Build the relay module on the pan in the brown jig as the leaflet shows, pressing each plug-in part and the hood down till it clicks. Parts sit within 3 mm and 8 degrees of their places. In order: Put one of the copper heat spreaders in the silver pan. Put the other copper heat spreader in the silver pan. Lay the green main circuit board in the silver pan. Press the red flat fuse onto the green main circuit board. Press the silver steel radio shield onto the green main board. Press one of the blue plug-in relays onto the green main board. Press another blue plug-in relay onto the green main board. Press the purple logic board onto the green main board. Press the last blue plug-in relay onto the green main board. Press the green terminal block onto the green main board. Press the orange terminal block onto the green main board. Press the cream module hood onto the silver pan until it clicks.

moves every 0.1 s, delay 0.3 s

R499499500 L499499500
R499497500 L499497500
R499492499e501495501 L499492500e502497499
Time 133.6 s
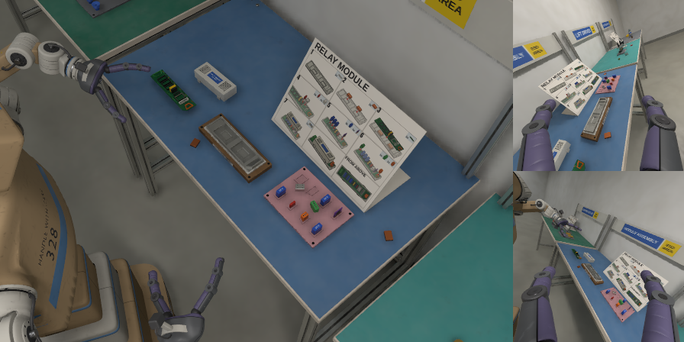C558 R467735344500507600592461503126t500426646i500574647e422754246 L421755474592519465461540417126t500575646i500426647e307763487

R498485499e501490502 L499486499e504493498
R498479500e501484502 L499479499e504486499
R498475500e502480502 L498474500e504482501
R499472500e503478502 L499472500e504480502
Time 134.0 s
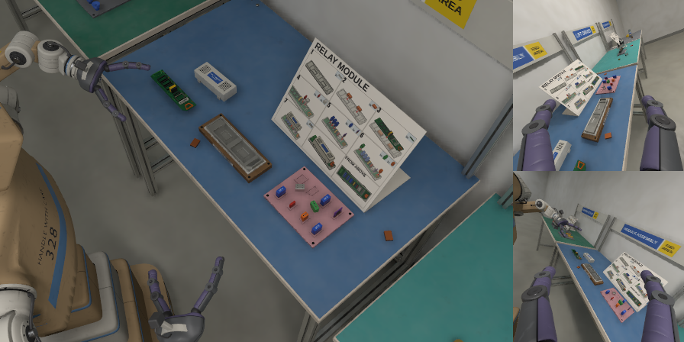C558 R467733344500507600592461503126t500426646i500574647e422753246 L421753474592519465461540417126t500575646i500426647e307763488

R499472500e503478502 L499473500e503479502
R499475500e501478501 L499475500e502479501
R499477499e500479501 L499476500e501480500
R499476499e501479501 L499476499e502480500
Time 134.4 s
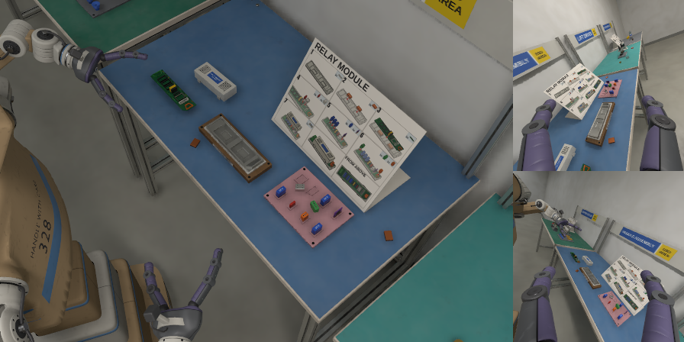C558 R467723344500507600592461503126t500426646i500574647e423745247 L421742474592519465461540417126t500575646i500426647e309756488

R499476500e501479501 L499477499e502480500
R499477500e501479501 L499477500e501480500
R499479499e500480501 L499478500e501480499
R499477499e500479501 L499477500e502480500
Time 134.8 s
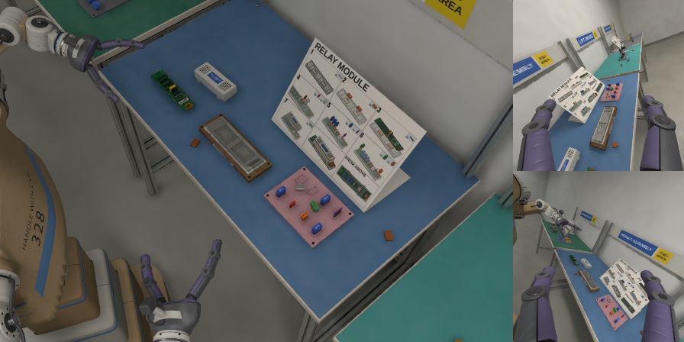C558 R467713344500507600592461503126t500426646i500574647e424736248 L421732474592519465461540417126t500575646i500426647e310747488

R498477500e501479501 L499478500e502481500
R498477500e501480501 L499477500e502481500
R499479500e500481501 L498479499e501481499
R499482500e499482501 L498482499e501483497
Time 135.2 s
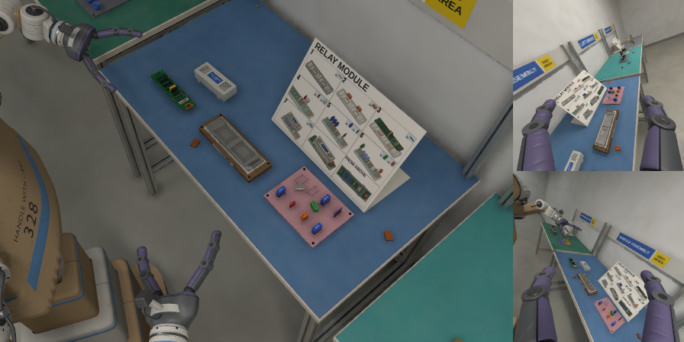C558 R467704344500507600592461503126t500426646i500574647e424727248 L421723474592519465461540417126t500575646i500426647e310739488

R499489499e499488502 L499489499e501489496
R499495499 L499495500
hold
hold
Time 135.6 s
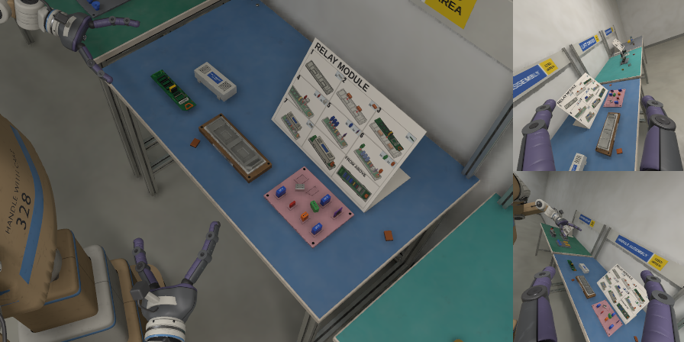C558 R467697344500507600592461503126t500426646i500574647e424719249 L421716474592519465461540417126t500575646i500426647e311731487

hold
hold
B503502504
B509507514
B516513526
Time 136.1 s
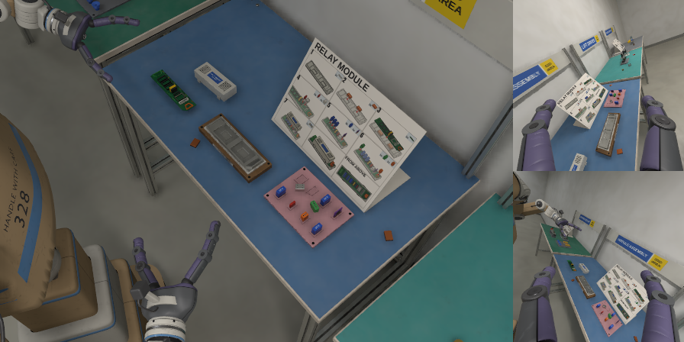C558 R467696344500507600592461503126t500426646i500574647e424718249 L421715474592519465461540417126t500575646i500426647e311730486

B523520538
B531526550
B537532560
B541536567
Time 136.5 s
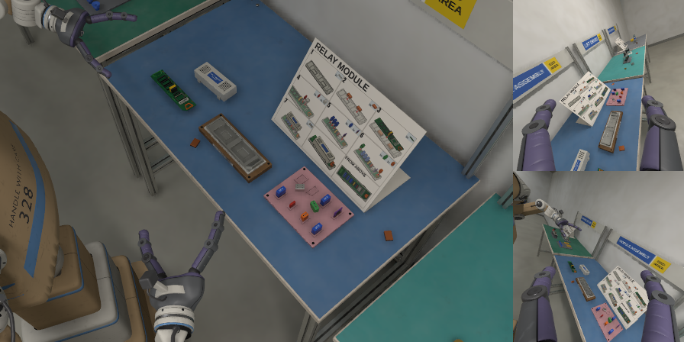C558 R469696348497507600592461505126t500426646i500574647e431718255 L420715477593519468463540416126t500575646i500426647e309730488

B544538572
B547541577
B546541577
B546542577
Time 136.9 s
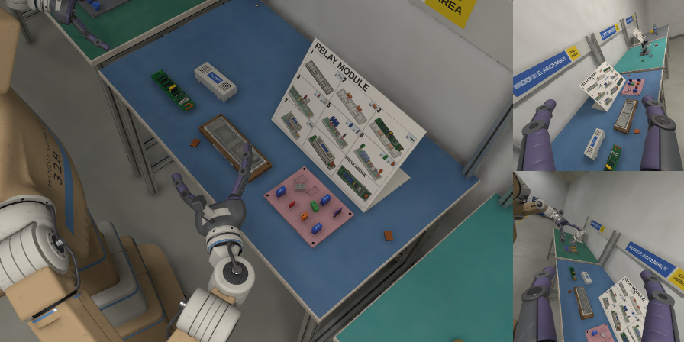C558 R481696381482507598590461519126t500426646i500574647e459718284 L413715500597519482476540411126t500575646i500426647e300730494

B544539572
B541535566
B536531559
B530526549
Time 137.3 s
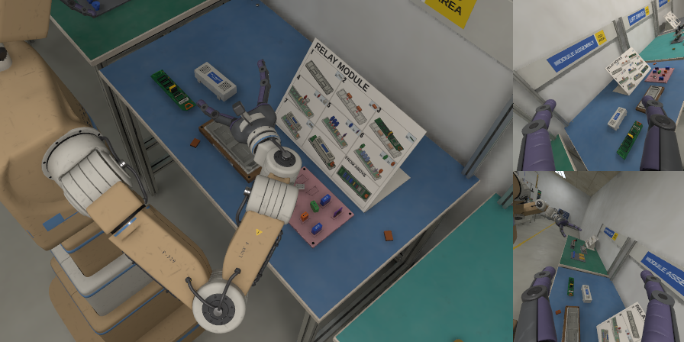C558 R489696429461507592584461539126t500426646i500574647e488718330 L395715530598519504496540408126t500575646i500426647e287730499

B524520538
B516513526
B508507513
hold
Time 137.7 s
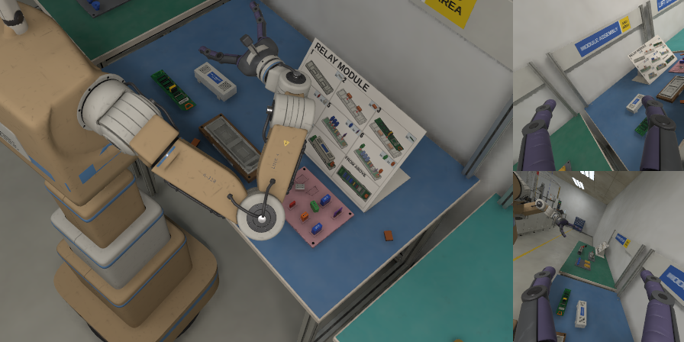C558 R486696474443507582574461555126t500426646i500574647e504718370 L374715554595519524515540409126t500575646i500426647e276730501

hold
hold
hold
hold
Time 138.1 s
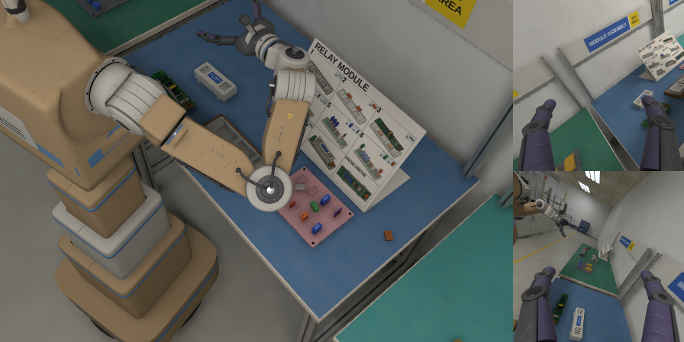C558 R483696484439507579571461558126t500426646i500574647e507718381 L368715559594519528519540410126t500575646i500426647e273730501

hold
hold
hold
hold
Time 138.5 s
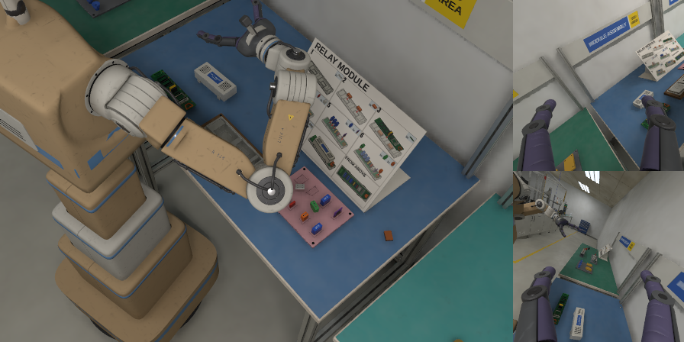C558 R484696484439507579571461558126t500426646i500574647e507718382 L368715559594519528519540410126t500575646i500426647e273730502

hold
hold
hold
hold
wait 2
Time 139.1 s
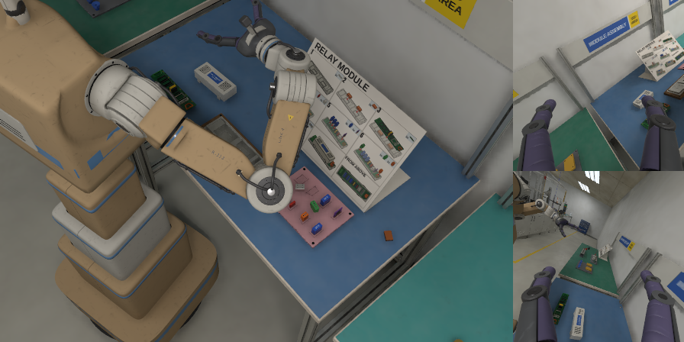C558 R484696484439507579571461558126t500426646i500574647e507718381 L368715559594519528519540410126t500575646i500426647e273730502

hold
R498504499500500497500t500502500i500498500 L501510498499501504500t500498500i500503500
R496512499499499492500t500512500i500488500 L503524496497503508500t500488500i500512500
R492526498498498484500 L506539494495505513500t500488500i500512500
R488539498498497476500t500510499i500489499 L508549493494506517500t500489500i500511500
R485548498497495471500t500507499i500490499 L509554493493507518500t500493500i500511500
R484553497496493469500t500506500i500489500 L509556493492507519500t500494500i500511500
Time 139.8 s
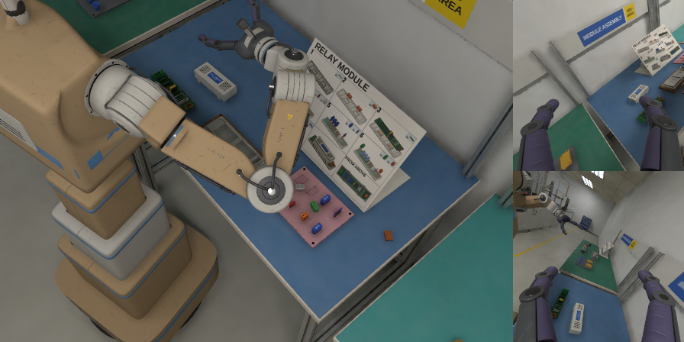C558 R483700484439513579568456559117t500433647i500566647e507717381 L369723558593527525513538409117t500567647i500434647e273729503

R484554497496491469500t500506500i500488500 L509556493492508518500t500495500i500511500
R483556497495489468500t500506500i500487498 L509557492492509518500t500494500i500511500
R483555497494488469500t500507500i500488494 L509557492492509518500t500493500i500511500
R483553498494486470500t500508500i500487488 L508556493492509518500t500492500i500511500e528503538
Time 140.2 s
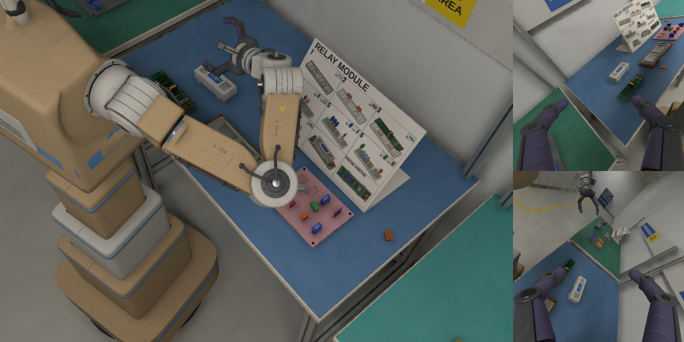C558 R478718483443536574544438564096t500442646i500555646e509712379 L373743555586548513497531405096t500558647i500445647e272724513

R483554498493484471500t500508500i500487486e506511540 L508556494491509518500t500492500i500512500e538519531
R483555498492483472500t500508497i500489490e507503544 L509553494491509516500t500492500i500512500
R483554498491482473500t500508493i500490495e506499548 L508541494493508513500t500492500i500512500
R483554497490481475500t500509490i500492499e502500554 L505528494496505509500t500493500i500505500e528511514
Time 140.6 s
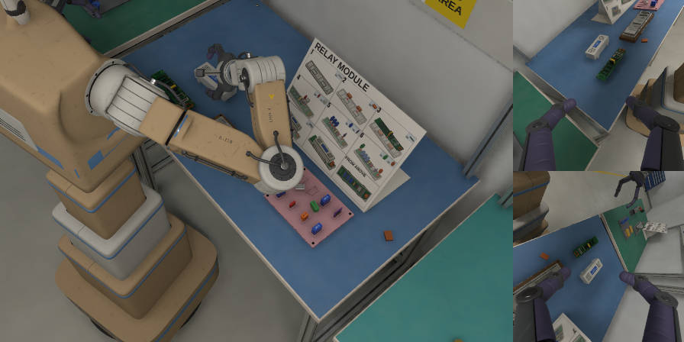C558 R470746482455567559497433574068t500451646i500536638e511714389 L377772552570571493476514404072t500549646i500460647e279720528

R482555497489479476500t500512487i500495499e497500561 L502515496498503506500t500489500i500506500e515503509
R482555497488479477500t500510491e492499565 Lt500488500
R482556497487478478500t500508495e484497570 Lt500495499i500502499
R483555497486478480500t500506498e476496571 Lt500490497i500517495
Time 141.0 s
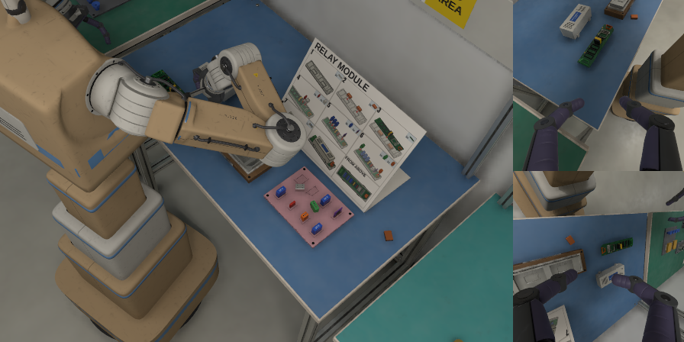C558 R465767482469585542459448575048t500461640i500526631e513715408 L380787550557580481466501406053t500540646i500471647e294729536

R484553497485478483500t500505499e468496569 Lt500496500i500501500
R486547497486480486500t500497502i500495499e464497560 Lt500489498i500514496
R491532497490486490500t500502500i500499500e470497542 Lt500501501i500493502
R495518497495492494500e480499524 Lt500502501
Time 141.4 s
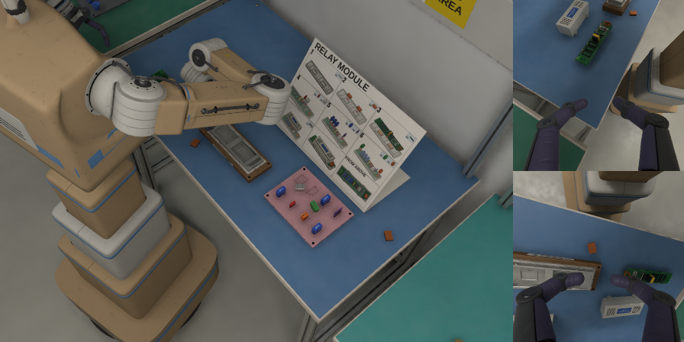C558 R457794481490598515422483559033t500474630i500523630e507715436 L380789549555581480465500406031t500527645i500480645e296728537

R498506497498497498500i500502501
Li500495501
hold
Li500499500
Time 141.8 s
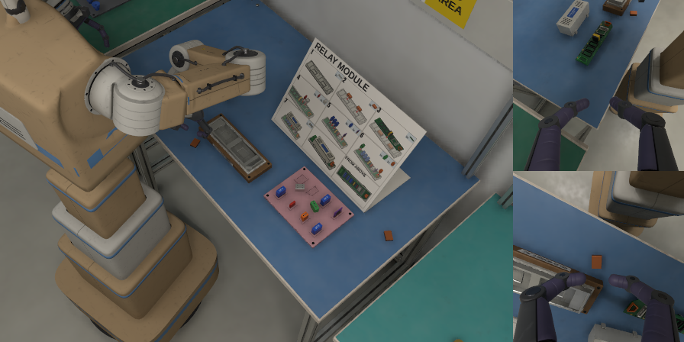C558 R454807480501600502411500545029t500476630i500522630e495714454 L380789550555581480465500406032t500526646i500477646e296728537

hold
hold
L500498498
R500498497 L500497497
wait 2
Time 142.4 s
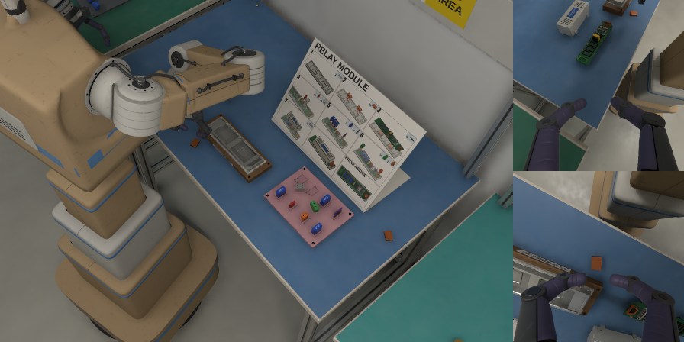C558 R454807480501600501411500545030t500476630i500523631e494714455 L380789549555581480465500406036t500527646i500474647e296729537

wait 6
R502508499
R503517499500500499500
R503523499
R502522499
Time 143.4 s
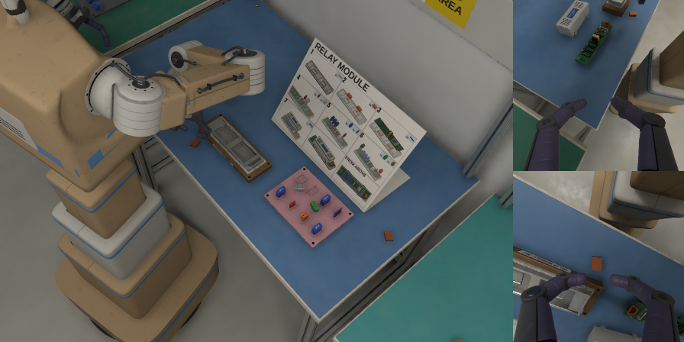C558 R454807480501600502411500545030t500476630i500523631e495714454 L380788549555581480465500406036t500527646i500474647e295728537

R501519499
R500515499
R500508499
R500502499
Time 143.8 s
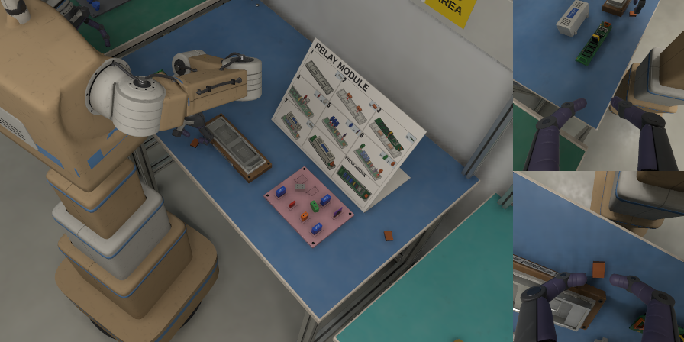C558 R455815480501600501411501545030t500476630i500523631e493719453 L380788549555581480465500406036t500527646i500474647e295728537

hold
hold
Rt500504500i500495500
hold
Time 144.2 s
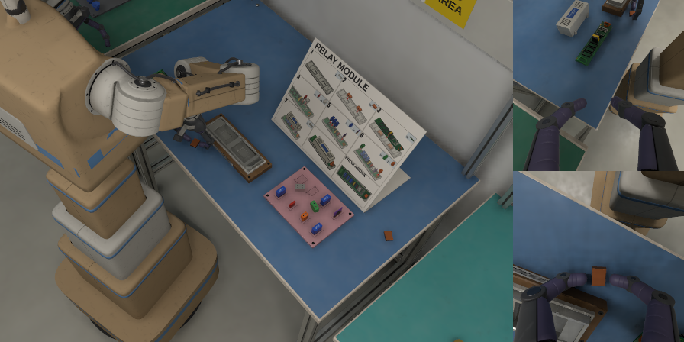C558 R455820480501600501411501545030t500476630i500523631e491721453 L380788549555581480465500406036t500527646i500474647e295728537

Rt500504500i500495500
Rt500503500i500495500
Rt500503500i500495500
Rt500503500i500495500
Rt500503500i500499500
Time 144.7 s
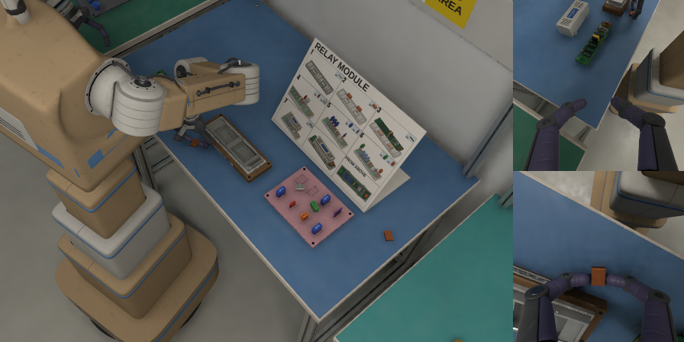C558 R455820480501600501411501545021t500480630i500518631e491721453 L380788549555581480465500406036t500527646i500474647e295728537

Rt500504500
Rt500501498i500495497
Rt500501498i500493497
R500497499t500502498i500492497
R500493499
R500486499t500505498i500493497
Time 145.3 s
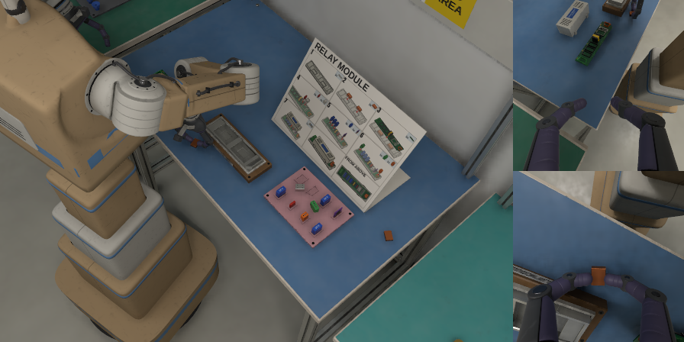C558 R455820480501600501411501545014t500484630i500515631e492721453 L380788549555581480465500406036t500527646i500474647e295728537

R500478498t500506497i500492496
R501471498500499500500t500507497i500491496
R502468499500498500500
R505469500500493500500t500507496i500489494e508473506
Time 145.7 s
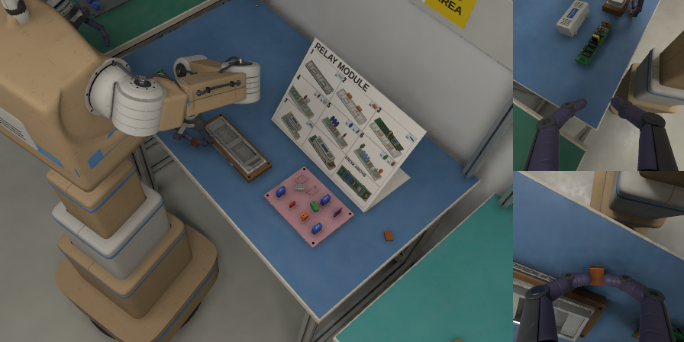C558 R455817480501600502411501545014t500482630i500513631e492720453 L380788549555581480465500406036t500527646i500474647e295728537

R510471500499485500500e509466507
R515477501499478500500t500508496i500487493e510470502
R519487502499473500500t500509495i500486492e511480496
R521495502499470500500e510488493
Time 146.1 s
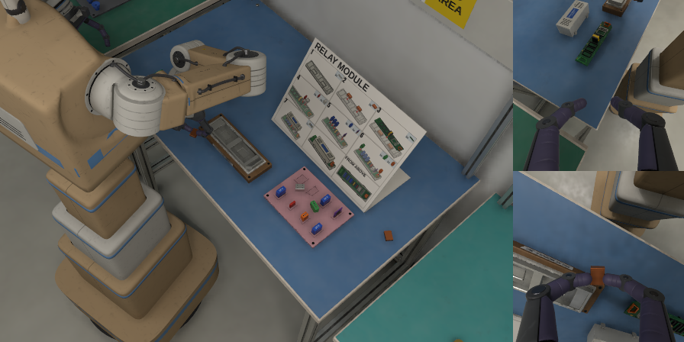C558 R456805480501600502409500541014t500483630i500513631e496712454 L380788549555581480465500406036t500527646i500474647e295728537

R522498502500469500500
R522498502500469500500
R521498502500470500500
R521500502500469500500
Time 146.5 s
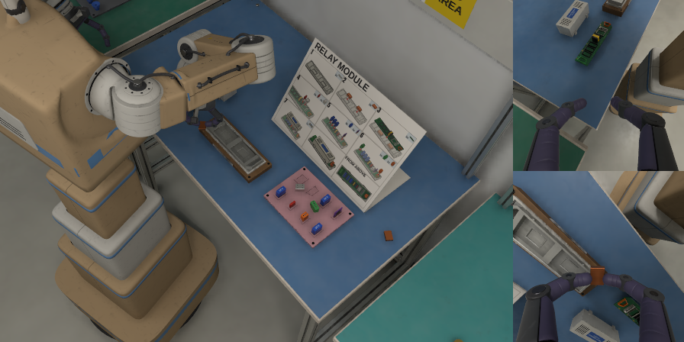C558 R463799482501600501400500505014t500483630i500513631e500703453 L380789549555581480465500406036t500527646i500474647e295728537

R521503502500470500500
R518509502500474500500
R513518501501482500500
R507520499501489500500
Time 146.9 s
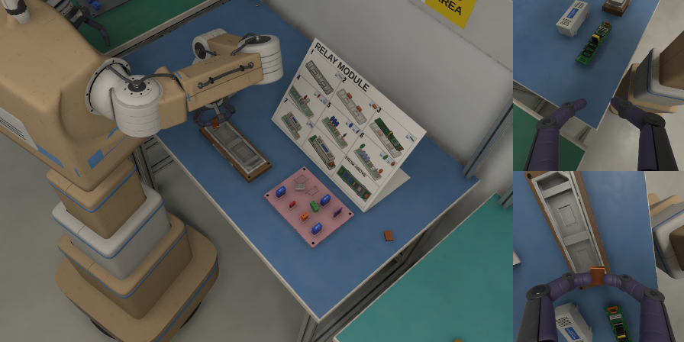C558 R471799483500600501406500467014t500483630i500513631e503699450 L380788549555581480465500406036t500527646i500474647e295728537

R503514499
R500508498
hold
hold
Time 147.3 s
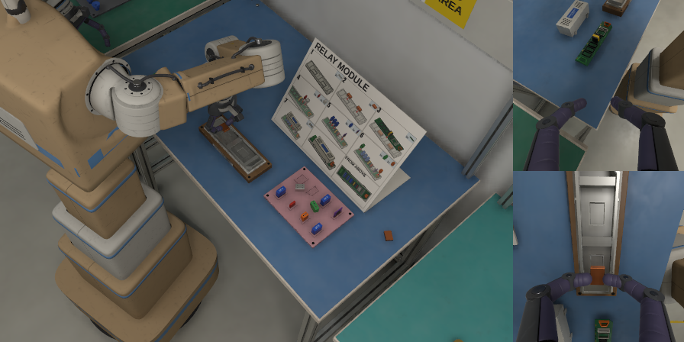C558 R478804484499600501421500438014t500483630i500513631e504702449 L380788549555581480465500406036t500527646i500474647e295728537

hold
hold
R500499499
hold
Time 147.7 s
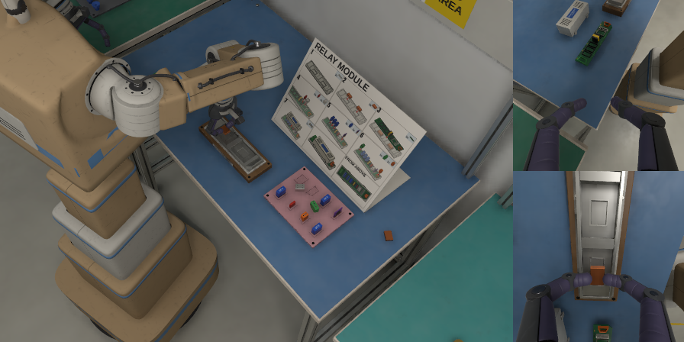C558 R478808484499600502423500437014t500483630i500513631e503703449 L380788549555581480465500406036t500527646i500474647e295728537

R500499499
hold
R501502499500499500500
R502509498
R502513497
R501512497
R501507499
hold
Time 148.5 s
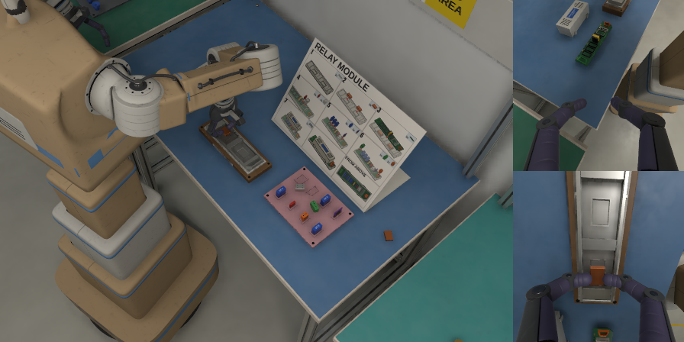C558 R478811484499600501423500436014t500483630i500513631e503704449 L380788549555581480465500406036t500527646i500474647e295728537

hold
hold
hold
hold
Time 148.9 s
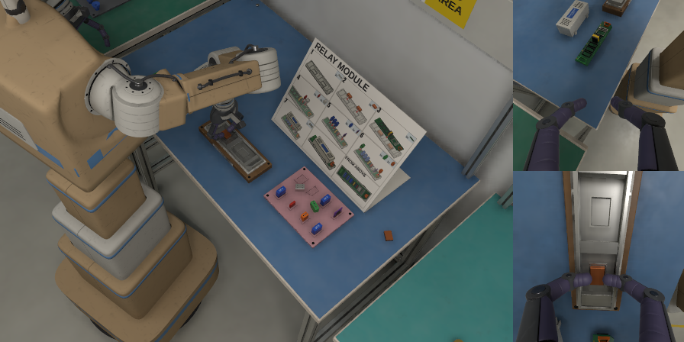C558 R478813484499600501423500436014t500483630i500513631e502707449 L380788549555581480465500406036t500527646i500474647e295728537

R500499499
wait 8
Rt500505497i500492496
Rt500501500i500499500
Rt500498500i500502500
Rt500496500i500504500
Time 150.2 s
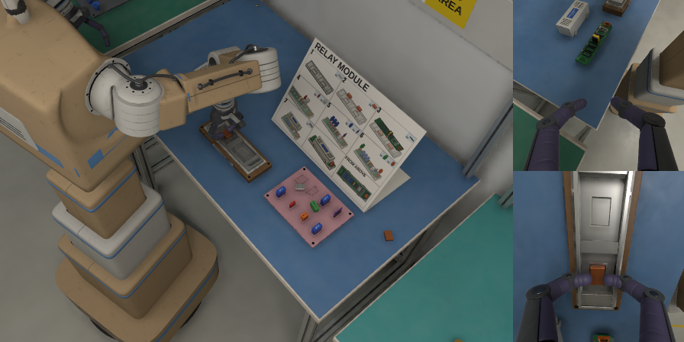C558 R478813484499600501423500436014t500483630i500513631e502707449 L380788549555581480465500406036t500527646i500474647e295728537

Rt500490501i500511500
Rt500487500i500515499
Rt500487500i500515499
Rt500489501i500513500
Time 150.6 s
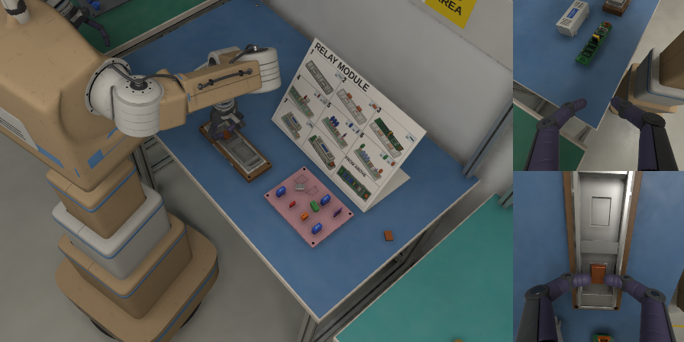C558 R478813484499600501423500436017t500481630i500515631e502707449 L380788549555581480465500406036t500527646i500474647e295728537

Rt500493501
Rt500498501i500501501
Rt500502501i500497501
R500500498
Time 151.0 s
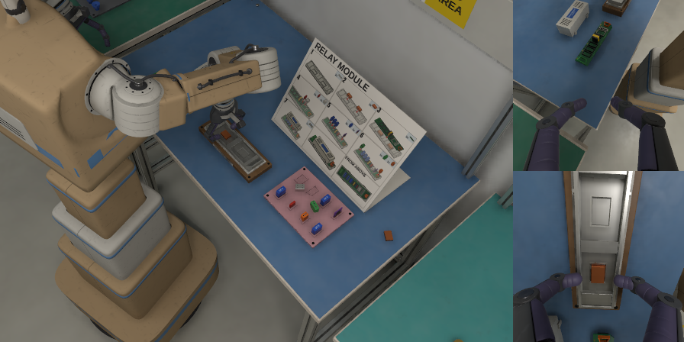C558 R478812484499600502423501436042t500470629i500528629e502706449 L380788549555581480465500406036t500527646i500474647e295728537

Rt500504501
Rt500504500
Rt500506499i500494499
Rt500508497i500489496
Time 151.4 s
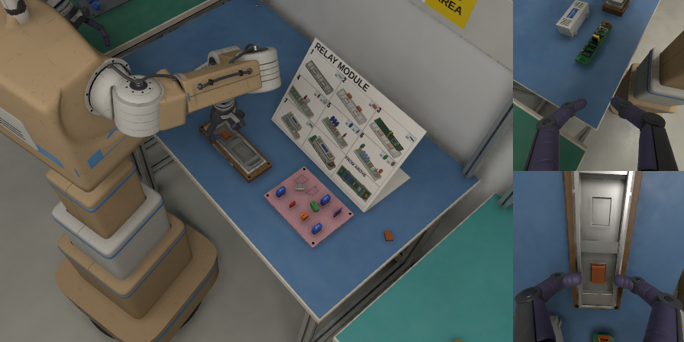C558 R478812484499600502423501436042t500470630i500528629e502706449 L380788549555581480465500406036t500527646i500474647e295728537

Rt500508498i500489496
R500501499t500498502i500503502
R500501499
Rt500494502
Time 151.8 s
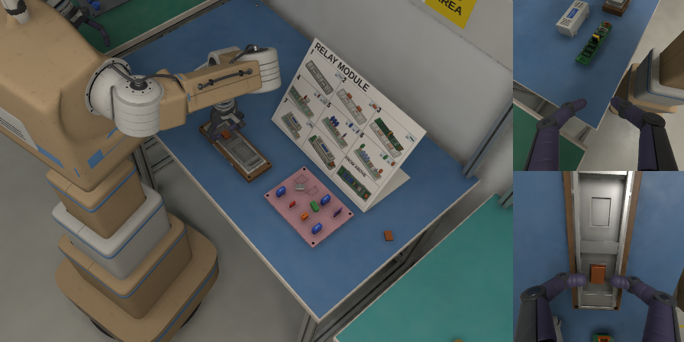C558 R478813484499600501423500436026t500477628i500520628e502706449 L380788549555581480465500406036t500527646i500474647e295728537

R501496498t500494502i500506502
R501488498i500506503
R500478499i500505502
R499469499t500500501i500501500
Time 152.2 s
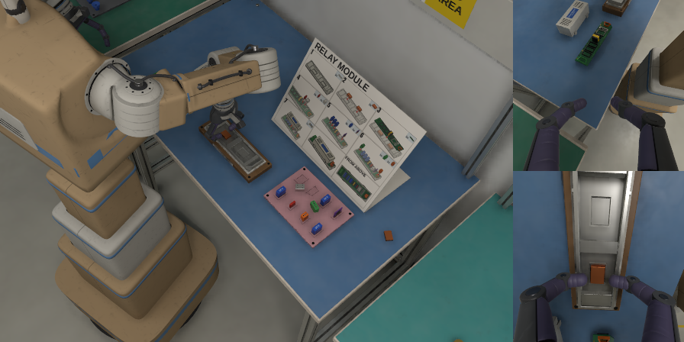C558 R478813484499600502423500436029t500476629i500522629e502707449 L380788549555581480465500406036t500527646i500474647e295728537

R500467499t500501500
R500473499
R500482499i500499500
R500491498
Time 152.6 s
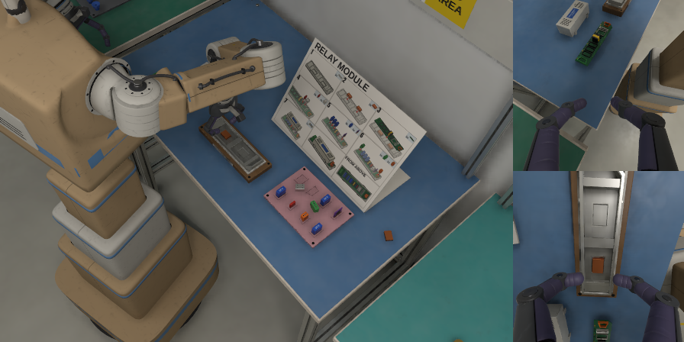C558 R478805484499600502423501436039t500472630i500527631e504702448 L380788549555581480465500406036t500527646i500474647e295728537

hold
hold
hold
B498493500
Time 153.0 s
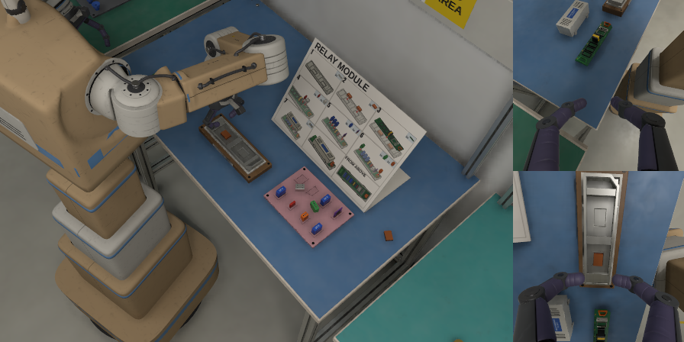C558 R478797484499600502423501436036t500473630i500526631e506697447 L380788549555581480465500406036t500527646i500474647e295728537

B495481499
B492468499
B490457499
B488449498
B487446498
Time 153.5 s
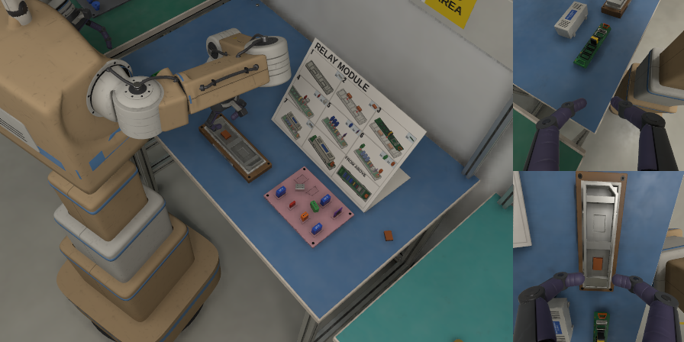C558 R481797480500600501423500436036t500473630i500526631e508697444 L383789546555581479465500406036t500527646i500474647e298728534

B488450498
B489456499
B492466499
B495481499
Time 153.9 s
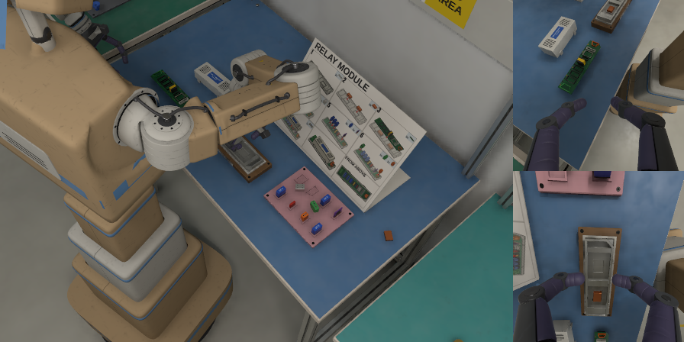C558 R497797463499600502423500437036t500473630i500526631e522697428 L398788529555581479465500406036t500527646i500474647e312728520

hold
hold
hold
hold
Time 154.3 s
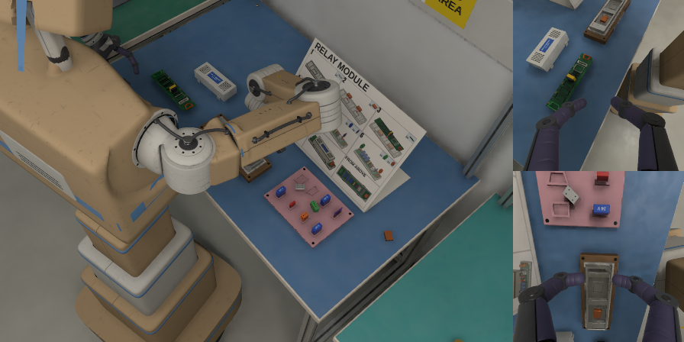C558 R505797453499600502423500437036t500473630i500526631e531697417 L406788519554581479464500407036t500527646i500474647e321728509

hold
R505499495500499499500t500499500i500501500
R509500492500497498500
R521501483500493496500
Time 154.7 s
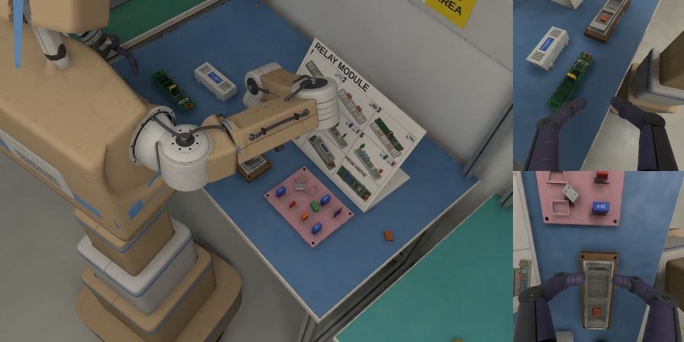C558 R504797454499600501423500437036t500473630i500526631e531697417 L406789520555581479464500407036t500527646i500474647e321728509

R533503474500489494500
R543504466500487493500
R548505462499485492500
R549505461499484491500
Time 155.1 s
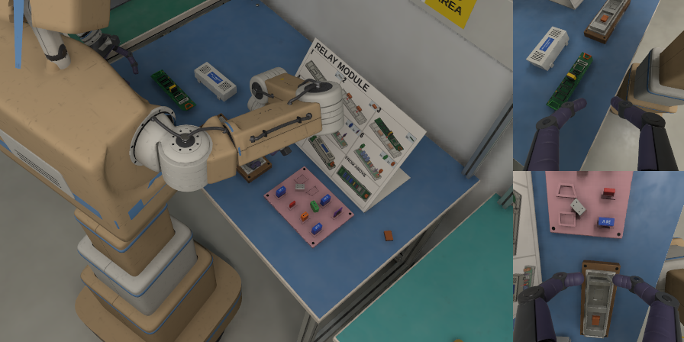C558 R510798449503600501427503431038t500472630i500527631e533696414 L406788520555581479464500407036t500527646i500474647e321728509

R550506461498484490500e512503459
R550506461498484490500e509507455
R551505460497484490500e506506455
R551505460496484490500e503506457
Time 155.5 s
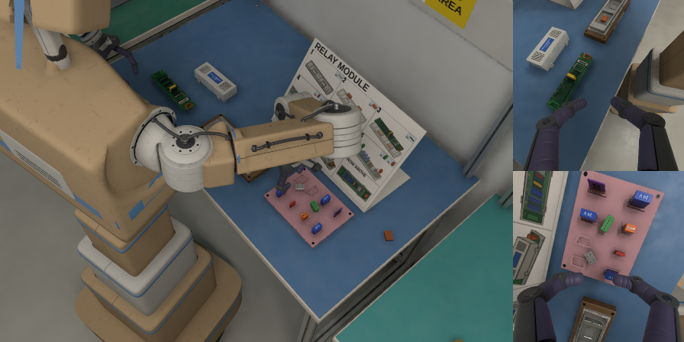C558 R531800434515599502445510417038t500472630i500527631e540695399 L406788520555581479464500407036t500527646i500474647e321728509

R550505462496485490500e501503461
R551505464496484490500e499502464
R554505466495484490500e497505470
R555506471494484490500
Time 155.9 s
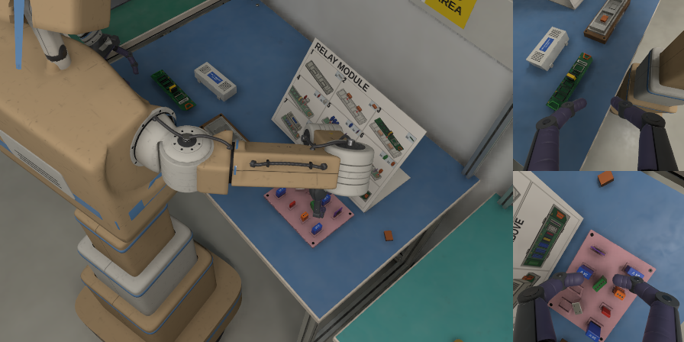C558 R550803420526597502464512407038t500472630i500527631e543697380 L406788520555581479464500407036t500527646i500474647e321728509

R557505478494484490500
R554504487495485490500e498509499
R544503496496488492500
R529502500497492494500
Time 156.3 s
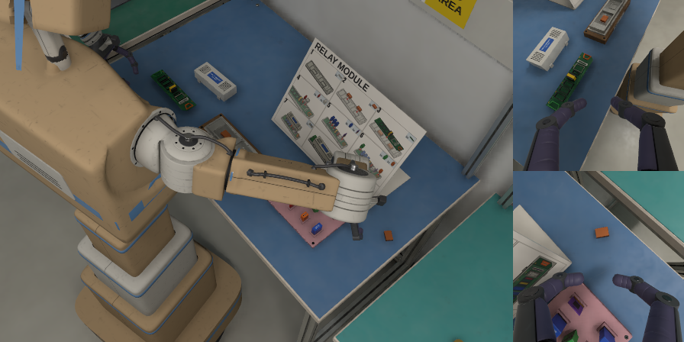C558 R573805406538593502487508401038t500472630i500527631e542699368 L406788520555581479464500407036t500527646i500474647e321728509

R516500502498496496500
hold
hold
R498499501
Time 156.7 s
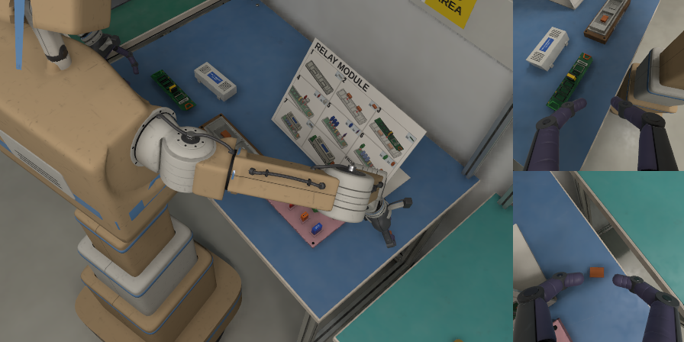C558 R592808402547588503505501400038t500472630i500527631e541702369 L406788520555581479464500407036t500527646i500474647e321728509

hold
hold
hold
R499498500
hold
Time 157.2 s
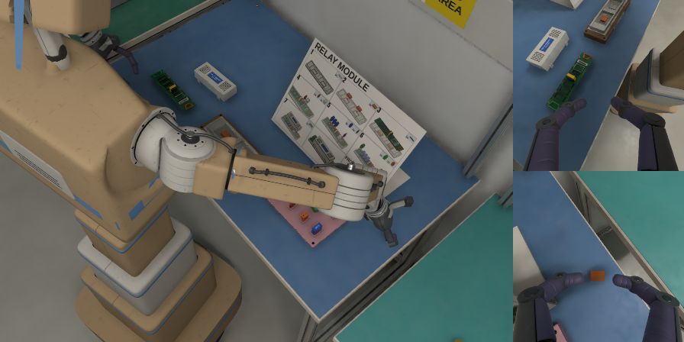C558 R594808403549587503506500400038t500472630i500527631e541702370 L406788520555581479464500407036t500527646i500474647e321728509

hold
R499506500500499500500
R499515500
R499520499500499500500
R499520499500499499500
R499517499500499499500
R498512499
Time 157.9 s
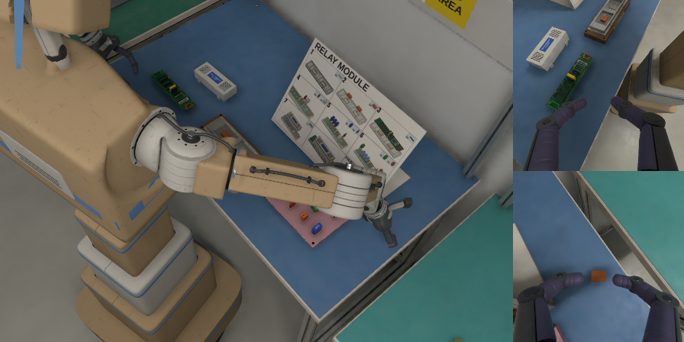C558 R594811403549587503506500400038t500472630i500527631e541705372 L406788520555581479464500407036t500527646i500474647e321728509

R498506500
hold
hold
hold
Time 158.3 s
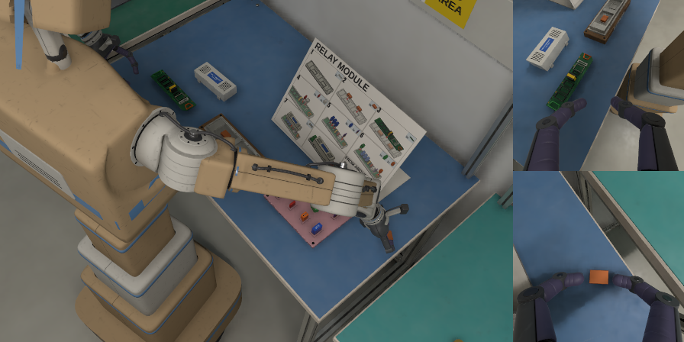C558 R594818403549587504508500400038t500472630i500527631e539710376 L406788520555581479464500407036t500527646i500474647e321728509

hold
hold
R500498499
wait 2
R499498500
hold
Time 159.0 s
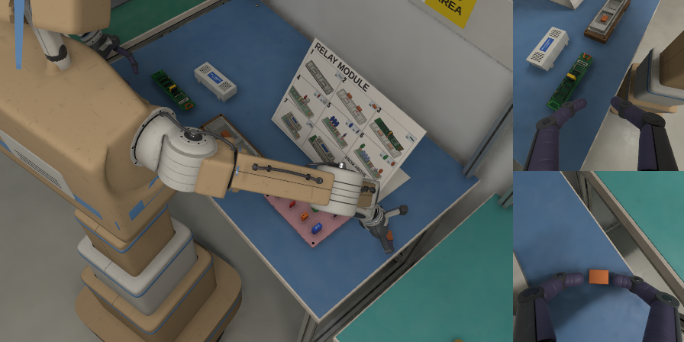C558 R594819403549587504508500400038t500472630i500527631e539711376 L406788520555581479464500407036t500527646i500474647e321728509

Rt500506500i500495500
hold
Ri500495500
Rt500502500i500495500
Rt500502500i500495500
Ri500495500
Rt500503500i500495500
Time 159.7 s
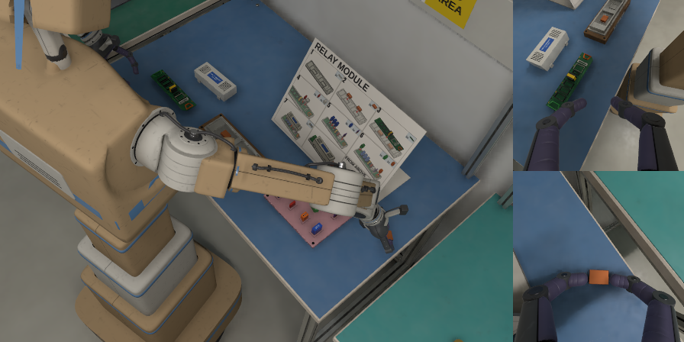C558 R594819403549587504508500400028t500478630i500523631e539711376 L406788520555581479464500407036t500527646i500474647e321728509

Rt500504500i500501500
Rt500500499i500498499
Rt500503497i500492496
Rt500505496i500487493
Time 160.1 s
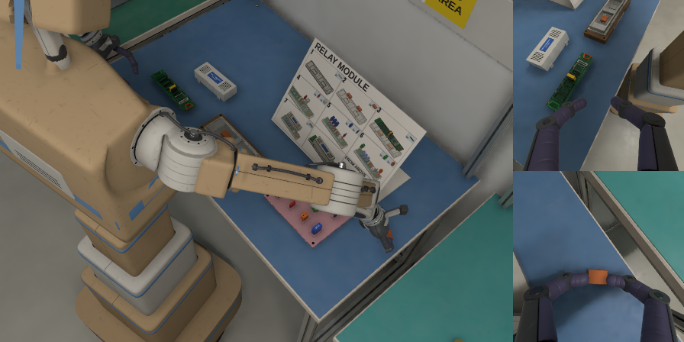C558 R594819403549587504508500400022t500479630i500518631e539711376 L406788520555581479464500407036t500527646i500474647e321728509

Rt500507496i500487493
R499497499t500508496i500487493
R499493499t500507497i500488495
R499488499t500505498i500492497
R499480499t500504498i500494497
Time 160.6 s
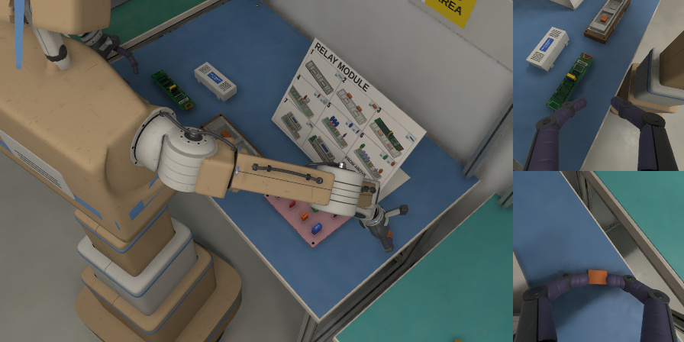C558 R594819403549587504508500400022t500479630i500518630e539711376 L406788520555581479464500407036t500527646i500474647e321728509

R498473499
R496467499i500493497
R491466499500499501500t500505497i500492496
R477470498500497501500t500506497i500491496
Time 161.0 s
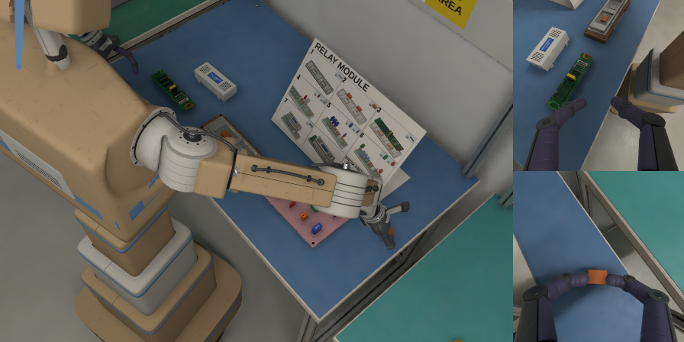C558 R594814403549587504508500400022t500479630i500517631e540708373 L406788520555581479464500407036t500527646i500474647e321728509

R462475498500494501500t500507497i500489495
R449485505499492501500t500508496i500488494
R443494515499491501500i500487493
R442498526500491501500
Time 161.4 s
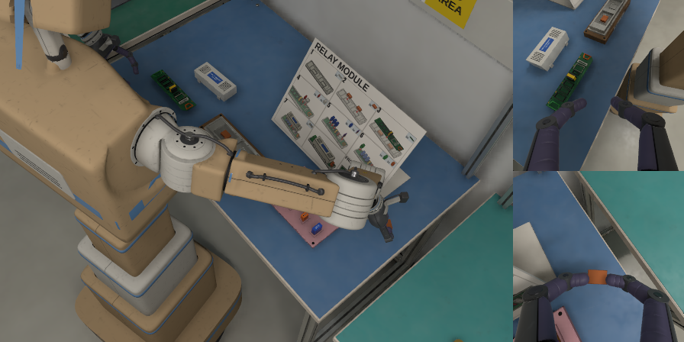C558 R589802403549587505510500400022t500479630i500517631e541699364 L406788520555581479464500407036t500527646i500474647e321728509

R443499534500490501500e505505528
R445500538500490501500e506507540
R446499539500490501500e503509549
R447499539500491501500t500506497i500491496
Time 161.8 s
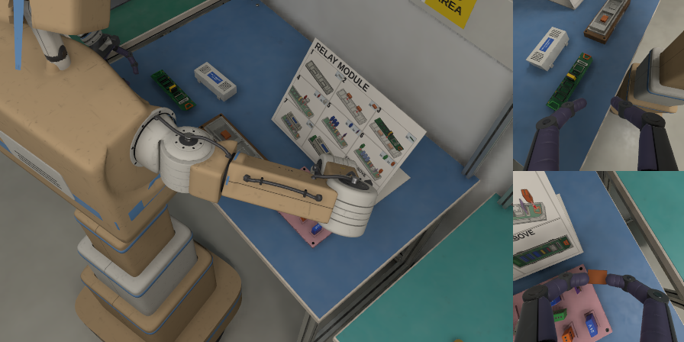C558 R565798410547588511523500403021t500479630i500517631e541697360 L406788520555581479464500407036t500527646i500474647e321728509

R449499539500491500500t500505497i500492496
R448499540499491500500t500504498i500493497
R448499541499491500500i500494497
R449499540500491500500t500505498i500493497e472510569
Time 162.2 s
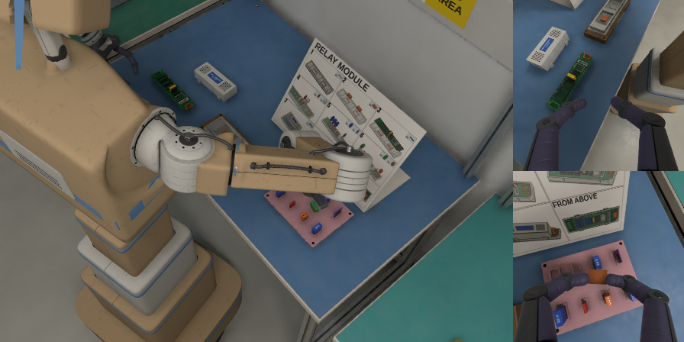C558 R543799427544588518537501407021t500479630i500517631e542701379 L406788520555581479464500407036t500527646i500474647e321728509

R448499540500491500500t500504498i500494497e464499574
R449498539500492499500e458492572
R450498539500492499500i500493497e452492562
R451500538501491499500i500494497e455502544
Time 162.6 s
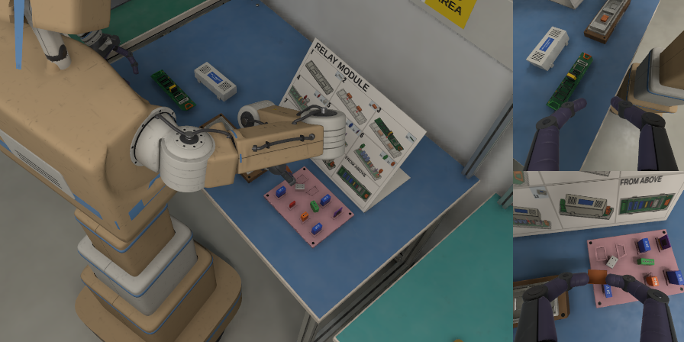C558 R523799442541588523548500412021t500479630i500517631e535707406 L406788520555581479464500407036t500527646i500474647e321728509

R454504535501492499500i500493497e462512529
R466513525501494500500e471516516
R479520515501496500500t500505497i500492496
R490518507t500506497i500491496
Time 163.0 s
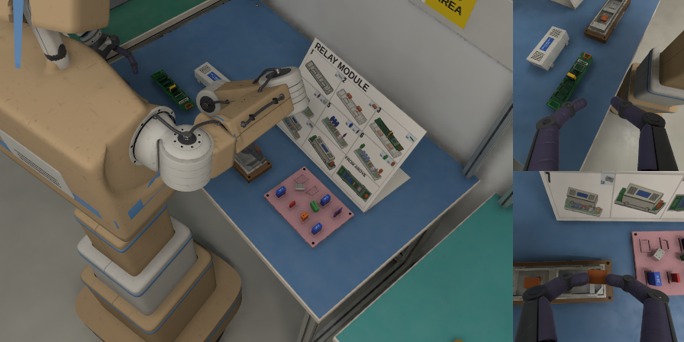C558 R500799462539587529560500420021t500479630i500517631e516705432 L406789520555581479464500407036t500527646i500474647e321728509

R497512501t500507497i500489495
R500505498t500508496i500488494
Rt500505497i500492496
Rt500504498i500494497
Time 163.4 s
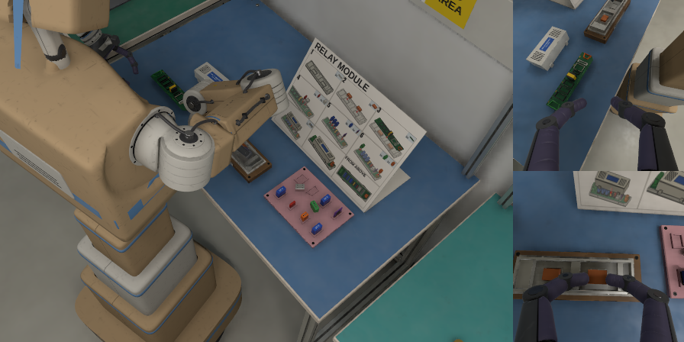C558 R492806468538587531563500422021t500479630i500517631e506712436 L406788520555581479464500407036t500527646i500474647e321728509

R500499499500499500500
hold
hold
R500498498
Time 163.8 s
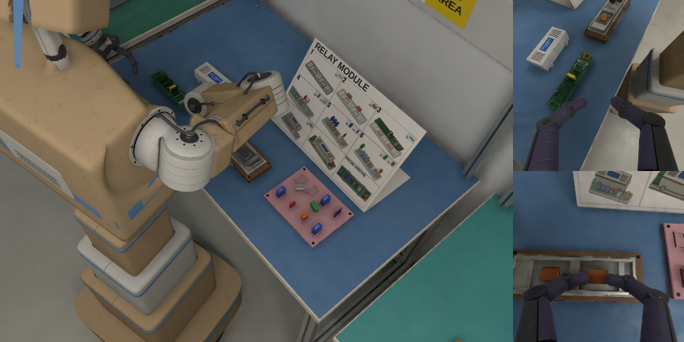C558 R492807468538587531563500423021t500479631i500517631e506713436 L406788520555581479464500407036t500527646i500474647e321728509

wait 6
R501505498
R502510498
R502510498
R501508498
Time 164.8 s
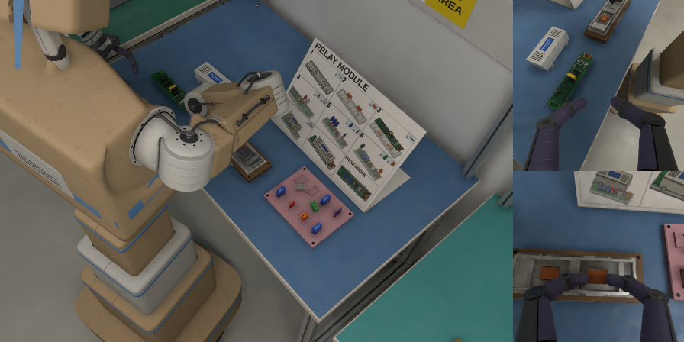C558 R492808468538587531564500423021t500479631i500517631e506713436 L406788520555581479464500407036t500527646i500474647e321728509

R501506499
R500504499
R500502498
hold
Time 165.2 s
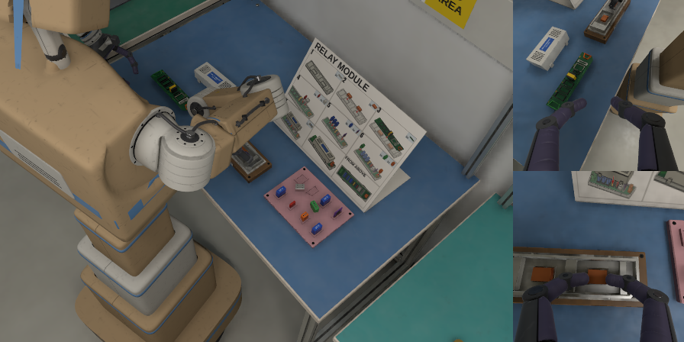C558 R493812468538587531564500423021t500479631i500517631e506715435 L406788520555581479464500407036t500527646i500474647e321728509

Rt500505498i500492497
Rt500506497i500491496
Ri500490495
Rt500507496i500489494
Rt500508496i500488494
Ri500487493
Rt500506497i500490495
Rt500502499i500496499
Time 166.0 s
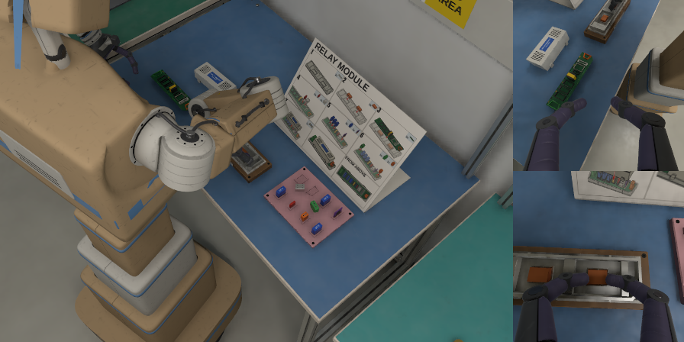C558 R493813468538587532564500423021t500479630i500517631e506716435 L406788520555581479464500407036t500527646i500474647e321728509

R500499498t500499500i500501500
R500498498t500497500i500503500
Rt500494500i500506500
R500497499t500494500i500509500
R500495499t500497500i500507500
R500487499i500504500
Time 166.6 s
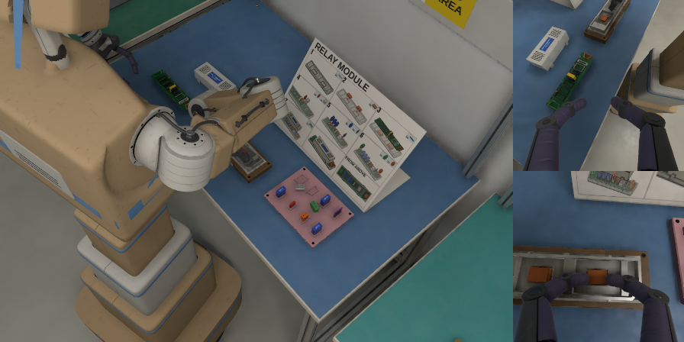C558 R493813468538587531564500423023t500478630i500518631e506716435 L406788520555581479464500407036t500527646i500474647e321728509

R501478498
R503468495499497501500
R507464490497492501500
R515469482496484502500
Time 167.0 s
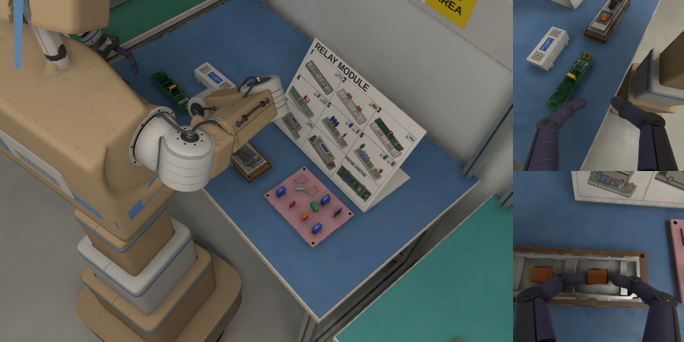C558 R492811468538587531564500423036t500473630i500526631e506714435 L406788520555581479464500407036t500527646i500474647e321728509

R522477474495477504500
R525482469495472504500
R525485468496471505500e556480426
R524487469498471505500e547489412
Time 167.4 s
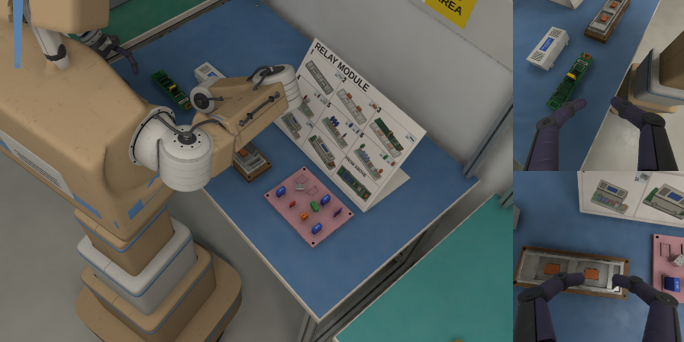C558 R495798464532589533573499431036t500473630i500526631e515704432 L406788520555581479464500407036t500527646i500474647e321728509

R524487470499471504500e535491411
R520488476501476503500
R514491483502482502500
R508495491501490502500 L499499500
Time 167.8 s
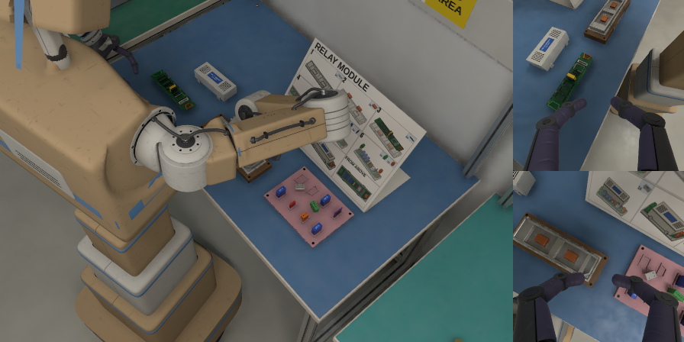C558 R505792452513592536594501465036t500473630i500526631e538696405 L406788520555581479464500407036t500527646i500474647e321728509

hold
hold
hold
hold
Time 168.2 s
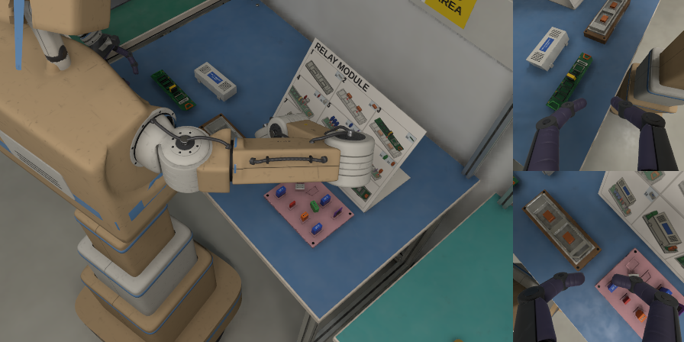C558 R511789444500592539600504491036t500473630i500526631e543693382 L406788520555581479464500407036t500527646i500474647e321728509

hold
R499499498
hold
hold
R500499499
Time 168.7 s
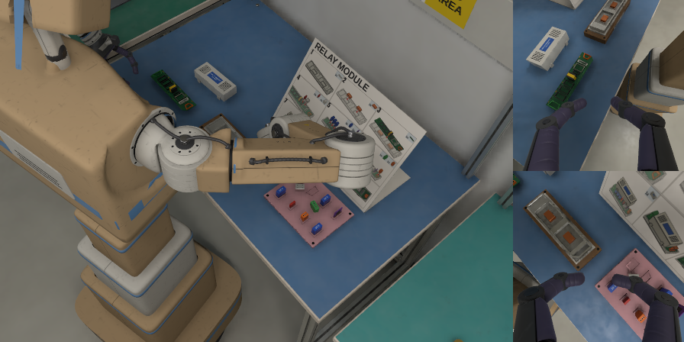C558 R511789445500592539600504491036t500473630i500526631e543693382 L406788520555581479464500407036t500527646i500474647e321728509

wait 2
B502499495
B507499482
B513498465
B519496450
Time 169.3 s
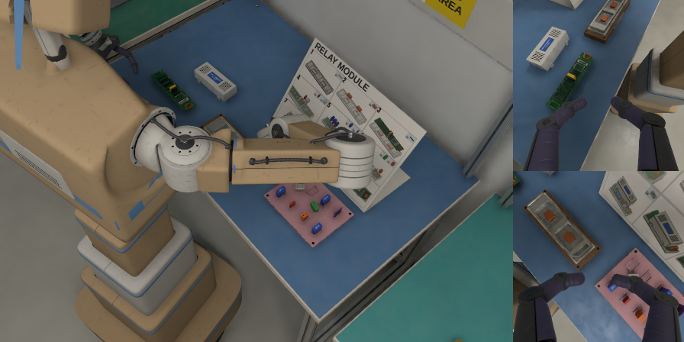C558 R511789444500592539600504491036t500473630i500526631e543693382 L406788520555581479464500407036t500527646i500474647e321728509

B523495440
B524496437
B521496445
B517497457
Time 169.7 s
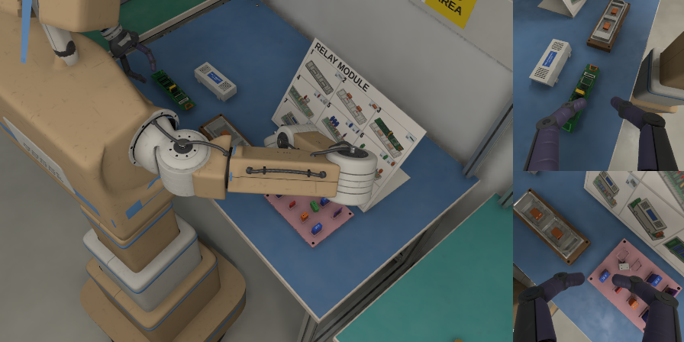C558 R517789439503592539598504482036t500473630i500526631e543693374 L419788523553581474456500410036t500527646i500474647e334728520

B510498474
hold
hold
hold
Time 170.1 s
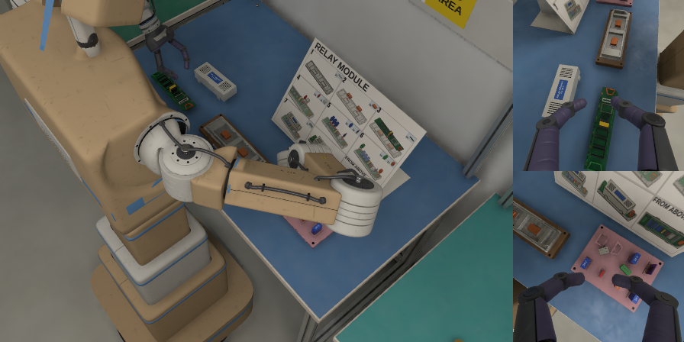C558 R527789426510592538594504466036t500473630i500526631e542693358 L445788527547581466442500419036t500527646i500474647e358728537

hold
hold
hold
hold
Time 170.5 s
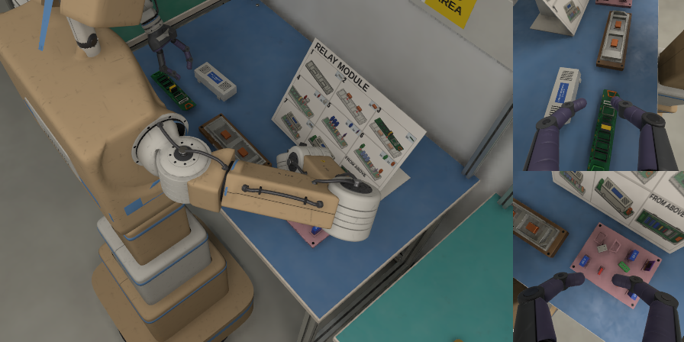C558 R527789426510592538594504465036t500473630i500526631e541693357 L445788526547581466441500419036t500527646i500474647e361728538

hold
L497501500500501500500
L494504501501503501500e501495504
L486511504502508502500e501491506
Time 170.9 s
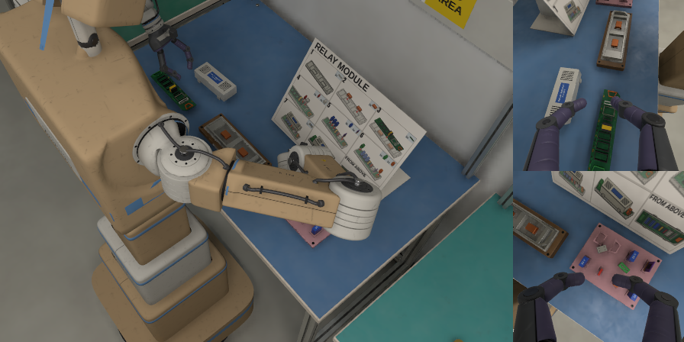C558 R527789426510592538594504465036t500473630i500526631e541693357 L445788527547581466441500419036t500527646i500474647e361728538

L480518507503512503500e503493506
L476521508504514503500e505495505
L477520507504513503500e505494506
L483514505502509503500e505495505
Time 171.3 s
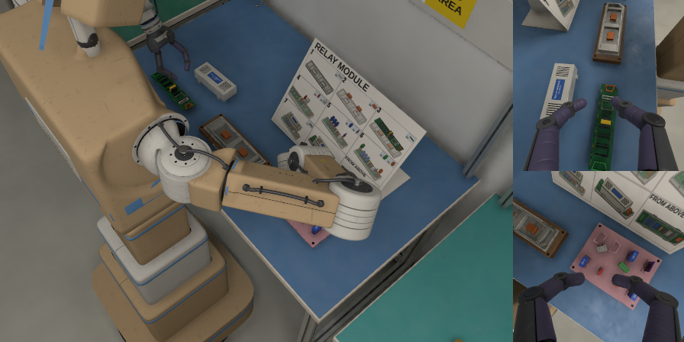C558 R527789426510592538594504465036t500473630i500526631e541693357 L441792528543583464435500424036t500527646i500474647e361726539

L491507502501505502500
hold
L499499499
hold
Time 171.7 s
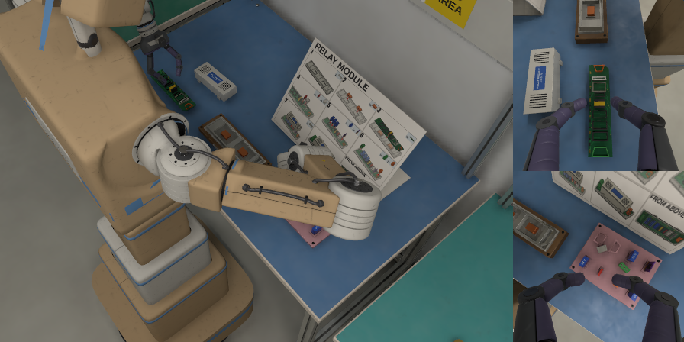C558 R527789426510592538594504465036t500473630i500526631e541693357 L433800531534585460424500435036t500527646i500474647e362724541

hold
L500507499500501500500
L500515499
L500519499
L500518499
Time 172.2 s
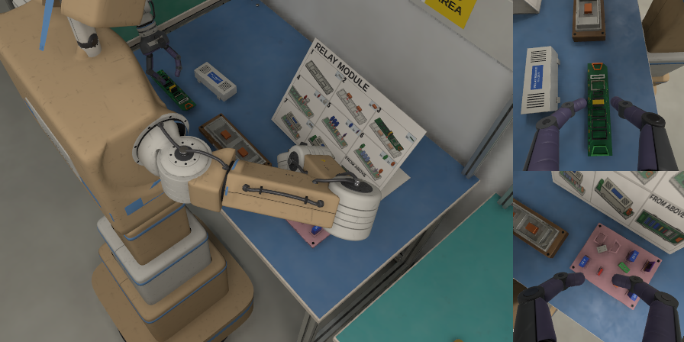C558 R527789426510592538594504465036t500473630i500526631e541693357 L433800531533586460423500436036t500527646i500474647e362724541

L500517499
L499513499501500500500
L499507499
hold
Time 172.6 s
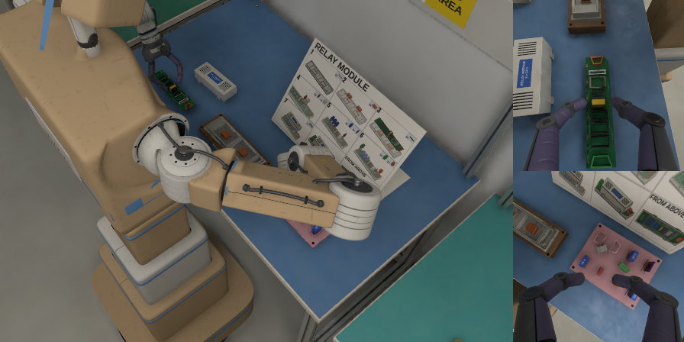C558 R527789426510592538594504465036t500473630i500526631e541693357 L433809531533585460422500437036t500527646i500474647e365727540

hold
hold
Lt500495500i500505500
hold
Lt500494500i500505500
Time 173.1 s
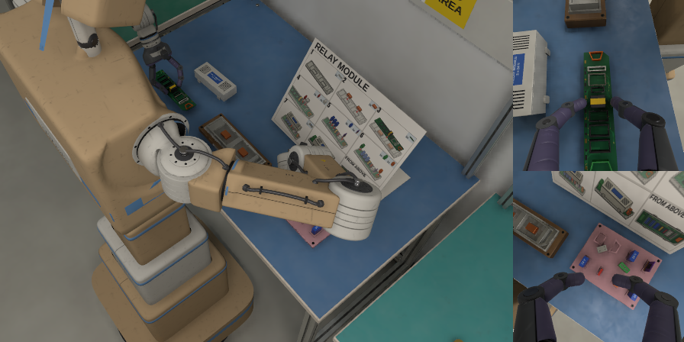C558 R527789426510592538594504465036t500473630i500526631e541693357 L433812531533586460422500437036t500527646i500474647e366729539

Lt500494500i500505500
Lt500495500i500505500
Lt500495500i500505500
Li500501500
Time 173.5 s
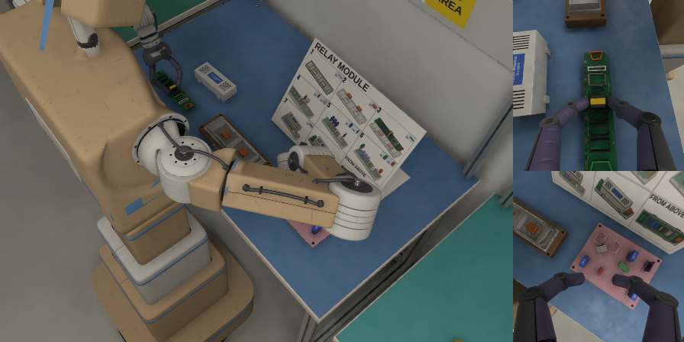C558 R527789426510592538594504465036t500473630i500526631e541693357 L433812531533586460422500437025t500521646i500479647e366729539

Lt500494498i500509497
Lt500488495i500518493
Lt500484492i500525488
L500496499i500524489
L500491499t500484493i500524489
L501483498
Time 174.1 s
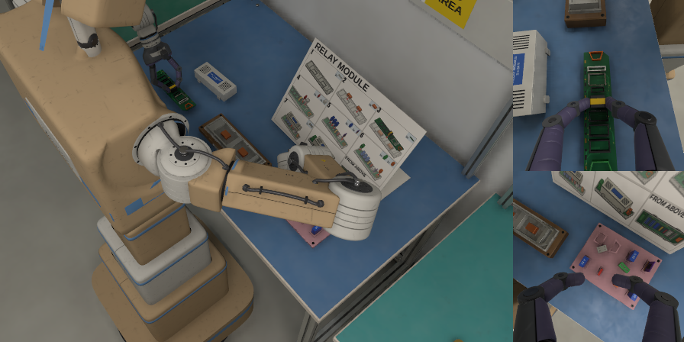C558 R527789426510592538594504465036t500473630i500526631e541693357 L433812531532586460422500437017t500516646i500482647e366729539

L502474496
L510471488
L520473477
L532481465e521504502
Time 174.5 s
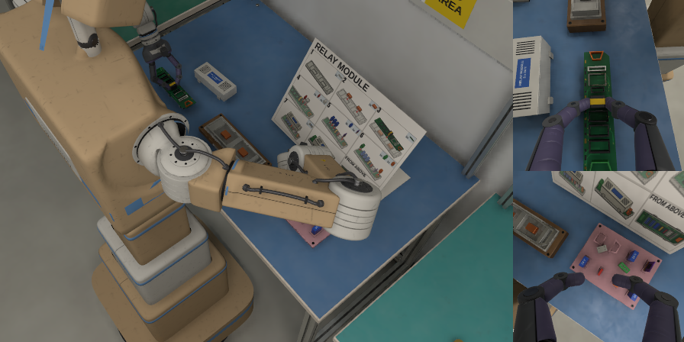C558 R527789426510592538594504465036t500473630i500526631e541693357 L434807530533586461423500437016t500515646i500483646e365728540

L540490456e532511499
L545496451e541518493
L546498450e546516492
L546497450e549513490
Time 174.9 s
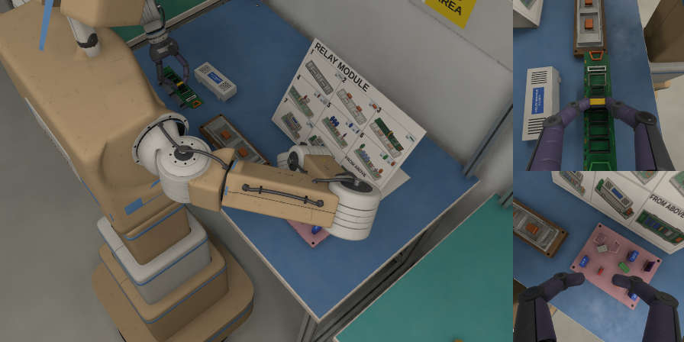C558 R527789426510592538594504465036t500473630i500526631e541693357 L444798520532586461423500437016t500515646i500483646e368727541

L545498450e550513484
L545498450
L544498452
L540502455
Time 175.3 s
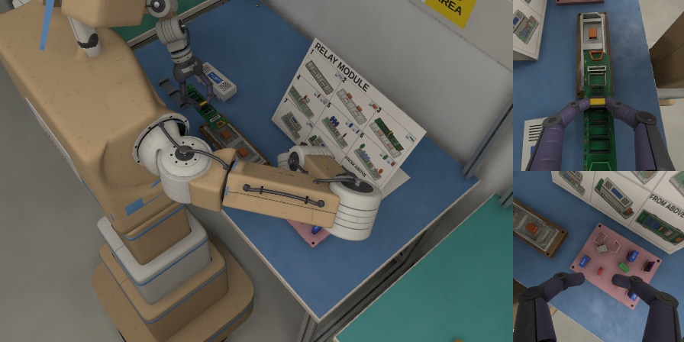C558 R527789426510592538594504465036t500473630i500526631e541693357 L463798499532586460422500437016t500515646i500483646e386733538

L533509463
L522512475
L509511489
L501508498
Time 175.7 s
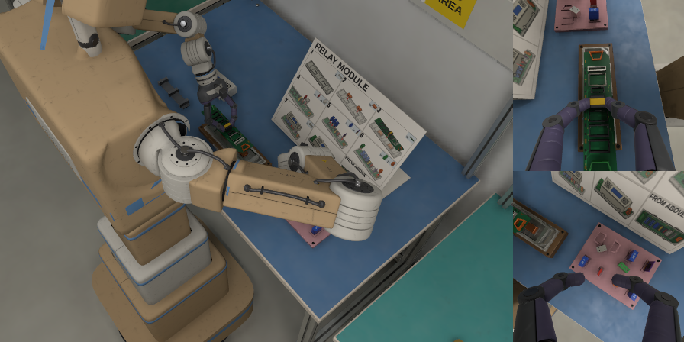C558 R528789426510592538594504465036t500473630i500526631e541693357 L481799480532586460422500437016t500515646i500483646e407738527

hold
hold
L499499500
hold
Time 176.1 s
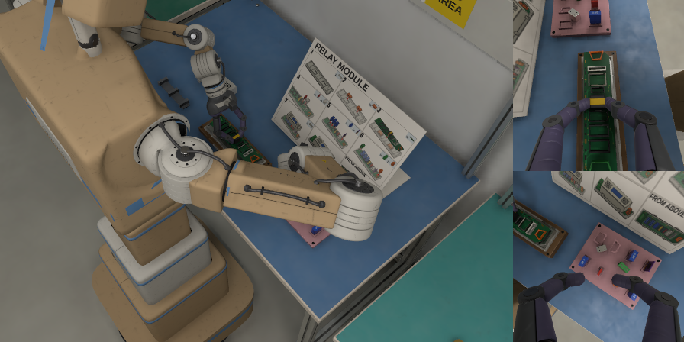C558 R528789426510592538594504465036t500473630i500526631e541693357 L486804475532586460422500437016t500515646i500483646e413740521

hold
hold
hold
L498498501
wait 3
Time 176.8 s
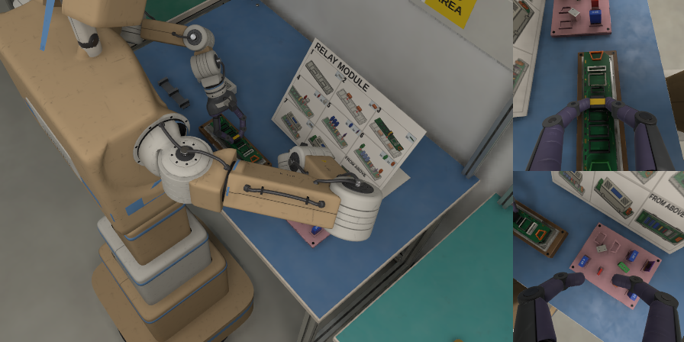C558 R528789426510592538594504465036t500473630i500526631e541693357 L486804475532586460422500437016t500515646i500483646e413740521

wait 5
L496504501
L495509502500499499500
L495510502
L497507501
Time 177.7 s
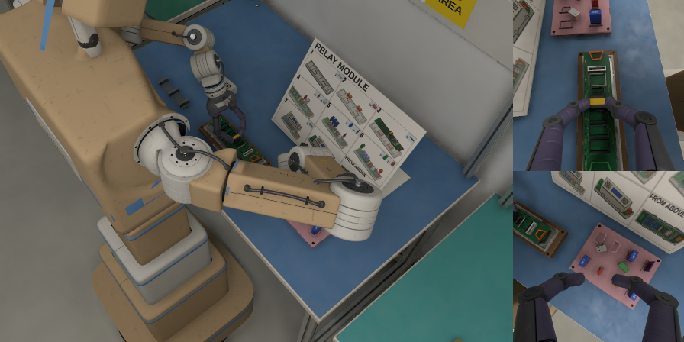C558 R528789426510592538594504465036t500473630i500526631e541693357 L486804476533586460422500437016t500515646i500483646e412740521

hold
L499500500
hold
hold
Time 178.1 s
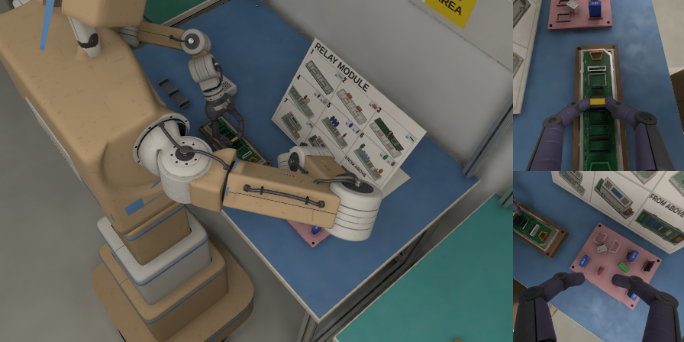C558 R527789426510592538594504465036t500473630i500526631e541693357 L485808476533586461423501436016t500515646i500483646e410742521

hold
Rt500498502i500502502
Rt500489510i500512510
Rt500472516i500529516
Rt500464514i500536514
Rt500467506i500531507
Rt500479500i500522500
Rt500489499
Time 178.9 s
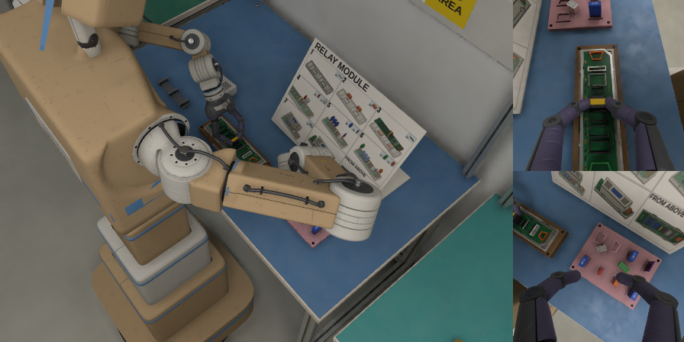C558 R528789426510592538594504465060t500461641i500538641e541693357 L485808476533586461423501436016t500516646i500483646e410742521

Rt500495499
hold
R499499500500502500500t500512500i500488500 Lt500492497i500513495
R499499500499504501500 Lt500501500i500501500
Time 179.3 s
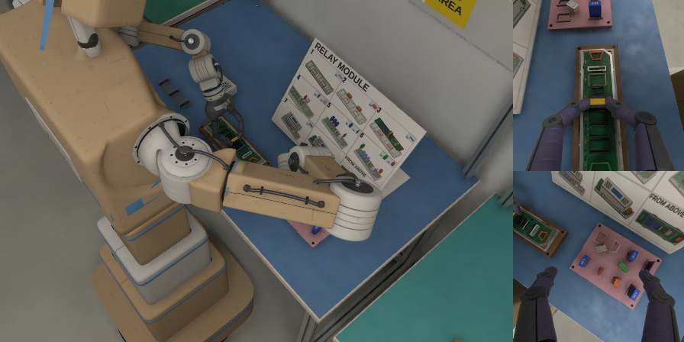C558 R528789426510592538594504465126t500427647i500572647e541693357 L485808476533586461423501436016t500516646i500483646e410742521

R498501501497510502500t500511500i500489500 L499499500t500502500i500498500
R498502501495519504500t500507499i500490499 Lt500504500i500496500
R498504501493526505500t500506500i500489500 L498498500t500509500i500492500
R499505501492530505500t500505500i500489500 L498497500t500510500i500492500
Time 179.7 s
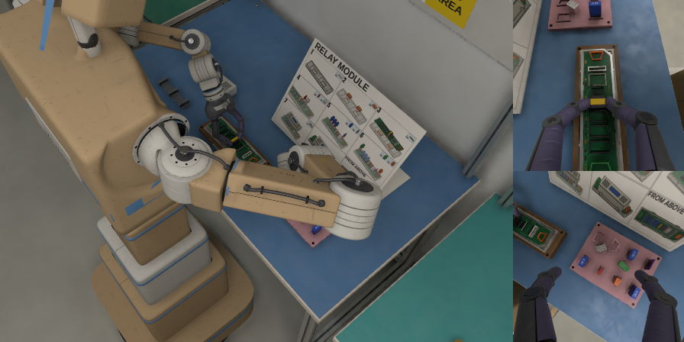C558 R528789426510593536592505461109t500436647i500563647e541693358 L485808476533586461423501436018t500517646i500482646e410742521

R498505501492531503500t500506500i500488500 L498491501t500506500i500495500
R498505501492532502500t500507500i500488500 L498482501
R498505501493532501500t500508500i500488500 L492475509500499500500
R498505501494532499500t500508500i500488500e494502541 L482474521499497500500
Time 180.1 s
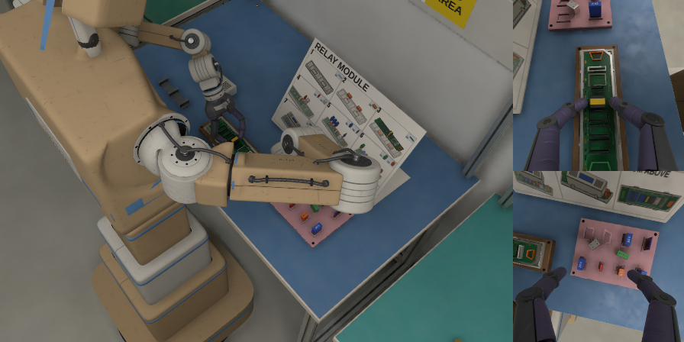C558 R528792426515596523571506430091t500444647i500551647e543693370 L485807476533586461423501436035t500526646i500475646e410742521

R498505501494532498500t500508500i500488500 L472479533498495499500
R498505501494533496500t500508500i500488500 L465485542498494499500
R497505501495532495500t500508500i500488500 L462490545498494499500
R498506500495532494500t500511500i500495500e485504537 L462491547498494498500e450484524
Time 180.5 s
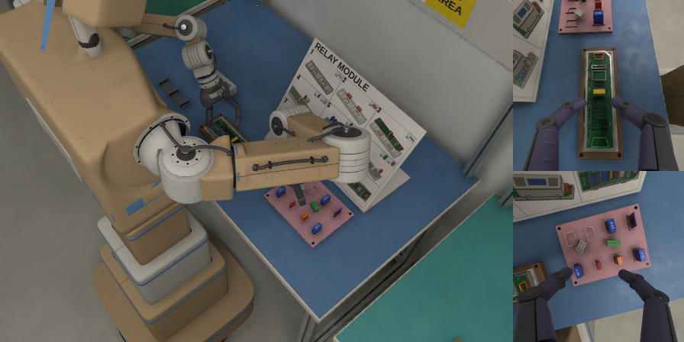C558 R528795425520598506532499405067t500453646i500537647e541694386 L480798482535585461425501434036t500527646i500474646e407740526

R499506500496531493500t500512500i500494500e483501537 L463491546498494498500
R499505500496531491500t500512500e482501535 L463490546498493499500
R499505500497531490500t500502499i500497499e479503535 L463491545498493499500
R499506499497531488500t500505499i500491498e477505533 L463491545498494498500
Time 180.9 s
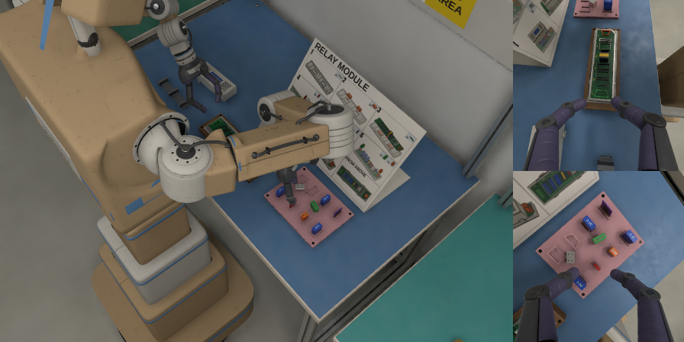C558 R527797425525596490492492401047t500462647i500526647e536697401 L467794499540584463431501428036t500527646i500474646e387735536

R500506500498529487500t500505500i500499500e477511528 L467491540498495498500
R499505499498526488500t500506499i500495499e478510524 L476493529499496499500
R500504498499521490500t500510498i500489497e482508518 L486496517
R501502499499513493500t500501500i500503501e486506513 L494497506500499500500
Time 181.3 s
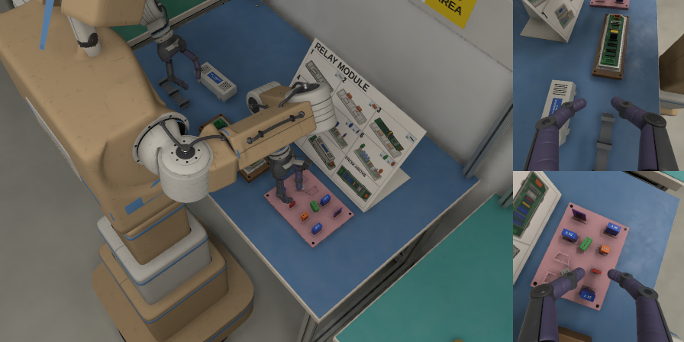C558 R527800425530591473448491415033t500471646i500521646e528698415 L452791519546582465438500421036t500527646i500474646e367726542

R500501499500506496500
hold
L500499498
hold
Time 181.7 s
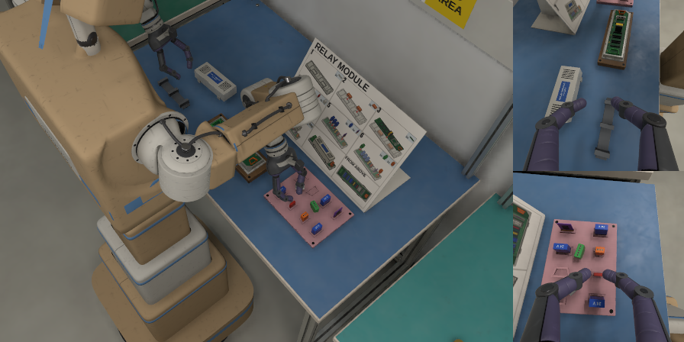C558 R527802425533586461425499434016t500481645i500514645e521702423 L445789528548581466441500419036t500527646i500474646e360720542

hold
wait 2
L501498497
R501499498
hold
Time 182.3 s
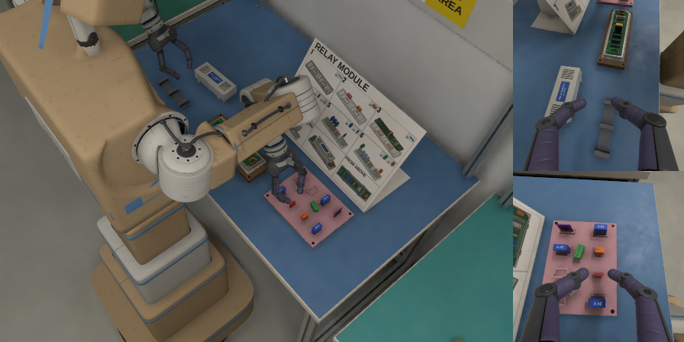C558 R527802426533586461423500436028t500477646i500522647e520702423 L445789527548581466441500419036t500527646i500474646e360720542

L500499498
hold
hold
hold
hold
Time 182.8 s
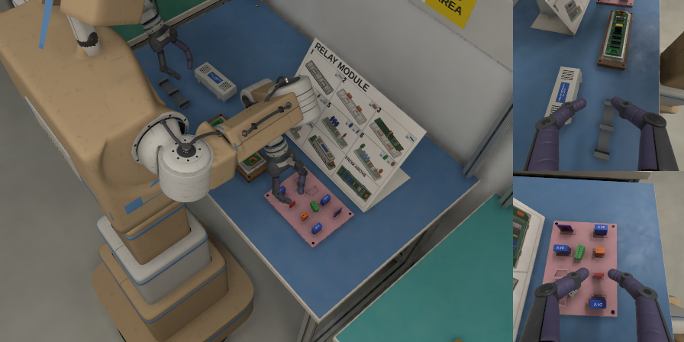C558 R528802425533586461423500436028t500477646i500522647e520702423 L445789527548581466441500419036t500527646i500474646e360721542

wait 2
R499504498503500503500
R499510498506501505500
R499516497507501506500
R500518498505501505500
R500516498
R500513499502500501500
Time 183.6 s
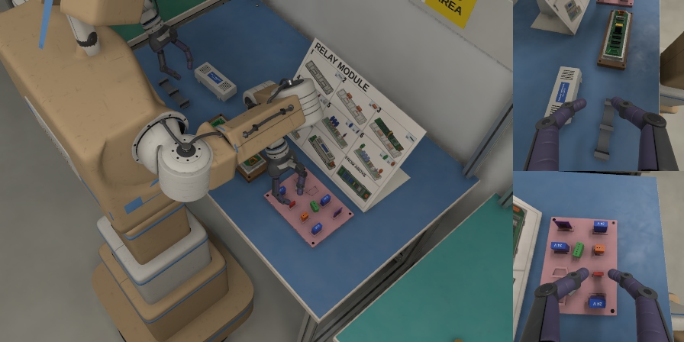C558 R527804425530588464423500436028t500477646i500522647e523702421 L445789527548581466441500419036t500527646i500474646e360721542

R499507499
hold
hold
hold
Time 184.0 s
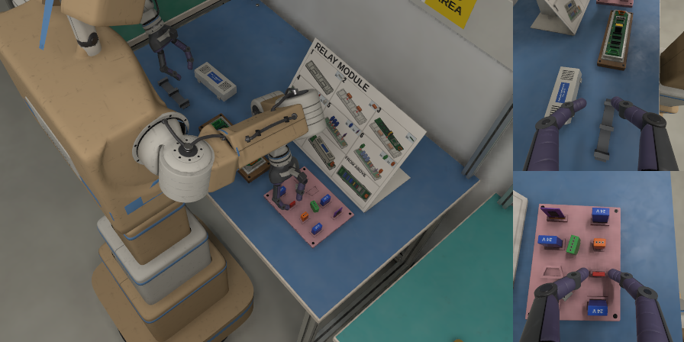C558 R527812425526591468423499437028t500477646i500522647e524706418 L445789527548581466441500419036t500527646i500474646e360721542

Rt500505500i500494500
hold
Ri500494500
Rt500505500i500494499
Ri500494499
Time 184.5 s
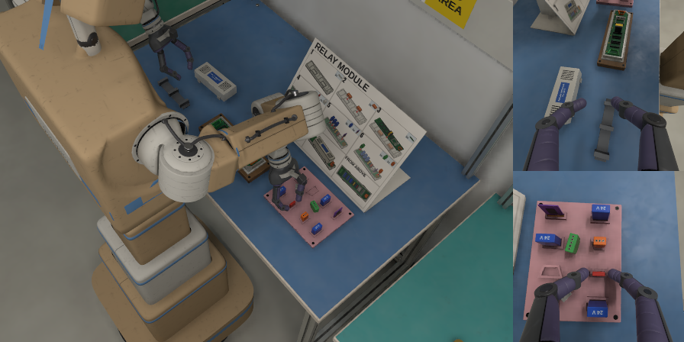C558 R527812425526591468423500437026t500478646i500521647e524707418 L445789527548581466441500419036t500527646i500474646e360721542

Rt500501500i500498499
Rt500515493i500476489
Rt500530483i500457472
R500498498t500538473i500448456
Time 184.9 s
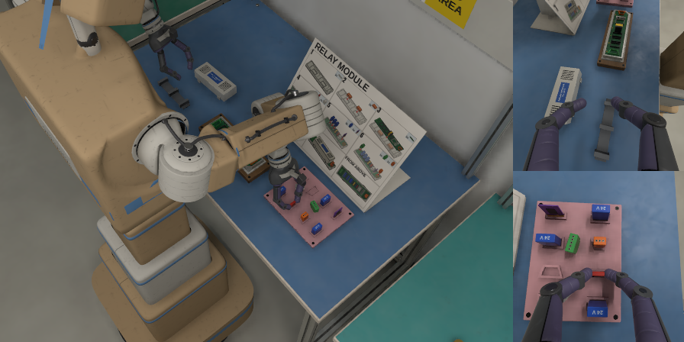C558 R527812425526591468423500436016t500483646i500516647e524707418 L445789527548581466441500419036t500527646i500474646e360721542

R500494498t500537474
R500488499t500537474
R499480499t500536476
R499473499500501500500i500448456
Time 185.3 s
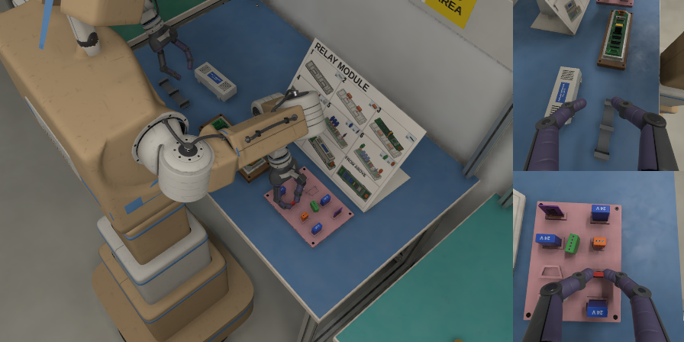C558 R527812425526591468423500436011t500486645i500514646e524707417 L445789527548581466441500419036t500527646i500474646e360721542

R498467500501504499500
R496465503504508499500
R493471508507516498500e505476498
R490480511510524497500e502480500
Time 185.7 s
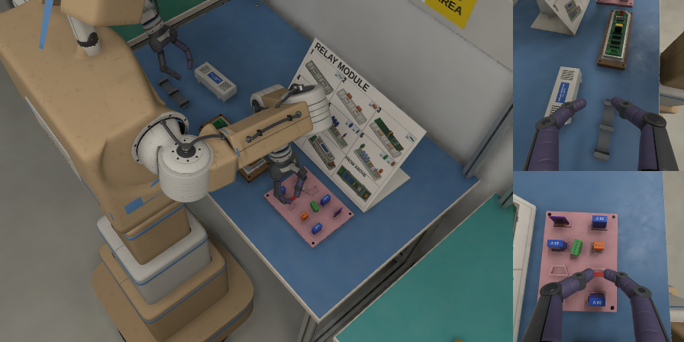C558 R527803425526591469422500437011t500486644i500514646e526701417 L445789527548581466441500419036t500527646i500474646e360721542

R487490513512528497500e501489500
R487496514512529498500
R487499514512530499500
R487499514512531499500
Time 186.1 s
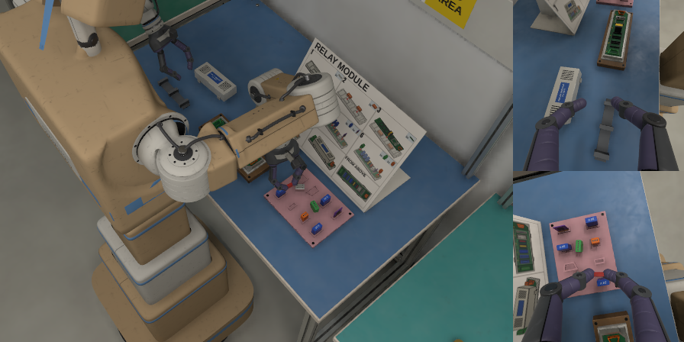C558 R524793430522594474409510460011t500486644i500514646e529692415 L445789527548581466441500419036t500527646i500474646e360721542

R487499514512531500500
R487499514511531501500
R487499514510531501500
R486499514509531502500
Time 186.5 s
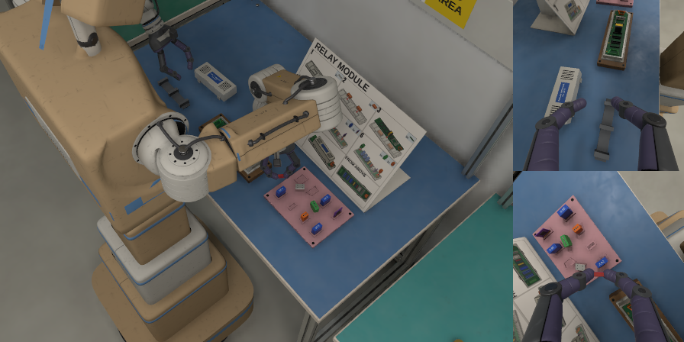C558 R518793436514597483401515505011t500486644i500514646e530692413 L445789527548581466441500419036t500527646i500474646e360721542

R486499514509531503500
R487499513508531504500
R487499513508531504500
R487499514507531505500e501508496
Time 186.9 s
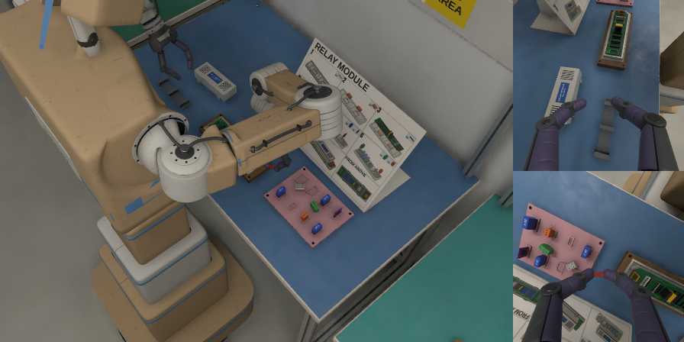C558 R512793443506599492414509550011t500486644i500514646e532695411 L445789527548581466441500419036t500527646i500474646e360721542

R487499514506531506500e501507496
R487499514506532506500e501509495
R487499514506532507500e501511494
R486499514505531508500e500511495
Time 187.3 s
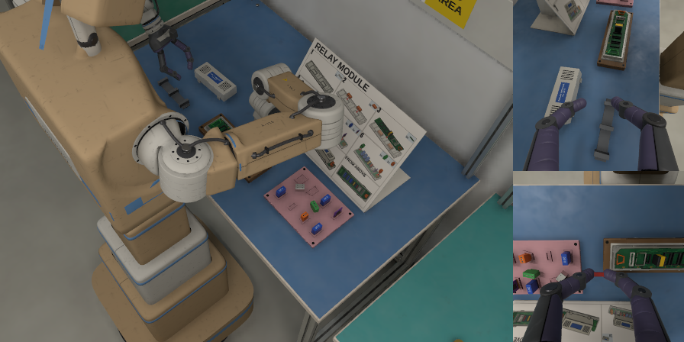C558 R507793449499600500440499580011t500486644i500514646e532699408 L445789527548581466441500419036t500527646i500474646e360721542

R487499514504531509500
R487499513503531509500
R487499514503531510500
R486499514503531511500
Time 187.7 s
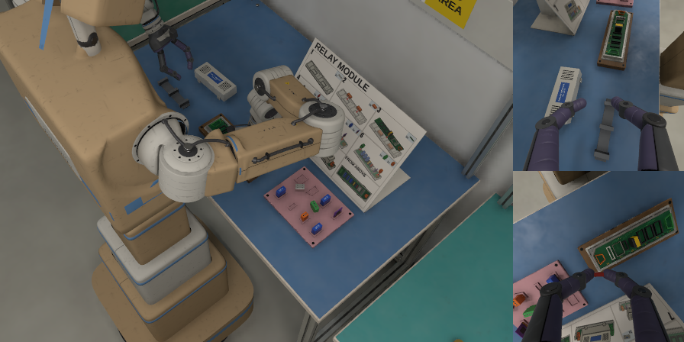C558 R501793457490599511488488599011t500486644i500514646e533703407 L445789527548581466441500419036t500527646i500474646e360721542

R487499514502530512500
R487500514501530513500
R487501514500529513500
R487505513500528513500
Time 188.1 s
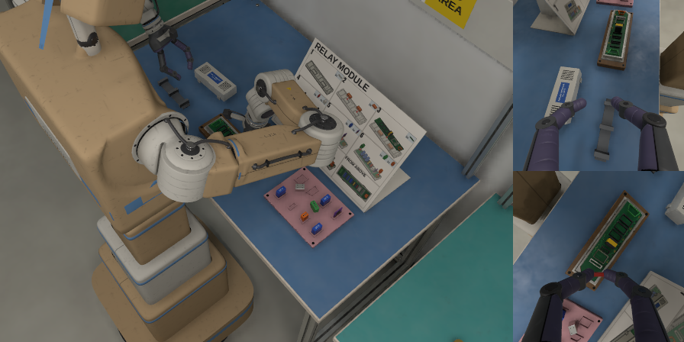C558 R495793463483596520535487593011t500486644i500514646e532709405 L445789527548581466441500419036t500527646i500474646e360721542

R490514510500522510500
R493522506500515507500
R496520502500507503500
R499513499501502501500
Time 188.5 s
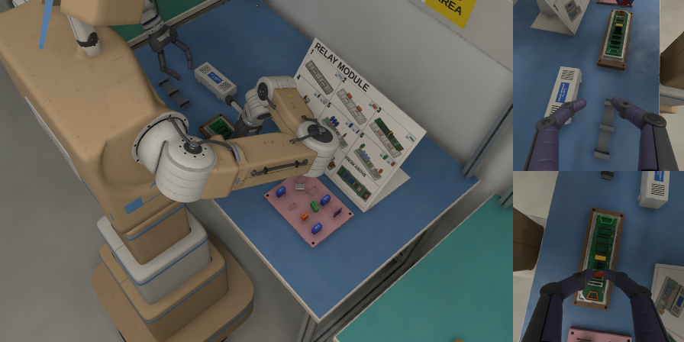C558 R490795470475593529570497571011t500486644i500514646e530716403 L445789527548581466441500419036t500527646i500474646e360721542

hold
R500501498
hold
hold
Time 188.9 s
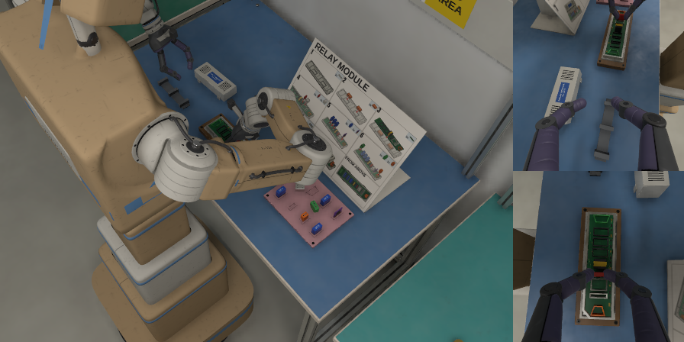C558 R488802471474592531577501564011t500486644i500514646e527722402 L445789527548581466441500419036t500527646i500474646e360721542

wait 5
R502504498500502500500
R503509498500503500500
R502509498t500535477i500448455
R500507498501501500500
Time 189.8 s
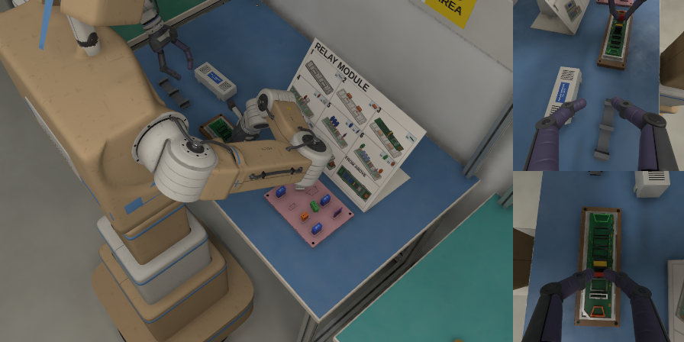C558 R488803471474591531577500564011t500486644i500514646e527723401 L445789527548581466441500419036t500527646i500474646e360721542

hold
hold
hold
R500500499
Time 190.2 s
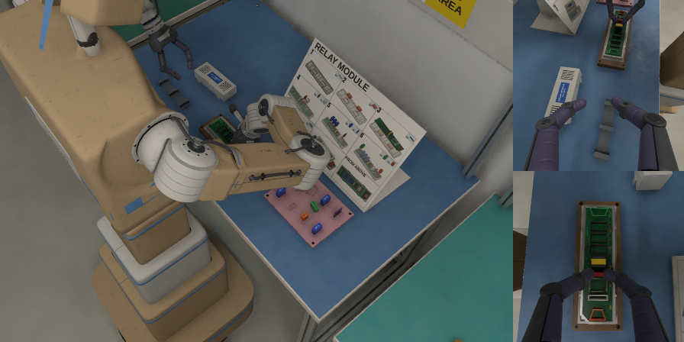C558 R489806471475591532579500562011t500486644i500514646e526725401 L445789527548581466441500419036t500527646i500474646e360721542

hold
hold
R500503498
R501506498
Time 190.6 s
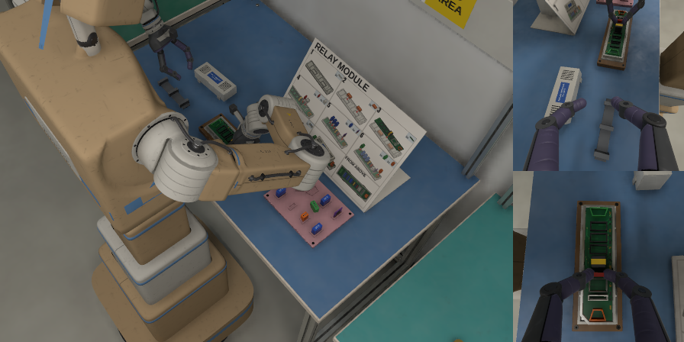C558 R489806471475591532579500562011t500486644i500514646e526725400 L445789527548581466441500419036t500527646i500474646e360721542

R501508497
R501509497
R501509497t500536476i500449457
hold
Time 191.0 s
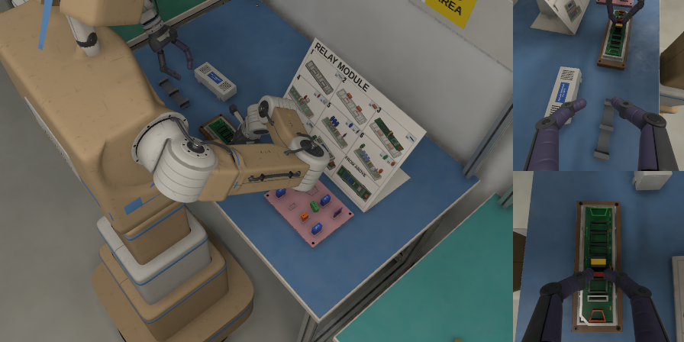C558 R489807471475591533579500562011t500486644i500514646e526725400 L445789527548581466441500419036t500527646i500474646e360721542

R500505497
R500502497
R500501498
R500500498
hold
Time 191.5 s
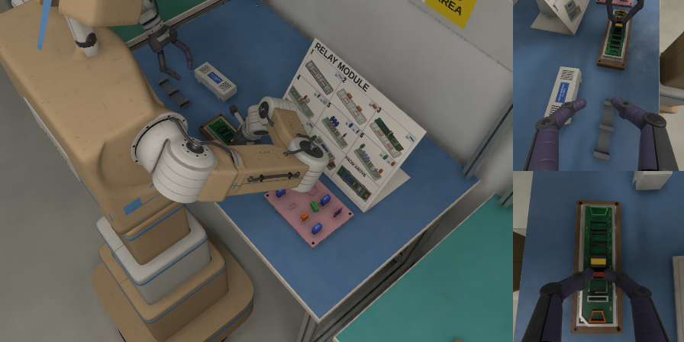C558 R489807471475591533579500562011t500486644i500514646e526726400 L445789527548581466441500419036t500527646i500474646e360721542

R500500498
hold
hold
Rt500520490i500469483
R500499499t500501500i500499500
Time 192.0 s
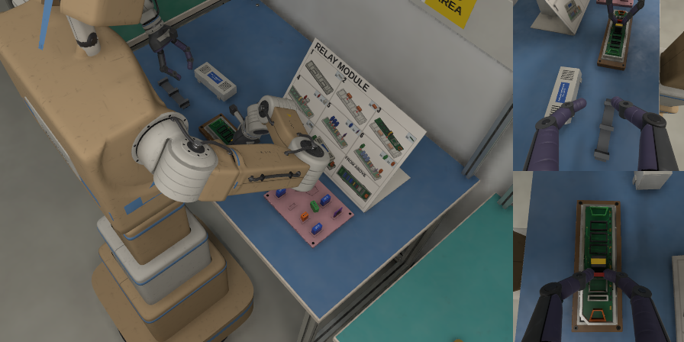C558 R489807471475591533579500562011t500486644i500514646e526726400 L445789527548581466441500419036t500527646i500474646e360721542

Rt500498500i500502500
R499498498t500496500i500503500
Rt500493500i500508500
R500497499t500491501i500509500
R500493499t500495501i500507500
R501488498500501500500i500503500
R508482492499504500500
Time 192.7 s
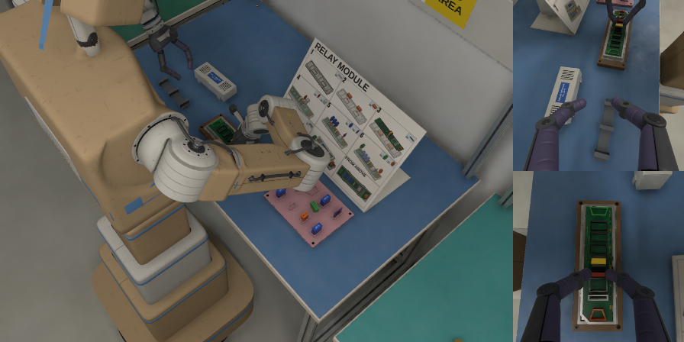C558 R489807471475591532579500562018t500482645i500517646e526725400 L445789527548581466441500419036t500527646i500474646e360721542

R517479485499508499500
R530485476499514499500e517490472
R540494468499519500500e517492461
R546500463500521500500e514495453
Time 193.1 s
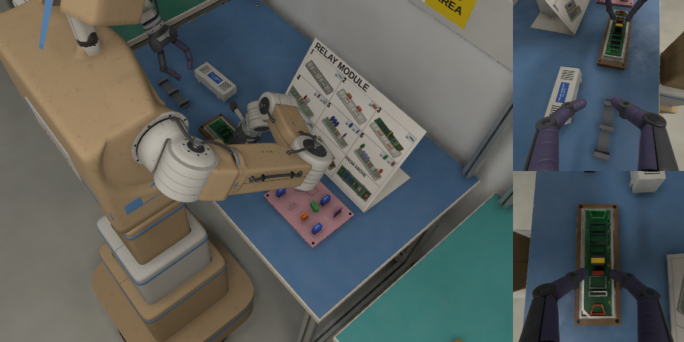C558 R491802470476591532580500560032t500476646i500524646e528724399 L445789527548581466441500419036t500527646i500474646e360721542

R548503462501522500500e509497450
R549505461501523500500e505497450
R548505461502523500500e502495452
R543505465502520500500
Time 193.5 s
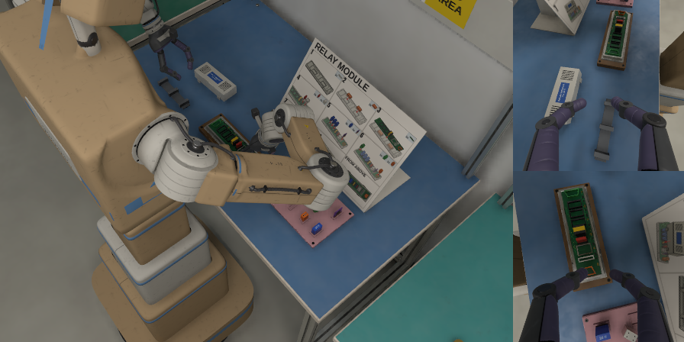C558 R506799458485592537592500538032t500476646i500524646e534720383 L446789527548581466441500419036t500527646i500474646e360721542

R536504471502517500500
R524502481502511500500
R512500490501506500500
R504499496
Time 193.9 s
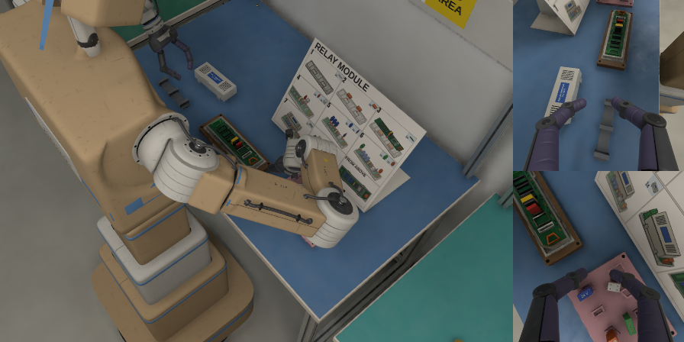C558 R526801443497591541600500507032t500476646i500524646e536718363 L445789527548581466441500419036t500527646i500474646e360721542

hold
hold
R499499499
hold
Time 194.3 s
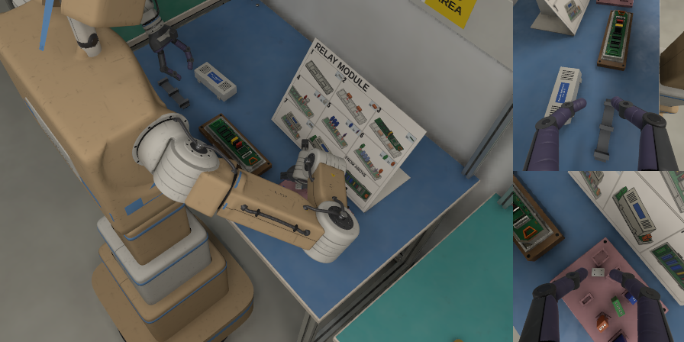C558 R534802438502590543600500496032t500476646i500524646e535718357 L446789527548581466441500419036t500527646i500474646e360721542

hold
hold
R499499500
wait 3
R499499499
hold
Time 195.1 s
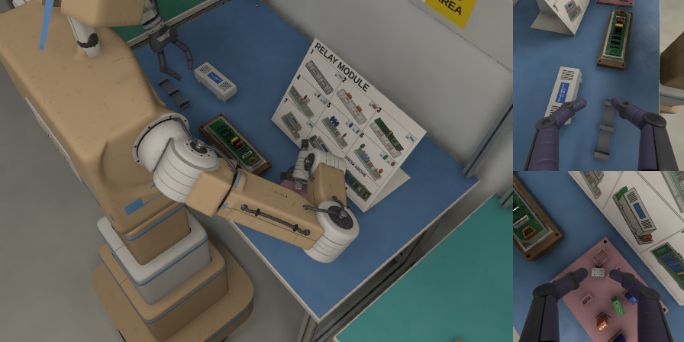C558 R533802438502590543600500496032t500476646i500524646e535718357 L446789527548581466441500419036t500527646i500474646e360721542

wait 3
R499506500501500500500
R499514501
R499518500
R499517500500501500500
R499516499
R500512499
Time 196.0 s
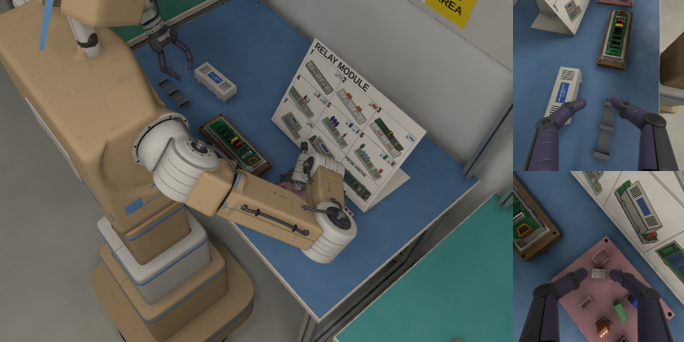C558 R533806439502590543600500496032t500476646i500524646e534719358 L446789527548581466441500419036t500527646i500474646e360721542

R499506499
R499501499
hold
hold
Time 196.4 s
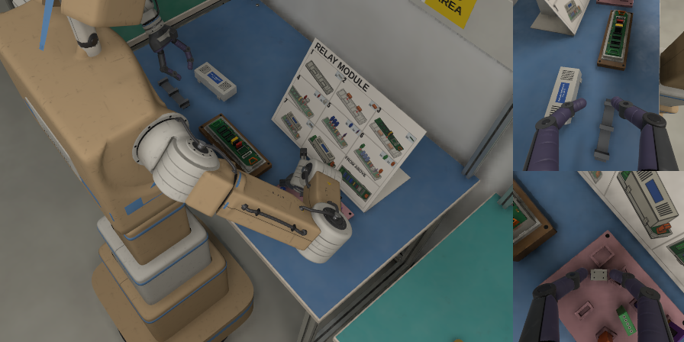C558 R533813439502590543600500495032t500476646i500524646e532723359 L446789527548581466441500419036t500527646i500474646e360721542

Rt500504500i500496500
hold
Rt500504500i500496500
Rt500504500i500496500
Rt500504500i500496500
Rt500506498i500490497
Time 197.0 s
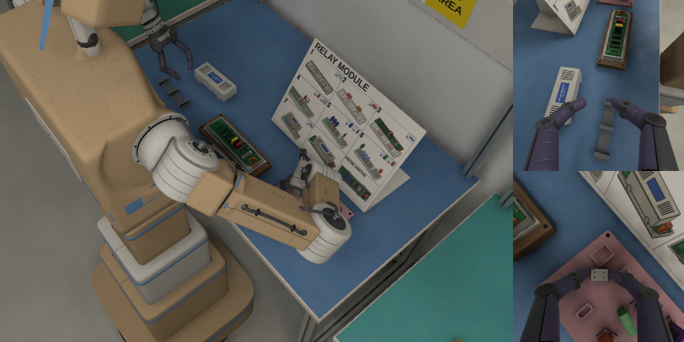C558 R533813439502590543600500495027t500479646i500522646e532723359 L446789527548581466441500419036t500527646i500474646e360721542

Rt500521490i500467484
Rt500534479i500451466
R500497500t500537475i500448459
R499493500t500538476i500448459
R499485499t500536477
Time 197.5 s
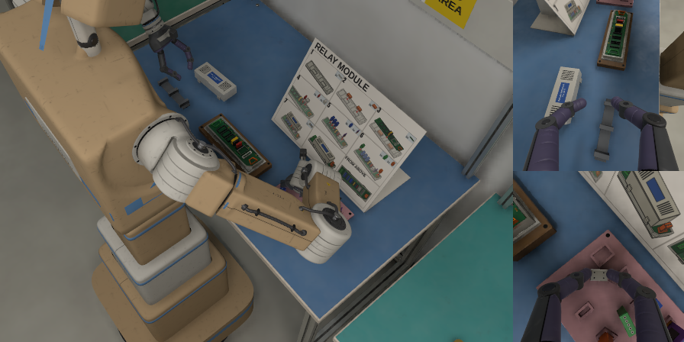C558 R533813439502590543600500495020t500482645i500519646e532723359 L446789527548581466441500419036t500527646i500474646e360721542

R500477499
R498470500500499500500e508484499
R495468502500498500500
R488469508499494500500
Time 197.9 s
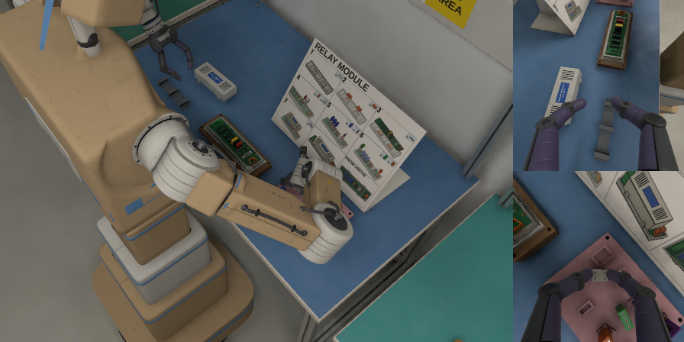C558 R533809439502590543600500495018t500484644i500519646e533722358 L446789527548581466441500419036t500527646i500474646e360721542

R478472515498488500500
R465480524498482500500
R455489532498477500500
R449495536498474500500e500504552
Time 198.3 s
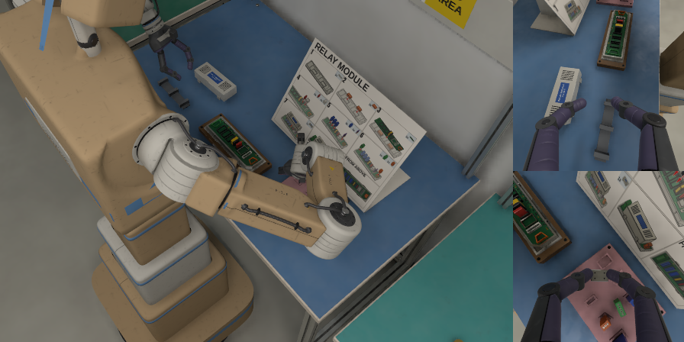C558 R530796441500590543600499501018t500484644i500519646e536716358 L446789527548581466441500419036t500527646i500474646e360721542

R449498536500473501500e496503554
R450501534501474501500
R454506531501476501500
R464512524502481501500
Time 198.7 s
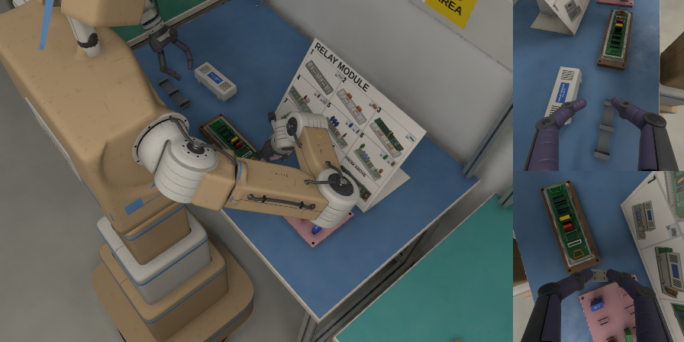C558 R511793455486591538594500534018t500484644i500519646e537717375 L446789527548581466441500419036t500527646i500474646e360721542

R478521514502489501500
R490522506501495500500
R496516501
R499508499
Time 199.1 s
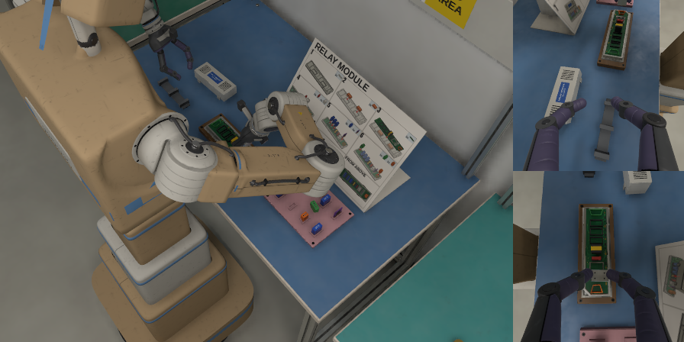C558 R495796466475591534580500560018t500484644i500519646e532720393 L445789527548581466441500419036t500527646i500474646e360721542

hold
Ri500447458
hold
hold
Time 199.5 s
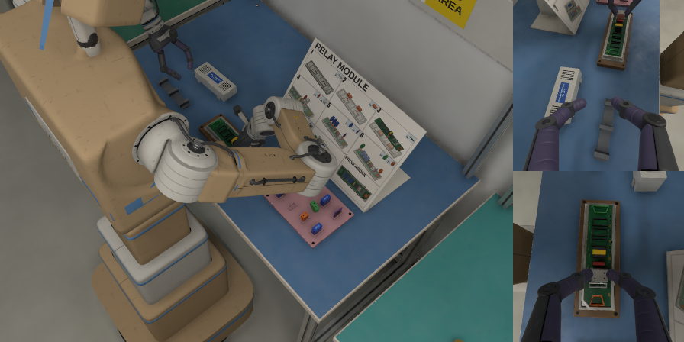C558 R492803468473590533577500564018t500484644i500519646e529724396 L445789527548581466441500419036t500527646i500474646e360721542

hold
hold
R501498498
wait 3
R498504499500501500500
R497509499500502500500
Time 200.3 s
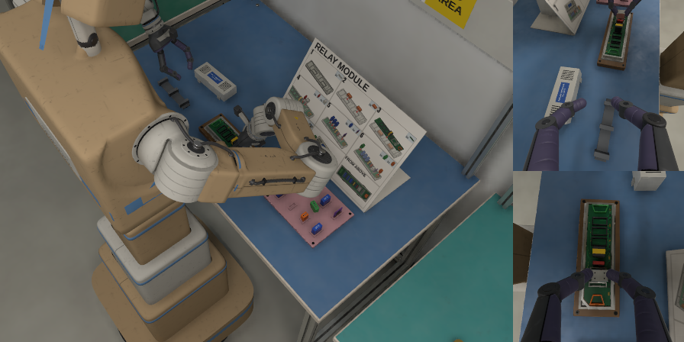C558 R492803468473590533577500563018t500484644i500519646e529724395 L445789527548581466441500419036t500527646i500474646e360721542

R498510498
R499507499501501500500
hold
R500500498
hold
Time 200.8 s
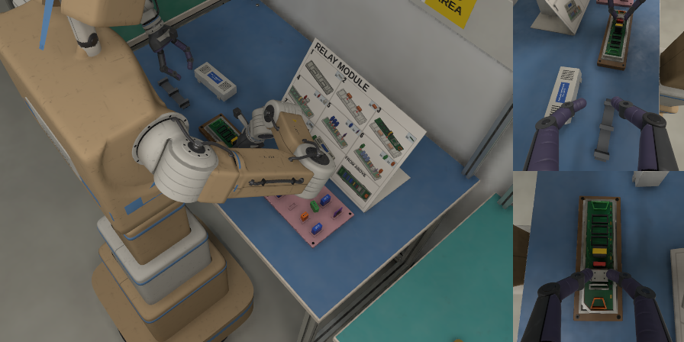C558 R492806468474590533579500562018t500484644i500519646e528726395 L445789527548581466441500419036t500527646i500474646e360721542

hold
hold
R500503498
R500506498
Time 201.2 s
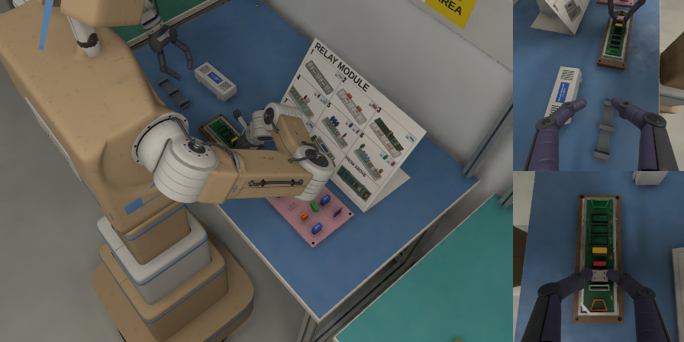C558 R492807468474590534579500562018t500484644i500519646e528726395 L445789527548581466441500419036t500527646i500474646e360721542

R501507498
R501508497t500535479
R501508497
Rt500536477i500448460
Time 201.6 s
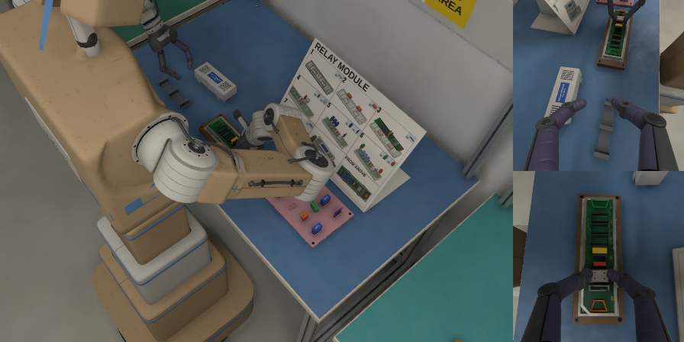C558 R492807468474590535579499562018t500484644i500519646e528727395 L445789527548581466441500419036t500527646i500474646e360721542

R500506497
R500503497
R500501498
R500500498
Re500497504
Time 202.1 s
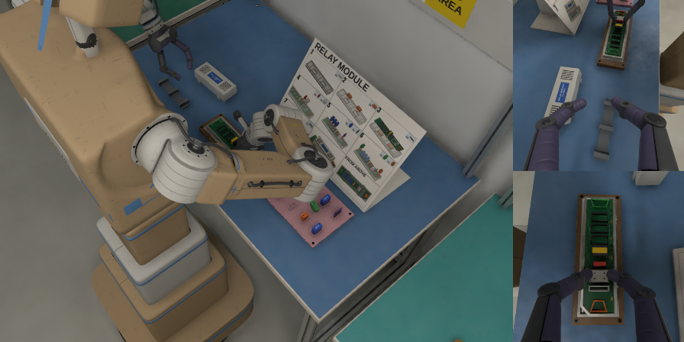C558 R492808468473590535579499562018t500484644i500519645e527727395 L445789527548581466441500419036t500527646i500474646e360721542

hold
hold
hold
R500500498t500520491i500469485
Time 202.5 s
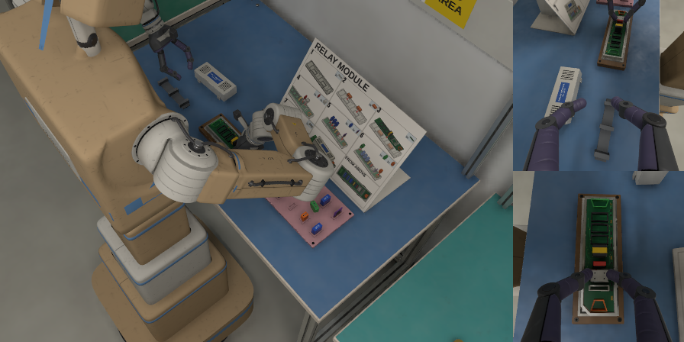C558 R492808468474590534579499562018t500484644i500519645e528726395 L445789527548581466441500419036t500527646i500474646e360721542

R500499498t500499500i500499500
Rt500498500i500502500
R500498499t500496500i500503500
Rt500495500i500505500
R499496499t500493501i500506500
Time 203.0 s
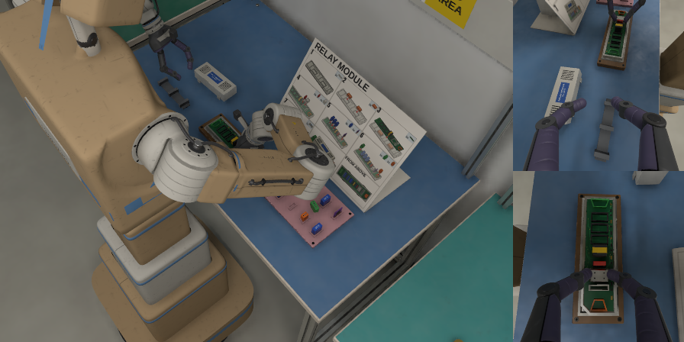C558 R492807468474590534579499562020t500483644i500519646e528726395 L445789527548581466441500419036t500527646i500474646e360721542

R499493498i500504500
R501488497
R507481491
R514478482501499501500i500500501
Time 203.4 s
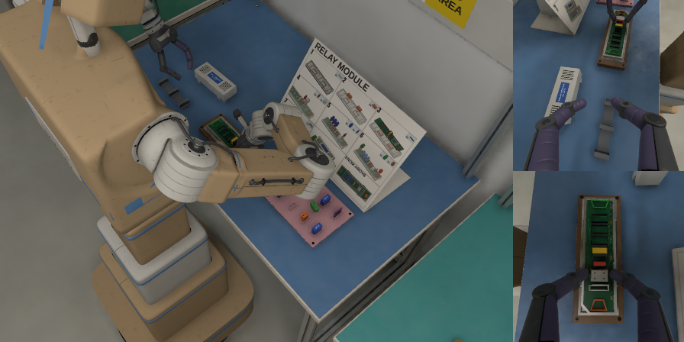C558 R492807468474590534579500562033t500475645i500525646e528726395 L445789527548581466441500419036t500527646i500474646e360721542

R525484468502499502500
R534495457503499503500
R539502451503499503500e511489446
R541505450503499503500e507488449
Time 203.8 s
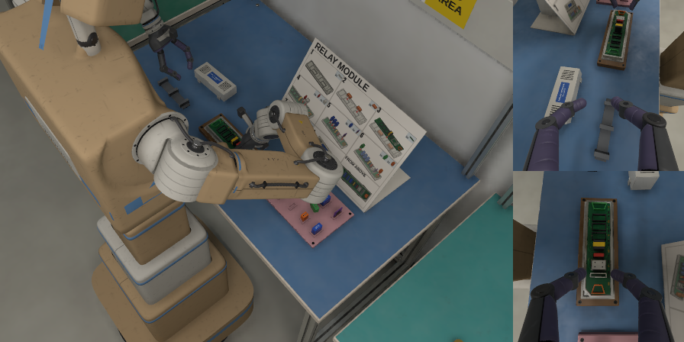C558 R496799463473590535578499562036t500474645i500527646e532722391 L445789527548581466441500419036t500527646i500474646e360721542

R537506456503499503500e503489458
R531505462503499502500
R521503473
R511502485501500501500
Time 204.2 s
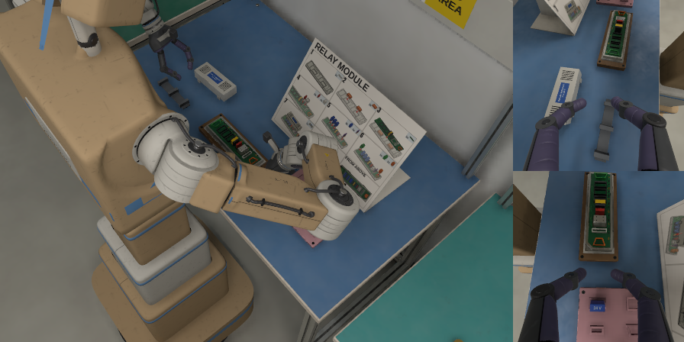C558 R510800446470587538578500563036t500474645i500526647e536718369 L446789527548581466441500419036t500527646i500474646e360721542

R504500494
hold
hold
hold
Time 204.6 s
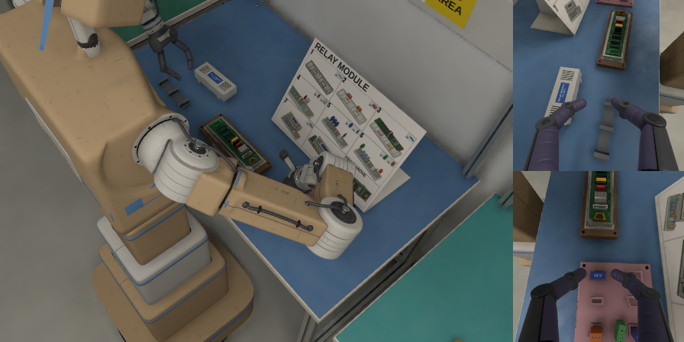C558 R520802434467585540577500563036t500474645i500526647e536715358 L446789527548581466441500419036t500527646i500474646e360721542

hold
hold
R499499500
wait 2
R499499499
hold
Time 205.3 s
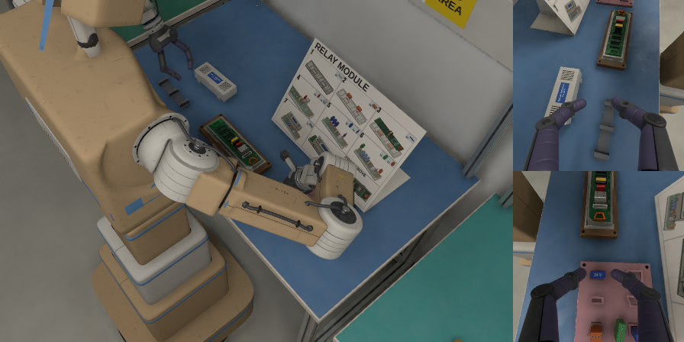C558 R520802434467585540577500563036t500474645i500526647e536715358 L446789527548581466441500419036t500527646i500474646e360721542

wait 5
R499508499
R499517499
R499519499500499500500
R499516499
R499509499
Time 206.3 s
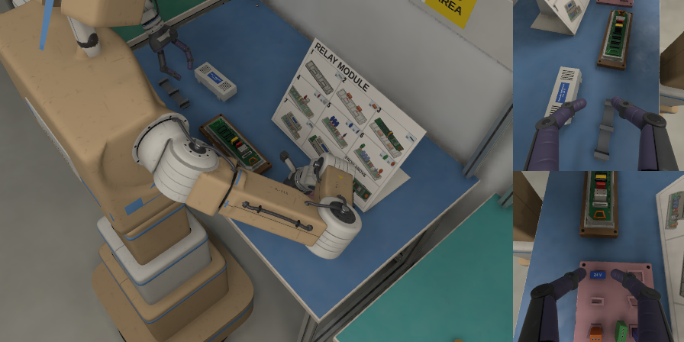C558 R520805434467585540577500563036t500474645i500526647e536716358 L446789527548581466441500419036t500527646i500474646e360721542

hold
hold
R500499499
hold
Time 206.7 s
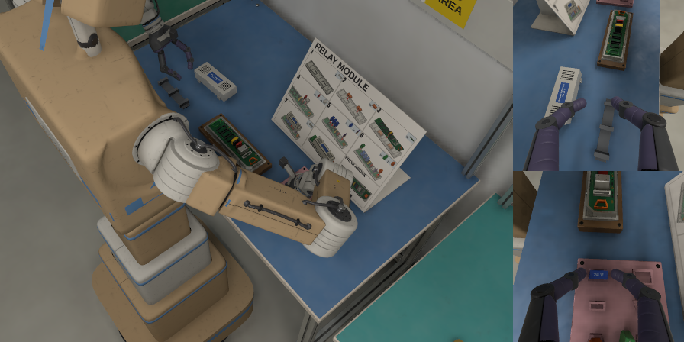C558 R520810434467585540577500564036t500474645i500526647e535720361 L446789527548581466441500419036t500527646i500474646e360721542

Rt500504501i500494500
hold
Rt500504500i500494499
Rt500505500i500494500
Rt500506500i500494500
Rt500507498i500490497
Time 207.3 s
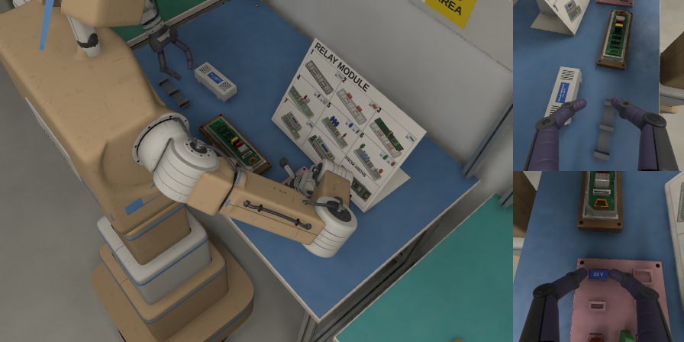C558 R520811434467585540577500564030t500476646i500523647e535720361 L446789527548581466441500419036t500527646i500474646e360721542

Rt500522490i500467483
Rt500535479i500451464
R499498499t500539475i500447458
R499495499t500539474i500447457
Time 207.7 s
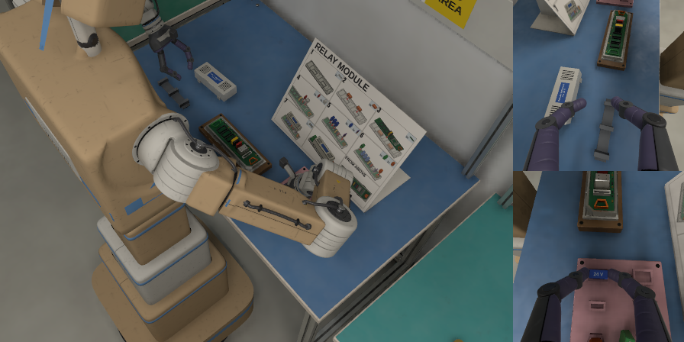C558 R520810434467585540577500564024t500479647i500520648e535720361 L446789527548581466441500419036t500527646i500474646e360721542

R499490499t500538475
R499481500t500538476
R499474501i500446458
R495470504
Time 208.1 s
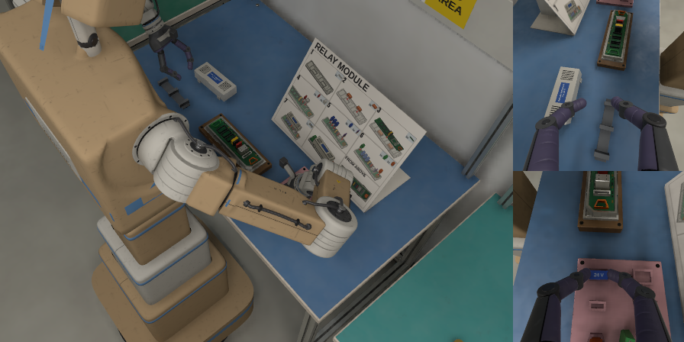C558 R520810434467585540577500564020t500482645i500519646e535719360 L446789527548581466441500419036t500527646i500474646e360721542

R490469510
R481474521e506493516
R472481533
R465489542
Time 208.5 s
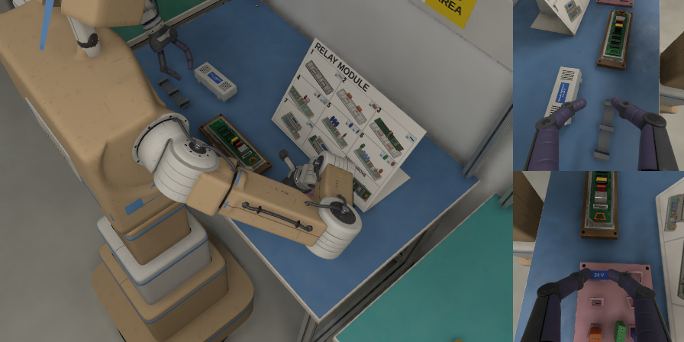C558 R519801435467586540577500564020t500482645i500519646e536715358 L446789527548581466441500419036t500527646i500474646e360721542

R462495545
R461498546
R459499547
R459499547e485508555
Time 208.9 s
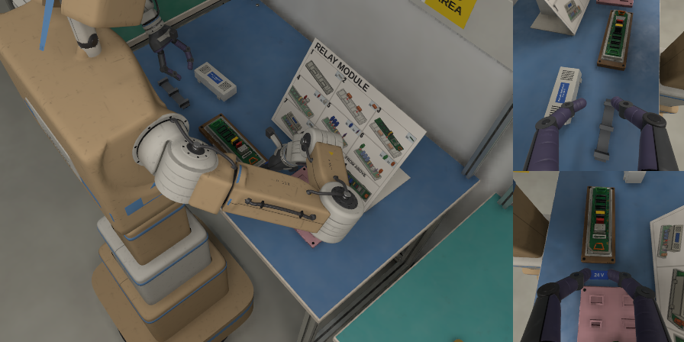C558 R509793448467586540577500564020t500482645i500519646e538715368 L446789527548581466441500419036t500527646i500474646e360721542

R460499546e481505554
R462500545e477505551
R465503541500501500500e473506546
R474511530e475507534
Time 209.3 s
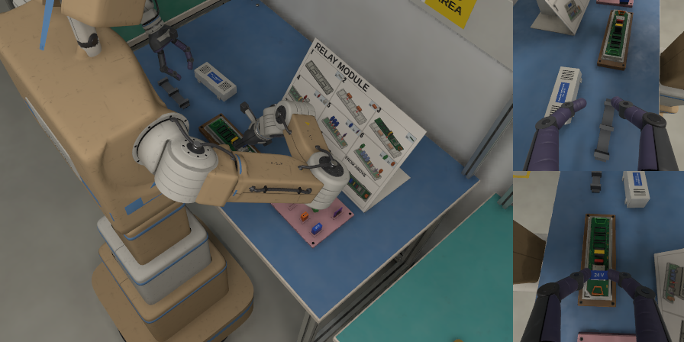C558 R492793467467586540577500564020t500482645i500519646e533720390 L445789527548581466441500419036t500527646i500474646e360721542

R483517518
R492516507
R498511501
R501505498
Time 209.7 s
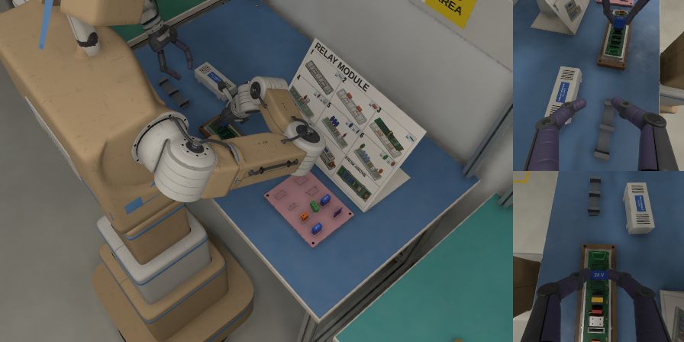C558 R479794484466586539577501564020t500482645i500519646e523723409 L445789527548581466441500419036t500527646i500474646e360721542

R501501498501500499500
hold
hold
hold
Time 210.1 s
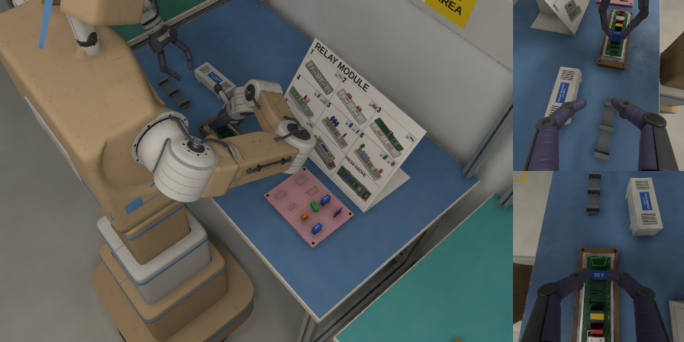C558 R476801487467586539577501564020t500482645i500519646e519725411 L445789527548581466441500419036t500527646i500474646e360721542

hold
hold
R500498498
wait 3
R499504499
R499509499
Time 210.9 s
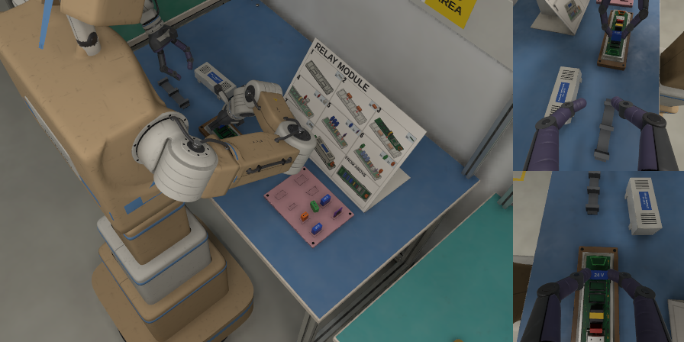C558 R476801487467586540577500564020t500482645i500519646e519725410 L445789527548581466441500419036t500527646i500474646e360721542

R499510499
R499508499
hold
R500500498
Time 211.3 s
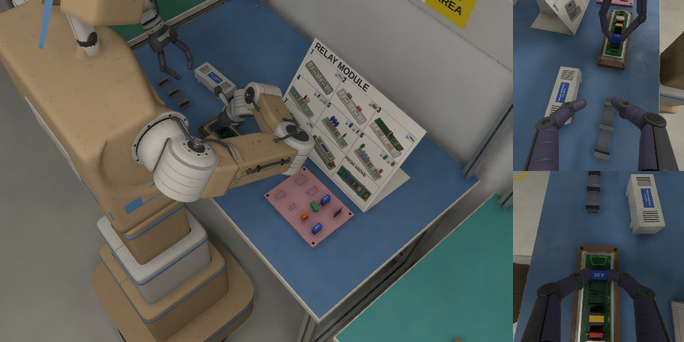C558 R476803487467586540577500564020t500482645i500519646e518726410 L445789527548581466441500419036t500527646i500474646e360721542

Rt500537477i500446457
hold
hold
R500505498
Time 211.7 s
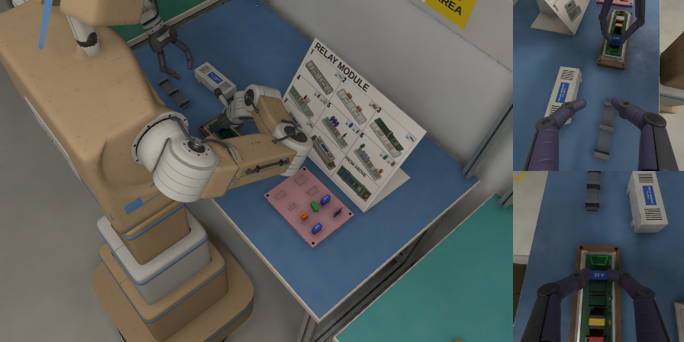C558 R476805487467586540577500564020t500482645i500519646e518727410 L445789527548581466441500419036t500527646i500474646e360721542

R501509497
R501511496
R502513496t500538476i500447458
R502513496
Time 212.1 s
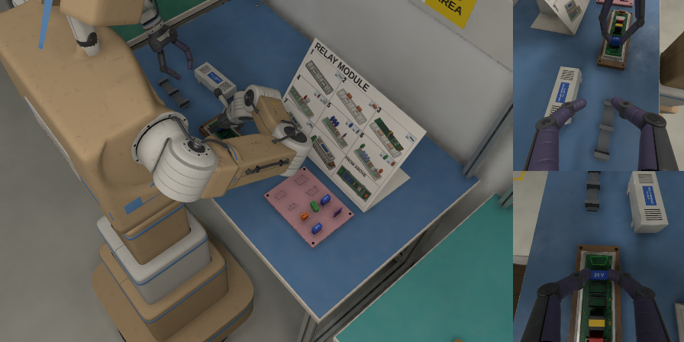C558 R476805488467585540577500564020t500482645i500519646e518728410 L445789527548581466441500419036t500527646i500474646e360721542

R502512496
R501509496
R501505497
R501502497
R500501497
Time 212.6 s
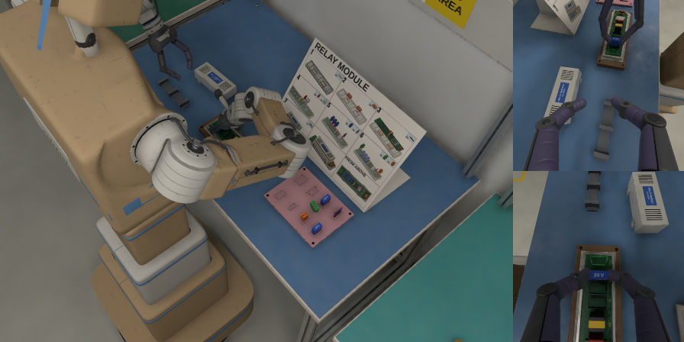C558 R476806488467585541577499564020t500482644i500519645e517728410 L445789527548581466441500419036t500527646i500474646e360721542

R500500498
hold
R500501498
hold
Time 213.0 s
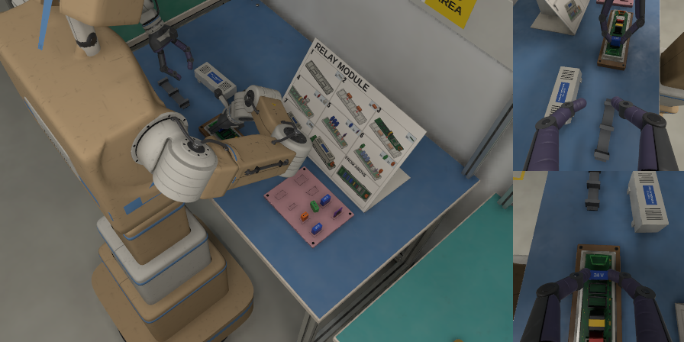C558 R476805487467585540577499564020t500482645i500519646e517728410 L446789527548581466441500419036t500527646i500474646e360721542

Rt500530484i500456473
R500500498t500511496i500483494
Rt500499500i500501500
R500499498t500497500i500502500
Rt500496500i500504500
R500498499t500494500i500506500
R499497498t500494501
R500492498t500497501
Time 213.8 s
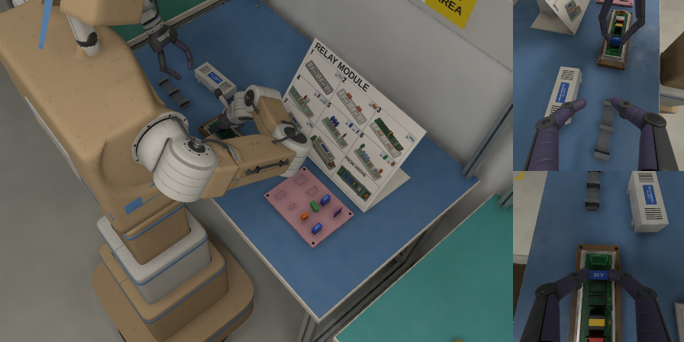C558 R476805487467586540577500564025t500479645i500521646e517728410 L445789527548581466441500419036t500527646i500474646e360721542

R502488495
R511484486e515490491
R520482474
R531488460
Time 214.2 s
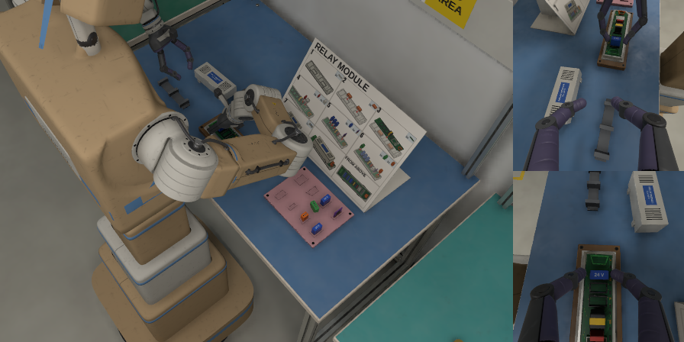C558 R476804487467586540577500564037t500473646i500526646e518727410 L445789527548581466441500419036t500527646i500474646e360721542

R539496451
R542501448
R542502448e519489449
R542502447e516486450
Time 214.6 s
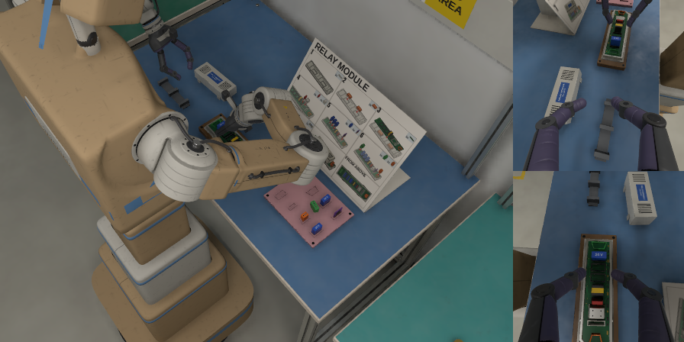C558 R482798480468586540577499563037t500473646i500527646e527724400 L445789527548581466441500419036t500527646i500474646e360721542

R542502446e511485451
R542503447
R544503446
R543503447
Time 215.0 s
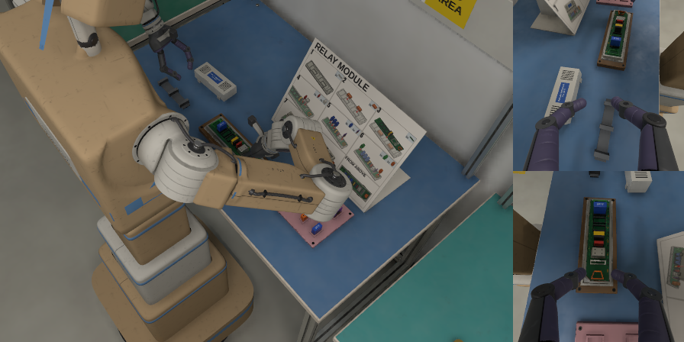C558 R500799459468586540577499563037t500473646i500527646e535720377 L445789527548581466441500419036t500527646i500474646e360721542

R542502447
R542502447
R540502449
R538502452
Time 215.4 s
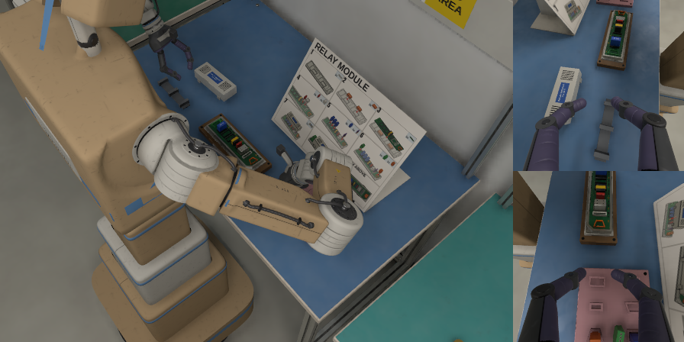C558 R520800434468586540577499564037t500473646i500527646e536714358 L446789527548581466441500419036t500527646i500474646e360721542

R533502459e501492494
R521501473e503494500
R511500485
R504499493
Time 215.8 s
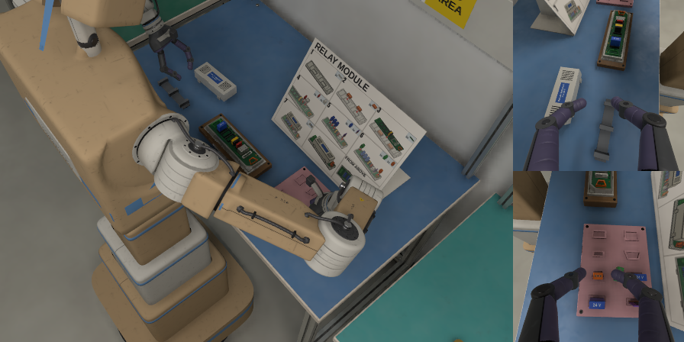C558 R536802415467585540577499564037t500473646i500527646e535709347 L446789527548581466441500419036t500527646i500474646e360721542

hold
hold
hold
hold
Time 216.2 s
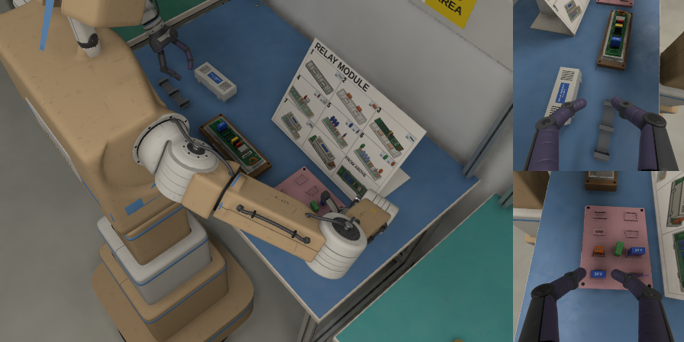C558 R544802405467585540577500564037t500473646i500527646e535707346 L446789527548581466441500419036t500527646i500474646e360721542

R498499500
R498499501
R498499501
hold
hold
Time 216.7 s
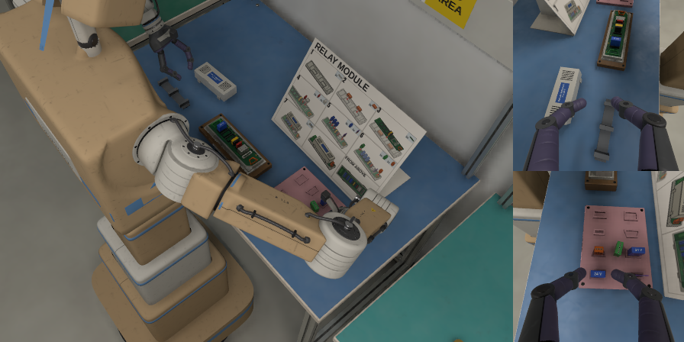C558 R544802405467586540577500564037t500473646i500527646e535707346 L446789527548581466441500419036t500527646i500474646e360721542

hold
R498508499
R498516499
R498518499
R499516500500500500500
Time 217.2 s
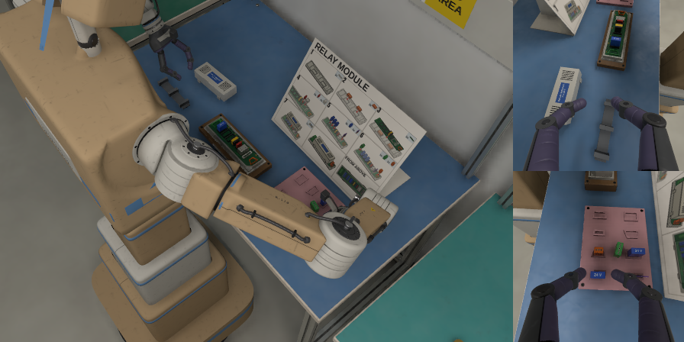C558 R544802405467586540577500564037t500473646i500527646e535707346 L446789527548581466441500419036t500527646i500474646e360721542

R499509499
R499503500
hold
hold
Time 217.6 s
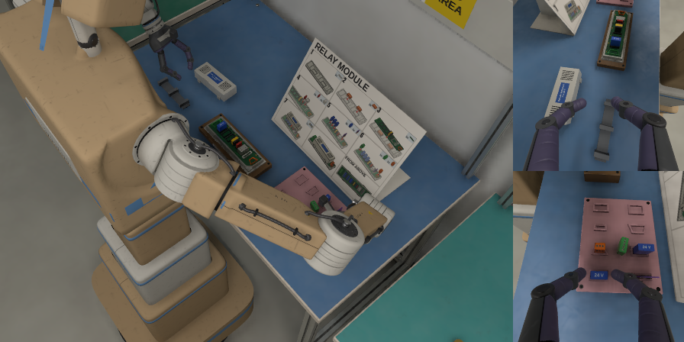C558 R544810405467585540577500564037t500473646i500527646e535712349 L446789527548581466441500419036t500527646i500474646e360721542

Rt500505500i500496500
hold
Rt500505500i500496500
Rt500505500i500496500
Rt500505500i500496500
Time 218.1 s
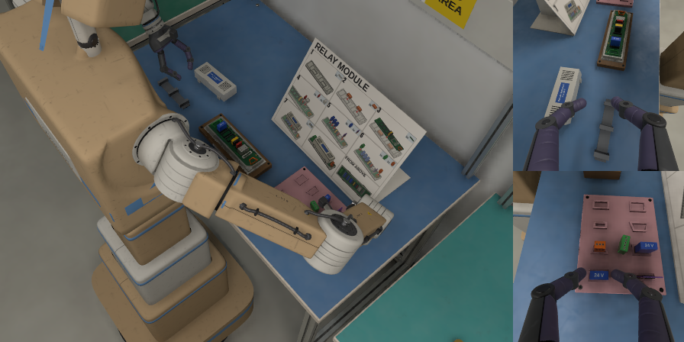C558 R544811405467586540577500564037t500473646i500527646e535712350 L446789527548581466441500419036t500527646i500474646e360721542

Rt500505500i500496500
Rt500507497i500488496
Rt500523489i500466484
Rt500535478i500450466
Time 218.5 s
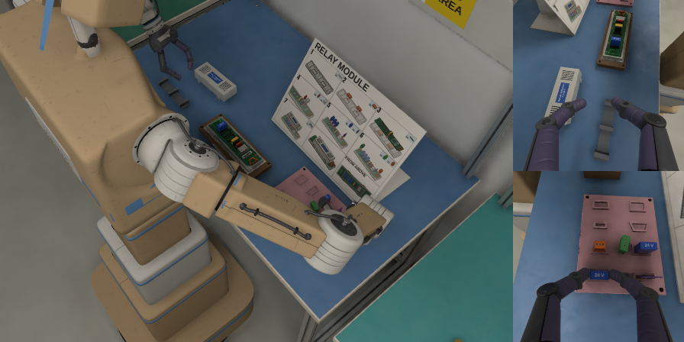C558 R544811405467586540577500564025t500481646i500522647e535712350 L446789527548581466441500419036t500527646i500474646e360721542

Rt500538475i500448460
R499498499t500538475i500447460
R499494499t500537476
R499488500
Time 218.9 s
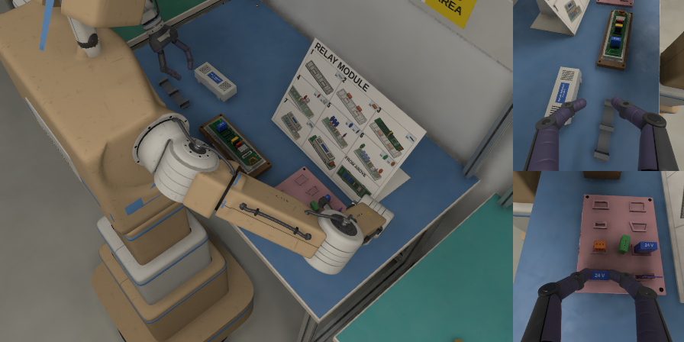C558 R544811405467586540577500564021t500483645i500520646e535712350 L446789527548581466441500419036t500527646i500474646e360721542

R499480500
R497473501
R493468506
R488468514
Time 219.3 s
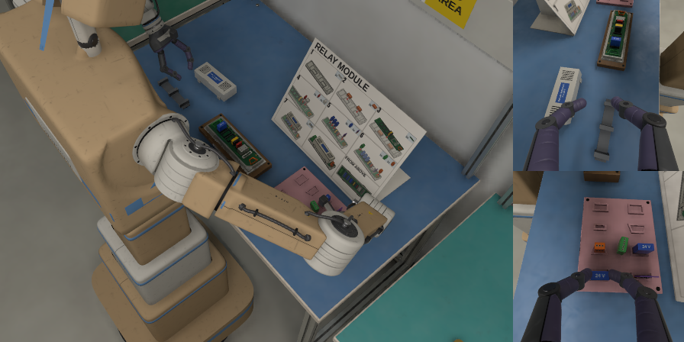C558 R544808405467586540577500564020t500484645i500521646e535711348 L446789527548581466441500419036t500527646i500474646e360721542

R478474526
R469484536
R462492545e506506520
R459496548
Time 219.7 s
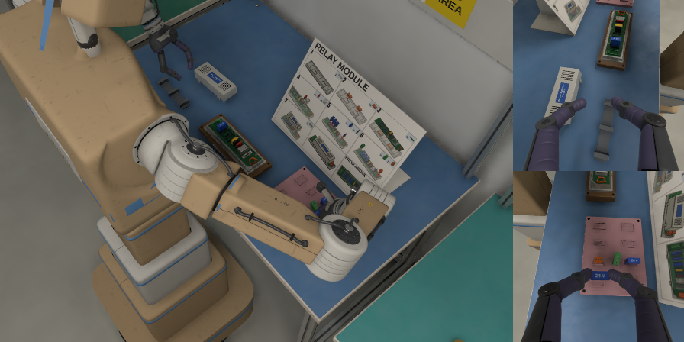C558 R540796409468586540577499563020t500484645i500521646e535705344 L446789527548581466441500419036t500527646i500474646e360721542

R458498549
R459499548
R458498549
R458498549e501514547
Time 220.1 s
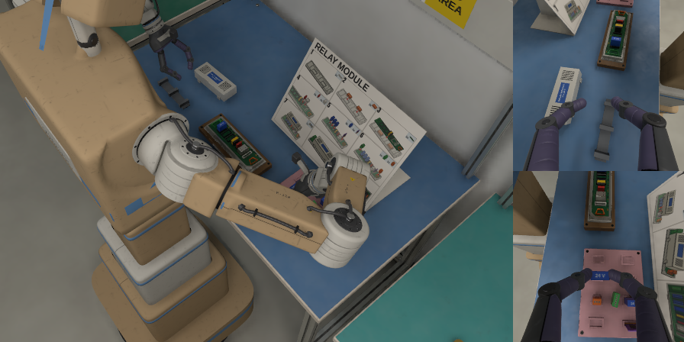C558 R525793428467586540577500564020t500484645i500521646e537707351 L446789527548581466441500419036t500527646i500474646e360721542

R459499548
R459498548
R459498547
R459498548
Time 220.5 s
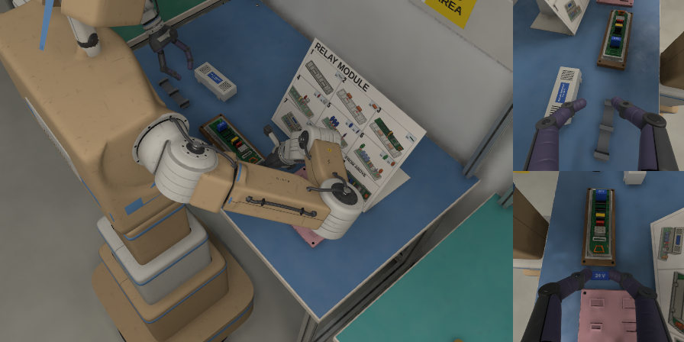C558 R507793449467586540577500564020t500484645i500521646e538714368 L446789527548581466441500419036t500527646i500474646e360721542

R460500547e480507555
R463503544e477505550
R471510534e477508538
R480517522e480511524
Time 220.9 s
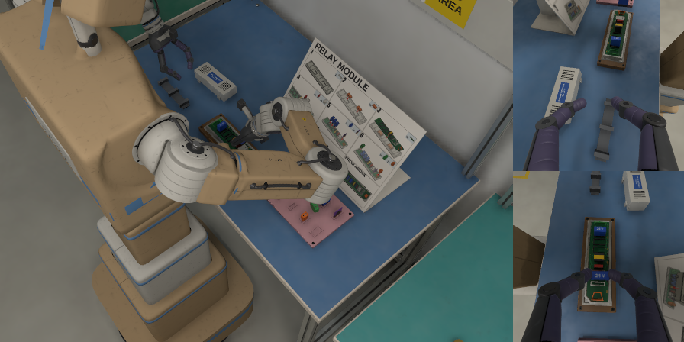C558 R490793470467586540577500564020t500484645i500521646e533720390 L445789527548581466441500419036t500527646i500474646e360721542

R491517509
R497512501
R500505498
hold
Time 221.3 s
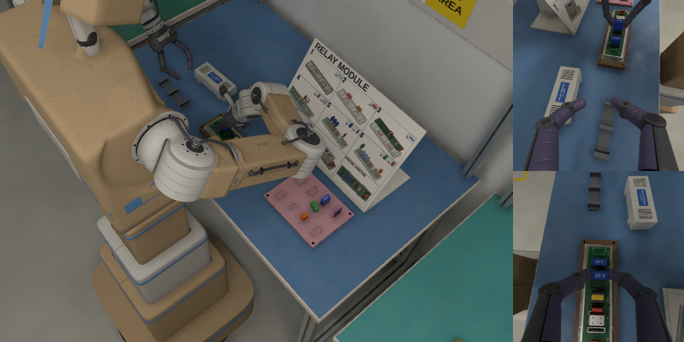C558 R479799483467586539577501564020t500484645i500521646e524723406 L445789527548581466441500419036t500527646i500474646e360721542

hold
Rt500536477i500447459
hold
hold
R500498498
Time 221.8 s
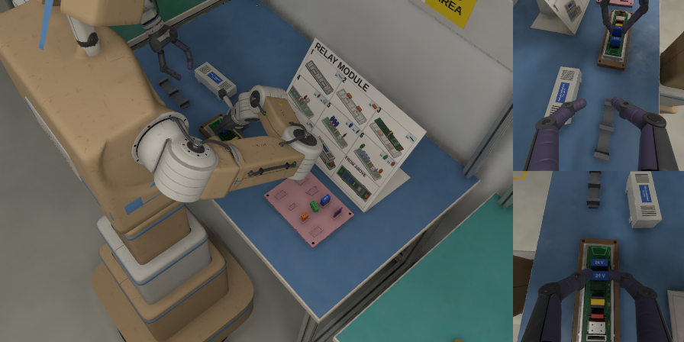C558 R479801483467586540577500564020t500484645i500521646e522725407 L446789527548581466441500419036t500527646i500474646e360721542

R501498497
hold
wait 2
R498504500500502500500
R497510500500503500500
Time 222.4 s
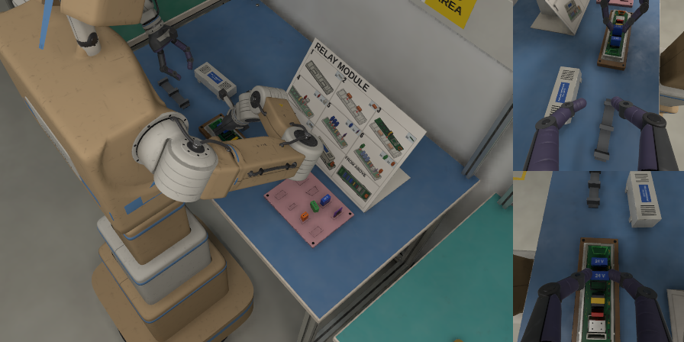C558 R479801483467586540577500564020t500484645i500521646e523725406 L445789527548581466441500419036t500527646i500474646e360721542

R497511499
R499508499
hold
R501501498500501500500
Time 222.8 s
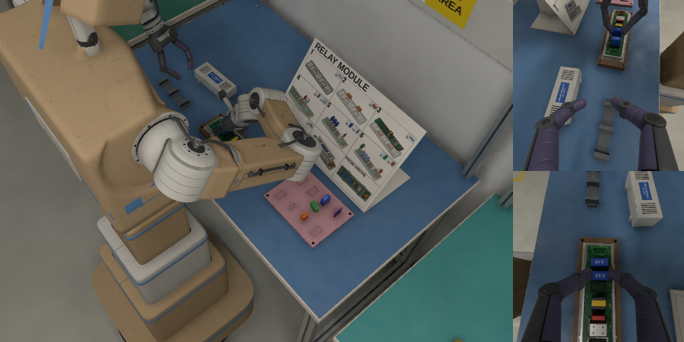C558 R479802483468586540578500562020t500484645i500521646e522726406 L445789527548581466441500419036t500527646i500474646e360721542

hold
R500501498
hold
hold
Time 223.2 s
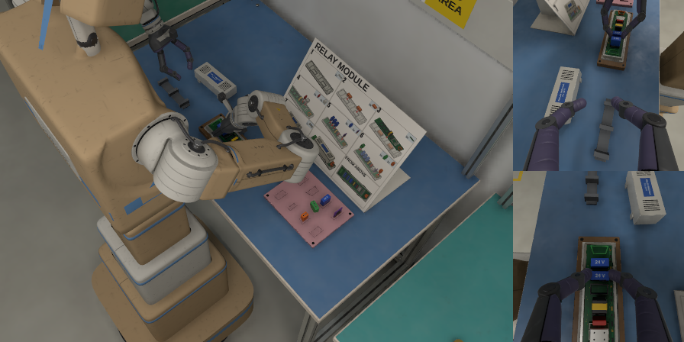C558 R479805483468585541579500561020t500484644i500521646e521727406 L445789527548581466441500419036t500527646i500474646e360721542

R501505497
R501509497
R502511496
R502513496t500537476i500447461
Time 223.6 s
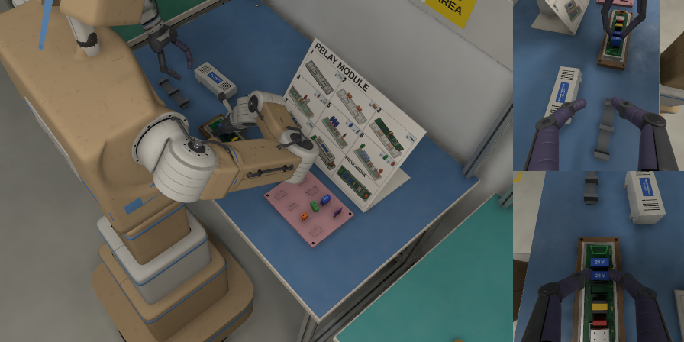C558 R479805483468585541579500561020t500484644i500521646e521728406 L445789527548581466441500419036t500527646i500474646e360721542

R502513496
hold
R502509496
R501505496
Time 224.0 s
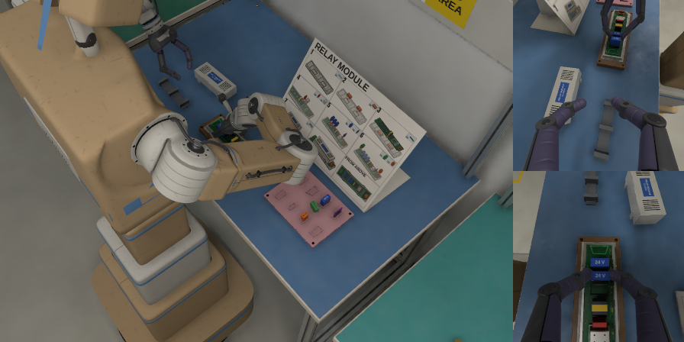C558 R479806484468585542579500561020t500484644i500521645e520728406 L445789527548581466441500419036t500527646i500474646e360721542

R501503497
R501501498
hold
hold
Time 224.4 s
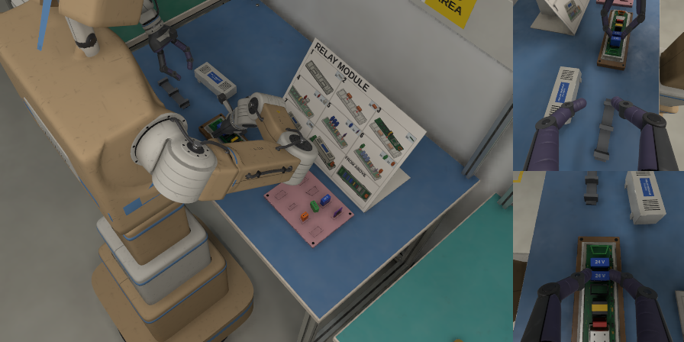C558 R479805483468585542579500561020t500484644i500521645e521728406 L445789527548581466441500419036t500527646i500474646e360721542

R500501498t500529484i500457474
R500500498t500511496i500483495
Rt500499500i500501500
R500499498t500497500i500502500
Ri500502500
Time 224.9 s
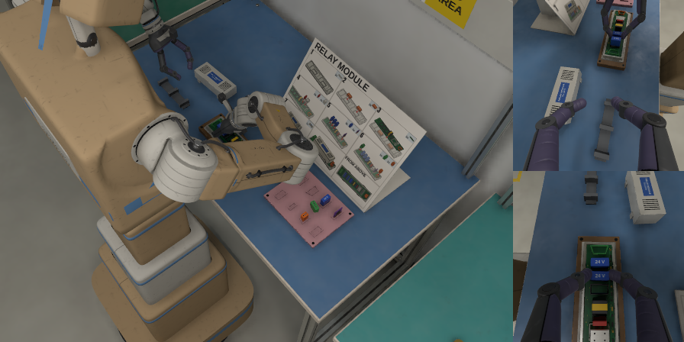C558 R479805483468585541579500561021t500483644i500521645e521728406 L445789527548581466441500419036t500527646i500474646e360721542

R500497499
R500493498
R502488496500498499500
R512483489500494496500e513484498
R523481480501489492500t500498500e519478493
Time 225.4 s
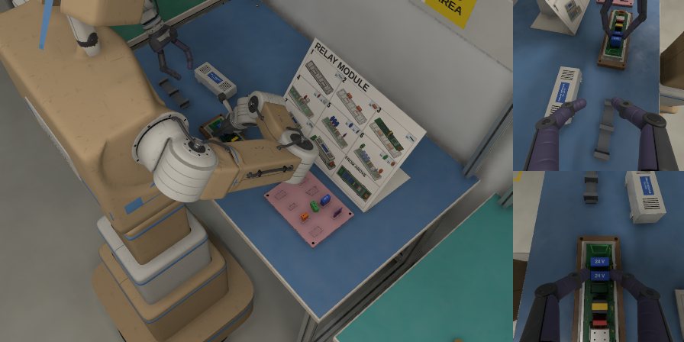C558 R479805483468586541579500561027t500480644i500523646e521728406 L445789527548581466441500419036t500527646i500474646e360721542

R536486470501482488500t500496501
R544495462500477486500t500496501i500501500
R549500459499474485500t500497501
R551501458498472485500t500498501i500501501
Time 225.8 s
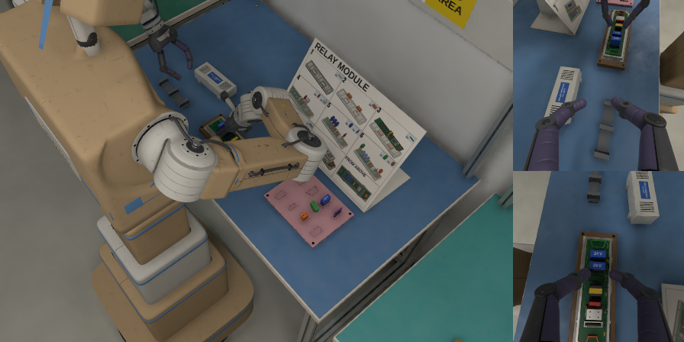C558 R484799479471587539574495567027t500480644i500524646e526722404 L445789527548581466441500419036t500527646i500474646e360721542

R551501458497472486500e516476482
R550501458497472487500e513478483
R551501457497471488500e511479483
R550502458496472489500e508482486
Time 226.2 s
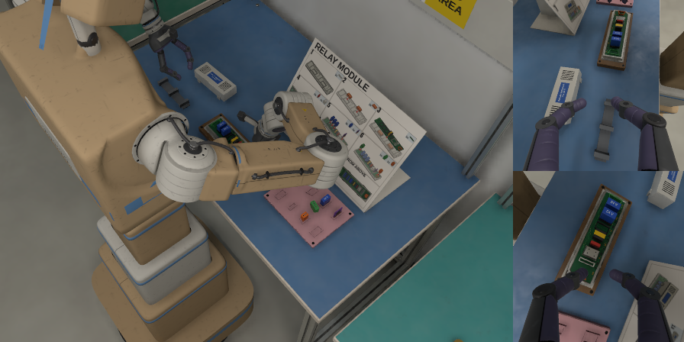C558 R504799463477593529543483589032t500476646i500525646e535714394 L446789527548581466441500419036t500527646i500474646e360721542

R551502457496471489500e507483487
R550502458495471490500e505485489
R550501458494471491500e504486494
R549501459494471491500e503488496
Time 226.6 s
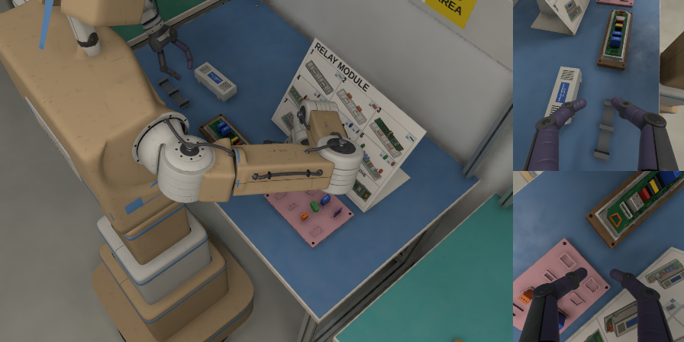C558 R522800448483597519506482598033t500475646i500525647e540705386 L445789527548581466441500419036t500527646i500474646e360721542

R546501462494473493500e501489498
R538501467495477494500
R525500478496485496500
R514499488497492498500
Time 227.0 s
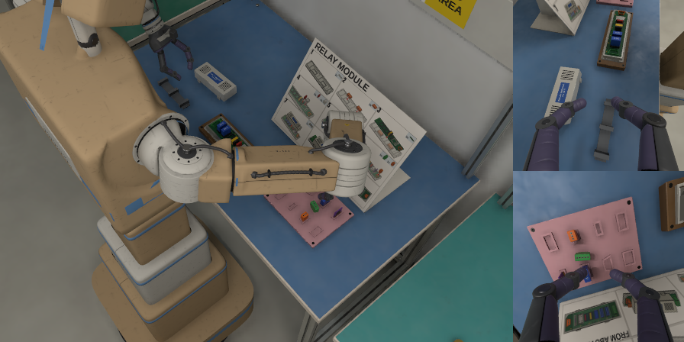C558 R544801430492599507463490593033t500475646i500525647e542699381 L445789527548581466441500419036t500527646i500474646e360721542

R504499495499497499500
hold
R499499499
hold
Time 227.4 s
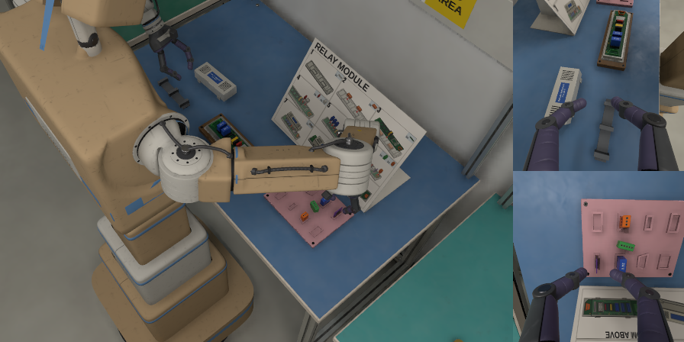C558 R559801418497600499438499578033t500475646i500525647e542697381 L446789527548581466441500419036t500527646i500474646e360721542

hold
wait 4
R499508499500499500500t500505500i500495500
R499516499
R499519499t500505500i500494500
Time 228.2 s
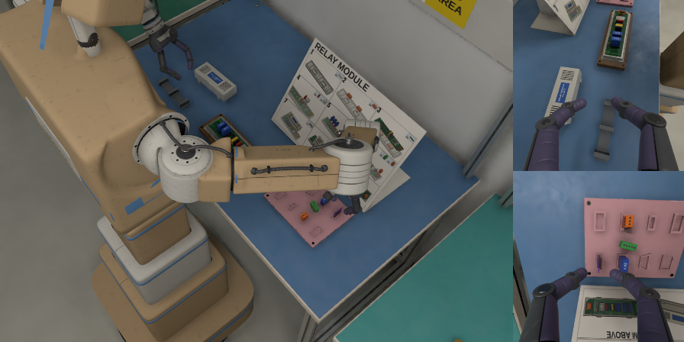C558 R559802418498600499437500578033t500475646i500525647e542697381 L446789527548581466441500419036t500527646i500474646e360721542

R499516500t500505500i500494500
R499509499500500499500t500505498i500492497
Rt500517493i500475489
Rt500506498i500490497
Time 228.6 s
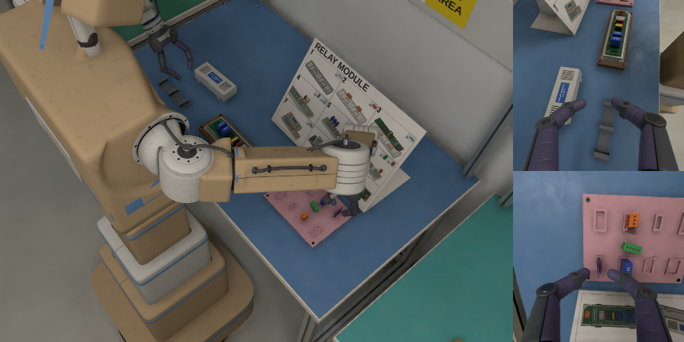C558 R559807418497600498437500577024t500480646i500520647e541701383 L446789527548581466441500419036t500527646i500474646e360721542

Rt500511496i500483493
Rt500492504i500512505
Rt500491504i500515506
Rt500490504i500517506
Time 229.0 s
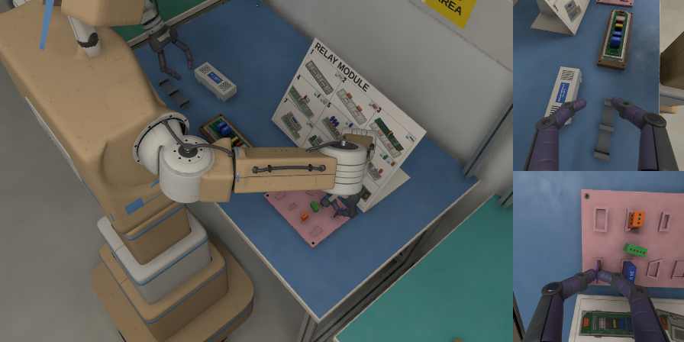C558 R559810418498600498437500577000t500490642i500505642e541702383 L446789527548581466441500419036t500527646i500474646e360721542

Rt500497501i500507502
Rt500501499i500499499
Rt500502499
Ri500497499
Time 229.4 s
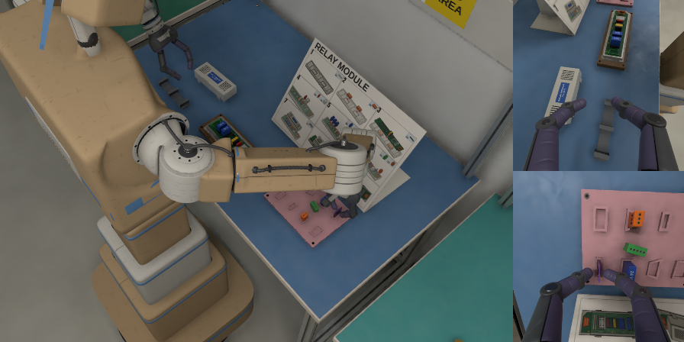C558 R559810418498600498437500577015t500483646i500515647e541702383 L446789527548581466441500419036t500527646i500474646e360721542

hold
R499499499
Rt500505500i500495500
hold
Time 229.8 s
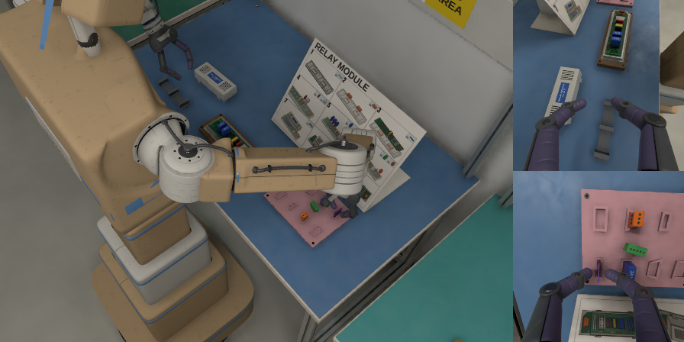C558 R559810418498600498437500577017t500483646i500517647e541702383 L446789527548581466441500419036t500527646i500474646e360721542

Rt500505500i500495500
Rt500505500i500495500
Rt500505500i500495500
Rt500505500i500495500
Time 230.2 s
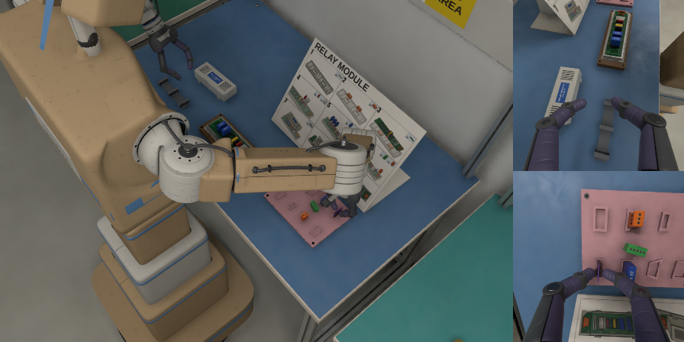C558 R559810418498600498437500577010t500487646i500513647e541702383 L446789527548581466441500419036t500527646i500474646e360721542

Rt500505500i500495500
Rt500510495i500484492
R499499499t500524485i500464475
Rt500535472i500451454
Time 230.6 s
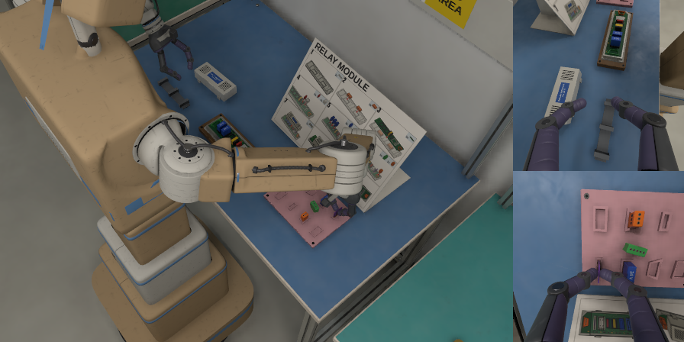C558 R559810418498600498437500577000t500492646i500509647e541702383 L446789527548581466441500419036t500527646i500474646e360721542

R499497499t500535471i500451452
R499493499t500535472i500451453
R499487499t500534473
R499478500t500534474
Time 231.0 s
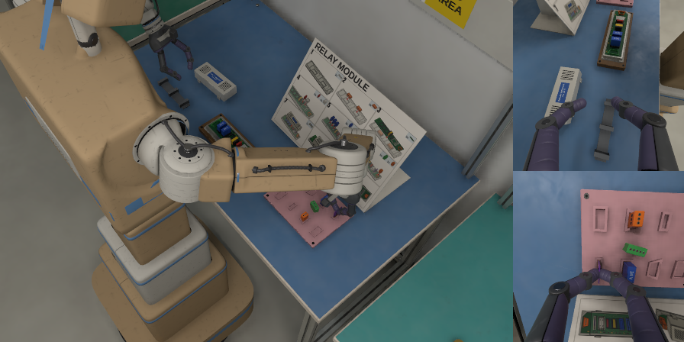C558 R559810418498600498437500577000t500495645i500506646e541702383 L446789527548581466441500419036t500527646i500474646e360721542

R496471502
R489467507
R478471514
R465480523e499488515
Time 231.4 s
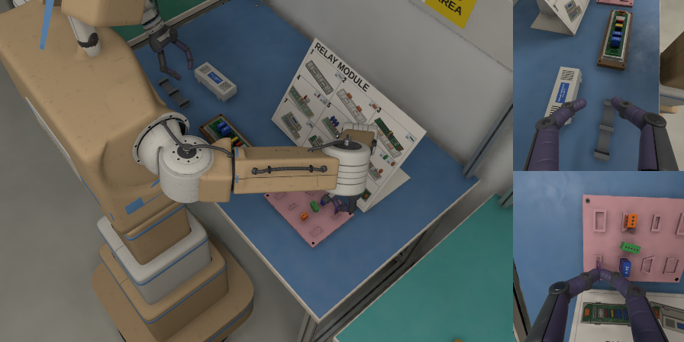C558 R559803419499600499437500577000t500496644i500507646e541699382 L446789527548581466441500419036t500527646i500474646e360721542

R455488531
R448494536
R447498537
R445499537
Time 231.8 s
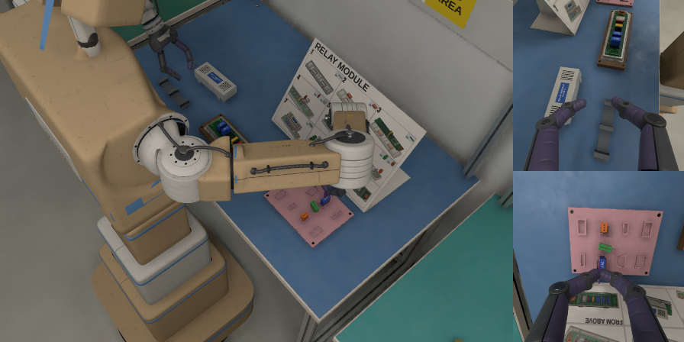C558 R548793426499600499437500577000t500496644i500507646e542692382 L446789527548581466441500419036t500527646i500474646e360721542

R446499537
R447499536e479506545
R446500537e474506546
R447500536e470506545
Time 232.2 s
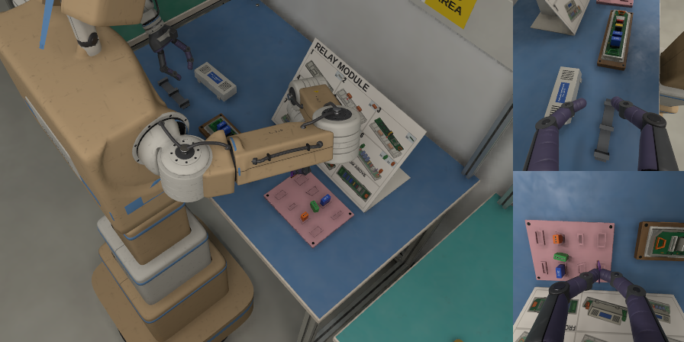C558 R528793440499600498437501577000t500496644i500507646e538694397 L446789527548581466441500419036t500527646i500474646e360721542

R452503532
R463511524
R475517517
R488516507
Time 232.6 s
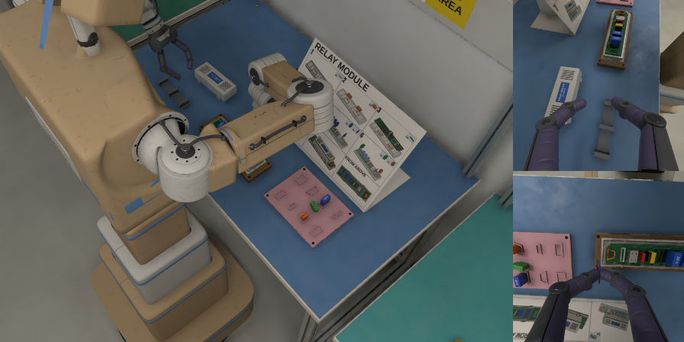C558 R506793456499600498437501577000t500496644i500507646e528697416 L445789527548581466441500419036t500527646i500474646e360721542

R496510501
R500504498
hold
hold
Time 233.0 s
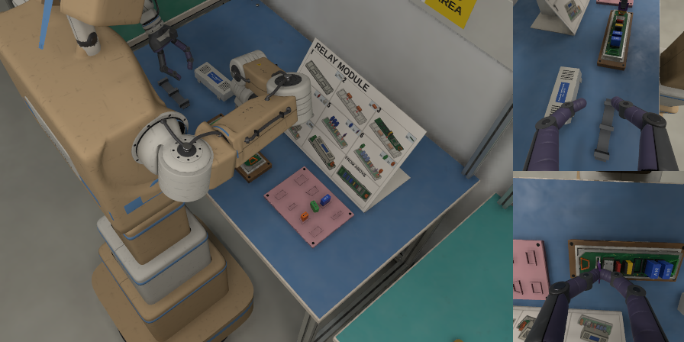C558 R495800464498600498437501578000t500496644i500507646e518703425 L445789527548581466441500419036t500527646i500474646e360721542

hold
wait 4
R500499499501500501500
R502502498505501504500
R503505497508503507500
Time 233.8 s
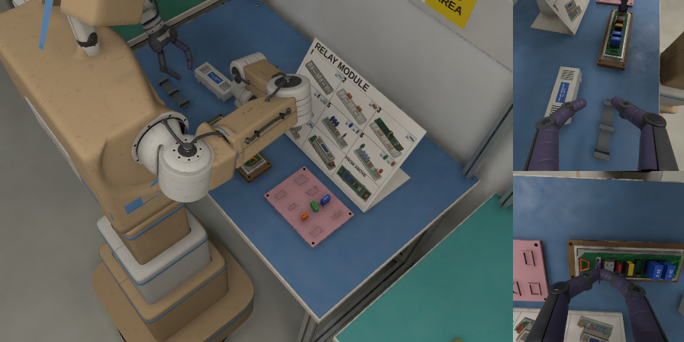C558 R495800464498600498437500577000t500496644i500507646e518703425 L445789527548581466441500419036t500527646i500474646e360721542

R503506496507502506500
R501507498504501503500
R499504499
R499501499
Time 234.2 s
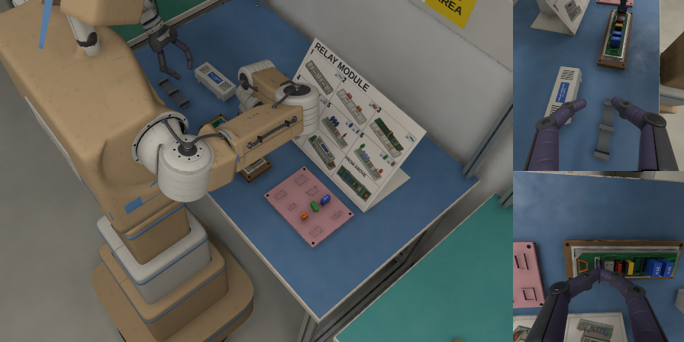C558 R495802464492600505439491579000t500496644i500507646e522705420 L445789527548581466441500419036t500527646i500474646e360721542

Rt500533475i500450452
hold
hold
R500502498502500502500
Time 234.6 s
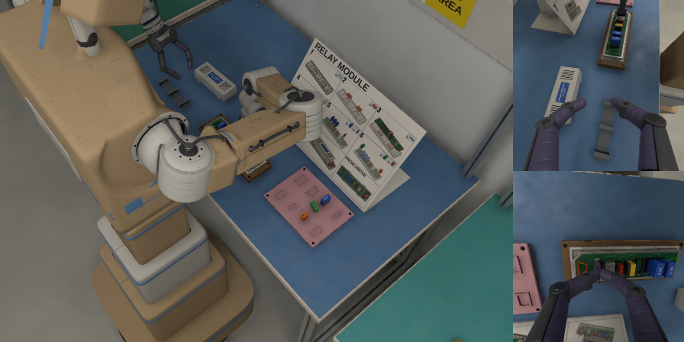C558 R495804464491599507439489579000t500496644i500507646e524707418 L445789527548581466441500419036t500527646i500474646e360721542

R501505497504500503500
R501507496505500504500
R501509496505500504500
R501509496505500504500t500534474i500451454
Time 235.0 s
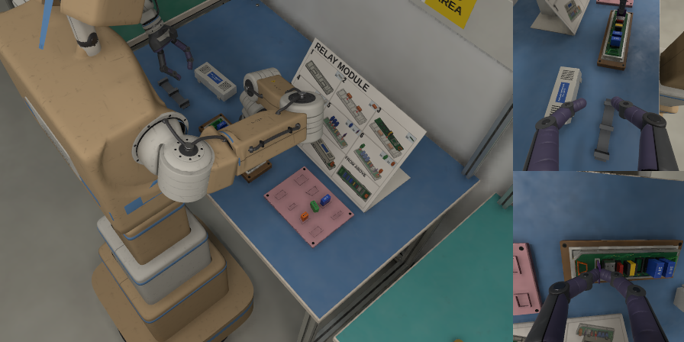C558 R495804464490599508439487578000t500496644i500507646e524707417 L445789527548581466441500419036t500527646i500474646e360721542

R502508496505500504500
R501506496502500502500
R500504497
R500502498498500498500
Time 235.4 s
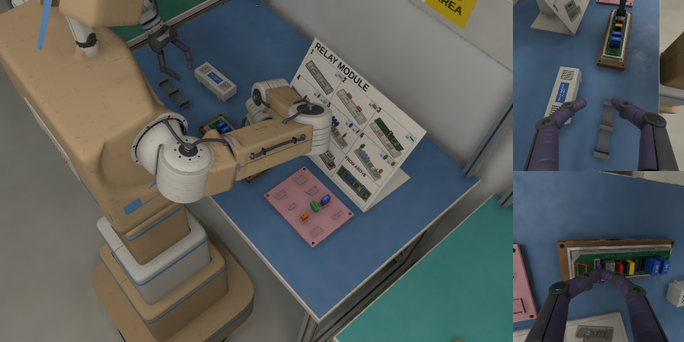C558 R496805464484597517440477577000t500497643i500508646e528709411 L445789527548581466441500419036t500527646i500474646e360721542

R500500498498500498500
hold
hold
R500500498t500526482i500458468
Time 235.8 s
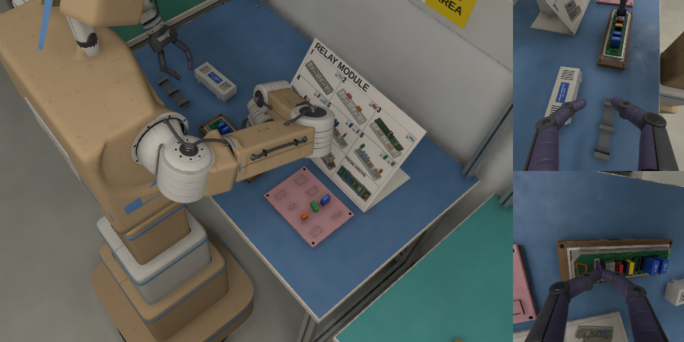C558 R496804464483597517441476577000t500497643i500508646e529709409 L445789527548581466441500419036t500527646i500474646e360721542

R500499498t500509495i500483492
Rt500499500i500501500
R500499498t500497500i500503500
R500498498t500495500i500504500
R500497498t500480501i500516499
R501493498499501500500t500479502i500518499
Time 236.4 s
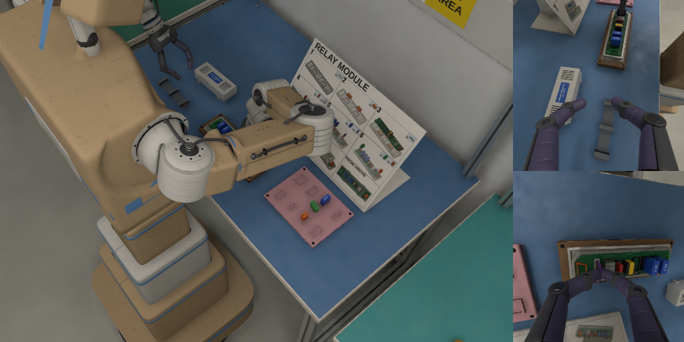C558 R496804463484597516440477577000t500495644i500510647e529709410 L445789527548581466441500419036t500527646i500474646e360721542

R503489497500503501500t500486502i500512500
R512485491500509503500i500504500e511490487
R522484483500517505500e518490472
R531489477500524508500e520496460
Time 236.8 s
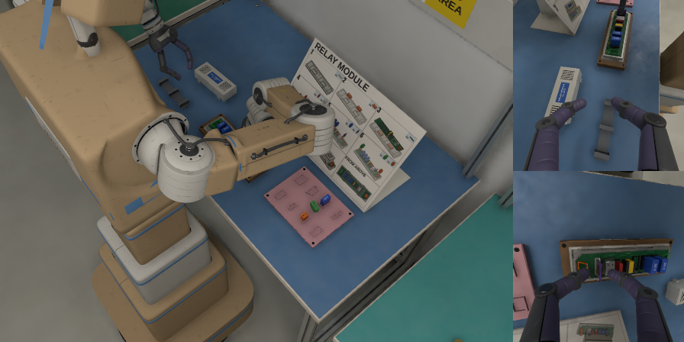C558 R496803463484598516441478577025t500479645i500521646e529708410 L445789527548581466441500419036t500527646i500474646e360721542

R537497474500528510500e518502453
R539502473500530512500e514505452
R539503473499530512500
R539503472499530513500
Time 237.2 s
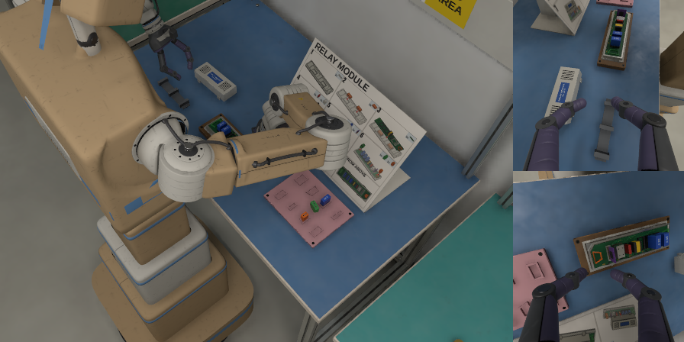C558 R506798457481596521466474590034t500475646i500526646e536705399 L445789527548581466441500419036t500527646i500474646e360721542

R539503473499529513500
R540503472498529514500
R539503474497528514500
R538503474497527515500
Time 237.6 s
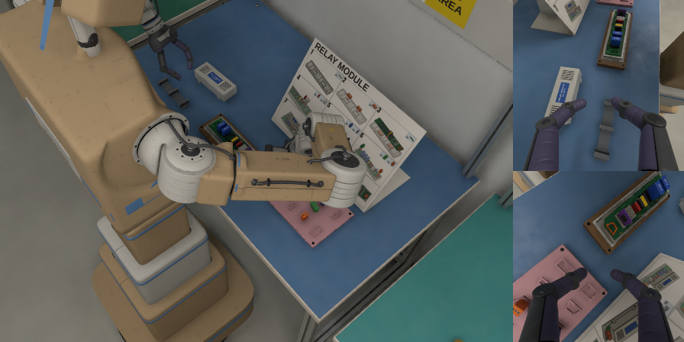C558 R523799446475592529512473596034t500475646i500526646e540707380 L445789527548581466441500419036t500527646i500474646e360721542

R537503474497527515500
R535502475496525514500
R532502478496522513500
R522501485498516510500
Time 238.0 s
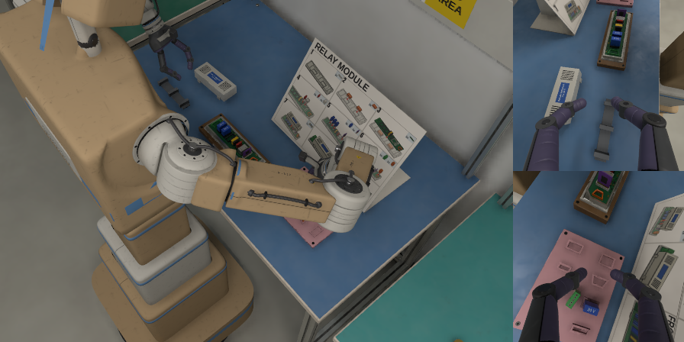C558 R539801435469588537554485583034t500475646i500526646e540709368 L446789527548581466441500419036t500527646i500474646e360721542

R511500491499509506500
R504499496499504502500
hold
hold
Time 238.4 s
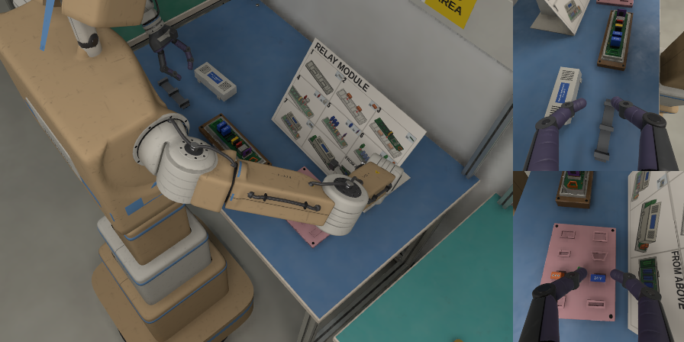C558 R551802428465583543576499565034t500475646i500526646e539711368 L446789527548581466441500419036t500527646i500474646e360721542

hold
hold
R498508499
R498517499500499500500
R498520499
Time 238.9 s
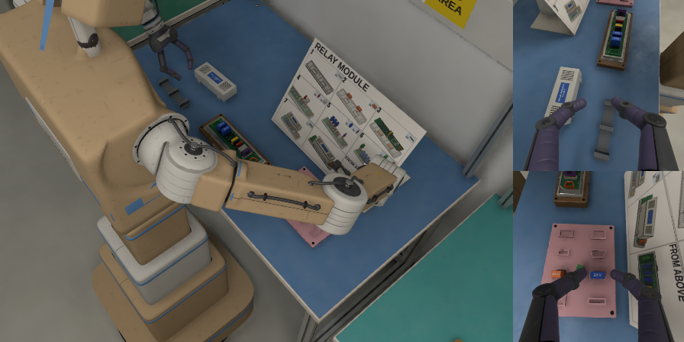C558 R552802427465584542578500563034t500475646i500526646e539711368 L446789527548581466441500419036t500527646i500474646e360721542

R499517499
R499510499
hold
R499499499
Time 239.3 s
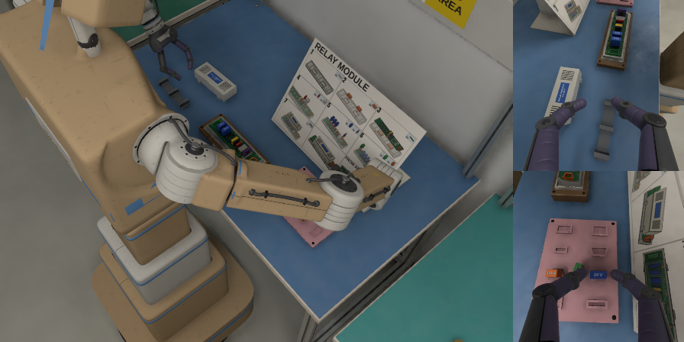C558 R551807427465583542577500564034t500475646i500526646e538714372 L446789527548581466441500419036t500527646i500474646e360721542

hold
Rt500505500i500496500
hold
Rt500505500i500496500
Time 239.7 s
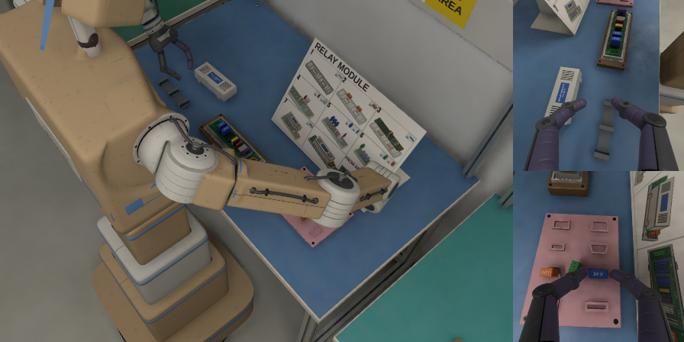C558 R552811427465584542577500564034t500475646i500526646e537716374 L446789527548581466441500419036t500527646i500474646e360721542

Rt500505500i500496500
Rt500499500i500496500
Rt500507497i500490497
Rt500523489i500468484
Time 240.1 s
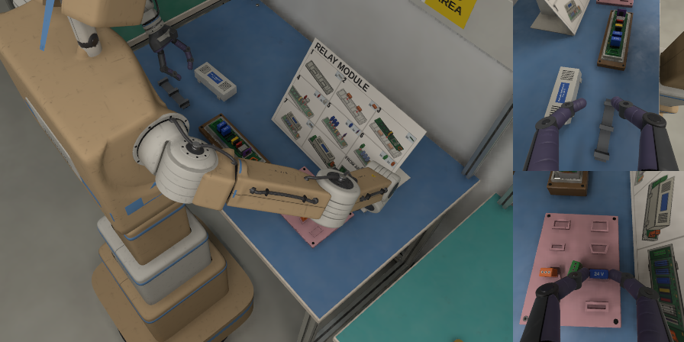C558 R552811427465584542577500564027t500479646i500523646e537716374 L446789527548581466441500419036t500527646i500474646e360721542

Rt500537478i500452467
R499498499t500539475i500449461
R499494499
R499488499
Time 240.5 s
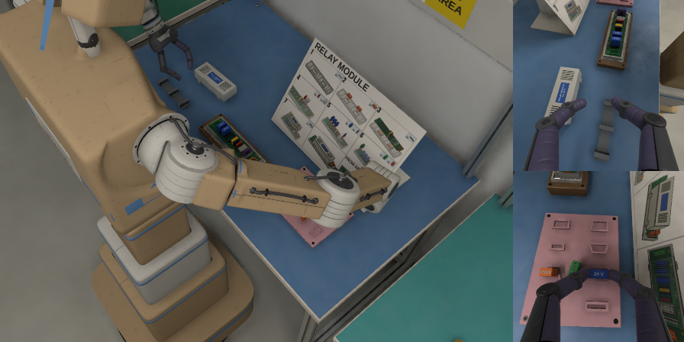C558 R552811427465584542577500564024t500480646i500520646e537716374 L446789527548581466441500419036t500527646i500474646e360721542

R498480499t500537477i500448461
R497473500e506482486
R493468504
R486468509
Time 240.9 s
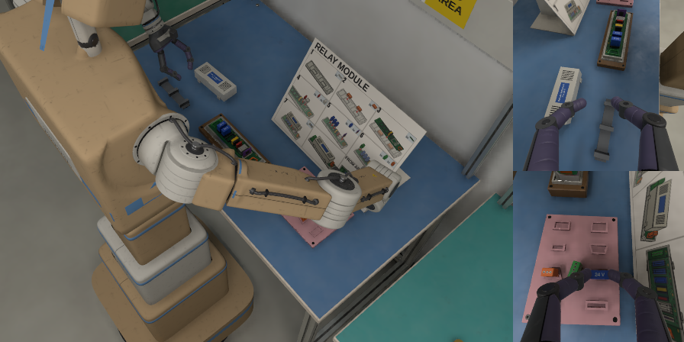C558 R552809427465584542577500564020t500483644i500520645e538715373 L446789527548581466441500419036t500527646i500474646e360721542

R474474518
R462482527
R453490534
R450496536e499508514
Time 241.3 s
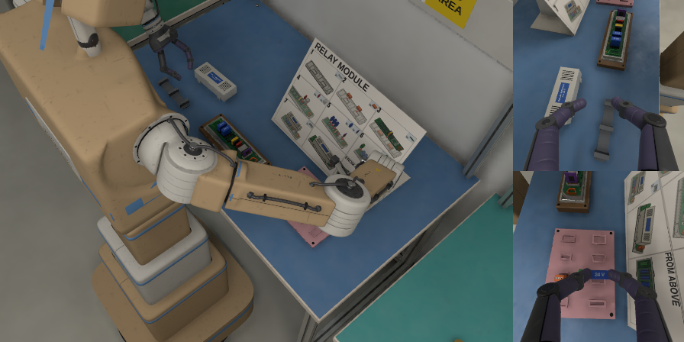C558 R549797429465584542577500564020t500483644i500520645e540708365 L446789527548581466441500419036t500527646i500474646e360721542

R449498537e498510520
R448499537e497512525
R448499538e495514530
R449498537e494512534
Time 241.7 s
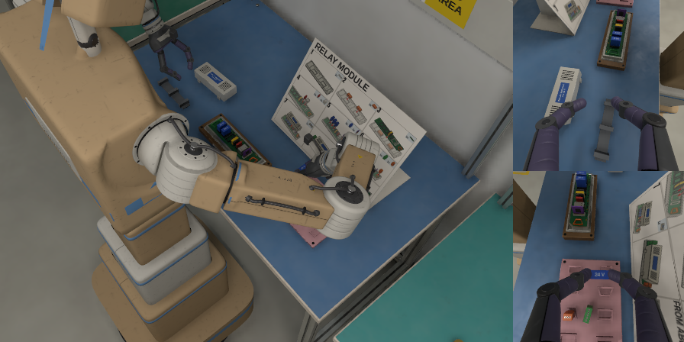C558 R531793443465584542577500564020t500483644i500520645e540709366 L446789527548581466441500419036t500527646i500474646e360721542

R449498537
R448499537
R450500536
R453503534
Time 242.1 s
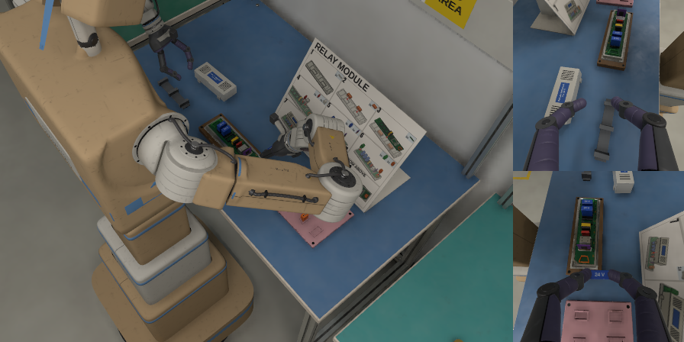C558 R510793459465584542577500564020t500483644i500520645e538714378 L446789527548581466441500419036t500527646i500474646e360721542

R464511525
R476517516
R488516506e490508511
R496511501
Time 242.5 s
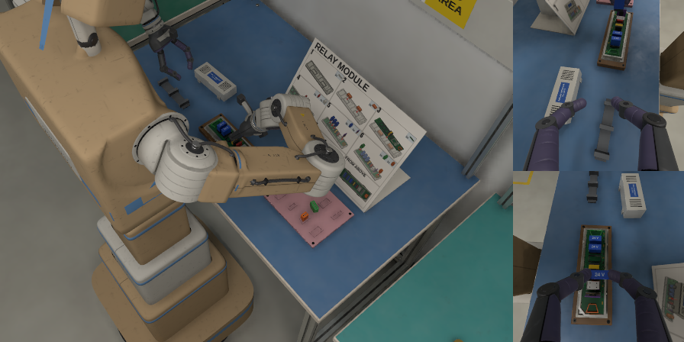C558 R491793473465584542577501564020t500483644i500520645e531720395 L445789527548581466441500419036t500527646i500474646e360721542

R500505499
hold
hold
hold
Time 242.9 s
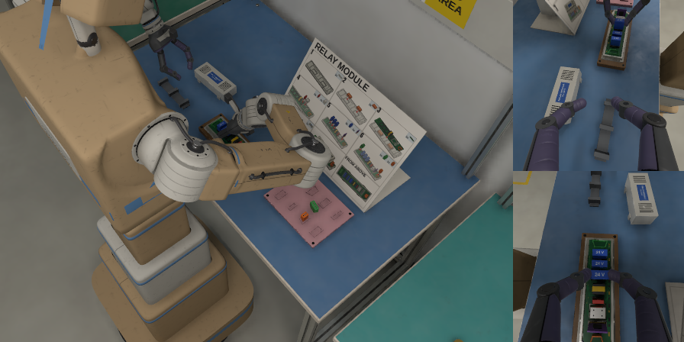C558 R482800479465584542577500564020t500483644i500520645e526724401 L445789527548581466441500419036t500527646i500474646e360721542

R500504498
R500509498
R500510499
R500508499
hold
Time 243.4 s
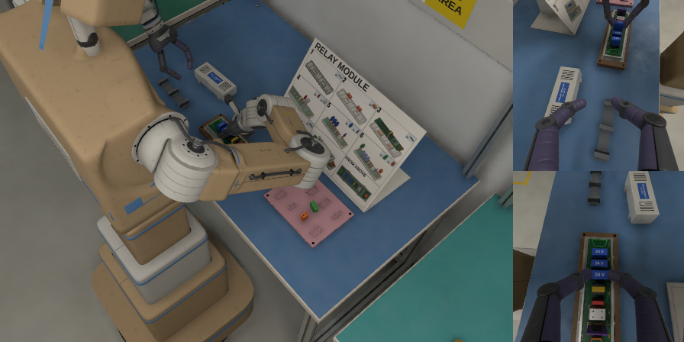C558 R483802479465584542577500564020t500483644i500520645e526725401 L445789527548581466441500419036t500527646i500474646e360721542

hold
hold
R500502499
hold
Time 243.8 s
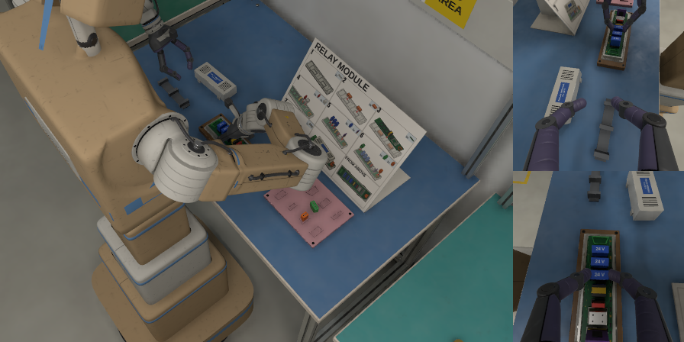C558 R482804479465583542577500564020t500483644i500520645e525726401 L445789527548581466441500419036t500527646i500474646e360721542

hold
R500498498
R500494498500499500500
R500494500
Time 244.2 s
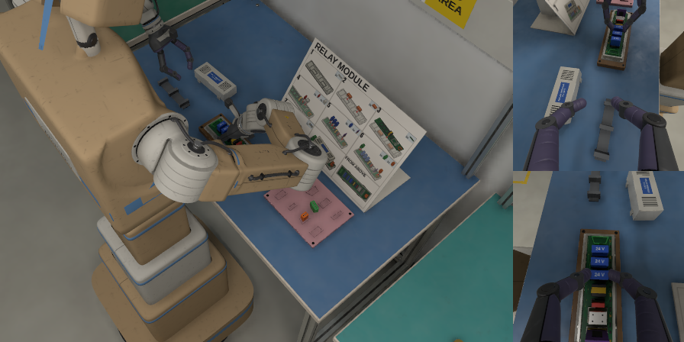C558 R482804479465583542577500564020t500483644i500520645e525726401 L445789527548581466441500419036t500527646i500474646e360721542

R500496499500498500500
R499499499
R499502498
R500504499
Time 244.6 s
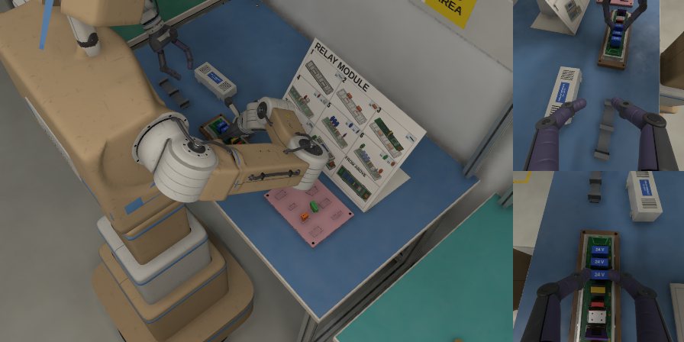C558 R483803479465584542576500565020t500483644i500520645e525726401 L446789527548581466441500419036t500527646i500474646e360721542

R500505499
hold
hold
hold
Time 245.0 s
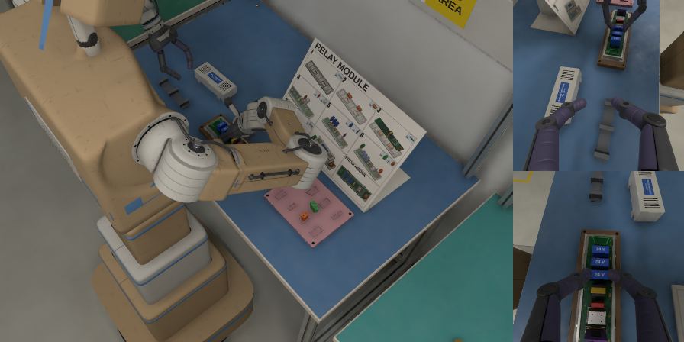C558 R482804479464584541575500566020t500483644i500520645e525726401 L445789527548581466441500419036t500527646i500474646e360721542

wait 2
R500505498t500536478i500448460
R500509497
R501511497
R501513497t500537477i500449463
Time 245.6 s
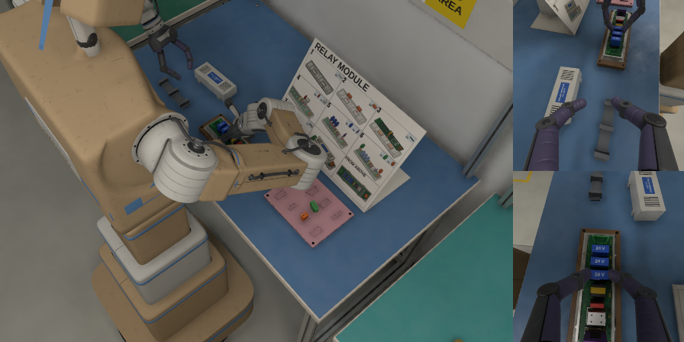C558 R483805479464584542576500565020t500483644i500520645e524726402 L445789527548581466441500419036t500527646i500474646e360721542

R501513496
hold
R501508497
R501505497
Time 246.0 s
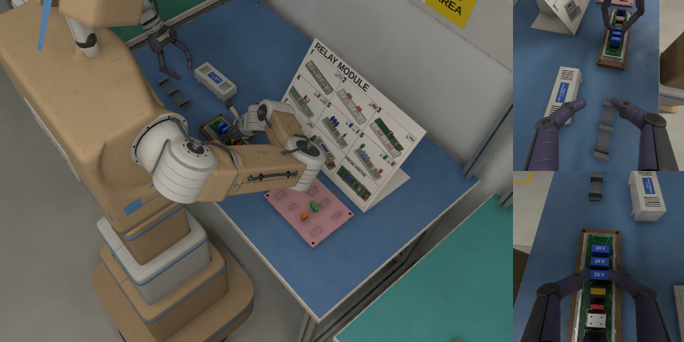C558 R482806480463583542575500566020t500482644i500519644e524727401 L445789527548581466441500419036t500527646i500474646e360721542

R500502498
R500501498
R500501498
hold
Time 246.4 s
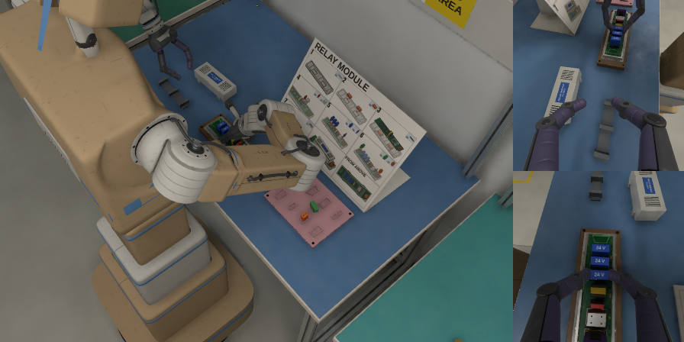C558 R482806479464583542575500566020t500482644i500519644e524727401 L445789527548581466441500419036t500527646i500474646e360721542

hold
R499500499t500521491i500470486
Rt500499500i500499500
R499499499t500498500i500501500
R499499499t500498500i500502500
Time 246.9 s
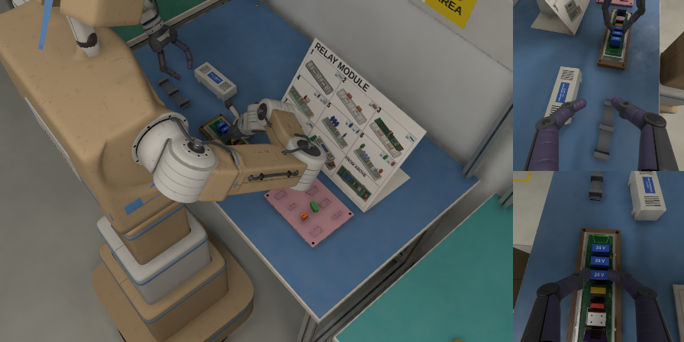C558 R483805479464584542576500566021t500482644i500519645e524727401 L445789527548581466441500419036t500527646i500474646e360721542

R499498499
R499496499
R499490499
R500484498e506490502
R500481498
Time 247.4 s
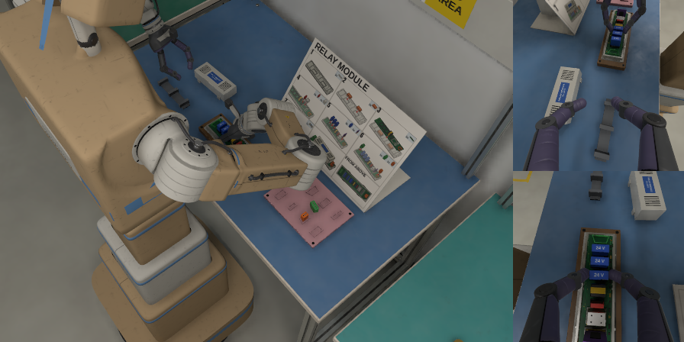C558 R483805479464584541576500566026t500479645i500522645e524727401 L445789527548581466441500419036t500527646i500474646e360721542

R500482498t500498500i500500501
R500488499t500497501i500502501
Rt500496501
Ri500502501
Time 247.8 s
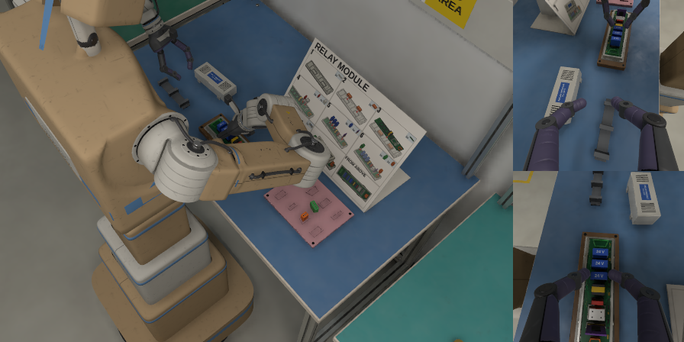C558 R482800479464584542576500566026t500479645i500522645e526724401 L445789527548581466441500419036t500527646i500474646e360721542

hold
hold
B498506500
B494516500
B489527500
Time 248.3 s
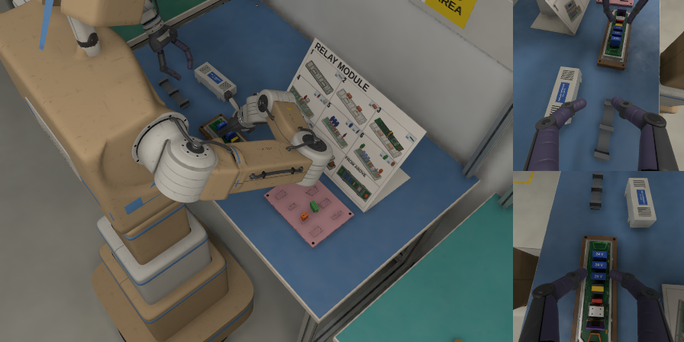C558 R482797479464584541576500566032t500475646i500524646e527723401 L445789527548581466441500419036t500527646i500474646e360721542

B486536500
B483542500
B482545500
B482546500
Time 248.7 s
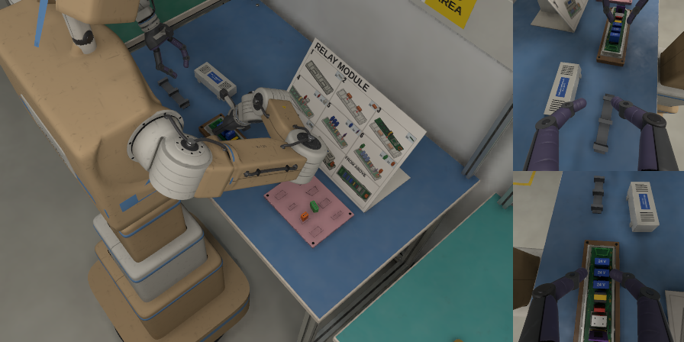C558 R477797482464583542575500566033t500475646i500525647e521723405 L441789530547581466441500419036t500527646i500474646e354721546

B483543500
B485537500
B488530500
B492518500
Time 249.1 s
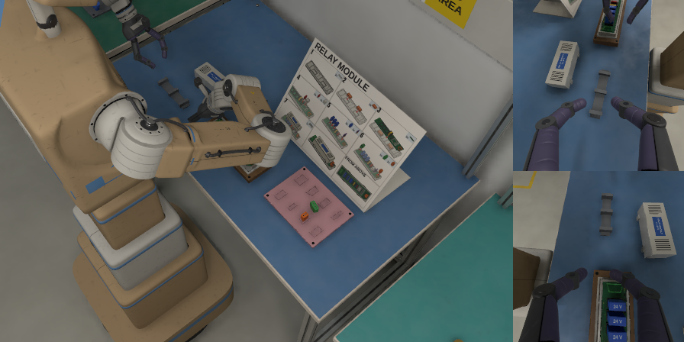C558 R461797491464584541575500566033t500475646i500525647e504723414 L424789539548581466441500419036t500527646i500474646e337721555

hold
hold
hold
hold
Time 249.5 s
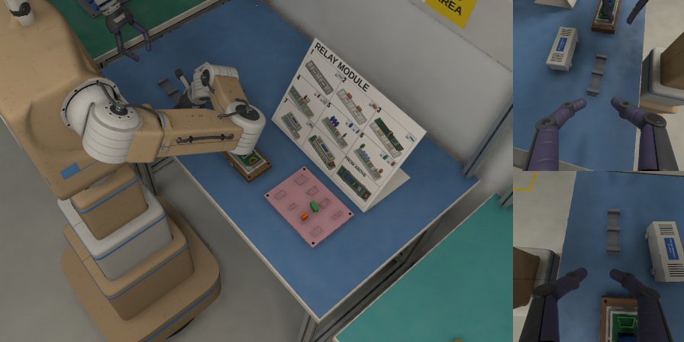C558 R447797499464584541576500566033t500475646i500525647e493723420 L410789547548581465441500419036t500527646i500474646e326721562

hold
hold
hold
hold
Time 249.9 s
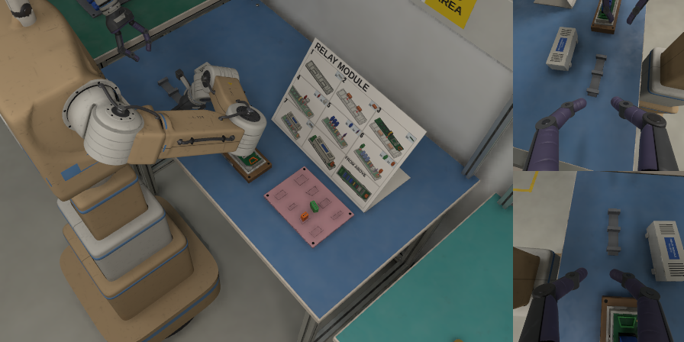C558 R448797499464583541576500566033t500475646i500525647e492723421 L411789546548581466441500419036t500527646i500474646e325721562

R504499495499502500500t500497500i500502500
R509499491498505500500
R521499481495511499500
R533500471492518498500
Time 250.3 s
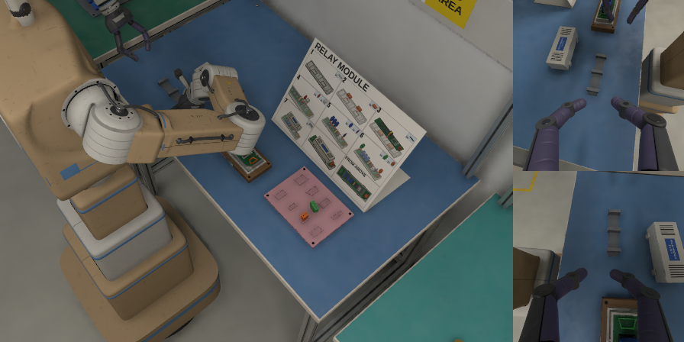C558 R448797499464584541576500566033t500475646i500525647e492723421 L411789546548581466441500419036t500527646i500474646e325721562

R542501464491523498500
R547502460491526498500e514493466
R547501460493527497500
R547501461494528497500e500512460
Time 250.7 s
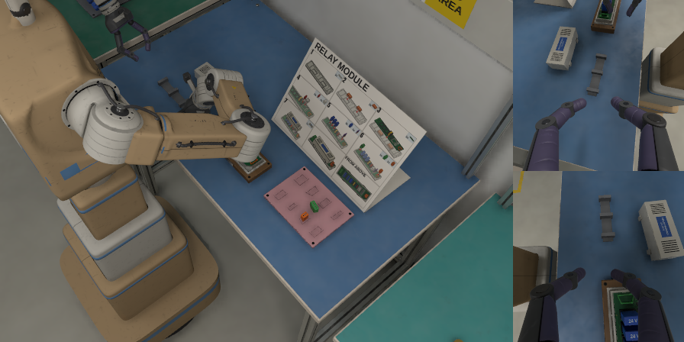C558 R456798492471587540585503553038t500472646i500527647e495722414 L411789546548581466441500419036t500527646i500474646e325721562

R546501461495527497500e483535457
R548502459496528496500e470546459 L499499499
R550503457497529495500e465543464
R550504456498529495500e467532470
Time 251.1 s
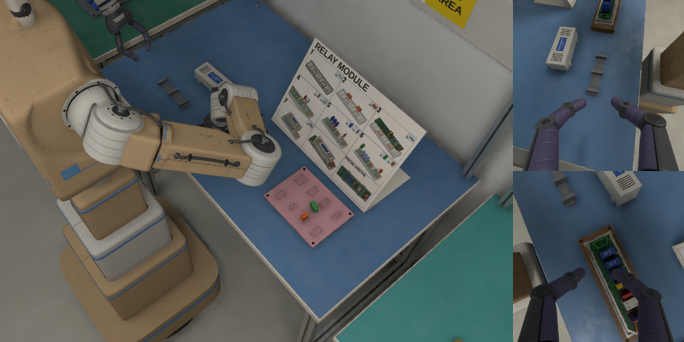C558 R477798476490592539599504516038t500472646i500527647e499722398 L411789546548581466441500419036t500527646i500474646e325721562

R550504456500530495500e474520470
R551504456502530495500e482509468
R550503457503529494500e485503467
R549502459505528494500e479507472
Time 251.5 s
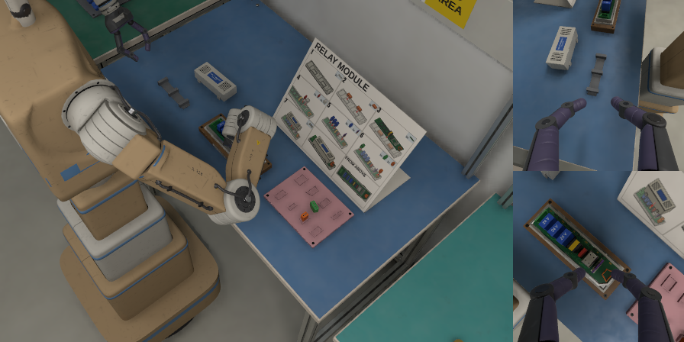C558 R498800459510593535597499476038t500472646i500527647e487738382 L410789546548581466441500419036t500527646i500474646e325721562

R550502459507529494500e469514478
R549503458508528493500e464519485
R544503461508525493500e467517492
R539503465508522494500e477511493
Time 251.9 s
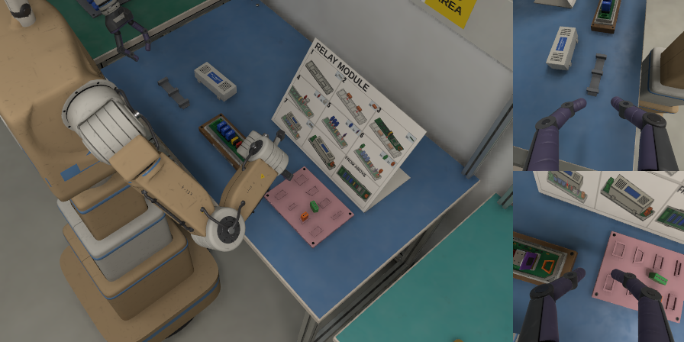C558 R517801443527591531582495442038t500472646i500527647e479741368 L411789546548581466441500419036t500527646i500474646e325721562

R527501475506516495500
R515500486503509496500
R505500494501504498500
hold
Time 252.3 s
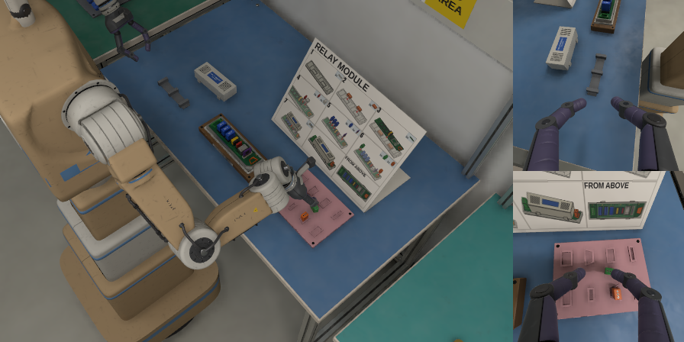C558 R537802427545585527554499416038t500472646i500527647e468747364 L411789546548581466441500419036t500527646i500474646e325721562

hold
R499499500500500499500
hold
hold
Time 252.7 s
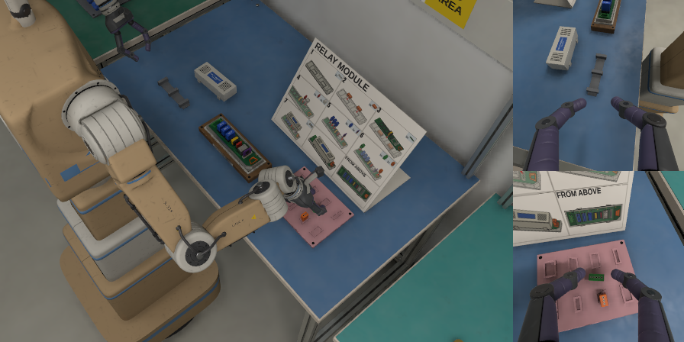C558 R543803422551582525544500410038t500472646i500527647e466747363 L411789546548581466441500419036t500527646i500474646e325721562

hold
hold
R499499500
hold
R499499500
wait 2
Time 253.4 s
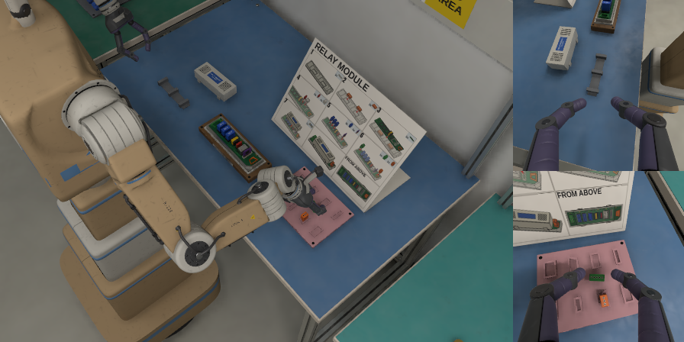C558 R543803422551582525544500410038t500472646i500527647e466747362 L411789546548581466441500419036t500527646i500474646e325721562

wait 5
R498503500502501496500
R496508500504502493500
R495513499504503492500
R497516498503503493500
R498516498
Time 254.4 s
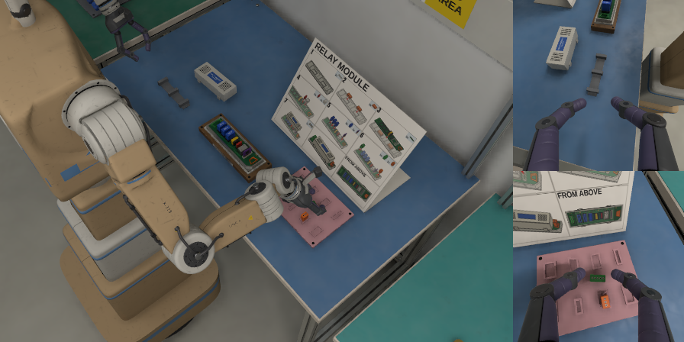C558 R543803423553581526543500410038t500472646i500527647e465747362 L411789546548581466441500419036t500527646i500474646e325721562

R499514499
R499507499500500499500
hold
hold
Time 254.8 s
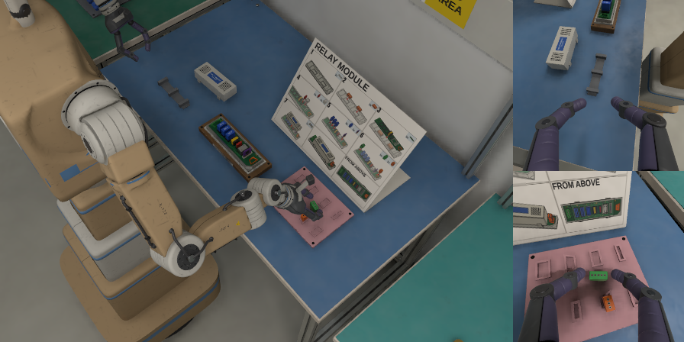C558 R542810422560575527540500409038t500472646i500527647e460749360 L411789546548581466441500419036t500527646i500474646e325721562

hold
Rt500504500i500495500
hold
Rt500504500i500495500
Rt500504500i500495500
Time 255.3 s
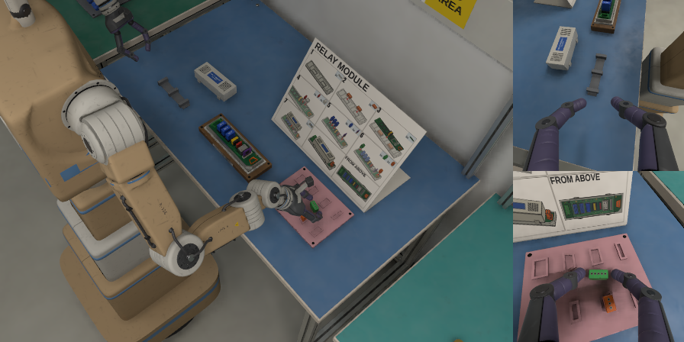C558 R542812422561575527540500409038t500472646i500527647e459749361 L411789546548581466441500419036t500527646i500474646e325721562

Rt500504500i500495500
Rt500504500i500495500
Rt500507498i500488496
Rt500523490i500466482
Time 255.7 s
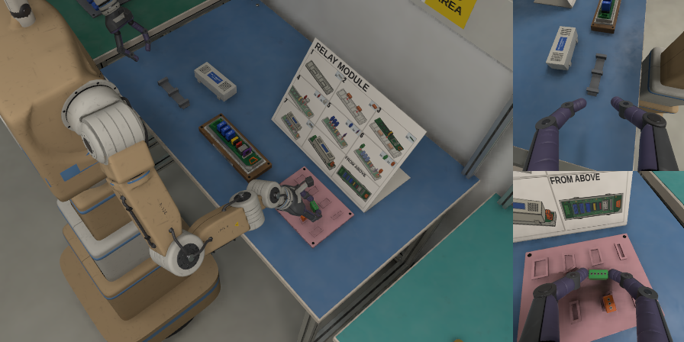C558 R542812422561575527540500409028t500477646i500522647e459749361 L411789546548581466441500419036t500527646i500474646e325721562

Rt500536479i500450464
Rt500539476i500448459
Rt500539475i500448459
R499494500t500538476
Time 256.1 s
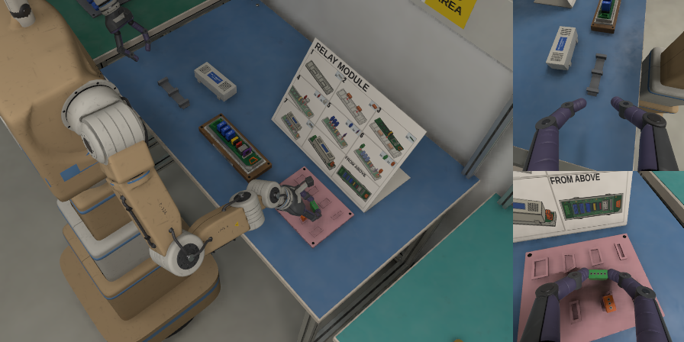C558 R542812422561575527540500409023t500479646i500519646e459749361 L411789546548581466441500419036t500527646i500474646e325721562

R499489500
R499480499t500537477i500447459e504495494
R499473500500499500500
R496468503499497501500
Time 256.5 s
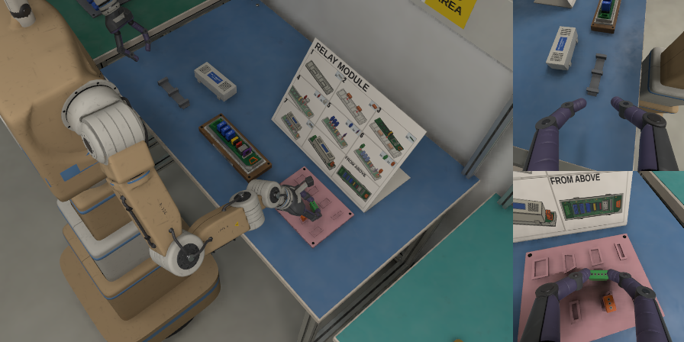C558 R542811422561575527540500409021t500481644i500519646e459749361 L411789546548581466441500419036t500527646i500474646e325721562

R491467509497494502500
R482472519494487505500
R472480528491480507500e516506527
R466488535490474508500e520507536
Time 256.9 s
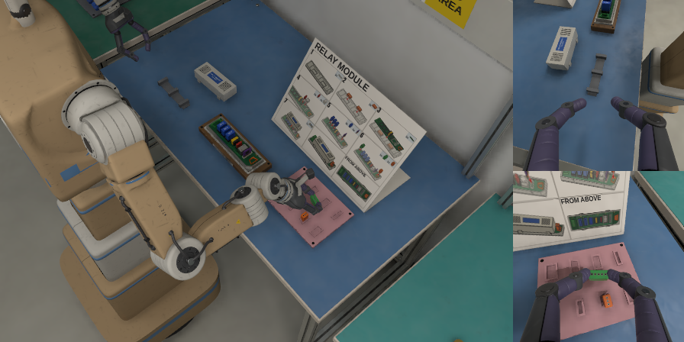C558 R541801423560575528542500409021t500481644i500519646e461747358 L411789546548581466441500419036t500527646i500474646e325721562

R463495538491471508500e528499535
R461498540492469509500e536490530
R461499539493469508500e540482524
R460499539495468508500e538479520
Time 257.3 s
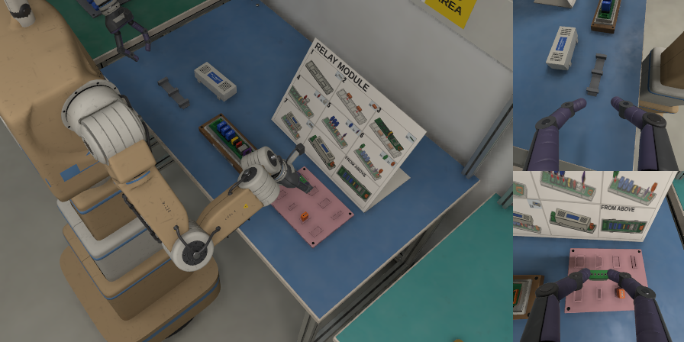C558 R531793434547582533564494423021t500481644i500519646e466749366 L411789546548581466441500419036t500527646i500474646e325721562

R460499537498468508500e532479520
R459499539500467507500e528481521
R460499539502468506500e523483523
R460498540505467506500e519484525
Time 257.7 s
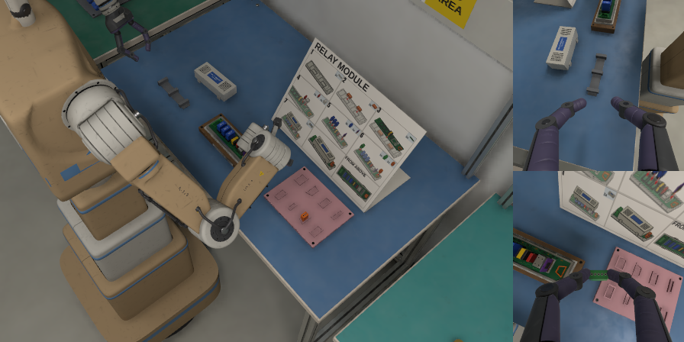C558 R514793451523589539591495458021t500481644i500519646e480743376 L411789546548581466441500419036t500527646i500474646e325721562

R460498539507468506500e515486526
R460499539509468505500e508493529
R461499539511469504500e501499532
R461501539513471503500
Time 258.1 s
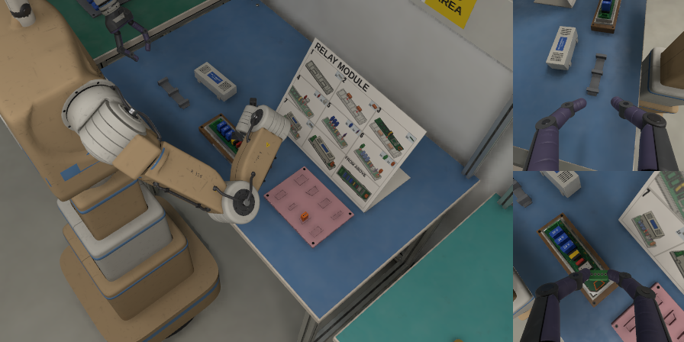C558 R497793467496589545600503502021t500481644i500519646e489736385 L411789546548581466441500419036t500527646i500474646e325721562

R464505535514474503500
R473514526511480502500
R484520516508488501500
R492518507
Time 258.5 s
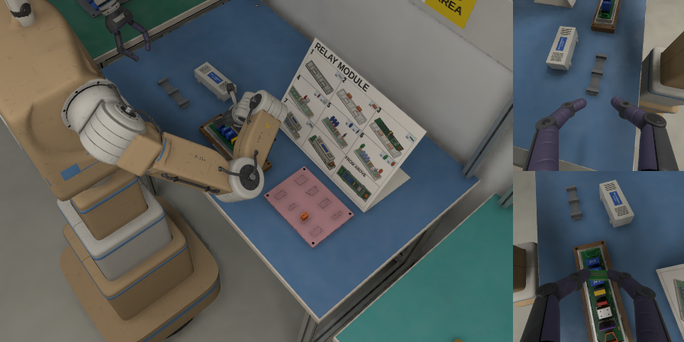C558 R480793484470582550589505546021t500481644i500519646e490735397 L411789546548581466441500419036t500527646i500474646e325721562

R497512501502499500500
hold
R500500498500500500500
R500499498
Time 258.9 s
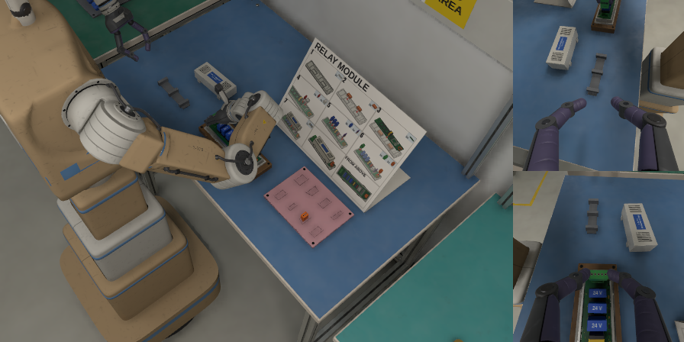C558 R472800492458575552578500563021t500481644i500519646e487737406 L411789547548581466441500419036t500527646i500474646e325721562

hold
hold
hold
R500498498
hold
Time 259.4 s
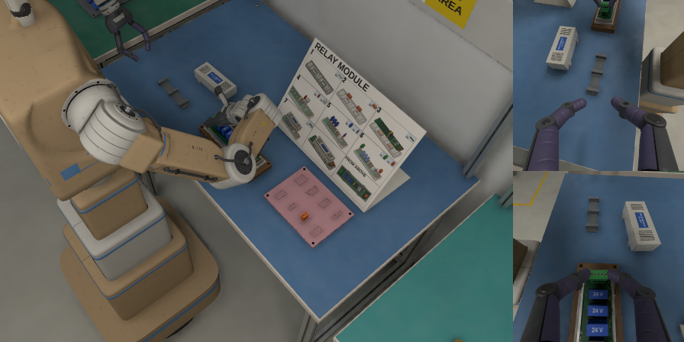C558 R472802492458575552578500563021t500481644i500519646e486738406 L411789546548581466441500419036t500527646i500474646e325721562

R500498498
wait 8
R500505499500501500500
R499510499
R499510499500501500500
R500508498
hold
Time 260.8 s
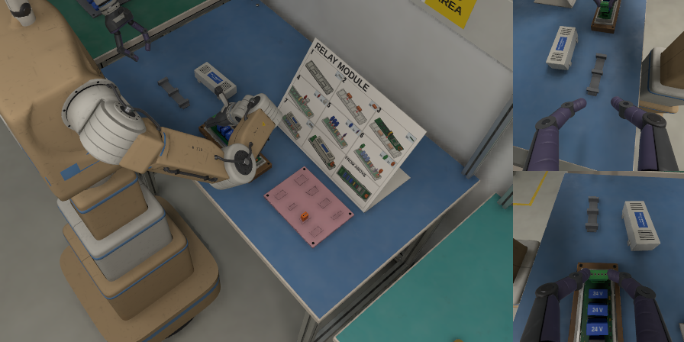C558 R472803492458575552578500563021t500481644i500519646e486738406 L411789546548581466441500419036t500527646i500474646e325721562

hold
hold
R499501498
hold
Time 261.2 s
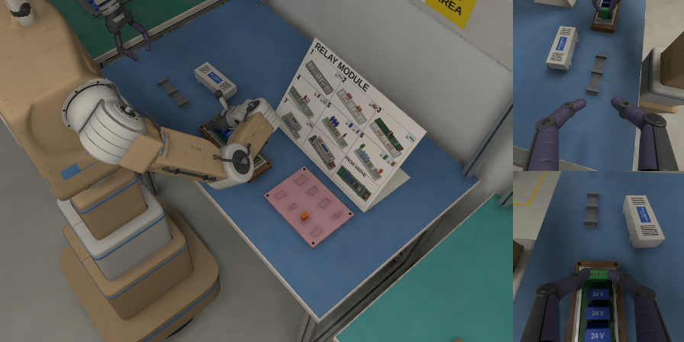C558 R472806493458574552578500562021t500481644i500519646e485739407 L410789546548581466441500419036t500527646i500474646e325721562

hold
R500504497
R500507497
R501509496
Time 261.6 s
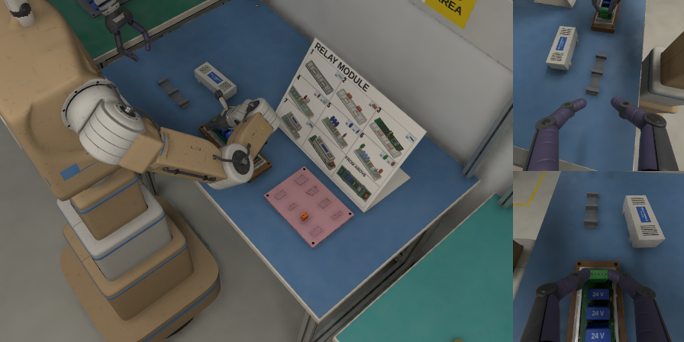C558 R472806493459574552578500562021t500481644i500519646e485739407 L410789546548581466441500419036t500527646i500474646e325721562

R501509496
R501510496499501499500
hold
R501507496
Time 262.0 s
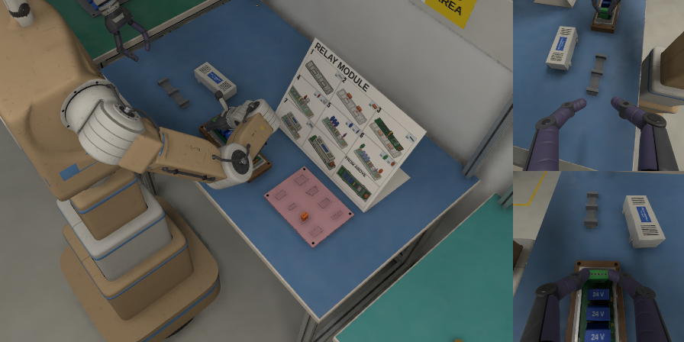C558 R472806493458574553578500562021t500481644i500519646e485739407 L410789546548581466441500419036t500527646i500474646e325721562

R500504497
R500502497
R500501497
hold
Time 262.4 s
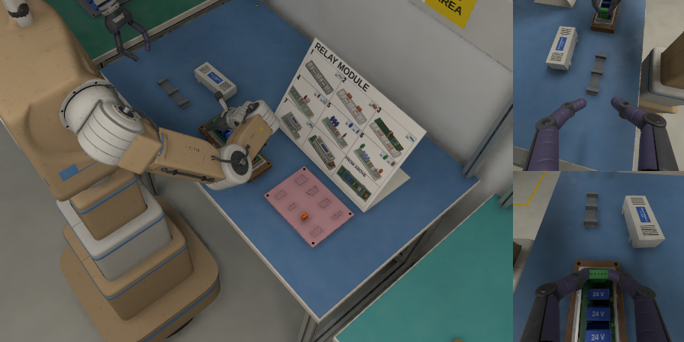C558 R472807493459574553579499562021t500481644i500519645e485739406 L410789546548581466441500419036t500527646i500474646e326721562

hold
R500501498t500530485i500456473
Rt500511496i500483494
R500500498t500499500i500501500
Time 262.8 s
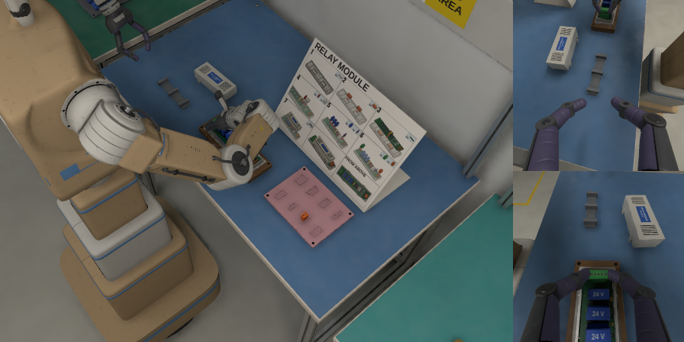C558 R472806493459574553579499562021t500481644i500519646e485739406 L411789547548581466441500419036t500527646i500474646e325721562

Rt500497500i500503500
R499499498t500497500
R499497498
R500489498
R500481498t500502500
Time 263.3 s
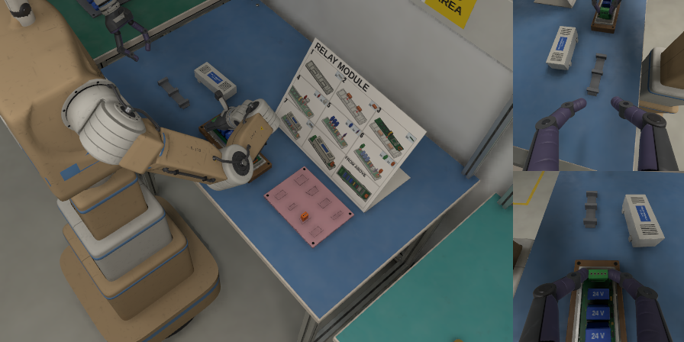C558 R472806492459575553579500562027t500478645i500521646e485739406 L411789546548581466441500419036t500527646i500474646e325721562

R500477499
R499480499t500500501i500503500
R499487499t500497501
hold
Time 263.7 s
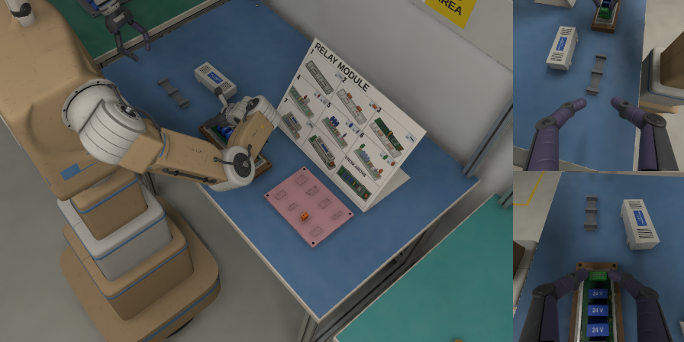C558 R472802492460575553579499561028t500477645i500522646e486739405 L411789546548581466441500419036t500527646i500474646e325721562

R500498498
Rt500498501
Ri500501501
B500494500
B500483500
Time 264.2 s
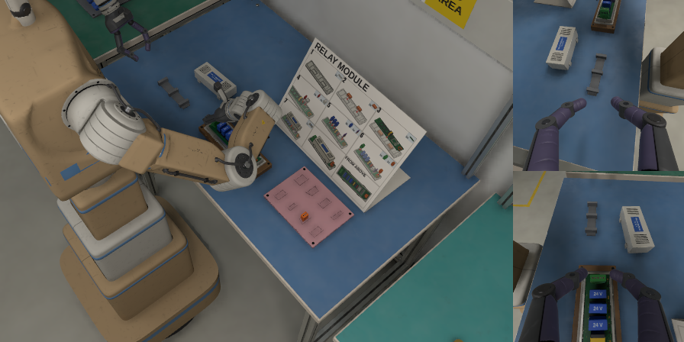C558 R472797492459575552579500562033t500475646i500525646e487738404 L411789546548581466441500419036t500527646i500474646e325721562

B500471500
B500460501
B500450501
B500441500
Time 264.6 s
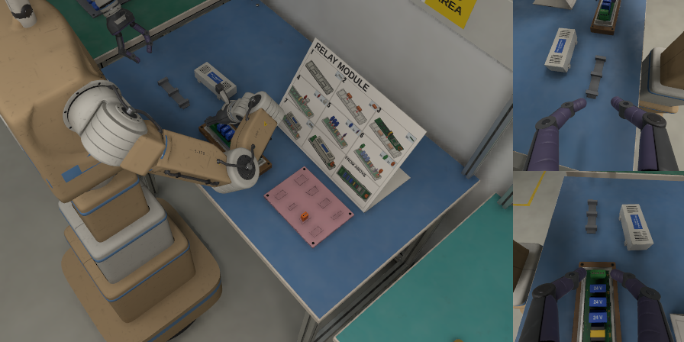C558 R474797489460575552579500562036t500474646i500526647e489738402 L413789543548581465441500419036t500527646i500474646e327721559

B501436500
B501433501
B500432501
B500434500
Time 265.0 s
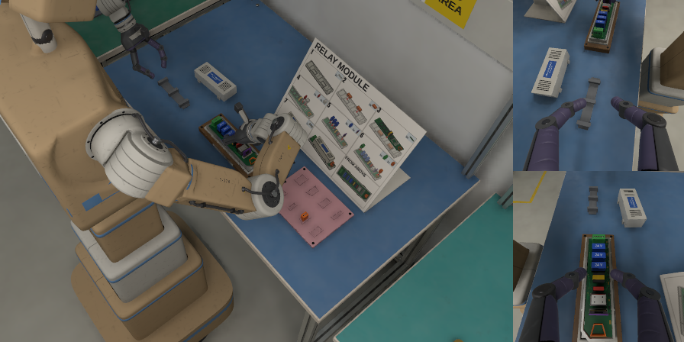C558 R489797472459575553579500562036t500474646i500526647e502738386 L427789526548581466441500419036t500527646i500474646e340721544

B501440500
B500447500
B500455500
B500465500
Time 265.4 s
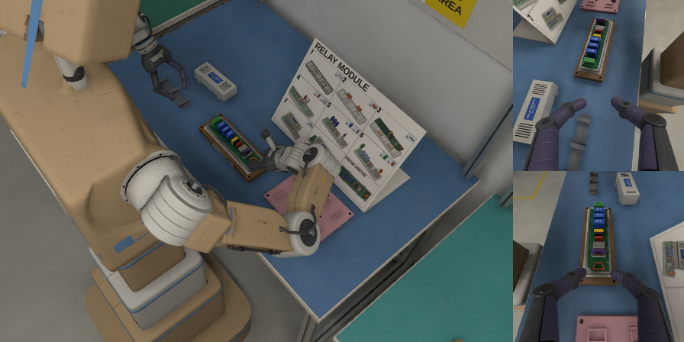C558 R506797450459575553579500562036t500474646i500526647e519738365 L445789504548581466442500419036t500527646i500474646e357721522

B500477501
hold
hold
hold
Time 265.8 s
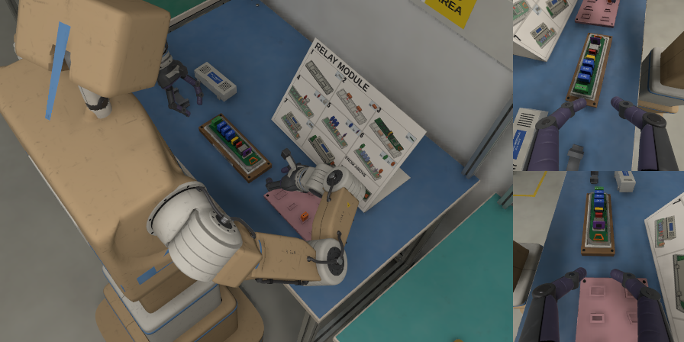C558 R518797437459575553579500562036t500474646i500526647e532738350 L456789491548581466442500419036t500527646i500474646e369721507

hold
hold
R504500493500500500500t500502499i500498499
R509501487499500499500t500508498i500488497
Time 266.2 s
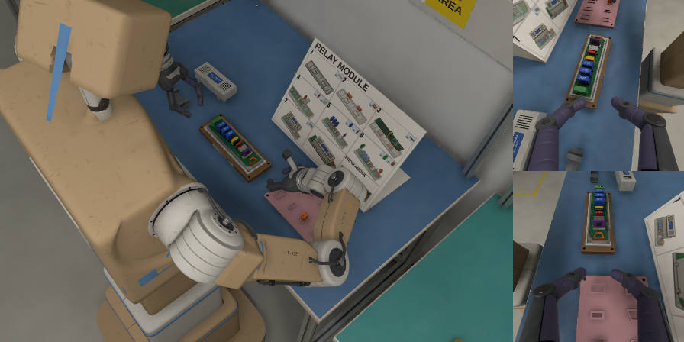C558 R517797437459575552578500562036t500474646i500526647e533738349 L456789491548581466442500419036t500527646i500474646e370721505

R520504475496499497500t500502499i500498499
R530506464494499495500t500511497i500485495
R535508458494499495500t500498501i500503501
R534508458494499495500
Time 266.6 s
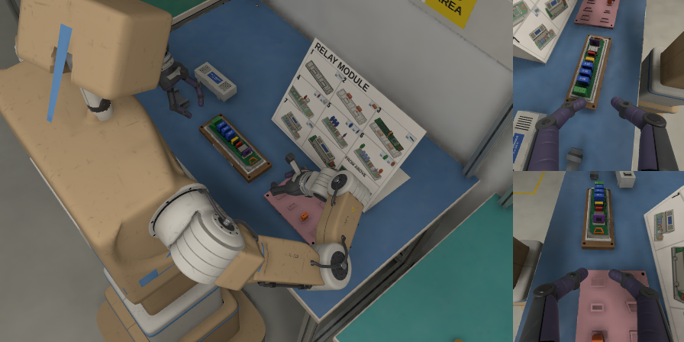C558 R520798433460576551578500562026t500478645i500520646e534737347 L456789490548581466442500419036t500527646i500474646e370721505

R524505470495499497500
R512502484
R505500493499500499500
hold
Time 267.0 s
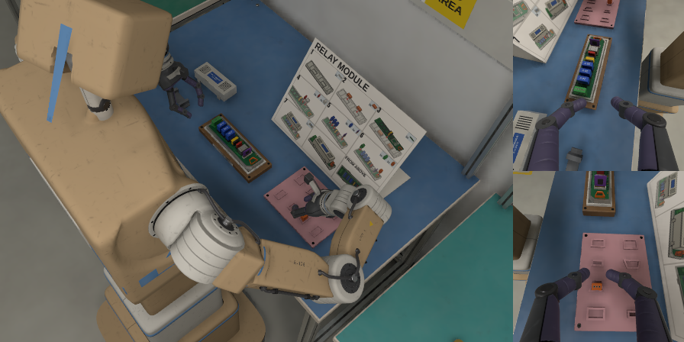C558 R533802419464582545578499563023t500479645i500519645e538733339 L456789490548581466442500419036t500527646i500474646e370721505

hold
hold
R499499499
hold
hold
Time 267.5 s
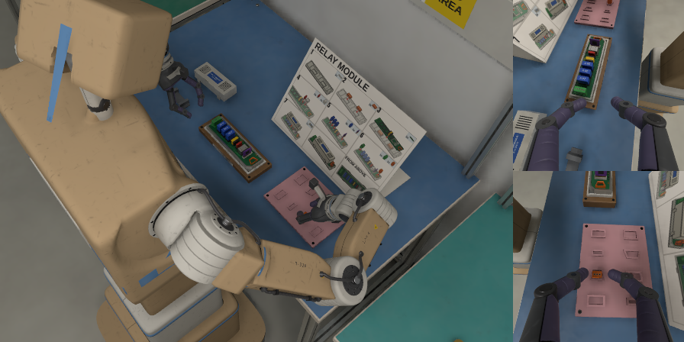C558 R537802415465584543577500563028t500477646i500522646e539732338 L456789490548581466442500419036t500527646i500474646e370721505

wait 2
R498509499
R498518499499499500500
R498522499
R499517499
R499510499
hold
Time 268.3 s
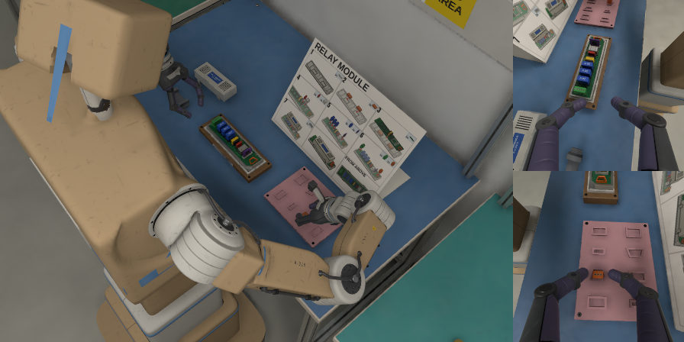C558 R536805414465584542577500564028t500477646i500522646e538733339 L456789490548581466442500419036t500527646i500474646e370721505

hold
hold
Rt500505500i500496500
hold
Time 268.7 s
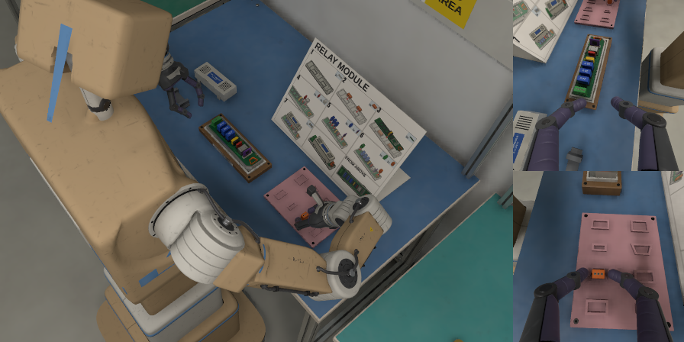C558 R536812415465584541577501564029t500477646i500522646e537734341 L456789490548581466442500419036t500527646i500474646e370721505

Rt500505500
Rt500505500i500496500
Rt500505500i500496500
R499499499t500505500i500496500
Rt500507497i500490496
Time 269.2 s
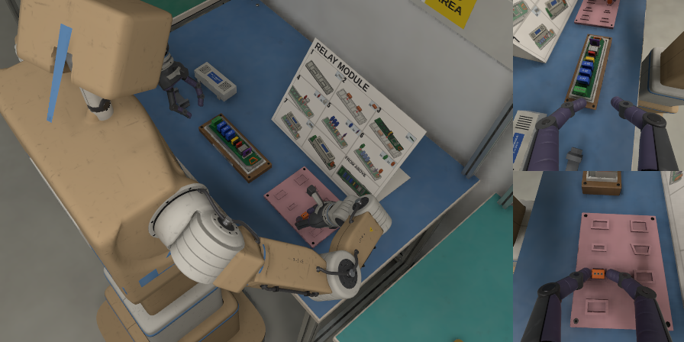C558 R536812415465584541577500564020t500482646i500519646e537734341 L456789490548581466442500419036t500527646i500474646e370721505

Rt500522489i500468483
Rt500534477i500452465
Rt500537473i500449458
R499496499t500537474
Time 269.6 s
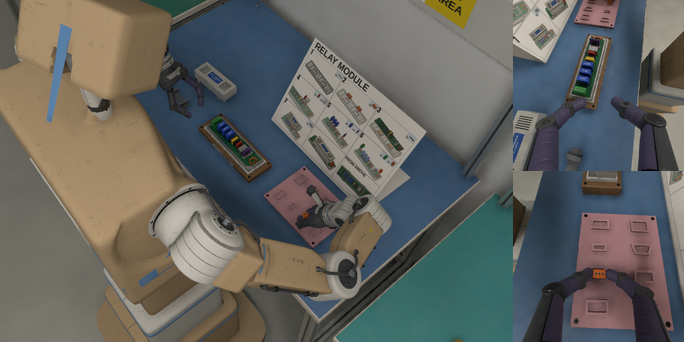C558 R536812415465584541577500564014t500485646i500516646e537734341 L456789490548581466442500419036t500527646i500474646e370721505

R499491499
R500484499i500449458
R500477499t500535476
R497470501
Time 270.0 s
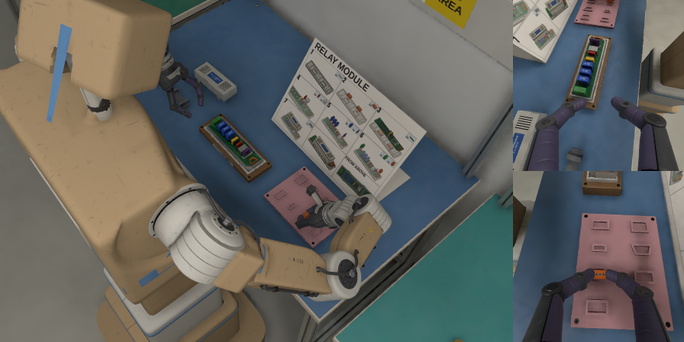C558 R536811415465584541577500564011t500488644i500516645e537734341 L456789490548581466442500419036t500527646i500474646e370721505

R493467505500500500500e509488498
R485470515e511485506
R476477528e506489519
R467485538e498497532
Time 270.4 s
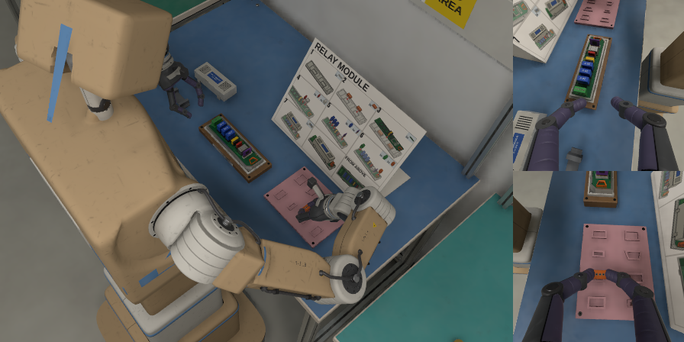C558 R535801415466584542577500564011t500488644i500516645e539733339 L456789490548581466442500419036t500527646i500474646e370721505

R462492544
R458497548
R458499547
R460499546
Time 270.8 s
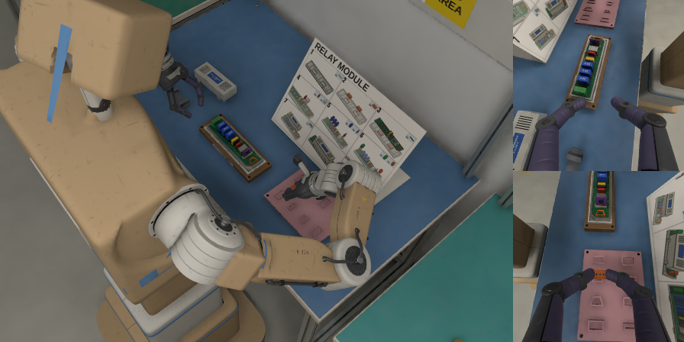C558 R525793428465584541577500564011t500488644i500516645e541729345 L456789490548581466442500419036t500527646i500474646e370721505

R461502545
R468508536
R478517524
R489520512
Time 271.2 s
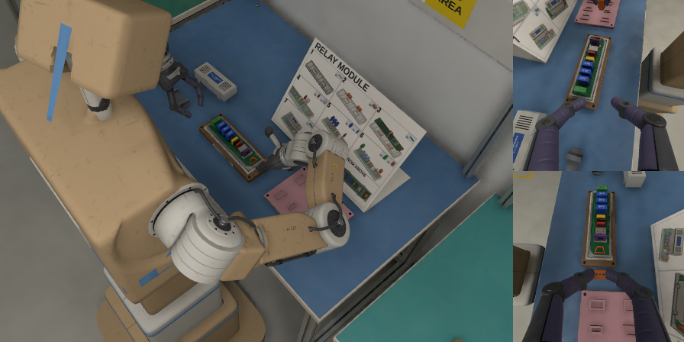C558 R507794449465584541577501564011t500488644i500516645e533730364 L456789490548581466442500419036t500527646i500474646e370721505

R496515503501501500500
R499508498
hold
R500500498
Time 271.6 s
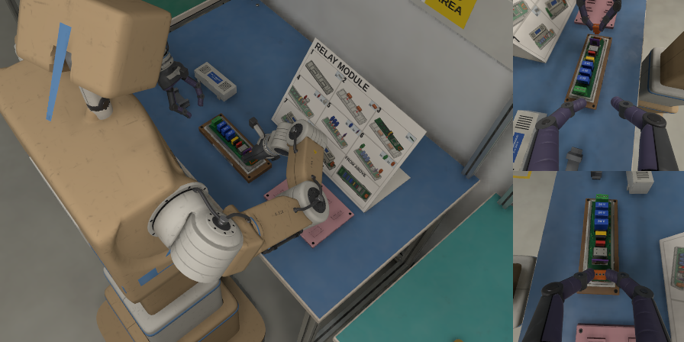C558 R499801459465584541577501564011t500488644i500516645e524731376 L456789490548581466442500419036t500527646i500474646e370721505

hold
hold
hold
hold
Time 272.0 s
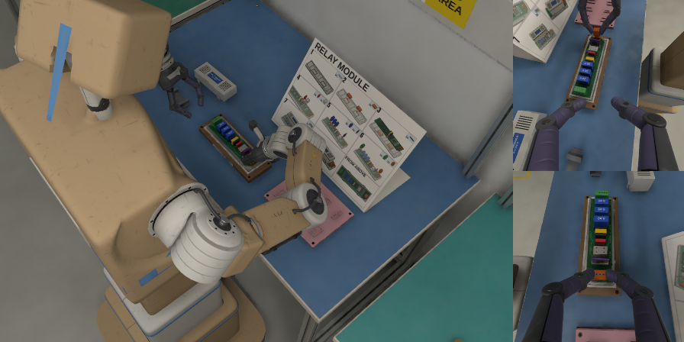C558 R499802458465584542577500564011t500488644i500516645e523732376 L456789490548581466442500419036t500527646i500474646e370721505

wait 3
R500503498500501499500
R500507497500502499500
R500507498
R501506498
hold
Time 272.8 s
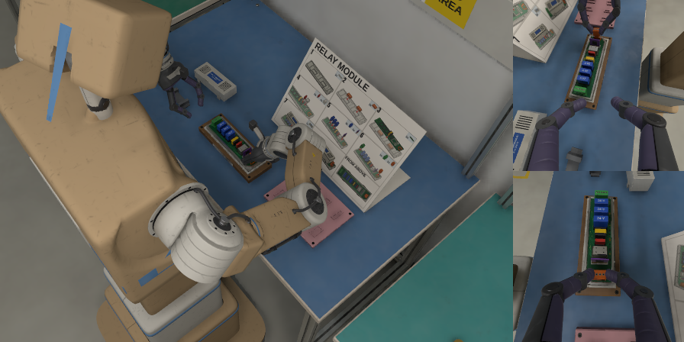C558 R499803458466584542578500563011t500488644i500516645e523732376 L456789490548581466442500419036t500527646i500474646e370721505

hold
hold
hold
hold
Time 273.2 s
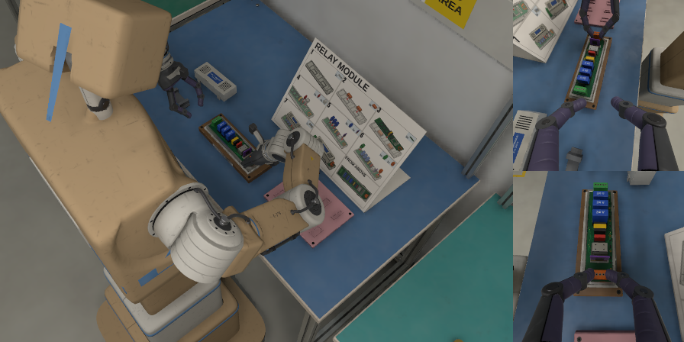C558 R500806458467584542578500562011t500488644i500516645e522733376 L456789490548581466442500419036t500527646i500474646e370721505

hold
hold
R500499498
Rt500535477i500449457
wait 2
R500502497
R501505497
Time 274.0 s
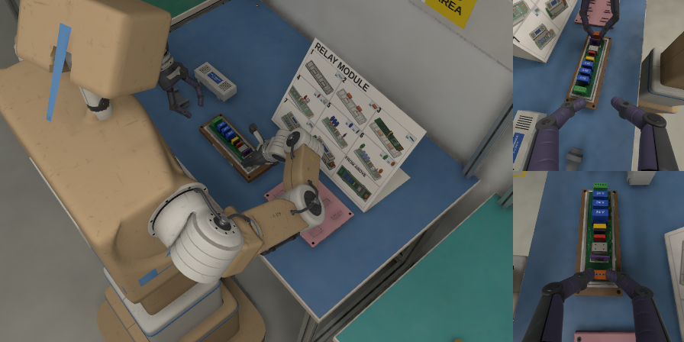C558 R500806458467584542578500562011t500488644i500516645e522733376 L456789490548581466442500419036t500527646i500474646e370721505

R501507496
R501508496
R501508496
Rt500536475i500449460
R501505496
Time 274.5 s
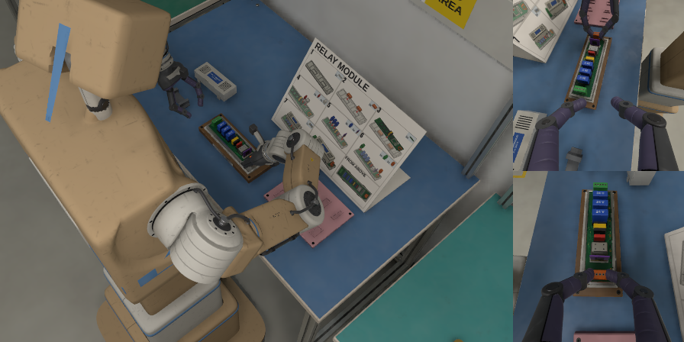C558 R500806458466584543578499562011t500488644i500516645e522733376 L456789490548581466442500419036t500527646i500474646e371721505

R501502497
R500500497
R500500497
R500500497
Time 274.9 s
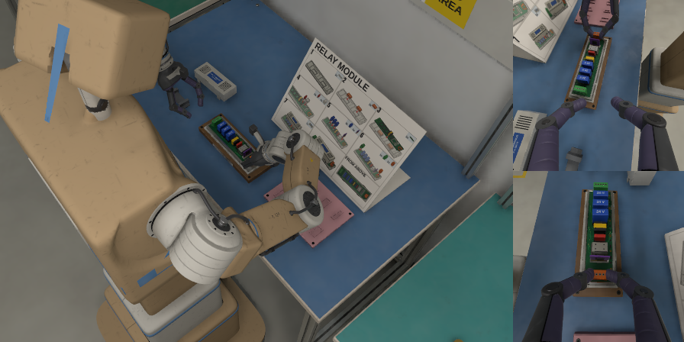C558 R500806458466584543578499562011t500488644i500515645e522733376 L456789490548581466442500419036t500527646i500474646e371721505

hold
hold
R500499497t500520490i500469484
Rt500499500i500499500
R500498498t500498500i500502500
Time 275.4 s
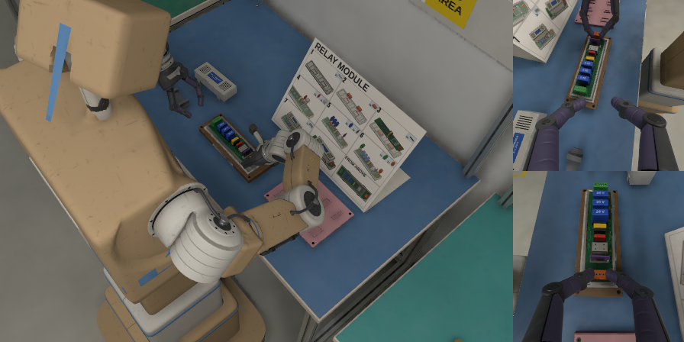C558 R500806458467584543578500562011t500488644i500516645e522733376 L456789490548581466442500419036t500527646i500474646e371721505

Rt500496500i500504500
R499497498t500491500i500508500
R500495498t500489500i500510500
R502485495t500491501i500506501
R505475488501501500500t500496501
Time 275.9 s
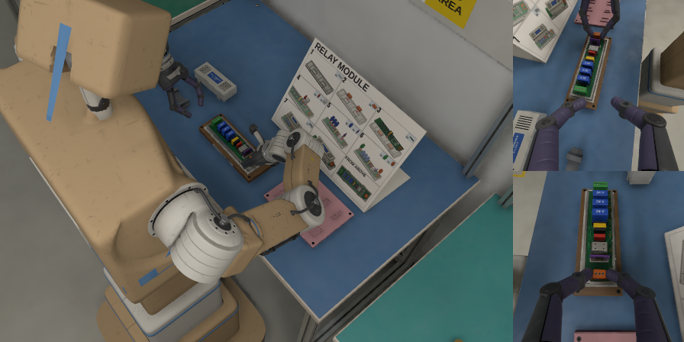C558 R500806458467584542578500562017t500484645i500518646e522733375 L456789490548581466442500419036t500527646i500474646e370721505

R514476470501503501500
R524483453501505501500
R530488443501505501500
R532490439501506501500
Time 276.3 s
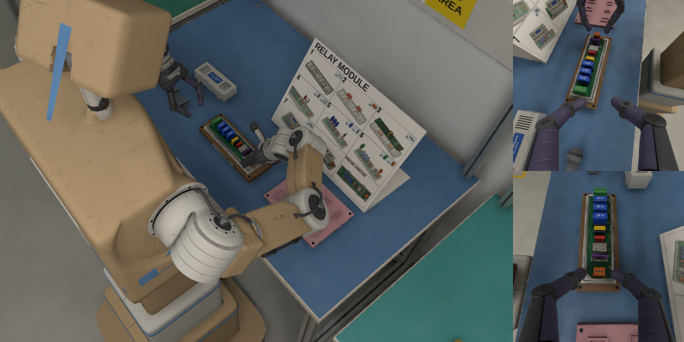C558 R501801456467584543579499562036t500473646i500526647e525733372 L456789491548581466442500419036t500527646i500474646e370721505

R531491440501506501500
R531491439501505501500
R531492440501505502500e511485439
R532492440501506502500
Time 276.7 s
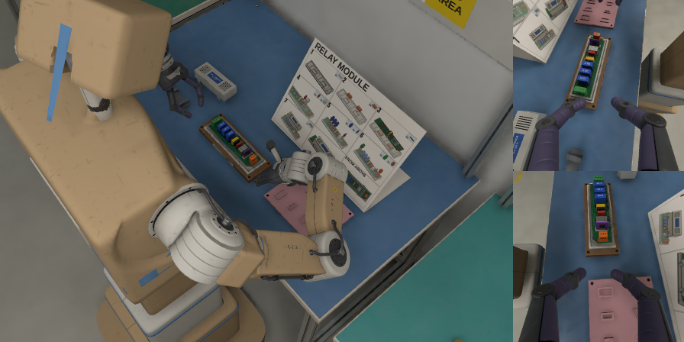C558 R513795435470583547584499555036t500473646i500526647e534736349 L456789490548581466442500419036t500527646i500474646e370721505

R533491439501506502500
R531491442501505501500
R525493451501504501500
R518495465501503501500
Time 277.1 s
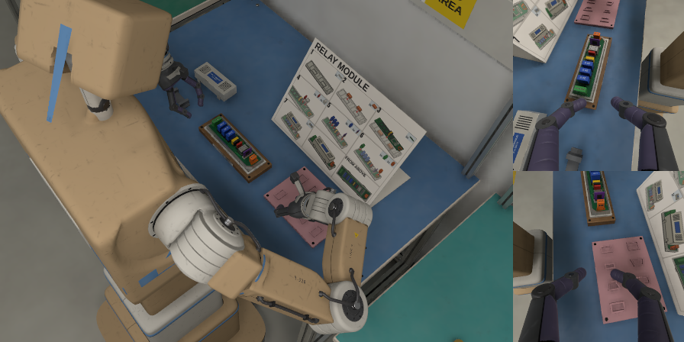C558 R526792410474582551588499547036t500473646i500526647e538731322 L456789490548581466442500419036t500527646i500474646e370721505

R510496481
R503498494
L499499500
hold
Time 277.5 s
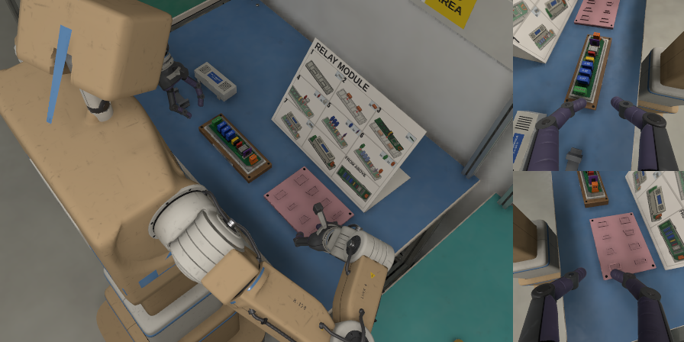C558 R537789390476581553591500542036t500473646i500526647e537722303 L456789490548581466442500419036t500527646i500474646e370721505

hold
hold
R498499499
R498499500
hold
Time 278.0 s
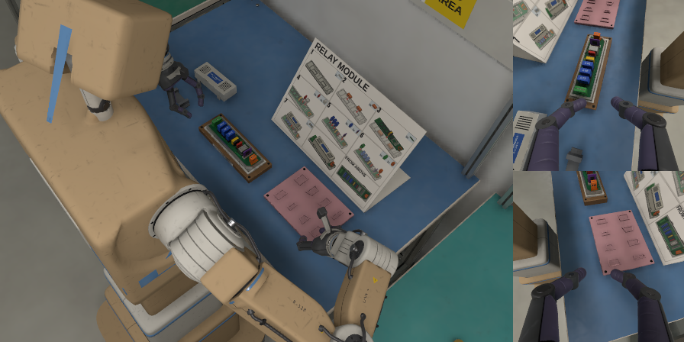C558 R538789389476581554591500541036t500473646i500526647e537721302 L456789490548581466442500419036t500527646i500474646e370721505

hold
hold
B501503496
B505514485
B510529470
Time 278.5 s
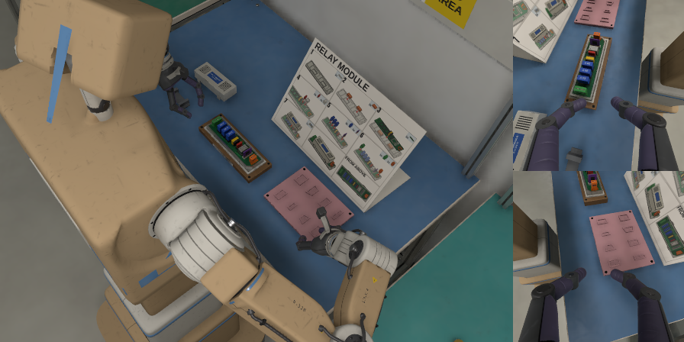C558 R538789389476581554591500541036t500473646i500526647e537721302 L456789490548581466442500419036t500527646i500474646e370721505

B514542457
B517550448
B519553445
B519553445
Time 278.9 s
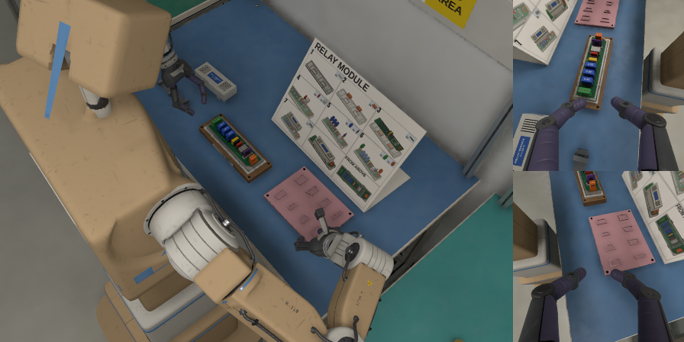C558 R536789389478581555593500537036t500473646i500526647e531721303 L459789494546581464438501421036t500527646i500474646e374721514

B515544454
B511532467
B506517482
hold
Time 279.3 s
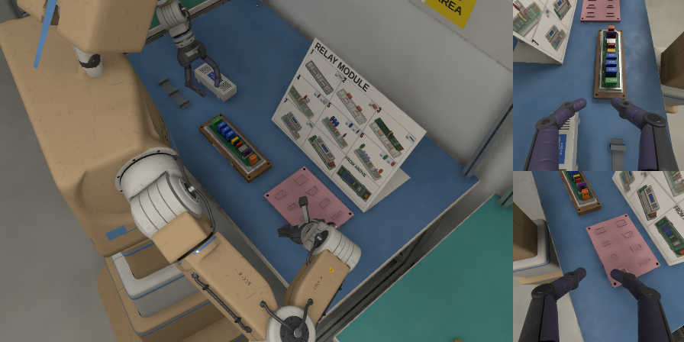C558 R529789396486581557597500524036t500473646i500526647e510721311 L466789510541581458428500430036t500527646i500474646e387721543

hold
hold
hold
hold
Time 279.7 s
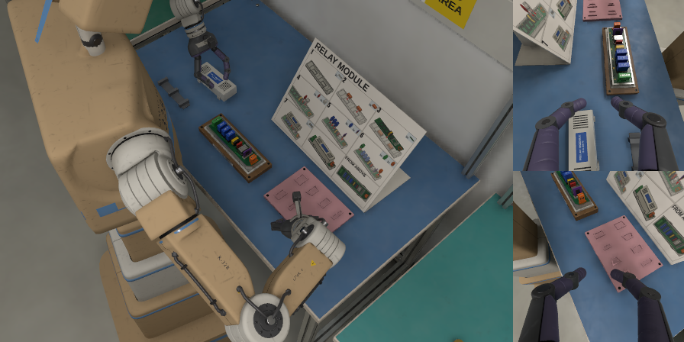C558 R525789399491581558599500516036t500473646i500526647e501721314 L472789518537581455423500437036t500527646i500474646e394721554

hold
hold
L498500503t500503500i500497500
L496502510501499501500t500515500i500485500
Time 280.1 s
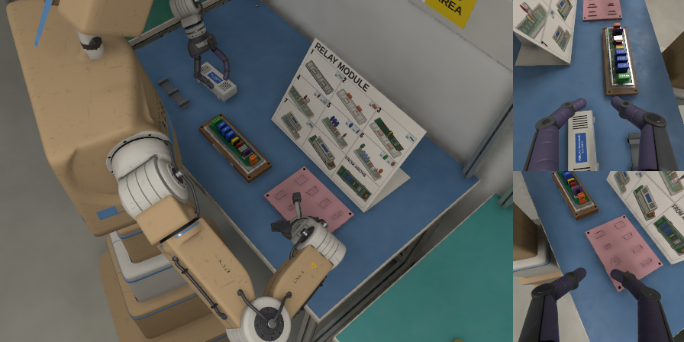C558 R525789399491581558599500516036t500473646i500526647e502721314 L472789518537581455423500437036t500527646i500474646e394721554

L493506524502498502500t500517500i500483500
L490510537503497502500i500486500
L489512542503496502500
L489511540503496503500
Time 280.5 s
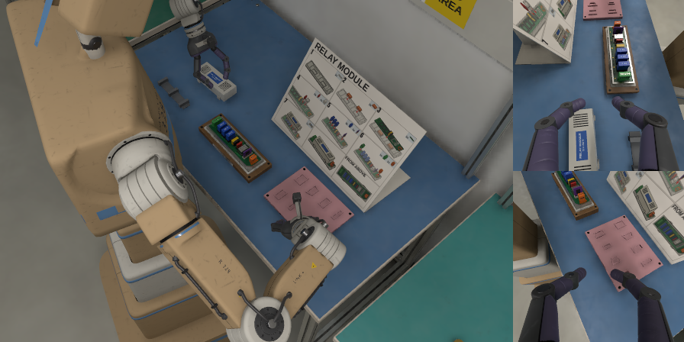C558 R525789398491581558599500516036t500473646i500526647e502721314 L472790519537581455423500437039t500529646i500473646e393720554

L492507528503497502500
L495503515
hold
L499500501
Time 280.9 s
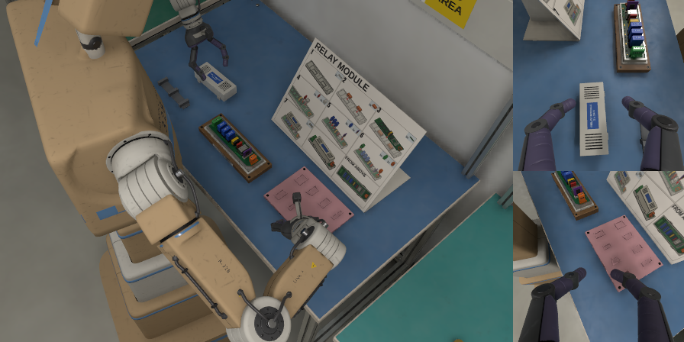C558 R525789399491581558599500516036t500473646i500526647e502721314 L468795536536584460426500433070t500544646i500457646e392718555

hold
hold
L499498499
hold
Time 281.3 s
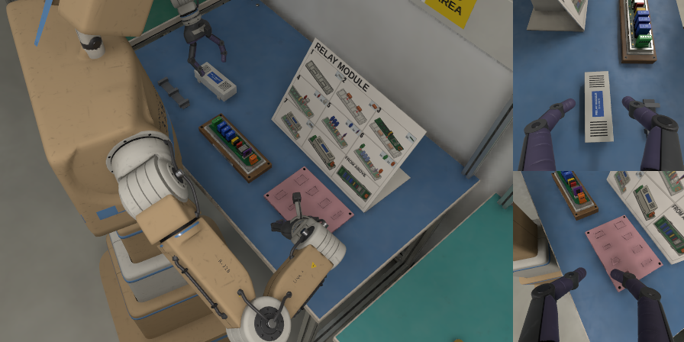C558 R525789399491581558599500516036t500473646i500526647e502721314 L467796540536585462427500432071t500544646i500457646e392717556

L499504500
L500516500500499501500
L501524500
L501526500500499500500
L500525500
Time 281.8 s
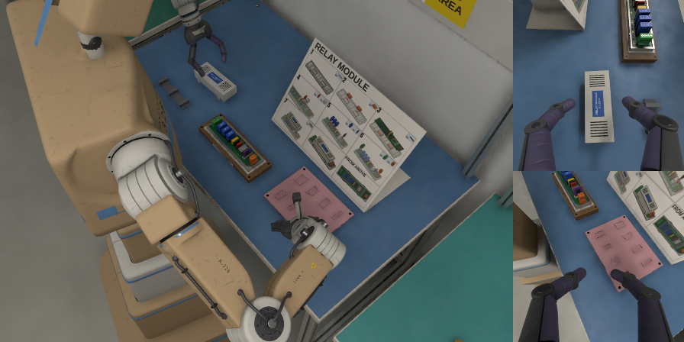C558 R525789398491581558599500516036t500473646i500526647e502721314 L467797540536585462427500432071t500544646i500457646e392718555

L499521499
L499513499
L499505499
hold
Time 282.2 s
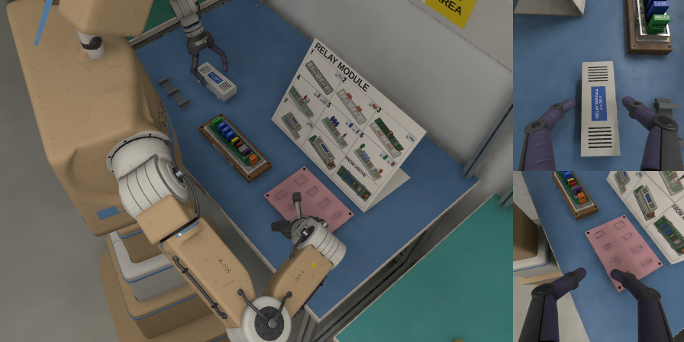C558 R525789399491581558599500516036t500473646i500526647e502721314 L467808540536585462428499431071t500544646i500457646e396724553

hold
hold
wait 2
L499499501
hold
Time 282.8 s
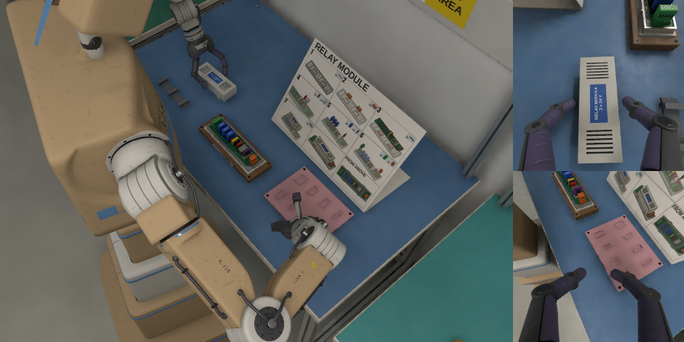C558 R525789398491581558599500516036t500473646i500526647e502721314 L467812540536585462428500431071t500544646i500457646e397725552

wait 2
Lt500495500i500505500
hold
Lt500495500i500505500
Lt500495500i500505500
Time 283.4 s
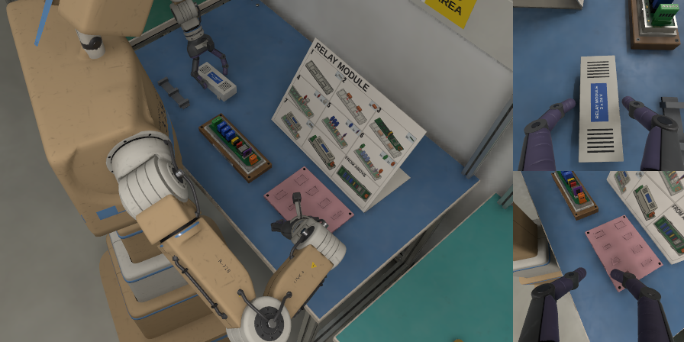C558 R525789399491581558599500516036t500473646i500526647e502721314 L467812541536585462428500431071t500544646i500457646e397725552

Lt500495500i500505500
Lt500495500i500505500
Lt500500501i500505500
Lt500501500i500505500
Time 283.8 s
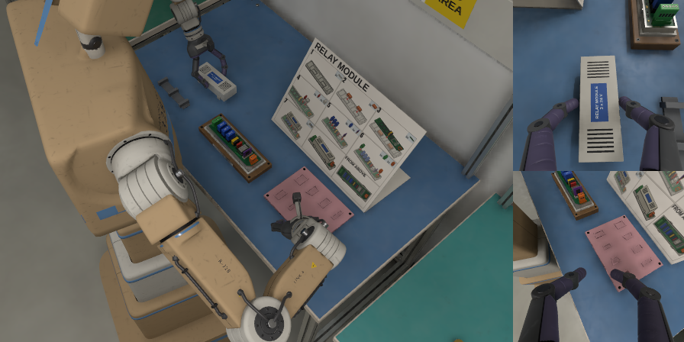C558 R525789399491581558599500516036t500473646i500526647e502721314 L467812540536585462428500431058t500538646i500463646e397725552

Lt500484496i500523494
Lt500466488i500543482
Lt500454479i500556466
Lt500456480
L499496499t500456479i500557465
L499492499
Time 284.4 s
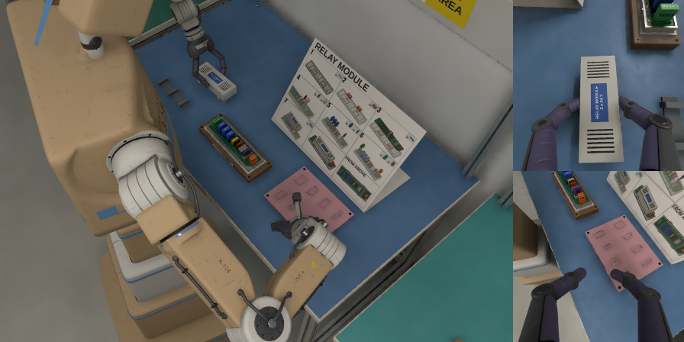C558 R525789399491581558599500516036t500473646i500526647e502721314 L467812541536585462428500431050t500534646i500468646e397725552

L498484500t500457480
L499476499
L501470497
L502467494
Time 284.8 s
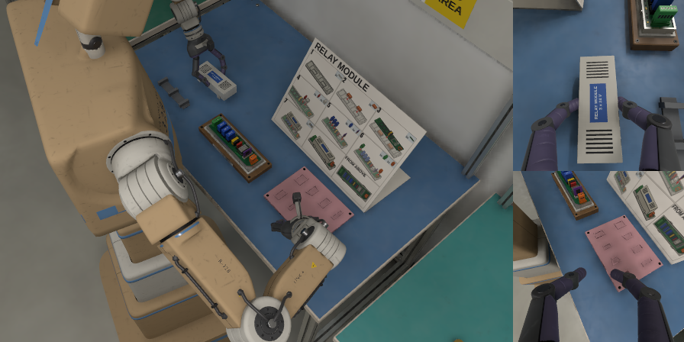C558 R525789399491581558599500516036t500473646i500526647e502721314 L467811540536585462428500431048t500533645i500468646e396725552

L508468486500501500500
L516473473500502500500
L524481461499502500500
L530490451499503500500
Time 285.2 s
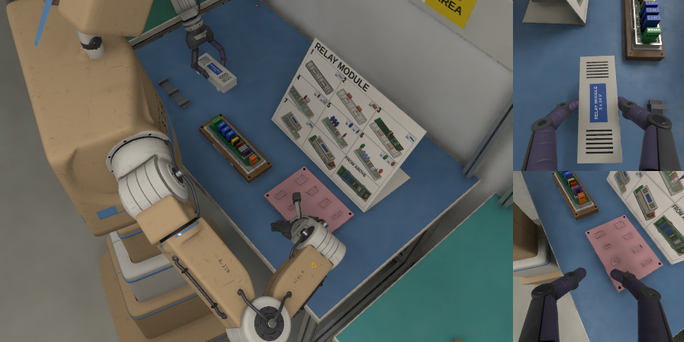C558 R525789399491581558599500516036t500473646i500526647e502721314 L468801540536585463428500431048t500533645i500468646e393720555

L533496446500503500500
L534498444500503500500
L532498447500503499500e541516483
L528498453500503499500
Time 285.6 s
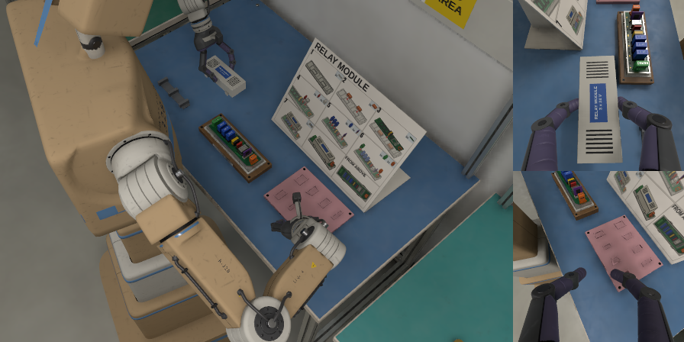C558 R525789399491581558599500516036t500473646i500526647e502721314 L477792525535585461426500433048t500533645i500468646e400723553

L521498463
L512498477
L505498490
hold
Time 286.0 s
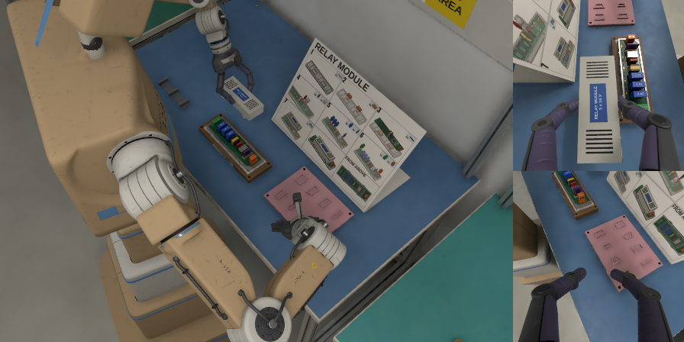C558 R525789398491581558599500516036t500473646i500526647e502721314 L491792503533585460423500436048t500533645i500468646e416730546

hold
hold
hold
hold
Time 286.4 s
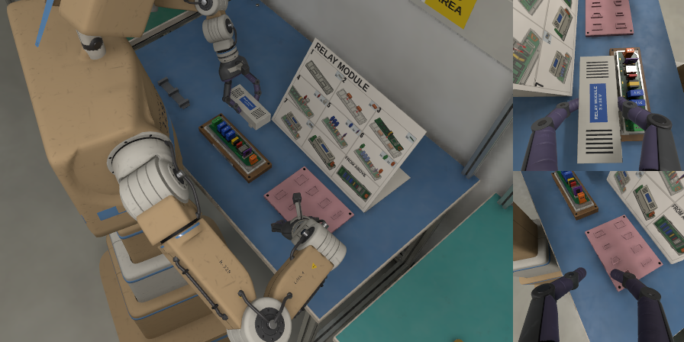C558 R525789398491581558599500516036t500473646i500526647e502721314 L495792497533585460423500436048t500533645i500468646e421732543

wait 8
L495499493
L491499484
L486499475
L484499469
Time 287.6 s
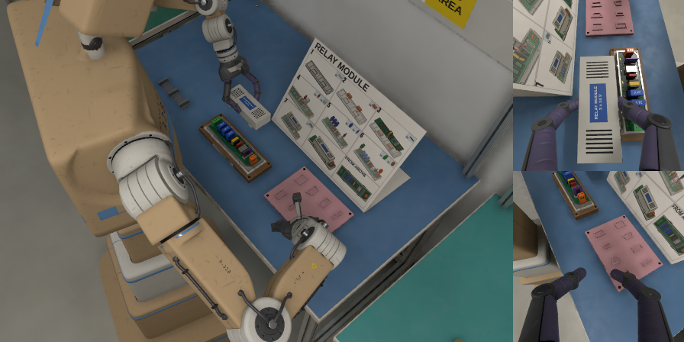C558 R525789398491581558599500516036t500473646i500526647e502721314 L495792497533585460423500436048t500533645i500468646e421732543

L482499466500499500500
L483500467
L487506476
L492513486
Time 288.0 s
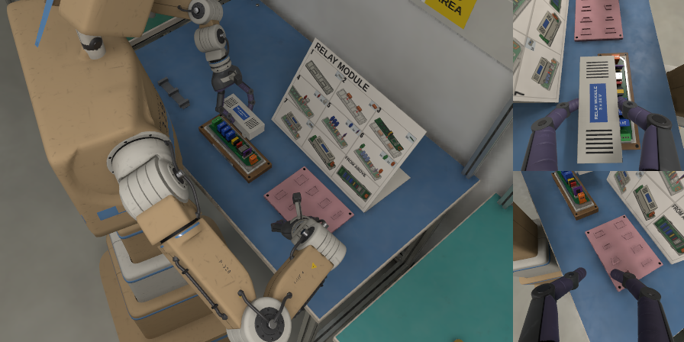C558 R525789398491581558599500516036t500473646i500526647e502721314 L489792486534585460423500436048t500533645i500468646e420735541

L495516494
L497517498
L499515500
L499513501
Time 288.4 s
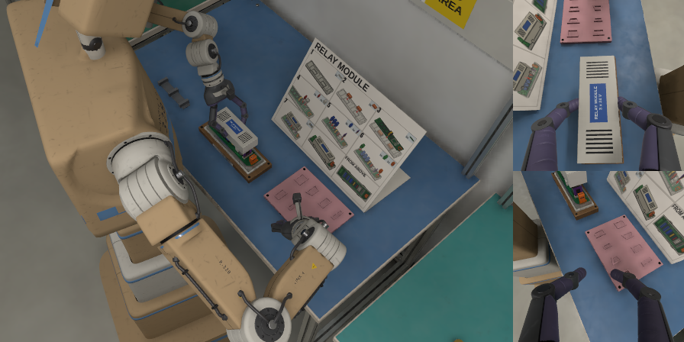C558 R525789398491581558599500516036t500473646i500526647e502721314 L485796477534585460424500436048t500533645i500468646e419739537

L498511501
L498508501
L499503500
hold
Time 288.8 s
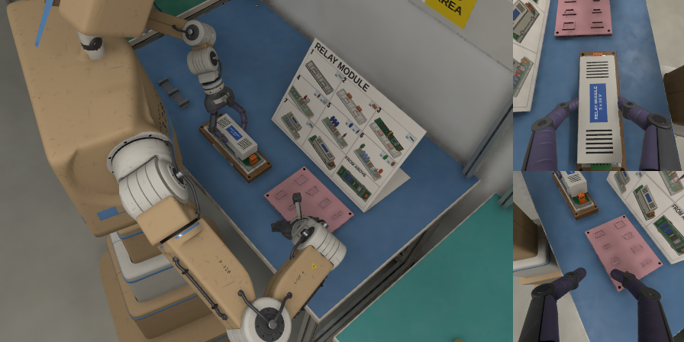C558 R525789398491581558599500516036t500473646i500526647e502721314 L485803477534585460423500436048t500533645i500468646e416742535

hold
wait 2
L498503501
L498506502
L497508502
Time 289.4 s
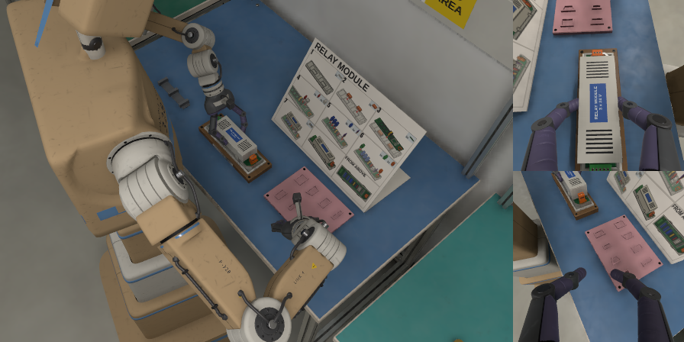C558 R525789398491581558599500516036t500473646i500526647e502721314 L485804477534585460424500436048t500533645i500468646e415743535

L497510502
L498510502
hold
L498506502
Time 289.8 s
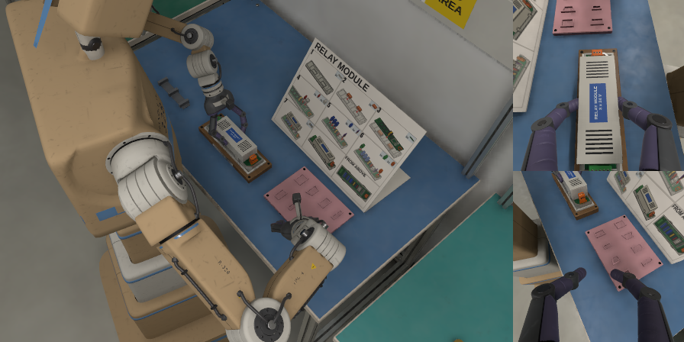C558 R525789398491581558599500516036t500473646i500526647e502721314 L485805477535585459423500436048t500532645i500468646e415743535

L498503502
L498502502
L498501501
L498500501
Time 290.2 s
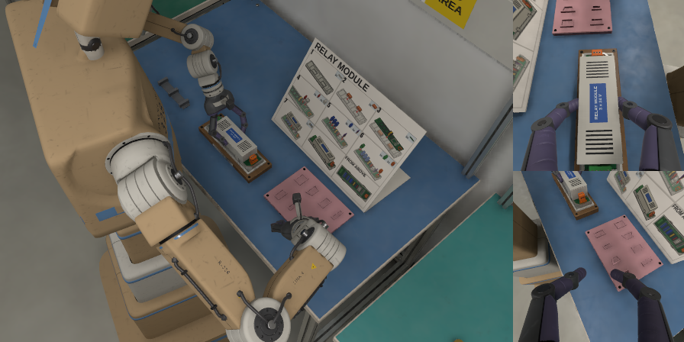C558 R525789398490581558599500516036t500473646i500526647e502721315 L485805477534585459423500436048t500533645i500468646e415743535

hold
hold
Lt500466487i500547478
L499500501t500488497i500518496
L499499501t500501500i500499500
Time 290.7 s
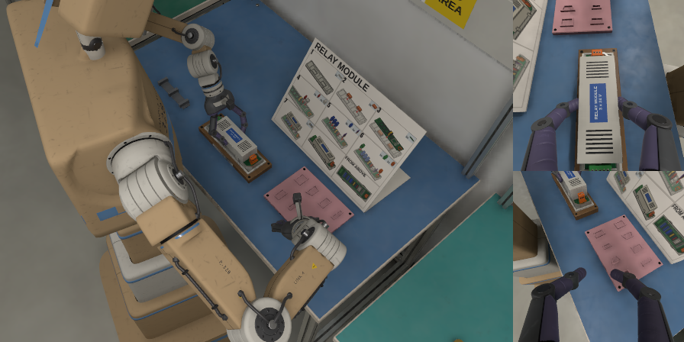C558 R525789398491581558599500516036t500473646i500526647e502721314 L485805477534585460423500436048t500533645i500468646e415743535

Lt500503500i500497500
L499498501t500504500i500496500
L499496501t500517500i500483500
L499487500t500523500i500481500
L498477500t500515500i500485500
L496469503t500504500i500494500
L493464508t500498501
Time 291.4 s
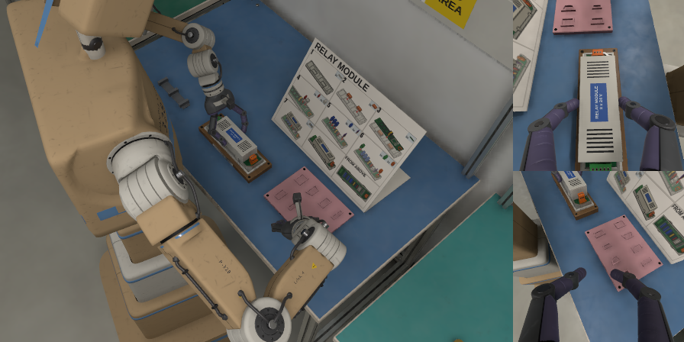C558 R525789398491581558599500516036t500473646i500526647e502721314 L485804477534585460424500435062t500540645i500461646e415743535

L486462516e502474524
L479463524e493464533
L474465529e485459535
L473466530e478461531
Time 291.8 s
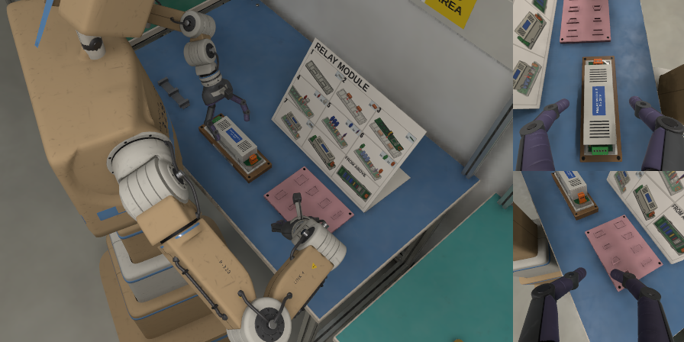C558 R525789398491581558599500516036t500473646i500526647e502721314 L484795478534585460424501435091t500555645i500447646e417739538

L477473524e479470521
L484480518
L491488510
hold
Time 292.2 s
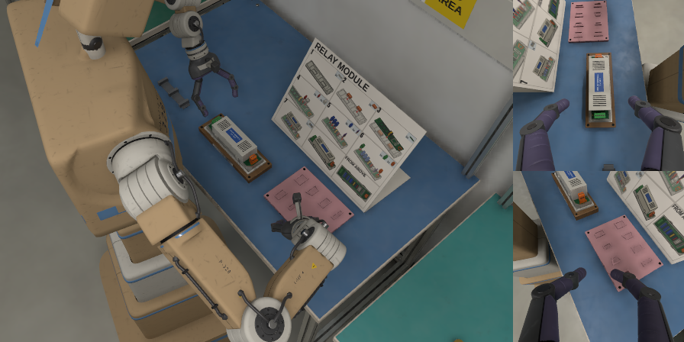C558 R525789398490581558599500516036t500473646i500526647e502721314 L476780488535585461424501435090t500554646i500447646e411723552

hold
hold
hold
hold
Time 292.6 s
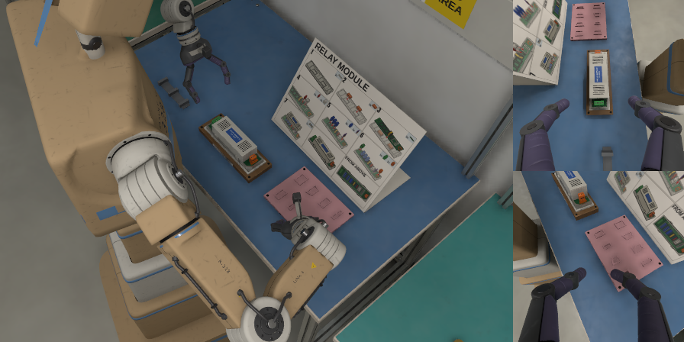C558 R525789398491581558599500516036t500473646i500526647e502721314 L470773494534585460424500435090t500554646i500447646e406718556

hold
hold
hold
hold
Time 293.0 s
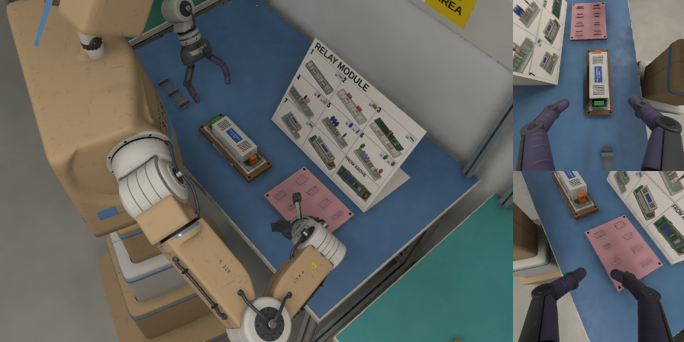C558 R525789398491581558599500516036t500473646i500526647e502721314 L470773494534585460424500436090t500554646i500447646e406718556

hold
hold
hold
hold
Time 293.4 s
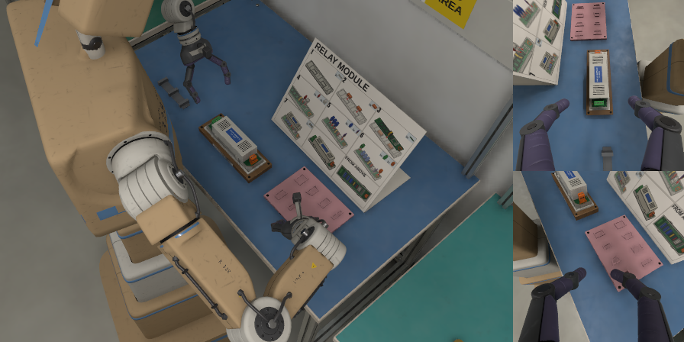C558 R525789398491581558599500516036t500473646i500526647e502721314 L470773494534585460424500436090t500554646i500447646e406718556

done
